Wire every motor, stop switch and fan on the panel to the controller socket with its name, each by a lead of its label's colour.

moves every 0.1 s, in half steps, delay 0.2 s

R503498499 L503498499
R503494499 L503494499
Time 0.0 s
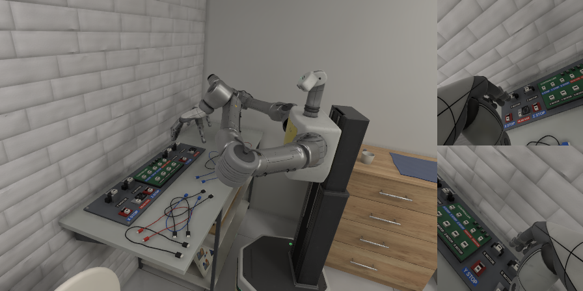C524 R482624593500600500400500509104t509490633i525612635m507613635r489613631e549602661 L478603495500600500600500490104t509510633i525388635m507387635r489387631e521583409

R503480499e497484498 L503482499e498484503
R501464498e497468498 L503464499e498468503
R503452499e497458498 L503450499e498460503
R503456499e497464498 L503456499e498464503
R503460499e497468498 L503462499e497470501
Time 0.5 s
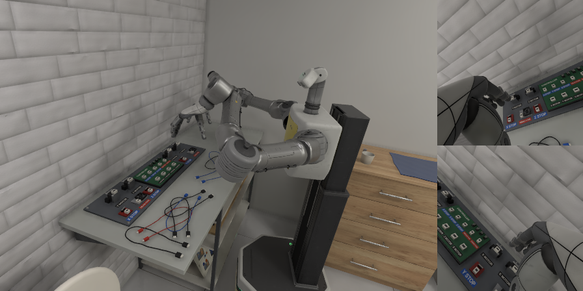C524 R482618593500600500400500510104t509490633i525612635m507613635r489613631e549598661 L478597495500600500600500491104t509510633i525388635m507387635r489387631e521579410

R501460498e497466498 L501462498e497466501
R501458498e497460498 L503458499e499460502
R503462499e498464499 L503462499e499466502
R503468499e498472499 L503468499e497474501
R503472499e498472499 L503472499e497472501
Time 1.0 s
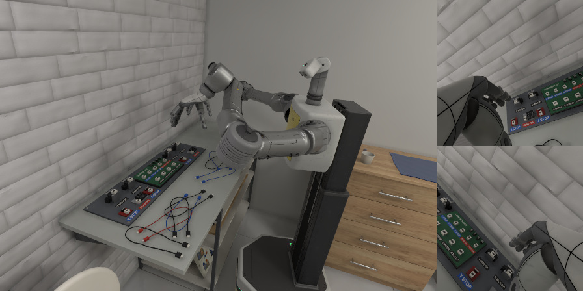C524 R482606593500600500400500510104t509490633i525612635m507613635r489613631e549585661 L478586495500600500600500490104t509510633i525388635m507387635r489387631e521566410

R503480499e500478500 L503480499e498478499
R503492499
hold
hold
hold
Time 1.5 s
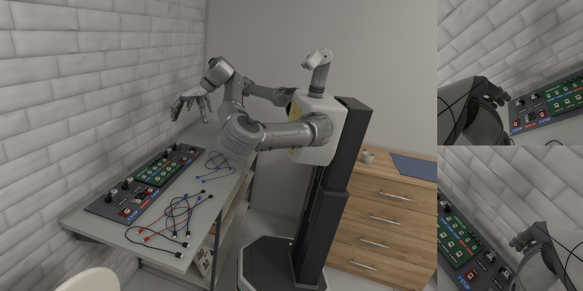C524 R482602593500600500400500509104t509490633i525612635m507613635r489613631e549581661 L478582495500600500600500490104t509510633i525388635m507387635r489387631e521561409

hold
B500502495
B499508482
B497515464
B496522450
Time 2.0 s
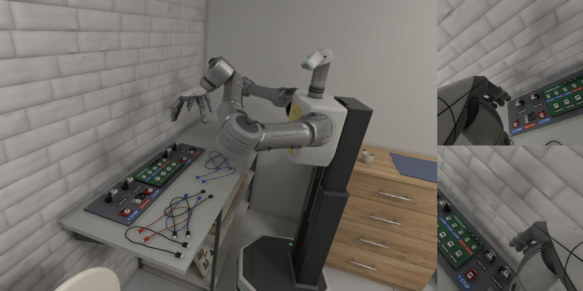C524 R482602594500600500401500511104t509490633i525612635m507613635r489613631e550581662 L478582496500600500599500489104t509510633i525388635m507387635r489387631e520562410

B496525443
B496525442
B496522449
B497516463
B499508481
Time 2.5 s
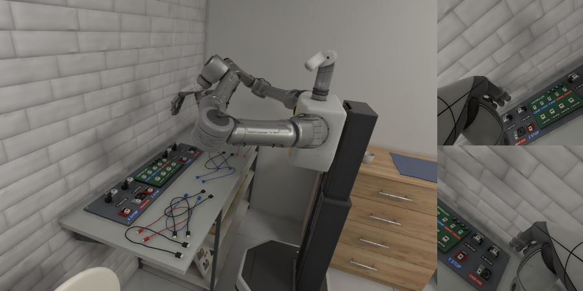C524 R499602608500600500405500530104t509490633i525612635m507613635r489613631e576581661 L475582512500600500595500470104t509510633i525388635m507387635r489387631e501562419

hold
hold
hold
hold
hold
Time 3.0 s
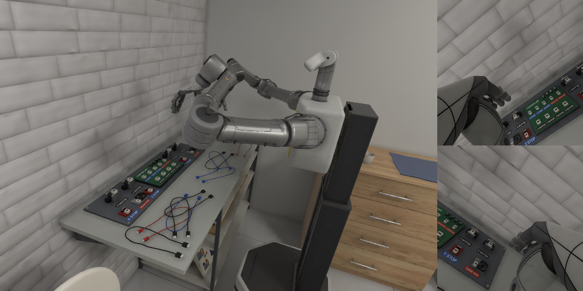C524 R503603611500600500406500535104t509490633i525612635m507613635r489613631e586581660 L475582517500600500594500465104t509510633i525388635m507387635r489387631e494562423

hold
hold
hold
hold
Li498500500m499510500r500504501
Li495500500m498537491r499525498
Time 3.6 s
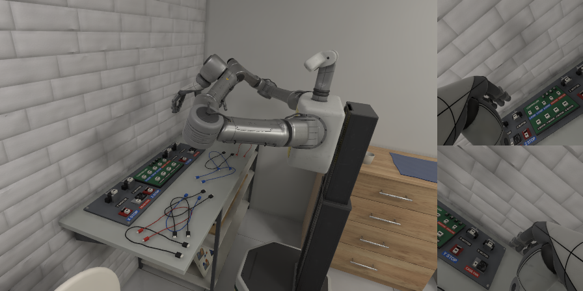C524 R503602611500600500406500535104t509490633i525612635m507613635r489613631e586581660 L475582517500600500594500465104t509510633i525388635m507387635r489387631e495562423

Li493500500m499558467r499561478
Li494500500m501549451r500562450
Lm501525461r502536446
Lm501506483r502509465
Lm501502493r501499489
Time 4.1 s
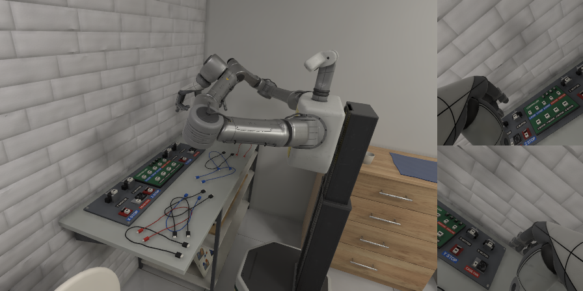C524 R504602611500600500406500535104t509490633i525612635m507613635r489613631e586581660 L475582517500600500594500465074t509510633i517388634m506452589r489457585e495562423

Lm500500495r500500496
hold
R508500505 L506504506t501495501i500508501m500500498
R520504518 L511514519503502499500t501492501i499511501
R534508532 L519526534t502490501i500512501
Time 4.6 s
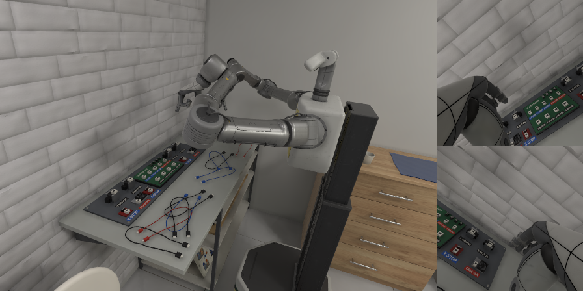C524 R504602611500600500406500535104t509490633i525612635m507613635r489613631e586581660 L475582517500600500594500465073t509510633i517388634m506453581r489456572e495562423

R545510544 L524538547504502498500t502490500i500510500
R555514555 L530548560507504497500t502491500i500510496
R564518566 L535556571509504497500t502491496i500511492
R573522572 L539562579511506498500t502491493i500510490
R578522578e629478511 L540568584512506496500t502490490i500509492
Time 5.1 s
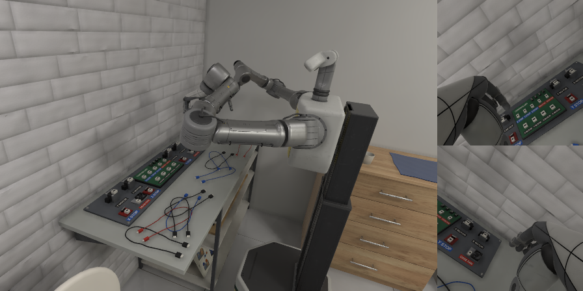C524 R514606623500600500406500534104t509490633i525612635m507613635r489613631e601580665 L480592530502600504593499463047t511494634i516409633m507453580r489457572e491567432

R580522579e630466499 L540570584513506494500t502491491i500509496
R576522577 L539574586513508494500t502490495i501510499
R571520571 L540572584515508495500t502492498i501505500
R564518563 L540572584516508494500t501494500i500504500
R556516553500500500500 L539572583516508494500t501496500i500502500e509566559
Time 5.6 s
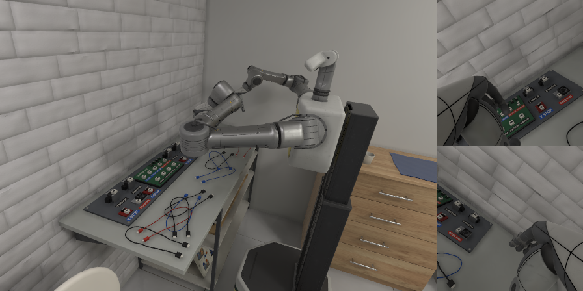C524 R535612644500600500406500534104t509490633i525612635m507613635r489613631e637570666 L491611554507599514590499457023t515478622i517425624m507453580r489457572e487584450

R550514545e529342438 L538574585514508493500t501496500
R542510537e507378445 L538574585515508491500t500498499i501507498m500500499r500500499
R536506536e507434464 L537572586517508492500t500499500i500501500m500499500
R527506528e505474484 L538574587516508494500t500499500i500499500m500500501
R516502513 L540572589514508493500m500500501
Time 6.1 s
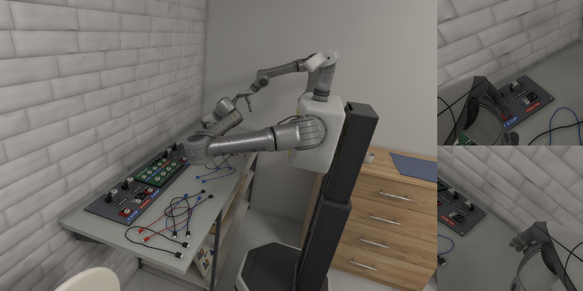C524 R548616658500600500406500534104t509490633i525612635m506613635r489613631e652535652 L502632579516595526587499450015t516472622i518430623m507453580r489457571e490602467

L541572587514506493500r500500501
L536572584514506493500
L535570581513506494500e543554555
L533564574512504496500e542544552
L530562567511504495500e543540547
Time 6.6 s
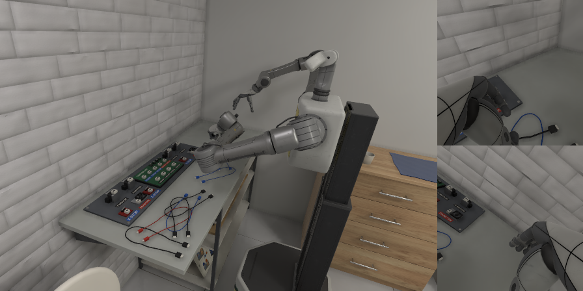C524 R550617661500600500406500534104t509490633i525612635m506613635r489613631e653530649 L514653606526590536583499444015t516471622i518427623m507453581r489457572e502622487

L525558557508504496500
L517556540507502497500
L508550524506502499500
L502546511506500499500
L501538503
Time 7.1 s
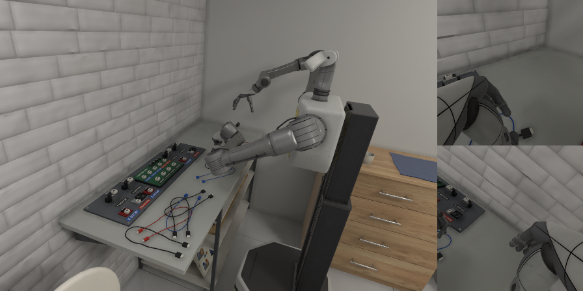C524 R550617661500600500406500534104t509490633i525612635m506613635r489613631e653530649 L521668620530586540581499441015t516471622i518427623m507453581r489457572e510629496

L499528497
L501512496500500500500e501500503
hold
L499496497
hold
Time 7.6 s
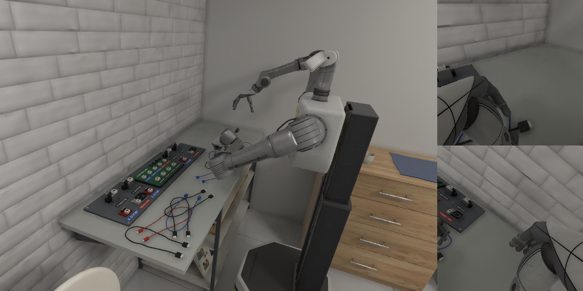C524 R550617661500600500406500534104t509490633i525612635m506613635r489613631e653531650 L521676621531586541580500441015t516471622i518427623m507453581r489457572e514634496

hold
hold
R503494495 L501496496
hold
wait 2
L507508512
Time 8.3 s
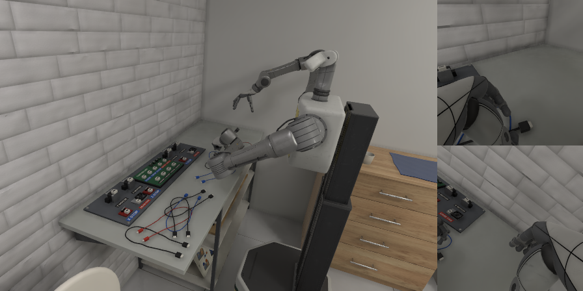C524 R551617660500600500406500534104t509490633i525612635m506613635r489613631e653530649 L521675621531586541581500441015t516471622i518427623m507453581r489457572e514634496

L515520524500502500500
L517530525
L511534519
L506532509502500501500
L503524499
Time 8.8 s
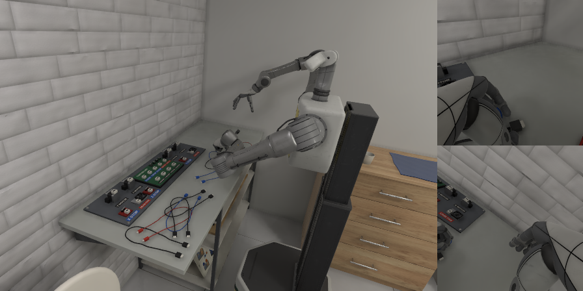C524 R551617661500600500406500534104t509490633i525612635m506613635r489613631e653530649 L523682627531586541580499440015t516471622i518427623m507453581r489457572e519636501

L501512496
hold
hold
Lt500499501i500501501
Lt500496501i500504501
Li500505500
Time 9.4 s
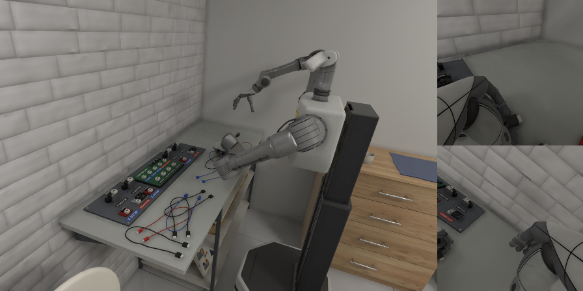C524 R551617660500600500406500534104t509490633i525612635m506613635r489613631e653530649 L524685627531586541580500440015t516471622i518427623m507453581r489457572e521638501

Lt501496500i501505500
Lt501495500i501505500
Li501505500
Lt501496500i500505500
Li500503498m500500499r500500499
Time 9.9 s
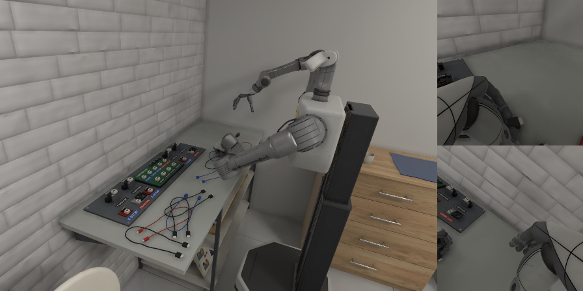C524 R551617660500600500406500534104t509490633i525612635m506613635r489613631e653530649 L523685627531586541580500440006t517465622i519434624m507453580r489457572e521638501

Lt500490497i501510495m500500497r500500497
Lt502483493i503516491m500500496
Lt501482493i503517491r500500497
Lt501482493m500500497r500500497
Lt501482494m500500497r500500497
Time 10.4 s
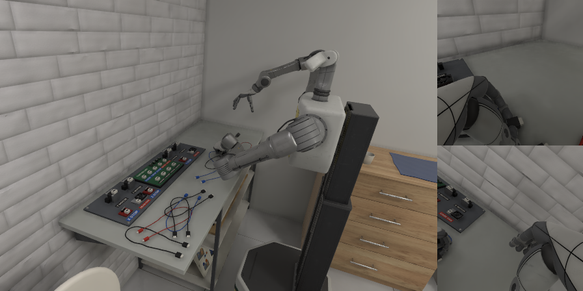C524 R551617660500600500406500534104t509490633i525612635m506613635r489613631e653530649 L524685627531586541580500440003t517464621i519436623m507453577r489457569e521638501

Lt501482494m500500497r500500497
Lt501482494m500500497r500499497
Lt501482494m500500497r500499497
L499492497t501482493i503517492m500500497r500499497
L499482497t501482493m500500497r500499497e491488503
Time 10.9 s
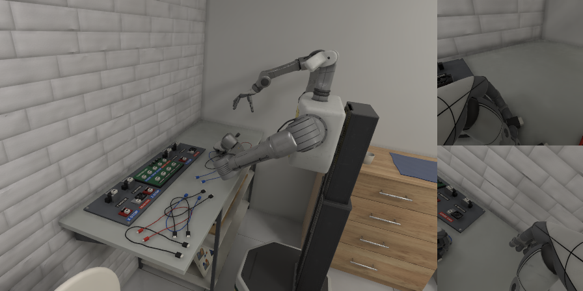C524 R551617660500600500406500534104t509490633i525612635m506613635r489613631e653530649 L524685627531586541580500440003t517463621i519436623m507453572r489456563e521638501

L501474498t501484494i503515493m500499497e488484504
L501470498t500490497i502509496r500499498
L502478497t500493497i501507497m500499498r500498499
L502492497t500492497m500499499
Lt500492497
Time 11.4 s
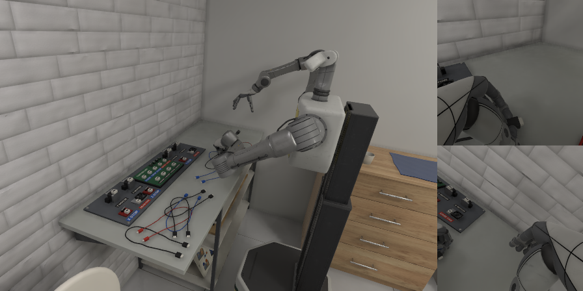C524 R551617660500600500406500534104t509490633i525612635m506613635r489613631e653530649 L523680627531586541580500440003t517464622i519436623m507452568r489454560e519636501

Lt500492498
Lt500492498
Lt500492498
L501486498499502502500t500488496i502511495m500500501r500501501
L501466498495504504500t500486495i502512494
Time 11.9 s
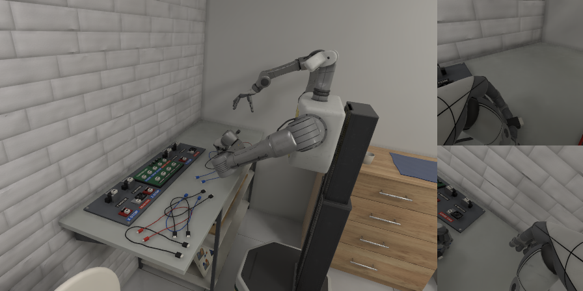C524 R551617661500600500406500534104t509490633i525612635m506613635r489613631e653530649 L523680627531586541580500440004t517464622i519436623m507451567r489453560e518635501

L501444498490508508500t501486495i503513494
L502426501485514512500t500486495e461426530
L492416490481520518500t501484494i503515493e450406525
L478412469476526525500t501482493i502517491e443394510
L465420448474530528500t501479491i502520489
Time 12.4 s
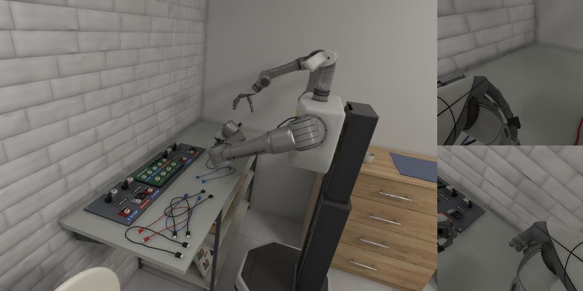C524 R551617661500600500406500534104t509490633i525612635m506613635r489613631e653530649 L523665626526592529573501432003t517463622i520436623m507451568r489454561e510621506

L455440434473532530500t502476489i503523487
L450458427474532533500t502473488i504525485
L449468425476532537500t503470485i505527482
L450476427480532537500t503470485e466432461
L449482428482532538500t503470485r500500499e471442457
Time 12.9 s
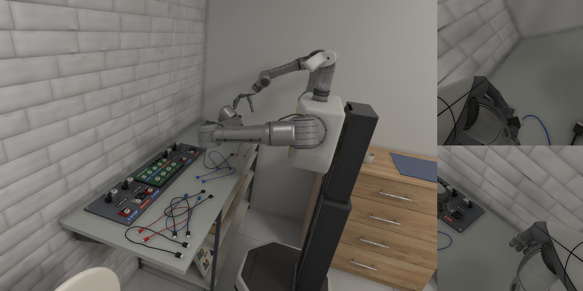C524 R550617660500600500406500534104t509490633i525612635m506613635r489613631e653530649 L511651610504600504553502415003t517463622i519436623m507451568r489454561e498601501

L448488430484530539500t503470485e474450452
L445492430486530539500t503472487i506525484m500500499
L441496433491532539500t503472486i506526483
L436500437492532541500t503472486i506525484r500499500
L433506439494532542500t502477490i505521488
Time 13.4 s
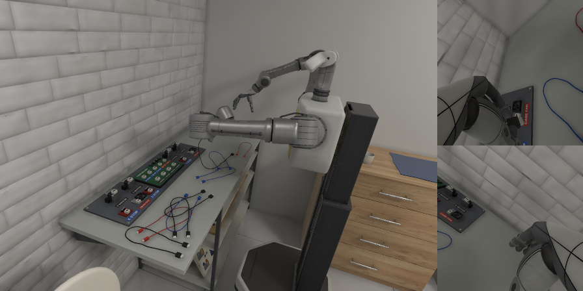C524 R551617661500600500406500534104t509490633i525612635m506613635r489613631e653530649 L493647590463593495521504402003t517463622i519436623m507451567r489454560e489585484

L428510443499532542500t501482493i503517492m500500499r500499499e489500426
L421516446502532540500t501485494i503514493e493514419
L411522449504532541500t501484494e499532418
L412530452508530539500t501481492i503517491m500500501r500501501e506552418
L414536456509528534500t501478491i503520489
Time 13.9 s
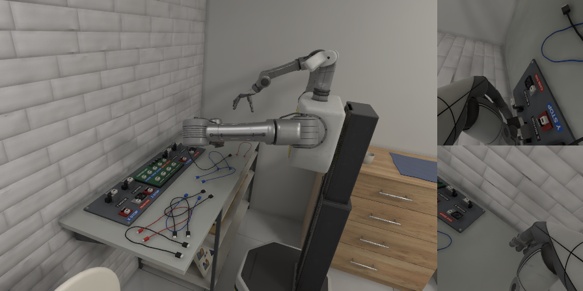C524 R551617660500600500406500534104t509490633i525612635m506613635r489613631e653530649 L473649577433574509492505400004t517463622i519436623m507451566r489453559e487585467

L424542462507524529500t502476489i505522487
L439548472509518523500t502473487i505525485
L457552481506512516500t503470485i505527482
L477552492t503470485
L490544501t502472486i505525484
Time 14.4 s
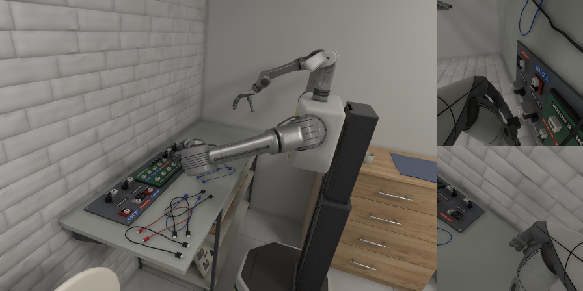C524 R550617660500600500406500534104t509490633i525612635m506613635r489613631e653530649 L452660568420552529469506405003t517463622i519436623m507451567r489454560e491604449

L494532501t502477490i504521488m500500499r500499499
L497518501t501483493i503516492m500499498
Lt500486494i502513494m500500499
L501500498t500486495
Lt500486495i501513494m500501501r500500501
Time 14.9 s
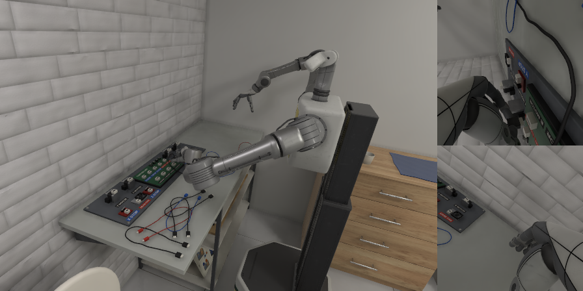C524 R550617661500600500406500534104t509490633i525612635m506613635r489613631e653530649 L450670568419550530468506405004t517463622i520436623m507451566r489453559e496617448

Lt500486494m500500501
Lt500486494
Lt500486494m500500501r500501500
L501498496t500486495
L500500493499498502500t500486495
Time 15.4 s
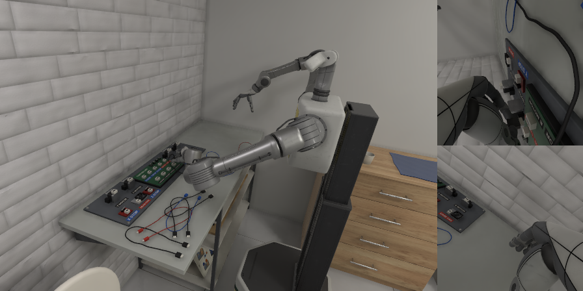C524 R550617660500600500406500534104t509490633i525612635m506613635r489613631e653530649 L450670568419550530468506405004t517464622i519436623m507451567r489453560e496617448

L499502494t500486495
L499504497t500486495
L501504498t500486494
L502504497t500486494
L502504497t500486494
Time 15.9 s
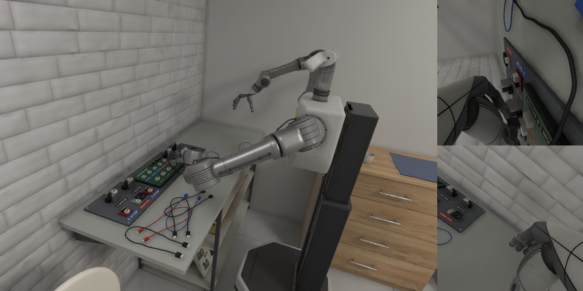C524 R551617660500600500406500534104t509490633i525612635m506613635r489613631e653530649 L449671568419550529469505405004t517464622i519436623m507451568r489454560e496618448

L501504498t500486495
L501504498t500486495
L501504498t500485495
L501506498t500482493i503516492
L501508498t501479491i504519490
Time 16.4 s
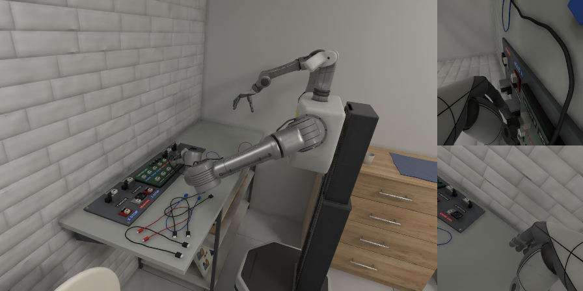C524 R551617660500600500406500534104t509490633i525612635m506613635r489613631e653530649 L449672568418550529469505405004t517464622i519436623m507451568r489454560e497619449

Lt501476489i504522487
Lt502473487i505524485
Lt502470485i506527483
L499506497t502470486
Lt502470486
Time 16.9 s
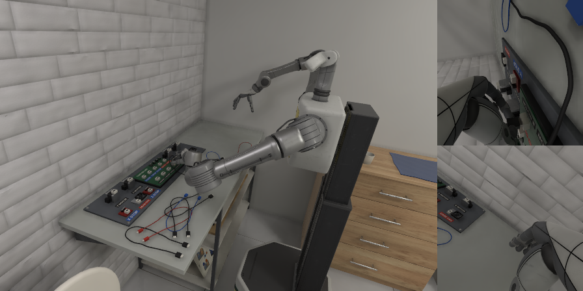C524 R551617660500600500406500534104t509490633i525612635m506613635r489613631e653530649 L449672568418550529469505405003t517463621i519436623m507451568r489454560e497620449

Lt502470485
L501508498t502470485
L499510497t502470485
L499512497t502470485
L499516497t502470485
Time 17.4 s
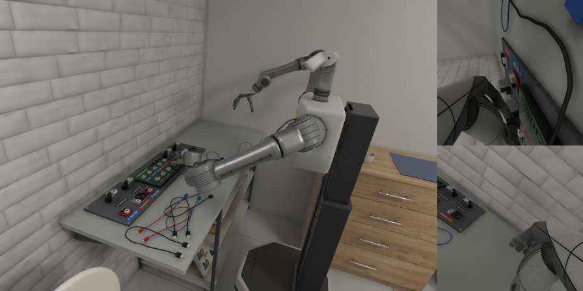C524 R551617660500600500406500534104t509490633i525612635m506613635r489613631e653530649 L449673568418550529469505405003t517464621i519437623m507451568r489454560e498620449

L499518497t502470485
L499518497t502470485e504510508
L501522498t502470485e504510508
L501526498t503470486i506527482e508518505
Lt503470486e509520504
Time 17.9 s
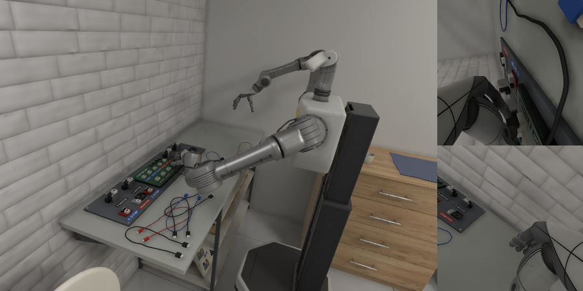C524 R551617660500600500406500534104t509490633i525612635m506613635r489613631e653530649 L449674568418549530469505405003t517464621i519437623m507451568r489454560e498621450

Lt503470486
Lt503470486
Lt503470486
Lt503470486
L502512497t503470486
L502504497500500500500t503476490i505522487
L501500498t501490497i502509496
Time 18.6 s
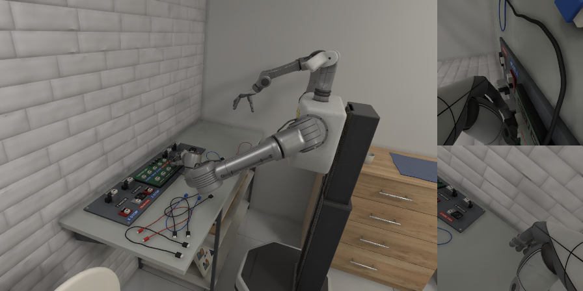C524 R551617660500600500406500534104t509490633i525612635m506613635r489613631e653531650 L449675568418549529469505405003t517464621i519437623m507451568r489454560e498622450

L501496498t500501500i500500501
Li500499500
hold
Lt500500499i500499500
Lt500502500i500498500
Lt500503500i500497500
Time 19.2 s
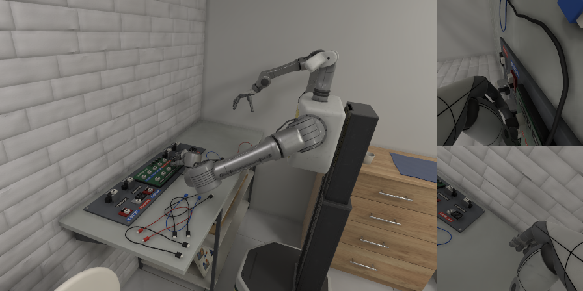C524 R551617661500600500406500534104t509490633i525612635m506613635r489613631e653530649 L449674568418550529469505405007t517466621i519435623m507451568r489454560e498621449

Ri499500500m500495500r500499500
Ri496500500m499469495r499481501 Lt500501500i499498500m500501504r500501503
Ri494500500m499443473r499449488 Lt500500501i499498501m500502507r500501505
Ri493500499m500446455r500435456 L502498497m500502508r500501507
Rm501470454r501456446 Lm500500507r500501506
Rm501491473r502484459 Lm500500505r500501505
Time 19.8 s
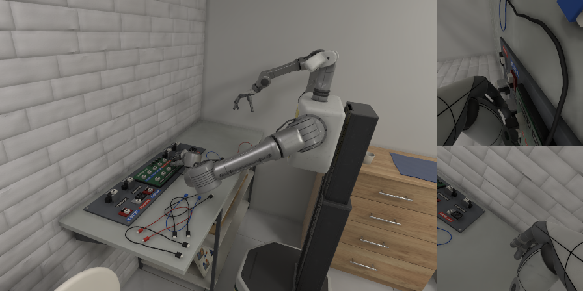C524 R551617660500600500406500534088t509490633i521612635m506577627r488588631e653530649 L449674568418549529469505405010t517468621i518431623m507453572r489455563e498621449

Rr501498484 Lr500501504
Rm500500497r501499493 Lm500500502
Rr500501496 L502496497
Rm500500499r500501497 L511482495502500501500
L523464491
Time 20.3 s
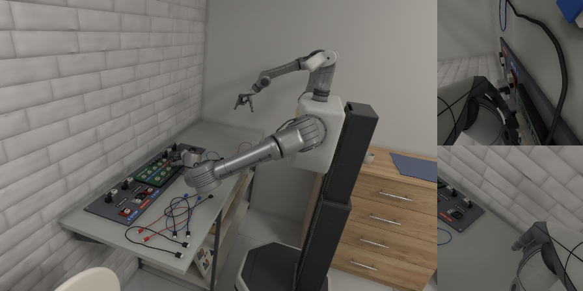C524 R550617660500600500406500534071t509490633i516608636m506547581r489543574e653530649 L449674568418549529469505405010t517468622i518430624m507454579r489456571e498621449

L534448481498498499500
L540438471498496496500
L538436446498492489500
L531436420495486482500
L521440399493482478500
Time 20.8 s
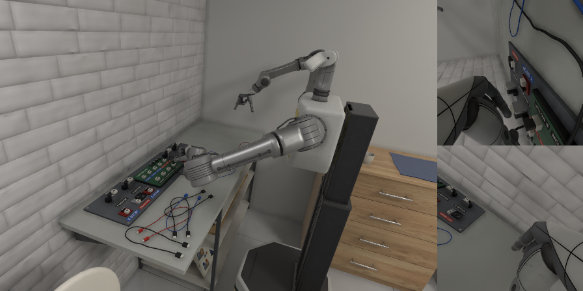C524 R550617660500600500406500534071t509490633i516608636m506547580r489544571e653530649 L455664564418550528470505405010t517468622i518430624m507453580r489456571e494610444

L515446386492480476500e504400421
L510452382494478472500e514400421
L507454380494476470500e525404418
L505454379495474468500e537408419
L507454380496472466500
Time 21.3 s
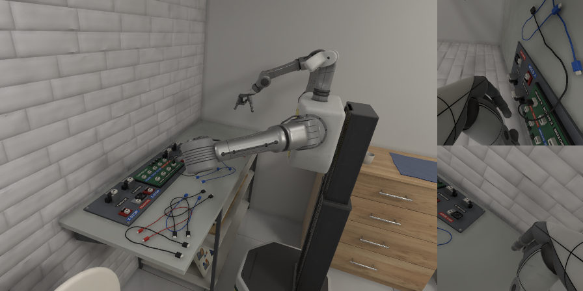C524 R550617660500600500406500534071t509490633i516608636m506547580r489544571e653530649 L462649534429569511489505401010t517468622i518430624m507453580r489456571e495580419

L505454379499472466500
L505456379500474467500
L505454376501474465500
L505454376504474464500
L503454375505474467500
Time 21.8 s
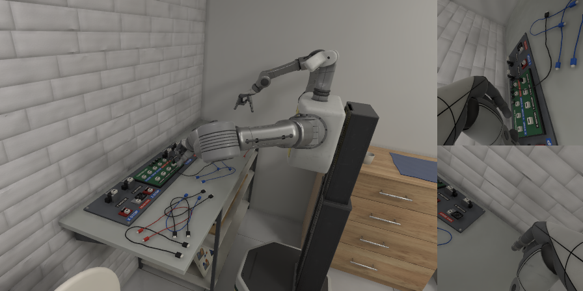C524 R550617660500600500406500534071t509490633i516608636m506547580r489544571e653530649 L464639504450586496512503401010t517468622i518430624m507453580r489456571e508562401

L504456378505474467500
L504456381507476471500
L505458383508478474500
L504462392507480476500
L503464404506484480500
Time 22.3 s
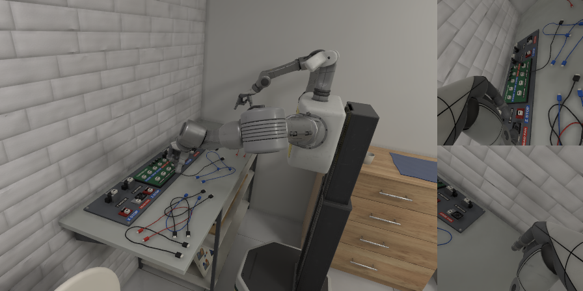C524 R551617660500600500406500534071t509490633i516608636m506547580r489544571e653530649 L467628471479598494535502406010t517468622i518430624m507453580r489456571e533546384

L504470417505488484500
L504472428505490489500
L502476442504492491500
L501482451503494492500
L501490469
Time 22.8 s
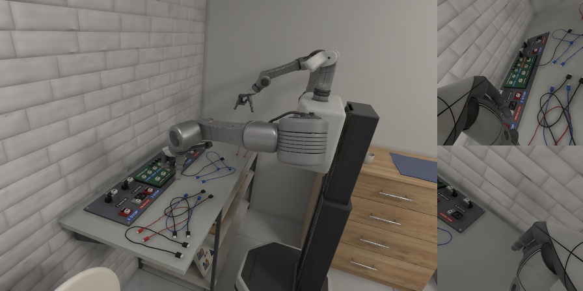C524 R550617660500600500406500534071t509490633i516608636m506547580r489544571e653530649 L469619447496600499548501412010t517468622i518430624m507453580r489456571e550547375

hold
hold
hold
hold
hold
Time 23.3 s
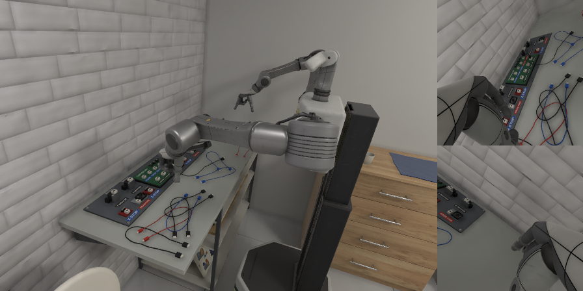C524 R550617660500600500406500534071t509490633i516608636m506547580r489544571e653530649 L469617440500600500550500413010t517468622i518430624m507453580r489456571e554548374

L503498499
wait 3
R501500496496504502500 L503500499
R496500488488508504500
R490500479478516507500
R484498473468524512500
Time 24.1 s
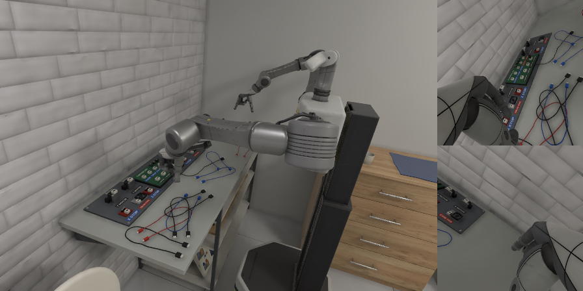C524 R550617659499600498407500536071t509490633i516608636m506547580r489544571e653530649 L470617440500600500550500413010t517468622i518430624m507453580r489456571e554548374

R480496465460530514500e504526512
R474494459451536516500e503534517
R468492457441542516500e502536518
R463486459431548517500e500538519
R458480458422552516500e496544521
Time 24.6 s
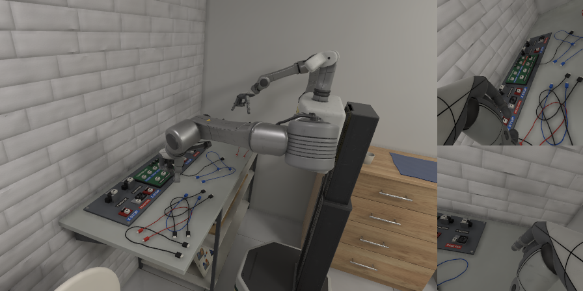C524 R543616649482591464420508559071t509490633i516608636m506547580r489544571e654536652 L470617440500600500550500413010t517468622i518430624m507453580r489456571e554548374

R453478462415558513500
R450476467405562509500
R447476475399564505500
R446478484392566501500e482556524
R446486491386566495500e476554522
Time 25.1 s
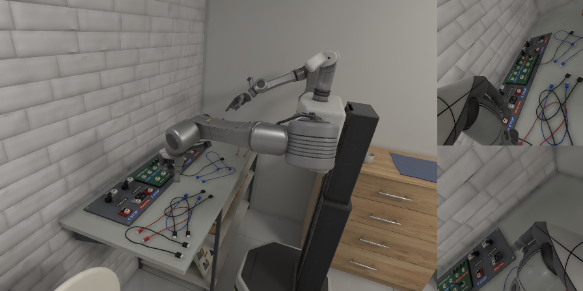C524 R527607637438533429459563566071t509490633i516608636m506547580r489544571e652550659 L470617440500600500550500413010t517468622i518430624m507453580r489456571e554548374

R447496496381566489500e470552521
R448512499376566481500e467554521
R452526497374564472500e456558519
R457542493374562465500e453554517
R462558485375560461500e452548514
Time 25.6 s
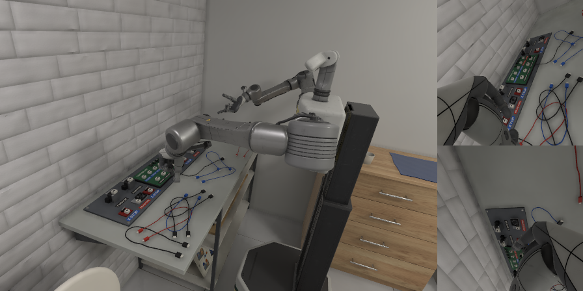C524 R511606637406486469489599490071t509490633i516608636m506547580r489544571e645561663 L470617440500600500550500413010t517468622i518430624m507453580r489456571e554548374

R468570472377558455500e446542510
R475578457381554448500e443542510
R482582443386552444500e436536506 Le497500501
R490582431392550439500e436528503
R497580421399548436500e435528500
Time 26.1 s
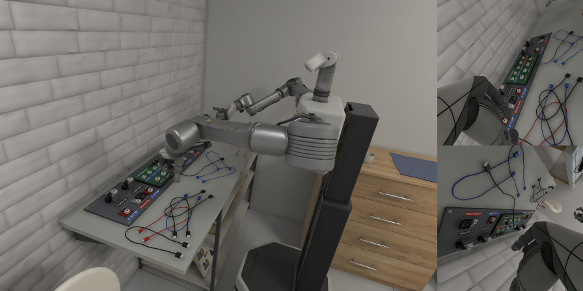C524 R501628630409535523485525404071t509490633i516608636m506547580r489544571e628577667 L470617440500600500550500413010t517468622i518430624m507453580r489456571e554548373

R507576413406544436500e435522498
R512566412416544435500e436514496
R516556414426540434500
R520550415435538435500
R524542420442536438500e446510491
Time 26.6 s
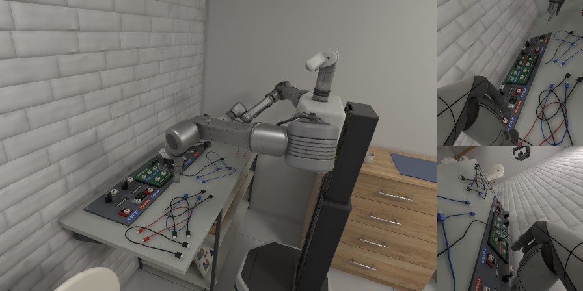C524 R503649609452588501445471421071t509490633i516608636m506547580r489544571e615582667 L469618440500600500550500413010t517468622i518430624m507453580r489456571e554548373

R526534428452532442500e451500491
R525528437460530448500e452498490
R522524448468526455500e462500492
R521518457475522462500e465498491
R519514464482518469500e471496493
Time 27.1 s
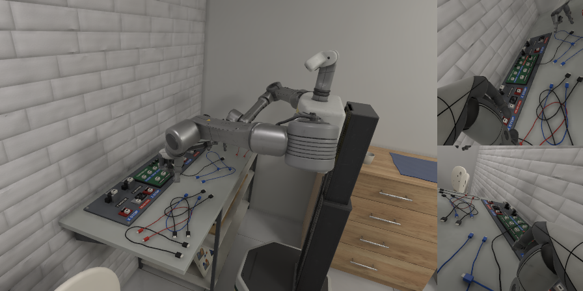C524 R512661586501592462409485460071t509490633i516608636m506547580r489544571e600585664 L469618440500600500550500413010t517468622i518430624m507453580r489456571e554548373

R514508476488514475500e480502494
R510506485492508483500e486502496
R507502493496504492500e488496497
Re496496499
hold
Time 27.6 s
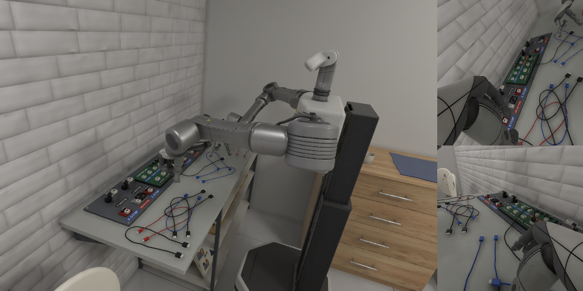C524 R515663580514586451404500472071t509490633i516608636m506547580r489544571e596585663 L469617440500600500550500413010t517468622i518430624m507453580r489456571e554548373

hold
R503500499
R503506499t501505501i499500500
R502522501t501508501i500497500
R502536501t502510501i500493500
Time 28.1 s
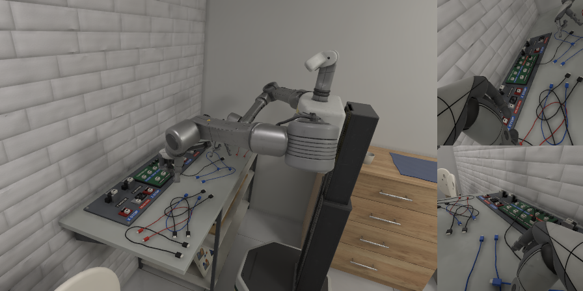C524 R515664580514586451404500472070t509491633i516607636m506547580r489544571e595585663 L469617440500600500550500413010t517468622i518430624m507453580r489456571e554548373

R503544502t501510500i500491500
R503542502500498500500t502510499i500491498
R503534502t502509496i500490495
R502524501t502509493i500490492
R503512499t502509491i500491491
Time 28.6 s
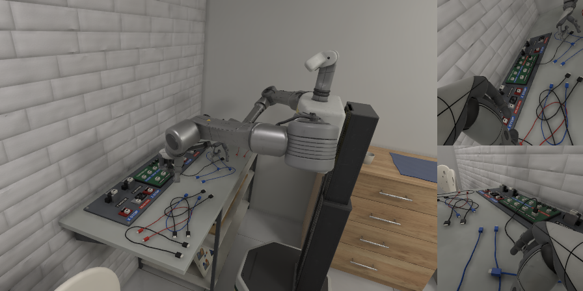C524 R515674580515586451404500471048t511506634i516595635m506547580r489544571e594591662 L469617440500600500550500413010t517468622i518430624m507453580r489456571e554548373

Rt502509492i500491493
Rt502510495i501491496
Rt502509498i501490499
Ri501494499
Ri501495500
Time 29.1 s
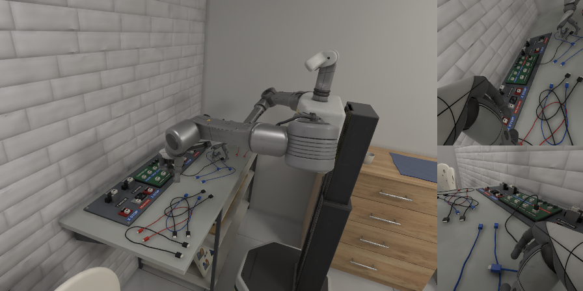C524 R516676580515586451404500471025t515522623i517579624m506547580r489544571e594594661 L469617440500600500550500413010t517468622i518430624m507453580r489456571e554548373

R501498503t500503500i500496500
Rt501504500i500497500
Rt500502500i500499500
R503500502t500504499i501495499m500500499r500500499
Rt500501500i500499500m501500500r500499500
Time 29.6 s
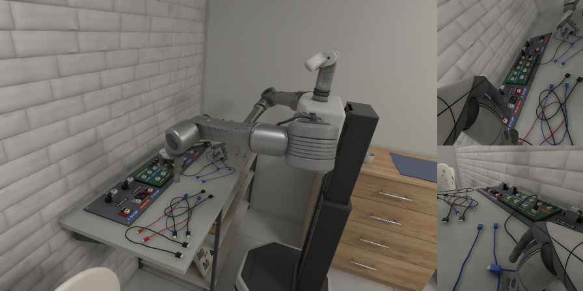C524 R515676580515586451404500471014t516529623i518572624m507547580r489544571e594593661 L469617440500600500550500413010t517468622i518430624m507453580r489456571e554548373

R503498499t500503499i500498499m501500500r500499500
R500502486500490500500t500501500i500501500m500500501r500500501
R496508469500478500500t500501500i500499500r500501500
R494516465500476500500t500504499i500496499m499500499r500501498
R495524468500482500500t500501500i500500501m499500500r500500499
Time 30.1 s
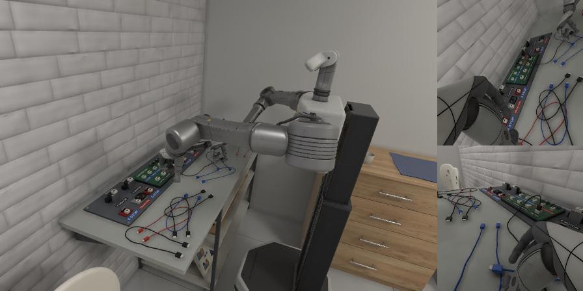C524 R515677578518586451406500466011t516531622i518570623m507547580r489543572e592592661 L470617440500600500550500413010t517468622i518430624m507453580r489456571e554548373

R499526480500490500500i500501500r500500501
R503522492m500500501r500500501
R504512501
hold
hold
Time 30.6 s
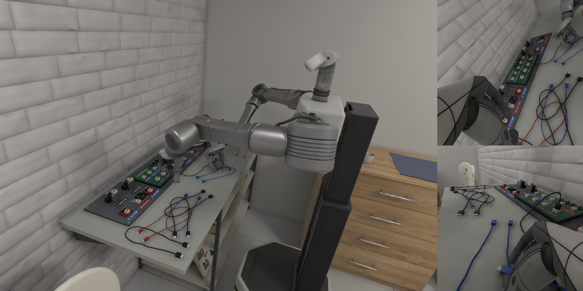C524 R514683573523585454410500456009t517532622i518570623m506547580r489544571e577588655 L469617440500600500550500413010t517468622i518430624m507453580r489456571e554548373

Rt500502500i500498500
Rt501504500i500496500
Rt501504500
Rt501504500i501496500
Rt501504500i501495500
Rt500504500
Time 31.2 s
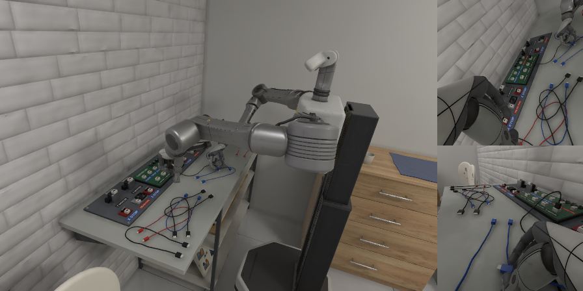C524 R514683573523586454410500456004t517536622i518567623m507547580r489544571e577588655 L469618440500600500550500413010t517468622i518430624m507453580r489456571e554548373

Rt501504500i500495500
Rt500505498i500495497m500500499r500500499
Rt501512495i502488493m500500497r500500497
Rt502518492i504483489m500500496r500500497
R504496498t501518492i503484491r500500497
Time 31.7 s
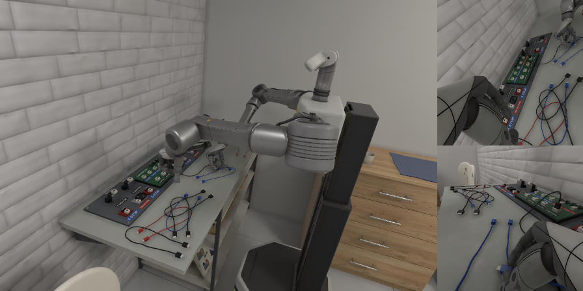C524 R514683573523586454410500456000t518539622i519563623m507547579r489544571e577588655 L469618440500600500550500413010t517468622i518430624m507453580r489456571e554548373

R506486494t502519492i504483491m500500497r500500497
R509484489t502519492m500500497r500500497
R518494480t501518493i503484491m500500497r500500497
R520504477t501512495i503489494m500500497r500501497
R514512485t500508497i501492496m500500497r500501497
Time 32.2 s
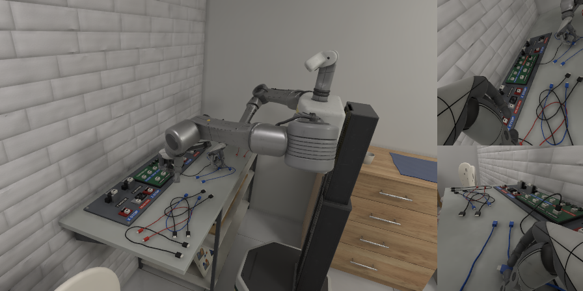C524 R515681571523586454410500456000t518540622i519562623m507547574r489544565e581591656 L469618440500600500550500413010t517468622i518430624m507453580r489456571e554548373

R505514496t500505498i501495498m500500499r500500499
R502510501t500501500i499499500m500500501r500499501
Rt500499500i500501500m500500502r500499502 L502498501
R504502501
Rt500499500i500502500
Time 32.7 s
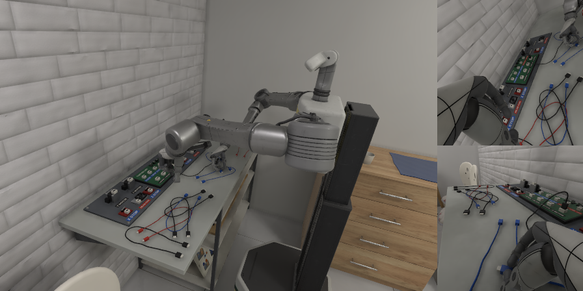C524 R517684569523586454410500456000t518539622i519562623m507547572r489544563e582596656 L469617440500600500550500413010t517468622i518430624m507453580r489456571e554548373

Rt500499500
Rt499496500i499504500
Rt499495500i499505500
Ri499503500m500500501r500500501
Rm500500504r500500504
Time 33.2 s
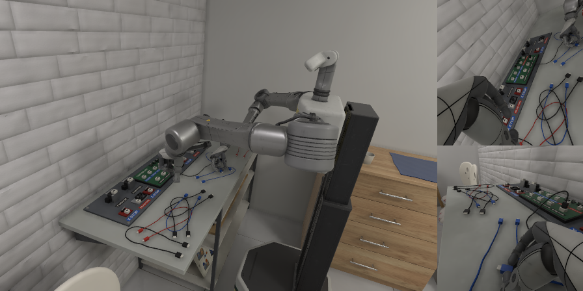C524 R518684569523586454410500456004t517536622i518567623m507547573r489544564e582596656 L469617440500600500550500413010t517468622i518430624m507453580r489456571e554548373

R502500501i500499500m500500505r500500505
R501506503m500500505r500500504
R501510503r500500503
hold
hold
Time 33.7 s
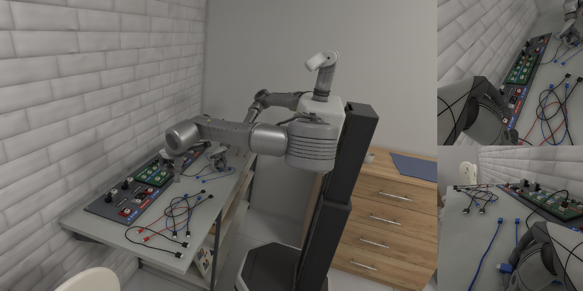C524 R517685569523585453410500456008t517533622i518568623m507546579r489544570e582596656 L469617440500600500550500413010t517468622i518430624m507453580r489456571e554548373

Rm500501501
Rt500503501i500496501
Rt500504501
Ri501496501
Rt501504500i501495500
Rt501505500
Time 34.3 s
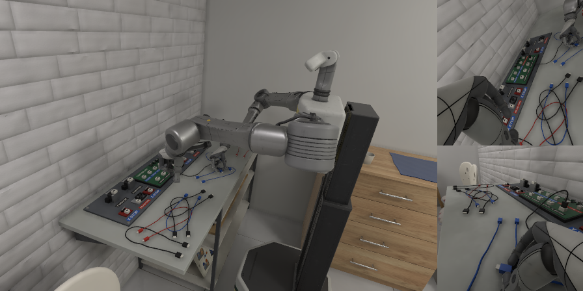C524 R517685569523586453410500456003t517536622i519565624m507547580r489544571e582596656 L469618440500600500550500413010t517468622i518430624m507453580r489456571e554548374

Rt500505499i500495498m500500499
Rt501512496i502489494m500500497r500500497
Rt502518492i503483489m500500496
R504498501t501518492i503483490r500500497
R503488499t502518493m500500497r500500497
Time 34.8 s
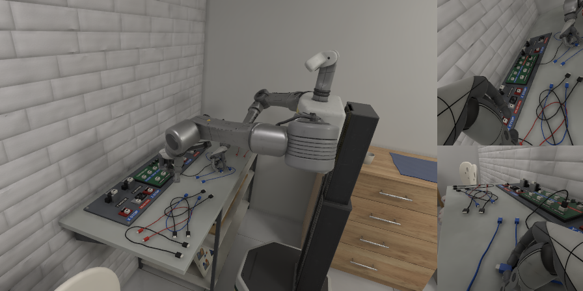C524 R517685569523586454410500456000t518539622i520562623m507547578r489544569e582596656 L469617440500600500550500413010t517468622i518430624m507453580r489456571e554548373

R502478501t501514495i499487493m500500497r500500497
R502472501t501508498i498492497m500500497r500500497
R503478499t501507498i498493497m500500497r500501497
Rm500500497r500501497
Rm500500497r500501497
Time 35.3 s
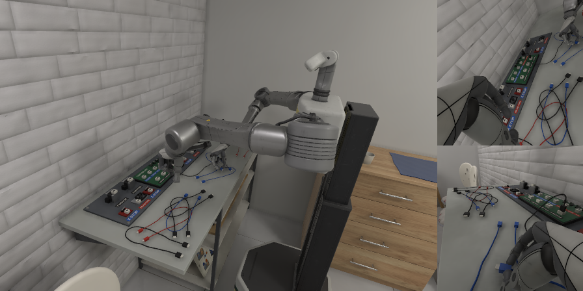C524 R517681569523586454410500456000t518539622i520562623m507547573r489544565e582593657 L469617440500600500550500413010t517468622i518430624m507453580r489456571e554548373

hold
R503498499502498501500t501509497i501492496m500501498r500501498
R503482499505496503500t502513495i503488494m500501498r500502499
R504460498510496507500t502513495i503487494
R504436498518492512500t502514495
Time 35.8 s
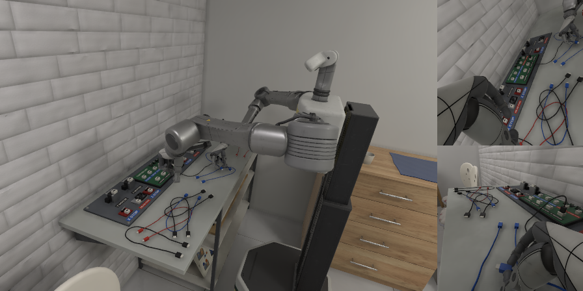C524 R517679569523587455411500454000t518539622i519562623m507548569r489546560e582592657 L469617440500600500550500413010t517468622i518430624m507453580r489456571e554548373

R504420498526486515500t502515495i501486493
R494414498533482519500t502518493i501483490
R480418501538482525500t503521491i503480488
R467428507539480528500t503524489i503477486e466442490
R455444514538480530500t504526487i504475483e466448487
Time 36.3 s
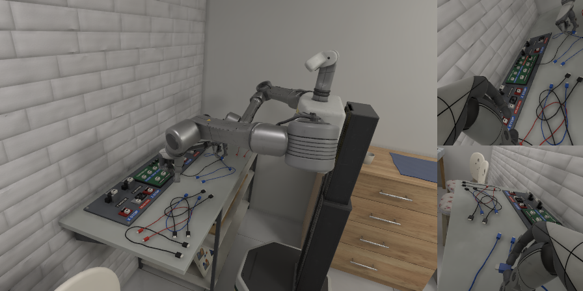C524 R516661570513597478417499445000t518540622i522562623m507548568r489547560e583583659 L470617440500600500550500413010t517468622i518430624m507453580r489456571e554548373

R447458518537480531500t504527486
R445470519533478534500t503522490i504479488m500501499r499500499
R442480522532478535500t502517493i503484492m500501498
R441488524532480538500t502516493m500500499
R439496524530480539500t503520491i504482489
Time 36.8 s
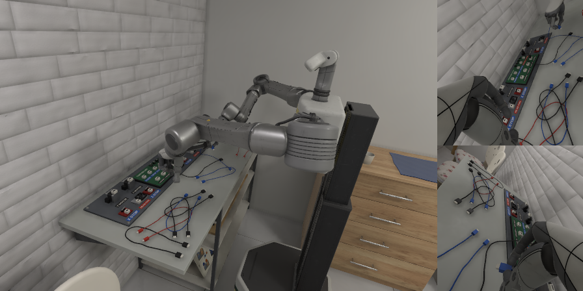C524 R500649575484598512429498429000t518539622i519562623m507549567r489547560e576573655 L469618440500600500550500413010t517468622i518430624m507453580r489456571e554548373

R439504524527480539500t503523489i504479487m500500501
R437512526525478543500t503526487i505476485
R436522528524478544500t504528485i506474482m500500501r500500501
R435536529524480544500t504529484i505473481e512594493
R434548531521480545500t504529484i506473481
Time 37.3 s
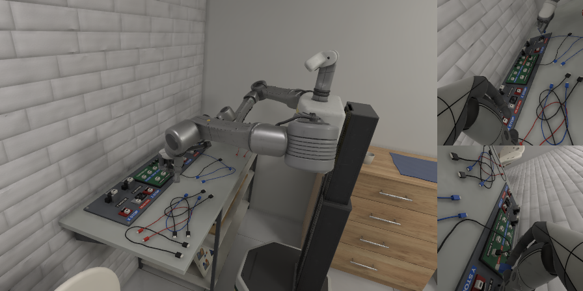C524 R479650583443576530448495415000t518539622i519562623m507549567r488547560e574586654 L469617440500600500550500413010t517468622i518430624m507453580r489456571e554548373

R443558525515480539500t504529484
R459564523511484531500t504529484
R476562518507490522500t504529484
R489558509t504529485
R495544504t504529485
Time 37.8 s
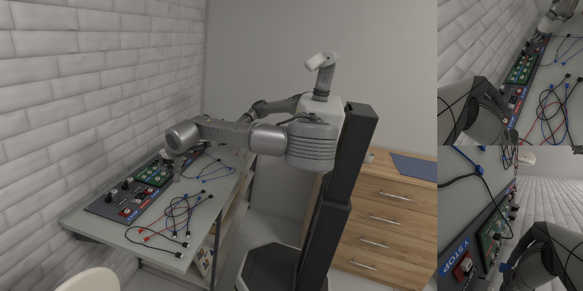C524 R464662589419551529463494407000t518539622i519562623m507549568r488547560e579611649 L469617440500600500550500413010t517468622i518430624m507453580r489456571e554548373

R498532503t503526487i505476484r500500499
R501516503t503521491i504480489m500500498r500501498
R502506501t502515494i503485493m500501498
Rt502513495i502487494m500500499
Rt502514495i501487493m500500501r500500501
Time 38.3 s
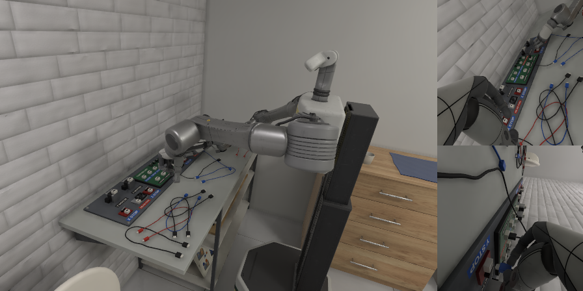C524 R462671590418549529464493407000t518539622i520562624m507549566r488547559e583626644 L469617440500600500550500413010t517468622i518430624m507453580r489456571e554548373

hold
R502498501
R499502502499502502500
R500506500
R503508499
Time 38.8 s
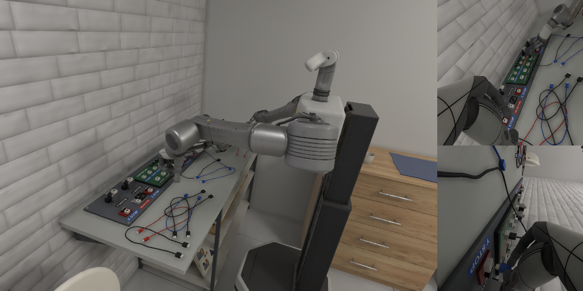C524 R462671590418549529464493407000t518539622i519562624m507549567r488547560e583626643 L469617440500600500550500413010t517468622i518430624m507453580r489456571e554548373

R503506499
R502506501
R502504501
R502504501
R501506503t502517493i503485492r500499500
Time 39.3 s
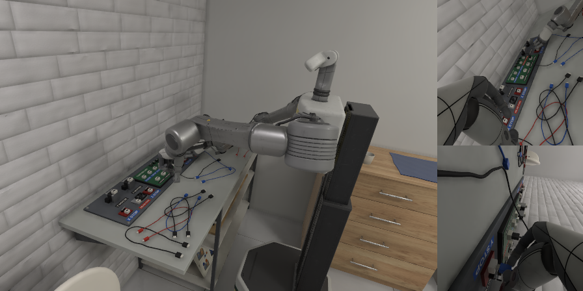C524 R462673590418549529463493407000t518539622i519562624m507549567r488547560e584629642 L469617440500600500550500413010t517468622i518430624m507453580r489456571e554548373

R502508504t503520491i504482490
R502510504t503523489i505479487
Rt503526487i505477485
Rt504528485i506474482
Rt504530484i506473481
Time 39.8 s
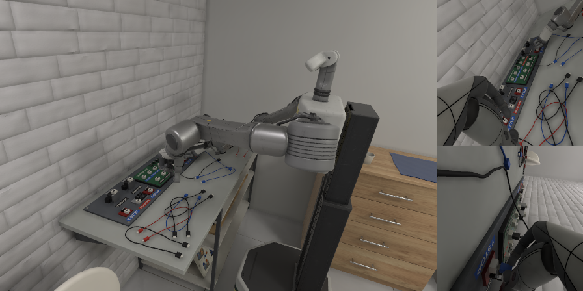C524 R462674590418549529463493407000t518539622i519562623m507549567r488547560e584630641 L470617440500600500550500413010t517468622i518430624m507453580r489456571e554548374

Rt504530485i506473482
R503510502t504530485
R503512502t504529485
R502516504t504530485
R501516503t504530485
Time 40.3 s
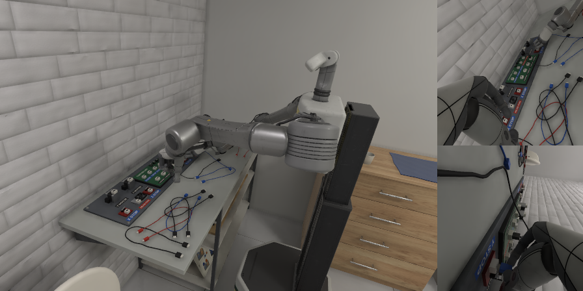C524 R462674590418549529463492407000t518539622i519562623m507549567r488547560e584630641 L470617440500600500550500413010t517468622i518430624m507453580r489456571e554548374

R501518503t504530485
R501518503t504530485
R501522503t504530485
R501526503t503529485i506473481
Rt503529485
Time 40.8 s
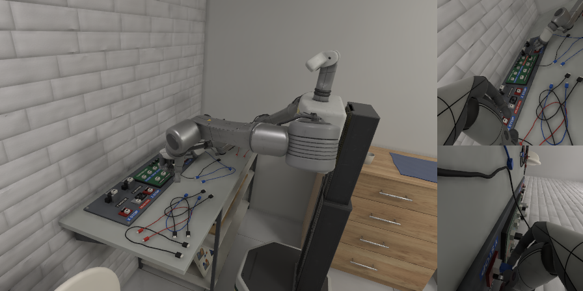C524 R462675590417548529463492407000t518539622i519561623m507549567r488547560e585632640 L470617440500600500550501413010t517468622i518430624m507453580r489456571e554548374

Rt503529485
R503524502t503529486
Rt503529486
Rt503529486
R502516501t503529486
R502506501500500500500t503525489i505476485
R502500501t501511496i502489495
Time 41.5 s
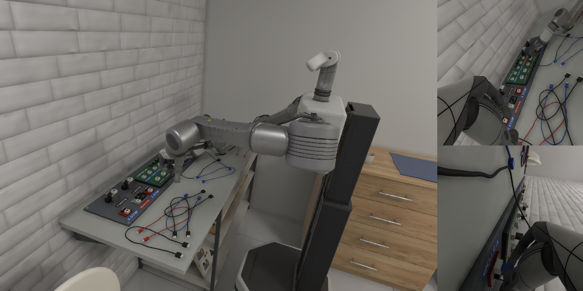C524 R462676590417548529463492407000t518539621i519561623m507549567r488547560e585633640 L470617440500600500550500413010t517468622i518430624m507453580r489456571e553548374

R502496501t500499500i500499500
Ri500501500
hold
Rt500500499i500501500
Rt500498500i500502500
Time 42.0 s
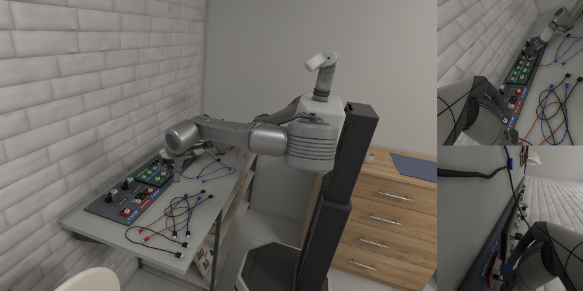C524 R462675590417548529463492407003t517537622i519562623m507549567r488547560e585632640 L469618440500600500550500413010t517468622i518430624m507453580r489456571e554548373

R502496501t500497500i500502500
R511484498i500502499
R523470494t500499500i499502500m500500501r500499501
R534456491498496496500t499496500i499505500m500499506r500498505
R542450491496490488500t499495501i499507501r501498508
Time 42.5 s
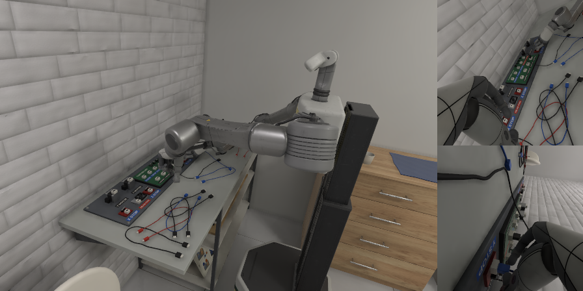C524 R463673590417548529463492407007t517534621i519566623m507549567r488546560e585631641 L469617440500600500550500413010t517468622i518430624m507453580r489456571e554548373

R544454498494482477500m500500506r501498508
R546466504491474466500m500500506r500499506
R544478510491470458500t500499500m500499506
R541484515493468457500t500499500m500499505r500500502
R538488515495468456500
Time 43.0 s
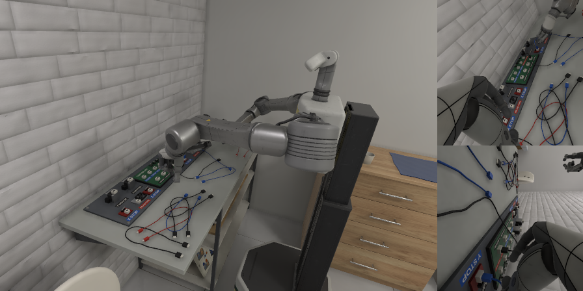C524 R474663588425565514476494403014t516530622i518573624m507548576r489543570e583606653 L469617440500600500550500413010t517468622i518430624m507453580r489456571e554548373

R536492514498470456500e441380478
R533494515501470455500e436400463 Le494502501
R531496515504468454500e431420452
R529496514505468456500
R528496511510468456500
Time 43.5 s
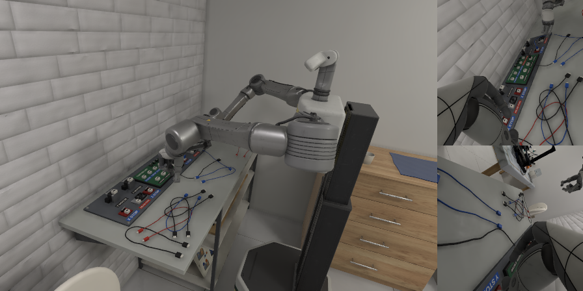C524 R486663591458591494506496400015t516529622i518573624m507547580r489543571e567569650 L469618440500600500550500413010t517468622i518430624m507453580r489456571e554549373

R529500510511468457500e431478438
R529502510513468458500e440510446
R531504511516466458500e446524448
R531506511519466460500e447532446
R532508506521468461500e451540446
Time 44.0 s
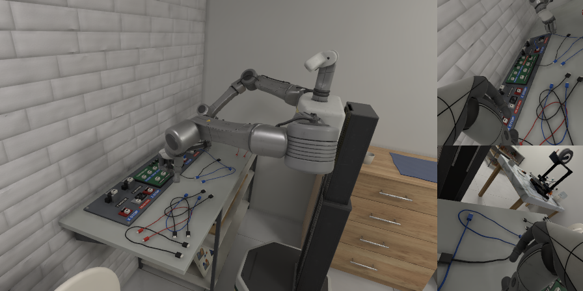C524 R495664594497600497535498406015t516529622i518573624m507547580r489543571e552565636 L469617440500600500550500413010t517468622i518430624m507453580r489456571e554549373

R534510506523468462500e454544446
R538514508524466463500e455546441
R538518508526466464500e455548437
R533526505526470467500e459556435
R525536502526472472500e462562430
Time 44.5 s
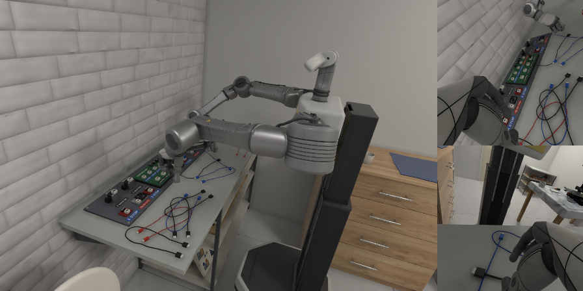C524 R505667597527594521562500421015t516529622i518573624m507547580r489543571e541575623 L469618440500600500550500413010t517468622i518430624m507453580r489456571e554549373

R516540501518482483500
R508536498509492494500
R504520501
hold
R502500501500500500500
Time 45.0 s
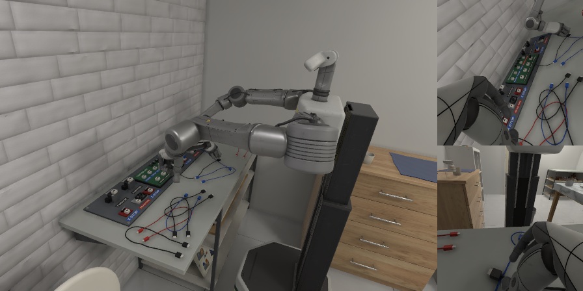C524 R509675597536586537572500430015t516529622i518573624m507547580r489543571e537585613 L469618440500600500550500413010t517468622i518430624m507453580r489456571e554548373

hold
hold
R514504507t500501500i500499500
R523510515500502500500
R530516520500504500500t501505499i501494498m500500499r500500499
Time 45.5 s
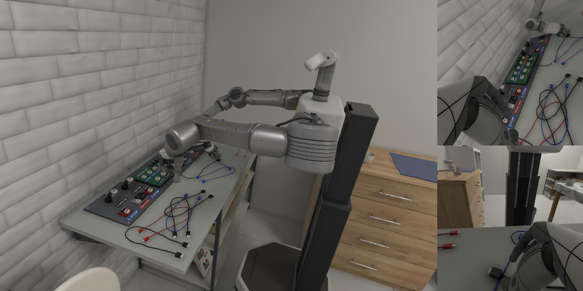C524 R509676598536586537572500430015t516529622i518573624m507547580r489543571e536586612 L469618440500600500550500413010t517468622i518430624m507453580r489456571e554549373

R530522520500504500500t500501500i500499500m499500500r500500501e518524527
R523524515t500502500i500498500r500500501
R515526510t500508498i501492498m500500498r500500498
R507522504t500502500i500498500m501500500r500500499
R504518501t500499501i500501501m500500501
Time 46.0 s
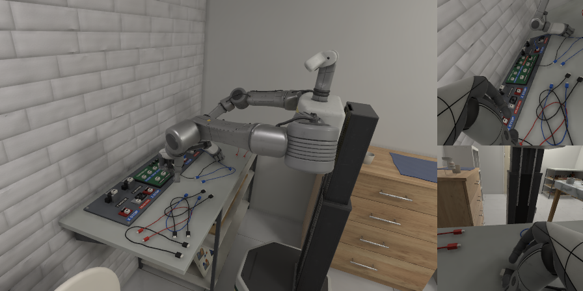C524 R516682602537586536570500429010t517532622i518570623m506547580r489543572e540589619 L469617440500600500550500413010t517468622i518430624m507453580r489456571e554549373

Rt499496501r500500501
Rr500500501
R501500498i499502500
R496500495t500498500
R494500494t500498501
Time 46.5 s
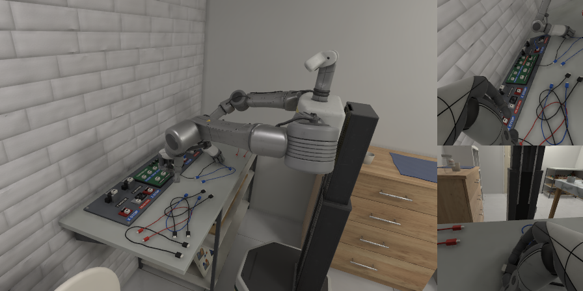C524 R516685602537586536570500429008t517533622i519568624m507547580r489543571e540592618 L469617440500600500550500413010t517468622i518430624m507453580r489456571e554549373

R496500495
R499500497
R501502498
Rt500501501i500499501
Rt501504500i501496500
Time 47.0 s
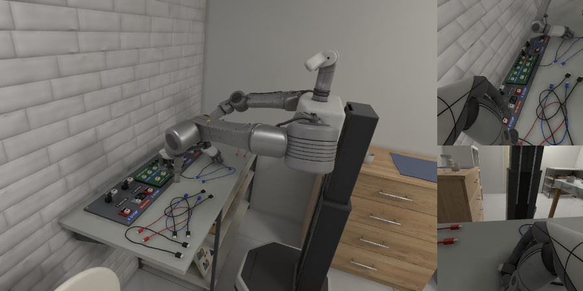C524 R514685601537585537570500429010t517532622i518570623m507547580r489543571e539592616 L469617440500600500550500413010t517468622i518430624m507453580r489456571e554549373

hold
Rt501505500i500495500
Rt501504500i500495500
Rt500506499i500494498m500500499r500500499
Rt501514495i502486493m500500497r500500497
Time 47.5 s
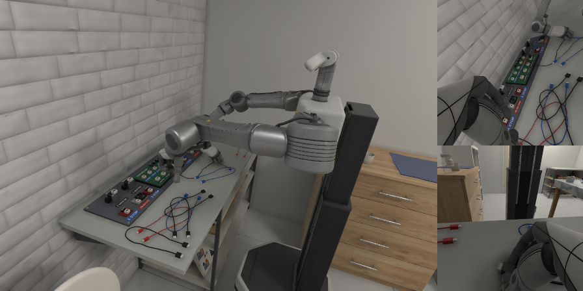C524 R514685601537585536570500429004t517536622i519566624m506547580r489543571e539593616 L469618440500600500550500413010t517468622i518430624m507453580r489456571e554549373

Rt502520492i504481490m500500496
R503500502t502519492r500500497
R503494502t502519493m500500497r500500497
R503486502t501517494i500484492m500500497r500500497
R502478501t501511497i499490495m500500497r500500497
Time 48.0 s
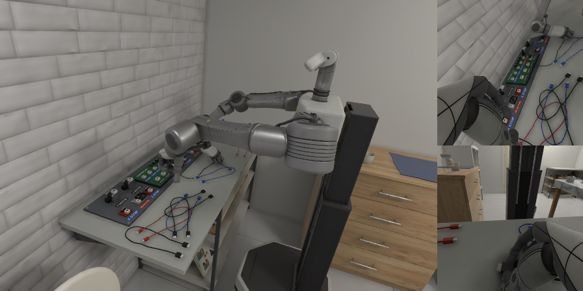C524 R514685601537586536570500429002t518537622i522564623m507547575r489543567e539592617 L469618440500600500550500413010t517468622i518430624m507453580r489456571e554549373

R503474499t501508498i500492497m500500497r500501497
R504482501t501509497m500500497r500501497
Rt501509497m500500497r500501497
R502498501t501509497i501491496m500500497r500501498
hold
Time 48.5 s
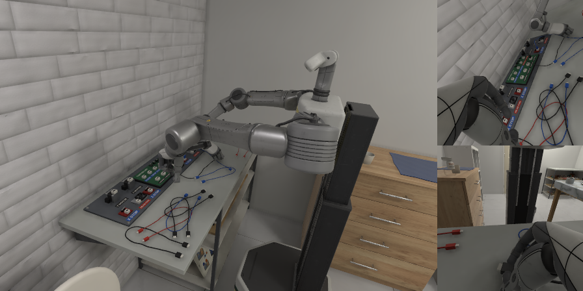C524 R514680601537586536570500429003t517537622i519565624m507547571r489544563e540589618 L469617440500600500550500413010t517468622i518430624m507453580r489456571e554549373

R503496499497502501500t501510496i501490495m500501499r500502499
R504478501495504504500t501514495i502486493
R505458503493508507500t501514495m500501499
R504440505488514514500t502516494i503484492
R503428507483520522500t502516494
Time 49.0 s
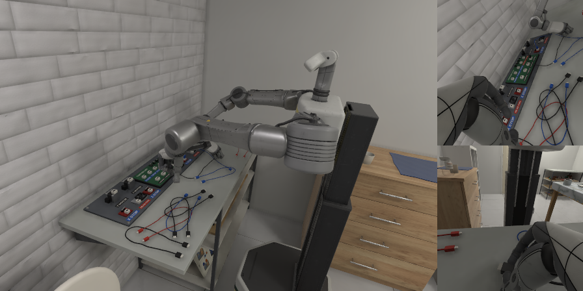C524 R514677601536587534568500427003t517537622i519564623m507548568r489547560e540587620 L469618440500600500550500413010t517468622i518430624m507453580r489456571e554549373

R495418511477526528500t502519492i504482490
R483418515475530531500t502522490i504479488
R468430520478530533500t503525489i505477486
R456446524480532535500t503528487i505474484
R449462526479532536500t504531485i506472481
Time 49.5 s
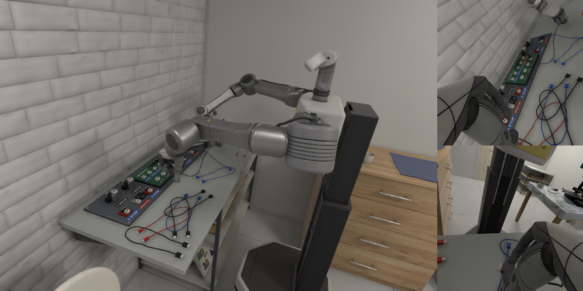C524 R511658602518598511551500414003t517537622i519564623m507548568r489547560e554571639 L470617440500600500550500413010t517468622i518430624m507453580r489456571e554549373

R446470527482530538500t504531485
R446476527485530541500t504530485e549504535
R447482525487530542500t504531484
R446486524488530540500t504531484
R446490524490530541500t504531484
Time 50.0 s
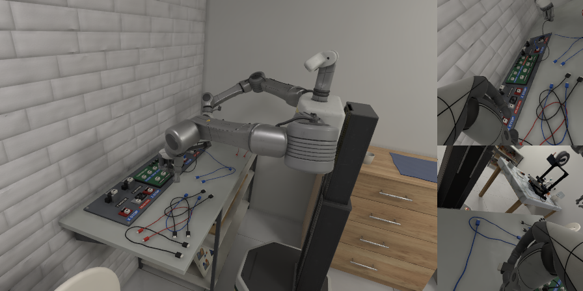C524 R494649608484599495524499403003t517537622i519564623m507548568r489547560e569569651 L469618440500600500550500413010t517468622i518430624m507453580r489456571e554549373

R444494523493530543500t504531484
R442496522496532543500t504531484
R441500521499532542500t504531484
R439504520502530544500t504531484
R435508522504530545500t503531484
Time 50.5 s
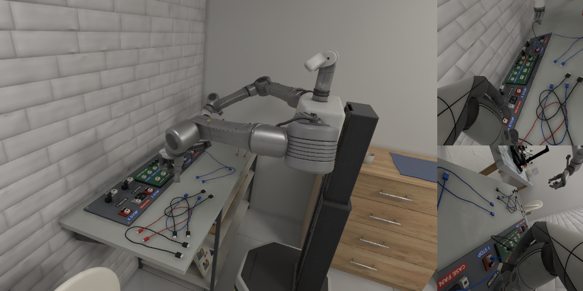C524 R477646614448585498497496400003t517537622i519564623m507548568r489547560e580576657 L469617440500600500550500413010t517468622i518430624m507453580r489456571e554549373

R431512522505530544500t503531484
R428522522507528540500t503531484
R429530520508526539500t503531484
R441542516510522533500t503531484
R460552514508518524500t503531484
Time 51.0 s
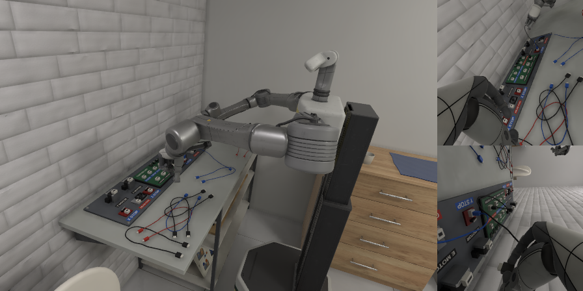C524 R456649621422560519472494404003t517537622i519564623m507548568r489547560e582595656 L469617440500600500550500413010t517468622i518430624m507453580r489456571e554549373

R478552507505510515500t503531484
R491550503t503531484
R497540501t503529486i506474483
R497528501t503526488i505476486r500500499
R500514500t502520491i504481489m500501499r500501498
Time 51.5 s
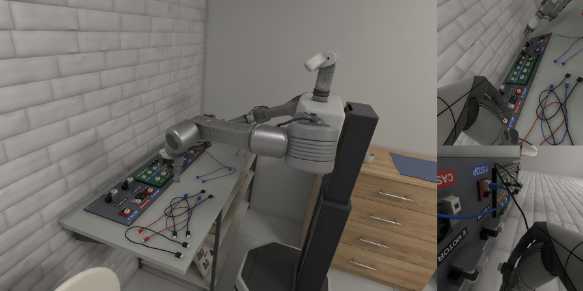C524 R447662624417547529464493407003t517537622i519564623m507548568r489547560e581622645 L469617440500600500550500413010t517468622i518430624m507453580r489456571e554549373

R503504499500502500500t501515494i503486493
Rt501515494
Rt501515494r500500501
Rt501514495m500500501
R500498500t501514495r500499501
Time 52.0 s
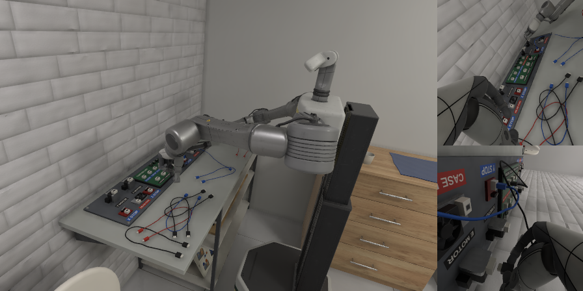C524 R447664624417547530463493407003t517537622i520564623m507549567r489547559e581623644 L469617440500600500550500413010t517468622i518430624m507453580r489456571e554549373

R499500502499498497500t501514495
R499502504501498496500t501515495
Rt501515495
R502500501t501515494
R503502499t501515494
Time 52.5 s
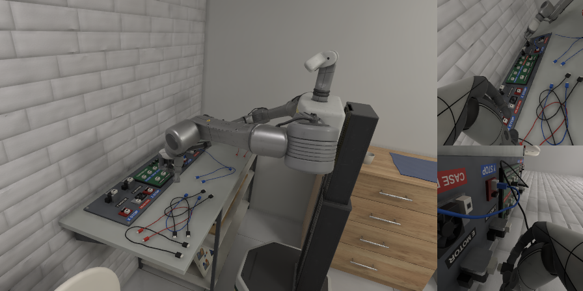C524 R446664625418548530463494407003t517537622i520564623m507549568r489547560e579622644 L469618440500600500550500413010t517468622i518430624m507453580r489456571e554549373

R503504499t501515494
R502504501t501514495
R502504501
R502504501
R502506501t502518493i502483491
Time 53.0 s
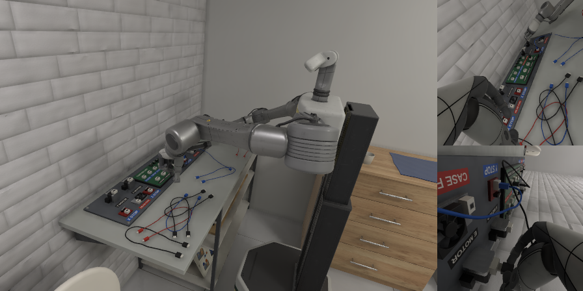C524 R446665625417548530463494407003t517537622i520564623m507549568r489547560e579623644 L469617440500600500550500413010t517468622i518430624m507453580r489456571e554549373

R502510501t503521491i503481489
R502510501t503524490i503478487
Rt503527488i505476485
Rt504529486i506473483
R502510501t504530485i505472482
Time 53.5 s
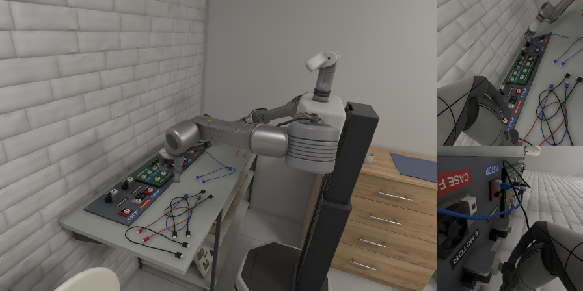C524 R447666625417548530463494407003t517537622i519564623m507549568r489547560e579623643 L470617440500600500550500413010t517468622i518430624m507453580r489456571e554549373

Rt504531485
R502510501t504531485
R502514501t504531485i506472482
R502516501t504530485
R500520500t504531485
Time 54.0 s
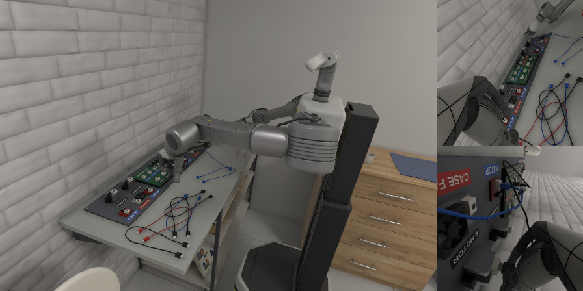C524 R447666625417548530463494407003t517537622i519564623m507549568r489547560e579623643 L470617440500600500550500413010t517468622i518430624m507453580r489456571e554549373

R500522500t504531485
R500524500t504531485
R500526500t504531485
R500528500t504531485
R502526501t504531485
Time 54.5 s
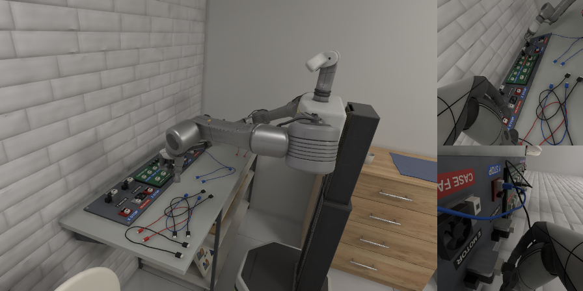C524 R446667625417548530464494407003t517537622i519563623m507549568r489547560e579625642 L470617440500600500550501413010t517468622i518430624m507453580r489456571e554549373

Rt504531485
Rt504531485
R502526501t504531485
Rt504531485
R502520501t504531485
R502510501500500500500t504531485
R502502501t502518494i503484492
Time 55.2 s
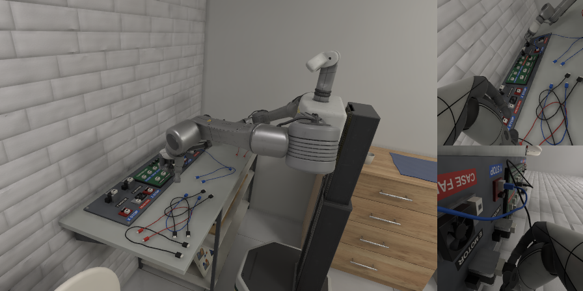C524 R446668625417548530463494407003t517537622i519563623m507549568r489547560e579625642 L470617440500600500550501413010t517468622i518430624m507453580r489456571e553549374

R502498501t500502500i500498500
R500498500t500499500i500501500
R500498500
Rt500500499
Rt500499500i500501500
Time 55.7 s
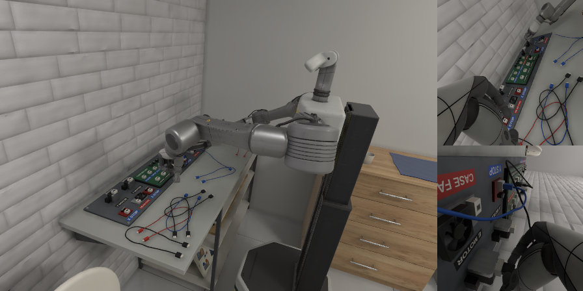C524 R446667625417548530463494407006t517534622i519565623m507549568r489547560e579625642 L469617440500600500550500413010t517468622i518430624m507453580r489456571e554549373

Rt499497500i499503500
R508490498i499504500
R519476496i500502500
R531460489498500499500t500499500i500502500m500499505r500498504
R544446484497504493500m500499506r500499505
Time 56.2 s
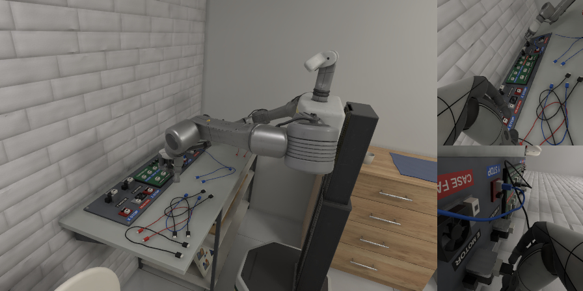C524 R448665624417548530463494407011t517532622i518569623m507549568r489547560e581623645 L469617440500600500550500413010t517468622i518430624m507453580r489456571e554549373

R558444474494510484500m500500506r500499507
R574460460487516472500i500501500m500500506r500499506
R583478457483522465500m500499505r500499505
R586492461479526460500m500499504r500499504
R581502465475528457500m500499503
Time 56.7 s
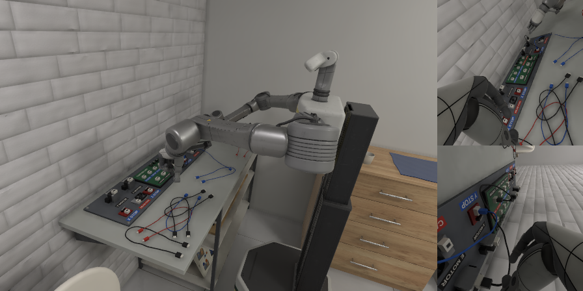C524 R462655617428561533454494411012t517531622i518570623m507548576r489544568e583599656 L470617440500600500550500413010t517468622i518430624m507453580r489456571e554549373

R575508466474528459500
R572508466473526461500
R570508467470526461500
R566508469469528463500
R564508468467526466500
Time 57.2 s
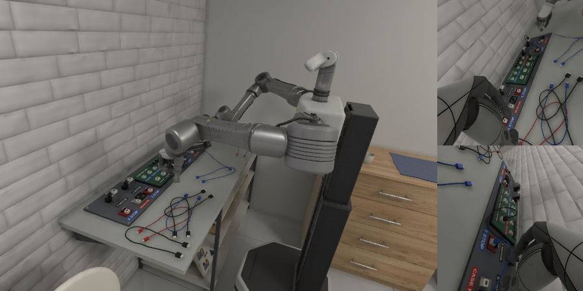C524 R485657607464589529432496427011t517531622i518571623m507547580r489544571e580570657 L469617440500600500550500413010t517468622i518430624m507453580r489456571e554549373

R564510468465526470500
R566510469464526471500
R564510472466524475500
R556508477470520480500
R547508483474516485500
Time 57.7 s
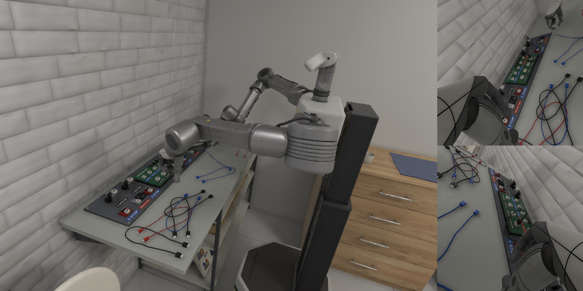C524 R503660597496600503415498448011t517531622i518571623m507547580r489544571e582563658 L469617440500600500550500413010t517468622i518430624m507453580r489456571e554549373

R535506487481512490500
R523504491488508492500
hold
hold
R503500499
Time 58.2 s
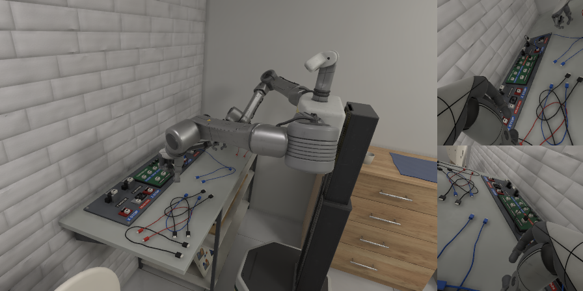C524 R513662592507599485409500459011t517531622i518571623m507547580r489544571e589566661 L469617440500600500550500413010t517468622i518430624m507453580r489456571e554549373

hold
R509500497496498499500
R522504488491492496500
R535508480486484493500
R543512471477478487500
R546516466472474484500
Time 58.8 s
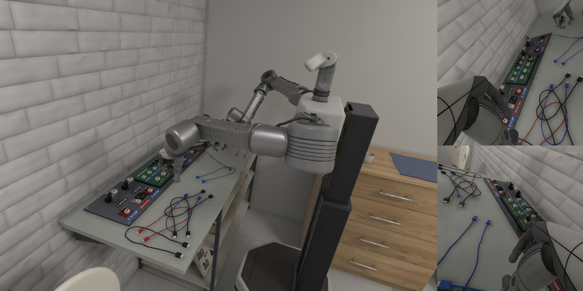C524 R515663591508598482410500456011t517531622i518571623m507547580r489544571e589566661 L469617440500600500550500413010t517468622i518430624m507453580r489456571e554549373

R545524468472472481500e422460458
R538530475476474482500e417478455
R523538487482480483500e425502458
R512542496489486488500
R506536499
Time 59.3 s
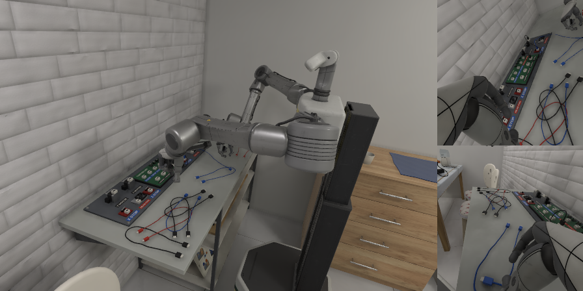C524 R527668582528589464423499437011t517531622i518571623m507547580r489544571e576559654 L469617440500600500550500413010t517468622i518430624m507453580r489456571e554548373

R503522499
R504510501
hold
hold
hold
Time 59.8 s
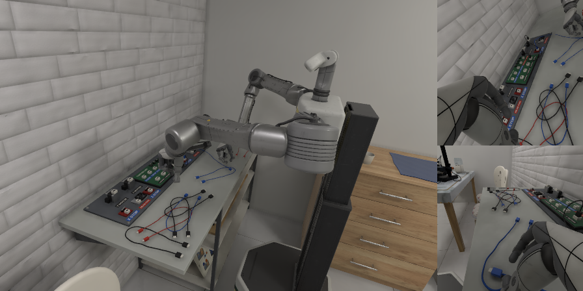C524 R529676581535585462427500432011t517531622i518571623m507547580r489544571e568564650 L469617440500600500550500413010t517468622i518430624m507453580r489456571e554549373

R506508487
R512520474
R513530473
R512536479
R507532490
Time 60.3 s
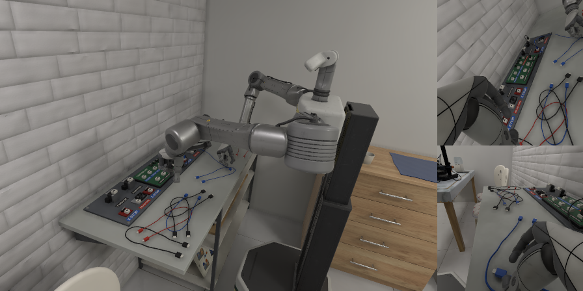C524 R531680577535585462427500432011t517531622i518571623m507547580r489544571e568569650 L469617440500600500550500413010t517468622i518430624m507453580r489456571e554549373

R504524498
R503512502
R503506502502502501500t500500501
Rt500501501i500498501
Rt501503501i500497501
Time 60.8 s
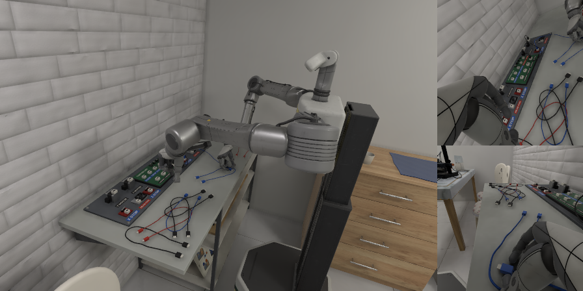C524 R531685575535586462427500432011t517531621i518570623m507547580r489544571e568574650 L470617440500600500550500413010t517468622i518430624m507453580r489456571e554549373

Ri500496501
Rt501503501i500496501
Rt500503501i500496501
Rt500503501i500496501
Rt500503501i500496501
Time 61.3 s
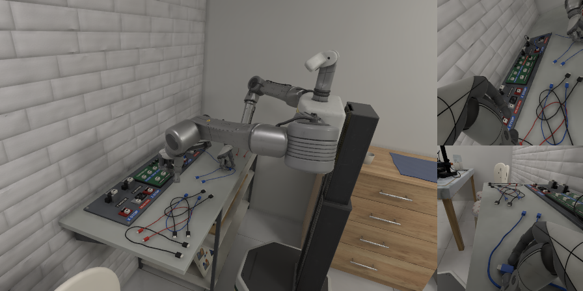C524 R531685575535586462426500433006t517534621i519566623m507547580r489544571e569575651 L469618440500600500550500413010t517468622i518430624m507453580r489456571e554549373

Rt500504501i500496501
R503506502500500500500t500502500i500497499
Rt501510497i502490495m500500498r500500498
Rt502517494i503483491m500500496r500500497
Rt502519493i504482490r500500497
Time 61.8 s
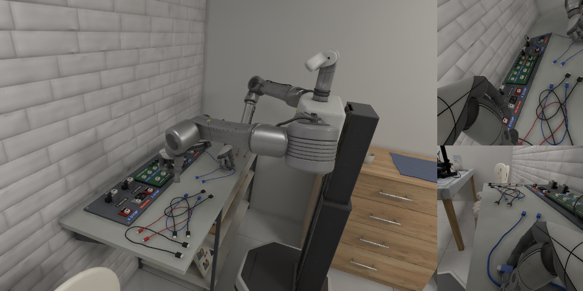C524 R531685575535586462426500432001t517537622i519561623m507547579r489544571e569575651 L469617440500600500550500413010t517468622i518430624m507453580r489456571e554549373

Rt502519493m500500497r500500497
Rt502519493i503483490m500500497r500500497
Rt502519493m500500497r500500497
Rt502519493m500500497r500500497
Rt502519493m500500497r500501497
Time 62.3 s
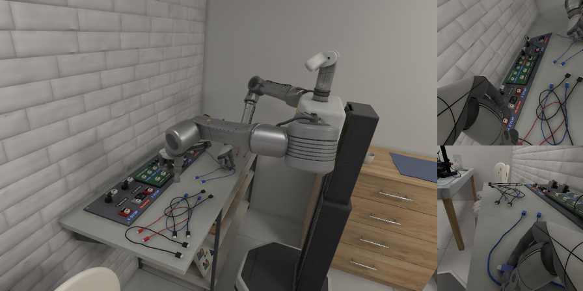C524 R531685575535586462426500432000t518538621i519560623m507547574r489544566e569575651 L469617440500600500550500413010t517468622i518430624m507453580r489456571e554549373

R503500502t502519493m500500497r500501497
R503492502t502519493m500500497r500501497
R502480501t502519493m500501498r500501498
R503472499t501513496i502487494m500501498
R503476499t500508498i501492497m500501498r500501499
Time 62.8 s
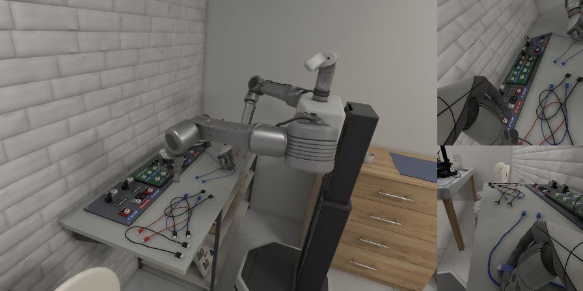C524 R531684575535586462426500433000t518538621i519560623m507547569r489545561e569574651 L469618440500600500550500413010t517468622i518430624m507453580r489456571e554549373

R502488501t501508498m500501499r500501499
R502496501t501508497
Rt501508497
hold
hold
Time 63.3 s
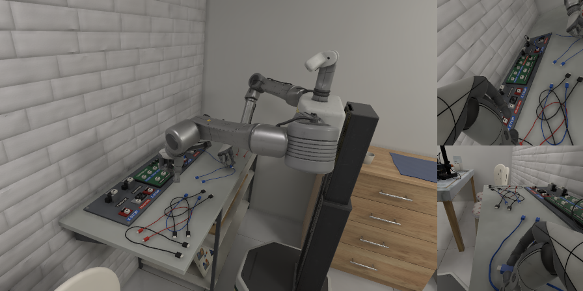C524 R531680575535586462426500433001t518537622i519561624m507549568r489546560e570570651 L469617440500600500550500413010t517468622i518430624m507453580r489456571e554549373

R503478499502498504500t501510497i502490495
R503456499506498506500t501513495i503487492
R504436498509498508500t501515494i503485491
R501424496512496510500t501515494
R478416490518494517500t502518493i503483490
R450416481522492522500t502522491i504480488
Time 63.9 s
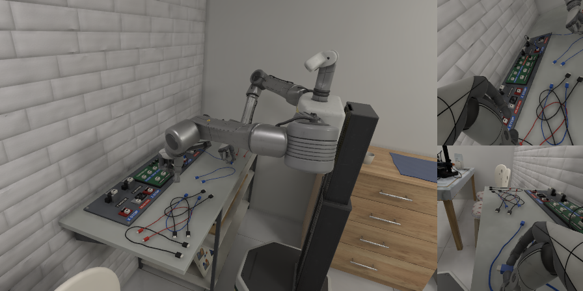C524 R531672575531589466427500432001t518538622i520560623m507549568r489546560e573563652 L469617440500600500550500413010t517468622i518430624m507453580r489456571e554549373

R423432471524490525500t503524490i505478486
R404448463528490530500t502519492i504482489m500500499r500501499
R395464462527490535500t501515494i502485492
R393472463528488538500t502518493i504483490
R393480463529488540500t502521491i504480488r500500501
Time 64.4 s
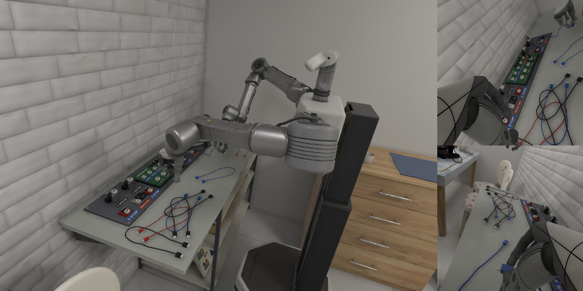C524 R514653570513598488432500426000t518538622i519561623m507549567r489547560e568547646 L469617440500600500550500413010t517468622i518430624m507453580r489456571e554549373

R393484463527490542500t503524489i505478485m500500501
R393488463526490544500t503527487i506475483
R391492462526488544500t503529486i506473481
R391500462524488544500t503529486
R391504462524488544500t503529486e450570453
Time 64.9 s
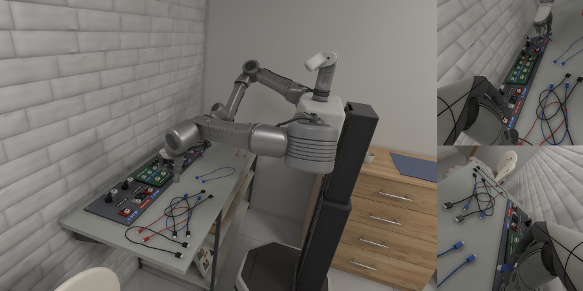C524 R483648561477596514441497419000t518538622i519561623m507549567r489547560e553552634 L469617440500600500550500413010t517468622i518430624m507453580r489456571e554549373

R391512462521488545500t503529485e454584453
R394518461519486544500t503529485e460600452
R395528462517488540500t503529485e466614446
R399534465514490538500t503529486e474622442
R409536471511490534500t503529486
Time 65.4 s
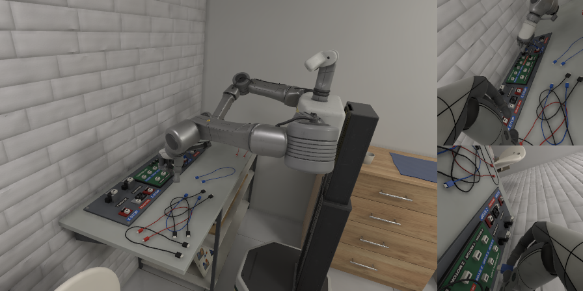C524 R447649549437573528454495411000t518538622i519561623m507549568r489547560e538576617 L469618440500600500550500413010t517468622i518430624m507453580r489456571e554548373

R420544476510492528500t503529485
R437548483508494524500t503529485
R456556490505494518500t503529485
R477556502503496509500t503529486
R491554506t503529486
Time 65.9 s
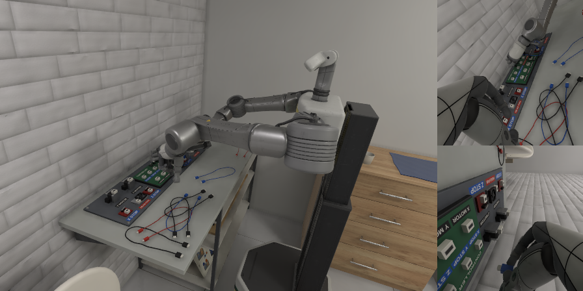C524 R424659541419552529462492408000t518538622i519561623m507549568r489547560e537606601 L469618440500600500550500413010t517468622i518430624m507453580r489456571e554548373

R498542506t503527487i506474482
R501530506t503524489i505477485
R502514504t502519492i504481489m500501499r500500499
Rt502514495i503486493
Rt501513495i502487493m500500499
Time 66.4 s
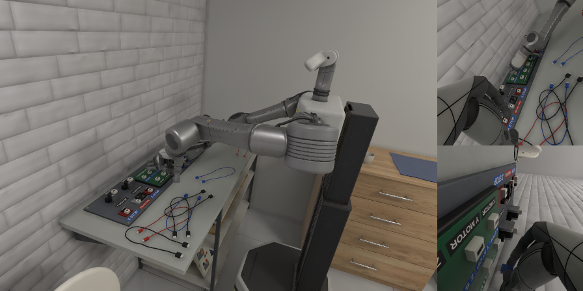C524 R421670542418549528464493407000t518538622i519561623m507549568r489547560e540619595 L469617440500600500550500413010t517468622i518430624m507453580r489456571e554548373

Rt501513495i502487493
hold
hold
hold
R506496502
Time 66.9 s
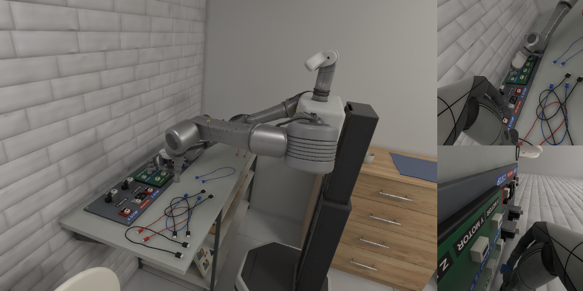C524 R421671542418549528464492407001t518538622i520561623m507549566r489547559e541620594 L469617440500600500550500413010t517468622i518430624m507453580r489456571e554548373

hold
hold
hold
hold
R504498501499502497500
R504502501
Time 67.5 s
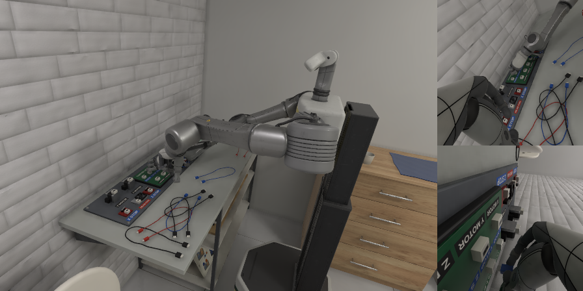C524 R421671542418549528464492407001t518538622i520561623m507549566r489547559e541620595 L469617440500600500550500413010t517468622i518430624m507453580r489456571e554548373

R502502501
R504504501
R504502501
R503502502
R503504502t502517494i502484491m500500501r500500501
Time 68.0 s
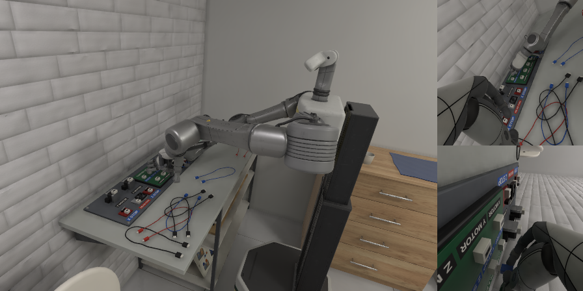C524 R421672542419551529463493407001t518538622i520561623m507549566r489547559e541620594 L469617440500600500550500413010t517468622i518430624m507453580r489456571e554548373

R503506502t503520492i503481489
R502508504t503522490i502478486
Rt504525489i502476484
Rt504528487i505474482
Rt504529486i505473481
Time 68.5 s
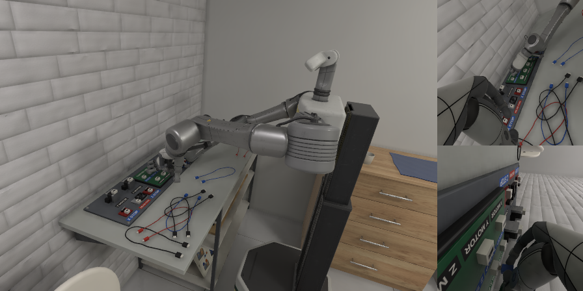C524 R421673542419550529463493407000t518538621i520561623m507549567r489547560e541622593 L470617440500600500550500413010t517468622i518430624m507453580r489456571e554548373

Rt505529486
Rt504529486
R503508502t504529486
R503510502t505529486
R503514502t505529486
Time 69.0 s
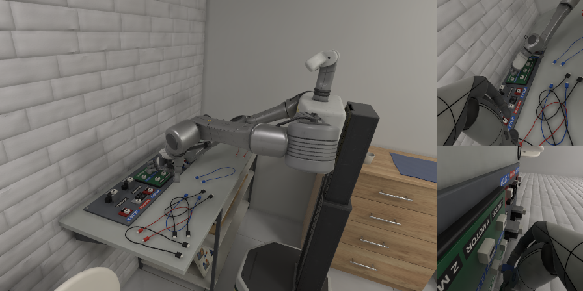C524 R421673542419551529463493408000t518538621i519561623m507549567r489547560e541622593 L470617440500600500550500413010t517468622i518430624m507453580r489456571e554548373

R501514503t505529486
R501516503t505529486
R503516502t503529486
R503520502t503529486
R502524501t503529486
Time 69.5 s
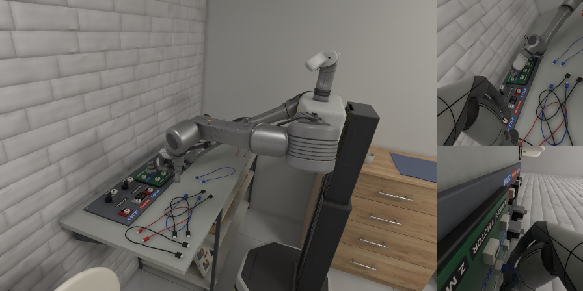C524 R421674542419550529463492408000t518538621i519560623m507549567r489547560e542624591 L470617440500600500550500413010t517468622i518430624m507453580r489456571e554548373

Rt503529486
Rt503529487
Rt503529487
Rt503529487
Rt503529487
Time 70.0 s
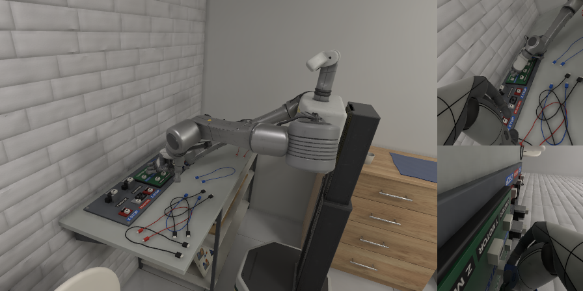C524 R421675542419550529463492408000t518538621i519560622m507549567r489547560e543627588 L470617440500600500550500413010t517468622i518430624m507453580r489456571e553548374

R504508501500500500500t503529487
R503502499t502523491i504479487
R503498499t501508498i502492497
R504496501t500499500i499500500
R504496501i499501500
hold
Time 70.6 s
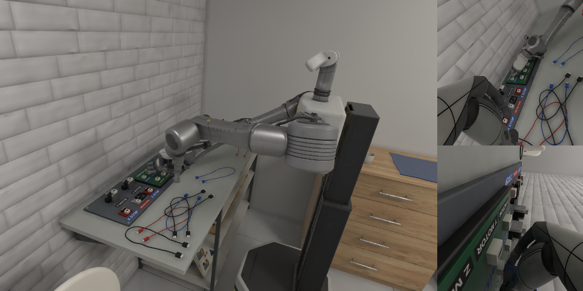C524 R421675542419551529463492408001t518537621i520560623m507549567r489547560e542625591 L469618440500600500550500413010t517468622i518430624m507453580r489456571e554548373

Rt500500499i500501500
Rt500498500i500503500
R506492499499500502500e497496498
R513476494e487470520
R524460492t500499500i500501500
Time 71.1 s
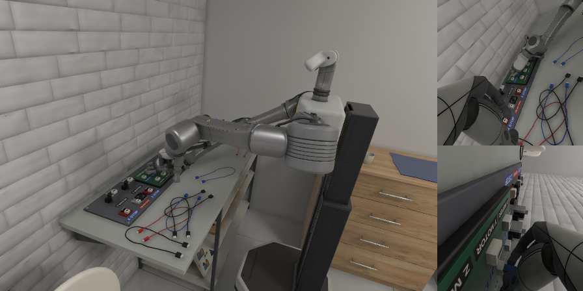C524 R421675542419550529463492408006t517534621i519563623m507549567r489547560e542625591 L469617440500600500550500413010t517468622i518430624m507453580r489456571e554548373

R542446491499502497500t500499500
R555442496497508493500i499504500m500499504r500498503
R576452516494514487500t500499501m500499506r500499505
R593466537492520480500i499504501m500500506r500499506e501406568
R602480555489526473500m500500507r500499506
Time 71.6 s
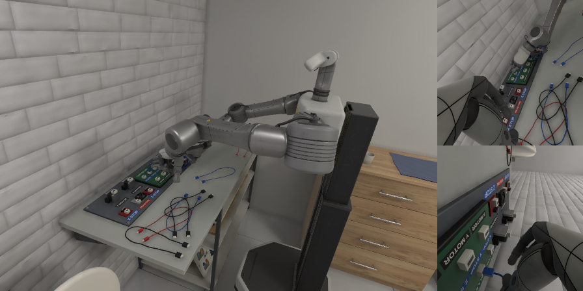C524 R431663540421553531459491409008t517533621i518567623m507548570r489546562e538607604 L469617440500600500550500413010t517468622i518430624m507453580r489456571e554548373

R604492564485530471500m500500506r500499505
R604498568484532470500m500500502r500498504e529454562
R601498569479534470500m500500502e533458560
R601498569477536470500
R601500569474536471500
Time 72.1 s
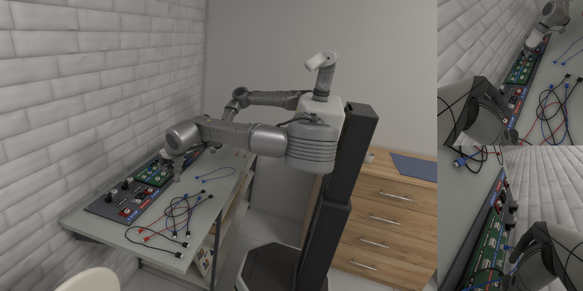C524 R459661557446574539436493424010t517532622i518570624m507548578r489544570e543588623 L469617440500600500550500413010t517468622i518430624m507453580r489456571e554549373

R598500569473538472500m500499502e559480567
R596500568470538476500e564486563
R595500567469536477500e574492566
R592502568467536478500e586498566
R594502569464536481500e599500565
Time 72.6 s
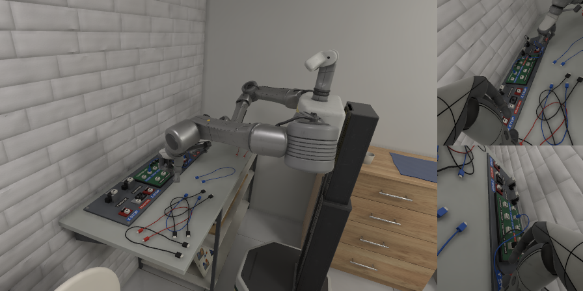C524 R487662575479593530413496451010t517532622i518570624m507547580r489543571e559582643 L469617440500600500550500413010t517468622i518430624m507453580r489456571e554548373

R595502570464536486500e615496566
R597502571463536487500e626498559
R599502572463534490500e635492550
R602504574463534495500e650490541
R605508576462534496500e656488528
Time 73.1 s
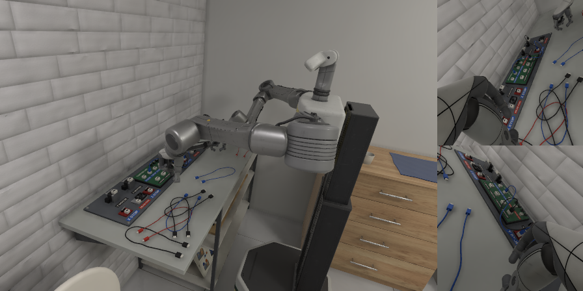C524 R514663593499600500401499484010t517532622i518570624m507547581r489543571e588582661 L469617440500600500550500413010t517468622i518430624m507453580r489456571e554548373

R607506578462534499500e658474515
R606506575464532500500
R599506568469528504500
R589510561475524505500
R570512546481516504500
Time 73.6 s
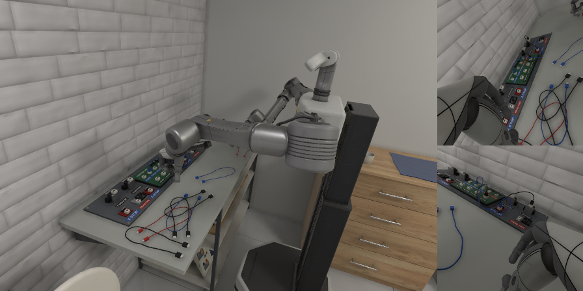C524 R544664613493593465402500518010t517532622i518570624m507547581r489543571e638574666 L470617440500600500550500413010t517468622i518430624m507453580r489456571e554548373

R552512534486510503500
R540512526489508502500
R537516524490508501500
R533528522492508502500
R528538519493508503500
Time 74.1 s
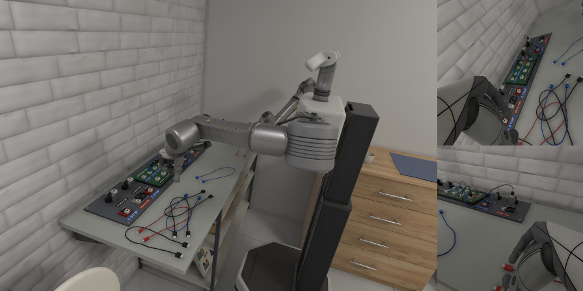C524 R557667622487588455404500529010t517532622i518570624m507547581r489543571e654574663 L469617440500600500550500413010t517468622i518430624m507453580r489456571e554548373

R518538509
R506530502497502501500
R500516500
hold
hold
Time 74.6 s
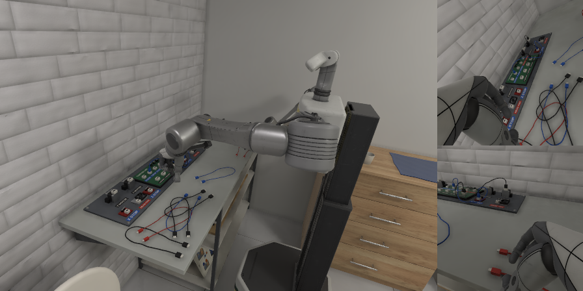C524 R561675625483586451406501533010t517532622i518570624m507547581r489543571e664585659 L470617440500600500550500413010t517468622i518430624m507453580r489456571e554548373

hold
hold
hold
R500502500
hold
hold
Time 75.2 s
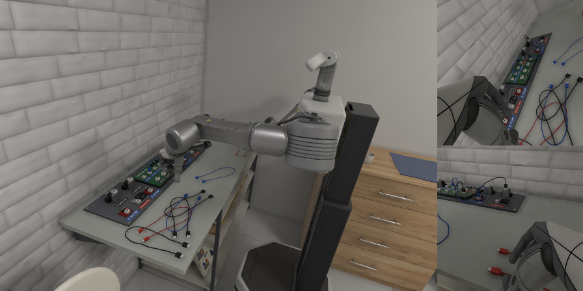C524 R561675625484586451406501533010t517532622i518570624m507547581r489543571e664586659 L470617440500600500550500413010t517468622i518430624m507453580r489456571e554548373

hold
R492508487502496501500
R482518476502492501500
R479528474499492502500
R484534477499494502500
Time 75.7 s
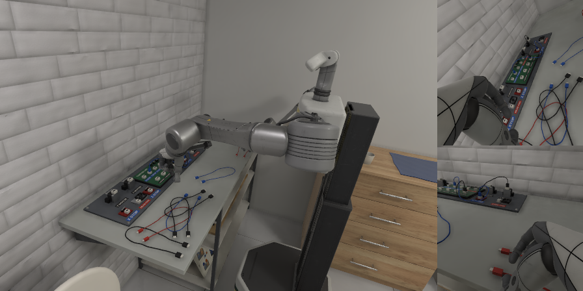C524 R559678622485586451405500530010t517532622i518570624m507547581r489543571e661588660 L470617440500600500550500413010t517468622i518430624m507453580r489456571e554548373

R493532488
R501524496
R503512499
hold
R502504501
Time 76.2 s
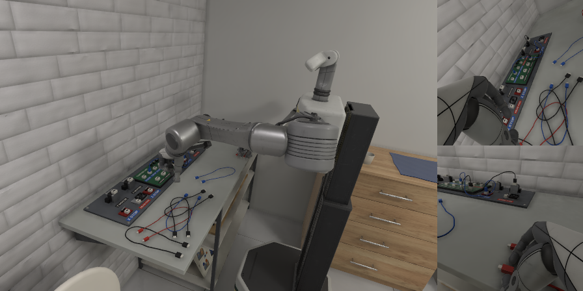C524 R557685619485586450404499528009t517532622i518569623m507547581r489543571e658596660 L470617440500600500550500413010t517468622i518430624m507453580r489456571e554548373

Rt500500501i500499501
Rt500503501i500496501
hold
Rt501504500i501495500
Rt501504500i501495500
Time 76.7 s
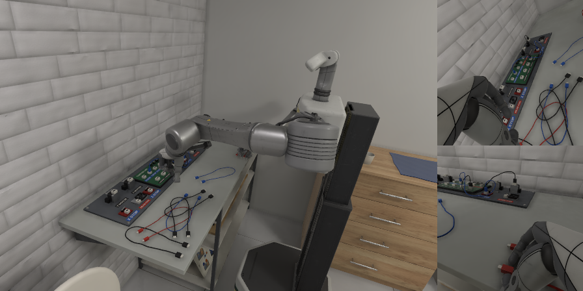C524 R557685619485586451404499528007t517534622i518567624m507547581r489543571e658596660 L469617440500600500550500413010t517468622i518430624m507453580r489456571e553548374

Rt500504500i500495500
Rt501503501i500496501
Rt500501500i500498499
Rt501508497i502491495m500500497r500500498
Rt501515494i503485491r500500497
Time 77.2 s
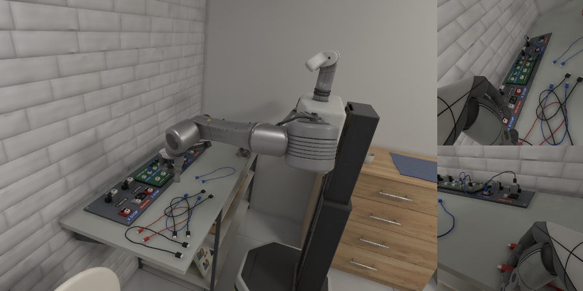C524 R557685619485586451404499528000t518538622i519561624m507547581r489543571e658596660 L469617440500600500550500413010t517468622i518430624m507453580r489456571e553548374

Rt501517493i503484490m500500496r500500497
R502494501t501518494i502485492m500500496r500500497
R502486501t501517494r500500497
R502476501t501515495i501486493m500500497r500500497
R503472499t500508497i498491495m500500497r500501497
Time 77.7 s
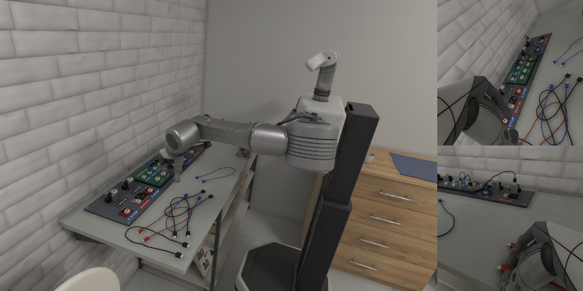C524 R557684619485586451404500528000t518540621i522560623m507547575r489543567e658596660 L469617440500600500550500413010t517468622i518430624m507453580r489456571e553548373

R501482498t500506498i496494497m500500497r500501497
Rm500500497r500501497
R501498498m500500497
Rm500501497r500501498
R503496499500498500500t501509497i501492496r500502499
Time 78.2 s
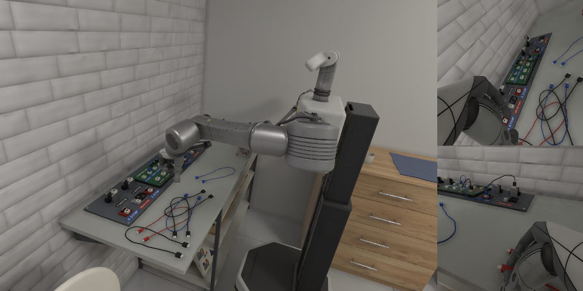C524 R557680619485586451404500528000t518539622i519560623m507547570r489545562e658592661 L469617440500600500550500413010t517468622i518430624m507453580r489456571e554548373

R503478499506496499500t501512495i502489494m500502499
R501458498509492497500t501513495i502488494
R499440497515486495500t502514495i503487494
R496428495521480497500t502517494i503485492
R488432497523480498500t502520492i503482490
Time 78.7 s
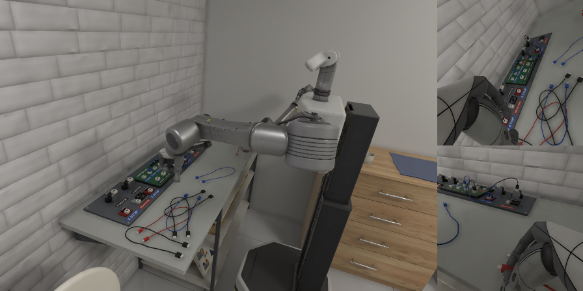C524 R557675619489588454403500523000t518539622i519560623m507549568r489547561e655585662 L470617440500600500550500413010t517468622i518430624m507453580r489456571e554548373

R481444497521482497500t502522490i502479487e463438502
R478450497521482497500t503521490r500500499e474460500
R468452494526478498500t502516493i502484491m500500499
R447454489533472500500t502519492i503482489
R432460487537466503500t503522490i504479487
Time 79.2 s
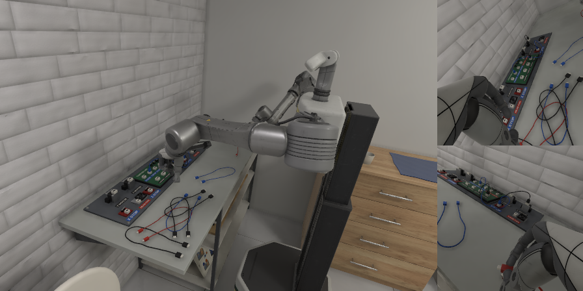C524 R551658619498597475400499503000t518540622i520560623m507549568r489547560e643562664 L470617440500600500550500413010t517468622i518430624m507453580r489456571e554548373

R427468488537466505500t503525488i505477485
R427474488538468508500t504528486i506474482
R429478487538468511500t504529485i506473481m500500501
R431484488536466514500t504529485
R433488489535466516500t504529485
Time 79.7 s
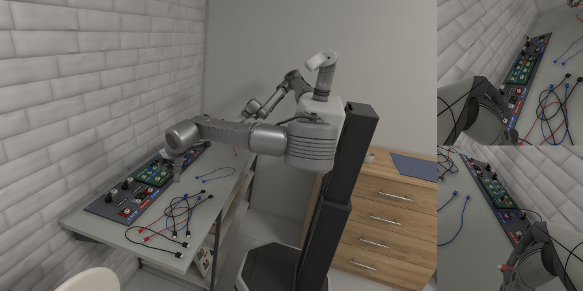C524 R533650617497600505403499475000t518539622i519560623m507549567r489547560e628563666 L469617440500600500550500413010t517468622i518430624m507453580r489456571e554548373

R433492489534468518500t504529484
R432494491532468521500t504529484
R433498492531466523500t504529484
R433504492528466526500t504529485
R432510494527466528500t504529485
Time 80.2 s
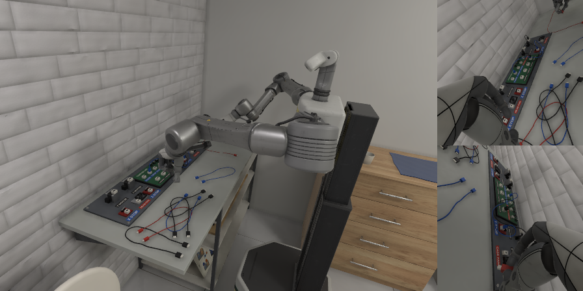C524 R511648615472590534419497442000t518540622i520560623m507549568r489547560e607570666 L469617440500600500550500413010t517468622i518430624m507453580r489456571e554548373

R431514495526466529500t504529485
R428520496523466530500t504529484
R426528497520466532500t504529484
R425536498517468533500t504529485
R428546500517468533500t504529485
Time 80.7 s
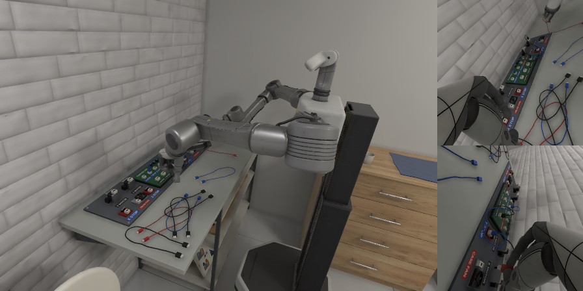C524 R491651614442571540439496421000t518540622i520560623m507549568r489547560e600581664 L469617440500600500550500413010t517468622i518430624m507453580r489456571e554548373

R438552503513472528500t504529485
R453558505509478523500t504529484
R471556507505486515500t504529484
R487554508t504529485
R495542504t503527486i505475483
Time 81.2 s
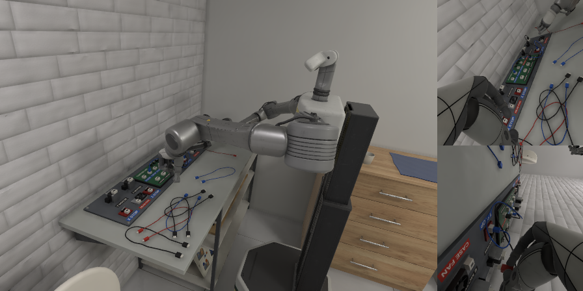C524 R473664613418550530463494407000t518540622i520560623m507549568r489547560e598613657 L469617440500600500550500413010t517468622i518430624m507453580r489456571e554548373

R497530501t503522489i504479487m500500499r499501499
R499518502t502516493i503484491m500501498
R501508503t501513494i502487493m500500498
Rt501513494m499500500
Rt501513494m500499501r500500501
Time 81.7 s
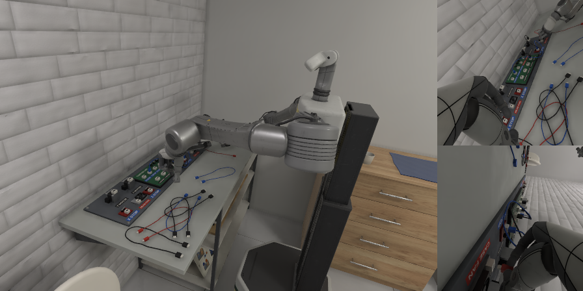C524 R471673614417548529464494407000t518539622i519560623m507549566r488547559e600628649 L469617440500600500550500413010t517468622i518430624m507453580r489456571e554548373

Rt501514495
Rt501514495
Rt501514495
R502496501t501514495
Rt501514495
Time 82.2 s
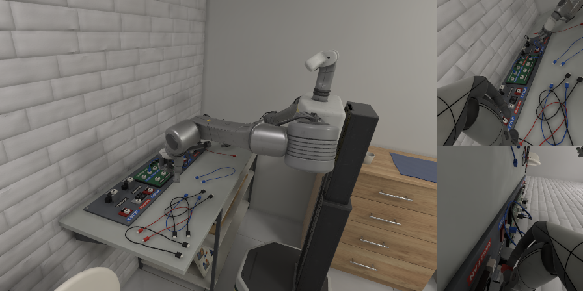C524 R471673614417548529464494407000t518539622i519560623m507548567r488547560e600628649 L469617440500600500550500413010t517468622i518430624m507453580r489456571e554548373

Rt501514494
Rt501514494
Rt501514494
Rt501514495
Rt501514495i502488494
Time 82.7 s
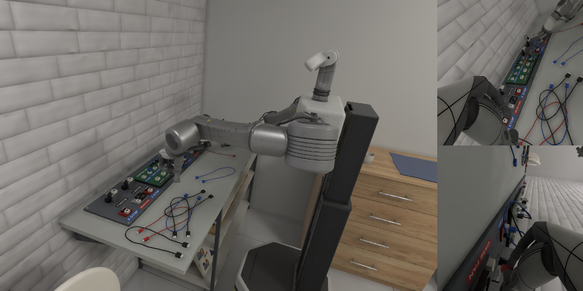C524 R471672614417548529464494407000t518539622i519560623m507548567r488547560e600628649 L469617440500600500550500413010t517468622i518430624m507453580r489456571e554548373

R501500498502500501500t501514495
R501502498t501514494
R502504501t501514494
R502506501t501514494
R502506501t501514494
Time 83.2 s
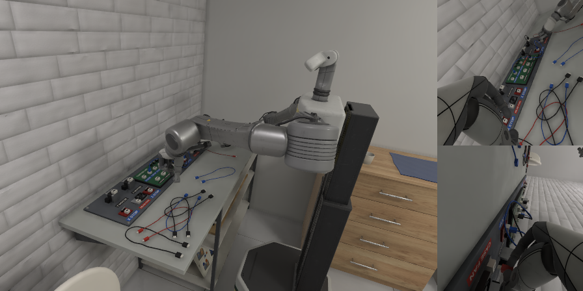C524 R471673614417548529464494407000t518539622i519560623m507548567r488547560e600629649 L469617440500600500550500413010t517468622i518430624m507453580r489456571e554548373

R502504501t501514494
R502506501500502500500t501514495
R502506501t501517493i503485492
R502508501t502520491i504482489
R501510503t502522489i504479487
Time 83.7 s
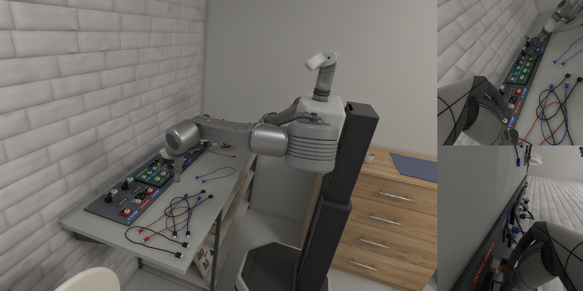C524 R471674614417548530463494407000t518539622i519560623m507548567r488547560e600630648 L470617440500600500550500413010t517468622i518430624m507453580r489456571e554548373

Rt503525488i505477485
Rt503528486i505475483
Rt503529485i505474481
Rt503529485
Rt503529485
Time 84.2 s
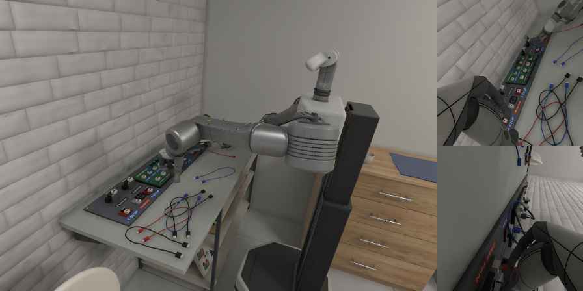C524 R471675614417548530463494407000t518540621i519560623m507548567r488547560e600631647 L470617440500600500550500413010t517468622i518430624m507453580r489456571e554548373

R502510501t503529485
R502512501t503529485
R502516501t503529485
R502520501t503529486
R502522501t503529486
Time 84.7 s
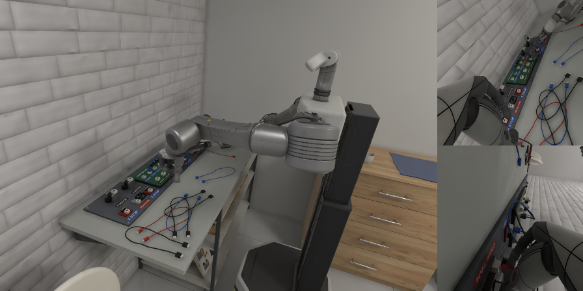C524 R470675614417548530463494407000t518540621i520560623m507548567r488547560e600631647 L470617440500600500550500413010t517468622i518430624m507453580r489456571e554548373

R502522501t503529486
R502526501500500500500t503528486i505473481
R502528501t503529486
Rt503529486
Rt503529486
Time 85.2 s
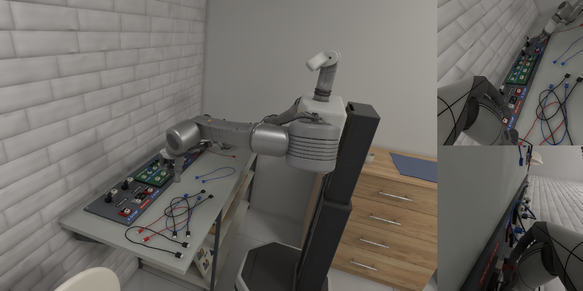C524 R470676614417547530463494407000t518539621i520560623m507548567r488547560e600634646 L470617440500600500550501413010t517468622i518430624m507453580r489456571e553548374

Rt503529486
Rt503529486i506474481
Rt503529486
R502512501500500500500t503529486
R503504499t502522491i504479487
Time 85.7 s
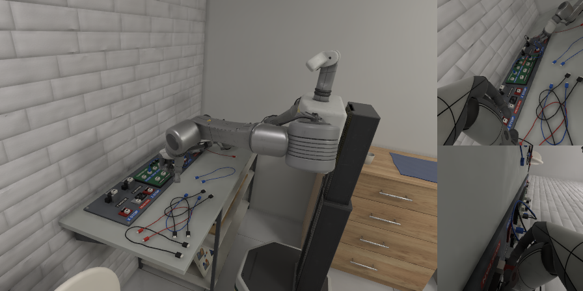C524 R470677614417547530463494407000t518539621i519559623m507548567r488547560e600634645 L470617440500600500550500413010t517468622i518430624m507453580r489456571e553548374

R503500499t501508498i502492497
R503496499501500503500t500499500i499500500
Ri499501500
Rt500499499
R502498501500500500500i500501499
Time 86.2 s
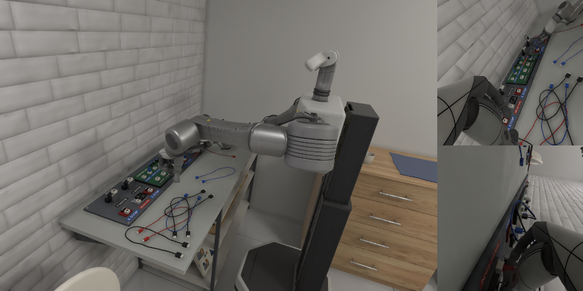C524 R471677614417547530463494407001t518537621i519560623m507548567r488547560e601634646 L469617440500600500550500413010t517468622i518430624m507453580r489456571e554548373

Rt500498500i500502500
Ri500502500
hold
Ri500503500m500499504r500498504
R502500501t500500501i499503501m500499506r501497507
Ri499503501m500500508r501497507
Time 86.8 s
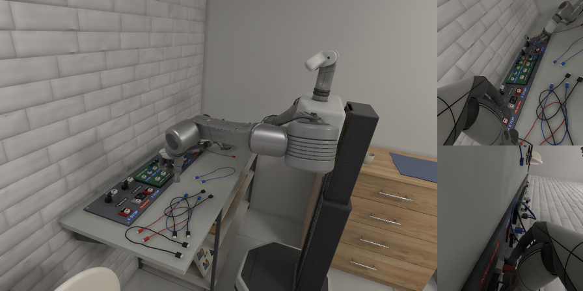C524 R470676614417547530463494407004t517535621i519563623m507548567r488547560e601634646 L469617440500600500550500413010t517468622i518430624m507453580r489456571e554548373

Rm500500507r500499506
R504500501m500500503r500499504
Rm499500502r500500503
Rm499500502
R507490497r500500501
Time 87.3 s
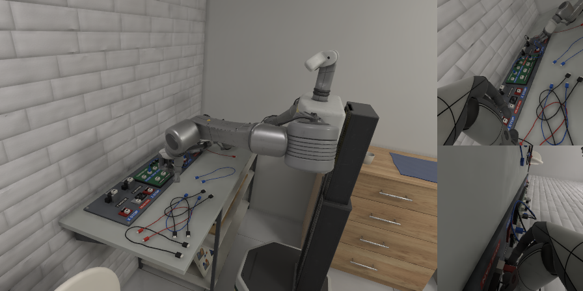C524 R471677614417547530463494407006t517535622i518567624m507547577r489544570e601634645 L469617440500600500550500413010t517468622i518430624m507453580r489456571e554548373

R518476495m500500502
R530460491499500497500t500497500i500503500m500500502
R539448488497498493500
R550446490493496481500
R562456497489494466500
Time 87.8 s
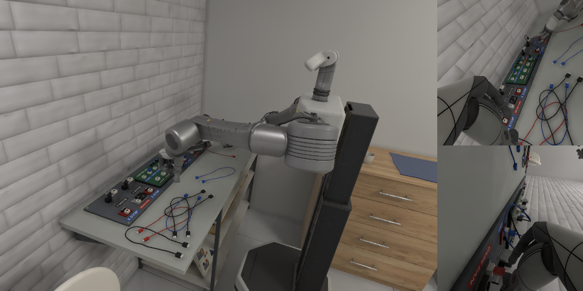C524 R475671613418548530463494407008t517534622i518569624m507547579r489544571e603629650 L469617440500600500550500413010t517468622i518430624m507453580r489456571e554548373

R566470505485492454500
R566482510484492451500
R561488513484492451500
R556492513485492450500
R552494512485492450500e454390489
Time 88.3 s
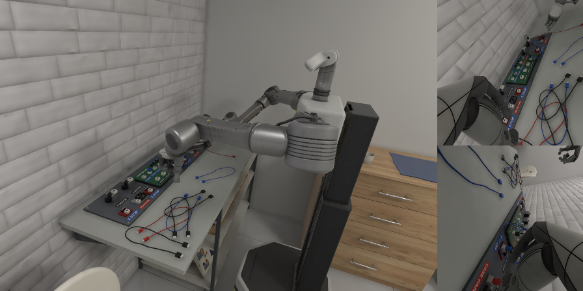C524 R492664612437576519467496406010t517532622i518570624m507547580r489544571e599590663 L469617440500600500550500413010t517468622i518430624m507453580r489456571e554548373

R551496514485492450500e453414481 Le496498502
R550500511488492449500e449432476
R549500513489490447500
R547498512488490449500
R548502510490492450500e456496480
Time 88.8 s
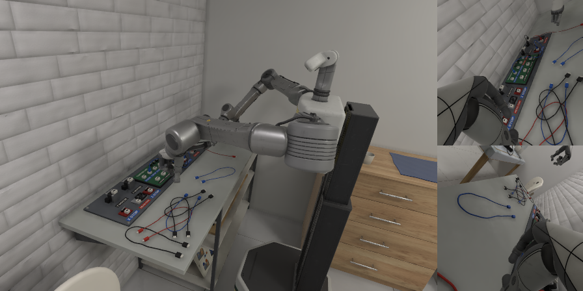C524 R508664615476597505472498404010t517532622i518570624m507547580r489544571e590565661 L469617440500600500550500413010t517468622i518430624m507453580r489456571e554548373

R551504510491490448500e466518487
R554508512491490448500e467528488
R554512512491490451500e469538489
R557518511491490451500e469550489
R549526509493492457500e467548485
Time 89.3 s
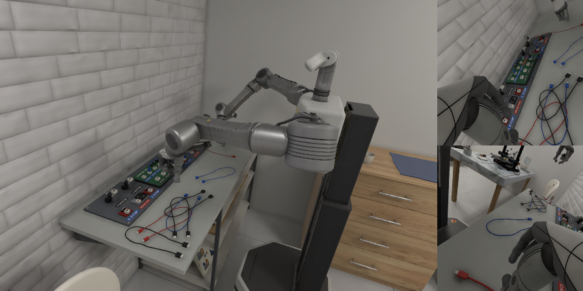C524 R525666618526596494481500402010t517532622i518570624m507547580r489544571e579565656 L469617440500600500550500413010t517468622i518430624m507453580r489456571e554548373

R533536505496494466500e462552482 Le493498503
R518540502498494477500e471556486 Le493490503
R509536501e485546490
R504526501e496530495
Re495512497
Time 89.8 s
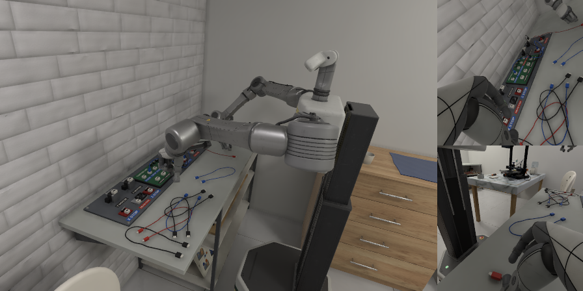C524 R533674619551586493486500401010t517532622i518570624m507547580r489544571e573576654 L469617440500600500550500413010t517468622i518430624m507453580r489456571e554548373

hold
hold
hold
R514510493500498500500
R525522488
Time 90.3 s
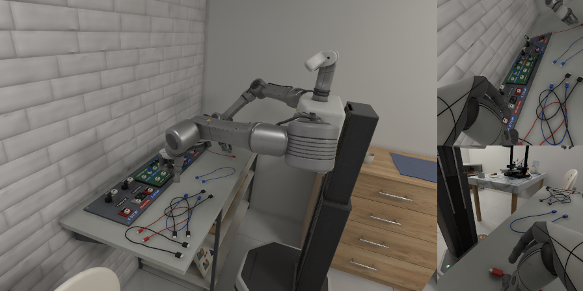C524 R533676619551586493486500401010t517532622i518570624m507547580r489544571e573579653 L469617440500600500550500413010t517468622i518430624m507453580r489456571e554548373

R527530489500498500500
R524534489498496499500
R513532494
R504524498
R503512499
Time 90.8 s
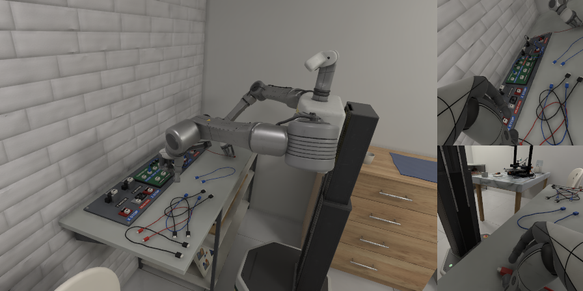C524 R539684616551586494488500401010t517532622i518570624m507547580r489544571e573584653 L469617440500600500550500413010t517468622i518430624m507453580r489456571e554548373

R502504501
Rt500502501i499497501
Rt501503501i500496501
Ri500496501
Rt500504500i500495500
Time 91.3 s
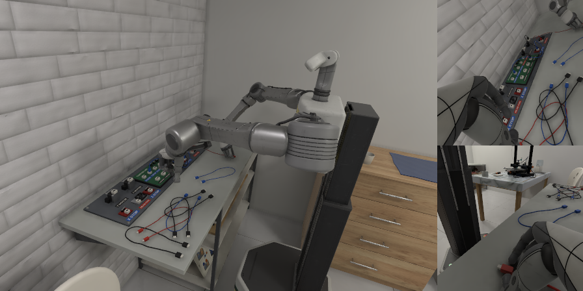C524 R539685616551586494488500401007t517534622i518567624m507547580r489544571e573585653 L469617440500600500550500413010t517468622i518430624m507453580r489456571e554548373

Rt500504500i500495500
Rt500504500i500495500
Rt500504501i500496501
Rt500502500i500497499
Rt501509496i502491495m500500497r500500498
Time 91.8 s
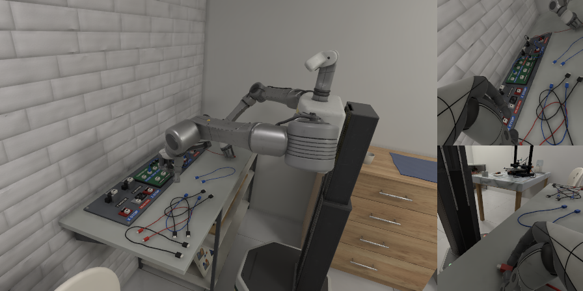C524 R538685616551586494488500401000t518538622i519562623m507547580r489544571e573585653 L469617440500600500550500413010t517468622i518430624m507453580r489456571e554548373

Rt501516493i503485491r500500497
R504500501t501517493i503484491m500500496r500500497
R503492499t501517493m500500497r500500497
R503482499t502517493i503484491m500500497r500500497
R502472501t500511496i499489494m500500497r500500497
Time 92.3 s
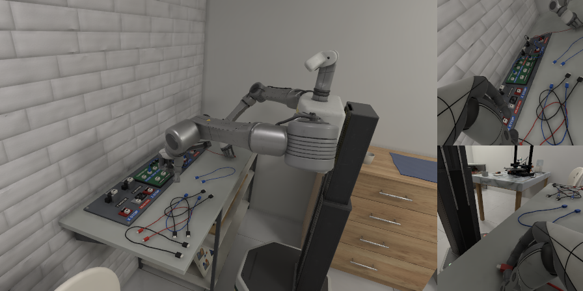C524 R539685616551586494488500401000t518540621i522560623m507547575r489544568e573585653 L469617440500600500550500413010t517468622i518430624m507453580r489456571e554548373

R503474499t500506498i499494497m500500497r500501497
Rt500507498m500500497r500501497
R502496501t500507498m500500497r500501497
Rt500507498m500500497r500501497
hold
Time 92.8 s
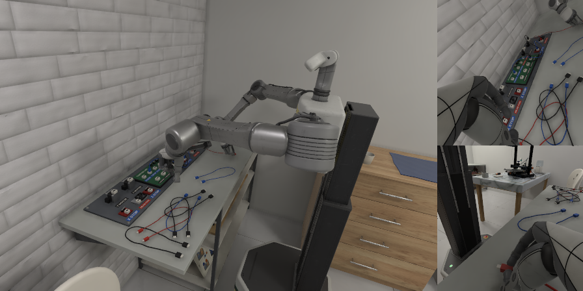C524 R539680616551586494488500401000t518539622i519561623m507547571r489545563e574581654 L469617440500600500550500413010t517468622i518430624m507453580r489456571e554548373

R503488499501500503500t501511496i502490495m500501499r500502499
R503470499501502506500t501512495i502489494m500502499
R504448501501502510500t501513495i502488494
R506430502502504516500t501513495
R493420496502504523500t501513495
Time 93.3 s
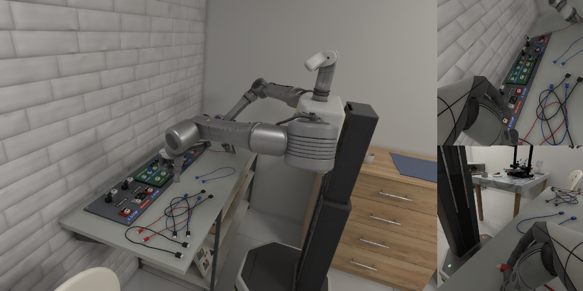C524 R539676616549587494488500401000t518539621i519561623m507549568r489547560e576579655 L469617440500600500550500413010t517468622i518430624m507453580r489456571e554548373

R471414486503506528500t501513495
R444422475504508534500t501513495e519450503
R420438464505508539500t501513495
R408456458507508543500t502516494i503485492
R400468456508510546500t502519492i504482490
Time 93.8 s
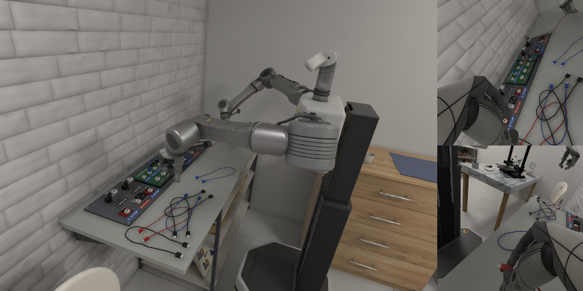C524 R526655611520598496482500402000t518539621i519561623m507549568r489547561e586561659 L470617440500600500550500413010t517468622i518430624m507453580r489456571e554548373

R400476456509510549500t502522490i504480488
R400482456508510550500t503525488i505477485
R401486454509510552500t503527486i506475483
R400492456511510553500t504528485i506474482
R398496455512508551500t504528485
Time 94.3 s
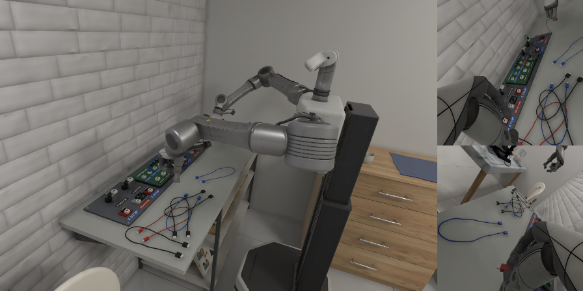C524 R496648599477597505473498404000t518540622i519561623m507549568r489547561e580561656 L469617440500600500550500413010t517468622i518430624m507453580r489456571e554548373

R398502455512508551500t503529485
R395508452512510551500t503529485
R395516455511510548500t503528485
R398524455514508545500t503528485
R400530456513506542500t503528485
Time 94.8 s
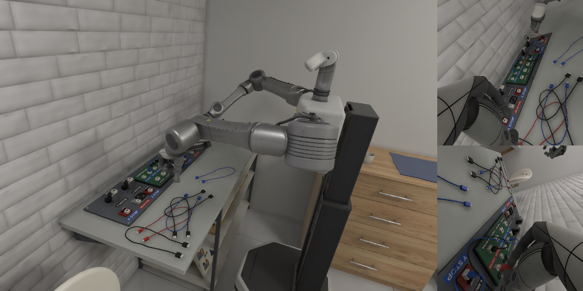C524 R469648589441579517467495406000t518540622i519561623m507549568r489547561e569566650 L469617440500600500550500413010t517468622i518430624m507453580r489456571e554548373

R407534460511506538500t503528485
R417540467510506533500t503528485
R431544474510504525500t503528485
R447550482508502520500t503528485e481602452
R467554492505502515500t503528485e495596461
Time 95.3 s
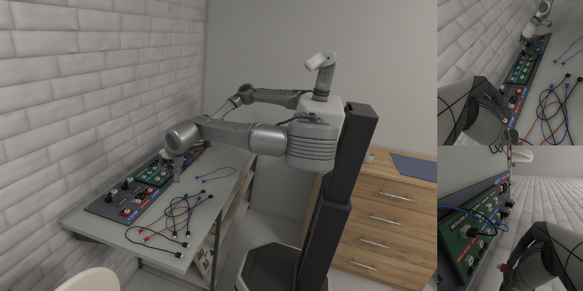C524 R442656578420553527464493407000t518540622i519561623m507549568r489547561e552585636 L469618440500600500550500413010t517468622i518430624m507453580r489456571e554548373

R484554499t503528485
R496544502t503528485
R501534503t503527487i506475484r500500499
R501520503t502521490i504480488m500500499
R502508501t501517493i503483491m500501498r500501498
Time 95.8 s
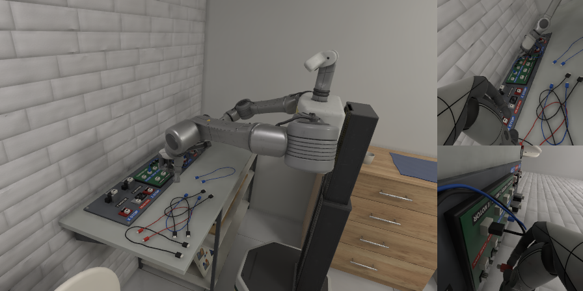C524 R434669577416545530463493407000t518540622i519561623m507549568r489547560e551609626 L469617440500600500550500413010t517468622i518430624m507453580r489456571e554548373

Rt501515494i503485492m500500499
Rt501515494r499500500
Rt501514495r500499501
Rt501513495i500487493m500500501
Rt501513495
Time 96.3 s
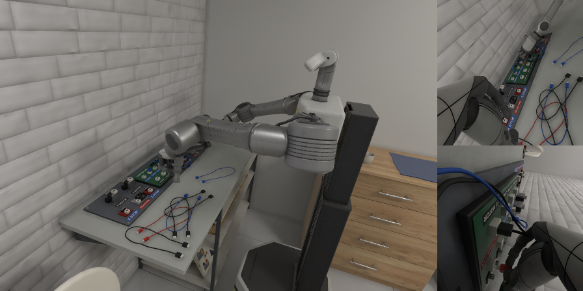C524 R434670577416546530463493407000t518540622i522560623m507549567r489547559e551611626 L469618440500600500550500413010t517468622i518430624m507453580r489456571e554548373

R508494498t501514495
Rt501514495
R506496499t501514495
Rt501514495i502486493
Rt501514494
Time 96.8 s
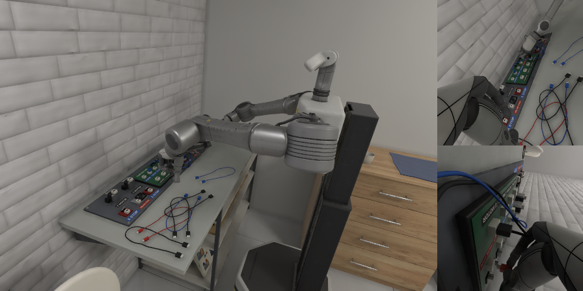C524 R434670577416545530463493407000t518540622i519561623m507549567r489547560e552610626 L469617440500600500550500413010t517468622i518430624m507453580r489456571e554548373

Rt501514494
R506498499501500498500t501514494
R506498499502500497500t501514495
R506500499t501514495
R506504499t501514495
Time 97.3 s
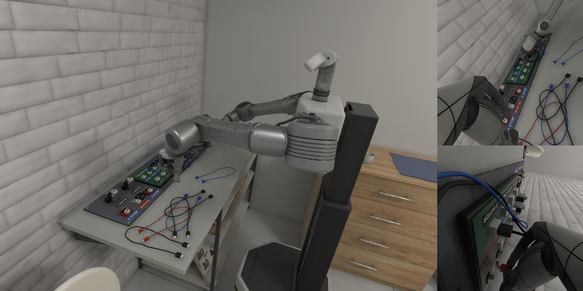C524 R434670577417546530463494407000t518540622i519561623m507549567r489547560e551610626 L469617440500600500550500413010t517468622i518430624m507453580r489456571e554548373

R504504501t501514494
R504504501t501514494
R506504499t501514494
R506504499t502517493i504483491
R504506501t502520491i504480488
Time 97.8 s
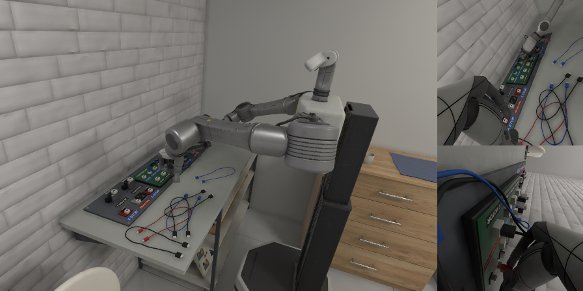C524 R434672577417546530463495407000t518540622i519561623m507549567r489547560e551610625 L469617440500600500550500413010t517468622i518430624m507453580r489456571e554548373

R504508501t503523489i505478486
R504508501t503526488i506475484
R504508501t503529485i506473481
Rt504530484i507472480
Rt504530484
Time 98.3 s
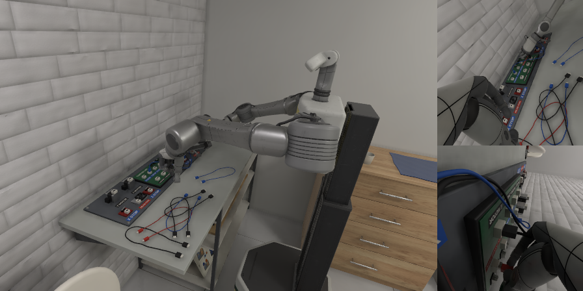C524 R434672577417546530463494407000t518540622i519561623m507549567r489547560e552612625 L470617440500600500550500413010t517468622i518430624m507453580r489456571e554548373

Rt504530485
R504508501t504530485
R504510501t504530485
R504514501t504530485
R504518501t504530485
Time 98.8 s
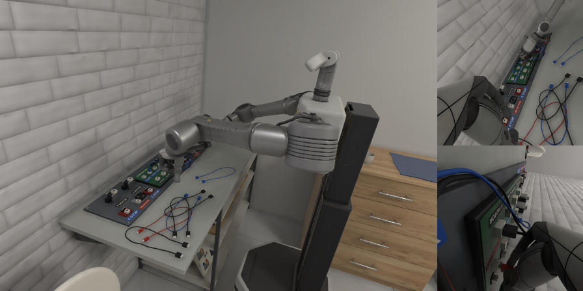C524 R434672577417546530463494407000t518540622i519561623m507549567r489547560e552612625 L470617440500600500550500413010t517468622i518430624m507453580r489456571e554548373

R504520501t504530485
R504522501t504530485
R504526501t504530485
R504524501t504530485
R504526501t503530485
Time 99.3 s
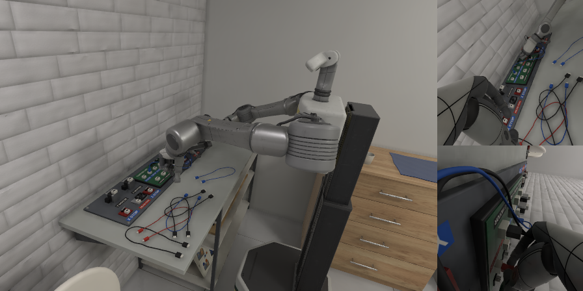C524 R434674577417546530463494407000t518540621i519560623m507549567r489547560e552614624 L470617440500600500550501413010t517468622i518430624m507453580r489456571e554548374

Rt503530485
Rt503530485
Rt503530485
Rt503530485
Rt503530485
R506514499t503530485
R506504499500500500500t503529486
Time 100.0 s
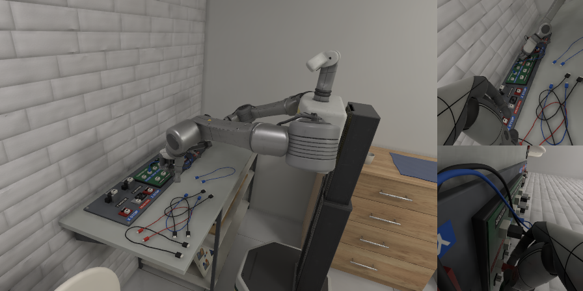C524 R434674578416546530463494407000t518540621i519560623m507549567r489547560e551614623 L470617440500600500550501413010t517468622i518430624m507453580r489456571e553548374

R506500499t503523490i505478487m500500502r500499502e509514501
R506496499t500508497i501492496m500498507r500499505e507510500
Rt499497500i499505500m500499508r500497510
Rt499494501i499507501m500499509
Ri499507501r500499506
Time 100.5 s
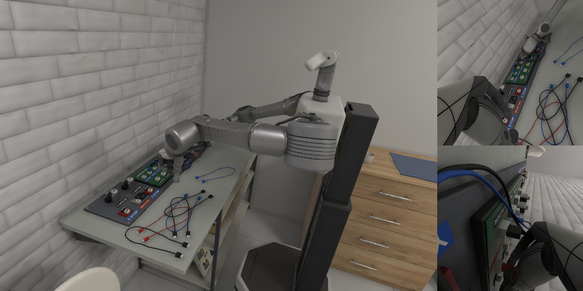C524 R434674577417547530463494407000t518539622i519561623m507548572r489545563e553615624 L469617440500600500550500413010t517468622i518430624m507453580r489456571e554548373

Rt499496501i499505501m500499504
R506494499t500499500m500500502
R516480494e508498510
R527462489t500499500i500502500
R534450484499506497500t500497500i500502500
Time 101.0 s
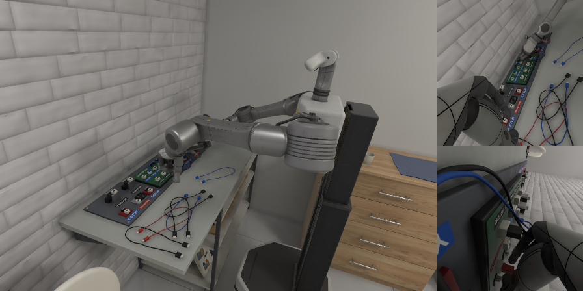C524 R434674577417546530463494407008t517534622i518569624m507547580r489544571e553615624 L469617440500600500550500413010t517468622i518430624m507453580r489456571e554548373

R541448481496514492500
R544460481492526483500
R542470480488536475500
R540480479485542471500e459412464
R539488478483544472500e462430456
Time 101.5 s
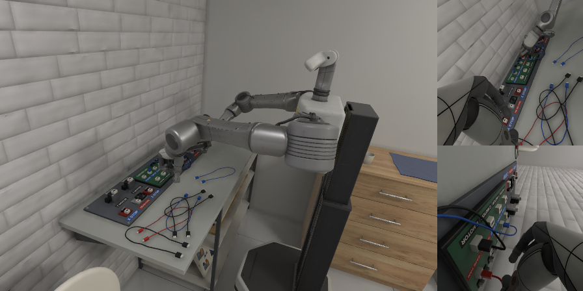C524 R443663573423553536454493412011t516531622i518571624m507547580r489544571e548593629 L469617440500600500550500413010t517468622i518430624m507453580r489456571e554548373

R536490478479544474500e470450461 Le494502501
R535492480477544477500e478470469
R534496477475542479500e483480472
R531494478474542481500
R529494481470542483500
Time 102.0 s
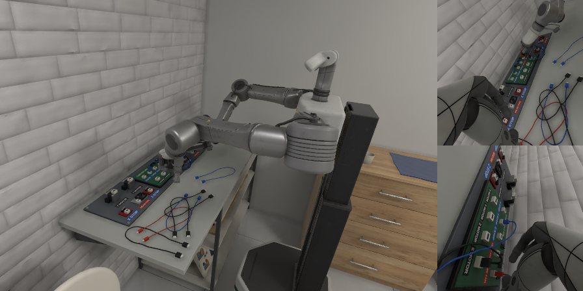C524 R454661569457576549422495438012t516531622i518571624m507547580r489544571e540576621 L469618440500600500550500413010t517468622i518430624m507453580r489456571e554549373

R530500484469542485500
R529500485470542487500
R530500487471542490500e500514500
R530500487470542495500e504516505
R532500488469542496500e506522509
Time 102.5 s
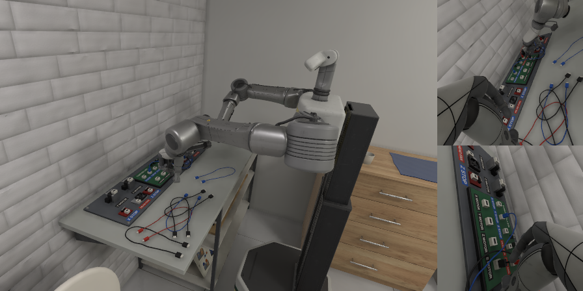C524 R463662563488592536403497474012t516531622i518571624m507547580r489544571e539576619 L469617440500600500550500413010t517468622i518430624m507453580r489456571e554548373

R531500489468540498500e510530514
R533504490468540501500e516534520
R535504490468542505500e515538517
R537504488468542508500e520544520
R537504488470540509500
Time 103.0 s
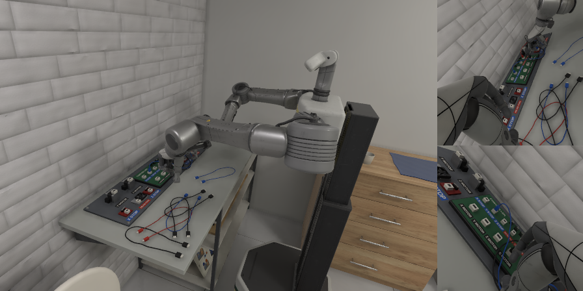C524 R473663558500600506402499518012t516531622i518571624m507547580r489544571e543585625 L469617440500600500550500413010t517468622i518430624m507453580r489456571e554548373

R539506488469540511500
R540508486471540515500
R543512485473540516500
R545514482473540518500e523570498
R546518480475540520500e522574488
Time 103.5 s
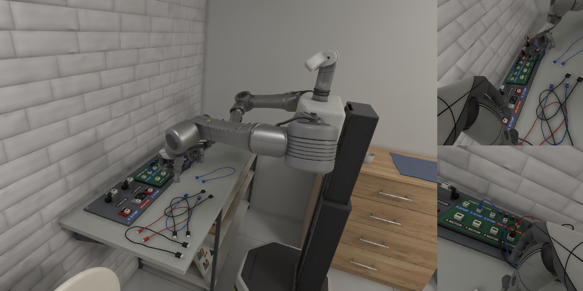C524 R482664554486597479416499555012t516531622i518571624m507547580r489544571e550601629 L469617440500600500550500413010t517468622i518430624m507453580r489456571e554548373

R543528483478538522500e523582479
R533540486483536522500e530594472
R520542492488524514500e535588473
R509536497e527558484
R504522501
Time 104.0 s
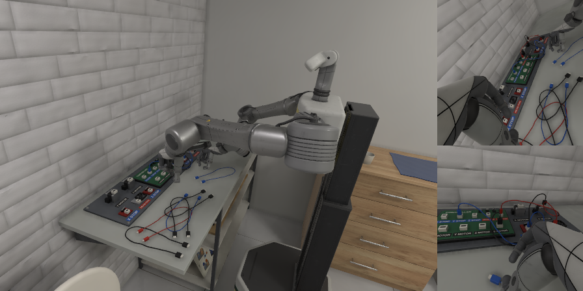C524 R491670549461587470439500579012t516531622i518571624m507547580r489544571e556619626 L469617440500600500550500413010t517468622i518430624m507453580r489456571e554548373

R503508499
hold
hold
hold
hold
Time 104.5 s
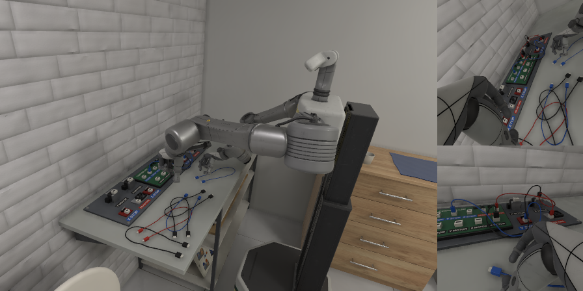C524 R492676548458586470442500581012t516531622i518571624m507547580r489544571e560626624 L469617440500600500550500413010t517468622i518430624m507453580r489456571e554549373

R501500503
R498500503
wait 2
R489508498
R474518495
R473526494
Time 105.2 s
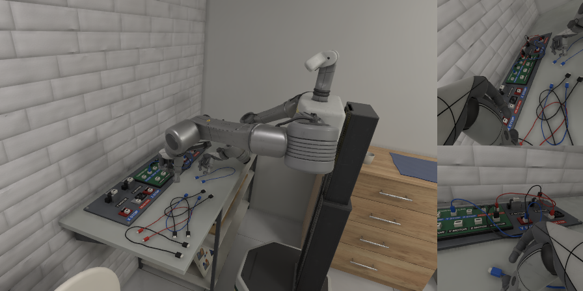C524 R491676549458586470442500581012t516531622i518571624m507547580r489544571e560626624 L469617440500600500550500413010t517468622i518430624m507453580r489456571e554549373

R476530496501500503500e492506483
R489528498
R500520500
R504510501
R506504499
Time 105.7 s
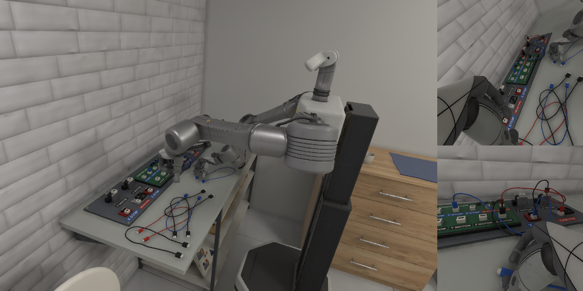C524 R485684547458586470442500581012t516531622i518571624m507547580r489544571e559629620 L469618440500600500550500413010t517468622i518430624m507453580r489456571e554548373

R504508498
R503510499
Rt500501500i500498500
Rt501505500i501494500
hold
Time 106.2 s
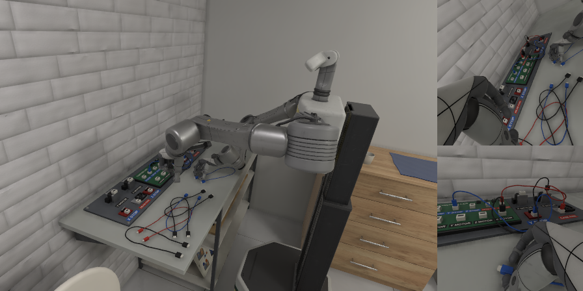C524 R485684547458585469442500581011t517532622i518571624m507547580r489544571e559629620 L470617440500600500550500413010t517468622i518430624m507453580r489456571e554548373

Rt501505500i501494500
Rt501504500i500495500
Ri500495500
Rt500503499i500497498
Rt501510496i502490495m500500497r500500497
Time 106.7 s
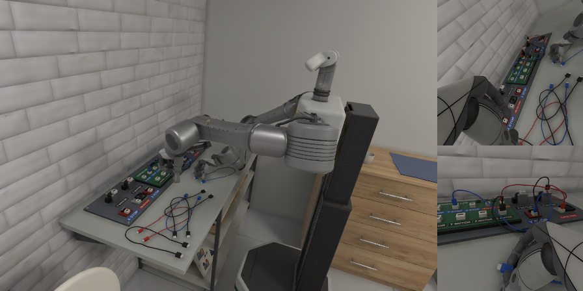C524 R485685547458585470442500581002t518538622i519564624m507547580r489544571e559630619 L469618440500600500550500413010t517468622i518430624m507453580r489456571e554548373

Rt501517493i503484491
Rt501518493i503483491m500500496r500500497
Rt502518493m500500497r500500497
R502496501t502518493m500500497r500500497
R502486501t502518493m500500497r500500497
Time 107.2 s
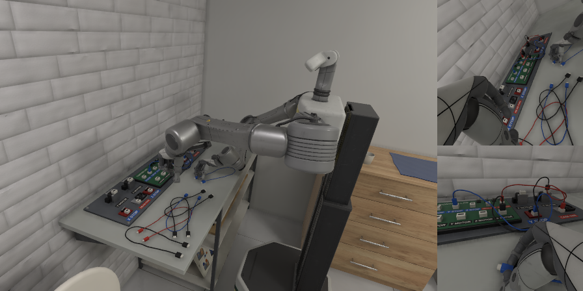C524 R485685547458585470442500581000t518539621i520562623m507547577r489544568e559630619 L469617440500600500550500413010t517468622i518430624m507453580r489456571e554548373

R502476501t501515494i501486492m500500497r500501497
R503472502t501509497i500491496m500500497r500501497
R503480502t500507498i500493497m500500497r500501497e492486504
Rt501507498m500500497r500501497
Rt501508498m500501497
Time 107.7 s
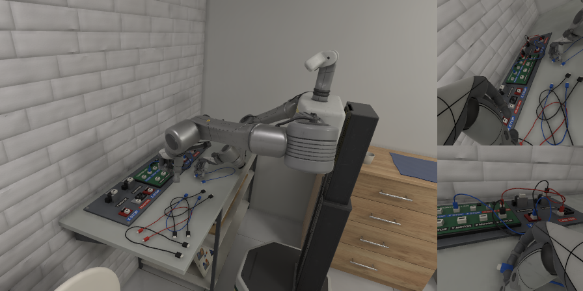C524 R485681547458585470442500581000t518539621i519562623m507547572r489545563e559629620 L469617440500600500550500413010t517468622i518430624m507453580r489456571e554548373

Rt500508498r500501499
R502496501500498500500t501509497i502491496
R502478501501492498500t501513495i502488494r500501500
R502458501502484497500t501513495
R502440501504474493500t501514495i502487494e486444532
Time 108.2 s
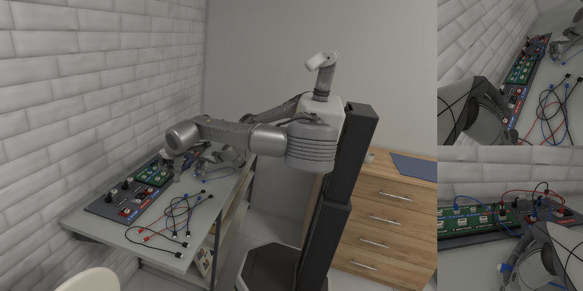C524 R485680547458586470441499581000t518539622i519562623m507548568r489546560e558627620 L469617440500600500550500413010t517468622i518430624m507453580r489456571e554548373

R498430503507464493500t501514495e484424539
R491426503510458492500t501516494i503485493e482412538
R483430503514454490500t502519492i504482490e481404533
R474438502515454488500t502522490i504480488e478404522
R465446503517454489500t503524488i505477486e478408512
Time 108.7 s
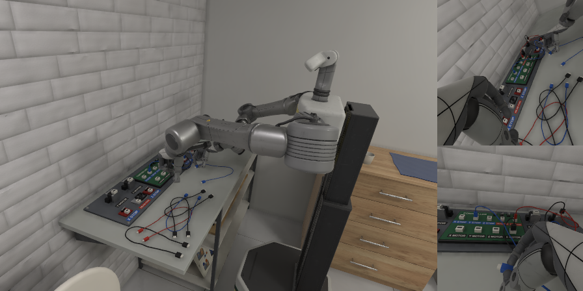C524 R485665547471590466422499562000t518539622i519562623m507548568r489547560e555611629 L469617440500600500550500413010t517468622i518430624m507453580r489456571e554548373

R457454503520454492500t503527486i506475483e473414497
R456464505523456494500t503530484i506473481e471418486
R453472505524458497500t503530484
R455476504526460498500t503530484
R456480502529460500500t503530484
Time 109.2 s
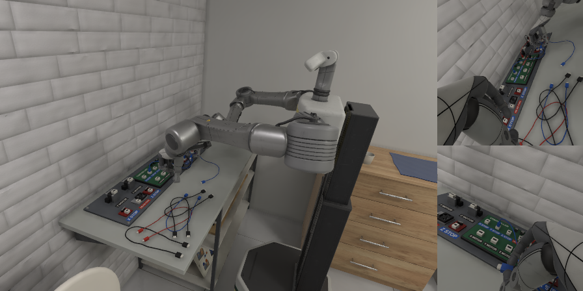C524 R475653548493597476403499524000t518539622i519562623m507548568r489547560e548586631 L469617440500600500550500413010t517468622i518430624m507453580r489456571e554548373

R456484502529460503500t503529484
R458486501530460505500t503529484
R460490502531462508500t503529484e475458457
R460494502531462511500t503529484e477468459
R461496501530464513500t503529484
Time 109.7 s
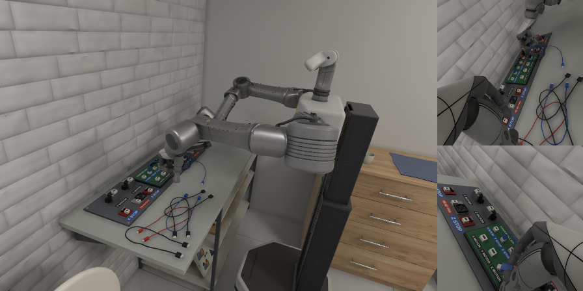C524 R462648549498600501401498485000t518540622i519562623m507548568r489547560e541572622 L469618440500600500550500413010t517468622i518430624m507453580r489456571e554548373

R463498502531464515500t503529484
R465504503531464518500t503529484
R465506503530464520500t503529484
R465510503528466523500t503529484
R465514506527466525500t503529484
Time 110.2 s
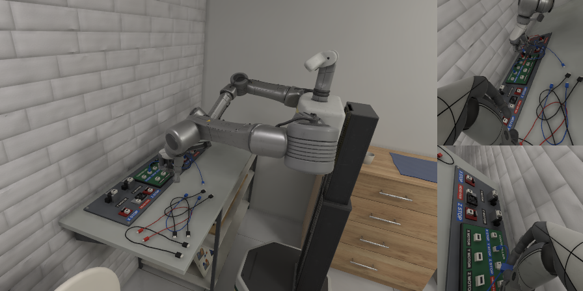C524 R449648551478593529415496447000t518540622i519562623m507548568r489547560e535568612 L469617440500600500550500413010t517468622i518430624m507453580r489456571e554549373

R466516504527466528500t503529484
R466520504525466531500t503529484
R465524506521468533500t503529484e503568502
R464530507519468534500t503529484e512590508
R467534507519468534500t503529484
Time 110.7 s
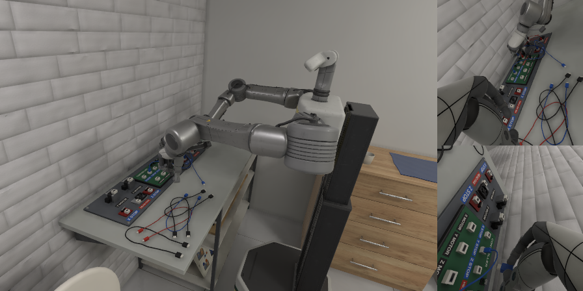C524 R438651552449577539435495424000t518540622i519562623m507548568r489547560e535577611 L469617440500600500550500413010t517468622i518430624m507453580r489456571e554549373

R470544509517470535500t503529484
R475550510512474532500t503529484
R485554512507484519500t503529484
R492548512t503529484
R498536503t502528486i505474483
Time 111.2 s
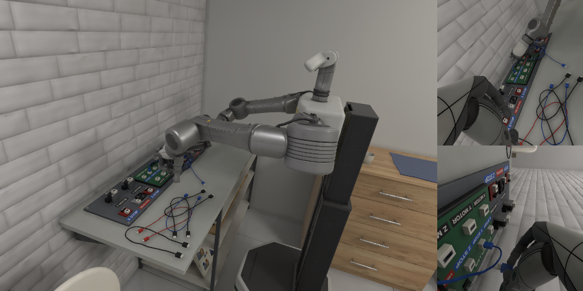C524 R427661552419550531461494408000t518540622i519562623m507548568r489547560e541606612 L469617440500600500550500413010t517468622i518430624m507453580r489456571e554549373

R501524503499500502500t502525488i504476485m500501499r500500499
R501512503t502520491i504480489m500501498r500501498
Rt501514494i502485492
Rt501514495i502486493
Rt501514495m500500501r500500501
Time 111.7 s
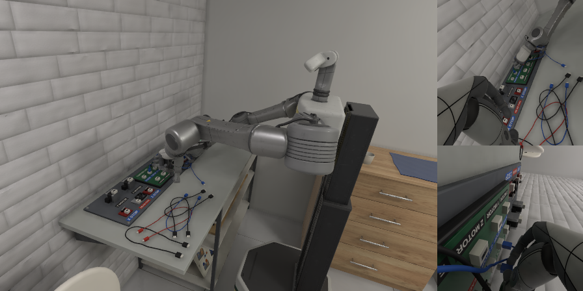C524 R426671554417548530463494407000t518539622i519562623m507549567r489547559e546621607 L469617440500600500550500413010t517468622i518430624m507453580r489456571e554549373

Rt502514494
Rt502515494
R504494501t502515494
Rt502515494r500499500
R503496499t502515494
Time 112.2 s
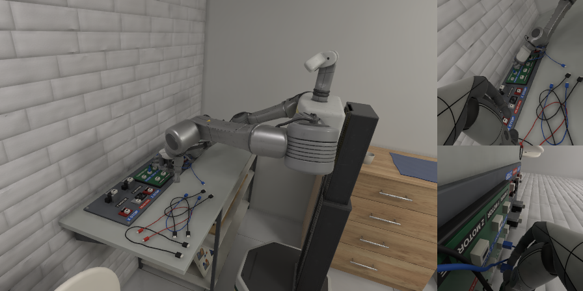C524 R426671554417548530463493407000t518539622i519562623m507549567r489547560e546621607 L469617440500600500550500413010t517468622i518430624m507453580r489456571e554549373

R503496499t502515494
Rt502515494
Rt502515494
Rt502515494
R503500502501498498500t502515494
R503502502t502515494
R504504501501500498500t502515494
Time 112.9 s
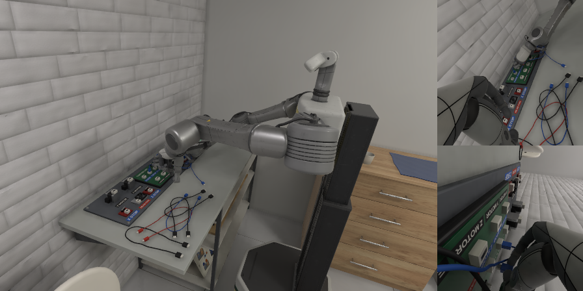C524 R426670554417548529463493407000t518539622i519562623m507549567r489547560e545620607 L469617440500600500550500413010t517468622i518430624m507453580r489456571e554549373

R504504501t502515494
R503504499t502515494
R503504499t502515494
R503504502t502515494
R503504502t502518493i504483491
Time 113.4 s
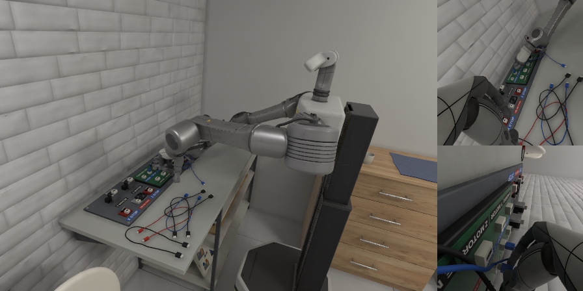C524 R426672554418548529464495407000t518539622i519562623m507549567r489546560e545620607 L469617440500600500550500413010t517468622i518430624m507453580r489456571e554549373

R502506501t502521491i504480489
R501508503t503524489i505477486
Rt503527487i506475484
Rt503529485i506473482
Rt504530484i507472480
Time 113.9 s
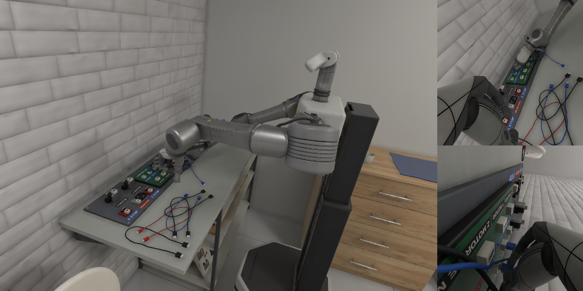C524 R426672554417548529464494407000t518539622i519562623m507549567r489547560e546622606 L470617440500600500550500413010t517468622i518430624m507453580r489456571e554549373

Rt504530484
Rt504531484
R502510501t504531484
R502512501t504531484
R503514502t504531484
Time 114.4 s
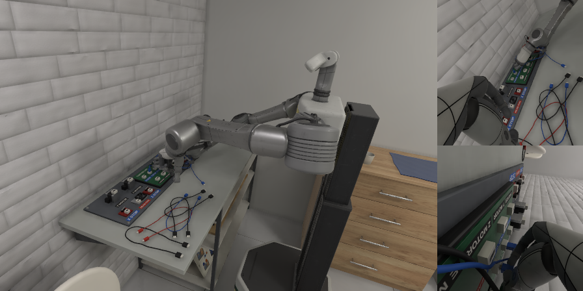C524 R426673554417548529464494407000t518539622i519562623m507549567r489546560e546623606 L470617440500600500550500413010t517468622i518430624m507453580r489456571e554549373

R501514503t504531484
R501516503t504531484
R503520502t504531485
R503524502t504531485
R503526502t504531484
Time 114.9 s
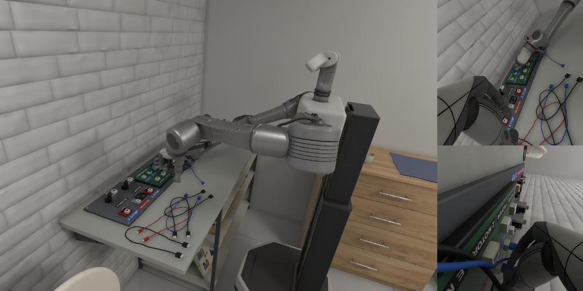C524 R426674554417548529464494407000t518539622i519562623m507549567r489546560e547625604 L470617440500600500550501413010t517468622i518430624m507453580r489456571e554549373

Rt504531484
Rt504531484
Rt504531484
Rt504531484
R502516501t504531484
R502506501500500500500t504531484
R502500501t503528486i505475483m500499501r500500501
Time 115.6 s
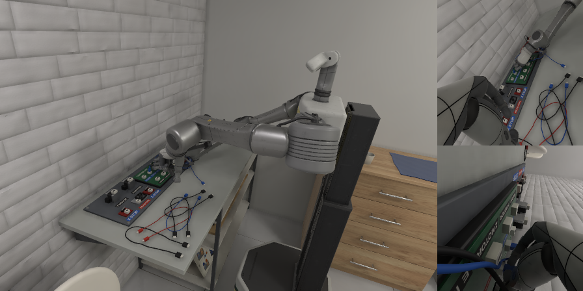C524 R426675554417548529464494407000t518539622i519562623m507549567r489546560e547626603 L470617440500600500550500413010t517468622i518430624m507453580r489456571e553549374

R503498502t501515493i503486492m500499505r500498505
R503496502t500500499i500501499m500498511r500500507
Rt499495501i498506501m500500509r500498509
R504498501t499494501i498507501m500500507r500498507
Rt499495501i499506501m500500502
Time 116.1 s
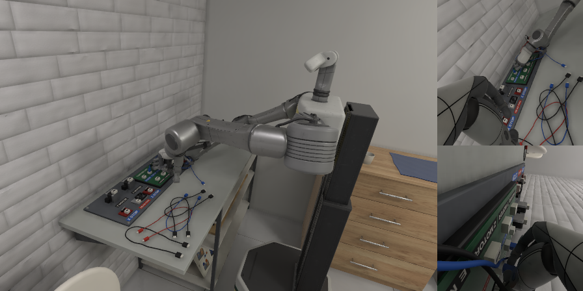C524 R425675554417548529464494407002t518537622i519564623m507547577r489545567e547625605 L469617440500600500550500413010t517468622i518430624m507453580r489456571e554549373

Rt500498500i500502500m500500502
Rm500500501
R506492499
R515478495i500499500
R525460490t500498500i500502500e484442532
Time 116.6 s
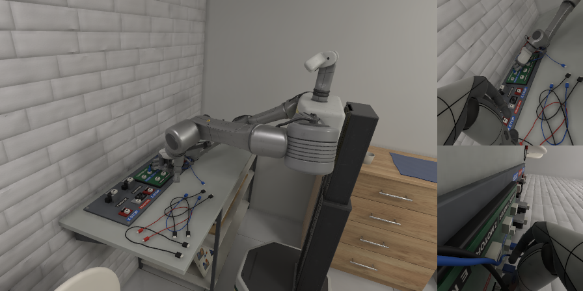C524 R426675554417548529464494407009t517533622i518569623m507547580r489543571e547625605 L469617440500600500550500413010t517468622i518430624m507453580r489456571e554549373

R539448488496502495500e474408540
R550444485493506486500e470386538
R560454485488512471500e467376524
R569468486484518458500
R570482488482518455500
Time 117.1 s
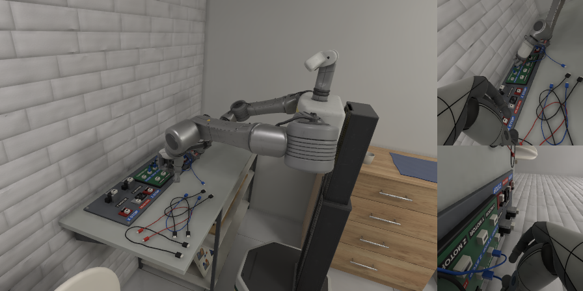C524 R435663550422555530461493408011t517531622i518571623m507547580r489543571e542606614 L469617440500600500550500413010t517468622i518430624m507453580r489456571e554548373

R564490490480518454500
R559494491476520456500
R556496491474520456500
R555500493473518458500
R553500492471518460500e497446493
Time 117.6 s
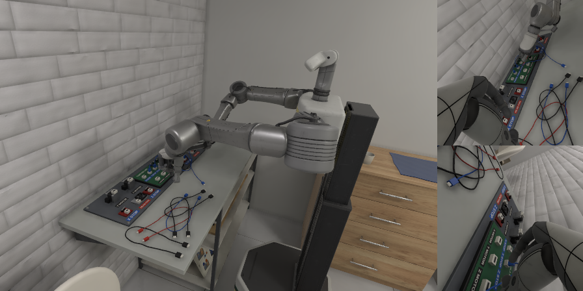C524 R454661547456586526443496418012t516531622i518571623m507547580r489543571e538579617 L469617440500600500550500413010t517468622i518430624m507453580r489456571e554548373

R552502494470518461500
R552502494470516461500
R555504496468516462500
R555504496465518465500
R560508496464518467500
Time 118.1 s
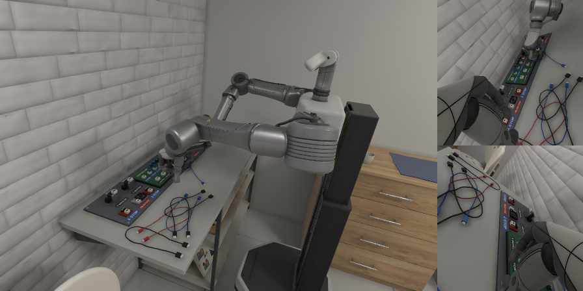C524 R469663544494600504430499429012t516531622i518571623m507547580r489543571e538567617 L469617440500600500550500413010t517468622i518430624m507453580r489456571e554548373

R563510496464516467500
R564516497465516470500
R561524495464516474500
R548536496470512480500
R532540499478508486500
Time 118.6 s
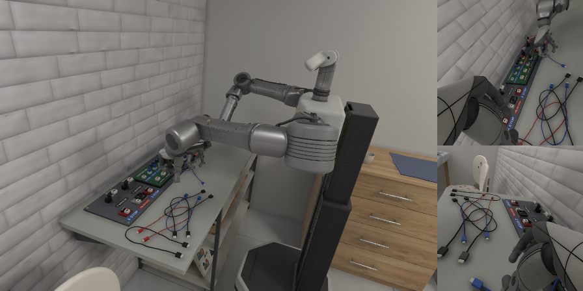C524 R486666542521593470419500442012t516531622i518571623m507547580r489543571e543568625 L469617440500600500550500413010t517468622i518430624m507453580r489456571e554548373

R517538499488504492500
R507530497
R503516499
R503504502500500500500
hold
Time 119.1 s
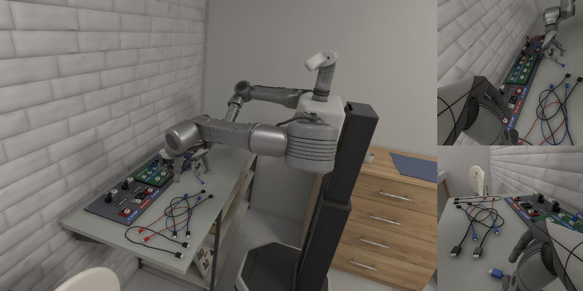C524 R492676540528586457416500446012t516531622i518571623m507547580r489543571e546580629 L469618440500600500550500413010t517468622i518430624m507453580r489456571e554548373

hold
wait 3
R503500499
hold
hold
R503500499
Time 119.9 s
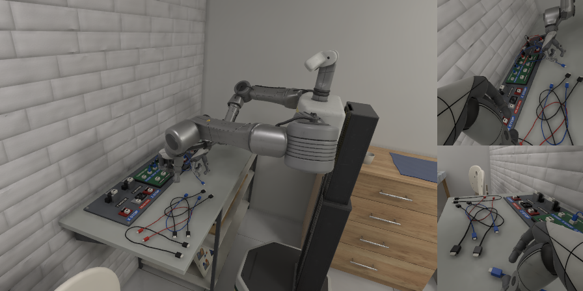C524 R492676541528586457416500446012t516531622i518571623m507547580r489543571e546580629 L469617440500600500550500413010t517468622i518430624m507453580r489456571e554548373

R506508487
R509518475500498500500
R509528472
R508534477
R507532490
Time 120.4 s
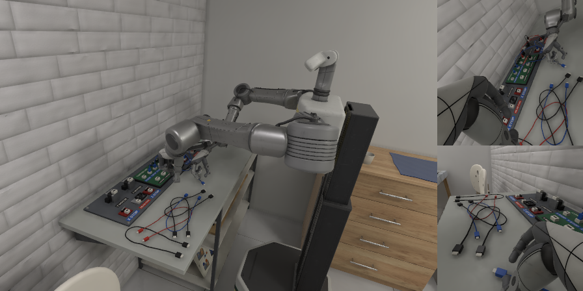C524 R493679537528586457416500445012t516531622i518571623m507547580r489543571e546584628 L469617440500600500550500413010t517468622i518430624m507453580r489456571e554548373

R504524498
hold
R504504501
Rt501502500i500497500
Rt501504501i500496501
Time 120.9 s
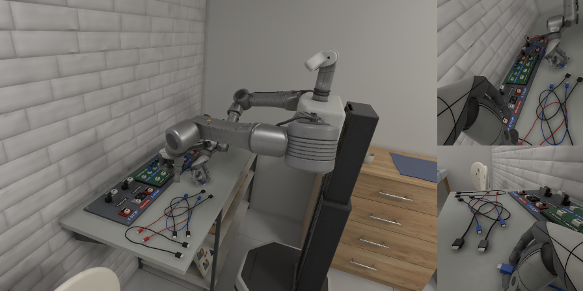C524 R493685535528586457416500445011t517532622i518571623m507547580r489543571e546592626 L470617440500600500550500413010t517468622i518430624m507453580r489456571e554548373

Ri500496501
Rt500503501i500496501
Rt500504500i500495500
R503504502t500504500i500495500
Rt500504500i500495500
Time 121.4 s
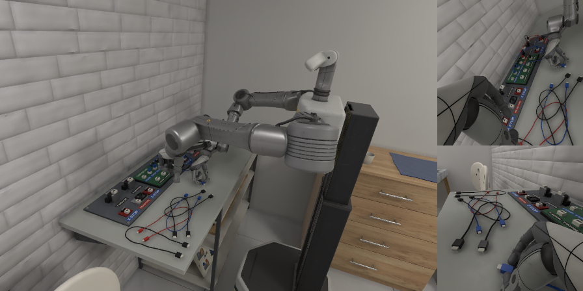C524 R493685534528586457416500445003t517536622i519564624m507547580r489543571e546592627 L469617440500600500550500413010t517468622i518430624m507453580r489456571e554548373

Rt500503499i500497499
Rt501510496i502490495m500500497r500501497
Rt501517493i503484491r500500497
R503498502t501518493i503484491m500500496r500500497
R503490502t501518493i503484491m500500497r500500497
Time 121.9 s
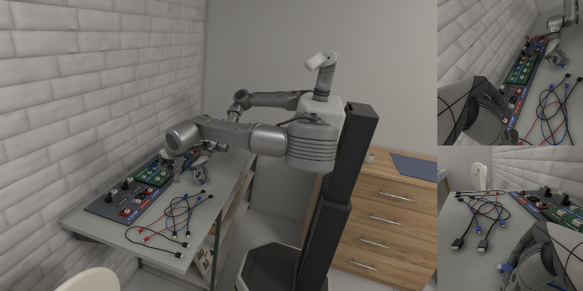C524 R493685534528586457416500445000t518538621i519562623m507548578r489544570e546592626 L469618440500600500550500413010t517468622i518430624m507453580r489456571e554548373

R504482501t501516494i503486492m500500497r500500497
R504472501t500509497i500491496m500500497r500500497
R504476501t500506498i497493497m500500497r500501497
R503486499m500500497r500501497
Rt501507498m500500497r500501497
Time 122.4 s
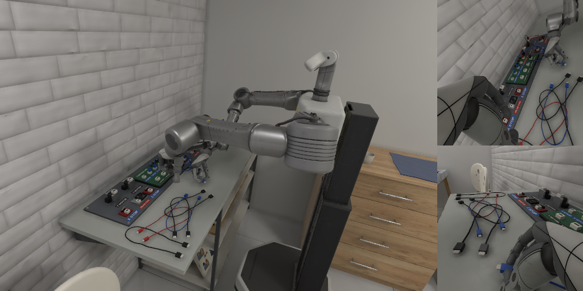C524 R493681535528586457416500446000t518539621i520562623m507548573r489544565e546590628 L469617440500600500550500413010t517468622i518430624m507453580r489456571e554548373

Rt501508498m500500497
hold
R504488501502498501500t501512496i502489495m500501498r500502499
R504468501507496504500t501513495i502488494
R503448499513496509500t502514495i503487493
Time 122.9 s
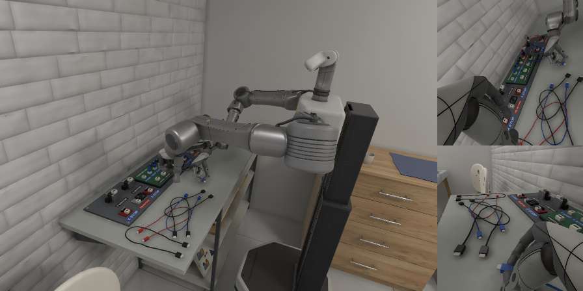C524 R493680534528586457416500445000t518538622i519562623m507548569r489545561e546587628 L469618440500600500550500413010t517468622i518430624m507453580r489456571e554548373

R504432498517492514500t502515494i503485492
R501420491524488518500t502518492i503482490
R492412480531486523500t502521491i503480488e479418474
R478416464535486528500t503524489i504477486e467416452
R465432451535484530500t503527487i503475483e458428429
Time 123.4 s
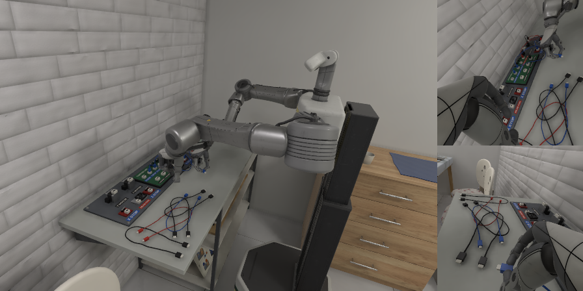C524 R492664534519595474420500439000t518539621i521562623m507549568r489547561e546578629 L469617440500600500550500413010t517468622i518430624m507453580r489456571e554548373

R455450444534484532500t503526487i504476484r500500499e456448418
R451464444533484534500t503521491i504480489m500501499e460468419
R450474445531484537500t502518492i503483490e462486415
R448484449530484539500t503522491i504480489m500500499
R444492454528484538500t503525489i505478486m500499500
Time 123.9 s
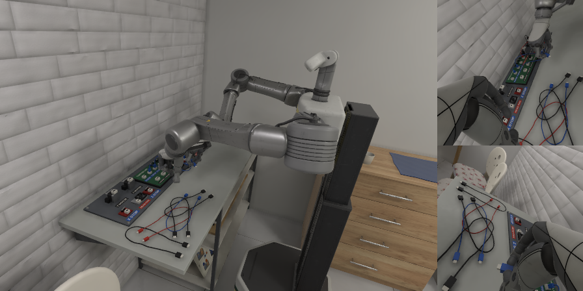C524 R478649520488599509432498427001t518539622i519561623m507549567r489547560e534560607 L469618440500600500550500413010t517468622i518430624m507453580r489456571e554548373

R438500459527482539500t503527487i505475484
R434510466526482541500t504530484i506473481
R430518471525484543500t504530484e482552443
R427524476522484543500t504529485e485564450
R426532482522482543500t504529485
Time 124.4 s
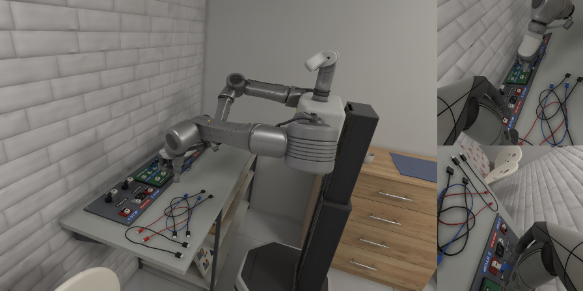C524 R461649510455585527444496417000t518539622i519562623m507549567r489547560e529564592 L469617440500600500550500413010t517468622i518430624m507453580r489456571e554548373

R425540487519482541500t504529485
R426546489515484539500t504529485
R435552493513486535500t504529485e509608461
R452558497508488527500t504529485
R470558502505492518500t504529484
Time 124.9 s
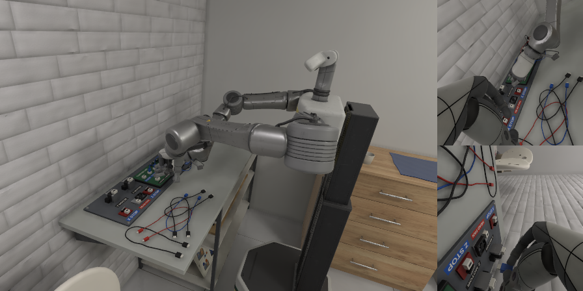C524 R436658505422554531460494409000t518539622i519562623m507549567r489547560e528590578 L469618440500600500550500413010t517468622i518430624m507453580r489456571e554548373

R486554507t504529484
R495544508t504529485
R499532504t504528486i506474483
R501520506t503522490i504479487m500501499
R502508504t502517493i503484491r500501499
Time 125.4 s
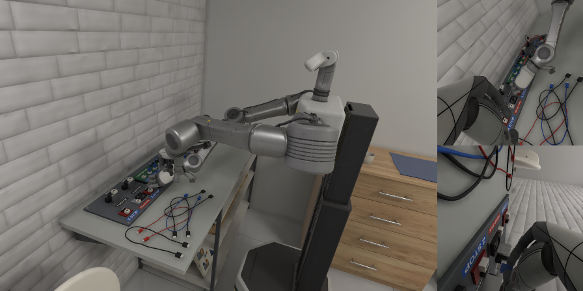C524 R431671505417547529463493407000t518539622i519562623m507549567r489547560e532607573 L469617440500600500550500413010t517468622i518430624m507453580r489456571e554548373

Rt502514494i503487493
Rt502514494
Rt502513495m500499501r500499501
hold
hold
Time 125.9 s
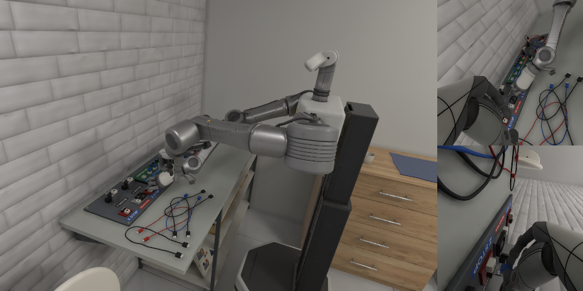C524 R431672505417547529463493407000t518539622i521562624m507549566r489547559e532608573 L469617440500600500550500413010t517468622i518430624m507453580r489456571e554548373

hold
hold
R503496499e505512496
R503498499498500499500e508520496
R504502501e508522496
R503504502e509520494
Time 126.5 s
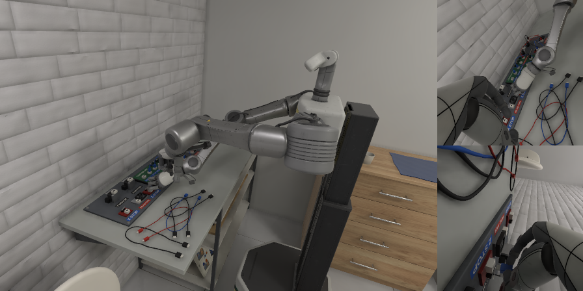C524 R431672505417547529463493407000t518539622i521562624m507549567r489547560e533609573 L469618440500600500550500413010t517468622i518430624m507453580r489456571e554549373

R503504502
R503502502
R503502502
R502504501
R502506501t503517493i501484491
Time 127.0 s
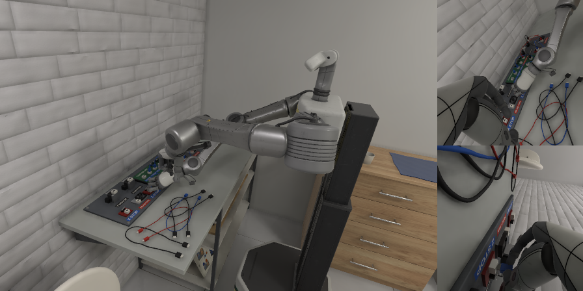C524 R431674505417548529463493407000t518539622i521562624m507549567r489547560e534612573 L469617440500600500550500413010t517468622i518430624m507453580r489456571e554548373

R502506504t504520491i502481489
Rt504523490i502479487
Rt505525488i504476485
Rt505528486i505474483
Rt505530485i506473482
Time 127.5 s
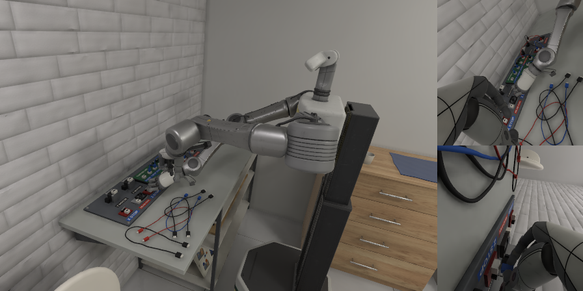C524 R431675505417548529463492407000t518539622i519562623m507549567r489547560e534613573 L469617440500600500550500413010t517468622i518430624m507453580r489456571e554548373

Rt505530485
R501506503t505529485
R501508503
R502510504
R502514504
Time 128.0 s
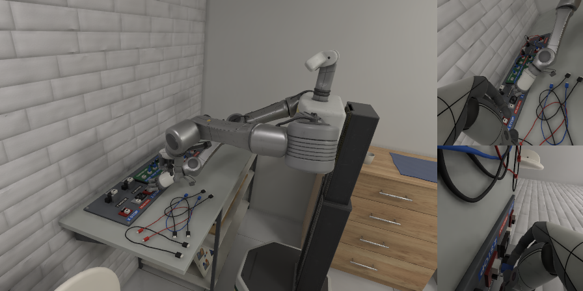C524 R431675505417548529463492407000t518539622i519562623m507549567r489547560e535614572 L470617440500600500550500413010t517468622i518430624m507453580r489456571e554548373

R501514503
R501516503
R501520503500500500500t503529485i506473481
R502522501t503529486
R502522501t503529486
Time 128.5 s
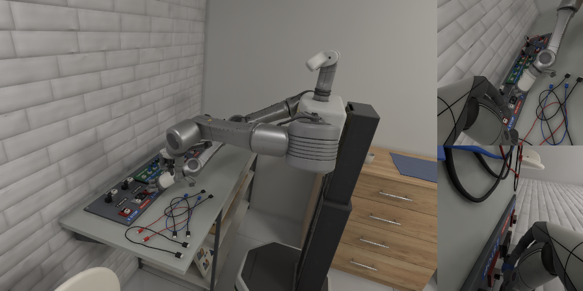C524 R431676506417547529463492407000t518539621i519562623m507549567r489547560e535615571 L470617440499600500550501413010t517468622i518430624m507453580r489456571e554548373

Rt503529486
Rt503529486
Rt503529486
Rt503529486
R503510502t503529486
R503502502500500500500t502523490i504479487
R502498501t501508497i502492496
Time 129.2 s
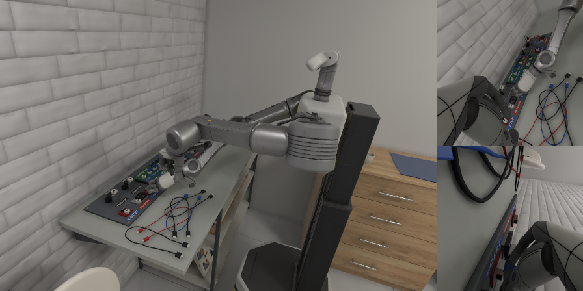C524 R431677506417547529463492407000t518539621i519562623m507549567r489547560e536616570 L470617440500600500550500413010t517468622i518430624m507453580r489456571e553548374

R503496499t500499500i499500500
R503496502i499501500
R503496502t500499500
Ri500501500
Rt500498500i500502500
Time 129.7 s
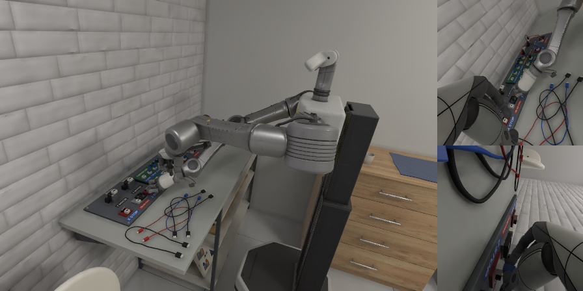C524 R431677505417547529463492407003t517537621i519563623m507549567r489547560e535616572 L469618440500600500550500413010t517468622i518430624m507453580r489456571e554548373

Ri500503500
hold
R508488498t500499500i500502500m500499505r500498504 L498508503501510498500
R520472494m500498508r500499505 L487524506501526496500
R532458495t500499501m500498508r500499507e484462528 L478536507500540493500
R541446496498502499500i500501501m499500507r500499506e481448533 L476540508502548489500
R554440512499504494500i499501501m499501505r500499505 L476536508502552489500
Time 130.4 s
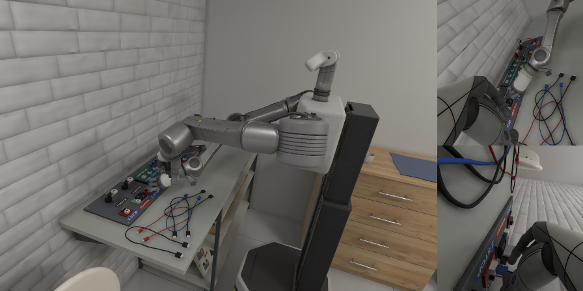C524 R433673505417547529463492407006t517534621i519567623m507547573r489545564e534613574 L467621440502600501538500408010t517468622i518430624m507453580r489456571e549547375

R567440540498508492500r500499504 L479534510501554491500
R573448567496510488500m500500502e499440585 L481532511501554491500
R574456587494512487500e508442594 L483530511499554490500
R572464598494514484500e517448595 L482530510498554489500
R570468601494516484500e525450593 L482530510497554491500
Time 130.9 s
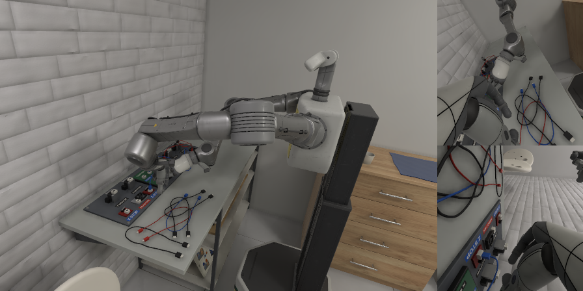C524 R450658514422554532457492410007t517534622i518568624m507547580r489544571e531597592 L461631442512599499489500401010t517468622i518430624m507453580r489456571e525544390

R570468601492516483500e532450590 L482530510496554492500
R570468601493516481500 L485530509494554491500e435548570
R570468601492516480500 L485528509493554493500e439550570
R570468601489518481500 L486528507491552492500e445544576
R569468603489518481500 L486528510490552493500e450540580
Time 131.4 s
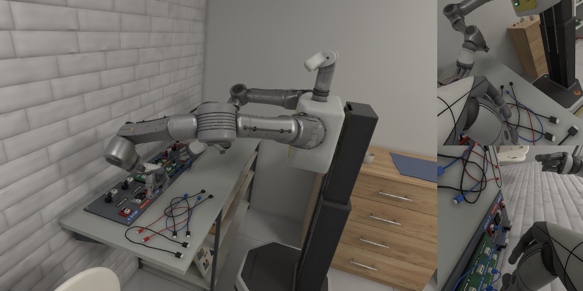C524 R469650542436567537445494417007t517534622i518568624m507547580r489544571e539583618 L455640444518598488441501419010t517468622i518430624m507453580r489456571e505553408

R569468603489518481500 L486528510489554495500e457540577
R569468603487518480500 L487528508488554497500e464536572
R570468601487518480500 L487526508489554498500e469526573
R569468603486520481500 L487526508489554498500e472524572
R569468603485520483500 L486526507488554500500e477524564
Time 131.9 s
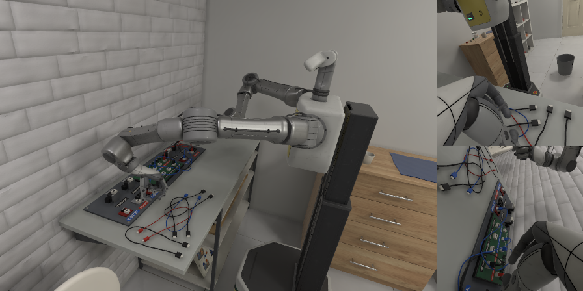C524 R488642569455581537432495427007t517534622i518568624m507547580r489544571e558570642 L451649446514595472410501457010t517468622i518430624m507453580r489456571e493563427

R569470603483518482500 L486530507487554501500e485524552
R569470603483516482500 L487530508489554502500e488520544
R569470603484518485500 L487532508488554504500e491516539
R571470604484518485500 L487534506489556505500e492516531
R569468606481516485500 L487536506489556505500e495514526
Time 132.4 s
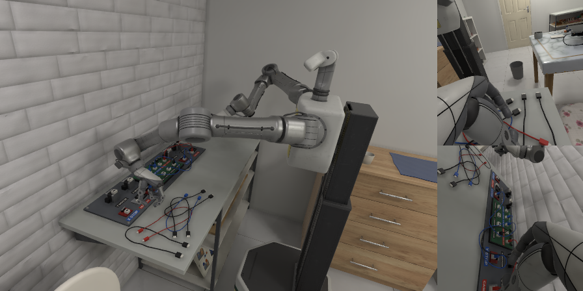C524 R509634599476593529419497441007t517534622i518568624m507547580r489544571e596554661 L445658448496591459401501512010t517468622i518430624m507453580r489456571e488568443

R571468604481516485500 L488540504489554505500
R569470603484516487500 L489542502490552508500
R568470604484516487500 L492548502493550507500
R566470603485516490500 L496546499496538507500
R565470598487514491500 L499538497499518504500
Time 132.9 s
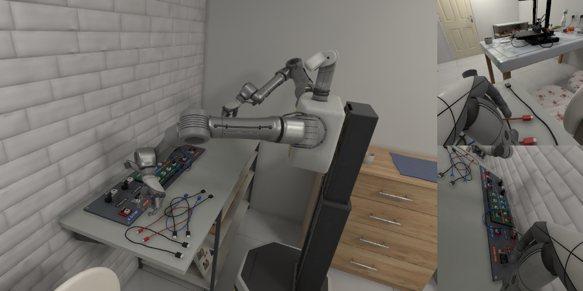C524 R528626627491598515411499454007t517534622i518568624m507547580r489544571e631544662 L441670449472587459418501558010t517468622i518430624m507453580r489456571e487572446

R562472591487512491500 L501526498
R557474581488510492500
R549478571492508495500
R543480562493506496500
R537482553493504496500
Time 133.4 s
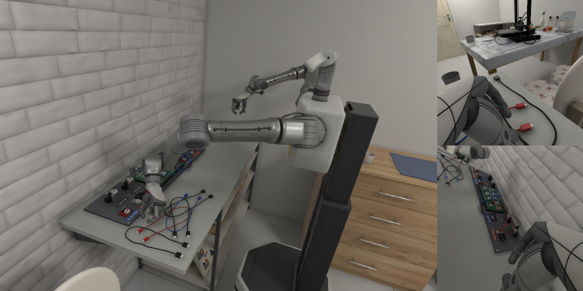C524 R543620648497600505407499462007t517534622i518568624m507547580r489544571e650546658 L440676450468586461423501564010t517468622i518430624m507453580r489456571e487576447

R531484544496504495500
R519488529
R509494511498502499500
hold
hold
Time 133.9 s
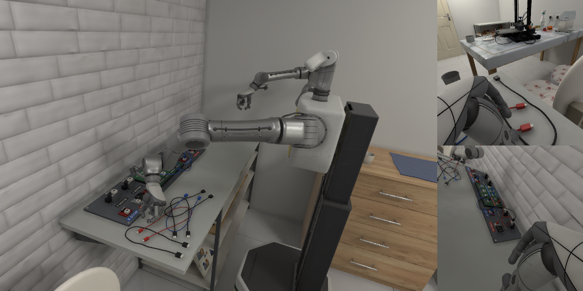C524 R550617660500600500406500465007t517534622i518568624m507547580r489544571e658548656 L440676450468586461423500564010t517468622i518430624m507453580r489456571e487576447

hold
hold
hold
R501500496
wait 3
L494508484499502502500t501497500i501504500
L484518470t500497499i500503499
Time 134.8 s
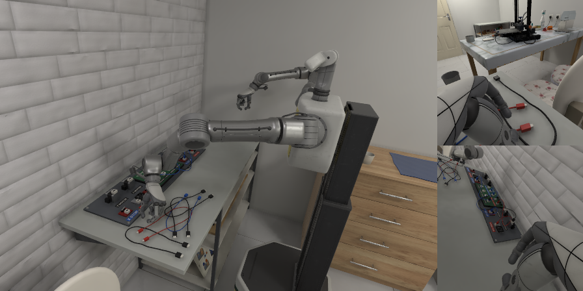C524 R550617660500600500406500466007t517534622i518568624m507547580r489544571e658548656 L440676450468586461423500564010t517468622i518430624m507453580r489456571e487576447

L482528469500502500500t501491497i502509496m500500498r500500498
L485536476500502500500t500498500i500501500m500500501r500501500
L491532485t500496500i501504499m500500499r500500499
L498524492t499503502i499497502m500500501r500500501
L501512498r500500501
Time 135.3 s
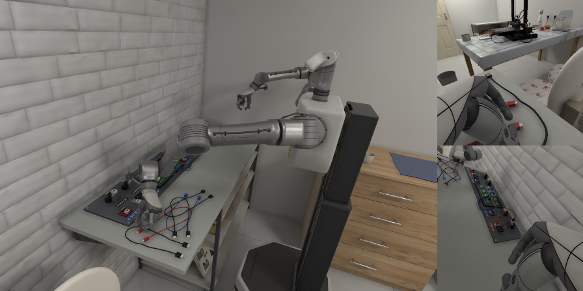C524 R550617660500600500406500466007t517534622i518568624m507547580r489544571e658548656 L437682444467586461424501565001t518462621i519437622m507453579r489456570e487581446

L504504501
L507500504
L508502505
hold
L504504501t500502501
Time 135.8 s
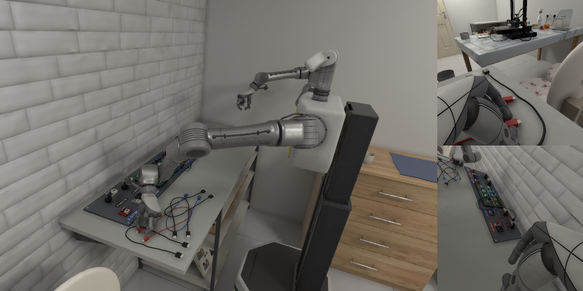C524 R550617660500600500406500466007t517534622i518568624m507547580r489544571e658548656 L437685444466586461424500565004t517464622i519434623m507453580r489457571e487584447

Lt500499500i500501500
Lt500496500i500504500
hold
Lt500496501i500504501
Lt500498499i500503499
Lt501490496i502510495m500499498r500500498
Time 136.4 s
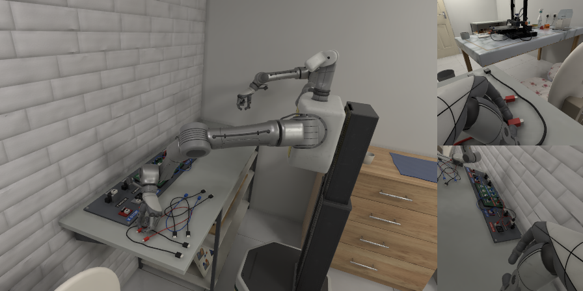C524 R550617660500600500406500466007t517534622i518568624m507547580r489544571e658548656 L437685445466586461424500565000t518461622i519437623m507454580r489457571e487584447

Lt502483493i504517491m500500496r500500497
Lt502481492i504518490r500500497
L502500497t502481493m500500497r500500497
L502496497t502482493m500500497r500500497
L502488497t502482493m500500497r500500497
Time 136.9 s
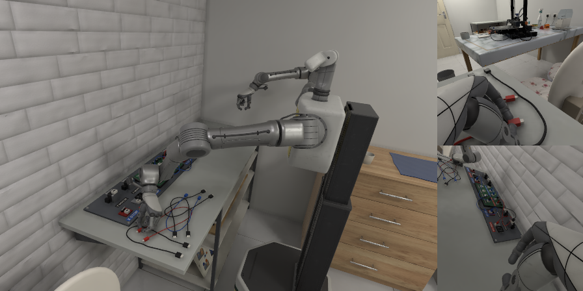C524 R550617660500600500406500466007t517534622i518568624m507547580r489544571e658548656 L437685445466586461424500565000t518460621i519439623m507453576r489457568e487584447

L501478498t501487495i502513494m500500497r500499497
L501474498t500492497i501507497m500500497r500499497
L501480498t500492498m500500497r500499497
Lt501492497m500500497r500499497
Lt501492497m500499498
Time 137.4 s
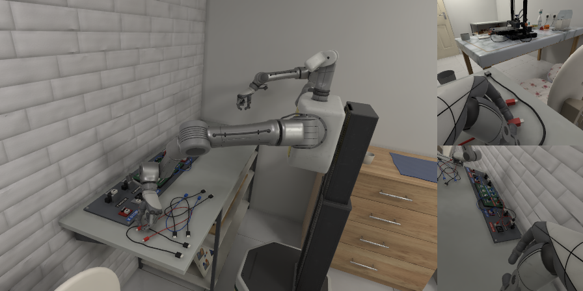C524 R550617660500600500406500466007t517534622i518568624m507547580r489544571e658548656 L437681445466586461424500565000t518460622i519439623m507453572r489456564e487581446

hold
L502496497t501490496i502510495m500499499r500499499
L502480497503492499500t501487495i502513494
L501458498504482498500t501486495i502513493r500499500
L498440499505470496500t501486494
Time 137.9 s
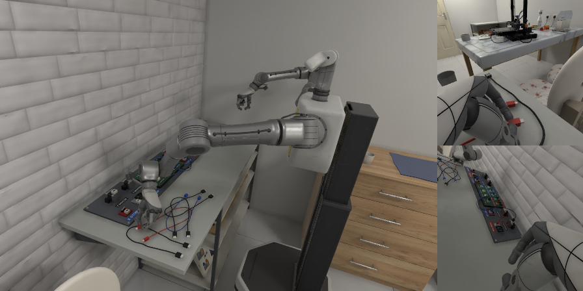C524 R550617660500600500406500466007t517534622i518568624m507547580r489544571e658548656 L437680445466586461424500565000t518460622i519439623m507452568r489455560e487580445

L496432499509460494500t501485494i503515492
L497430501514454493500t502482492i504517490e498482506
L499436504517452492500t502479490i504520488e498484513
L501440510519450493500t503476488i505522486
L506446516523452494500t503473486i505525483
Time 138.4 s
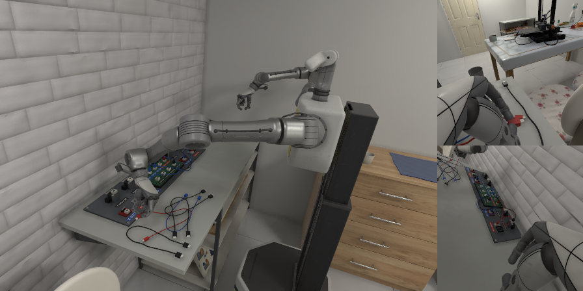C524 R550617660500600500406500466007t517534622i518568624m507547580r489544571e658548656 L437665445482590460408500540000t518460622i519439623m507452568r489454560e487574444

L508454520525454495500t504471484i506527481
L512462522526454498500t504471485
L514470526529456500500t504471485
L513476530531456504500t504471485e506484466
L511482531532456506500t504471485
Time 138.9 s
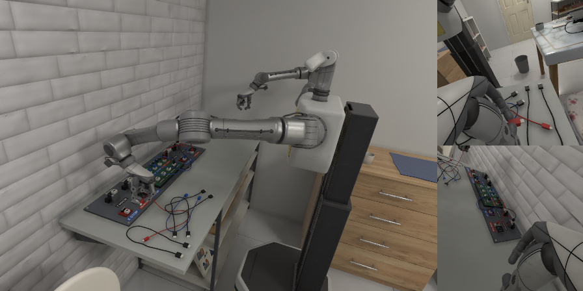C524 R550617660500600500406500466007t517534622i518568624m507547580r489544571e658548656 L439651452502598479400500492000t518459622i519439623m507452568r489454560e489569439

L507486533532458506500t503471485
L501494534532460509500t503471485
L495500533534460513500t503471485
L492506531535462516500t503471485
L487510530533462519500t503471485e531524432
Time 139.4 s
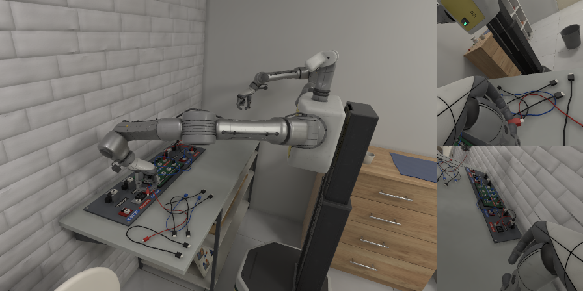C524 R550617660500600500406500466007t517534622i518568624m507547580r489544571e658548656 L441648462499600505409501458000t518459622i519439623m507452568r489454560e492566428

R501498498 L486512529533462522500t503471484e537534426
L485514523531464525500t503471484e539534430
L485518523530464527500t503471485e540536435
L484520525531466530500t503471485e538542442
L482524527528466533500t504471485e540548447
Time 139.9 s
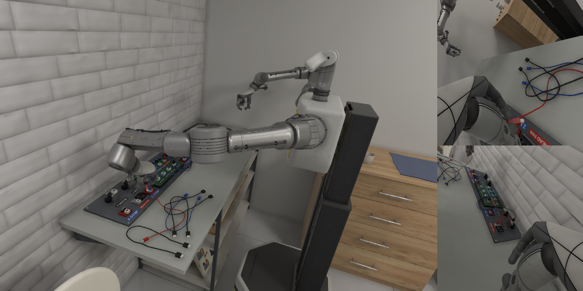C524 R550617660500600500406500466007t517534622i518568624m507547580r489544571e658548656 L436650471475592530429503430000t518459622i519439623m507452568r489454560e501571410

L482528527525466535500t504471485e536554457
L482530527524468537500t504471485e532558466
L482534527522468539500t504471485e528568475
L486544524521470538500t504471485e527582484
L488552518516474534500t504471485e526594493
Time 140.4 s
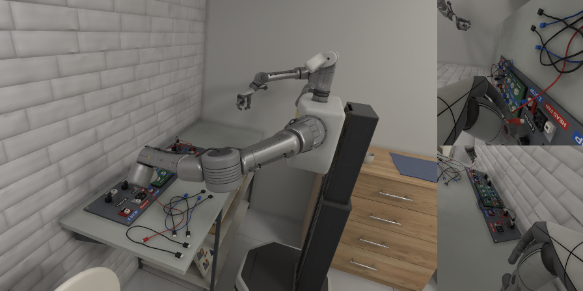C524 R550617660500600500406500466007t517534622i518568624m507547580r489544571e658548656 L428657480437569536455505411000t518459622i519439623m507452568r489454560e512586396

L491552511509484523500t504471485e516580505
L496548507t504471485
L497536505502498504500t503473486i505526482m500499499
L499528502t502478490i504521487r500499499
L500514500t502484493i503517491m500499498r500499498
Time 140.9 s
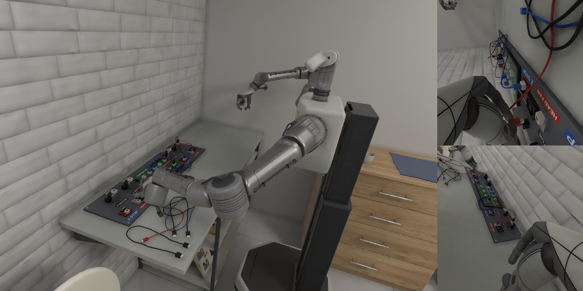C524 R550617660500600500406500466007t517534622i518568624m507547580r489544571e658548656 L423669483420552530468506405000t518459622i519439623m507452568r489454560e516604397

Lt501487495i502513493
Lt501487495m499500500
Lt501487495r500500501
hold
L501500498
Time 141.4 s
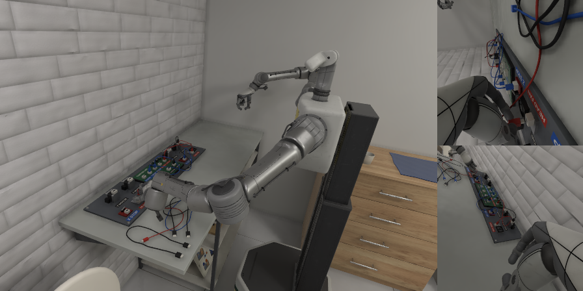C524 R550617660500600500406500466007t517534622i518568624m507547580r489544571e658548656 L423672483419551530469507405000t518459622i520439623m507451566r489453559e516606397

L500502500499502502500
L502504501
L503504499
L503504499
L501504498
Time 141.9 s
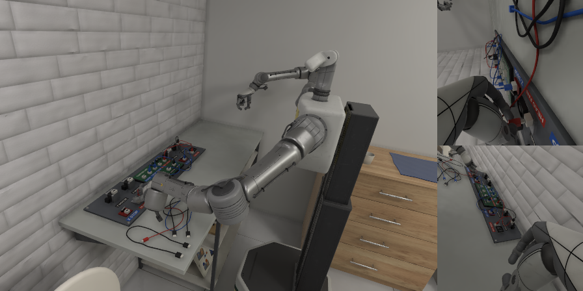C524 R550617660500600500406500466007t517534622i518568624m507547580r489544571e658548656 L423673484419550531468506406000t518459622i520439623m506451567r489453560e516607398

L501506498t502485494i502515492m501501501r500501500
L501508498t503482492i503518490
L500508500t503479490i504520488
L500510500t503476488i505523486
Lt504473486i506525483
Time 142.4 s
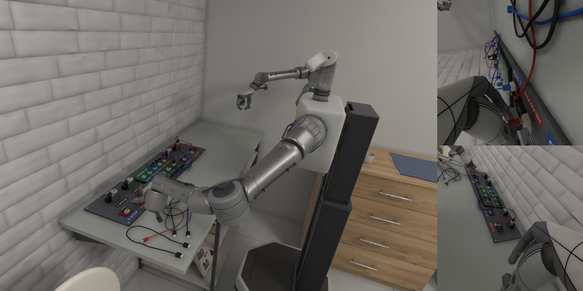C524 R550617660500600500406500466007t517534622i518568624m507547580r489544571e657548656 L423674484419550531468506406000t518459622i519439623m507452568r489454560e516608398

Lt504471485i506527481
Lt504471485
Lt504471485
Lt504471485
L499510497t504471485
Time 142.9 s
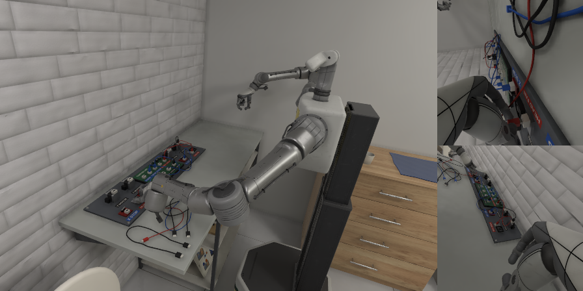C524 R550617660500600500406500466007t517534622i518568624m507547580r489544571e657548656 L423674484419550531468506406000t518459622i519439623m507452568r489454560e516609398

L498512499t504471485
L498516499t504471485
L499520497t504471485
L499522497t504471485
L499526497t503471485
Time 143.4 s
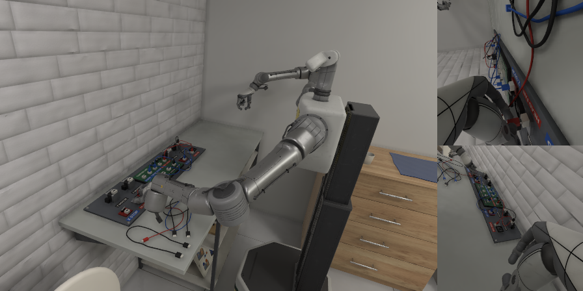C524 R551617660500600500406500466007t517534622i518568624m507547580r489544571e657548656 L423674484419550531468506406000t518459621i519439623m507452568r489454560e516609399

L498524499t503471485
L501528498t503471485
Lt503471485
Lt503471485
Lt503471486
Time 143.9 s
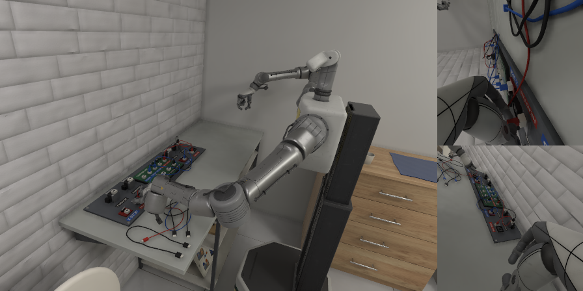C524 R551617660499600500406499466007t517534622i518568624m507547580r489544571e657548656 L422676484419550531468506405000t518459621i519439623m507452568r489454560e517612399

Lt503471486
L501524498t503471486
L501514498t503471486
L501506498499500502500t502478490i504521487
L501500498t501492497i502508496e498494499
L501498498t500501500i499500500e497492501
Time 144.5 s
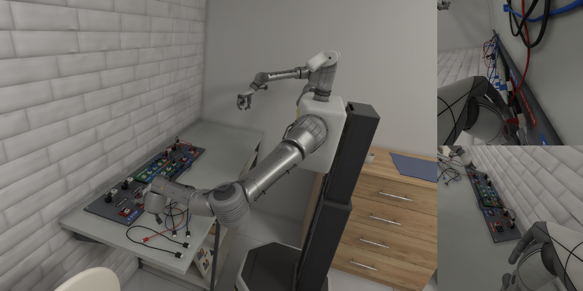C524 R550618660500600500406500466007t517534622i518568624m507547580r489544571e657548656 L422676484419550531468506405000t518459621i519439623m507452568r489454560e517611399

Li499500500
Lt500501500i500499500
Li500499500
Lt500502500i500498500
L503496499
L513482494
L524464489500502500500t500501500i500498500m500501503r500501502
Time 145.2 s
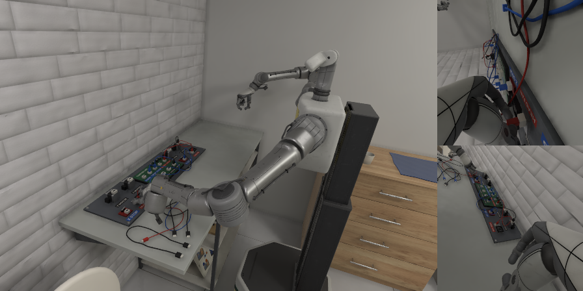C524 R550617660500600500406500466007t517534622i518568624m507547580r489544571e658548656 L422676484419550530468505405002t518462621i519436623m507452568r489454560e516610399

L532452485499508494500t499504500i499496500m500501506r500501505
L535450480495516489500t499504501m500502508r500501507
L530458472490528482500i499497501m499500507r500501506e497450486
L522470467486538474500m499500506r500501505
L516480465484542473500t500501500m500500502r500501504
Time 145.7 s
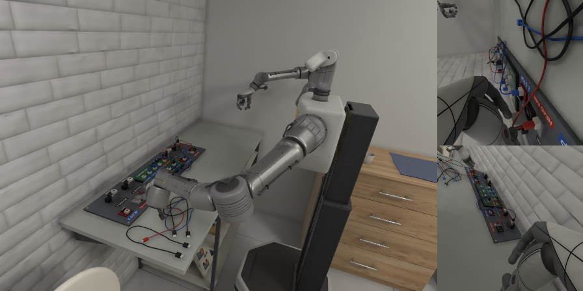C524 R550617660500600500406500466007t517534622i518568624m507547580r489544571e658548656 L430666480424555536460505408008t517467622i518432623m507454575r489455566e518597392

L514486464482544473500m500500502r500501503
L513490466479544474500m500499502
L512492467475544476500
L511494469473544480500e447488563
L510496471472542481500
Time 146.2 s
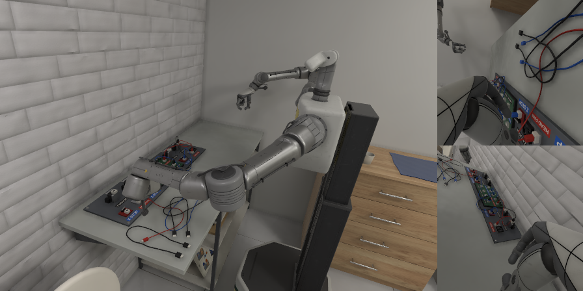C524 R550617660500600500406500466007t517534622i518568624m507547580r489544571e658548656 L435662472453574548432504427010t517468622i518430624m507453579r489456571e512594397

L510498473470542483500
L509500475469544485500
L509500475468544486500
L511500476468544491500
L511500476467544492500
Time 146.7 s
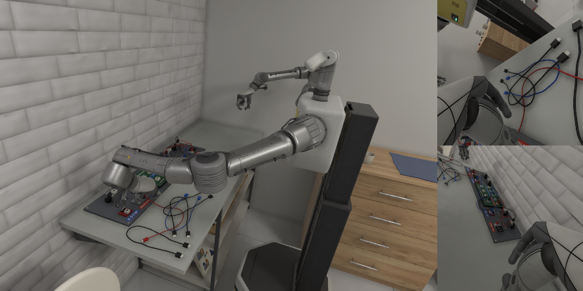C524 R550617660500600500406500466007t517534622i518568624m507547580r489544571e658548656 L438663464485591540409502459010t517468622i518430624m507453580r489457571e500591413

L513500477467544495500
L513500477465544499500e481490543
L514502476466544501500e487488530
L514502476466544504500
L515504477467544507500e493486510
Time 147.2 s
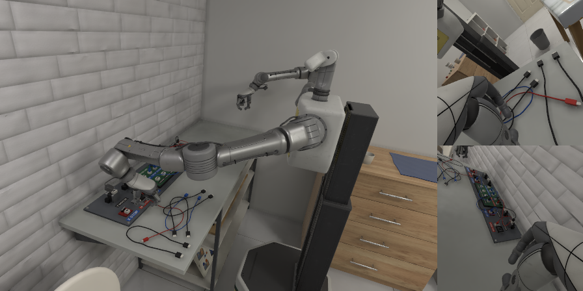C524 R550617660500600500406500466007t517534622i518568624m507547580r489544571e658548656 L442663456501599514400501498010t517468622i518430624m507453580r489457571e494590426

L516506475468544508500e495476504
L518504473470544509500e499470497
L519506472471544512500e500472493
L520510470473542516500e507478483
Re493500503 L522514467473542518500
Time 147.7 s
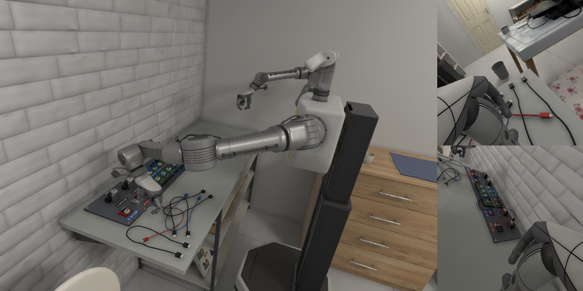C524 R550617660500600500406500466007t517534622i518568624m507547580r489544571e658548656 L445665447492598482410500543010t517468622i518430624m507453580r489457571e493582425

L523518465475542520500
L520530470477540521500
L513536480481536518500
L509538489488522511500
L505530496497508505500
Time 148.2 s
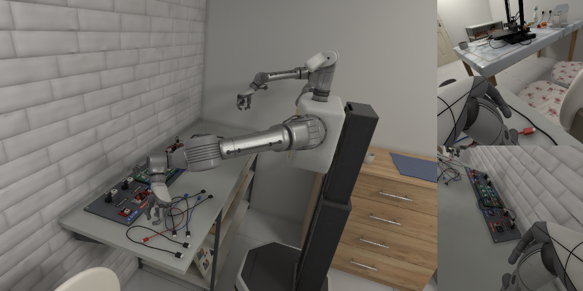C524 R550617660500600500406500466007t517534622i518568624m507547580r489544571e658549656 L449670439465588468433500574010t517468622i518430624m507453580r489457571e496583418

L501518498
hold
hold
hold
L493508488
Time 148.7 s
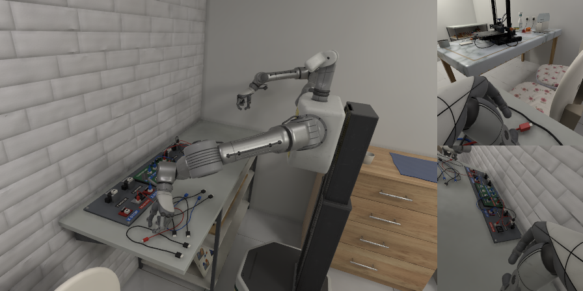C524 R550617660500600500406500466007t517534622i518568624m507547580r489544571e658549656 L449676438459586468438500579010t517468622i518430624m507453580r489457571e496586418

L484520477501502498500
L484530477
L488534482
L495530489
L501522496
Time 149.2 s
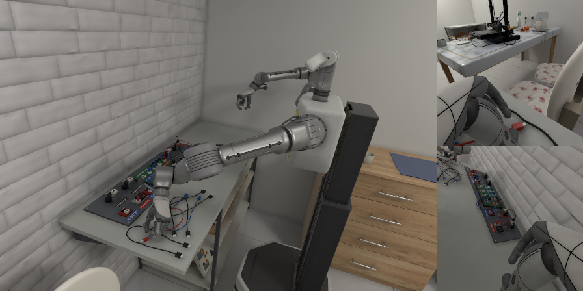C524 R550617660500600500406500466007t517534622i518568624m507547580r489544571e658549656 L446682434460586469439501579010t517468622i518430624m507453580r489457571e497589419

L501512498
hold
hold
Lt500499500i500502500
Lt501496500i501505500
hold
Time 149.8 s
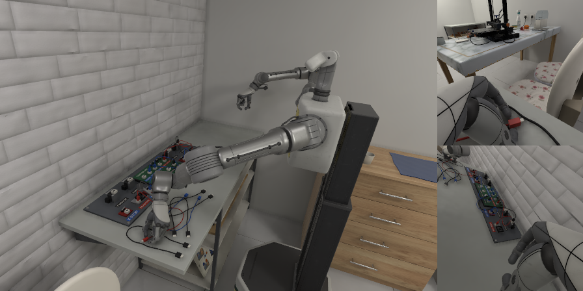C524 R550617660500600500406500466007t517534622i518568624m507547580r489544571e658549656 L446685433460586468439501579010t517468622i518430624m507453580r489457571e497591419

Lt500496500i500504500
Lt501497501i500504501
Lt500497501i500504501
Lt500496501i500504501
Lt500499500i500501500
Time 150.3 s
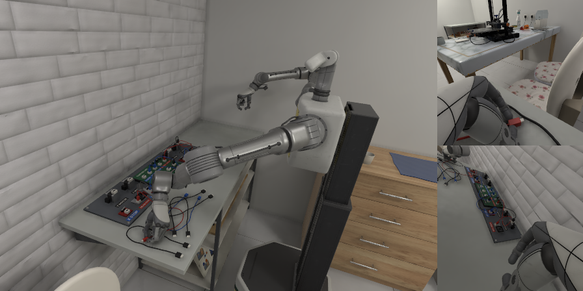C524 R550617660500600500406500466007t517534622i518568624m507547580r489544571e658549656 L446685433460586469439501579002t518463622i519437624m507453580r489457571e497591419

Lt500493497i501507496m500500498r500500499
Lt501486494i502514492m500500496r500500497
L501502498t502482492i504518489
L504494498t501483493i503516491m500500497r500500497
L504486498t501482493m500500497r500500497
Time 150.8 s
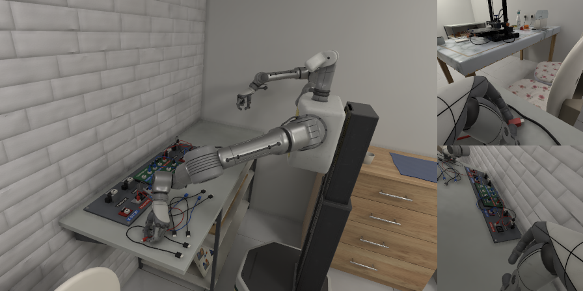C524 R550617660500600500406500466007t517534622i518568624m507547580r489544571e658549656 L446685433460586469439500579000t518461621i519439623m507453577r489456569e497591419

L501476498t501488496i502511495m500500497r500500497
L500472500t500494498i498507497m500500497r500499497
L501480498t500494498m500500497r500499497
Lm500500497r500499497
Lt501492498m500500497r500499497
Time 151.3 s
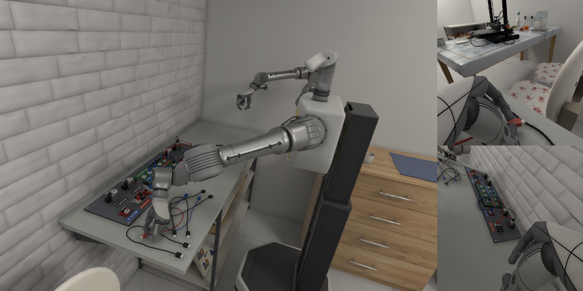C524 R550617660500600500406500466007t517534622i518568624m507547580r489544571e658549656 L446680433460586469439500579000t518461622i519439623m507453572r489456564e497588418

hold
L503496499t501491497i502508496m500499498r500499499
L500478500503496499500t501487495i502512494r500499499
L500456500505492496500t501487495e499468497
Re493498503 L497438501505486492500t501486495i502513493
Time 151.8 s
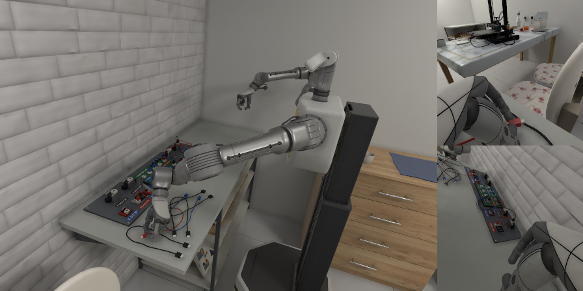C524 R550617660500600500406500466007t517534622i518568624m507547580r489544571e658549656 L446679433460586469439500579000t518461622i519439623m507452569r489454561e497588418

L490420501508480491500t501486495
L486406503513474487500t502483493i504516491
L480388506515468484500t502480491i504519489e491428521
L478382512519462482500t503478490i505521487e486420536
L479380525524458482500t503475488i505524485e483432544
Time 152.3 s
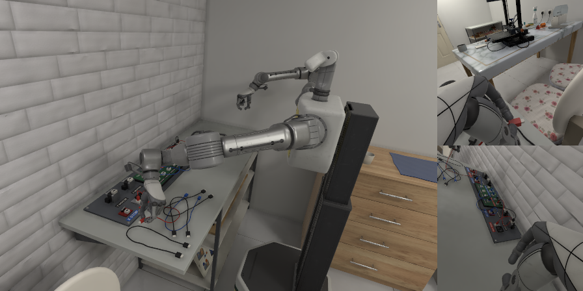C524 R550617660500600500406500466007t517534622i518568624m507547580r489544571e658549656 L444659434473592471426500567000t518460622i519439623m507452568r489454560e497577416

L486398551528456483500t503472485i506526482e483458548
L492422574529456485500t503471484i506527481e477480557
L499452588528456487500t503471485e481496554
L506476600529456488500t503471485e481508550
L511496600532456492500t503471485e485516533
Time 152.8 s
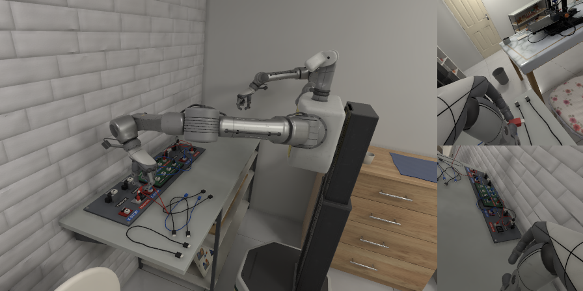C524 R550617660500600500406500466007t517534622i518568624m507547580r489544571e658549656 L441633448496599488406500533000t518460622i519440623m507452568r489454560e493562426

L514506598532456495500t503471485e491516518
L515512594533456498500t503471485
L517512595533456500500t503471485
L518512593534456503500t503471485
L518514593534454506500t503471485
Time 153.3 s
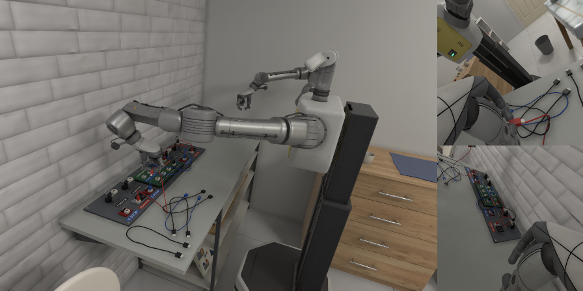C524 R550617660500600500406500466007t517534622i518568624m507547580r489544571e658549656 L443634477500599516400502493000t518460622i519439623m507452568r489454560e491564432

L517516595533454508500t503471484
L514516595534456510500t503471484e513514466
L510518598533456512500t503471485e510514473
L507522603531456515500t503471485e507518483
L501528604528456519500t503471485e501520496
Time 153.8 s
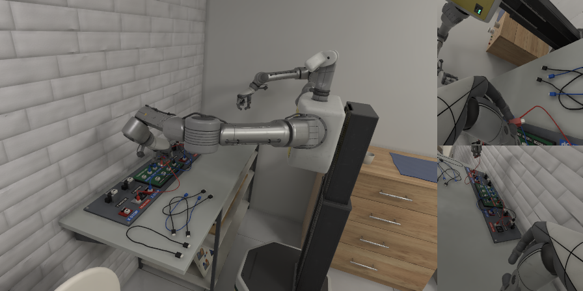C524 R550617660500600500406500466007t517534622i518568624m507547580r489544571e658549656 L446637504482589541411503454000t518460622i519439623m507452568r489454560e494567422

L496528605529456521500t503471485e493520510
L491532609528456523500t503471485e485510533
L486536613525456524500t503471485e472482575
L480538614522460524500t503471485
L475540611520462525500t503471485e466452664
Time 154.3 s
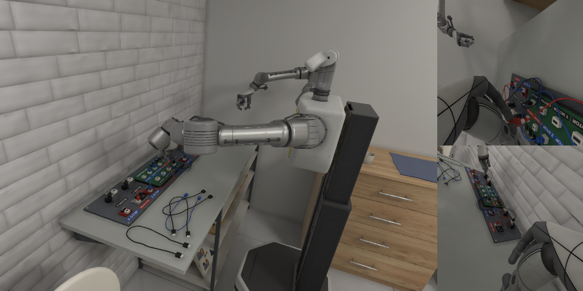C524 R550617660500600500406500466007t517534622i518568624m507547580r489544571e658549656 L443645534449573546437505423000t518460622i519439623m507452568r489454560e493570424

L472540597515466524500t503471485e477478667
L473544581509470523500t503471485e488512650
L478550562507476519500t503471485
L482554546505482515500t503471485
L488554526503490509500t503471485
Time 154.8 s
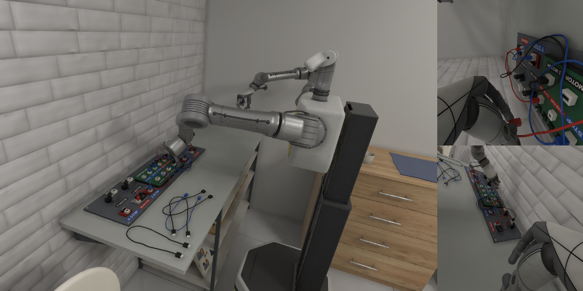C524 R550618660500600500406500466007t517534622i518568624m507547580r489544571e658549656 L434656561424555535462507408000t518460622i519439623m507452568r489454560e486563461

L493550510t503471485
L494540501t503471485
L498528499t503473486i505526483m500500499
L499514497t502478489i504522486m500499498r500499499
Lt502483493i503517491m500499498r500499498
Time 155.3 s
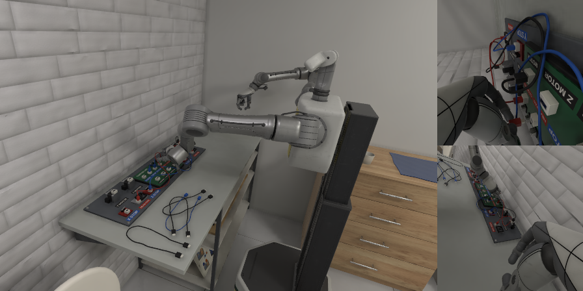C524 R550617660500600500406500466007t517534622i518568624m507547580r489544571e658549656 L430668566419550531468507406000t518460622i519439623m507452568r489454560e487576474

Lt501486495i502514493r500499499
Lt501486495
L501498498t501486494m500500501r500500501
L498498499499498497500t501485494i503515492
L497500501t501485494
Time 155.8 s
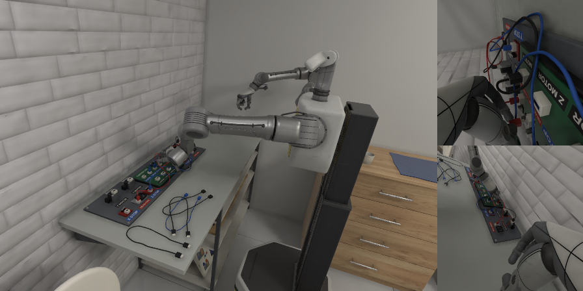C524 R550617660500600500406500466007t517534622i518568624m507547580r489544571e658549656 L430670566419550531468507406000t518460622i519439624m507451566r489453559e487578474

L500502500t501485494
L501504498t501485494m500501501
L501504498t502485494
L501504498t502485494
L502504497t502485494
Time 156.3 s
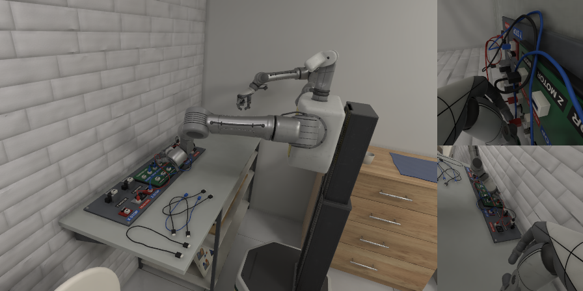C524 R550617660500600500406500466007t517534622i518568624m507547580r489544571e658549656 L430671566419551530469507405000t518460622i519439624m507451567r489453560e487578475

L501506496t502482492i504518490
L499508497t502479491i504520488
L499508497t503476489i505523486
Lt503474487i506525484
Lt503471485i506527481
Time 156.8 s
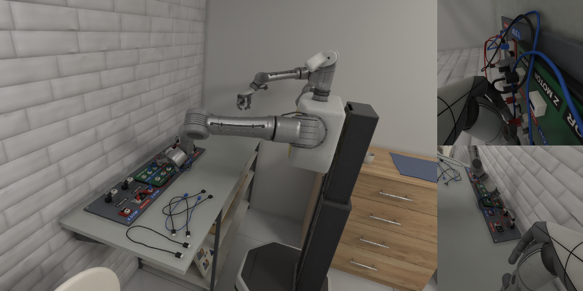C524 R550617660500600500406500466007t517534622i518568624m507547580r489544571e658549656 L430672566419551530469507405000t518460622i519440623m507452568r489453560e487580475

Lt504470484i507528480
Lt504470484
L501508498t504470484
L502510497t504470484
L502512497t504470484
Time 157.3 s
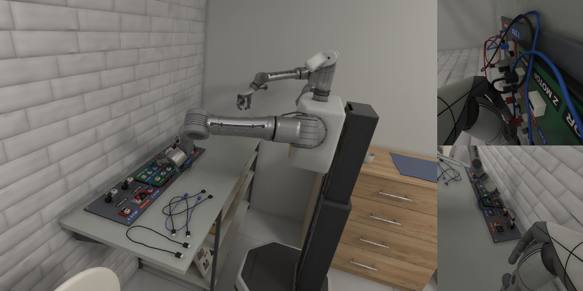C524 R550617660500600500406500466007t517534622i518568624m507547580r489544571e658549656 L429672566419551530469507405000t518460622i519440623m507452568r489453560e487580475

L501516496t504470484
L501518496t504470484
L501520496t504470484
L499520497t504470484
L501524498t504470485
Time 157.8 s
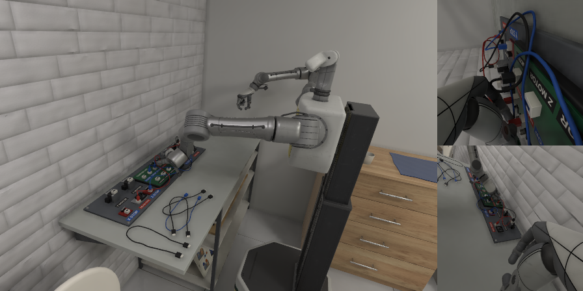C524 R551617660500600500406500466007t517534622i518568624m507547580r489544571e658549656 L429673566419550530469507405000t518460621i519440623m507452568r489453560e487581475

L502528497498500499500t504470485
Lt504470485
Lt504470485
Lt504469485
Lt504469485
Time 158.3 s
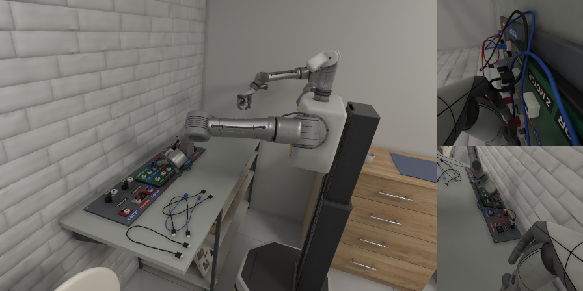C524 R551617660500600500406500466007t517534622i518568624m507547580r489544571e657549656 L429673566419551530469507405000t518460621i519440623m507452568r489453560e487582475

L501524498t504469485
L501514498500500500500t504469485
L501502498t503470486i506527481r500501501
L501500498t503477490i505521487m500500502r500502503
Lt501490497i502508496m500500505r500501505
L499496497t500500501i500498500m500503509r500503508
L498490499t500501501i500496501m500501509r500503508
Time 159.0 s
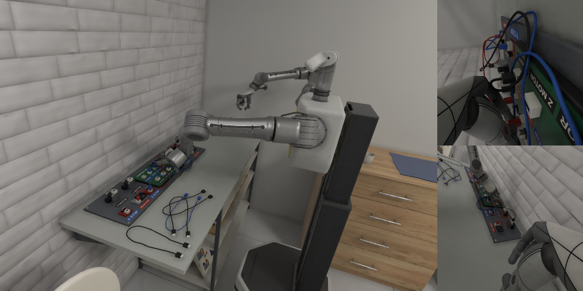C524 R550617660500600500406500466007t517534622i518568624m507547580r489544571e658549656 L430673566420551530469508405000t518461622i519440623m507452570r489454563e487581475

L498484499t500501500i499496501r500501506
L498480499m500499504r500500503
L501486498i499500500
hold
hold
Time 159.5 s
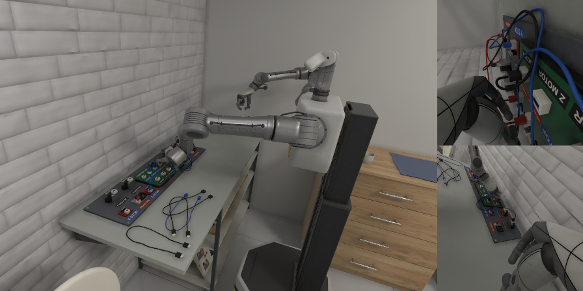C524 R550617660500600500406500466007t517534622i518568624m507547580r489544571e658549656 L429670566419551530469507405002t518462622i519435624m507453580r489457571e487579475

Li500501500
L502496497
L512482493
L525464488t500502500i500499500
L535450480499502497500t499505500i499495500
L541444467497504491500t499508500i499492499
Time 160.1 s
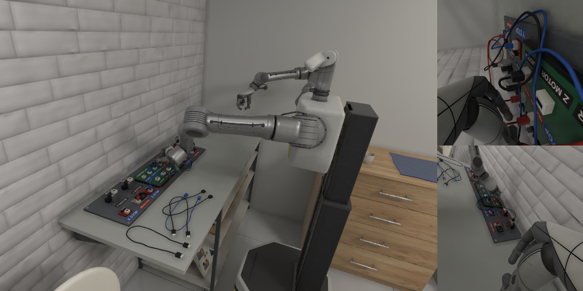C524 R550617660500600500406500466007t517534622i518568624m507547580r489544571e658549656 L430668566419551530469507405001t518462622i519436624m507453580r489457571e487576474

L542450439492512483500t499507500i499493499
L539464411489520473500
L534484391484524466500i500498500
L528498382479528462500
L522504383476530463500e520550360
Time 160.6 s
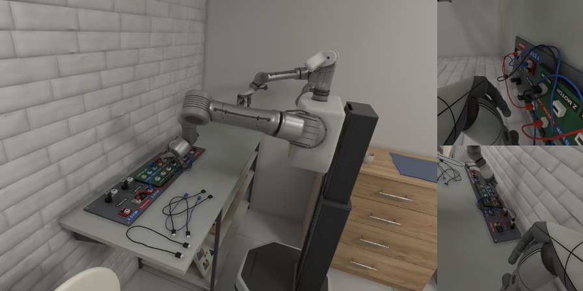C524 R550618660500600499406500466007t517534622i518568624m507547580r489544571e658549656 L441657554429561534462506408014t516470622i518428623m507453580r489457571e487559459

L518506385474530464500e520562389
L518506392473530465500e517546430
L519506395471530464500e510528466
L519506402468530465500e502512497
L519506402466532468500e495504516
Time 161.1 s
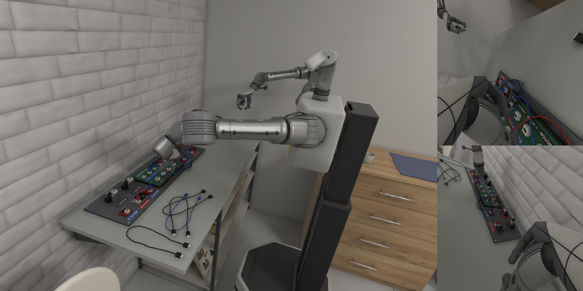C524 R550617660500600500406500466007t517534622i518568624m507547580r489544571e658548656 L449658524462587532440503420015t516471622i518427623m507453580r489457571e492567429

L519506405465532470500
L519508405464530471500
L520510403460530474500
L523510400458532477500e487506537
L524510398458532480500e489502536
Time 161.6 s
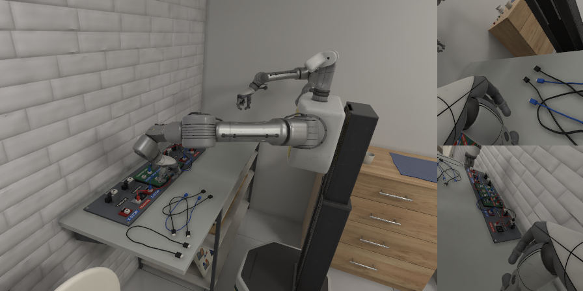C524 R550617660500600500406500466007t517534622i518568624m507547580r489544571e658549656 L455661497495599510420502439015t516471622i518427623m507453580r489457571e491568430

L525512397457530481500e489508531
L525512397461528484500e493508522
L527514401463526487500
L525518411468522491500
L520524422472518491500
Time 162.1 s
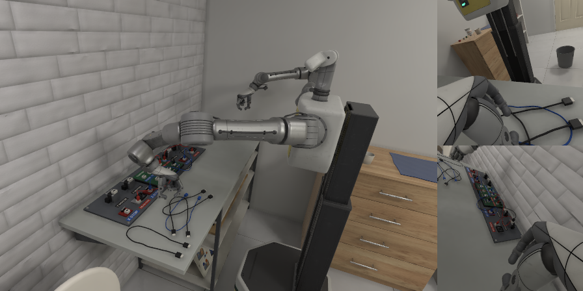C524 R550617660500600500406500466007t517534622i518568624m507547580r489544571e658549656 L462664469510596473407500464015t516471622i518427623m507453580r489457571e490569435

L516532443477514495500
L510540463483512496500
L505538482
L503532495496502499500e495524523
L502518497
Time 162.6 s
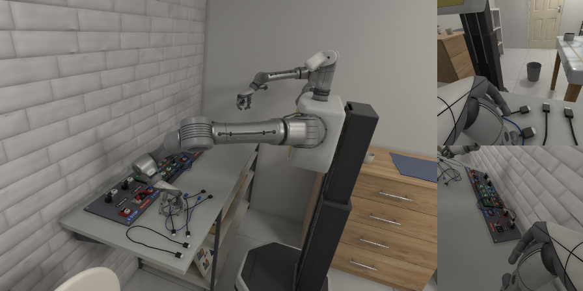C524 R550617660500600500406500466007t517534622i518568624m507547580r489544571e658548656 L467671451510587451402500479015t516471622i518427623m507453580r489457571e489574435

hold
hold
hold
L501500498e505522484
Le511538469
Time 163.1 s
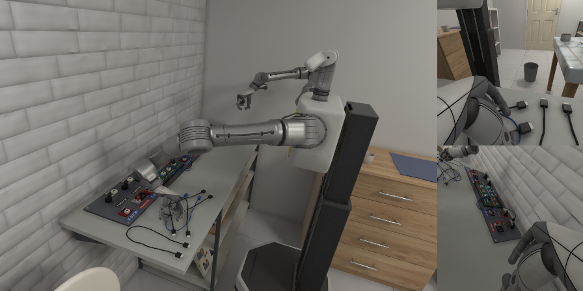C524 R550617660500600500406500466007t517534622i518568624m507547580r489544571e658549656 L467676450510585449402500480015t516471622i518427623m507453580r489457571e489577438

Le514542468
Le513540473
Le514546476
L503500499e515550477
Le515546481
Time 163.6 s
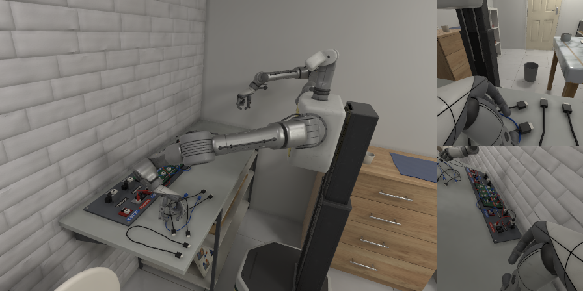C524 R550618660500600500406500466007t517534622i518568624m507547580r489544571e658549656 L467676450510586449402500480015t516471622i518427623m507453580r489457571e492587429

hold
hold
hold
hold
L508508484t500497500i500503500
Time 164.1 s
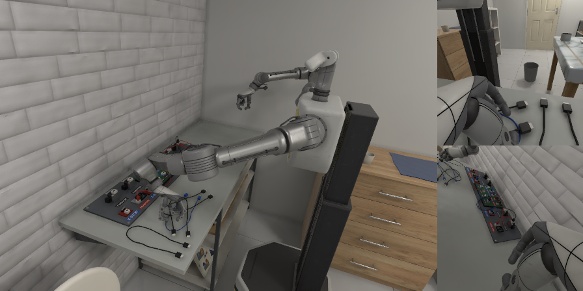C524 R550617660500600500406500466007t517534622i518568624m507547580r489544571e658549656 L467676450510586449402500480015t516471622i518427623m507453580r489457571e494593426

L513518470502498501500t500497499i500502499m500500499e501496491
L513528466t501491498i501508498m500500497r500500498e503500492
L510532473t500499500i500502500m499500500r500499500e505512496
L508532484t500496499i500504499m499500500r500500499
L503524495t499503501i499498501m500500502r500500501
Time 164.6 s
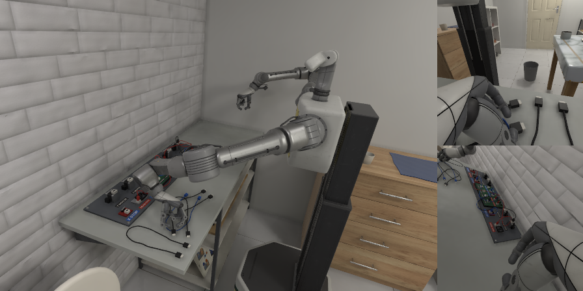C524 R550617660500600500406500466007t517534622i518568624m507547580r489544571e658549656 L469680445510586450402500479007t517465621i518432622m507453578r489457570e495592424

L501514498500500500500
Li500498501
L502500504
L500500507i500499501
L498502506
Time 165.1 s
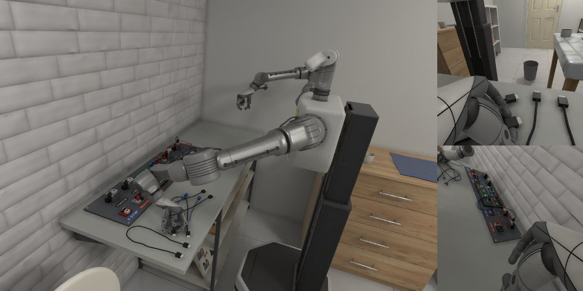C524 R550617660500600500406500466007t517534622i518568624m507547580r489544571e658548656 L469685444511586450402500479008t517467622i518431623m507453580r489457571e496596424

Lt499502501
hold
Lt500500501i499501501
Lt501497501i500504501
hold
Lt501496500i501505500
Lt500497499i500503499
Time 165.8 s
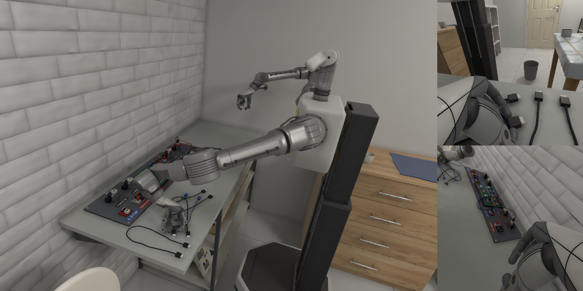C524 R550617660500600500406500466007t517534622i518568624m507547580r489544571e658548656 L469685445511586450402500479007t517466622i518432624m507453580r489457571e495596425

Lt501490497i502510496m500500497r500500498
Lt502484494i503516492r500500497
Lt502482493i503517491m500500496r500500497
Lt501481493i502518490m500500497r500500497
L504494498t502482494i502517491m500500497r500500497
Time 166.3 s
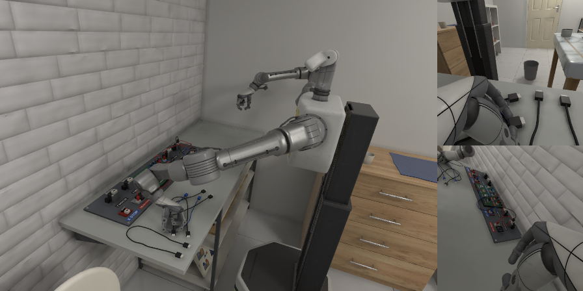C524 R550617660500600500406500466007t517534622i518568624m507547580r489544571e658548656 L469685445511586450402500479003t517463621i520436623m507453578r489456569e495596425

L504488498t502482494m500500497r500500497
L501478498t501484494i497515492m500500497r500499497
L501472498t501490497i497510496m500500497r500499497
Lt501493498i498507497m500500497r500499497
L503494499m500500497r500499497
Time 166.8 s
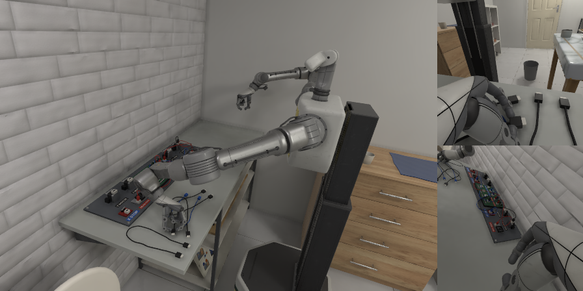C524 R550617660500600500406500466007t517534622i518568624m507547580r489544571e658549656 L469682445510586450402500479002t518463622i520436623m507453573r489456564e495593423

L501498498m500499497
Lr500499499
L501496498t502490496i502510495m500499499r500499499
L503478499500498500500t502487495i503513493
L501458498502494501500
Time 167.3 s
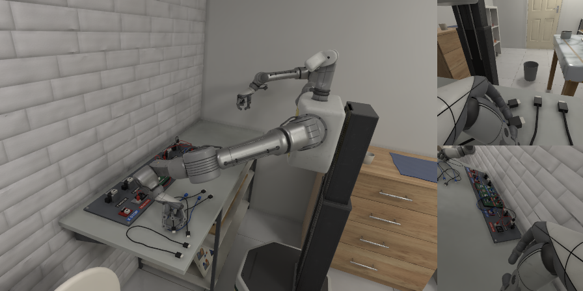C524 R550617660500600500406500466007t517534622i518568624m507547580r489544571e658549656 L469680445511586450402500479003t517463622i518435624m507452568r489454561e495593423

L501440498504490501500t502486495i502514493
L501426503506488502500t502486495e504452479
L499418523508484503500t502484494i502515493e502448487
L499418549511480502500t503481493i504518491
L496432579515474503500t503478491i504520489
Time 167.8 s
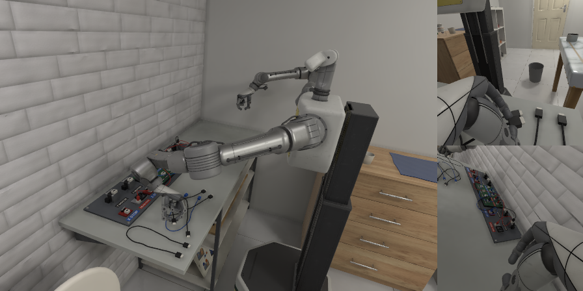C524 R550617660500600500406500466007t517534622i518568624m507547580r489544571e658548656 L469666446513588454404499472003t517463622i519436623m507452568r489454560e497582417

L496448600520472506500t503476489i502523486
L496464612524470511500t504473487i500526483
L497474613527468513500t505471485i504528481e495488508
L500478613531468518500t505470485i505528482
L500480610533468522500t505470485
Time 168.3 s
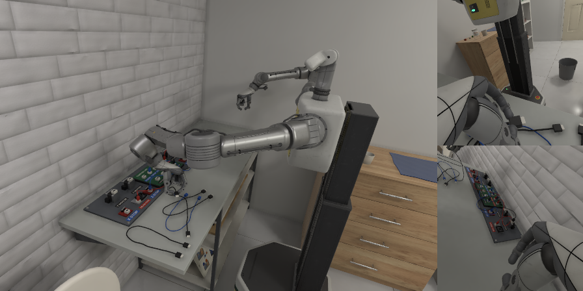C524 R550617660500600500406500466007t517534622i518568624m507547580r489544571e658548656 L468652468516594470413499451002t518462622i520436623m507452568r489454560e496577419

L497486606536468526500t505470485
L495490602536468529500t505470485e509502482
L492494595535470530500t505470485e508502481
L491498594535474535500t505470485e506506487
L487504589532474538500t504470485
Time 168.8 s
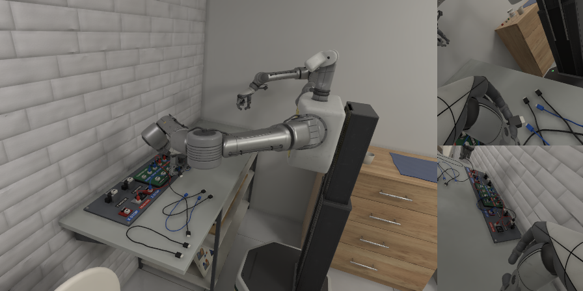C524 R550617660500600500406500466007t517534622i518568624m507547580r489544571e658549656 L466648499500600501431500428002t518462622i519436623m507452568r489454560e497576416

L483506587532476538500t504470485
L482510579529478536500t504470485
L480514573526480536500t504470485
L480516573525484538500t504470485e500584514
L478520577525486538500t504470485e512646522
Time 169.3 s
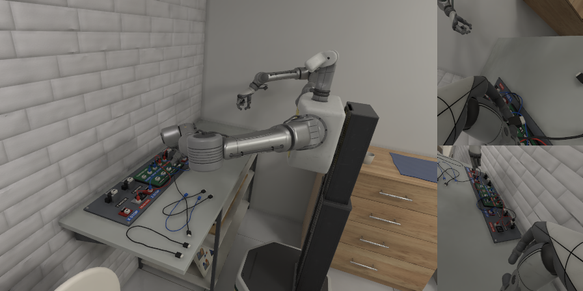C524 R550617660500600500406500466007t517534622i518568624m507547580r489544571e658549656 L460648524465591523449502414002t518462622i519436623m507452568r489454560e497578416

L472528575522484539500t504470485
L469536573521482540500t504470485
L468542567520482539500t504470485
L472550553516486534500t504470485
L481554536511490527500t504470485
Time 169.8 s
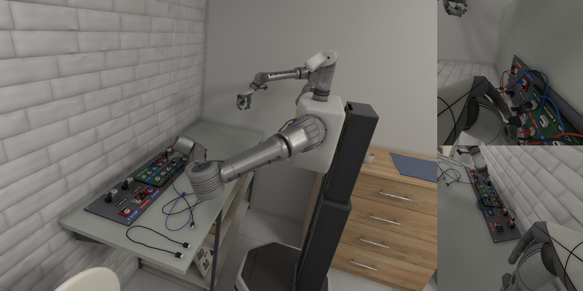C524 R550617660500600500406500466007t517534622i518568624m507547580r489544571e658549656 L451654545434569531461504408002t518462622i519436623m507452568r489454560e500612425

L489554517t504470485
L492548504503498507500t504470485
L496536499t504470485
L498526499t504474487i505524485m500499499
Lt503479491i504520490m500499498r500499499
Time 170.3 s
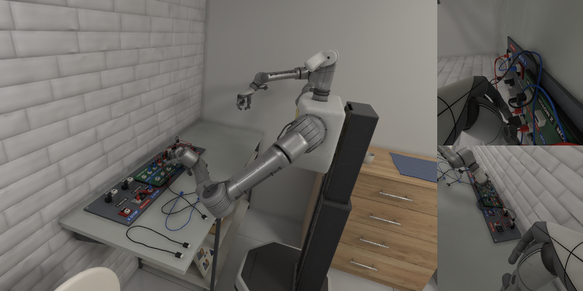C524 R550617660500600500406500466007t517534622i518568624m507547580r489544571e658549656 L445667554421553530468506405002t518462622i519436623m507452568r489454560e512638437

L501502498t503484494i503515493m500499498
Lt502486495i502513494m500500499
Lm500500501
L502498497
L505498492499500502500
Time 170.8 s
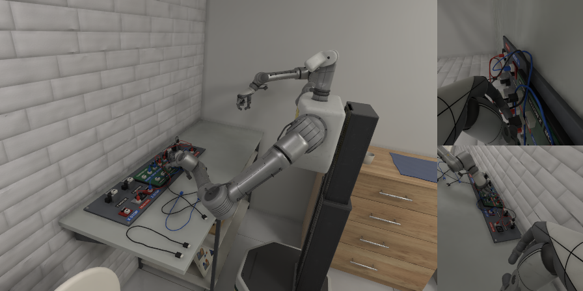C524 R550617660500600500406500466007t517534622i518568624m507547580r489544571e658549656 L444670554421553530468506405003t518463622i519435623m507451566r489453559e512639437

L508498488498500503500
L505502492499500504500
L502506497
hold
hold
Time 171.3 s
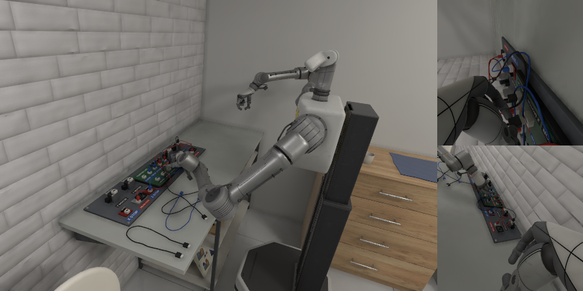C524 R550617660500600500406500466007t517534622i518568624m507547580r489544571e658549656 L445671553420551530468504405003t517463622i519435623m507451567r489453559e514640436

L497498501
L492498504
L491498506
L493498507
L493498507
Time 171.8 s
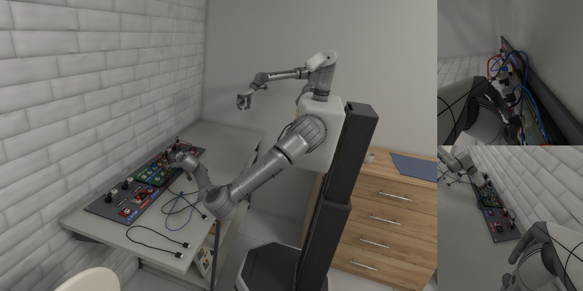C524 R550617660500600500406500466007t517534622i518568624m507547580r489544571e658549656 L444671554419551530468504405003t517463622i519435623m507451567r489453559e513640437

L491498506
L491498506
L494498506t501486494i503514493r500501501
Lt501486494
Lt501486495
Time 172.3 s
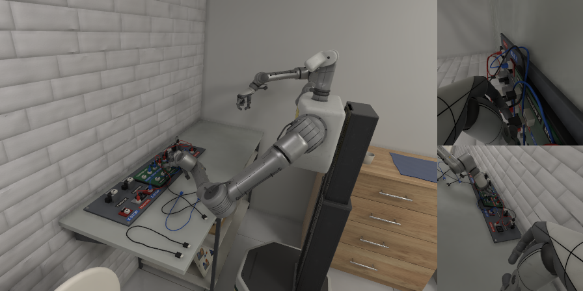C524 R550617660500600500406500466007t517534622i518568624m507547580r489544571e658549656 L442671556419551530468504405003t517463622i519436623m507451567r489453559e512639440

L507496493t501486495
L512494486t501486495
L514492483t501486495
L513492484t501486495
L508494491t501486495
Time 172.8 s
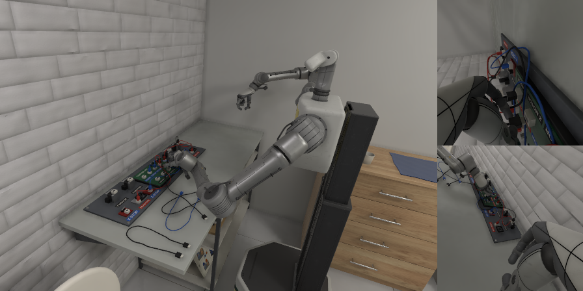C524 R550617660500600500406500466007t517534622i518568624m507547580r489544571e658549656 L443671556419551530468504405003t517463622i520436623m507451567r489454560e512639439

Lt501486495
Lt501486495
Lt501486495
Lt501486495
L500500500501500498500t501486495
L501502503t501486495
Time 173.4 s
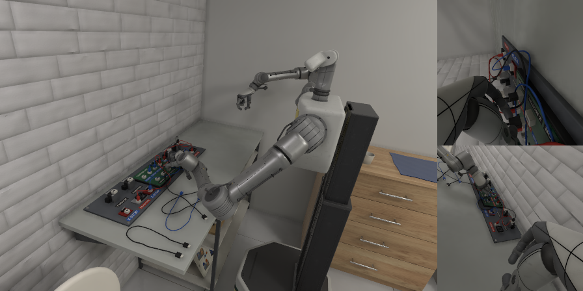C524 R550617660500600500406500466007t517534622i518568624m507547580r489544571e658549656 L444670554419551530468504405003t517463622i520436623m507451567r489454560e513639437

L502502501501500498500t501486495
L501502498t501486495
L501502498t501486495
L501504498t501486495
L502504497t501486495
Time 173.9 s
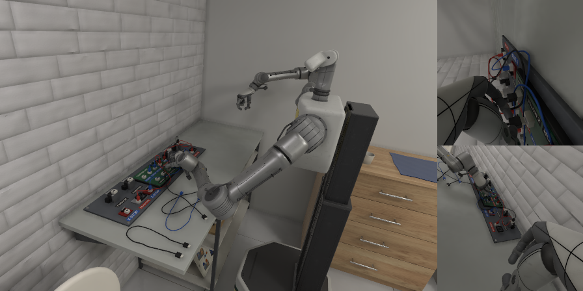C524 R550617660500600500406500466007t517534622i518568624m507547580r489544571e658549656 L444671555420552530468505405003t517463622i520436623m507451567r489454560e513639438

L502504497t501486495
L499506497t502484494i502516492
L499508497t502481492i503518490
L499508497t502478491i503521488
L499510497t503475489i505523486
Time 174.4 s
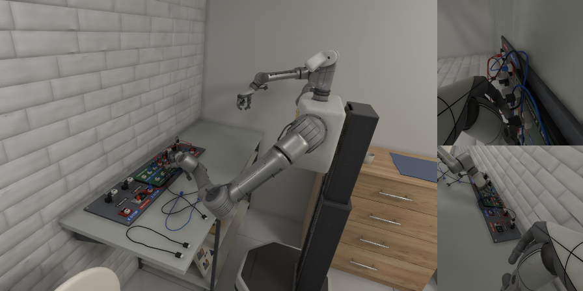C524 R550617660500600500406500466007t517534622i518568624m507547580r489544571e658549656 L444672555420552530468505405003t517463622i519436623m507451567r489454560e513640438

Lt503472487i505526484
Lt503470485i505528482
Lt504470485
Lt503470485
Lt504469485
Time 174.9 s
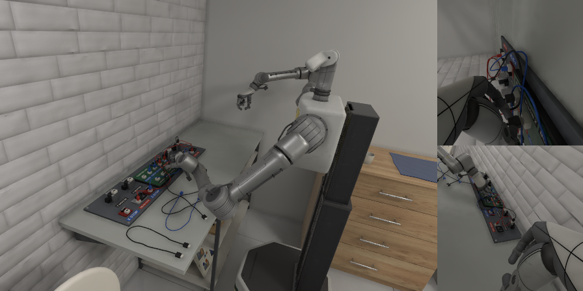C524 R550617660500600500406500466007t517534622i518568624m507547580r489544571e657549656 L444672555420552530468505406003t517463622i519436623m507451567r489454560e513640438

L498510499t504469485
L498514499t503469485
L498518499t503469485
L498520499t503469485
L498518499t503469485
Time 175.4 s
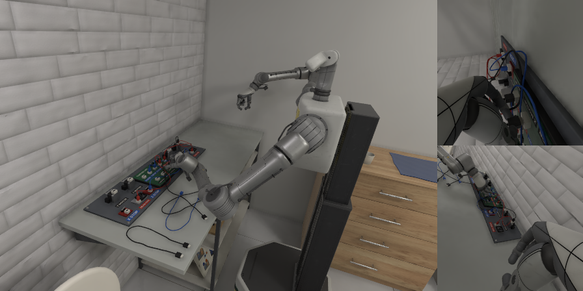C524 R551617660500600500406500466007t517534622i518568624m507547580r489544571e657549656 L444672555420552530468505406003t517463622i519437623m507451567r489454560e513640439

L498520496t503469486
L498524496t504469486
L498528496t504469486
Lt504469486
Lt504469486
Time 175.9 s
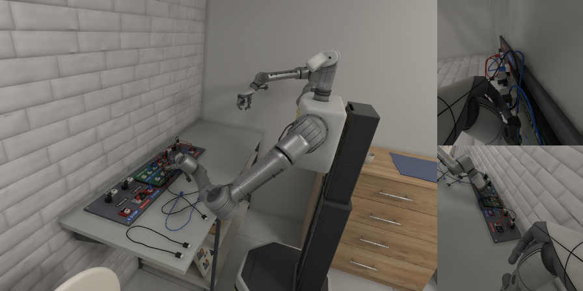C524 R551617660500600500406499466007t517534622i518568624m507547580r489544571e657548656 L444673555420551531467505406003t517463621i519437622m507451567r489454560e514641439

Lt504469486
Lt504469486
L499522497t504469486
L499514497500500500500t504469486
L501506498t502478491i504520489
L501500498t500493498i501506497
L501498498t500501500i500500501
Li500499500
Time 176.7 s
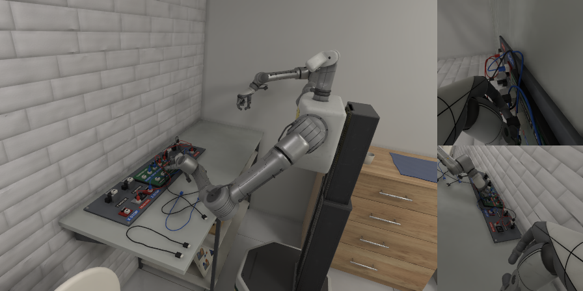C524 R550617660500600500406500466007t517534622i518568624m507547580r489544571e657549656 L444674555420551531467505406004t517464622i519437622m507451567r489454560e514641439

hold
Lt500500499i500499500
Lt500502500i500497500
L502494497t499503500i499497500
L512480493
L524466489t500502500i500497500m500501504r500501503
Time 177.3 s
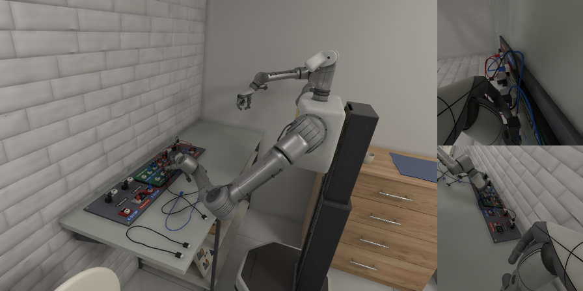C524 R550617660500600500406500466007t517534622i518568624m507547580r489544571e658549656 L444674555420552530467505406008t517467621i519434623m507451567r489454560e514641439

L535452483498496496500t499503500i499496500m500501506r500501506
L543446478497492491500m500500506r500501506
L552452465494484477500m500500506r500501506
L559466455491476466500i500499501m500501506r500501505
L557478449490472460500m500501505r500501504
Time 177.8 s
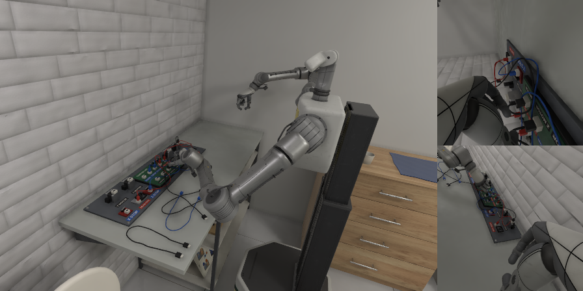C524 R550617660500600500406500466007t517534622i518568624m507547580r489544571e658549656 L451664552421554527470505405014t516471622i518429623m507452573r489455565e514638433

L551490448491472458500m500501503
L547496450494472458500
L545502450494472458500m500500501
L541504453497472457500
L539504452500472457500
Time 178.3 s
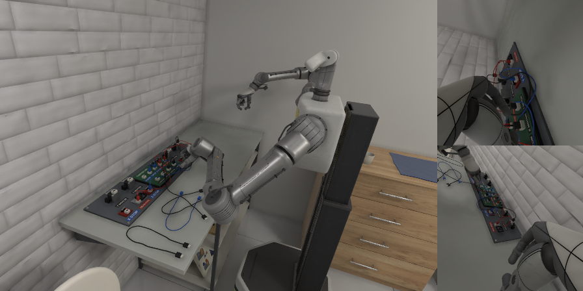C524 R550617660500600500406500466007t517534622i518568624m507547580r489544571e658549656 L468660537444583504499504400015t516471622i518427624m507453580r489456571e513634426

L539504452504472457500
L536504452506472458500
L537506450508472459500
L539506449510472459500
L539506449512472460500
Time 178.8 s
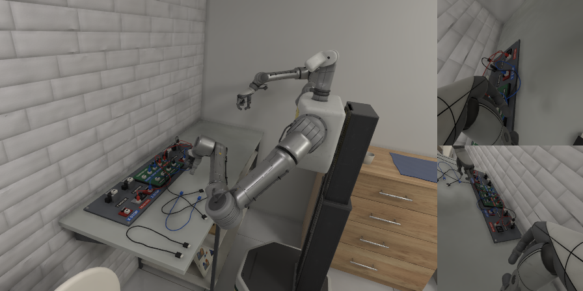C524 R550617660500600500406500466007t517534622i518568624m507547580r489544571e658549656 L479662524480598497526502403015t516471622i518427624m507453580r489456571e518634417

L540506447514474461500e546510451
L545508443516474461500
L544514440519474464500
L546520441519476467500
L542526446519478472500
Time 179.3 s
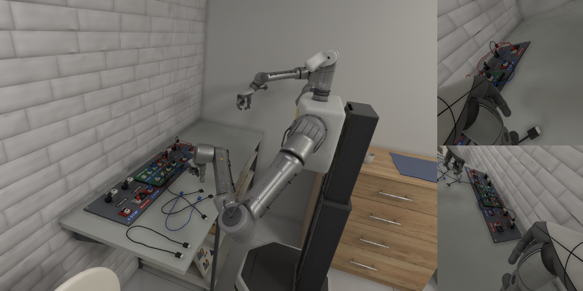C524 R550617660500600500406500466007t517534622i518568624m507547580r489544571e658549656 L491664511514599508548501412015t516471622i518427624m507453580r489456571e529635406

L531534460514482478500
L516540475510488485500
L507538490505494492500
L502530497
L501516498
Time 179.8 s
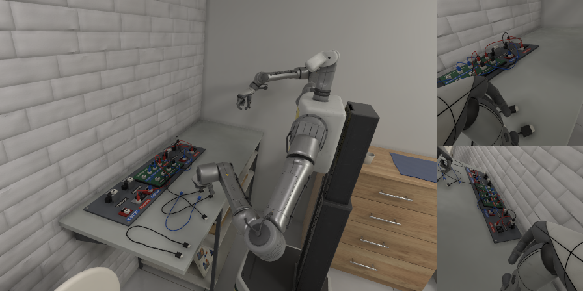C524 R550617660500600500406500466007t517534622i518568624m507547580r489544571e658549656 L501672500533590527564500423015t516471622i518427624m507453580r489456571e547637393

hold
hold
L503508509500502500500
L507520519500504500500
L507528519
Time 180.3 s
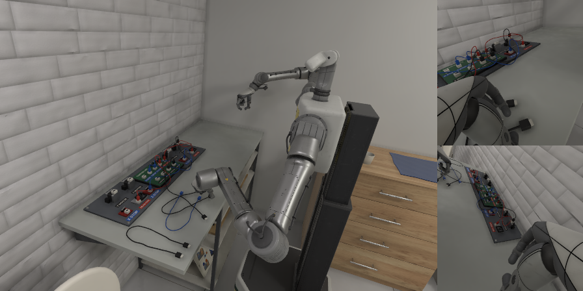C524 R550617660500600500406500466007t517534622i518568624m507547580r489544571e657549656 L501676500534590528564500423015t516471622i518427624m507453580r489456571e549639393

L504530512501502503500
L504526505
L504520501500500500500
L504510501
L507502504
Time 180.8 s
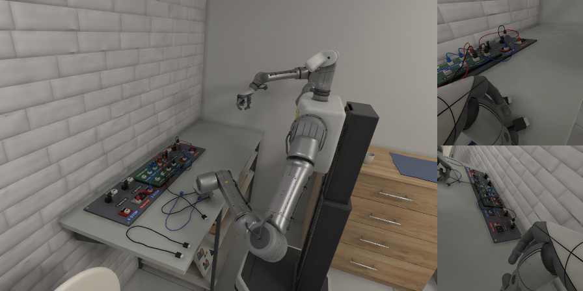C524 R550617660500600500406500466007t517534622i518568624m507547580r489544571e658549656 L502684504534590527562500422015t516471622i518427624m507453580r489456571e550643397

L510500507
L511500505
L506502502
L503504499
L501504498
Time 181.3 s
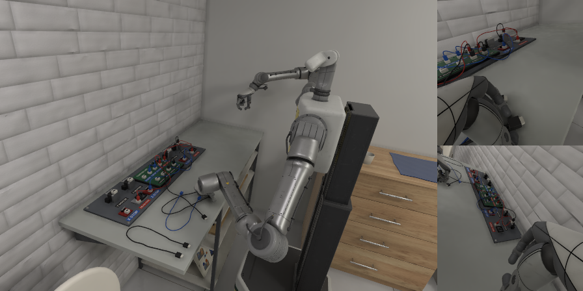C524 R550617660500600500406500466007t517534622i518568624m507547580r489544571e657549656 L504685506534590527562500422015t516471622i518427624m507453580r489456571e550645398

Lt500500501i499499500
Lt500499501i500501500
Lt500496501i500504501
hold
Lt501496500i501505500
Lt501495500i501505500
Li501505500
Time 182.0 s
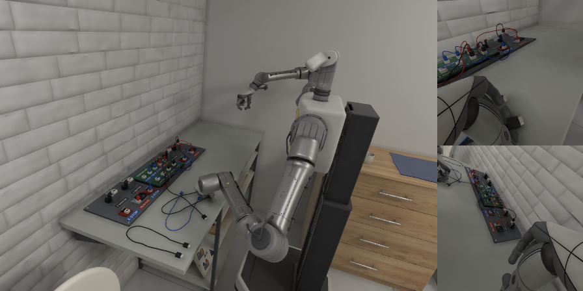C524 R550617660500600500406500466007t517534622i518568624m507547580r489544571e657549656 L504685506534590527562500422011t517469622i518431624m507453580r489456571e551645398

Lt501496500i500505500
Lt500497499i500503498
Lt501490497i502510495m500500497r500500498
Lt501483494i503516491r500500497
Lt501482493i503517491m500500496r500500497
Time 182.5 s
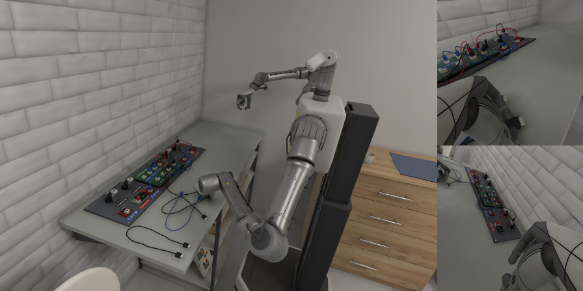C524 R550617660500600500406500466007t517534622i518568624m507547580r489544571e657549656 L504685506534590527562500422005t517465622i519435624m507453580r489456571e551645398

L501494498t502482493m500500497r500500497
L501486498t502482494m500500497r500500497
L501476498t501484495i502515493m500500497r500500497
L501474498t501490497i501509496m500500497r500499497
L501482498t500493498i500507497m500500497r500499497
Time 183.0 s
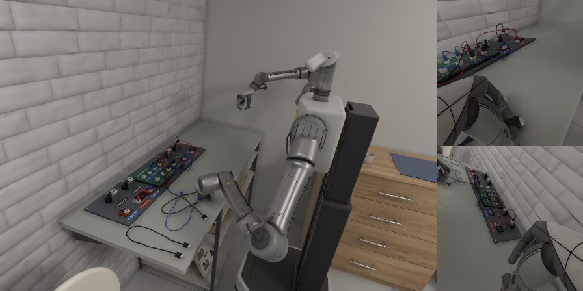C524 R550617660500600500406500466007t517534622i518568624m507547580r489544571e657549656 L504684506534590527562500422003t517464621i520437623m507453575r489456566e550645398

L501492498t500493498m500500497r500499497
Lt501493498m500500497r500499497
Lt500492498m500499497
L501496498t501491497i502509496r500499499
L501478498498502503500t501487495i502512494
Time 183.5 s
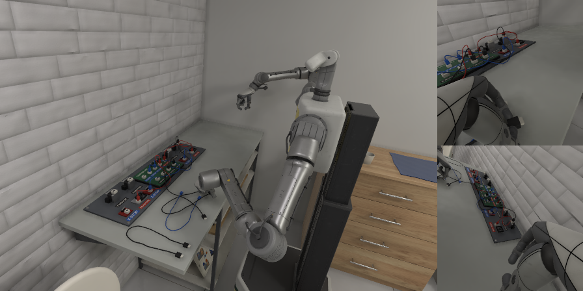C524 R550617660500600500406500466007t517534622i518568624m507547580r489544571e658549656 L504680506534590527562500422004t517464622i519436623m507453570r489455561e549643397

L503456499496506507500t501487495i502513494
L503436499492508512500t501486495
L497424501489512517500t501485495i503515493
L473416497486516522500t502481493i504518491e431456507
L449416490482520527500t502478491i504520489e420442509
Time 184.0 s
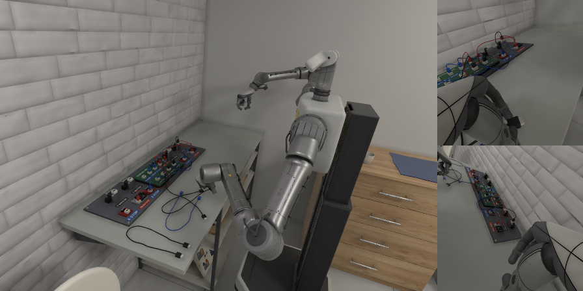C524 R550617660500600500406500466007t517534622i518568624m507547580r489544571e657549656 L504672506530593523560500420004t517464622i519436623m507452568r489454560e545640397

L423432485481524533500t503475489i505522487
L407448482482526538500t502480492i504518490m500499499r500499499
L402464478483526541500t501485494i503514493
L400474477484526542500t501482493i503517491
L402480478489526543500t502478491i504520489
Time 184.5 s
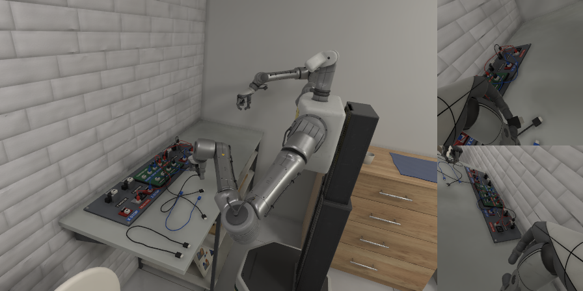C524 R550617660500600500406500466007t517534622i518568624m507547580r489544571e658549656 L487653503505600504542501409003t517464622i519437623m507451568r489454560e526625398

L404484478490526544500t502476490i505523487r500500501
L407488477492526545500t503473487i506525484
L407490477496526546500t503470485i506527482
L406492476498526547500t503470485
L404496475501526546500t503470485
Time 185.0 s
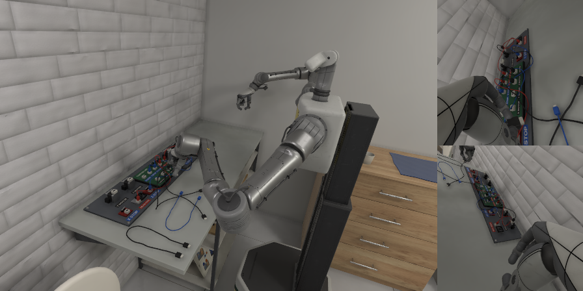C524 R550617660500600500406500466007t517534622i518568624m507547580r489544571e658549656 L458648497465594495518502402004t517464622i519437623m507451567r489453560e520616399

L399500475504526545500t503470485
L395504474505526547500t503470485
L392508475506528545500t503470485
L391514473509526542500t503470485e470470516
L396518472510520535500t503470485e467488531
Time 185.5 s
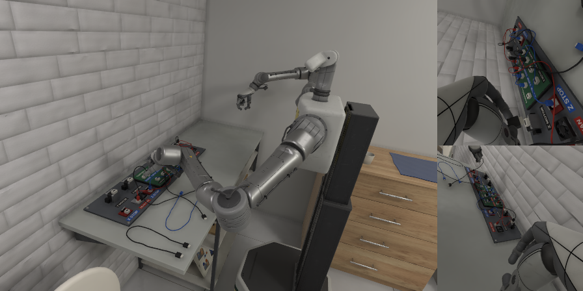C524 R550617660500600500406500466007t517534622i518568624m507547580r489544571e658549656 L426646491428568512488504401003t517463622i519437623m507451567r489453560e518611398

L407522477509516530500t503470485e475536553
L426530485508514524500t503470485e484570568
L446544491505512518500t503470485
L467550495503506509500t503472487i506526484
L484548502t501477490i504521488r500500499
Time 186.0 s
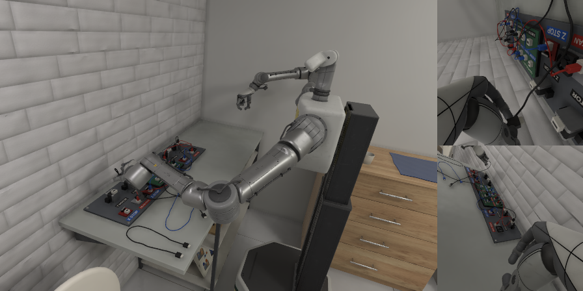C524 R550617660500600500406500466007t517534622i518568624m507547580r489544571e658549656 L402651486416546529471506405003t517463622i519437623m507451567r489453560e512616408

L494538501t501477490
L497526501t501483493i503516492m500500499
L500514500t500486495i501513494
L500504500499500502500t501486495i502513494m500501500
L501498498t500486495
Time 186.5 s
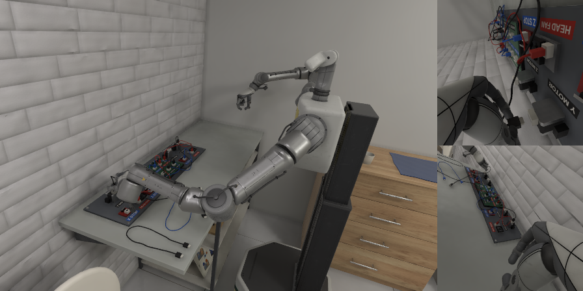C524 R550617660500600500406500466007t517534622i518568624m507547580r489544571e658549656 L396662486415542532468506406004t517464622i519437623m507451567r489453559e511625419

Lt500486495m500500501
Lt500486495
Lt500486495r500500501
Lt500486495
Lt500486495
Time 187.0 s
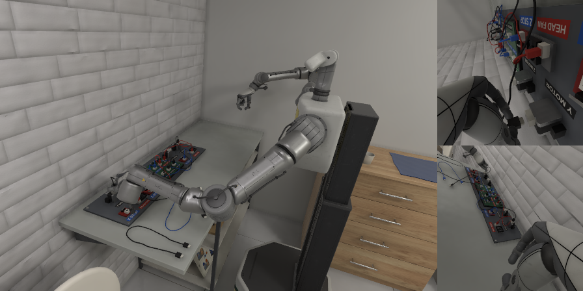C524 R550617660500600500406500466007t517534622i518568624m507547580r489544571e658549656 L396663486415541532467506406004t517464622i520437623m507451567r489453559e511626419

Lt500486495
Lt501486495
Lt501486495
Lt501486495
Lt501486495
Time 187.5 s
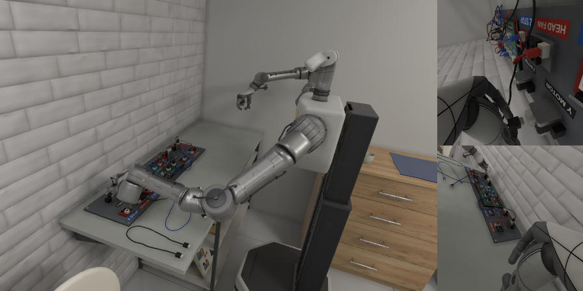C524 R550617660500600500406500466007t517534622i518568624m507547580r489544571e658549656 L396663486415541532467506406004t517464622i520437623m507451567r489453560e511626419

Lt501486495
Lt501486495
Lt501486495
Lt501486495
Lt501486495
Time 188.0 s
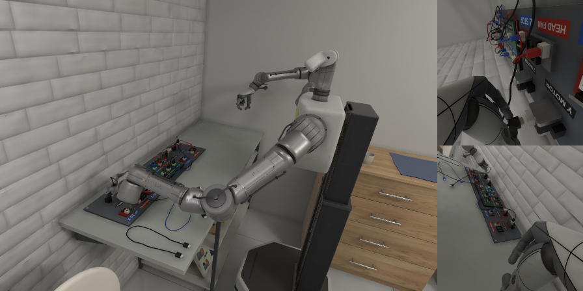C524 R550617660500600500406500466007t517534622i518568624m507547580r489544571e658549656 L396663486415541532467506406004t517464622i520436623m507451567r489453560e511626419

Lt501486495
Lt501486495
Lt501486495
Lt501486495
Lt501486495
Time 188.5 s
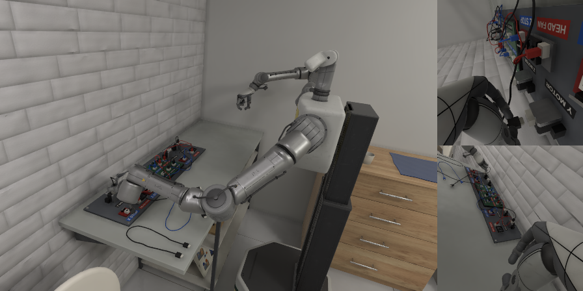C524 R550617660500600500406500466007t517534622i518568624m507547580r489544571e658549656 L396663486415541532467506406004t517464622i520436623m507451567r489453560e511626419

Lt501486495
Lt501486495
Lt501486495
Lt501486495
Lt501486495
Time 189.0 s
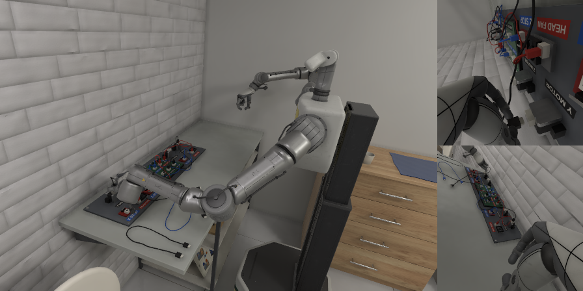C524 R550617660500600500406500466007t517534622i518568624m507547580r489544571e658549656 L396663486415541532467506406004t517464622i520436623m507451567r489453560e511626419

Lt501486495
Lt501486495
Lt501486495
Lt501486495
Lt501486495
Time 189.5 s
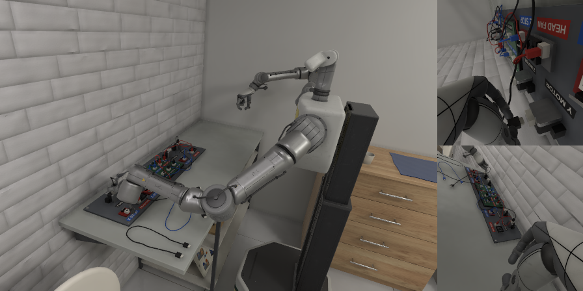C524 R550617660500600500406500466007t517534622i518568624m507547580r489544571e658549656 L396663486415541532467506406004t517464622i520436623m507451567r489453560e511626419

Lt501486495
Lt501486495
Lt501486495
L502500501499500497500t501486495
L503502502t501486495
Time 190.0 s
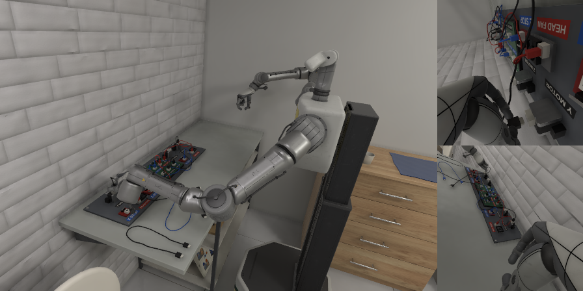C524 R550617660500600500406500466007t517534622i518568624m507547580r489544571e658549656 L396663486415541532467506406004t517464622i520436623m507451567r489453560e511626419

L502502501499500497500t501486495
Lt501486495
L501502498t501486495
L501504498t501486495
L503504499t501486495
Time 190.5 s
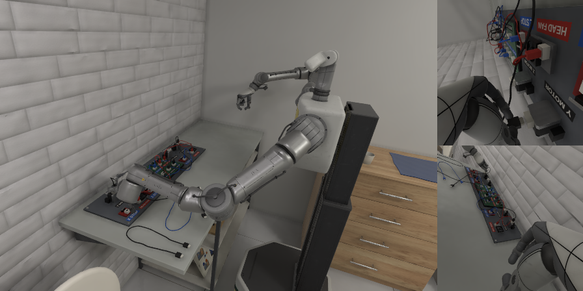C524 R550617660500600500406500466007t517534622i518568624m507547580r489544571e658549656 L396664487416543532467506406004t517464622i520436623m507451567r489453560e510625420

L503504499t501486495
L501504498t501486495
L500506500t501484494i502515493
L500508500t502481492i503518491
L501508498t502477490i503521488
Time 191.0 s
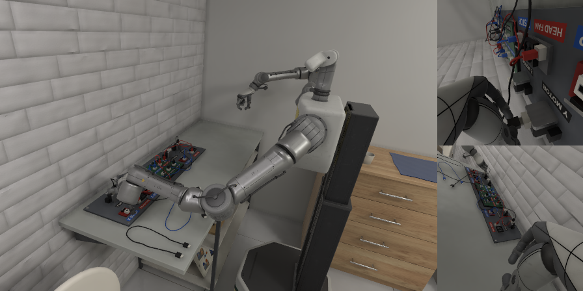C524 R550617660500600500406500466007t517534622i518568624m507547580r489544571e658549656 L396665487416543532468506406004t517464622i520436623m507451567r489453560e510626420

L503508499t503474488i505523486
Lt503472486i506525484
Lt503470485i505527482
Lt503470485
Lt503470485
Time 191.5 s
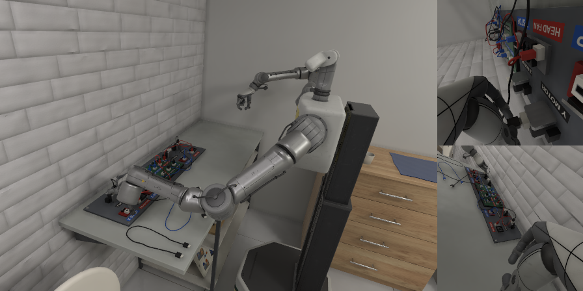C524 R550617660500600500406500466007t517534622i518568624m507547580r489544571e658549656 L396666487415543532468506406003t517464622i519437623m507451567r489453560e510626421

Lt503470485
L500508500t503470485
L500512500t503470485
L500514500t503470485
L500516500t503470486
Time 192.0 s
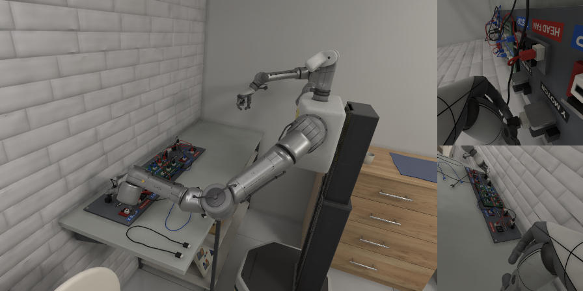C524 R550617660500600500406500466007t517534622i518568624m507547580r489544571e658549656 L396666487415543532468506406003t517464622i519437623m507451567r489453560e510627421

L501516498t503470486i506527483
L500522500t503470486
L500526500t503470485
L501528498t503471486i506527482
Lt503470486
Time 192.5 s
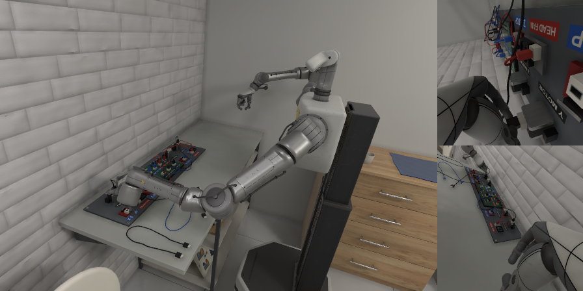C524 R551617660500600500406499466007t517534622i518568624m507547580r489544571e657549656 L396667487415543532468506406003t517464621i519437623m507451567r489453560e510627423

Lt503470486
Lt503470486
Lt503470486
L501522498t503470486
L503512499500500500500t503470486
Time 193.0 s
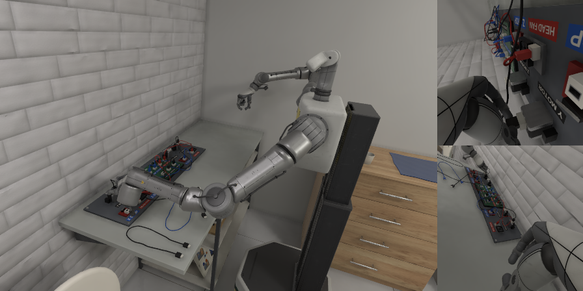C524 R551617660500600500406499466007t517534622i518568624m507547580r489544571e657548657 L396667487415542532468506406003t517464621i519437622m507451567r489453560e510627423

L503504499t502481493i504517491e503498492
L503498499t500497499i500503499
L504496498t500501500i500499500
L501498498
L501498498502498501500
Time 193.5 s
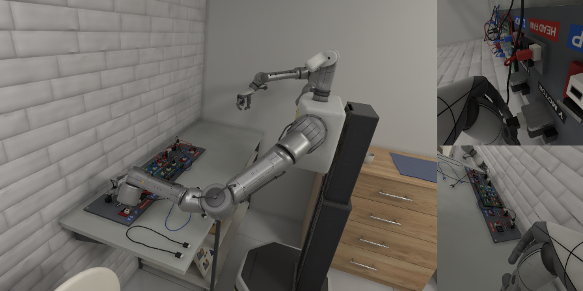C524 R550617660500600500406500466007t517534622i518568624m507547580r489544571e658549656 L396667487415543532468506406005t517465622i519437623m507451567r489453560e510627421

Lt500501500i500499500
Lt500502500i500498500
L505492496t500502500i500498500
L516478494
L528464490499500497500t500501500i500497500m500501503r500501502
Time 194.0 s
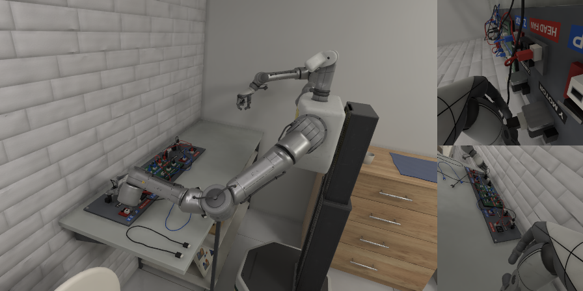C524 R550617660500600500406500466007t517534622i518568624m507547580r489544571e658549656 L396667487415542531468506405008t517467622i519434623m507451567r489453560e511627421

L538454486497496491500i499497500m500501506r500502505
L543452490495490482500m500501506r500501506
L546462499491484470500m500500507r500501506e490412446
L546474506490480460500i500499501m500500506r500501505e483410465
L544484510491476456500m500501505r500502504
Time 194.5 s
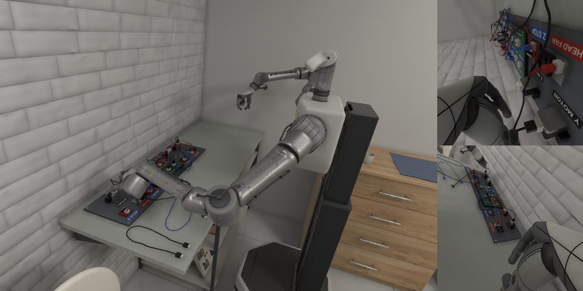C524 R550617660500600500406500466007t517534622i518568624m507547580r489544571e658549656 L403658484417549527473506404011t517468622i518430623m507452573r489455565e514619408

L543490511494474455500t500501501m500500502
L540494512495474456500m500500502
L538498511498474456500r500500501
L536498511501474455500
L536500511503472456500
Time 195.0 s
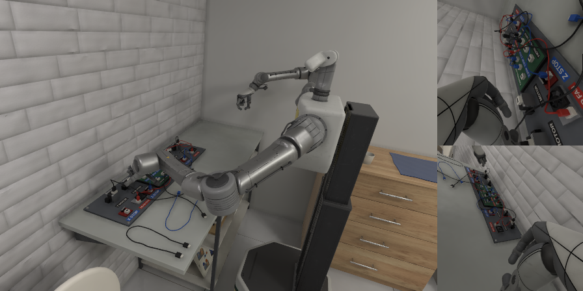C524 R550617660500600500406500466007t517534622i518568624m507547580r489544571e658549656 L416655486439579505496504400012t516469622i518429624m507453579r489457571e510603403

L536502511504472457500
L536504511506472458500
L534504510508472459500
L535506509509470461500
L538508508513468463500
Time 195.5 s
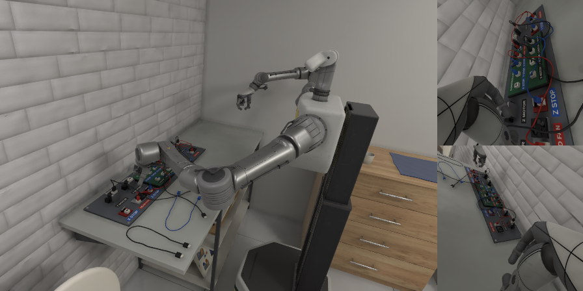C524 R550617660500600500406500466007t517534622i518568624m507547580r489544571e658549656 L428657489480598497527502404012t516469623i518429624m507453580r489457571e507602407

L539508509516468465500
L541508508518466466500
L543508507518466469500
L545510508519464472500
L549512509519462474500
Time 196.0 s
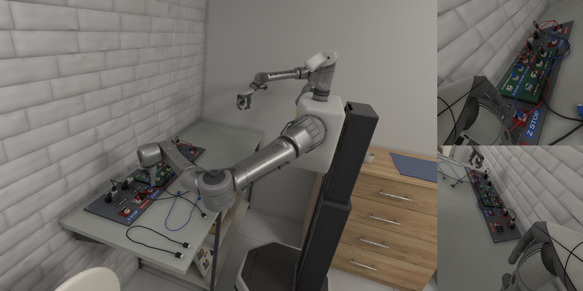C524 R550617660500600500406500466007t517534622i518568624m507547580r489544571e658549656 L438659492510599508553501415012t516469623i518429624m507453580r489457571e508604406

L554512509520460480500
L560514511519458482500
L566518512519458486500
L572522514517458489500
L571526516514460493500
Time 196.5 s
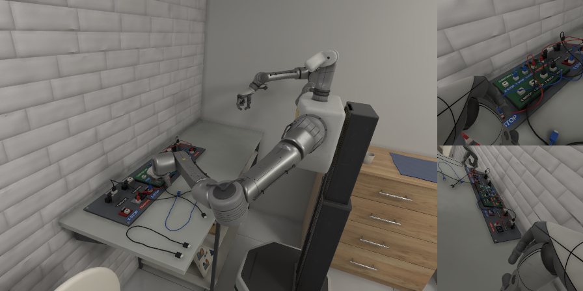C524 R550617660500600500406500466007t517534622i518568624m507547580r489544571e658549656 L452662496525592532580499440012t516469623i518429624m507453580r489457571e518610397

L562530515509464497500
L544538510506470499500
L527542506503480499500
L511540502
L503528499500498500500
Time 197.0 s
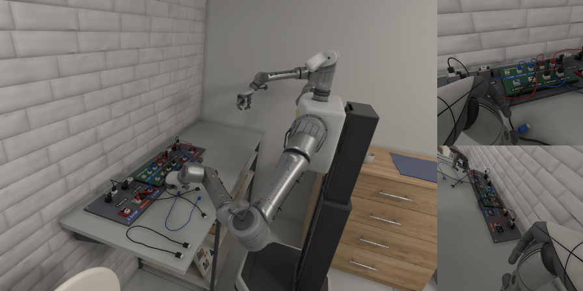C524 R550617660500600500406500466007t517534622i518568624m507547580r489544571e658549656 L469671501514586549596500473012t516469623i518429624m507453580r489457571e537633395

L501514498
hold
hold
L497502512500494500500t500498500i500501500
L492508526500488500500
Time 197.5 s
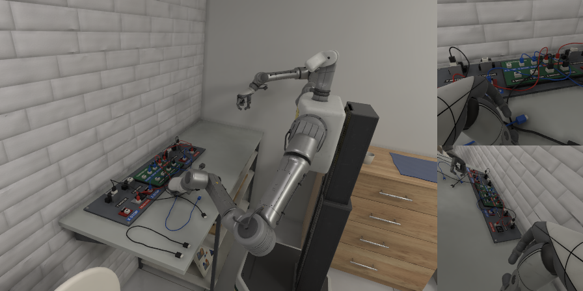C524 R550617660500600500406500466007t517534622i518568624m507547580r489544571e658549656 L469676501513586550597500475012t516469623i518429624m507453580r489457571e539635396

L489514538500484500500t501494498i501506498m500500499r500500499
L488518540502480501500t500498500i500502500m499500500r500500499
L491524532502486501500t500497499i500502499e503540547
L496528521499492502500t501493498i501506497m500500498r500500498e501524532
L499526509t500501500i500500501m500500501r500500501e504516519
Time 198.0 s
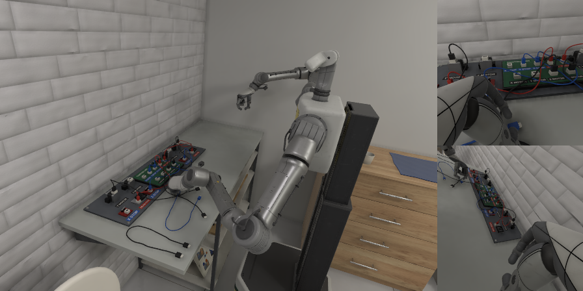C524 R550617660500600500406500466007t517534622i518568624m507547580r489544571e658549656 L467679509508586551599499486006t517465622i519433623m507453580r489457571e539645406

L500520500m500500501
Li499497502
L502502497
L501500491
L500500486
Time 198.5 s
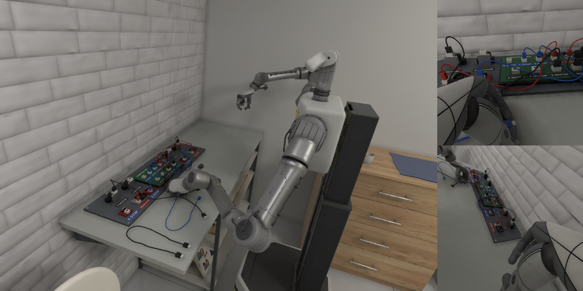C524 R550617660500600500406500466007t517534622i518568624m507547580r489544571e658549656 L466685512505586551599500490006t517465622i519433624m507453580r489457571e540649411

L499500483
L499500483
hold
hold
Lt500499500i500501500
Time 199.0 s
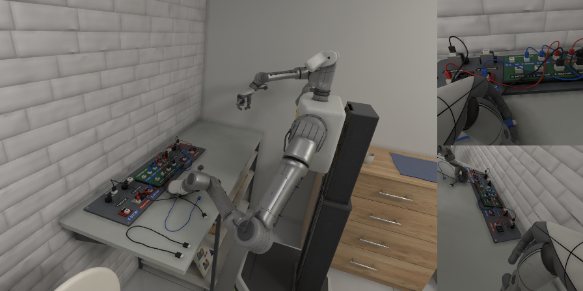C524 R550617660500600500406500466007t517534622i518568624m507547580r489544571e658549656 L466685509505586551599500490007t517466622i518433624m507453580r489457571e541648409

Lt500496500i500505500
hold
Lt501496500
Lt500500501i500501500
Lt500493498i501508497m500500499r500500498
Lt501486495i503515493m500500496r500500497
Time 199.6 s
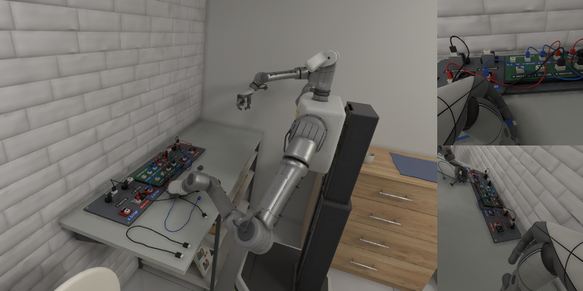C524 R550617660500600500406500466007t517534622i518568624m507547580r489544571e658549656 L465685508505586551599500490002t517463622i519436624m507453580r489457571e541648408

Lt502481492i504519490r500500497
Lt501486495i502513493m500500497r500500497
L501494498t500492497i501508496m500500497r500500497
L501486498t501492497m500500497r500500497
L501476498t501491497m500500497r500500497
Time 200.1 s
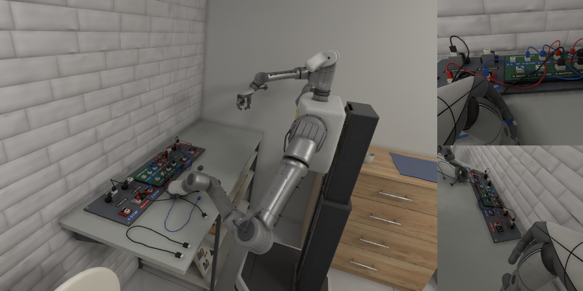C524 R550617660500600500406500466007t517534622i518568624m507547580r489544571e658549656 L465685508505586551599500490000t518462622i519439623m507453576r489456568e541648408

L501474498t501491497m500500497r500499497
L501482498
Lt501491497m500500497r500499497
hold
hold
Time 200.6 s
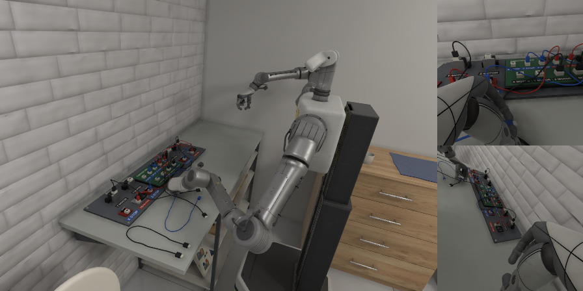C524 R550617660500600500406500466007t517534622i518568624m507547580r489544571e658549656 L465680508505586551599500490000t518462622i519438623m507453571r489456563e540646407

Lt501491497m500499498r500498499
L502498501
L503498517
L505500537
L505506544
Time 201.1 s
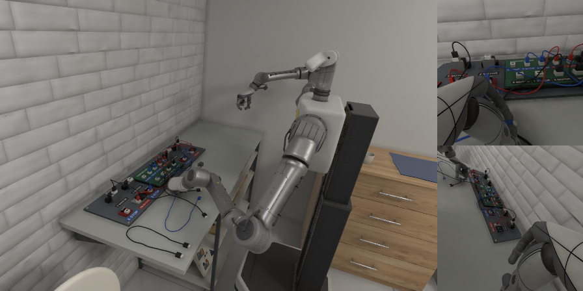C524 R550617660500600500406500466007t517534622i518568624m507547580r489544571e658549656 L465680509505586551599500490000t518462622i519438623m507452568r489453560e540646408

L505510544
L504516527
L503522507t500493498i501507497m500499500
L501514498t500497499i500503499
Lt500501500i500499500m500501500
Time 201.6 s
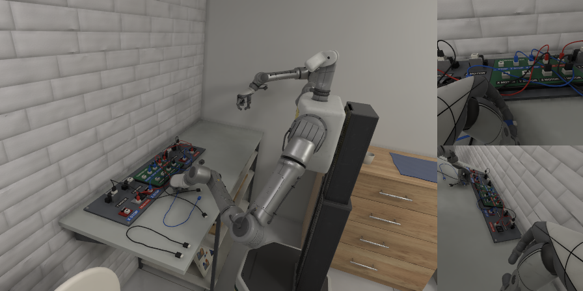C524 R550618660500600500406500466007t517534622i518568624m507547580r489544571e658549656 L466683519505586551599500490001t518462622i519438623m507452568r489453560e538651416

Lm500501500
Lt500501500
Li500499500
Lt500502500i500497500
Lt499506500i499493500m500500503r500501503
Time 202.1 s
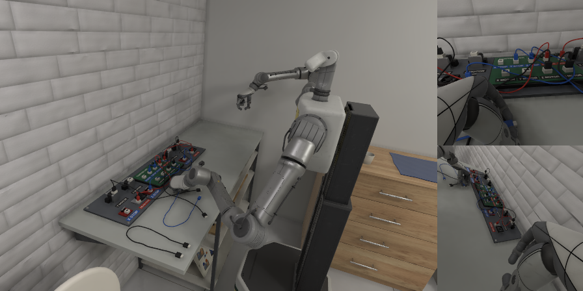C524 R550617660500600500406500466007t517534622i518568624m507547580r489544571e658549656 L466685519505586551599500490003t517464622i519436624m507452568r489453560e539652417

Lm500501506r500502506
Lt499503500m500500506r500503507
L502498497m500500507r500502506
L503484492m500500506r500501505
L503468485m500500505
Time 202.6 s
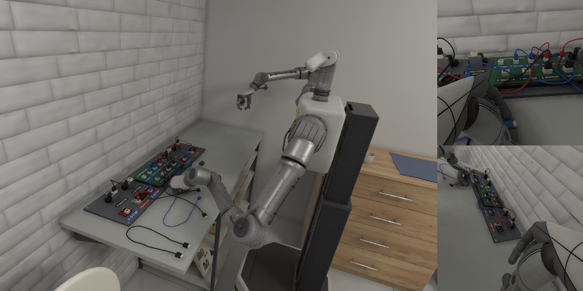C524 R550617660500600500406500466007t517534622i518568624m507547580r489544571e658549656 L466685519505586551599500490012t516469622i518430624m507453574r489456567e539652417

L503464473e490476472
L505470463
L505476463m500500501
L504482469
L502490482
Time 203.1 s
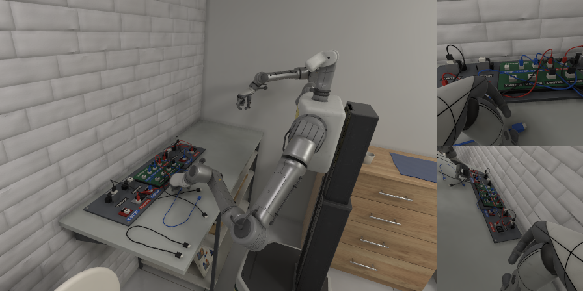C524 R550617660500600500406500466007t517534622i518568624m507547580r489544571e658549656 L467678512505586551599500490012t516469622i518429624m507453579r489457571e538648411

L502496494
L501498498
hold
hold
L500508512
L497518527500502500500
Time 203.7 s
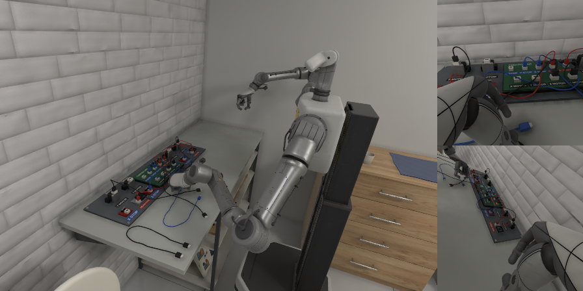C524 R550617660500600500406500466007t517534622i518568624m507547580r489544571e658549656 L467676510505586551599500490012t516469622i518429624m507453580r489457571e539646407

L496528528
L496534524
L498532513
L501524503
L502514497
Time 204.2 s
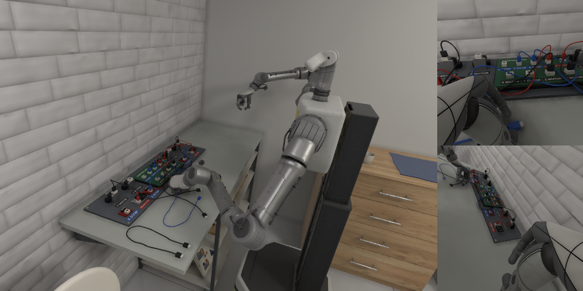C524 R550618660500600500406500466007t517534622i518568624m507547580r489544571e658549656 L466684516506586551599500489012t516469622i518429624m507453580r489457571e539650414

hold
hold
Lt500499500i500501500
Lt500496500i500504500
hold
Lt500496501i500504501
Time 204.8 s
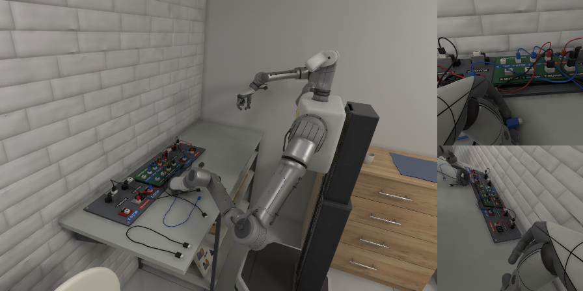C524 R550617660500600500406500466007t517534622i518568624m507547580r489544571e658549656 L466685516506586551599500489011t517469622i518429623m507453580r489457571e540651414

Lt500497501i500504501
Lt501496501i501504501
Lt501495500i501505500
Lt500498500i500502500
Lt501493498i501507497m500500499r500500499
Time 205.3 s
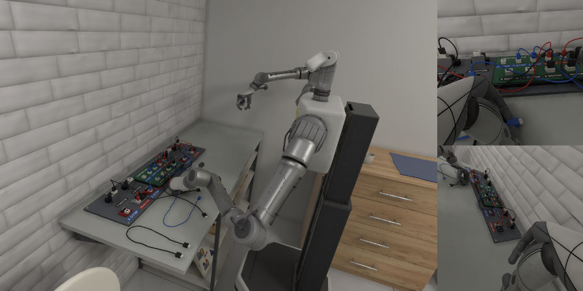C524 R550617660500600500406500466007t517534622i518568624m507547580r489544571e658549656 L466685516506586551599500489002t517463622i519436624m507453580r489457571e540651414

Lt501486495i502514493m500500497r500500497
Lt502480491i504519489m500500496
L501496498t502481492r500500497
L501488498t502481492m500500497r500500497
L499476497t501483493i503516491m500500497r500500497
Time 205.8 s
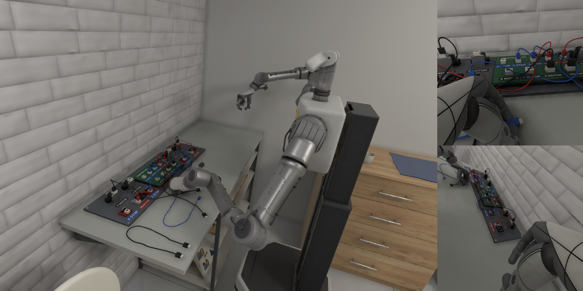C524 R550617660500600500406500466007t517534622i518568624m507547580r489544571e658549656 L466685516506586551599500489000t518461622i519438623m507453577r489457568e540651414

L502472497t501489496i502511495m500500497r500500497
L502480497t501492498i500508497m500500497r500499497
L501492498t501492498m500500497r500499497
Lt500492497m500500497r500499497
Lt500492497i501509496m500500497r500499498
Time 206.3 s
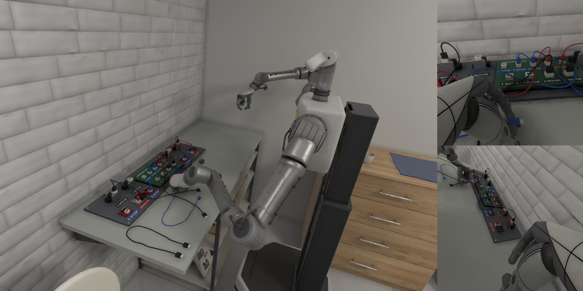C524 R550617660500600500406500466007t517534622i518568624m507547580r489544571e658549656 L466681516506586551599500489000t518461622i520438624m507453573r489456564e538650414

L501496498500502500500t501490497i502510495m500499498r500499499
L501480498497506501500t501486495i503514493r500498499e478478493
L501458498492510502500t501486494i503514492m500499499
L500438500483520503500t501486494i502515492m500499499
L499424502475528505500t501483493i501517490
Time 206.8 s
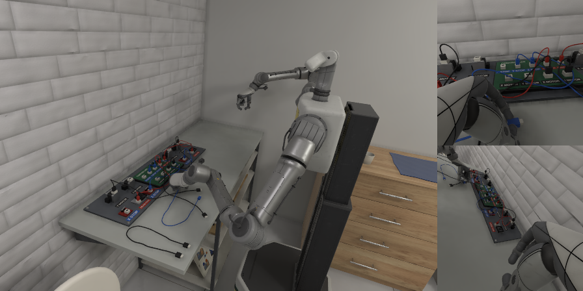C524 R550617660500600500406500466007t517534622i518568624m507547580r489544571e658549656 L466679516507586550599500487000t518461622i520438624m507452569r489454561e536648413

L496418492470534509500t501480491i501520488
L491422477469536511500t501477489i501522486
L486432462468538512500t502474487i501524484
L485446454468540515500t502471486i503527482
L482458447471538519500t503470484i505528480
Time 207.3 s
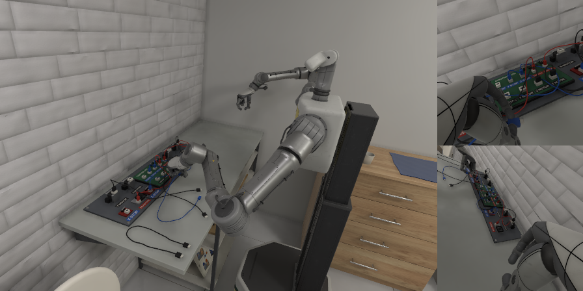C524 R550618660500600500406500466007t517534622i518568624m507547580r489544571e658549656 L465660513510596526593501462000t518460622i522438623m507451568r489453560e519628409

L482468443471538522500t502472487i505526483
L482476443475538524500t501477489i504522486m500500499
L482482443476538525500t500482492i503518490m500499498r500499499
L480486444478538526500t500486495i503514493
L477490444481538528500t500486495m500500501
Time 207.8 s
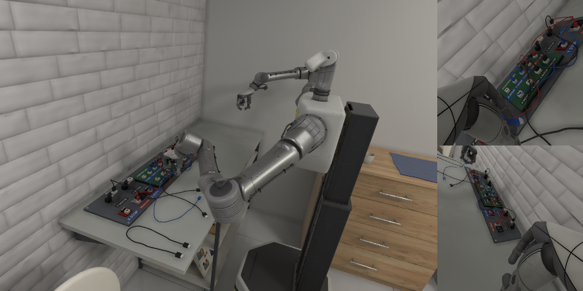C524 R550617660500600500406500466007t517534622i518568624m507547580r489544571e658549656 L460650499495600497572502431000t518461622i519438623m507451567r489453560e514608400

L471494445485538531500t500483493i501517491r500501500
L468498448486538532500t500479491i501520489
L464504450488538533500t501477489i502522486r500501501
L460508452491538532500t501474487i504525483
L455512456492538533500t502471485i506528481
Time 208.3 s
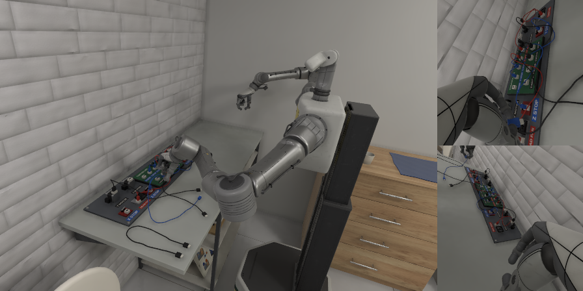C524 R550617660500600500406500466007t517534622i518568624m507547580r489544571e658549656 L451648483464593487542504409000t518460622i520438624m507451567r489453559e521597389

L450516460496538536500t502470484i506529480
L444524461499540535500t502470484
L442528464501540534500t502470484
L437532465505538537500t501470484
L434540466507538536500t501472486i506526482e454472534
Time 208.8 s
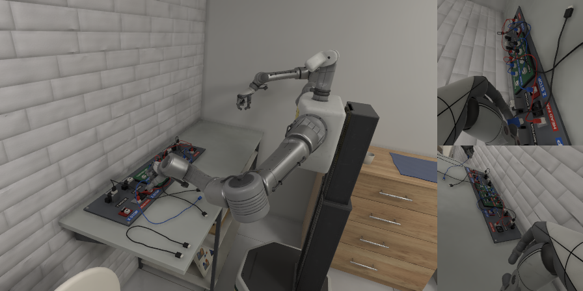C524 R550617660500600500406500466007t517534622i518568624m507547580r489544571e658549656 L436651472435576501505505400000t518461622i519438623m507451568r489453560e526592384

L440546470508534532500t500476489i505523486m500500499r500499499e447494544
L454552479508528524500t499481492i504518490e452526547
L473554490506516513500t498485494i503514492
L488548500t498485494
L496538502t498485494m500500501r500501501
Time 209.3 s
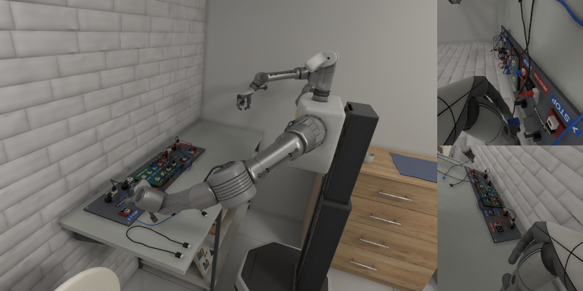C524 R550617660500600500406500466007t517534622i518568624m507547580r489544571e658549656 L419663465420553529471507405000t518461622i519438623m507451567r489453559e516589392

L496526502t497485494
L499514502t497485494i502514493
Lt497485494
L503500499t497485494
Lt497485494
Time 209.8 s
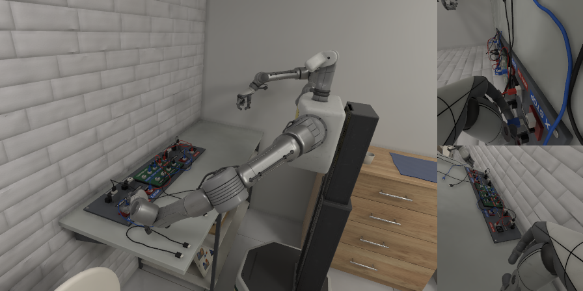C524 R550617660500600500406500466007t517534622i518568624m507547580r489544571e658549656 L416672466420551531468508405000t518461622i521438624m507451568r489453560e513597397

Lt497485494
Lt497486494
L502500501t497486494
L502502501t497486494
L502504501t497485494
L503506499t497485495
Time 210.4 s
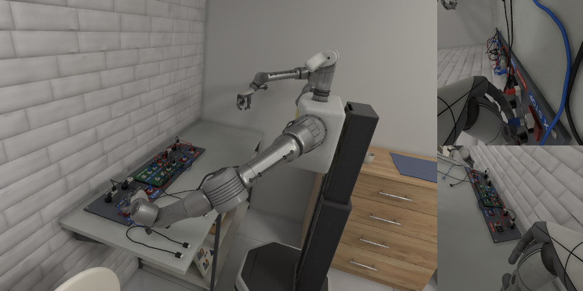C524 R550617660500600500406500466007t517534622i518568624m507547580r489544571e658549656 L416673466420551531468508405000t518461622i522438624m507451568r489453560e513597397

L501506498t497485495
L501504498t497485494
L501504498t497485494
L501506498t497483493i500516491
L499508497t498479491i501519489
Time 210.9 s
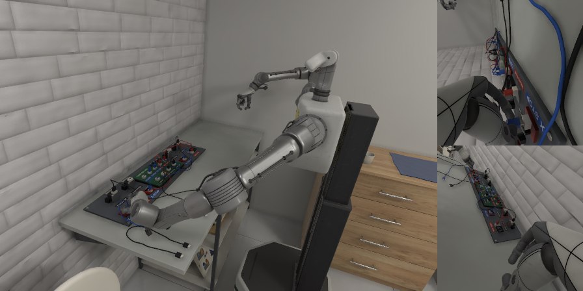C524 R550617660500600500406500466007t517534622i518568624m507547580r489544571e658549656 L416674466420551531468508405000t518461622i522438624m507451568r489453560e513598398

L499510497t498477489i501522486
Lt499474487i502524484
Lt500471485i505527481
Lt500470485i505528480
Lt500470485
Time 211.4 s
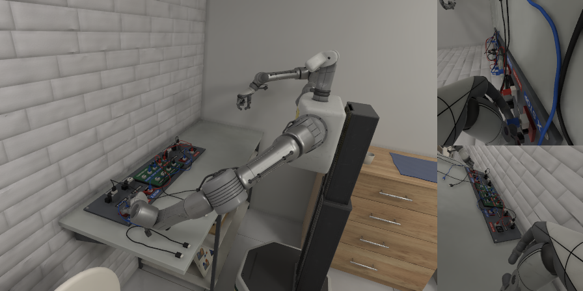C524 R550617660500600500406500466007t517534622i518568624m507547580r489544571e658549656 L416675466420551531468508405000t518461622i520438623m507451568r489453560e513599398

Lt500469485
L501506498t499469484
L501510498t499470484
L500514500t499470485
L500516500t499470485
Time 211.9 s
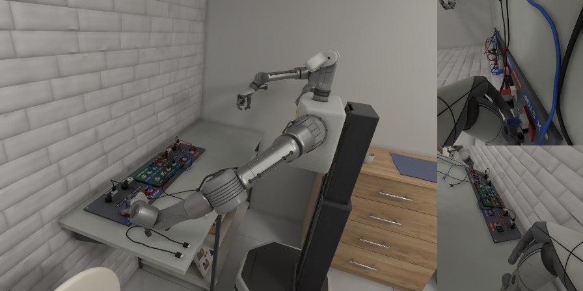C524 R550617660500600500406500466007t517534622i518568624m507547580r489544571e658549656 L416675466420551531468508405000t518461622i520438623m507451568r489453560e513599398

L500516500t499470485
L500518500t499470485
L500522500t499470485
L501526498t504469485i506527481
L501526498t504469485
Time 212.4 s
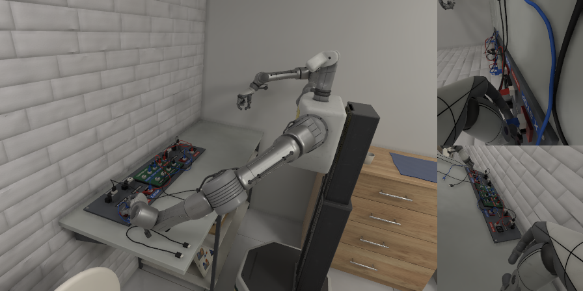C524 R551617660500600500406499466007t517534622i518568624m507547580r489544571e657549656 L416676466419550531468508405000t518461622i519439623m507451568r489453560e512600399

L501526498t504469485
Lt504469485
Lt504469485
L501524498t504469485
L503514499t504469485
L503506499499500502500t503476490i505522487
L503502499t501492497i502508496
L503498499t500501500i500500501
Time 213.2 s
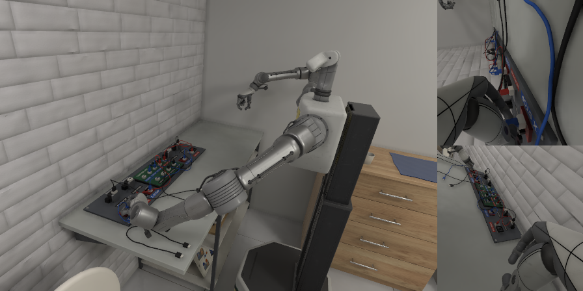C524 R551617660500600500406500466007t517534622i518568624m507547580r489544571e657549657 L416676466419551531469508405000t518461622i519439623m507451568r489453560e512601399

L503498499500500500500i500499500
hold
Lt500500499i500499499
Lt500502500i500497500
Li499497500
L509488497t500502500
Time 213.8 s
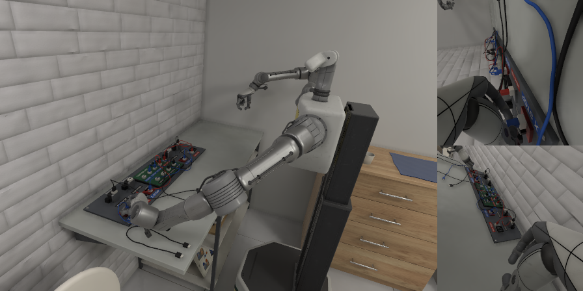C524 R550617660500600500406500466007t517534622i518568624m507547580r489544571e658549656 L416676466419550531468507405003t517463622i519437623m507451568r489453560e513600398

L520472492t500501500m500501504r500501503
L533454490t499504500i499495500m500502507r500501506
L543444493500498500500t499505500i499494500m500502508r500501506
L553452506499494497500m500500506r500501506
L558468524499490497500m500500505r500502505e544500462
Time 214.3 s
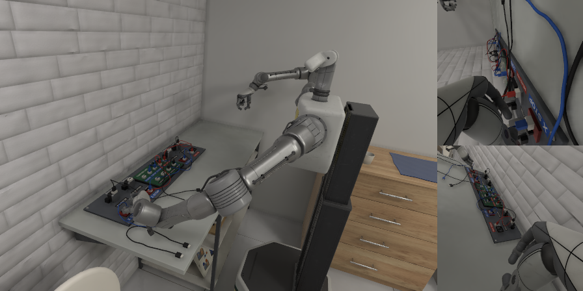C524 R550617660500600500406500466007t517534622i518568624m507547580r489544571e658549656 L420671465419550530469507405008t517466622i518433623m507452572r489455563e516596393

L561478535498488496500e554538466
L566486546497488491500t500501501m500500502r500501502
L567494554494486484500
L565494555493482481500
L562494558494478472500m500500501e518582527
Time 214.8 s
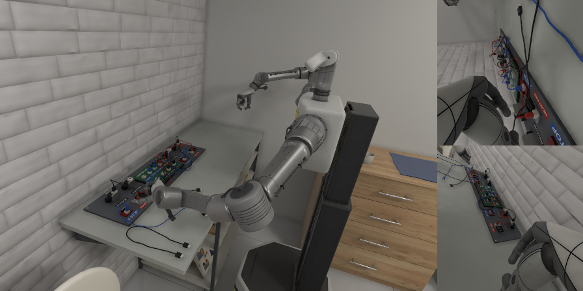C524 R550617660500600500406500466007t517534622i518568624m507547580r489544571e658549656 L435663471419555522478506403014t516471622i518428623m507453579r489457571e531602383

L563496561494478462500e488548533
L559498560494480455500e468526538
L553498554496482452500e456510538
L546498547499486451500
L544500543499488451500
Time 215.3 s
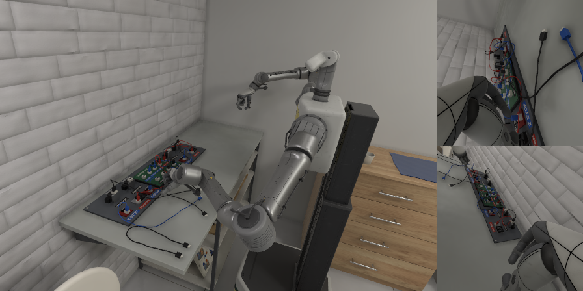C524 R550617660500600500406500466007t517534622i518568624m507547580r489544571e657549656 L455663488441581503500503400015t516471623i518428623m507453580r489457571e532622392

L540500538501488451500
L538500537504488450500
L535500538504488450500
L535502538505490448500
L535504535507490449500
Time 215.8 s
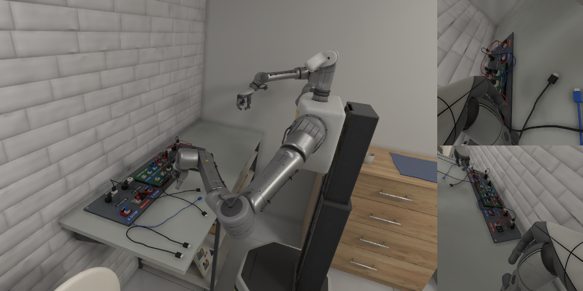C524 R550617660500600500406500466007t517534622i518568624m507547580r489544571e658549656 L467664499478598499512501401015t516471623i518428623m507453580r489457571e522620399

L535506535509490451500
L536510536510490452500
L536516533512490453500
L528528526512492456500
L518538517510494463500
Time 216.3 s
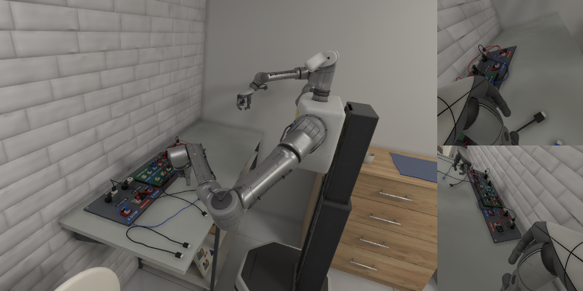C524 R550617660500600500406500466007t517534622i518568624m507547580r489544571e658549656 L478666509525597505522500402015t516471623i518428623m507453580r489457571e516622408

L510540507505496477500
L504534501
L501518498
L501504498
hold
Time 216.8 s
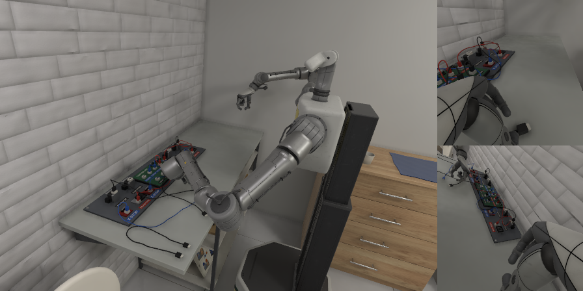C524 R550617660500600500406500466007t517534622i518568624m507547580r489544571e658549656 L483675514550585514526500404015t516471623i518428623m507453580r489457571e517629413

hold
L511510505
L522522514
L523530515
L518534509
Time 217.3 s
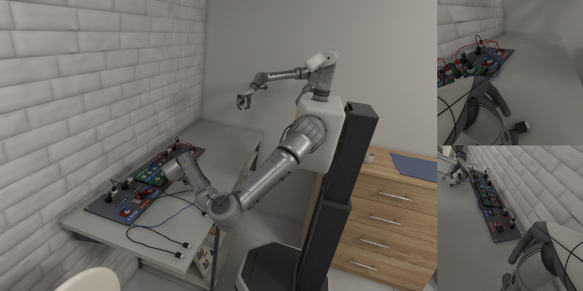C524 R550617660500600500406500466007t517534622i518568624m507547580r489544571e658549656 L485678515550586513526500404015t516471623i518428623m507453580r489457571e517630414

L511532505
L504524501
L501512498
L499506497501500503500t500498500i500501500
Lt501496501i501504501
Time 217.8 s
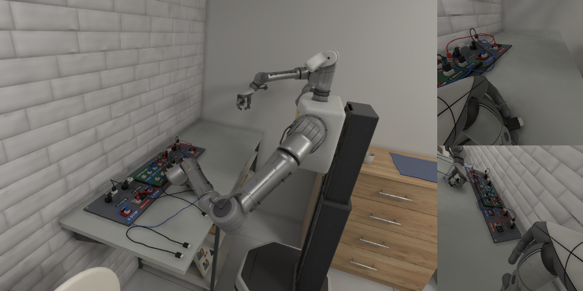C524 R550617660500600500406500466007t517534622i518568624m507547580r489544571e658549656 L488685518550586514527500404014t516471622i518428623m507453580r489457571e519635416

hold
Lt500496501i500504501
Lt501496500i500505500
Lt501496500i500505500
Lt500496500i500504500
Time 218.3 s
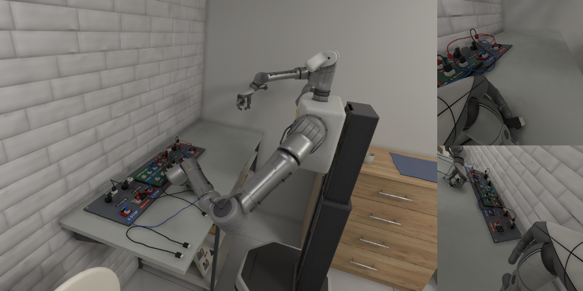C524 R550617660500600500406500466007t517534622i518568624m507547580r489544571e658549656 L487685518549586514527500404006t517466622i519433623m507453580r489457571e519635416

Li500503499
Lt501490497i502509495m500500497r500499498
Lt501484494i503516492r500500497
L504502498t501483493i503517491m500500496r500500497
L504494498t501483494m500500497r500500497
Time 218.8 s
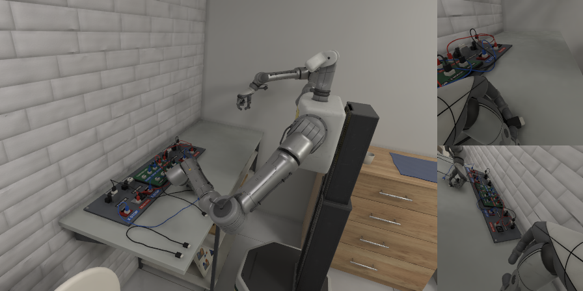C524 R550617660500600500406500466007t517534622i518568624m507547580r489544571e658549656 L488685518549586514527500404003t517464621i519436623m507453579r489456570e520635416

L504486498t501483494i503516492m500500497r500500497
L501476498t501485495i503514494m500500497r500500497
L499472497t500491497i501509496m500500497r500499497
L501482498t500493498i501506498m500500497r500499497
L501492498t500493498m500500497r500499497
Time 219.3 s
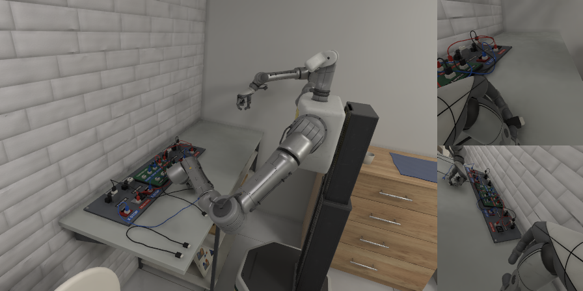C524 R550617660500600500406500466007t517534622i518568624m507547580r489544571e658549656 L488682518549586514527500404003t517464621i519436623m507453573r489456565e519634415

L501498498t500493498m500500497r500499497
Lt500493498i501507497m500499497
L501496498t500491497i501509496r500498499
L503478499499502504500t500488496i502512494
L503456499497504512500t501487496
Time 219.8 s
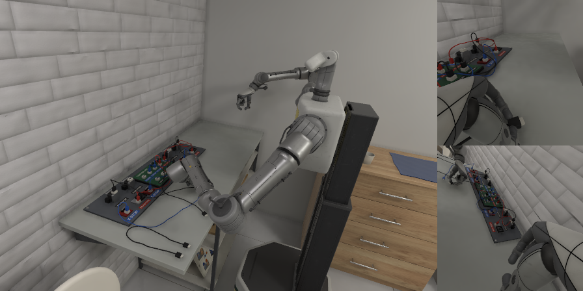C524 R550617660500600500406500466007t517534622i518568624m507547580r489544571e658549656 L488680518549586514527500404004t517464622i519436623m507452568r489454560e519633415

L496436502493508524500t501486495i503513494
L489424505492512533500t501485494i503514493
L483416511492514541500t501482493i503517491
L477418513494516546500t502479492i503520489
L473426516494518549500t502476490i504522487
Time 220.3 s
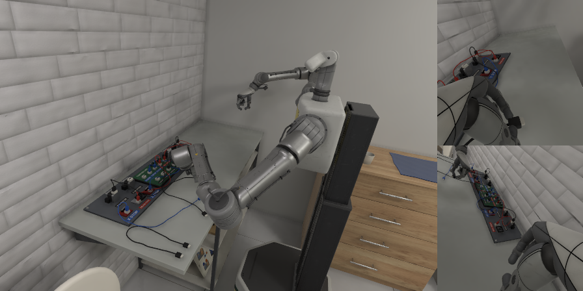C524 R550617660500600500406500466007t517534622i518568624m507547580r489544571e658549656 L484663519527596505518500402003t517463621i519436623m507452568r489453560e513624413

L468434515497516548500t502477490m500499499
L465444517499516549500t501482493i503517491m500499498r500500499
L460452521500516550500t501487495i502513494
L454462527503518550500t501487495
L450476529504518548500t501485494i503514493m500500501
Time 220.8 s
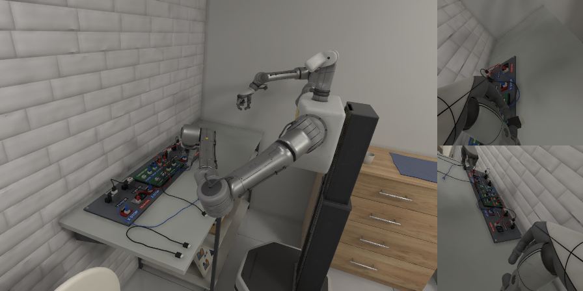C524 R550617660500600500406500466007t517534622i518568624m507547580r489544571e658549656 L474648523485599501504502400004t517463622i519436623m507451567r489453560e507617416

L445490529506516549500t501482493i502517491
L445504529508516550500t502479492i502520489
L442520529510516550500t502477490i503523487
L442536529511518548500t503474488i504525485r500500501
L443554525513518549500t503471486i504527482
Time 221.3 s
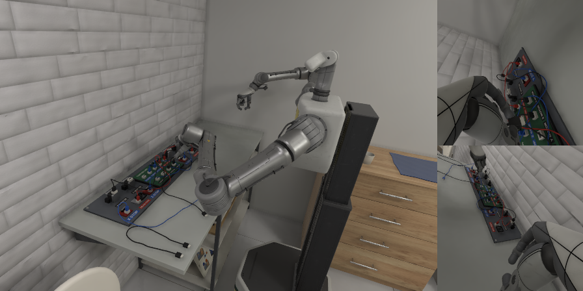C524 R550617660500600500406500466007t517534622i518568624m507547580r489544571e658549656 L456644533440579513484504401003t518463622i520436623m507451567r489453560e507622422

L447568523514516548500t503471485
L458574516514514540500t504471485i506527482
L471570512512512529500t503471485
L482564505508506517500t503471486
L490556501t504471485
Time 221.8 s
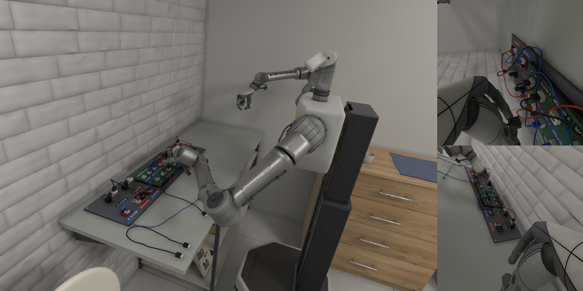C524 R550617660500600500406500466007t517534622i518568624m507547580r489544571e658549656 L442658540419551529469505405003t517463622i519436623m507451567r489453560e514635425

L494542498t503473487i505525484
L497528498t502478490i504521488m500500499r500500499
L498514499t502483493i503516492m500500498r499499498
Lt501487495i502513494m500500499
Lt501487495r499500500
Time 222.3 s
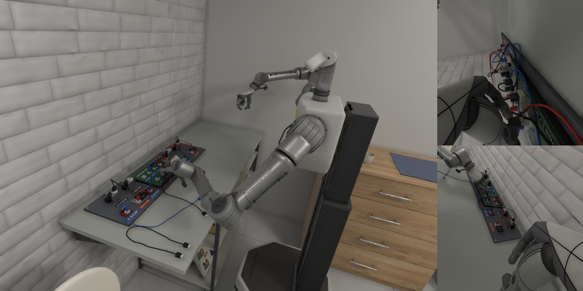C524 R550617660500600500406500466007t517534622i518568624m507547580r489544571e658549656 L440670541417547531468506406003t517463622i519436623m507451567r489453560e519642429

Lt501487495m500500501r500501501
hold
hold
L498500496
L494500494
L492498495497498501500
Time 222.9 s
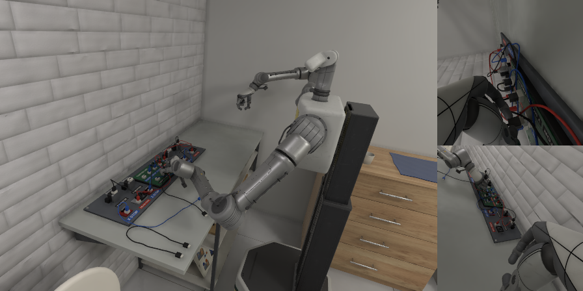C524 R550617660500600500406500466007t517534622i518568624m507547580r489544571e658549656 L440670541417547531468506406004t517463622i519436623m507451567r488453560e519643429

L492498495
L496502495
L501506496
L501504498
L501500498
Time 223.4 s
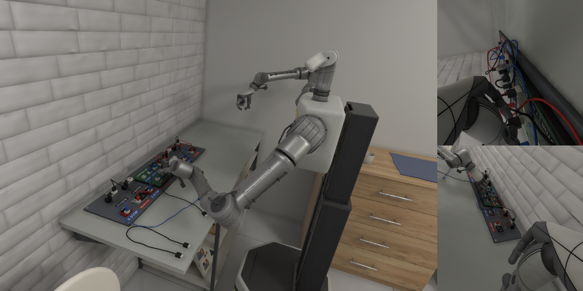C524 R550617660500600500406500466007t517534622i518568624m507547580r489544571e658549656 L438670540417547530469505405004t517463622i519436623m507451567r489453560e518642429

L506498499
L510498499
L513498499
L512498500
L512498500
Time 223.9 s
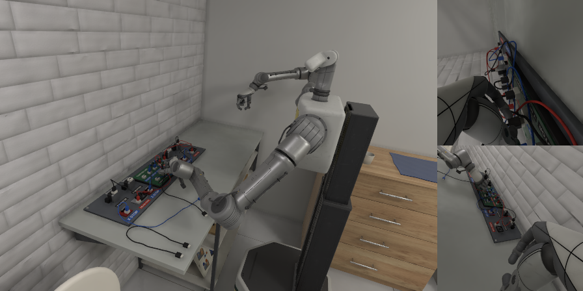C524 R550617660500600500406500466007t517534622i518568624m507547580r489544571e658549656 L438671541417547530469505405004t517463622i519436623m507451567r489453560e519643429

L512498500
L513500499
L513500499
L512498500
L512496500
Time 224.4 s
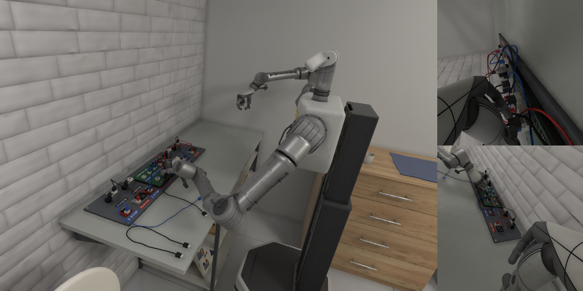C524 R550617660500600500406500466007t517534622i518568624m507547580r489544571e658549656 L441671541417547530469505405004t517463622i519436623m507451567r489453560e521644429

L507498500
hold
L495498497
L486494496
L483492496
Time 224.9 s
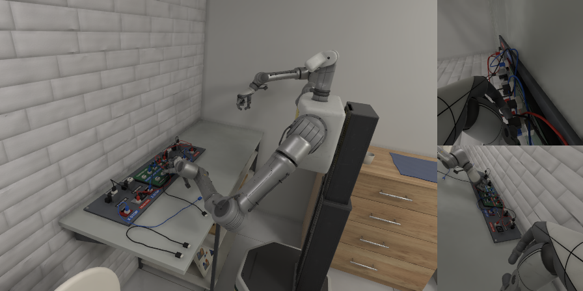C524 R550617660500600500406500466007t517534622i518568624m507547580r489544571e658549656 L443671542417547530469505405004t517463622i519436623m507451567r489453560e522645429

L486492496
L493494496
hold
hold
hold
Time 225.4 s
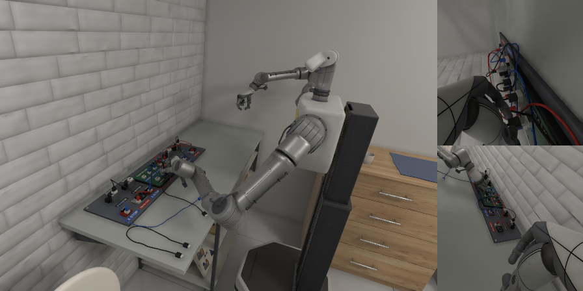C524 R550617660500600500406500466007t517534622i518568624m507547580r489544571e658549656 L440670541417547530469505405004t517463622i519436623m507451567r489453560e519643429

L499500497
L498500496499498497500
L498502496
L499506497500500500500
hold
hold
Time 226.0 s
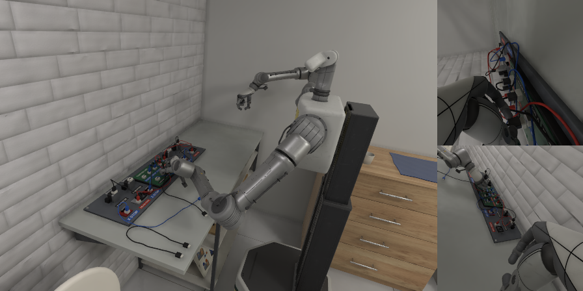C524 R550617660500600500406500466007t517534622i518568624m507547580r489544571e658549656 L439670541417548529469505405004t517463622i519436623m507451567r489453560e519643429

L506498499
L513498499
L514498500
L514498500
L514498500
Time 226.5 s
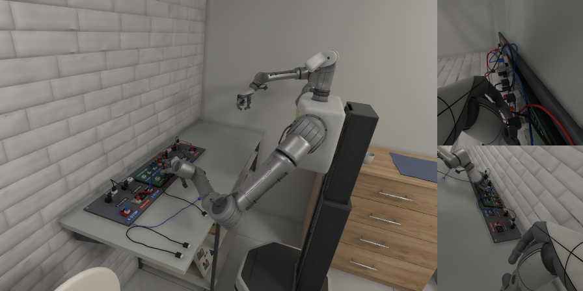C524 R550617660500600500406500466007t517534622i518568624m507547580r489544571e658549656 L441671541417548529469505405004t517463622i519436623m507451567r489453560e520644429

L513498499
L513498499
L513498499
L513498499
L513498499
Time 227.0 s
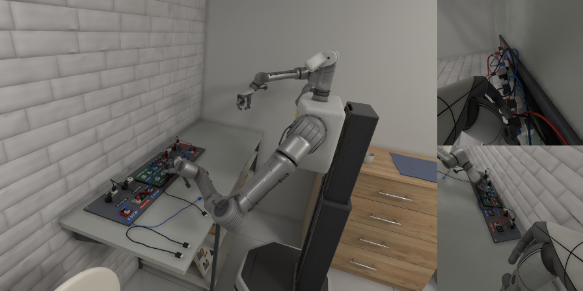C524 R550617660500600500406500466007t517534622i518568624m507547580r489544571e658549656 L444671541417548529469505405004t517463622i519436623m507451567r489453560e522645429

L508498498
L501498498
L488498497
L477496495
L473494494
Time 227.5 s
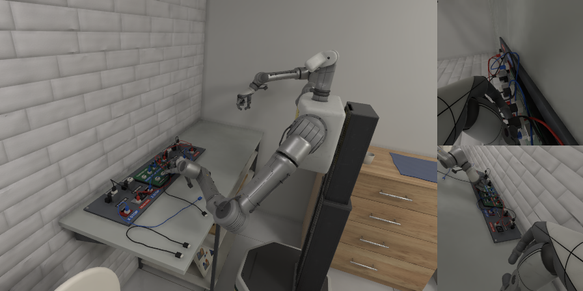C524 R550617660500600500406500466007t517534622i518568624m507547580r489544571e658549656 L446671542417548529469505405004t517463622i519436623m507451567r489453560e523646429

L474492495
L485492497
hold
hold
L502498497
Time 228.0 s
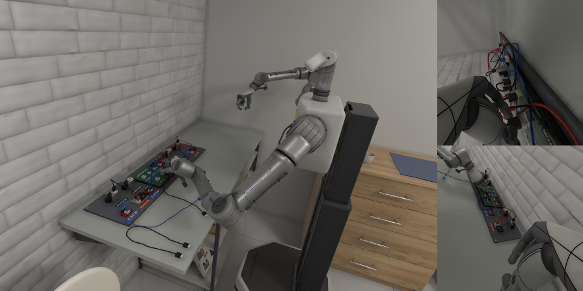C524 R550617660500600500406500466007t517534622i518568624m507547580r489544571e658549656 L440670541417548529469505405004t517463622i519436623m507451567r489453560e519643429

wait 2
L500500500
L500502500500502500500
L500504500
L499506497
L502506497
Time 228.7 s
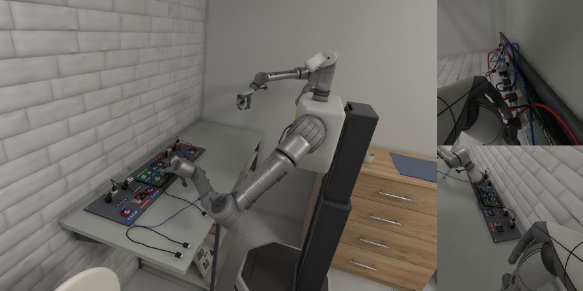C524 R550617660500600500406500466007t517534622i518568624m507547580r489544571e658549656 L440670541417548530469505405004t517463622i519436623m507451567r489453560e519642429

L502504497
L501506498t502485494m500500501
L499508497t503482493i503517492
L499508497t503479491i504519490
L499510497t503476489i504522487
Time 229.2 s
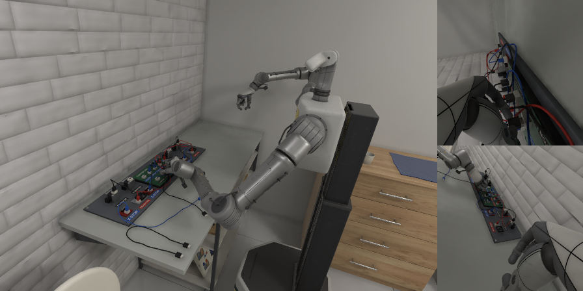C524 R550617660500600500406500466007t517534622i518568624m507547580r489544571e658549656 L440672541417548530468505405004t517463622i519436623m507451567r489453560e519643430

Lt504473487i506524485
Lt504471486i506527483
Lt504471486
Lt504471486
L499510497t504471486
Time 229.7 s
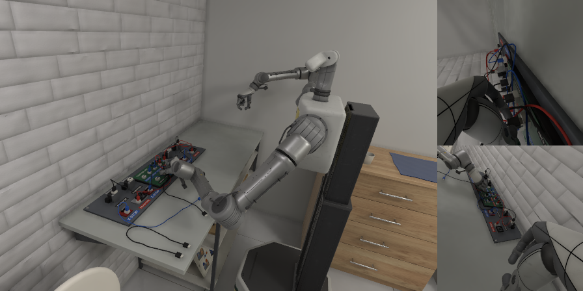C524 R550617660500600500406500466007t517534622i518568624m507547580r489544571e658549656 L440672541417547530468505405003t517463621i519436623m507451568r489453560e519643430

L499512497t504471486
L499514497t504471486
L499518497t504471486
L498522499t504471486
L497522498t504471486
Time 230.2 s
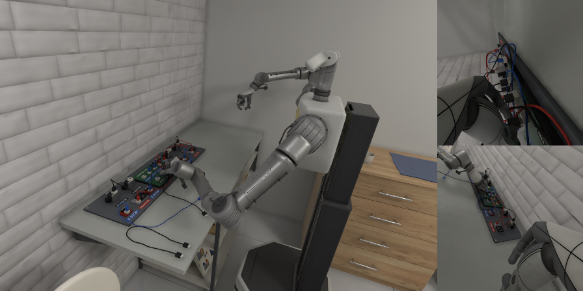C524 R551617660500600500406500466007t517534622i518568624m507547580r489544571e658549656 L440672541417547530468505405003t517463621i519436623m507451568r489453560e519643430

L498524496t503471486i506527482
L499524497t503471486
L499528497t503471487
Lt503471487
Lt503471486
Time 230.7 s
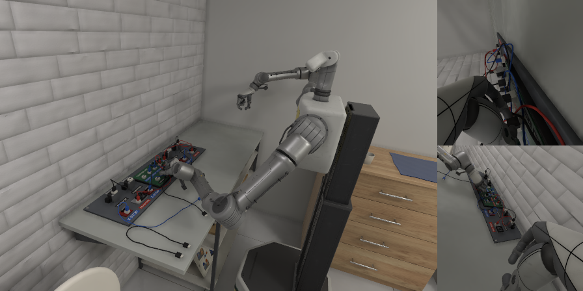C524 R551617660500600500406500466007t517534622i518568624m507547580r489544571e657549656 L439674541417547531468505405004t518463621i519436623m507451568r489453560e519644431

Lt503471486
Lt503470487
L501524496t503470487
L501514496498500499500t503471487
L501506496500500500500t503471487i506527483
L499502497t502478491i504520488m500501503r501501503
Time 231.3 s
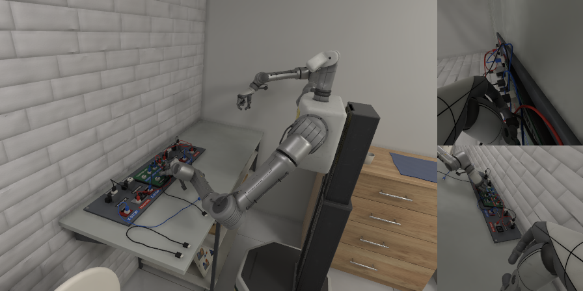C524 R551617660500600500406500466007t517534622i518568624m507547580r489544571e657549656 L439674542417547531468505405003t517463621i519436623m507451568r489453560e519644431

L501498498t500493498i501506497m500501506r501503507
Lt499504501i499495501m500503509r500501508
Lt499506501i498493501m499502508r500501506
Lt499506501i499494501m499500506r500501505
L501498498m500500503
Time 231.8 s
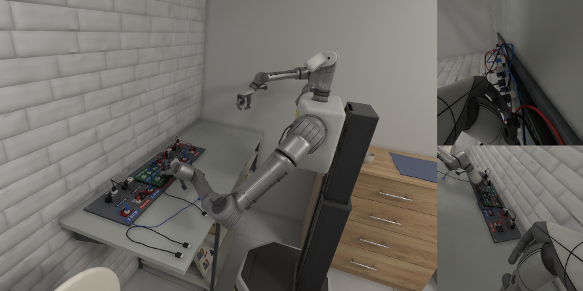C524 R550617660500600500406500466007t517534622i518568624m507547580r489544571e658549656 L439674541417547530468505405005t517465622i518433623m507454576r489456567e520644430

Lt500501500i500499500m500499502
L508490496t500499500i500501500e506504502
L517474492
L530460484498500499500t500502500i500498500
L541448477497502493500
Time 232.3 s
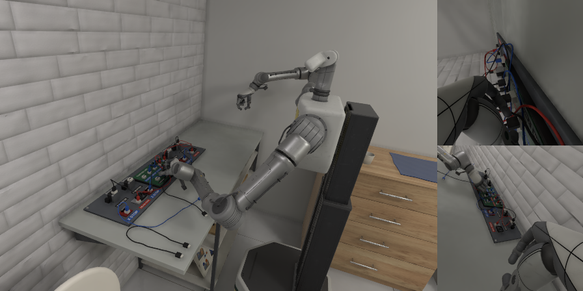C524 R550617660500600500406500466007t517534622i518568624m507547580r489544571e658549656 L440673541417547531468505405012t516469622i518429624m507453580r489457571e520644430

L549446465493506481500
L555456445488512468500
L558472430481516459500
L554486425479516452500
L547496428475516450500e451342458
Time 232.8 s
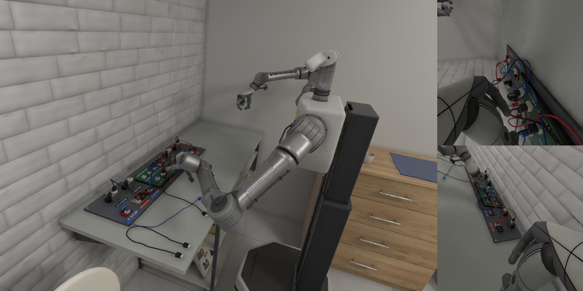C524 R550617660500600500406500466007t517534622i518568624m507547580r489544571e658549656 L451662534425559531464504407015t516471622i518427624m507453581r489457571e516631416

L543500430474516452500
L541502434473516454500
L539500437471518452500
L538500439471518452500
L538502442470518454500
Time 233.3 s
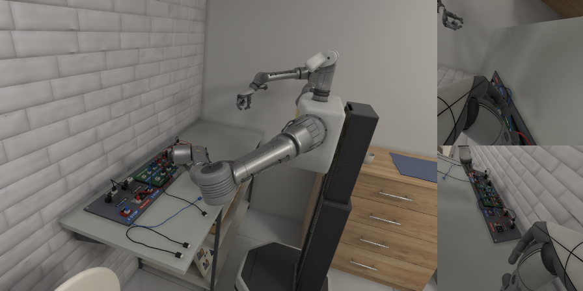C524 R550617660500600500406500466007t517534622i518568624m507547580r489544571e658549656 L466662515460589523452502412015t516471622i518427624m507453581r489457571e506595405

L540504440468518457500
L541504441466518456500
L542506439465516458500
L543508438464516460500
L546512434465516462500
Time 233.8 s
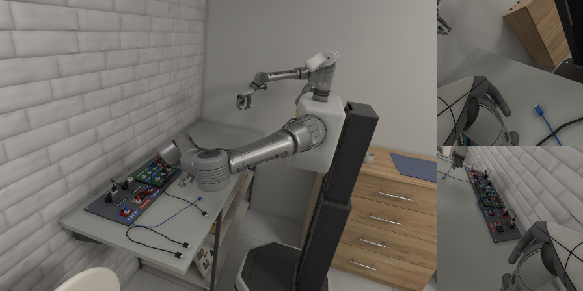C524 R550617660500600500406500466007t517534622i518568624m507547580r489544571e658549656 L478664498501600500439501421015t516471622i518427624m507453581r489457571e502588409

L545518436467516466500e486510529
L538526446471514471500e487512527
L527536463478510478500
L514542478483506486500
L507536490
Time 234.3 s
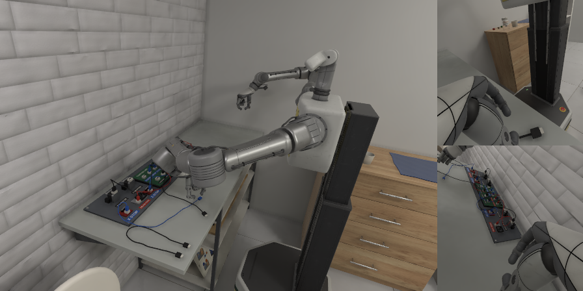C524 R550618660500600500406500466007t517534622i518568624m507547580r489544571e658549656 L492669479531589467427500431015t516471622i518427624m507453581r489457571e499591416

L502526497498502499500
L503512499
hold
hold
hold
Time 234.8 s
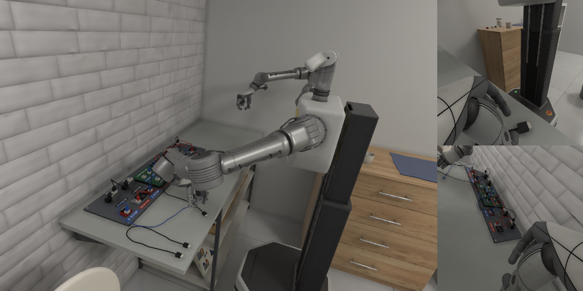C524 R550617660500600500406500466007t517534622i518568624m507547580r489544571e658549656 L493676477535586462426500433015t516471622i518427624m507453581r489457571e498595418

L513510492500504500500
L523522487500508500500
L526532486500508500500
L521534490500506500500
L512532493
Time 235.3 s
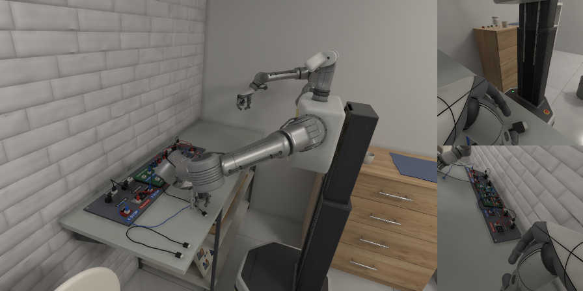C524 R550617660500600500406500466007t517534622i518568624m507547580r489544571e658549656 L497680475533586460423500436015t516471622i518427624m507453581r489457571e499597418

L502524497
L501512498
L503506499t500499500i500502500
Lt501496501i500504501
hold
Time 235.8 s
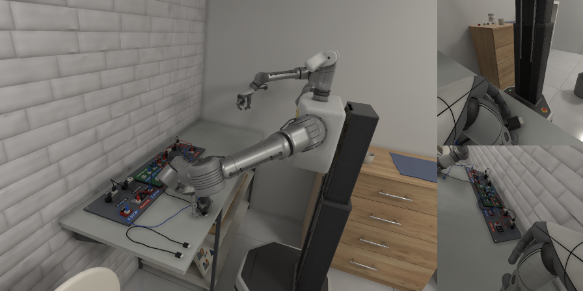C524 R550617660500600500406500466007t517534622i518568624m507547580r489544571e658549656 L498685475532586460422500437015t516471622i518427623m507453581r489457571e499600418

Li500504501
Lt501496500i500505500
Lt501496500i500505500
Li500504500
Lt500499500i500502499
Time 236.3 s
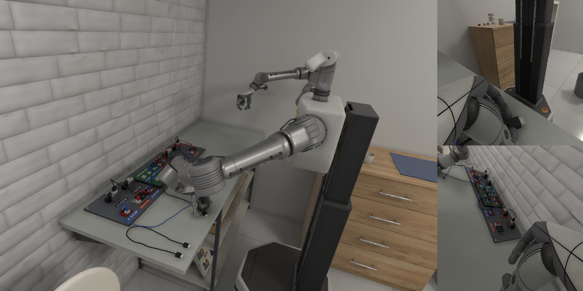C524 R550618660500600500406500466007t517534622i518568624m507547580r489544571e658549656 L498685475532586460422500437006t517466622i519434623m507453580r489457571e499600418

Lt500492497i501509496m500500497r500499498
Lt501485495i502515493r500500497
L502502497t501482494i503516492m500500496r500500497
L502496497t501483494m500500497r500500497
L504488498t501483494m500500497r500500497
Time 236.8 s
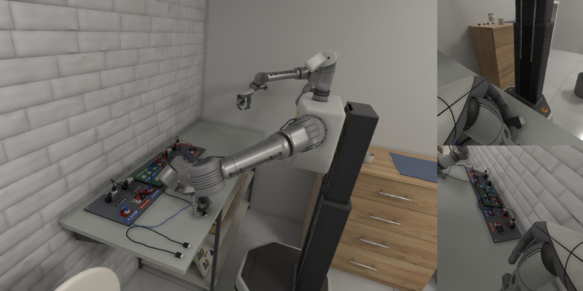C524 R550617660500600500406500466007t517534622i518568624m507547580r489544571e658549656 L498685475532586460422500437003t517464621i519436622m507453578r489456569e499601418

L503476499t501485495i503514493m500500497r500500497
L501472498t500491498i501508497m500500497r500499497e496480499
L501482498t500493499i501506498m500500497r500499497
Lt500493498m500500497r500499497
L501498498t500493498m500500497r500499497
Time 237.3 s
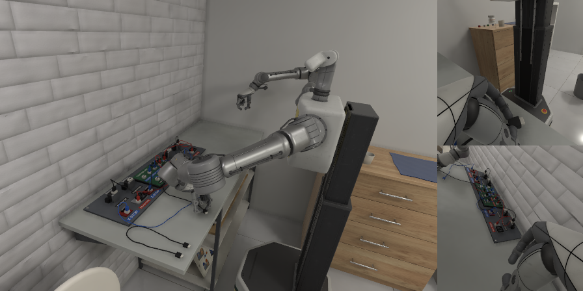C524 R550617660500600500406500466007t517534622i518568624m507547580r489544571e658549656 L498681475532586460422500437003t517464622i519436623m507453572r489456564e499597417

Lt500493498m500499497
L501496498t500491497i501508496r500499499
L500478500503498502500t501488496i502511495r500499499
L498458503507496507500t501488495i502512494
L496438507514494512500t501486495i502513494
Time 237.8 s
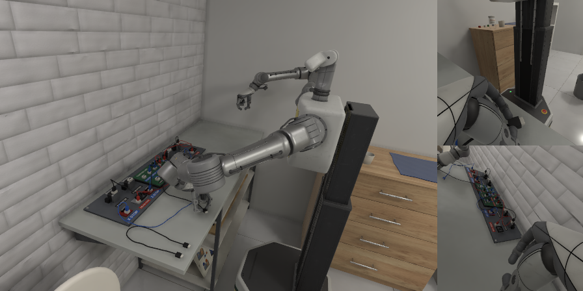C524 R550617660500600500406500466007t517534622i518568624m507547580r489544571e658549656 L498679475532586461422500437004t517464622i519436623m507452568r489454561e499596416

L491422511519492515500t501487496
L471414515523488520500t501483494i503516492
L451414520528484526500t502480492i504519490e519442460
Re494498501 L429426525533482529500t502477490i504521488
L414444529536482533500t502475489i505524486
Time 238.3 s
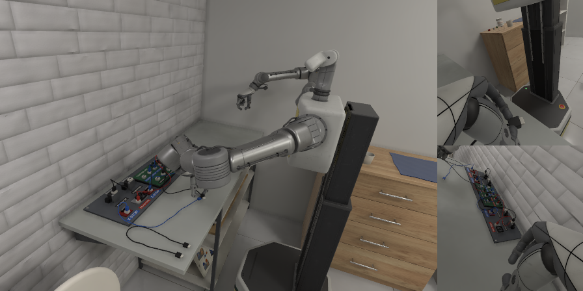C524 R550617660500600500406500466007t517534622i518568624m507547580r489544571e658549656 L492661479521595477428499431003t517463622i519436623m507452568r489454560e503586407

L408460528535480535500t503472487i506526484
L407474525534480536500t503471486i505527482
L407482525533480541500t503471486
L410488527532482543500t503471485
L411492530530482541500t503471485
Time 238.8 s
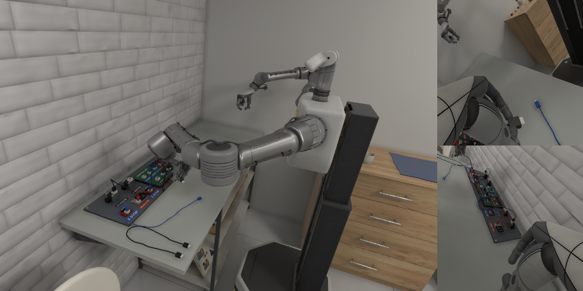C524 R550617660500600500406500466007t517534622i518568624m507547580r489544571e658549656 L464648489486598512442502418003t517463622i519436623m507452568r489454560e508579400

L410496532529480543500t503471485e503526499
L408500535528480545500t503471486e498530506
L405506536526482544500t503471486e493540514
L401512538524482544500t503471486e485548526
L400516542522482546500t503471485e480554537
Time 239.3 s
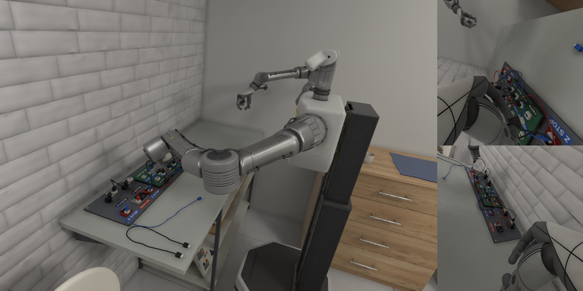C524 R550617660500600500406500466007t517534622i518568624m507547580r489544571e657548656 L440646498451582529455504411003t517463622i519436623m507452568r489454560e509583399

L408520542519484541500t503471485
L415528538516486534500t503471485
L431540529512490529500t503471485
L448548521507492522500t503471485
L468552512504494512500t503471485
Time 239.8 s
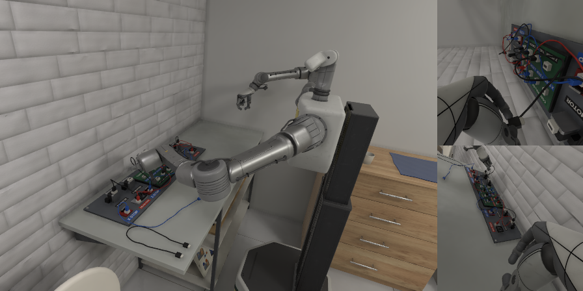C524 R550617660500600500406500466007t517534622i518568624m507547580r489544571e658548656 L413650509422554532466506406003t517463622i519436623m507452568r489454560e504597410

L485552505t503471485
L496544502t503473487i505526484m500499499
L499532502t502476489i504523486
L500516500t501481492i503518490m500499498r500499499
Lt501486495i502513494
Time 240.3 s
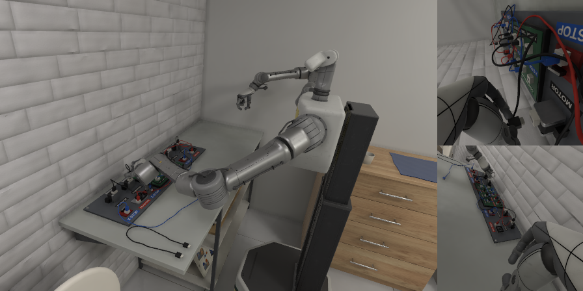C524 R550617660500600500406500466007t517534622i518568624m507547580r489544571e658548656 L405662512418547531468506405003t517463622i519436623m507451567r489454560e504613420

Lt501487495
L503498499t501487496m500501501
Lt501487495r500500501
Lt501487495
L503498499502500501500t501487495
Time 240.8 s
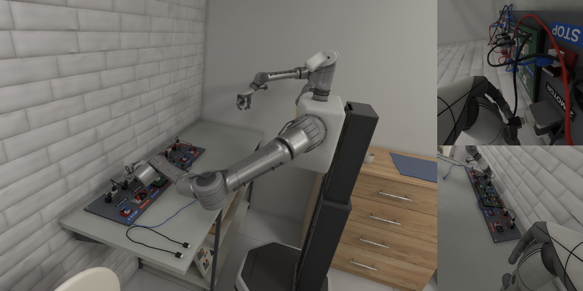C524 R550617660500600500406500466007t517534622i518568624m507547580r489544571e658548656 L405663512418548531468506405003t517463622i520436623m507451567r489453559e504614420

L502498501503500502500t501487495
L502500504t501487495
L503500502t501487495
L503500499
L503502499
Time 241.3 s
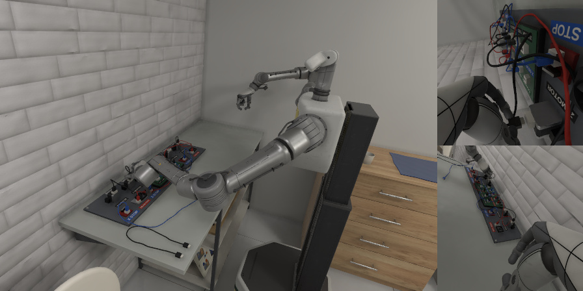C524 R550617660500600500406500466007t517534622i518568624m507547580r489544571e658548656 L405663513417546531468507405003t517463622i520436623m507451567r489453560e504615421

L503504499
L501504498
L502504497
L502504497t502485495i502514493
L502506497t502482493i502517491
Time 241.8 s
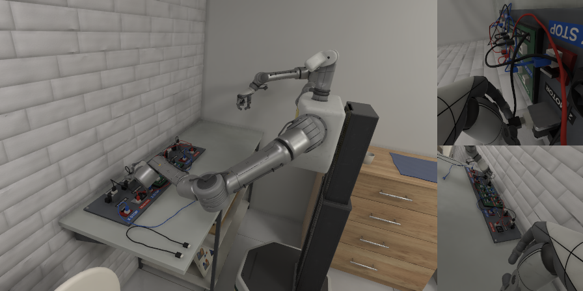C524 R550617660500600500406500466007t517534622i518568624m507547580r489544571e658548656 L405664513417546531468507405003t517463622i520436623m507451567r489453560e504616421

L499510497t503479491i503520489
L499510497t503476489i504522487
Lt503473488i505525485
Lt504471485i506527482
Lt503470486i506528482
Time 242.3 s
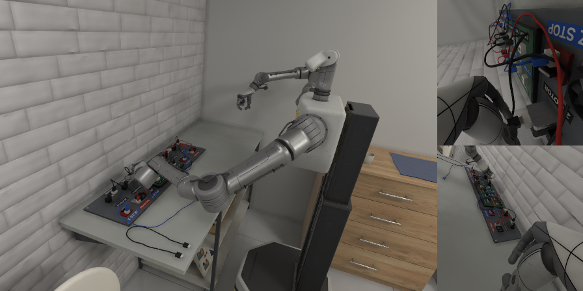C524 R551617660500600500406500466007t517534622i518568624m507547580r489544571e658548656 L405665512417546531468508405003t517463622i519436623m507451567r489453560e505618422

Lt503470486
L501506498t503470486
L501498498t503470485e497496501
L504494498497500501500t503470485i506529481e493484496
L502494497494498501500t503470485e486468496
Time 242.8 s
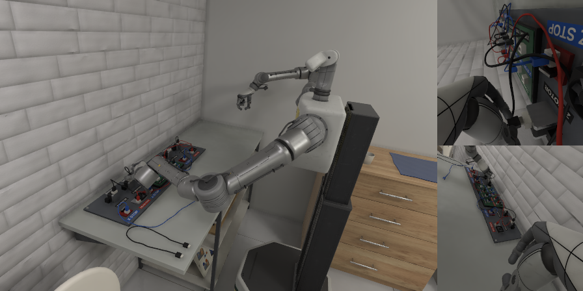C524 R550617660500600500406500466007t517534622i518568624m507547580r489544571e657548656 L405665512417546531468508405003t517463622i519436623m507451567r489453560e505618422

L503494495494498501500t503474488i505525484e488468497
Lt502479492i504521489m500499499r500500499e496486499
L504498498499500502500t501485495i502516493
L503502499t501486495i503514493
L503502499t501486495
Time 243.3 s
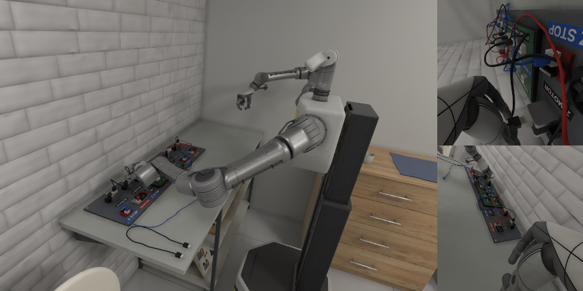C524 R550617660500600500406500466007t517534622i518568624m507547580r489544571e658549656 L405664512417547529469504405004t517463622i519436624m507451566r489453559e503611420

L503504499t501486495m500501501r500500501
L503506499t502482493i503517491
L503508499t502479492i503520489
L501510498t503477490i503523487
L499512497t503474488i503525484
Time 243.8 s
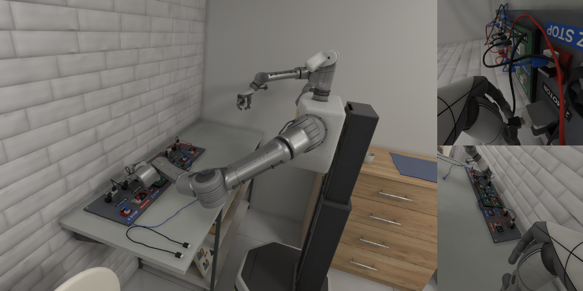C524 R551617660500600500406500466007t517534622i518568624m507547580r489544571e658548656 L406665512416546529469504405003t518463622i522436624m507452567r489453560e503612420

L501512498t503471486i505528482
Lt504470485i507529481
Lt504470485
Lt504470485
Lt503470486
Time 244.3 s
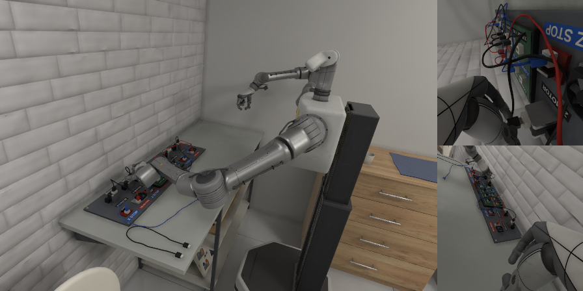C524 R551617660500600500406500466007t517534622i518568624m507547580r489544571e658548656 L405665512416546529469504405003t517463622i519436623m507452567r489453560e503613421

Lt503470486
L501512498t503470486
L501514498t503470485
L501518498t503470485
L501520498t503470486
L501522498t503470486
L501526498t503470486
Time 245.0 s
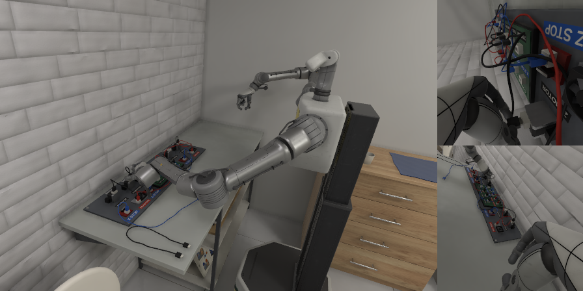C524 R551617660500600500406500466007t517534622i518568624m507547580r489544571e657548656 L405665512416546529469504405003t517463621i519436623m507452567r489453560e503614421

L502530497t503470486
L501526498t503470486
L501528498t503470486
Lt503470486
Lt503470486
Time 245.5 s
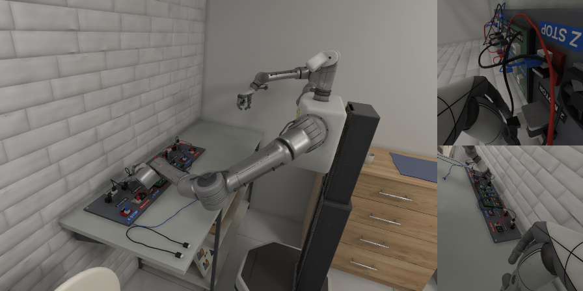C524 R551617660500600500406499466007t517534622i518568624m507547580r489544571e657548656 L405667512416546529469504405003t517463621i519436623m507452567r489453560e504616422

Lt503470486
Lt503470486i506528482
L502520497t503470486
L504508498500500500500t503470486
L503502499501500503500t503473489i505525485m500500502r500501501
L503498499t501486495i502512493m500501506r500502505
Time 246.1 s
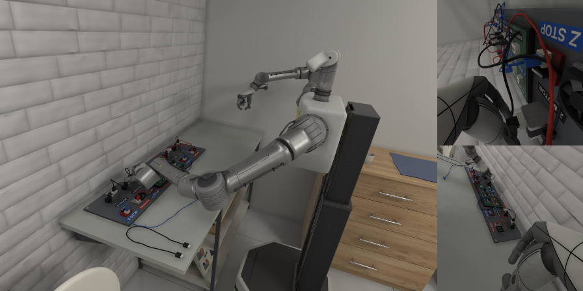C524 R551617660500600500406500466007t517534622i518568624m507547580r489544571e657548656 L405667512416546529469504405003t517463621i519437623m507452567r489453560e504617423

Lt499501500i499498500m500501509r500503509
L501498498t499505501i499493501m500499507r500501507
Lt499506501i499493501m500500506r500501506
Li499494501m500501504
Lt500502500i500499500m500501503r500501502
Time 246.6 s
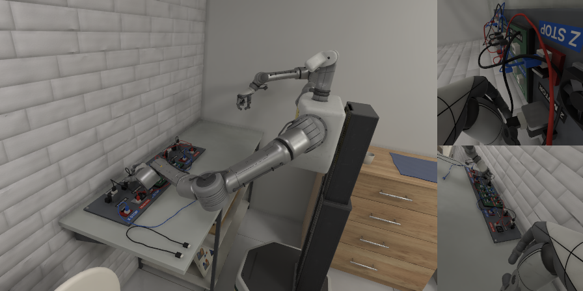C524 R550617660500600500406500466007t517534622i518568624m507547580r489544571e658549656 L405667512416545529469504405006t517465622i518433623m507452576r489456568e504616421

hold
L506496499t500499500
L512484496i500501500e493474488
L522470493t500500499e495460475
L533462490499498497500t500501500e518502469
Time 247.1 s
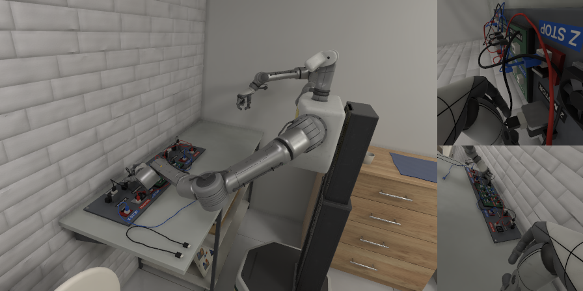C524 R550617660500600500406500466007t517534622i518568624m507547580r489544571e658549656 L405667512416545529469504405012t516469622i518429624m507453580r489456571e504615421

L539460492499496494500e536542471
L543464490498494492500e539550478
L555468489496486481500
L572472485492476468500
L576482483493470464500
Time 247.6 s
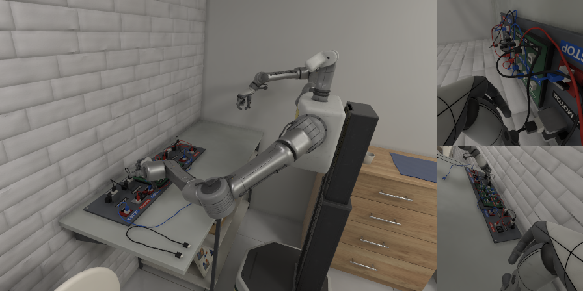C524 R550617660500600500406500466007t517534622i518568624m507547580r489544571e658548656 L415657510418551525473504404012t516470622i518430624m507453580r489456571e512621412

L572494485495468461500
L568502485496468459500
L564506487499468458500
L562508490501468458500
L560510489501470458500
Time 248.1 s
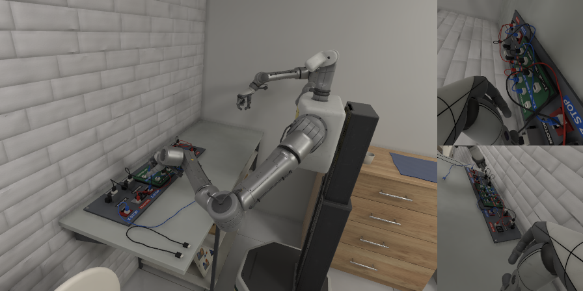C524 R550617660500600500406500466007t517534622i518568624m507547580r489544571e658548656 L433655505434575503499503400012t516470622i518430624m507453580r489456571e517627411

L558508488504470457500
L557508487509470458500
L557510487510470459500
L555510486512472460500
L549508487513476466500
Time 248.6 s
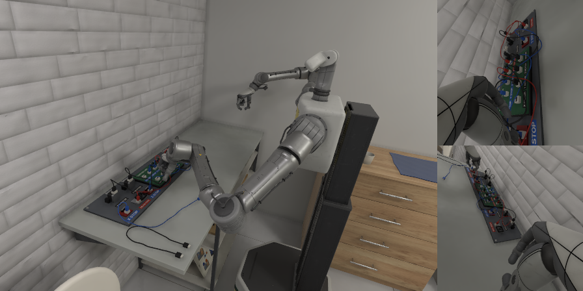C524 R550617660500600500406500466007t517534622i518568624m507547580r489544571e658548656 L450658502469595493529502404012t516470622i518430624m507453580r489457571e519630411

L542506487513478473500
L531506489510484481500
L522504493507488486500
L512502496504494491500
hold
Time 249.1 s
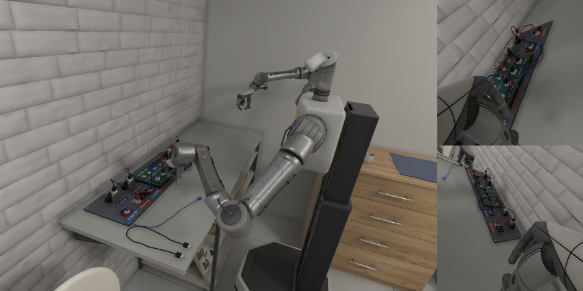C524 R550617660500600500406500466007t517534622i518568624m507547580r489544571e658548656 L463661499498600500550501413012t516470622i518430624m507453580r489456571e525633407

hold
hold
L520502494504496493500
L541506489510490485500e529520488
L557510482516482475500
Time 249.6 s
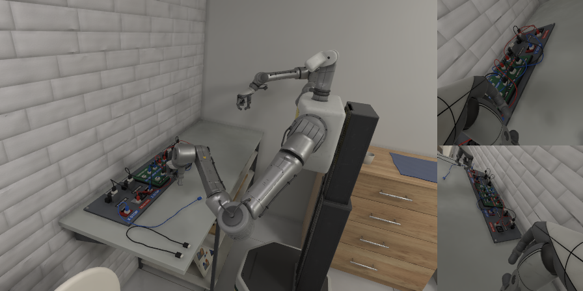C524 R550617660500600500406500466007t517534622i518568624m507547580r489544571e658548656 L465661499502600502552501415012t516470622i518430624m507453580r489456571e525634407

L567516482524478468500
L568522480528476465500
L565528478529476467500
L549538484526480472500
L531546489519486479500
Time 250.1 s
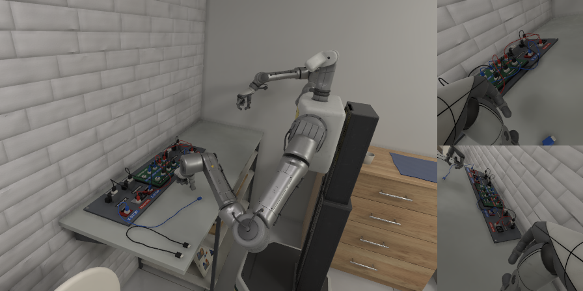C524 R550617660500600500406500466007t517534622i518568624m507547580r489544571e658549656 L481665496523595521566501425012t516470622i518430624m507453580r489456571e540640401

L513544494509494489500
L504534498
L501518498
L501504498500500500500
hold
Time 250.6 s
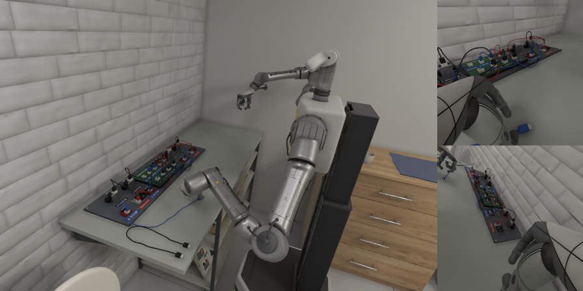C524 R550617660500600500406500466007t517534622i518568624m507547580r489544571e657548656 L488675495535586538574500433012t516470622i518430624m507453580r489456571e553646399

hold
L507508512
L513520523
L515532524
L511536519
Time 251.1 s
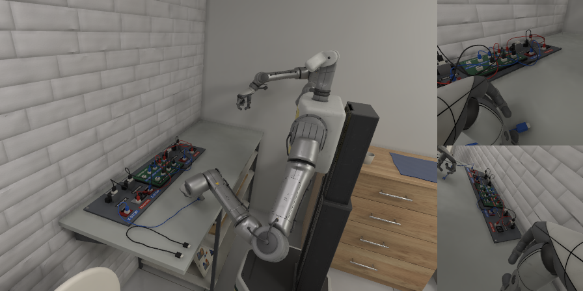C524 R550617660500600500406500466007t517534622i518568624m507547580r489544571e657549656 L489677496535586538574500433012t516470622i518430624m507453580r489456571e553647399

L506532509502502501500
L502524501
L501512498
Lt500499500
L501504498t500497500i500504500
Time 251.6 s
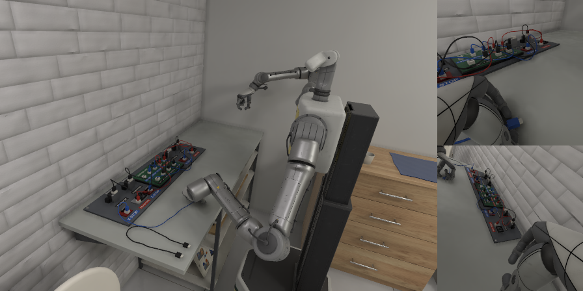C524 R550617660500600500406500466007t517534622i518568624m507547580r489544571e657548656 L491685500535586538573500432012t516470622i518430624m507453580r489456571e556651403

Lt501496500i501505500
hold
Lt500497501i500504501
Lt500497501i500504501
Lt500497501i500504501
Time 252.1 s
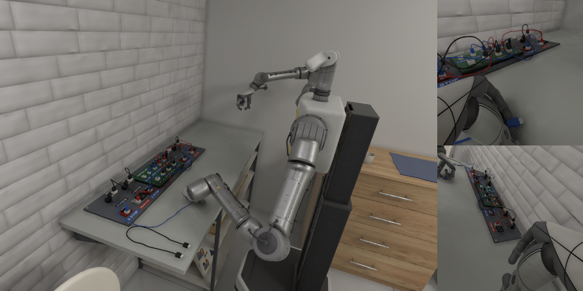C524 R550617660500600500406500466007t517534622i518568624m507547580r489544571e657548656 L491685500535586538573501432005t517466622i519435623m507453580r489456571e556651403

Lt501496500i501505500
Lt500497499i500503498
Lt501490496i502510494m500500498r500500497
Lt502483494i503516491m500500496
L501498498t501482493i503517490r500500497
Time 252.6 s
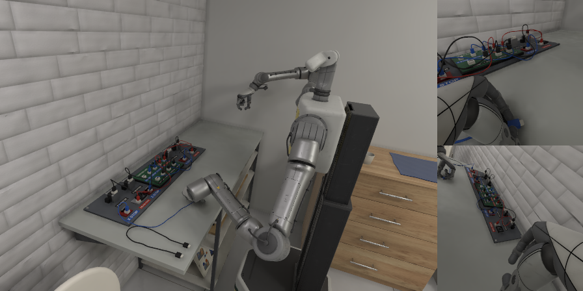C524 R550617660500600500406500466007t517534622i518568624m507547580r489544571e657548656 L491685500535586538573501432001t517463622i519438623m507453580r489457571e555651403

L501490498t501482494i502516491m500500497r500500497
L501482498t501485494i500515492m500500497r500500497
L501474498t501490497i500509496m500500497r500500497
L501476498t501493498i497507497m500500497r500499497e493498503
L501486498m500500497r500499497
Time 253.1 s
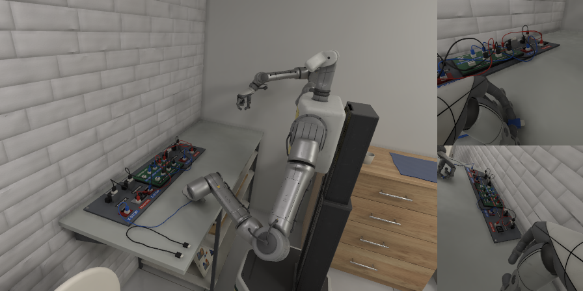C524 R550617660500600500406500466007t517534622i518568624m507547580r489544571e657549656 L491683500535586538573500432000t518462622i528441623m507453574r489456566e555651403

Lm500500497r500499497
Lm500500497
Lm500499497r500499498
L501488498497502501500t502488496i501511494
L503470499494504506500t502487495i501512493m500499499r500498499
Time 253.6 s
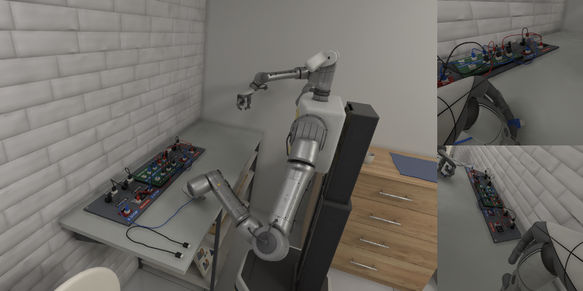C524 R550617660500600500406500466007t517534622i518568624m507547580r489544571e657548656 L491680500535586538573500432000t518462622i520439624m507453569r489455561e555651403

L503448499491508511500t502486495i502513493
L503430502486514515500
L493418507481520521500t503483493i503516491
L478414515477524528500t503480492i504519490
L464422522476526532500t504477490i504521487
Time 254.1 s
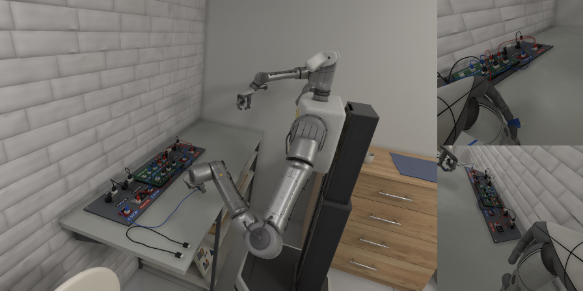C524 R550617660500600500406500466007t517534622i518568624m507547580r489544571e657548656 L490666500527593524566501425000t518462622i520439623m507452568r489453560e544644401

L451438527477528535500t504475488i503524484
L441454531479528536500t503479491i504520488m500499499r500500499
L439466531483528537500t503484494i503514492e438474543
L440474530486528539500t503481492i504517490
L441480528488526540500t503478491i504520488
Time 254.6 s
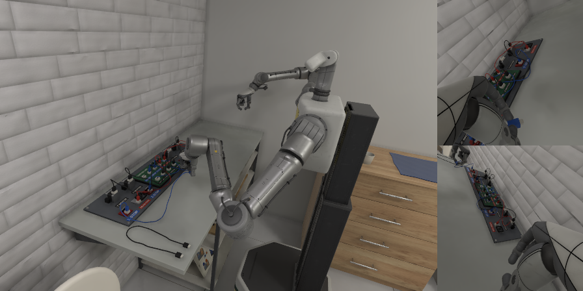C524 R550617660500600500406500466007t517534622i518568624m507547580r489544571e657548656 L477652506501600502546501411001t518462622i519439623m507451567r489453560e525633408

L439486527490526541500t504476489i505523486r500500501
L438492529492528541500t504473486i506525483m500501501
L438498529494528542500t505470485i507527481
L437502526497528544500t504470485
L436506525500528543500t504470485
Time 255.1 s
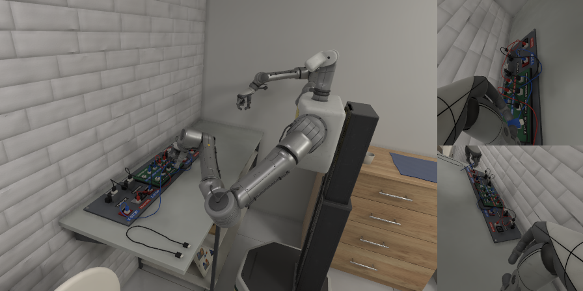C524 R550617660500600500406500466007t517534622i518568624m507547580r489544571e658548656 L458648515464593495521503402000t518462622i519439623m507451567r489453560e514629416

L433510525503528543500t504470485
L432518527506528542500t504470484
L427524527507528543500t504470484
L426532525509528542500t504470484
L427540527511528538500t504470485
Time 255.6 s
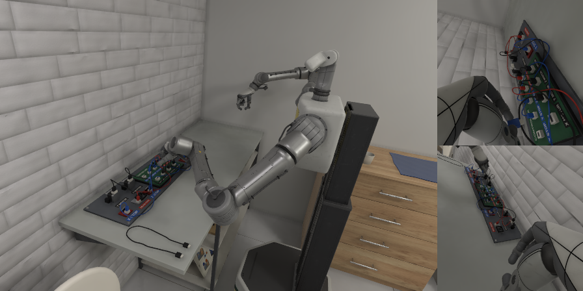C524 R550617660500600500406500466007t517534622i518568624m507547580r489544571e658548656 L438650523432572510492506400000t518462622i519439624m507452568r489453560e513629420

L435546522511524534500t504470485
L449552516511518527500t504470484
L466554509508510517500t504470484
L482550502504504508500t504470484
L493544500t504470485i507528480
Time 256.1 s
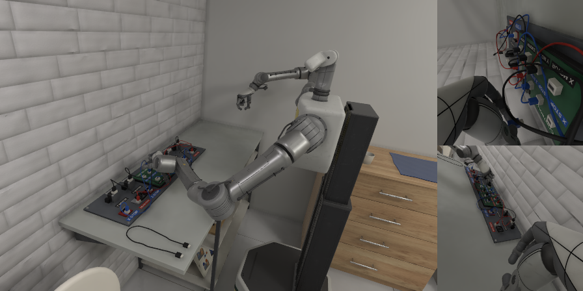C524 R550617660500600500406500466007t517534622i518568624m507547580r489544571e658548656 L419661531417547531469508405000t518462622i519439624m507452568r489453560e509628425

L497532498t503472486i506526482
L498518499t504470485i507528480
L501508498t503474488i506525484m500499499r500500499
Lt502479491i504520488m500499498
Lt501485494i503515492
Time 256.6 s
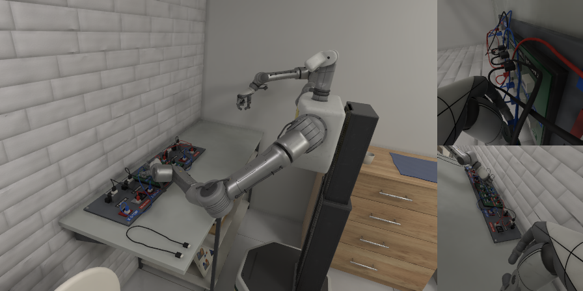C524 R550617660500600500406500466007t517534622i518568624m507547580r489544571e658549656 L417670531417545532468508406000t518462622i519439624m507452568r489453560e508629429

Lt501485494
Lt501485494m500500501
L501496498t502485494
L501486498t502485494r500500501
L503476499t502485494
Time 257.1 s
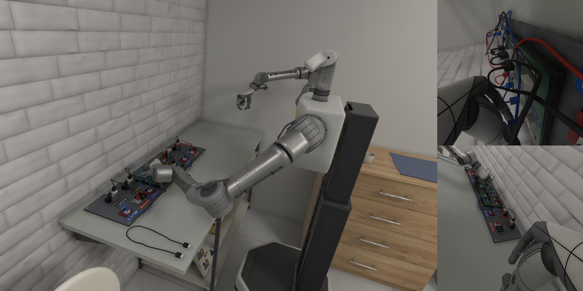C524 R550617660500600500406500466007t517534622i518568624m507547580r489544571e658548656 L417670531417546532468508406001t518462622i519439624m507451566r489453559e508629429

L504470498t502485494
L502472497t502485494
L501480498t502485494
Lt502485494
Lt502485494
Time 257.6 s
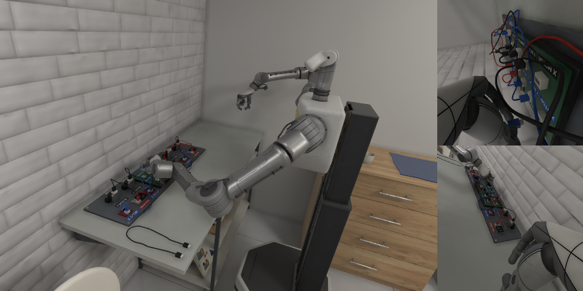C524 R550617660500600500406500466007t517534622i518568624m507547580r489544571e658548656 L417664531417546532468508405001t518462622i519439624m507451567r489453560e508627427

Lt502485494
Lt502485494
L502506497498500499500t502485494
L502514497t502485494
L501518496498502499500t502485494
L502520497497502498500t502485494
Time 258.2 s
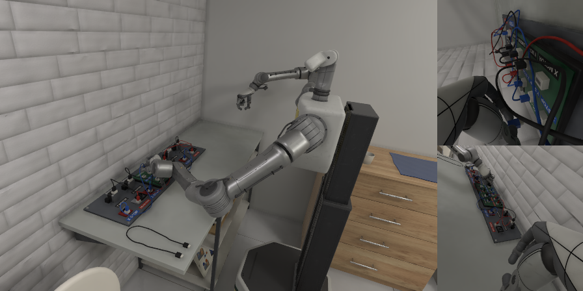C524 R550617660500600500406500466007t517534622i518568624m507547580r489544571e658548656 L417665531417546531468508405001t518462622i519439624m507451567r489453560e508627427

L502518494t502485494
L502514497497500501500t502485494
L502508497t502485494
L504502498498500499500t502485494
Lt502485494
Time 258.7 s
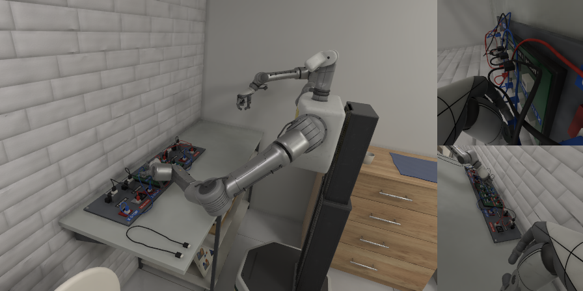C524 R550617660500600500406500466007t517534622i518568624m507547580r489544571e658548656 L417670531418548531468506406001t518462622i519439624m507451567r489453560e507626428

Lt502485494
Lt502485494
Lt502485494
L501498498t502485494
Lt502485494
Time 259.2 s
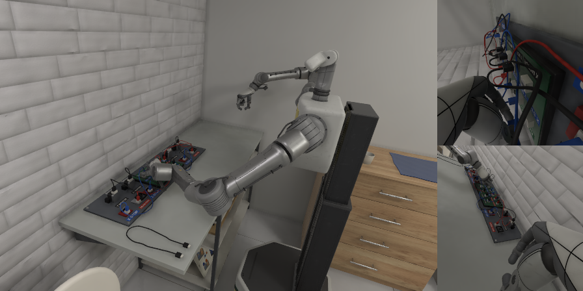C524 R550617660500600500406500466007t517534622i518568624m507547580r489544571e658548656 L417670531418548531468505406001t518462622i519439624m507451567r489453560e507626428

L500498500t502485494
L499500502502500501500t502485494
L499502502t502485494
Lt502485494
L501500498t502485494
L502502497t502485494
L502504497t502485494
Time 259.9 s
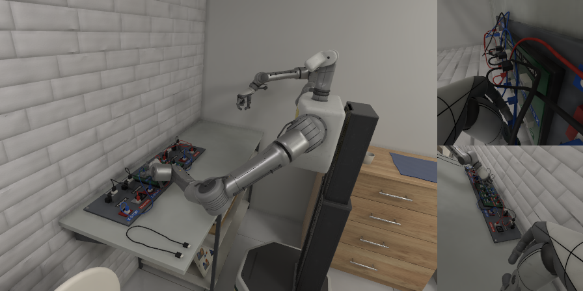C524 R550617660500600500406500466007t517534622i518568624m507547580r489544571e658548656 L417671531418548531468506406001t518462622i519439624m507451567r489453560e506626429

L502504497t502485494
L501504498t502485494
L501504498t502485494
L501508498t502482493i504517490m500501501
L501510498t502479491i504520488
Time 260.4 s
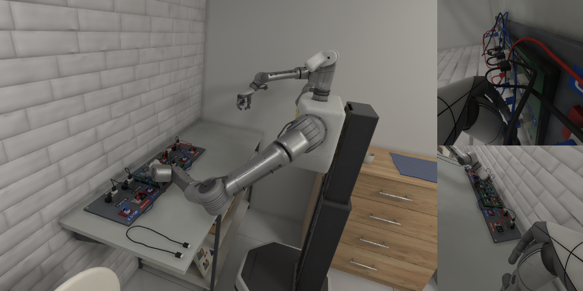C524 R550617660500600500406500466007t517534622i518568624m507547580r489544571e658548656 L417672531418548531468506406001t518462622i519439624m507451567r489453560e506626429

L501510498t503476490i505523486
Lt503473488i506525484
Lt503471485i506527481
Lt504469484i507528479
Lt504469485i507528480
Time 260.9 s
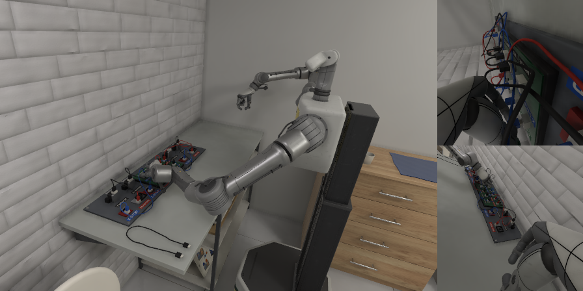C524 R550617660500600500406500466007t517534622i518568624m507547580r489544571e658548656 L417672531418547531468506406000t518462622i519439623m507452568r489453560e506627429

Lt504470485
L502510497t504470485
L502514497t504470485
L499518497t504469485
L499520497t504469485
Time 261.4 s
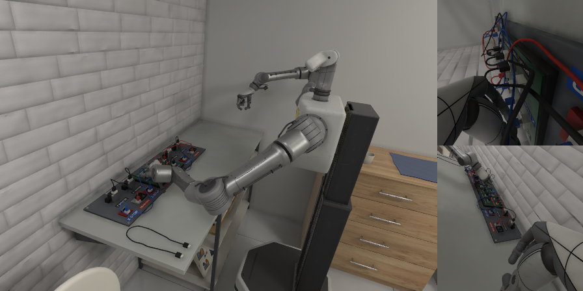C524 R550617660500600500406500466007t517534622i518568624m507547580r489544571e658548656 L417672531418547531467506406000t518462622i519440623m507452568r489453560e506627429

L499524497t504469485
L499526497t504470485
L501528496t504470485
L501526496t504470485
L499528497t504470485
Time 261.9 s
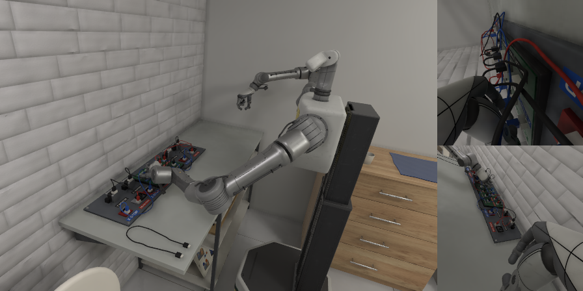C524 R551617660500600500406500466007t517534622i518568624m507547580r489544571e657548656 L417674531418547531467506406000t518462621i519440623m507452568r489453560e506627430

Lt504469485
Lt504469486
Lt504469486
L501526498t504469486
L501516498500500500500t504469485
L501506498t503470486
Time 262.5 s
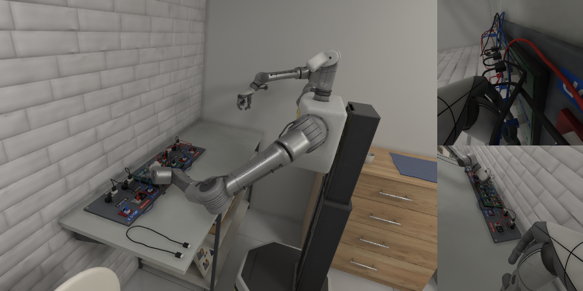C524 R551617660500600500406500466007t517534622i518568624m507547580r489544571e657548657 L417674531417547532468506406000t518462621i519440623m507452568r489453560e506627430

L501500498t503476490i505521486m500500502r500501502
L501498498502500501500t501490497i502507495m500500505r500501505
L501498498t499502500i499494500m500501510r500504508
L500498500t499504501i499492501m500501506r500501506
L500498500t499505501i498492502m500500503r500501506
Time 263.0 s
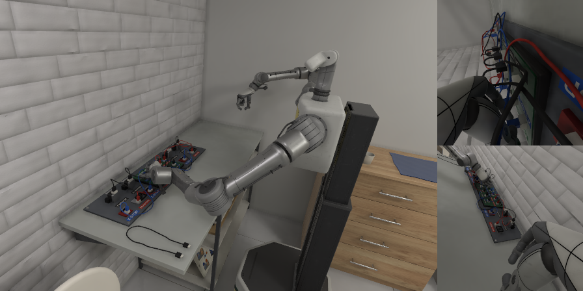C524 R550617660500600500406500466007t517534622i518568624m507547580r489544571e658549656 L417674531417547532468507406001t518463621i519438622m507452573r489455565e507627429

Li499496501m500500502
Lt500501500i500499500
Lm500500502
Lt500499500m500500502
L502498497i500501500
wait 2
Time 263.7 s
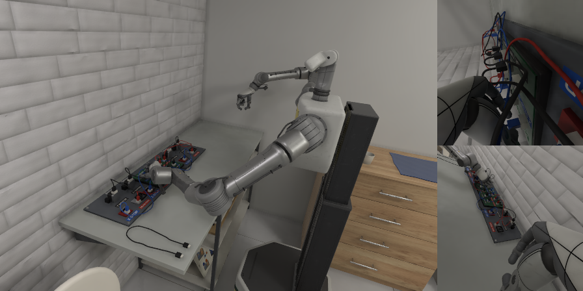C524 R550617660500600500406500466007t517534622i518568624m507547580r489544571e658549656 L417673531417546532467507406008t517467622i518432624m507453579r489456571e507627430

hold
L513482494
L528464487t500501500i500498500
L539450478498500496500t499505500i499495500e519502460
L546442466497502491500i499494500e514484449
L551450440493502481500i499497500e507448428
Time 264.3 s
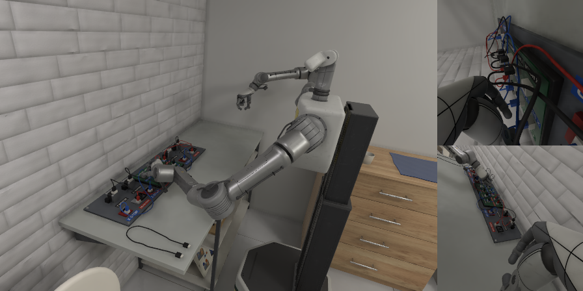C524 R550617660500600500406500466007t517534622i518568624m507547580r489544571e658549656 L420669529417547532468507406009t517467622i518431624m507453580r489456571e509629426

L554466414490502472500e499408411
L552482395486502462500
L548494383483502457500
L544500378480502454500e498364441
L543502380480502451500
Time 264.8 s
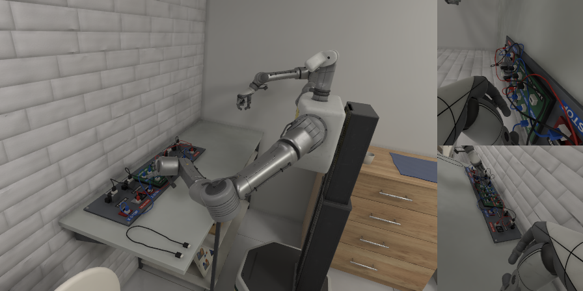C524 R550617660500600500406500466007t517534622i518568624m507547580r489544571e658548656 L435660509431567527468506406015t516471622i517427624m507453580r489456571e512612406

L543500384479502448500
L541500386480502446500
L540500388480504446500
L539502387480504446500
L539504387477504447500
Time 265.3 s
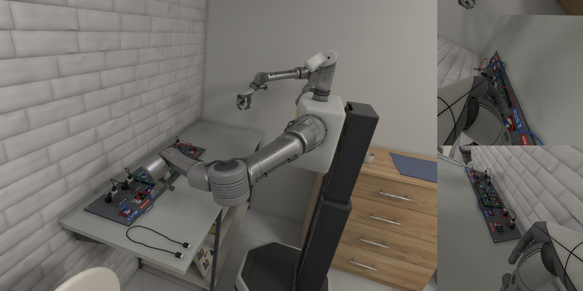C524 R550617660500600500406500466007t517534622i518568624m507547580r489544571e658548656 L448662477468594514468503405015t516471622i517427624m507453580r489456571e515588393

L540504385477504447500e488490511
L540506385479502448500e487496513
L540508385480502451500e486506515
L539508389481504456500e488512514
L538508395482504462500e488514514
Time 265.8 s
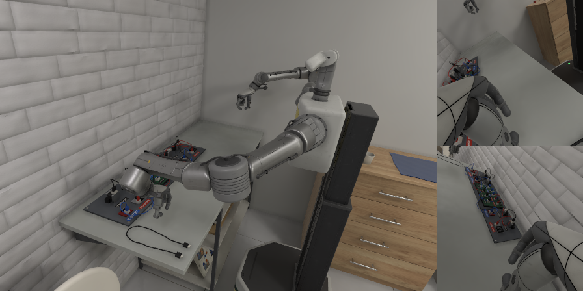C524 R550617660500600500406500466007t517534622i518568624m507547580r489544571e658549656 L462664442519598494465501406015t516471622i517427624m507453580r489456571e515584393

L534514408485502468500e488516514
L531520424489502473500
L522530445492502480500
L514540464493500486500
L507540483494500491500
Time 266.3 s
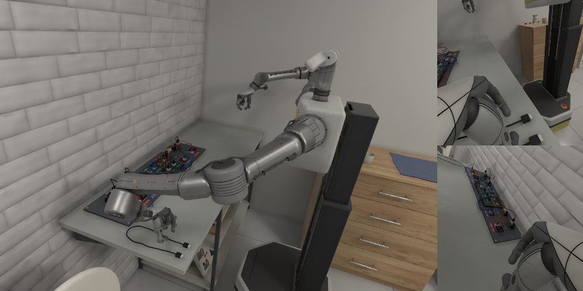C524 R550617659500600500406500466007t517534622i518568624m507547580r489544571e658548656 L471669419544588483463501407015t516471622i517427624m507453580r489456571e513589395

L503532495
L503518499
hold
hold
hold
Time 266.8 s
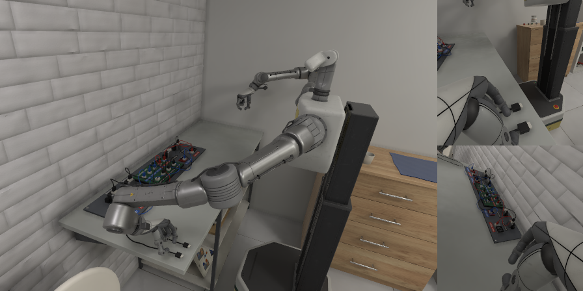C524 R550617660500600500406500466007t517534622i518568624m507547580r489544571e658548656 L472676417548586481463500407015t516471622i517427624m507453580r489456571e511594399

hold
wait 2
L502500501
hold
L502498501
hold
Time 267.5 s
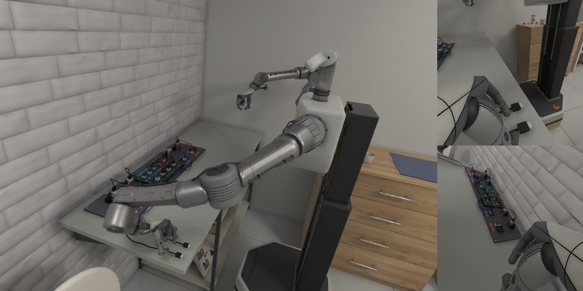C524 R550617660500600500406500466007t517534622i518568624m507547580r489544571e658548656 L472676417548586481463500407015t516471622i517427624m507453580r489456571e511595399

hold
L516508498
L528520497500498500500
L530530498
L524536499
L513532499
L504524501
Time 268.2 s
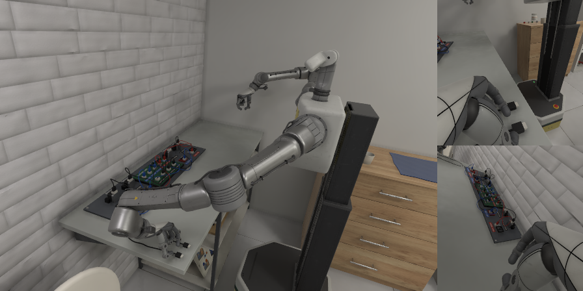C524 R550617659500600500406500466007t517534622i518568624m507547580r489544571e658548656 L476680417548586481464500407015t516471622i517427624m507453580r489456571e513596396

L502510501
Lt500498500i500502500
Lt501495500i501505500
hold
Li500504501
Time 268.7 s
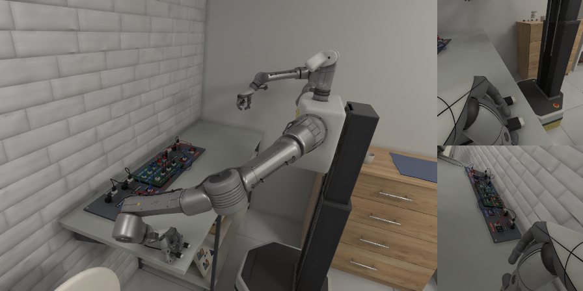C524 R550617660500600500406500466007t517534622i518568624m507547580r489544571e658548656 L477685417548586481464500407015t516471622i518428623m507453580r489456571e514598397

Lt500497501i500504501
Lt500497501i500504501
Lt500496501i500504501
Lt500497500i500503499
Lt501490497i502510495m500500498r500500497
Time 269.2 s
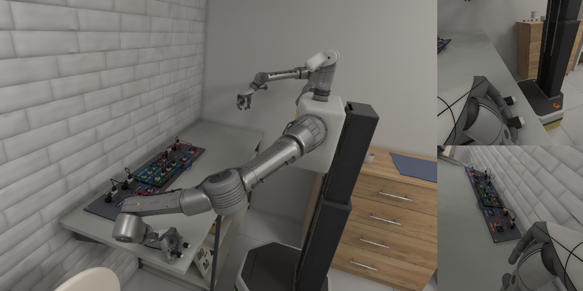C524 R550617660500600500406500466007t517534622i518568624m507547580r489544571e658548656 L477685417548586481464500407006t517466622i519434624m507453580r489456571e513599397

Lt501484493i503516491m500500496
Lt501482493i503517491r500500497
L503494499t501482493i503517491m500500497r500500497
L503486499t501482494m500500497r500500497
L503476499t501484495i503515493m500500497r500500497
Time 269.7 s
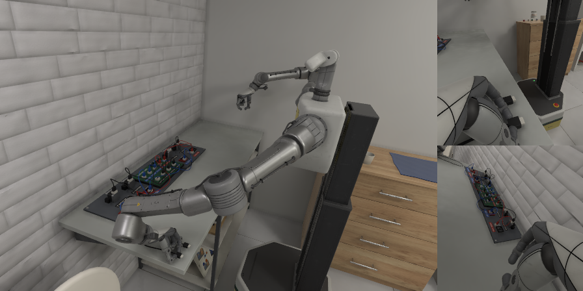C524 R550617660500600500406500466007t517534622i518568624m507547580r489544571e658548656 L477685417548586481464500407003t517464621i519437623m507453576r489456567e514598397

L503472499t501490497i502509496m500500497r500499497
L502480501t500493498i501507497m500500497r500499497
Lt500493498m500500497r500499497
L501498498501498498500t500493498m500500497r500499497
Lt500492498m500499498
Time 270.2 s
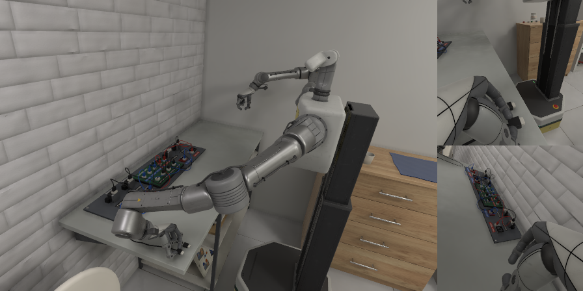C524 R550617659500600500406500466007t517534622i518568624m507547580r489544571e658548656 L477680417548586481464500407003t517464622i519436623m507453571r489455563e515595395

hold
L502494501t501491497i502509496m500499499r500499500
L502478501501500506500t501487495i502512494e504478491
L503456499502500508500t501487495i502513494e512460479
L506436499504500512500t501484494i503515493e524444468
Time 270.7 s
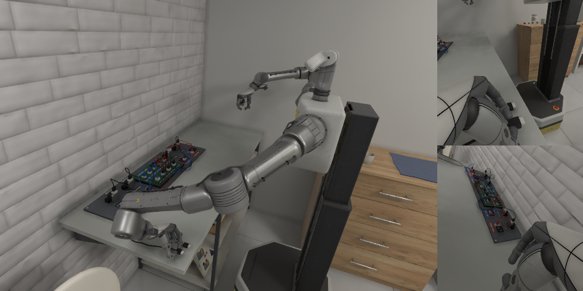C524 R550617659500600500406500466007t517534622i518568624m507547580r489544571e658548656 L477679417547586482465500406004t517464622i519436623m507452568r489454561e515594394

L504422505508498517500t501484494
L497414527511498524500t501484494
L490414556512498529500t501481493i502517491
L483430584514498533500t501485495i501514493r500500499
L477450604516498537500t501481493i503517491
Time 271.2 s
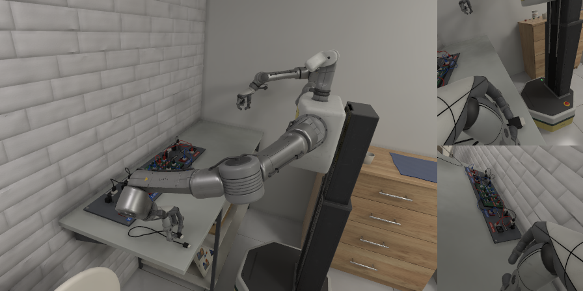C524 R550617659500600500406500466007t517534622i518568624m507547580r489544571e658548656 L476659423530595489465500406004t517464622i519437623m507452568r489453561e524576385

L474466612519498541500t502478491i504520489
L475474615519496544500t503475489i505522487
L476480616520496546500t503473487i506525484e504492498
L475484618521498548500t503470485i506527482e495496504
L472486616521498548500t503470485
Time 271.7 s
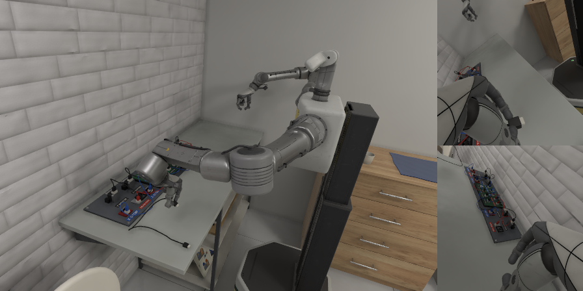C524 R550617660500600500406500466007t517534622i518568624m507547580r489544571e657548656 L468650451496600501467500406003t517464622i519436623m507452568r489453560e526571383

L469490616520496549500t503470485
L468492618520498549500t503470485
L466494617521498548500t503470485
L464498617520498546500t503470485
L464504617520500546500t503470485
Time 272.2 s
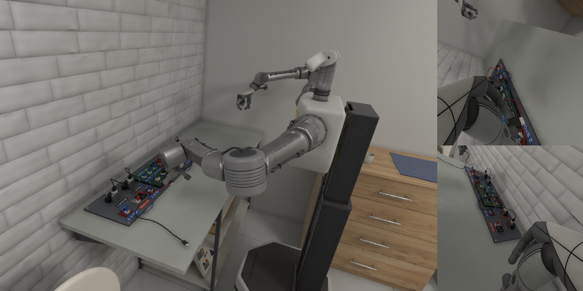C524 R550617660500600500406500466007t517534622i518568624m507547580r489544571e657548656 L456646486451585518469502405003t517464622i519437623m507452568r489453560e521577387

L460508615519500544500t503470485
L454514606517498540500t503470485
L453520596514498533500t503470485
L458528585512498529500t503470485
L465538568510498525500t503470485
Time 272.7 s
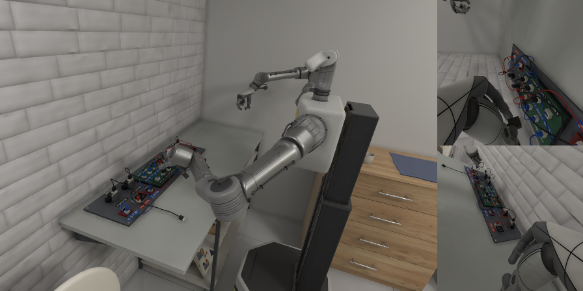C524 R550617660500600500406500466007t517534622i518568624m507547580r489544571e658548656 L444647514426562528468505405003t517464622i519437623m507452568r489453560e515605398

L473548549507500519500t503470485
L482552527504500512500t503470485
L489550509t503470485
L492542502t503472487i506526484
L496530499t502477490i504521488m500499499
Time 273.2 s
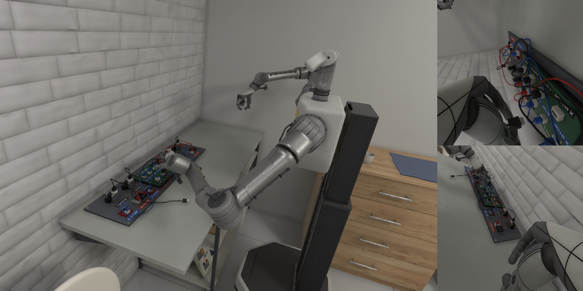C524 R550617660500600500406500466007t517534622i518568624m507547580r489544571e658548656 L436659528417547531467505406003t517464622i519437623m507452568r489453560e516630416

L500516500t501483493i503516492m500499498r499499499
Lt501486495i502513494
Lt501486495
Lt501486495m500500501r500500501
Lt501486495
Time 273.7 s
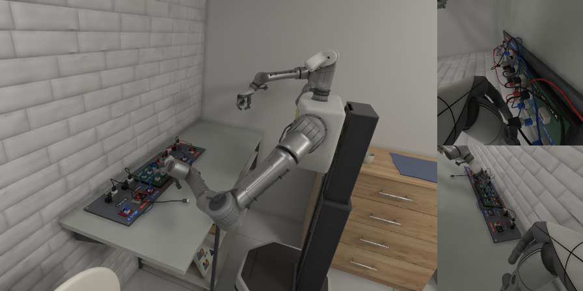C524 R550617660500600500406500466007t517534622i518568624m507547580r489544571e658548656 L435663529417547531468505406004t517464622i519436623m507451566r488453559e516632418

Lt501486495
L501498496t501486495m500501501r500501500
Lt501486495
Lt501486495
Lt501486495
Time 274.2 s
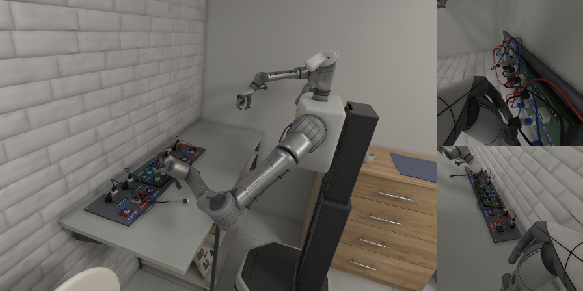C524 R550617660500600500406500466007t517534622i518568624m507547580r489544571e658548656 L435663528417547531468505406004t517464622i519436623m507451568r489453560e516632418

Lt501486495
Lt501486495
Lt501486495
Lt501486495
Lt501486495
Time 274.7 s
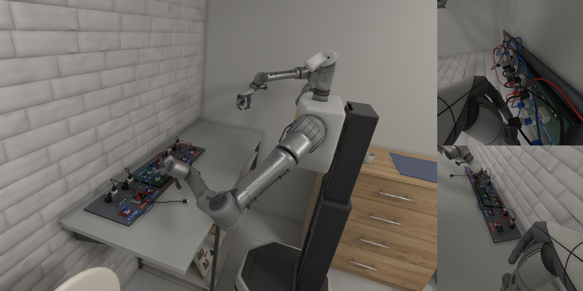C524 R550617660500600500406500466007t517534622i518568624m507547580r489544571e658548656 L435663528417547531468505406004t517464622i519436623m507452568r488454560e516632418

Lt501486495
Lt501486495
Lt501486495
Lt501486495
Lt501486495
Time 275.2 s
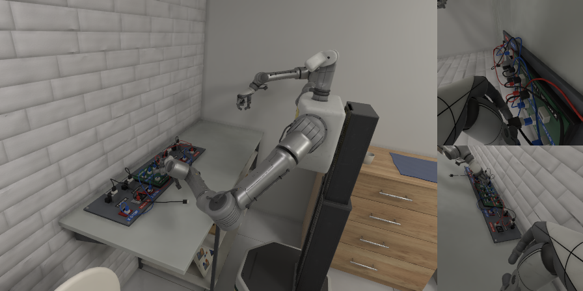C524 R550617660500600500406500466007t517534622i518568624m507547580r489544571e658548656 L435663528417547531468505406004t517464622i519436623m507452568r488454560e516632418

Lt501486495
Lt501486495
Lt501486495
Lt501486495
Lt501486495
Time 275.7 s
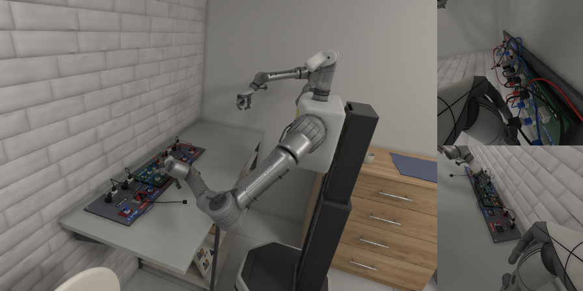C524 R550617660500600500406500466007t517534622i518568624m507547580r489544571e658548656 L435663528417547531468505406004t517464622i519436623m507452568r488454560e516632418

L499502497t501486495
L496508499t501486495
L492512502t500486495
L492516502499500497500t500486495
L496518499t500486495
L498518499t500486495
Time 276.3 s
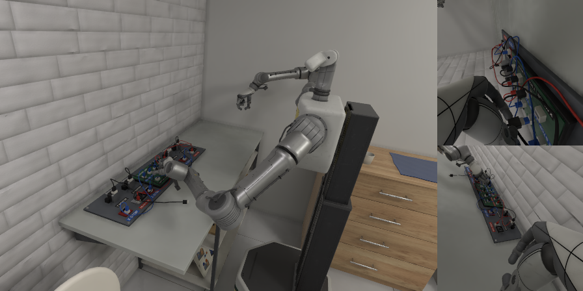C524 R550617660500600500406500466007t517534622i518568624m507547580r489544571e658548656 L433666529417547531468505406004t517464622i519436623m507452568r488454560e516632419

L501518498t501486495i503514493
L503514499t501486495
L502508497t501486495
Lt501486495
L502500497t501486495
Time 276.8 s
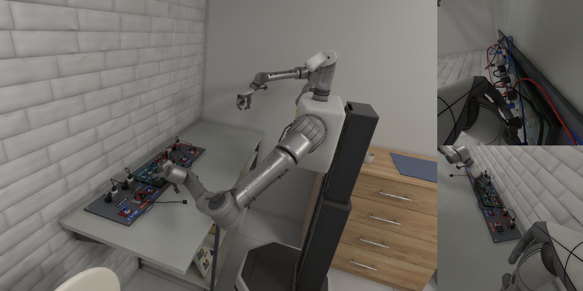C524 R550617660500600500406500466007t517534622i518568624m507547580r489544571e658548656 L433671529418548531468505406003t517464622i520436623m507452568r488454560e516634420

L508500496t501486495
L513498494t501486495
L514498493t501486495
L514498493t501486495
L514498493t501486495
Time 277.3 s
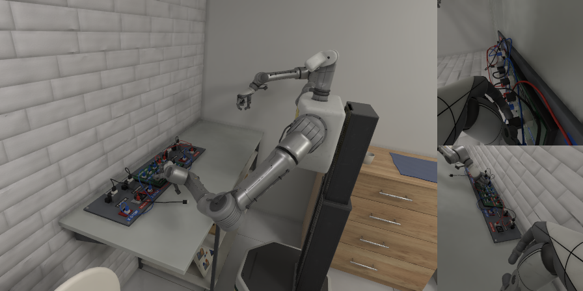C524 R550617660500600500406500466007t517534622i518568624m507547580r489544571e658548656 L435671528418548531468505406003t517464622i520436623m507452568r488454560e517635419

L516498494t501486495
L516498494t501486495
L514498493t501486495
Lt501486495
L501498498t501486495
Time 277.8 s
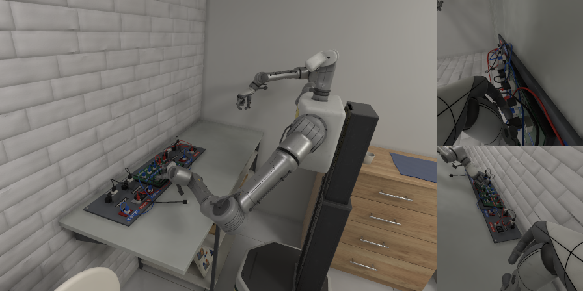C524 R550617660500600500406500466007t517534622i518568624m507547580r489544571e658548656 L439671527418548531468505406003t517464622i520436623m507452568r488454560e521636417

L492498502t501486495
L487498506t501486495
L485498505t501486495
L486498503t501486495
Lt501486495
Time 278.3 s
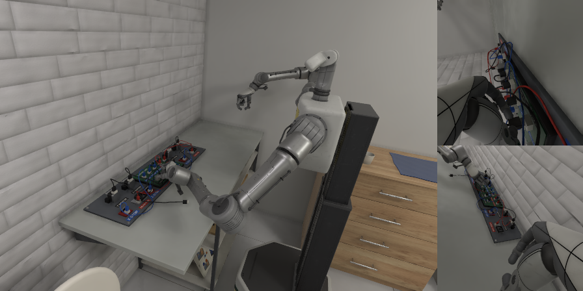C524 R550617660500600500406500466007t517534622i518568624m507547580r489544571e658548656 L437671528418548531468505406003t517464622i520436623m507452568r488454560e519636418

Lt501486495
Lt501486495
Lt501486495
Lt501486495
L500498500t501486495
Lt501486495
L500500500t501486495
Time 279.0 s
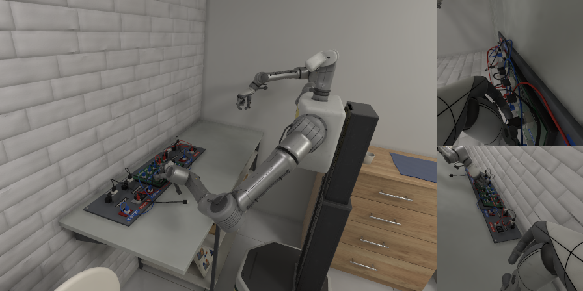C524 R550617660500600500406500466007t517534622i518568624m507547580r489544571e658548656 L435671528418548531468505406003t517464622i520436623m507452568r488454560e518635419

L501502498t501486495
L501504498t501486495
L501504498t501486495
L501506498t501485495
L499508497t501482493i502518491
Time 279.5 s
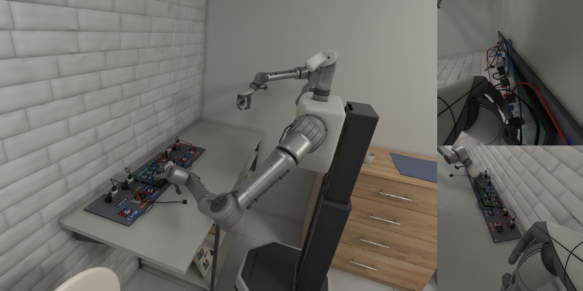C524 R550617660500600500406500466007t517534622i518568624m507547580r489544571e658548656 L435671528418548531468505406003t517464622i520436623m507452568r488454560e518635419

L499508497t502479492i503520489
L499510497t502476490i501523486
Lt503474489i501526484
L499508497498500499500t503471486i504528481
Lt503470486i505528481
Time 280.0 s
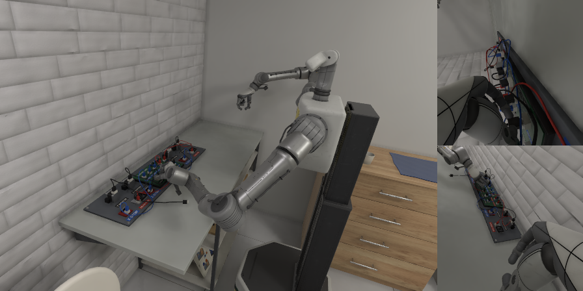C524 R551617660500600500406500466007t517534622i518568624m507547580r489544571e658548656 L435672528418548531468505406003t517463622i520436623m507452568r488454560e518635420

Lt504470485
Lt504470485
Lt504470485
L501510498t504470486
L499514497t504470486
L499518497t504470486i506528481
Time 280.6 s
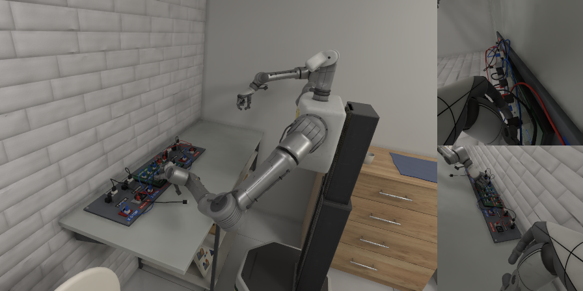C524 R550617660500600500406500466007t517534622i518568624m507547580r489544571e657548656 L435672528418548531468505406003t517463622i519437623m507452568r488454560e518635420

L499520497t504470486
L498518499t503470485
L501522498t503470485
L501526498t503470486
L502528497t503469486
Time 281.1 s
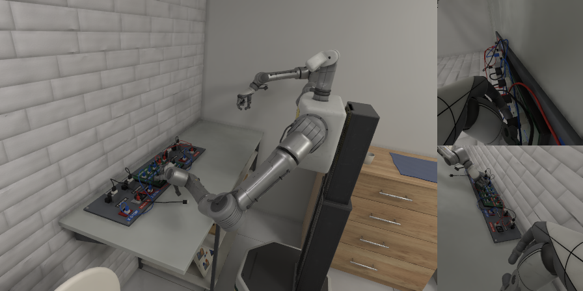C524 R551617660500600500406500466007t517534622i518568624m507547580r489544571e657548656 L435673528418548531467505406003t517464621i519437623m507452568r488454560e518636420

Lt503469486
Lt503470486
Lt503470486
Lt503469486
L502520497t503469486
L501510498500500500500t503469486
L501504498t503473488i505524485m500500501r500500502
L501500498t501486495i502512494m500501506r501501505
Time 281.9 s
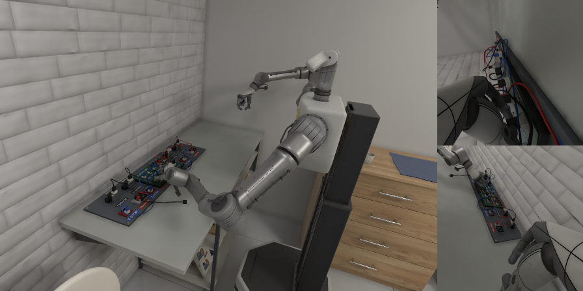C524 R551617660500600500406500466007t517534622i518568624m507547580r489544571e657548656 L435674529418548531467505406003t517464622i519437623m507452568r488454560e518636421

L501498498t499500500i500498500r501503508
Lt499505501i499493501m499502509r500501506
L501500498t499505501i499492501m499500506r500501506
Lt499505501m500500505r500501504
Lt500502500i500499500r500501503
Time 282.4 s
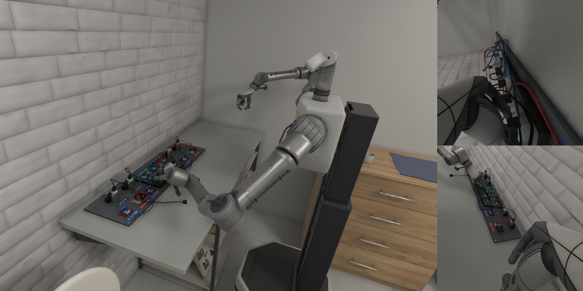C524 R550617660500600500406500466007t517534622i518568624m507547580r489544571e658548656 L435674528418548531467505406007t517467622i518432623m507454577r489456568e518636420

L508488496m500500502
L520474492t500499500e510504488
L530458487t500499500
L540446483
L546438480
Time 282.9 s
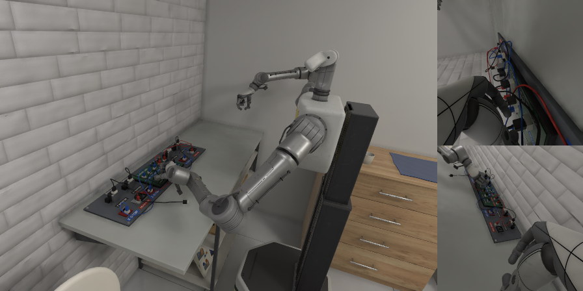C524 R550617660500600500406500466007t517534622i518568624m507547580r489544571e658549656 L438669527418547531467505406011t516469623i518429624m507453580r489457571e520636417

L552438479
L552444479
L549454480
L542462484
L535468487
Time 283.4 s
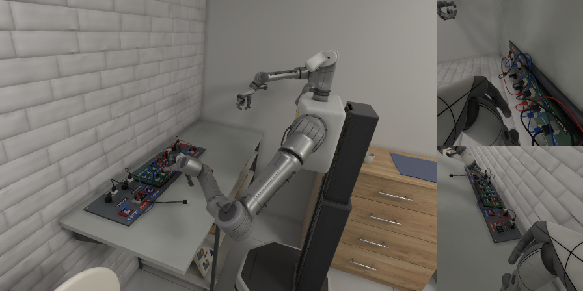C524 R550617660500600500406500466007t517534622i518568624m507547580r489544571e658548656 L450654523417547531467505406011t516469623i518429624m507453580r489457571e524633409

L523480491
L512492493
hold
hold
hold
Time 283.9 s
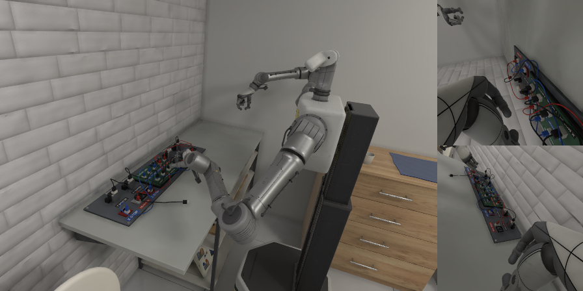C524 R550617660500600500406500466007t517534622i518568624m507547580r489544571e658548656 L457649520418547531467505406011t516469623i518429624m507453580r489457571e527632404

B503496495
B511485484
B520472472
R501506513500500500500 B525464464
R502508516 B525463463
B521469470
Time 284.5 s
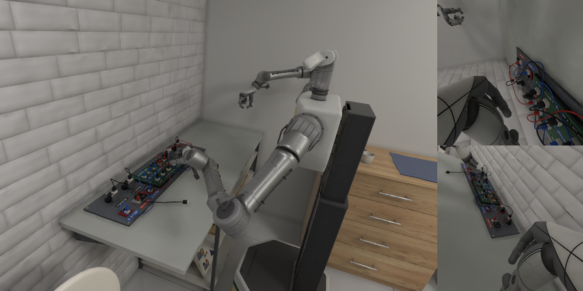C524 R555616668500600501405500470007t517534622i518568624m507547580r489544571e662548662 L455649533419547535463506407011t516469623i518429624m507453580r489457571e520632416

L505494489 B513482482
hold
hold
hold
hold
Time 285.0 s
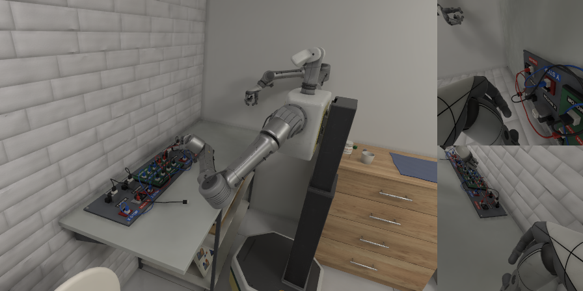C524 R567618692500600500402500479007t517534622i518568624m507547580r489544571e673549673 L455649567422548541455504411011t516469623i518429624m507453580r489457571e509632440

hold
hold
hold
hold
hold
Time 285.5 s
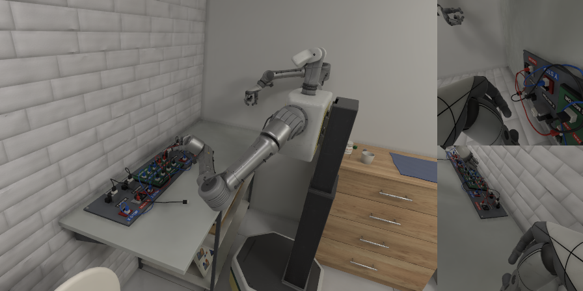C524 R566618691500600500402500479007t517534622i518568624m507547580r489544571e672548673 L455649566422547542455505411011t516469623i518429624m507453580r489457571e509632440

hold
L503502481497498493500t500503500i500498500
L509506458493494486500
L510508437488490475500
L511510426483488467500
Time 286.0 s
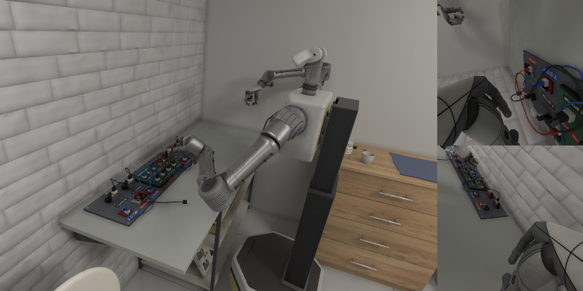C524 R566617691500600500402500478007t517534622i518568624m507547580r489544571e672548673 L455649564423549541456505410012t516469623i518429624m507453580r489457571e509631439

L511510418483486460500
L511512418482484455500
L509512420481484452500
L508512422482484450500
L506510425484484449500
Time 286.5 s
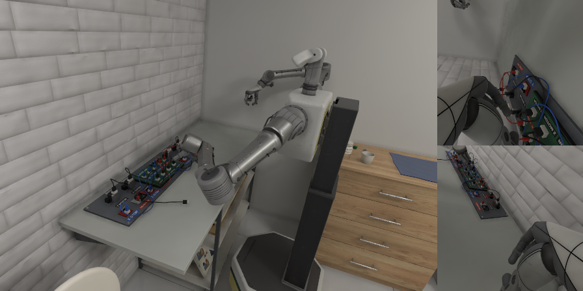C524 R566617691500600500402500478007t517534622i518568624m507547580r489544571e672548673 L458654543439576524468504405015t516471623i518427624m507453580r489457571e507611426

L503510426485484450500
L505512427488484449500
L505514424488484449500
L505514424491484448500
L506516422494484448500
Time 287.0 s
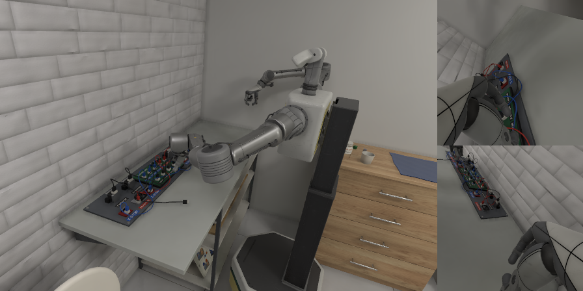C524 R566617691500600500402500478007t517534622i518568624m507547580r489544571e672548673 L462658522479598505484502401015t516471623i518427624m507453580r489457571e505588420

L506518418496484447500
L507522416496484447500
L506526418497486453500
L507532423500488457500
L507540442501490465500
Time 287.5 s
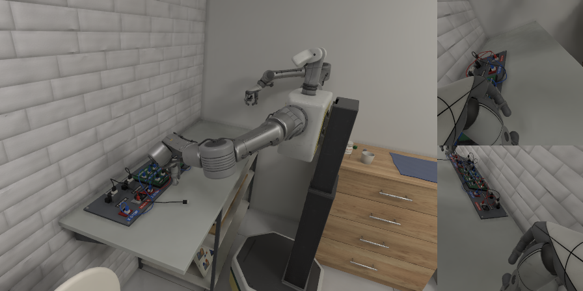C524 R566617691500600500402500478007t517534622i518568624m507547580r489544571e672548673 L465664498530595501502500400015t516471623i518427624m507453580r489457571e507585418

L503546463501494477500
L502542482499498487500
L502534494
L503518499
L503506499
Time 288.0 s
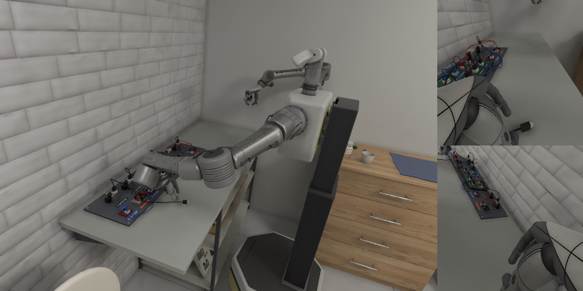C524 R566617691500600501402500478007t517534622i518568624m507547580r489544571e672548673 L467673487551586505508500400015t516471623i518427624m507453580r489457571e507593419

hold
hold
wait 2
L502498501
hold
L502498501
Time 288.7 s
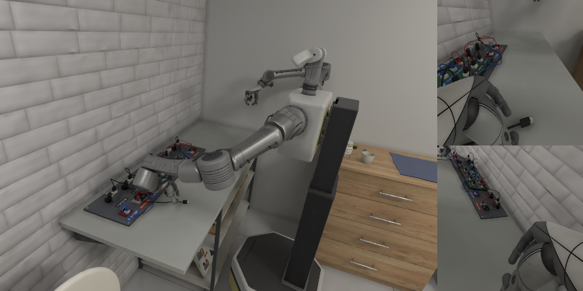C524 R566617691500600500402500478007t517534622i518568624m507547580r489544571e672548673 L467676487551586504508500400015t516471623i518427624m507453580r489457571e507595420

hold
hold
L513504506500498500500
L524512511
L527518513
L529522514503498499500
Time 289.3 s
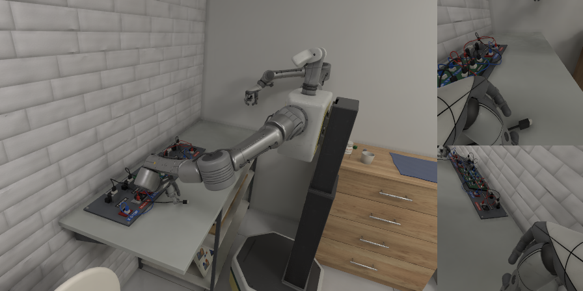C524 R566617691500600500402500478007t517534622i518568624m507547580r489544571e672548673 L469677489551586504509499400015t516471623i518427624m507453580r489457571e507595419

L524526511
L513526506
L506522502
L503518499
hold
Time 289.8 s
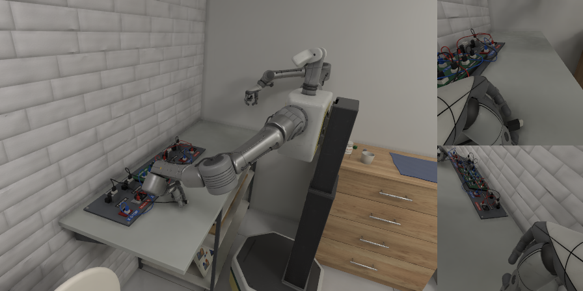C524 R566617691500600500402500478007t517534622i518568624m507547580r489544571e672548673 L474684492552585506510501400015t516471623i518427624m507453580r489457571e508598419

Lt500499500i499502500
Lt501496501i500505500
hold
L501504498t500496501i500505501
Lt500496500i500505500
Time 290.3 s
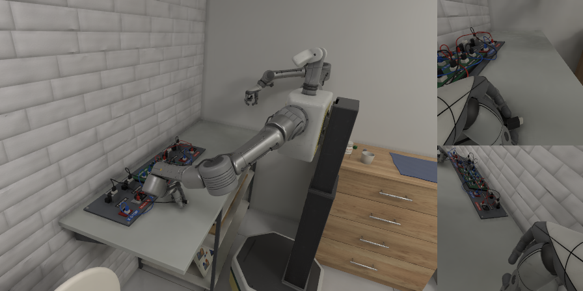C524 R566617691500600500402500478007t517534622i518568624m507547580r489544571e672548673 L474685492551586505510501400010t517468622i518431623m507453580r489457571e508600420

Lt501496500
Lt501496500i501505500
Lt500496501
Li500504501
Lt500497501i500504501
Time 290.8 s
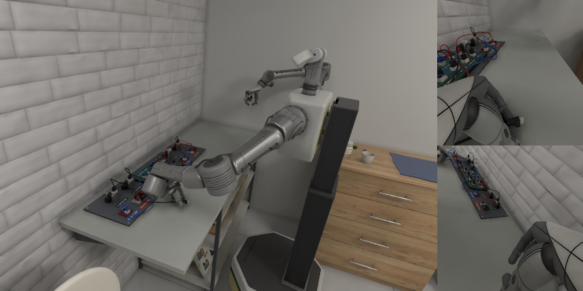C524 R566617691500600500402500478007t517534622i518568624m507547580r489544571e672548673 L474685492551586506510501400001t518463622i519437623m507453580r489457571e508600420

Lt500498499i500503498
Lt501490496i502510494m500500497r500500497
Lt501483493i503515490
Lt501482493i503516491m500500496r500500497
Lt501483493m500500497r500500497
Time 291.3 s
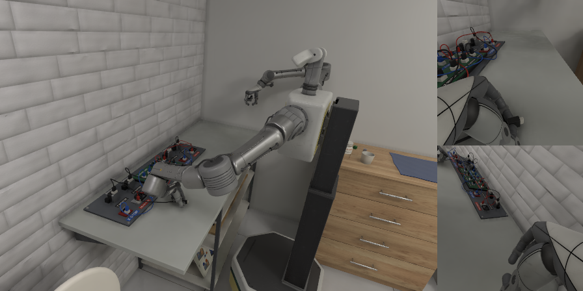C524 R566617691500600500402500478007t517534622i518568624m507547580r489544571e672548673 L474685491551586505510501400000t518461621i520440622m507453578r489457569e508600420

L503494499t501483493m500500497r500500497
L502486501t501483493m500500497r500500497
L502476501t501485495i501514493m500500497r500499497
L503472499t500491497i500508496m500500497r500499497
L501480498t500494498i500506497m500500497r500499497
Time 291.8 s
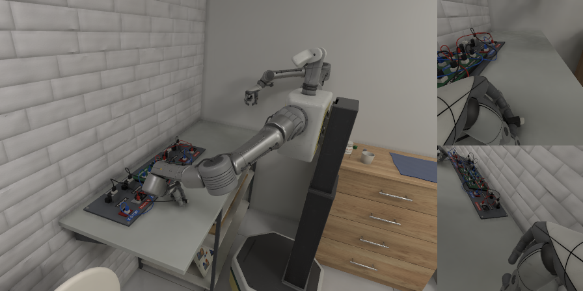C524 R566617691500600500402500478007t517534622i518568624m507547580r489544571e672548673 L474683492552585505510500400000t518460621i521440623m507453574r489456565e508599419

L501492498t500493498i501506497m500500497r500499497
Lt500493498m500499497
Lt500493498r500499499
L503496499t501491497i502508496m500499499r500499500
L503478499499498502500t501488495i502511494r500499500
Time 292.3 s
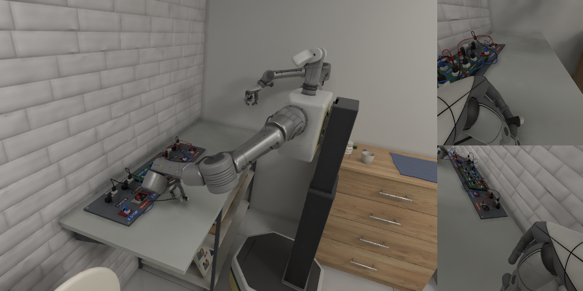C524 R566617691500600500402500478007t517534622i518568624m507547580r489544571e672548673 L474680492552586506510501400000t518461622i519439623m507453569r489455561e509597418

L500458500499494502500t501488495i502512494
L496440507499490504500t501487495i502513494
L490426519500486507500t501487495e503442488
L481414533499480509500t501487495
L474408547497474512500t501487495
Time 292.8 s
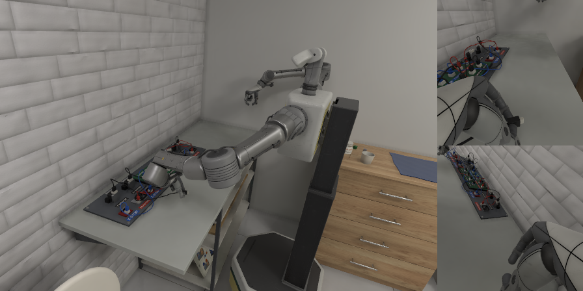C524 R566617691500600500402500478007t517534622i518568624m507547580r489544571e672548673 L473670493549587508515500401000t518461622i519440623m507452568r489454561e510590416

L470410564496470517500t501485494i503514492
L469418580495468523500t501485494
L468432592490466527500t501482492i503517490
L472446601489466528500t502478490i503521487
L477458604486468532500t502475488i503523485
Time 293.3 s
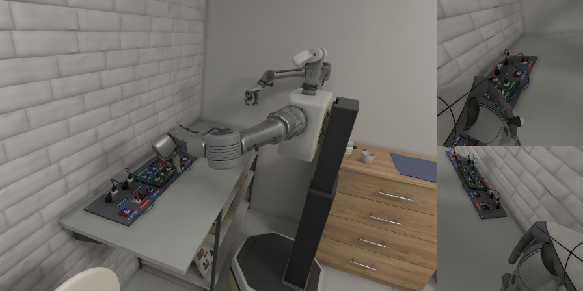C524 R566617691500600501402500478007t517534622i518568624m507547580r489544571e672548673 L463646513529595513544499410000t518460621i521440623m507452568r489454561e509573416

L478464606482468534500t503471485i505526481
L478472606480466537500t504471485
L478478603477466538500t504471485
L479484601474468536500t503471485
L480488599470470535500t503471485
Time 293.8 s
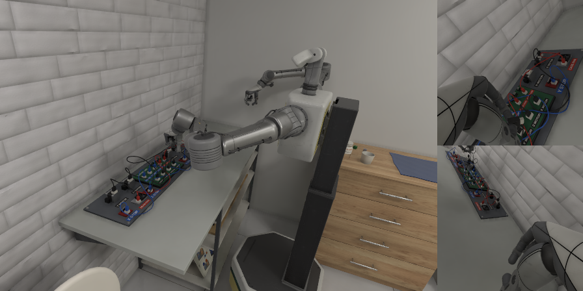C524 R566617691500600501402500478007t517534622i518568624m507547580r489544571e672548673 L456638538500600501566501425000t518460622i519440623m507452568r489454561e497584428

L480496599465472535500t503471484
L481502598462472532500t503471484
L481510598461474530500t503471484
L481516595460476529500t503471485
L480526592458476527500t503471484e507500686
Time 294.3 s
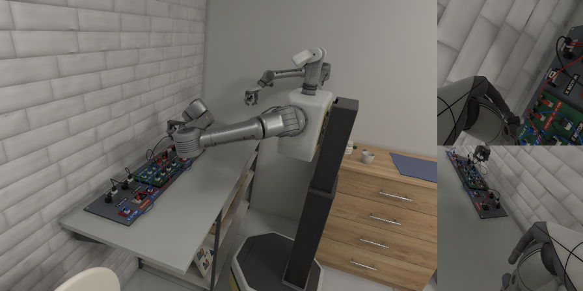C524 R566617691500600501402500478007t517534622i518568624m507547580r489544571e672548673 L449636563475592469584504445000t518460622i519440623m507452568r489454561e479597471

L480536592456476526500t503471484
L478546591456480524500t503471484
L477554586457482522500t503471484
L480558566464484519500t503471484
L484558547471488515500t503471484
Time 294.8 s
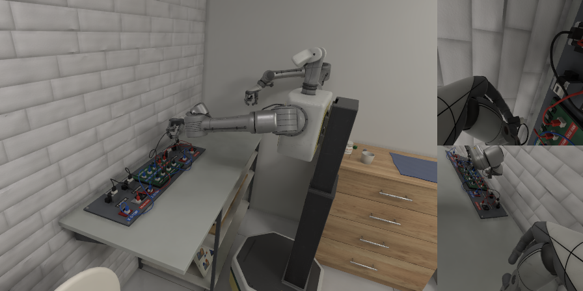C524 R566617691500600501402500479007t517534622i518568624m507547580r489544571e673548673 L442645588469565431593505463000t518460622i519440623m507452568r489454561e483599520

L488554526483496508500t503471484
L492548509495500504500t503471484
L494540498t503471484
L498532496t503471484
L499518497t503472485i506526482m500499499
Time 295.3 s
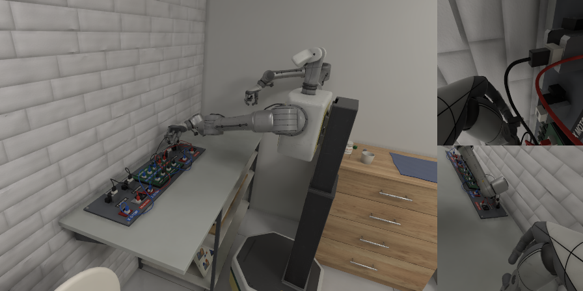C524 R566617691500600500402500478007t517534622i518568624m507547580r489544571e673548673 L437659597471549418595507470000t518460622i519440623m507452568r489454561e503608549

Lt503477489i505522486r500499499
Lt502482492i504518490m500499498r500499498
L503498495t501486495i503513493
Lt501486495
Lt501486495i502514493m500500501r500500501
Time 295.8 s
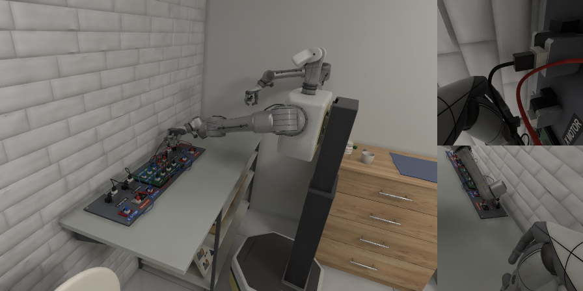C524 R566617691500600500402500478007t517534622i518568624m507547580r489544571e673548673 L437663597470549418595507469000t518460622i519440623m507451566r489453559e506611551

Lt501486495
L503496492t501486495
L504496491t501486494
Lt501486494
Lt501486494r500501500
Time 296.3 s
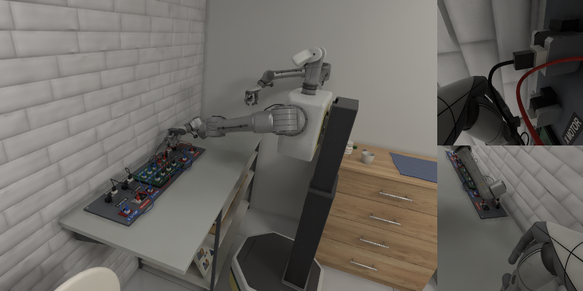C524 R566617691500600500402500478007t517534622i518568624m507547580r489544571e673548673 L437662597470549418595507469000t518460622i519440624m507451567r489453560e505610550

Lt501486494
L502498497t501486494
L503500499t501486494
L503502502499500497500t501486494
L505504503t501486494
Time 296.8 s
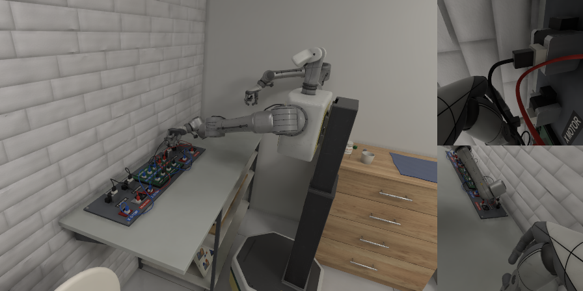C524 R566617691500600500402500478007t517534622i518568624m507547580r489544571e673548673 L437663597470549418595507469000t518460622i519440624m507451567r489454560e505611550

L505502503t501486494
Lt501486494
Lt501486494
L503498495t501486494
Lt501486494
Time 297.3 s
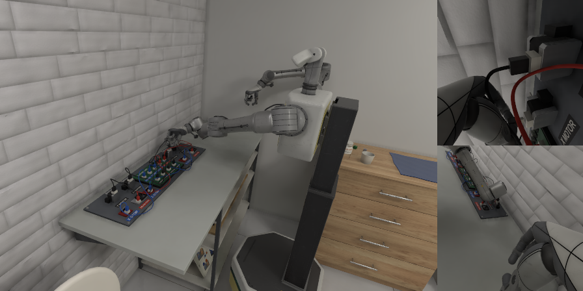C524 R566617691500600500402500478007t517534622i518568624m507547580r489544571e673548673 L437664598471549418595506469000t518460622i519440624m507451567r489454560e508611553

Lt502486494
Lt502486494
L502498494t502486494
L500498493501502498500t502486494
L500498493t502486494
Lt502486494
L502498494t502486494
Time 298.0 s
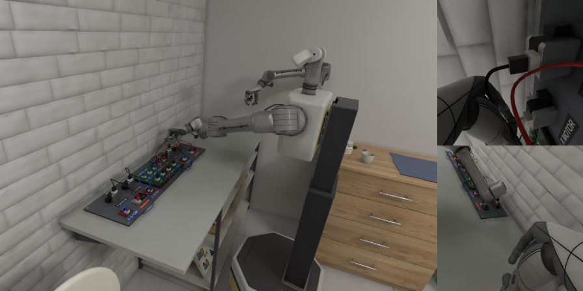C524 R566617691500600500402500478007t517534622i518568624m507547580r489544571e673548673 L437664598470549418595505468000t518460622i519440624m507451567r489454560e507611552

L502500494t502486494
L502502494t502486494
L502504497t502486494
L502504497t502486494
L503504495t501484493i503516491
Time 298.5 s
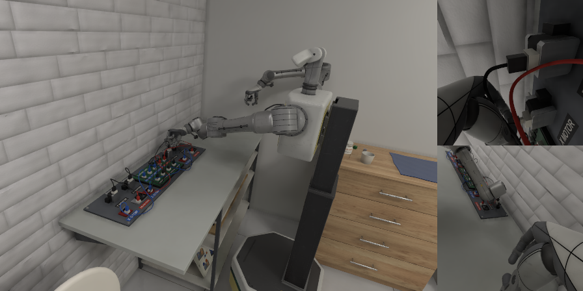C524 R566617691500600500402500478007t517534622i518568624m507547580r489544571e673548673 L437665597470550418595505468000t518460622i519440624m507451567r489454560e507611551

L503506495t502481492i504519489m500501501
L502508494t502478490i504522487
L503508495t503475488i505524484
Lt503472486i506526482
L502506494t504470484i507528480
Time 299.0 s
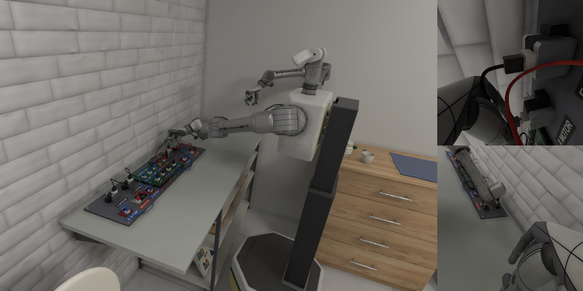C524 R566617691500600500402500478007t517534622i518568624m507547580r489544571e672548673 L437665597470550418595505469000t518460622i519440623m507452568r489454560e508612552

Lt504470484
Lt504470484
Lt504470484
L502506494t504470484
L502508494t504470484
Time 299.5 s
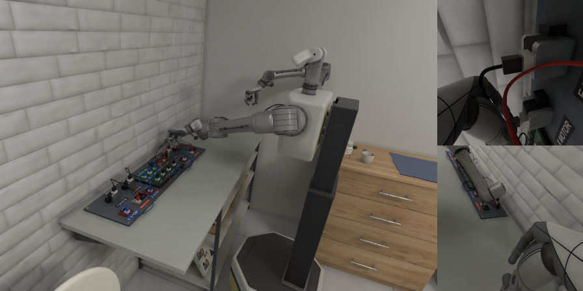C524 R566617691500600500402500478007t517534622i518568624m507547580r489544571e672548673 L437666598470550418595505469000t518460622i519440623m507452568r489454560e509612552

L503510492t504470484e509504508
L503512492t504470484e509504508
L503516492t504470484e509504511
L503520492t504470484e513506513
L502524494t504470484e518510512
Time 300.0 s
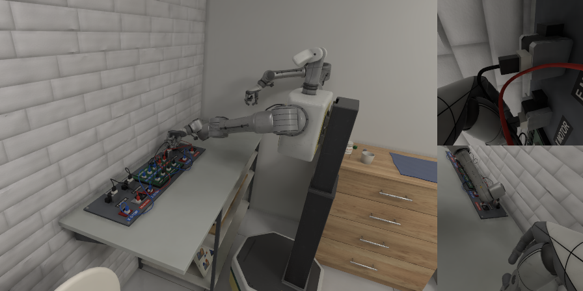C524 R567617691500600500402500478007t517534622i518568624m507547580r489544571e672548673 L437666597470549418595506469000t518460622i519440623m507452568r489454560e509612553

L502528494t504470485e519514510
Lt504470485
Lt504470485
Lt504470484
Lt504469484
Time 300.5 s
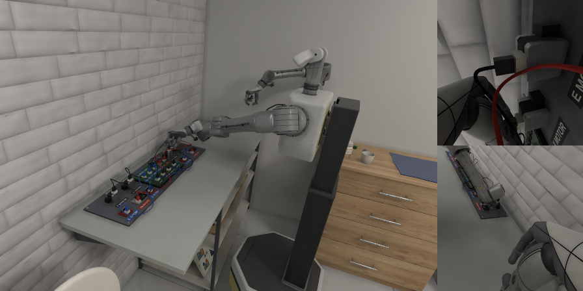C524 R567617691500600500402500478007t517534622i518568624m507547580r489544571e672548673 L437668597470549418595506469000t518460622i519440623m507452568r489454560e511612555

Lt504469484
L502512494t504469484
L503504495t504470485
L502500497500500500500t503476489i505522486m500500502r500501502
L502498497t501491496i502507495m500503505r500503506
L503498495t499502500i499495500m500501510r500501508
L503498495t499505500i499492500m500500506r500500508
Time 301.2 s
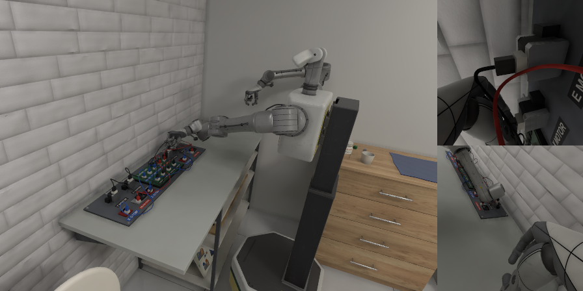C524 R566617691500600500402500478007t517534622i518568624m507547580r489544571e672548673 L437668598470550419595506469000t518461622i519441623m507452568r489454560e509611554

Li498493501m500500503r500501506
Lt499504501i499496501m500500502
Lt500501500i500500501
Li500501500m500500502
Lt500499500m500500502
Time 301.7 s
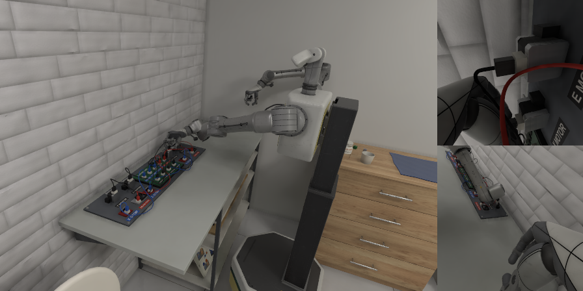C524 R566617691500600500402500478007t517534622i518568624m507547580r489544571e673549673 L437668598470550419595506469007t517466622i518432624m507454577r489457571e508611553

L505488503m500499502
L508472513t500501500i500499500
L515456522500502500500t499504500i499496500e503470517
L521444526501504498500t499507500i499493500
L532444514505508496500
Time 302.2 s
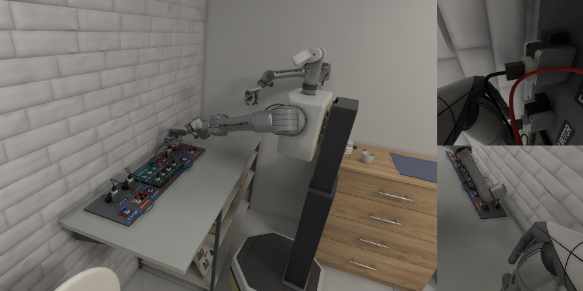C524 R566617691500600500402500478007t517534622i518568624m507547580r489544571e673549673 L439663601469550419595506468008t517467622i518431624m507453580r489457571e508607555

L544450495508512496500e437462447
L550450482509516494500
L563454470511520491500
L576454457515526488500
L583458447516528487500e444480403
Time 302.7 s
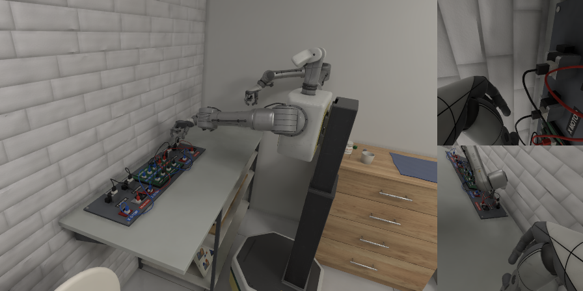C524 R566617691500600500402500478007t517534622i518568624m507547580r489544571e673549673 L450649601461557428589504455017t516472622i517426624m507453580r489457571e492596540

L582460441515528484500e454478410
L577464445514526483500e466474425
L569468450510524485500e474456442
L560472456506520487500e480440458
L551478462505514489500e487444472
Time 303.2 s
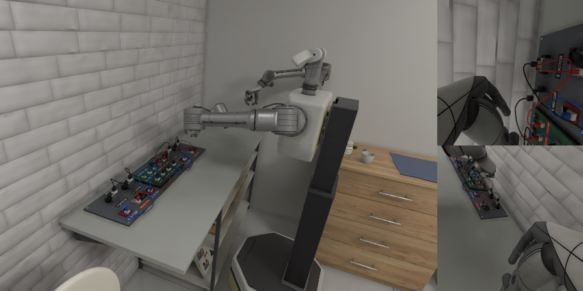C524 R566617691500600500402500478007t517534622i518568624m507547580r489544571e673549673 L469640590452571448575503434017t516472622i517426624m507453580r489457571e481591519

L544482469504510491500e492450480
L535486475503508492500e495450489
Re492498502 L524490482501504496500e498462496
L511494491e499484502
Le501496503
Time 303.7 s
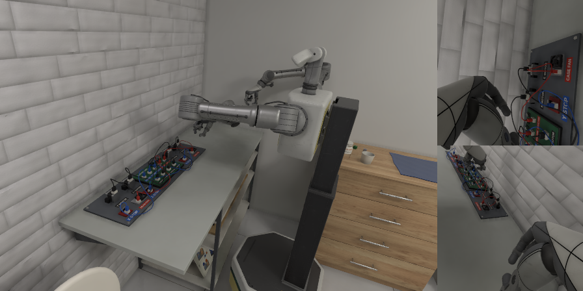C524 R566617691500600500402500478007t517534622i518568624m507547580r489544571e672548673 L481635582451576457566501425017t516472622i517426624m507453580r489457571e477576511

hold
hold
hold
hold
L501500498
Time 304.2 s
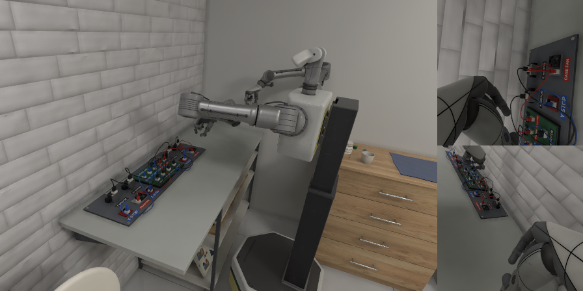C524 R566617691500600500402500478007t517534622i518568624m507547580r489544571e672548673 L482635581452576457567500425017t516472622i517426624m507453580r489457571e477573511

hold
hold
hold
hold
hold
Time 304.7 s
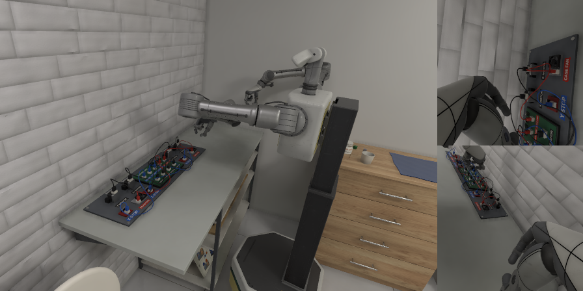C524 R566617691500600500402500478007t517534622i518568624m507547580r489544571e672548673 L482635582452576457567500425017t516472622i517426624m507453580r489457571e477573511

done
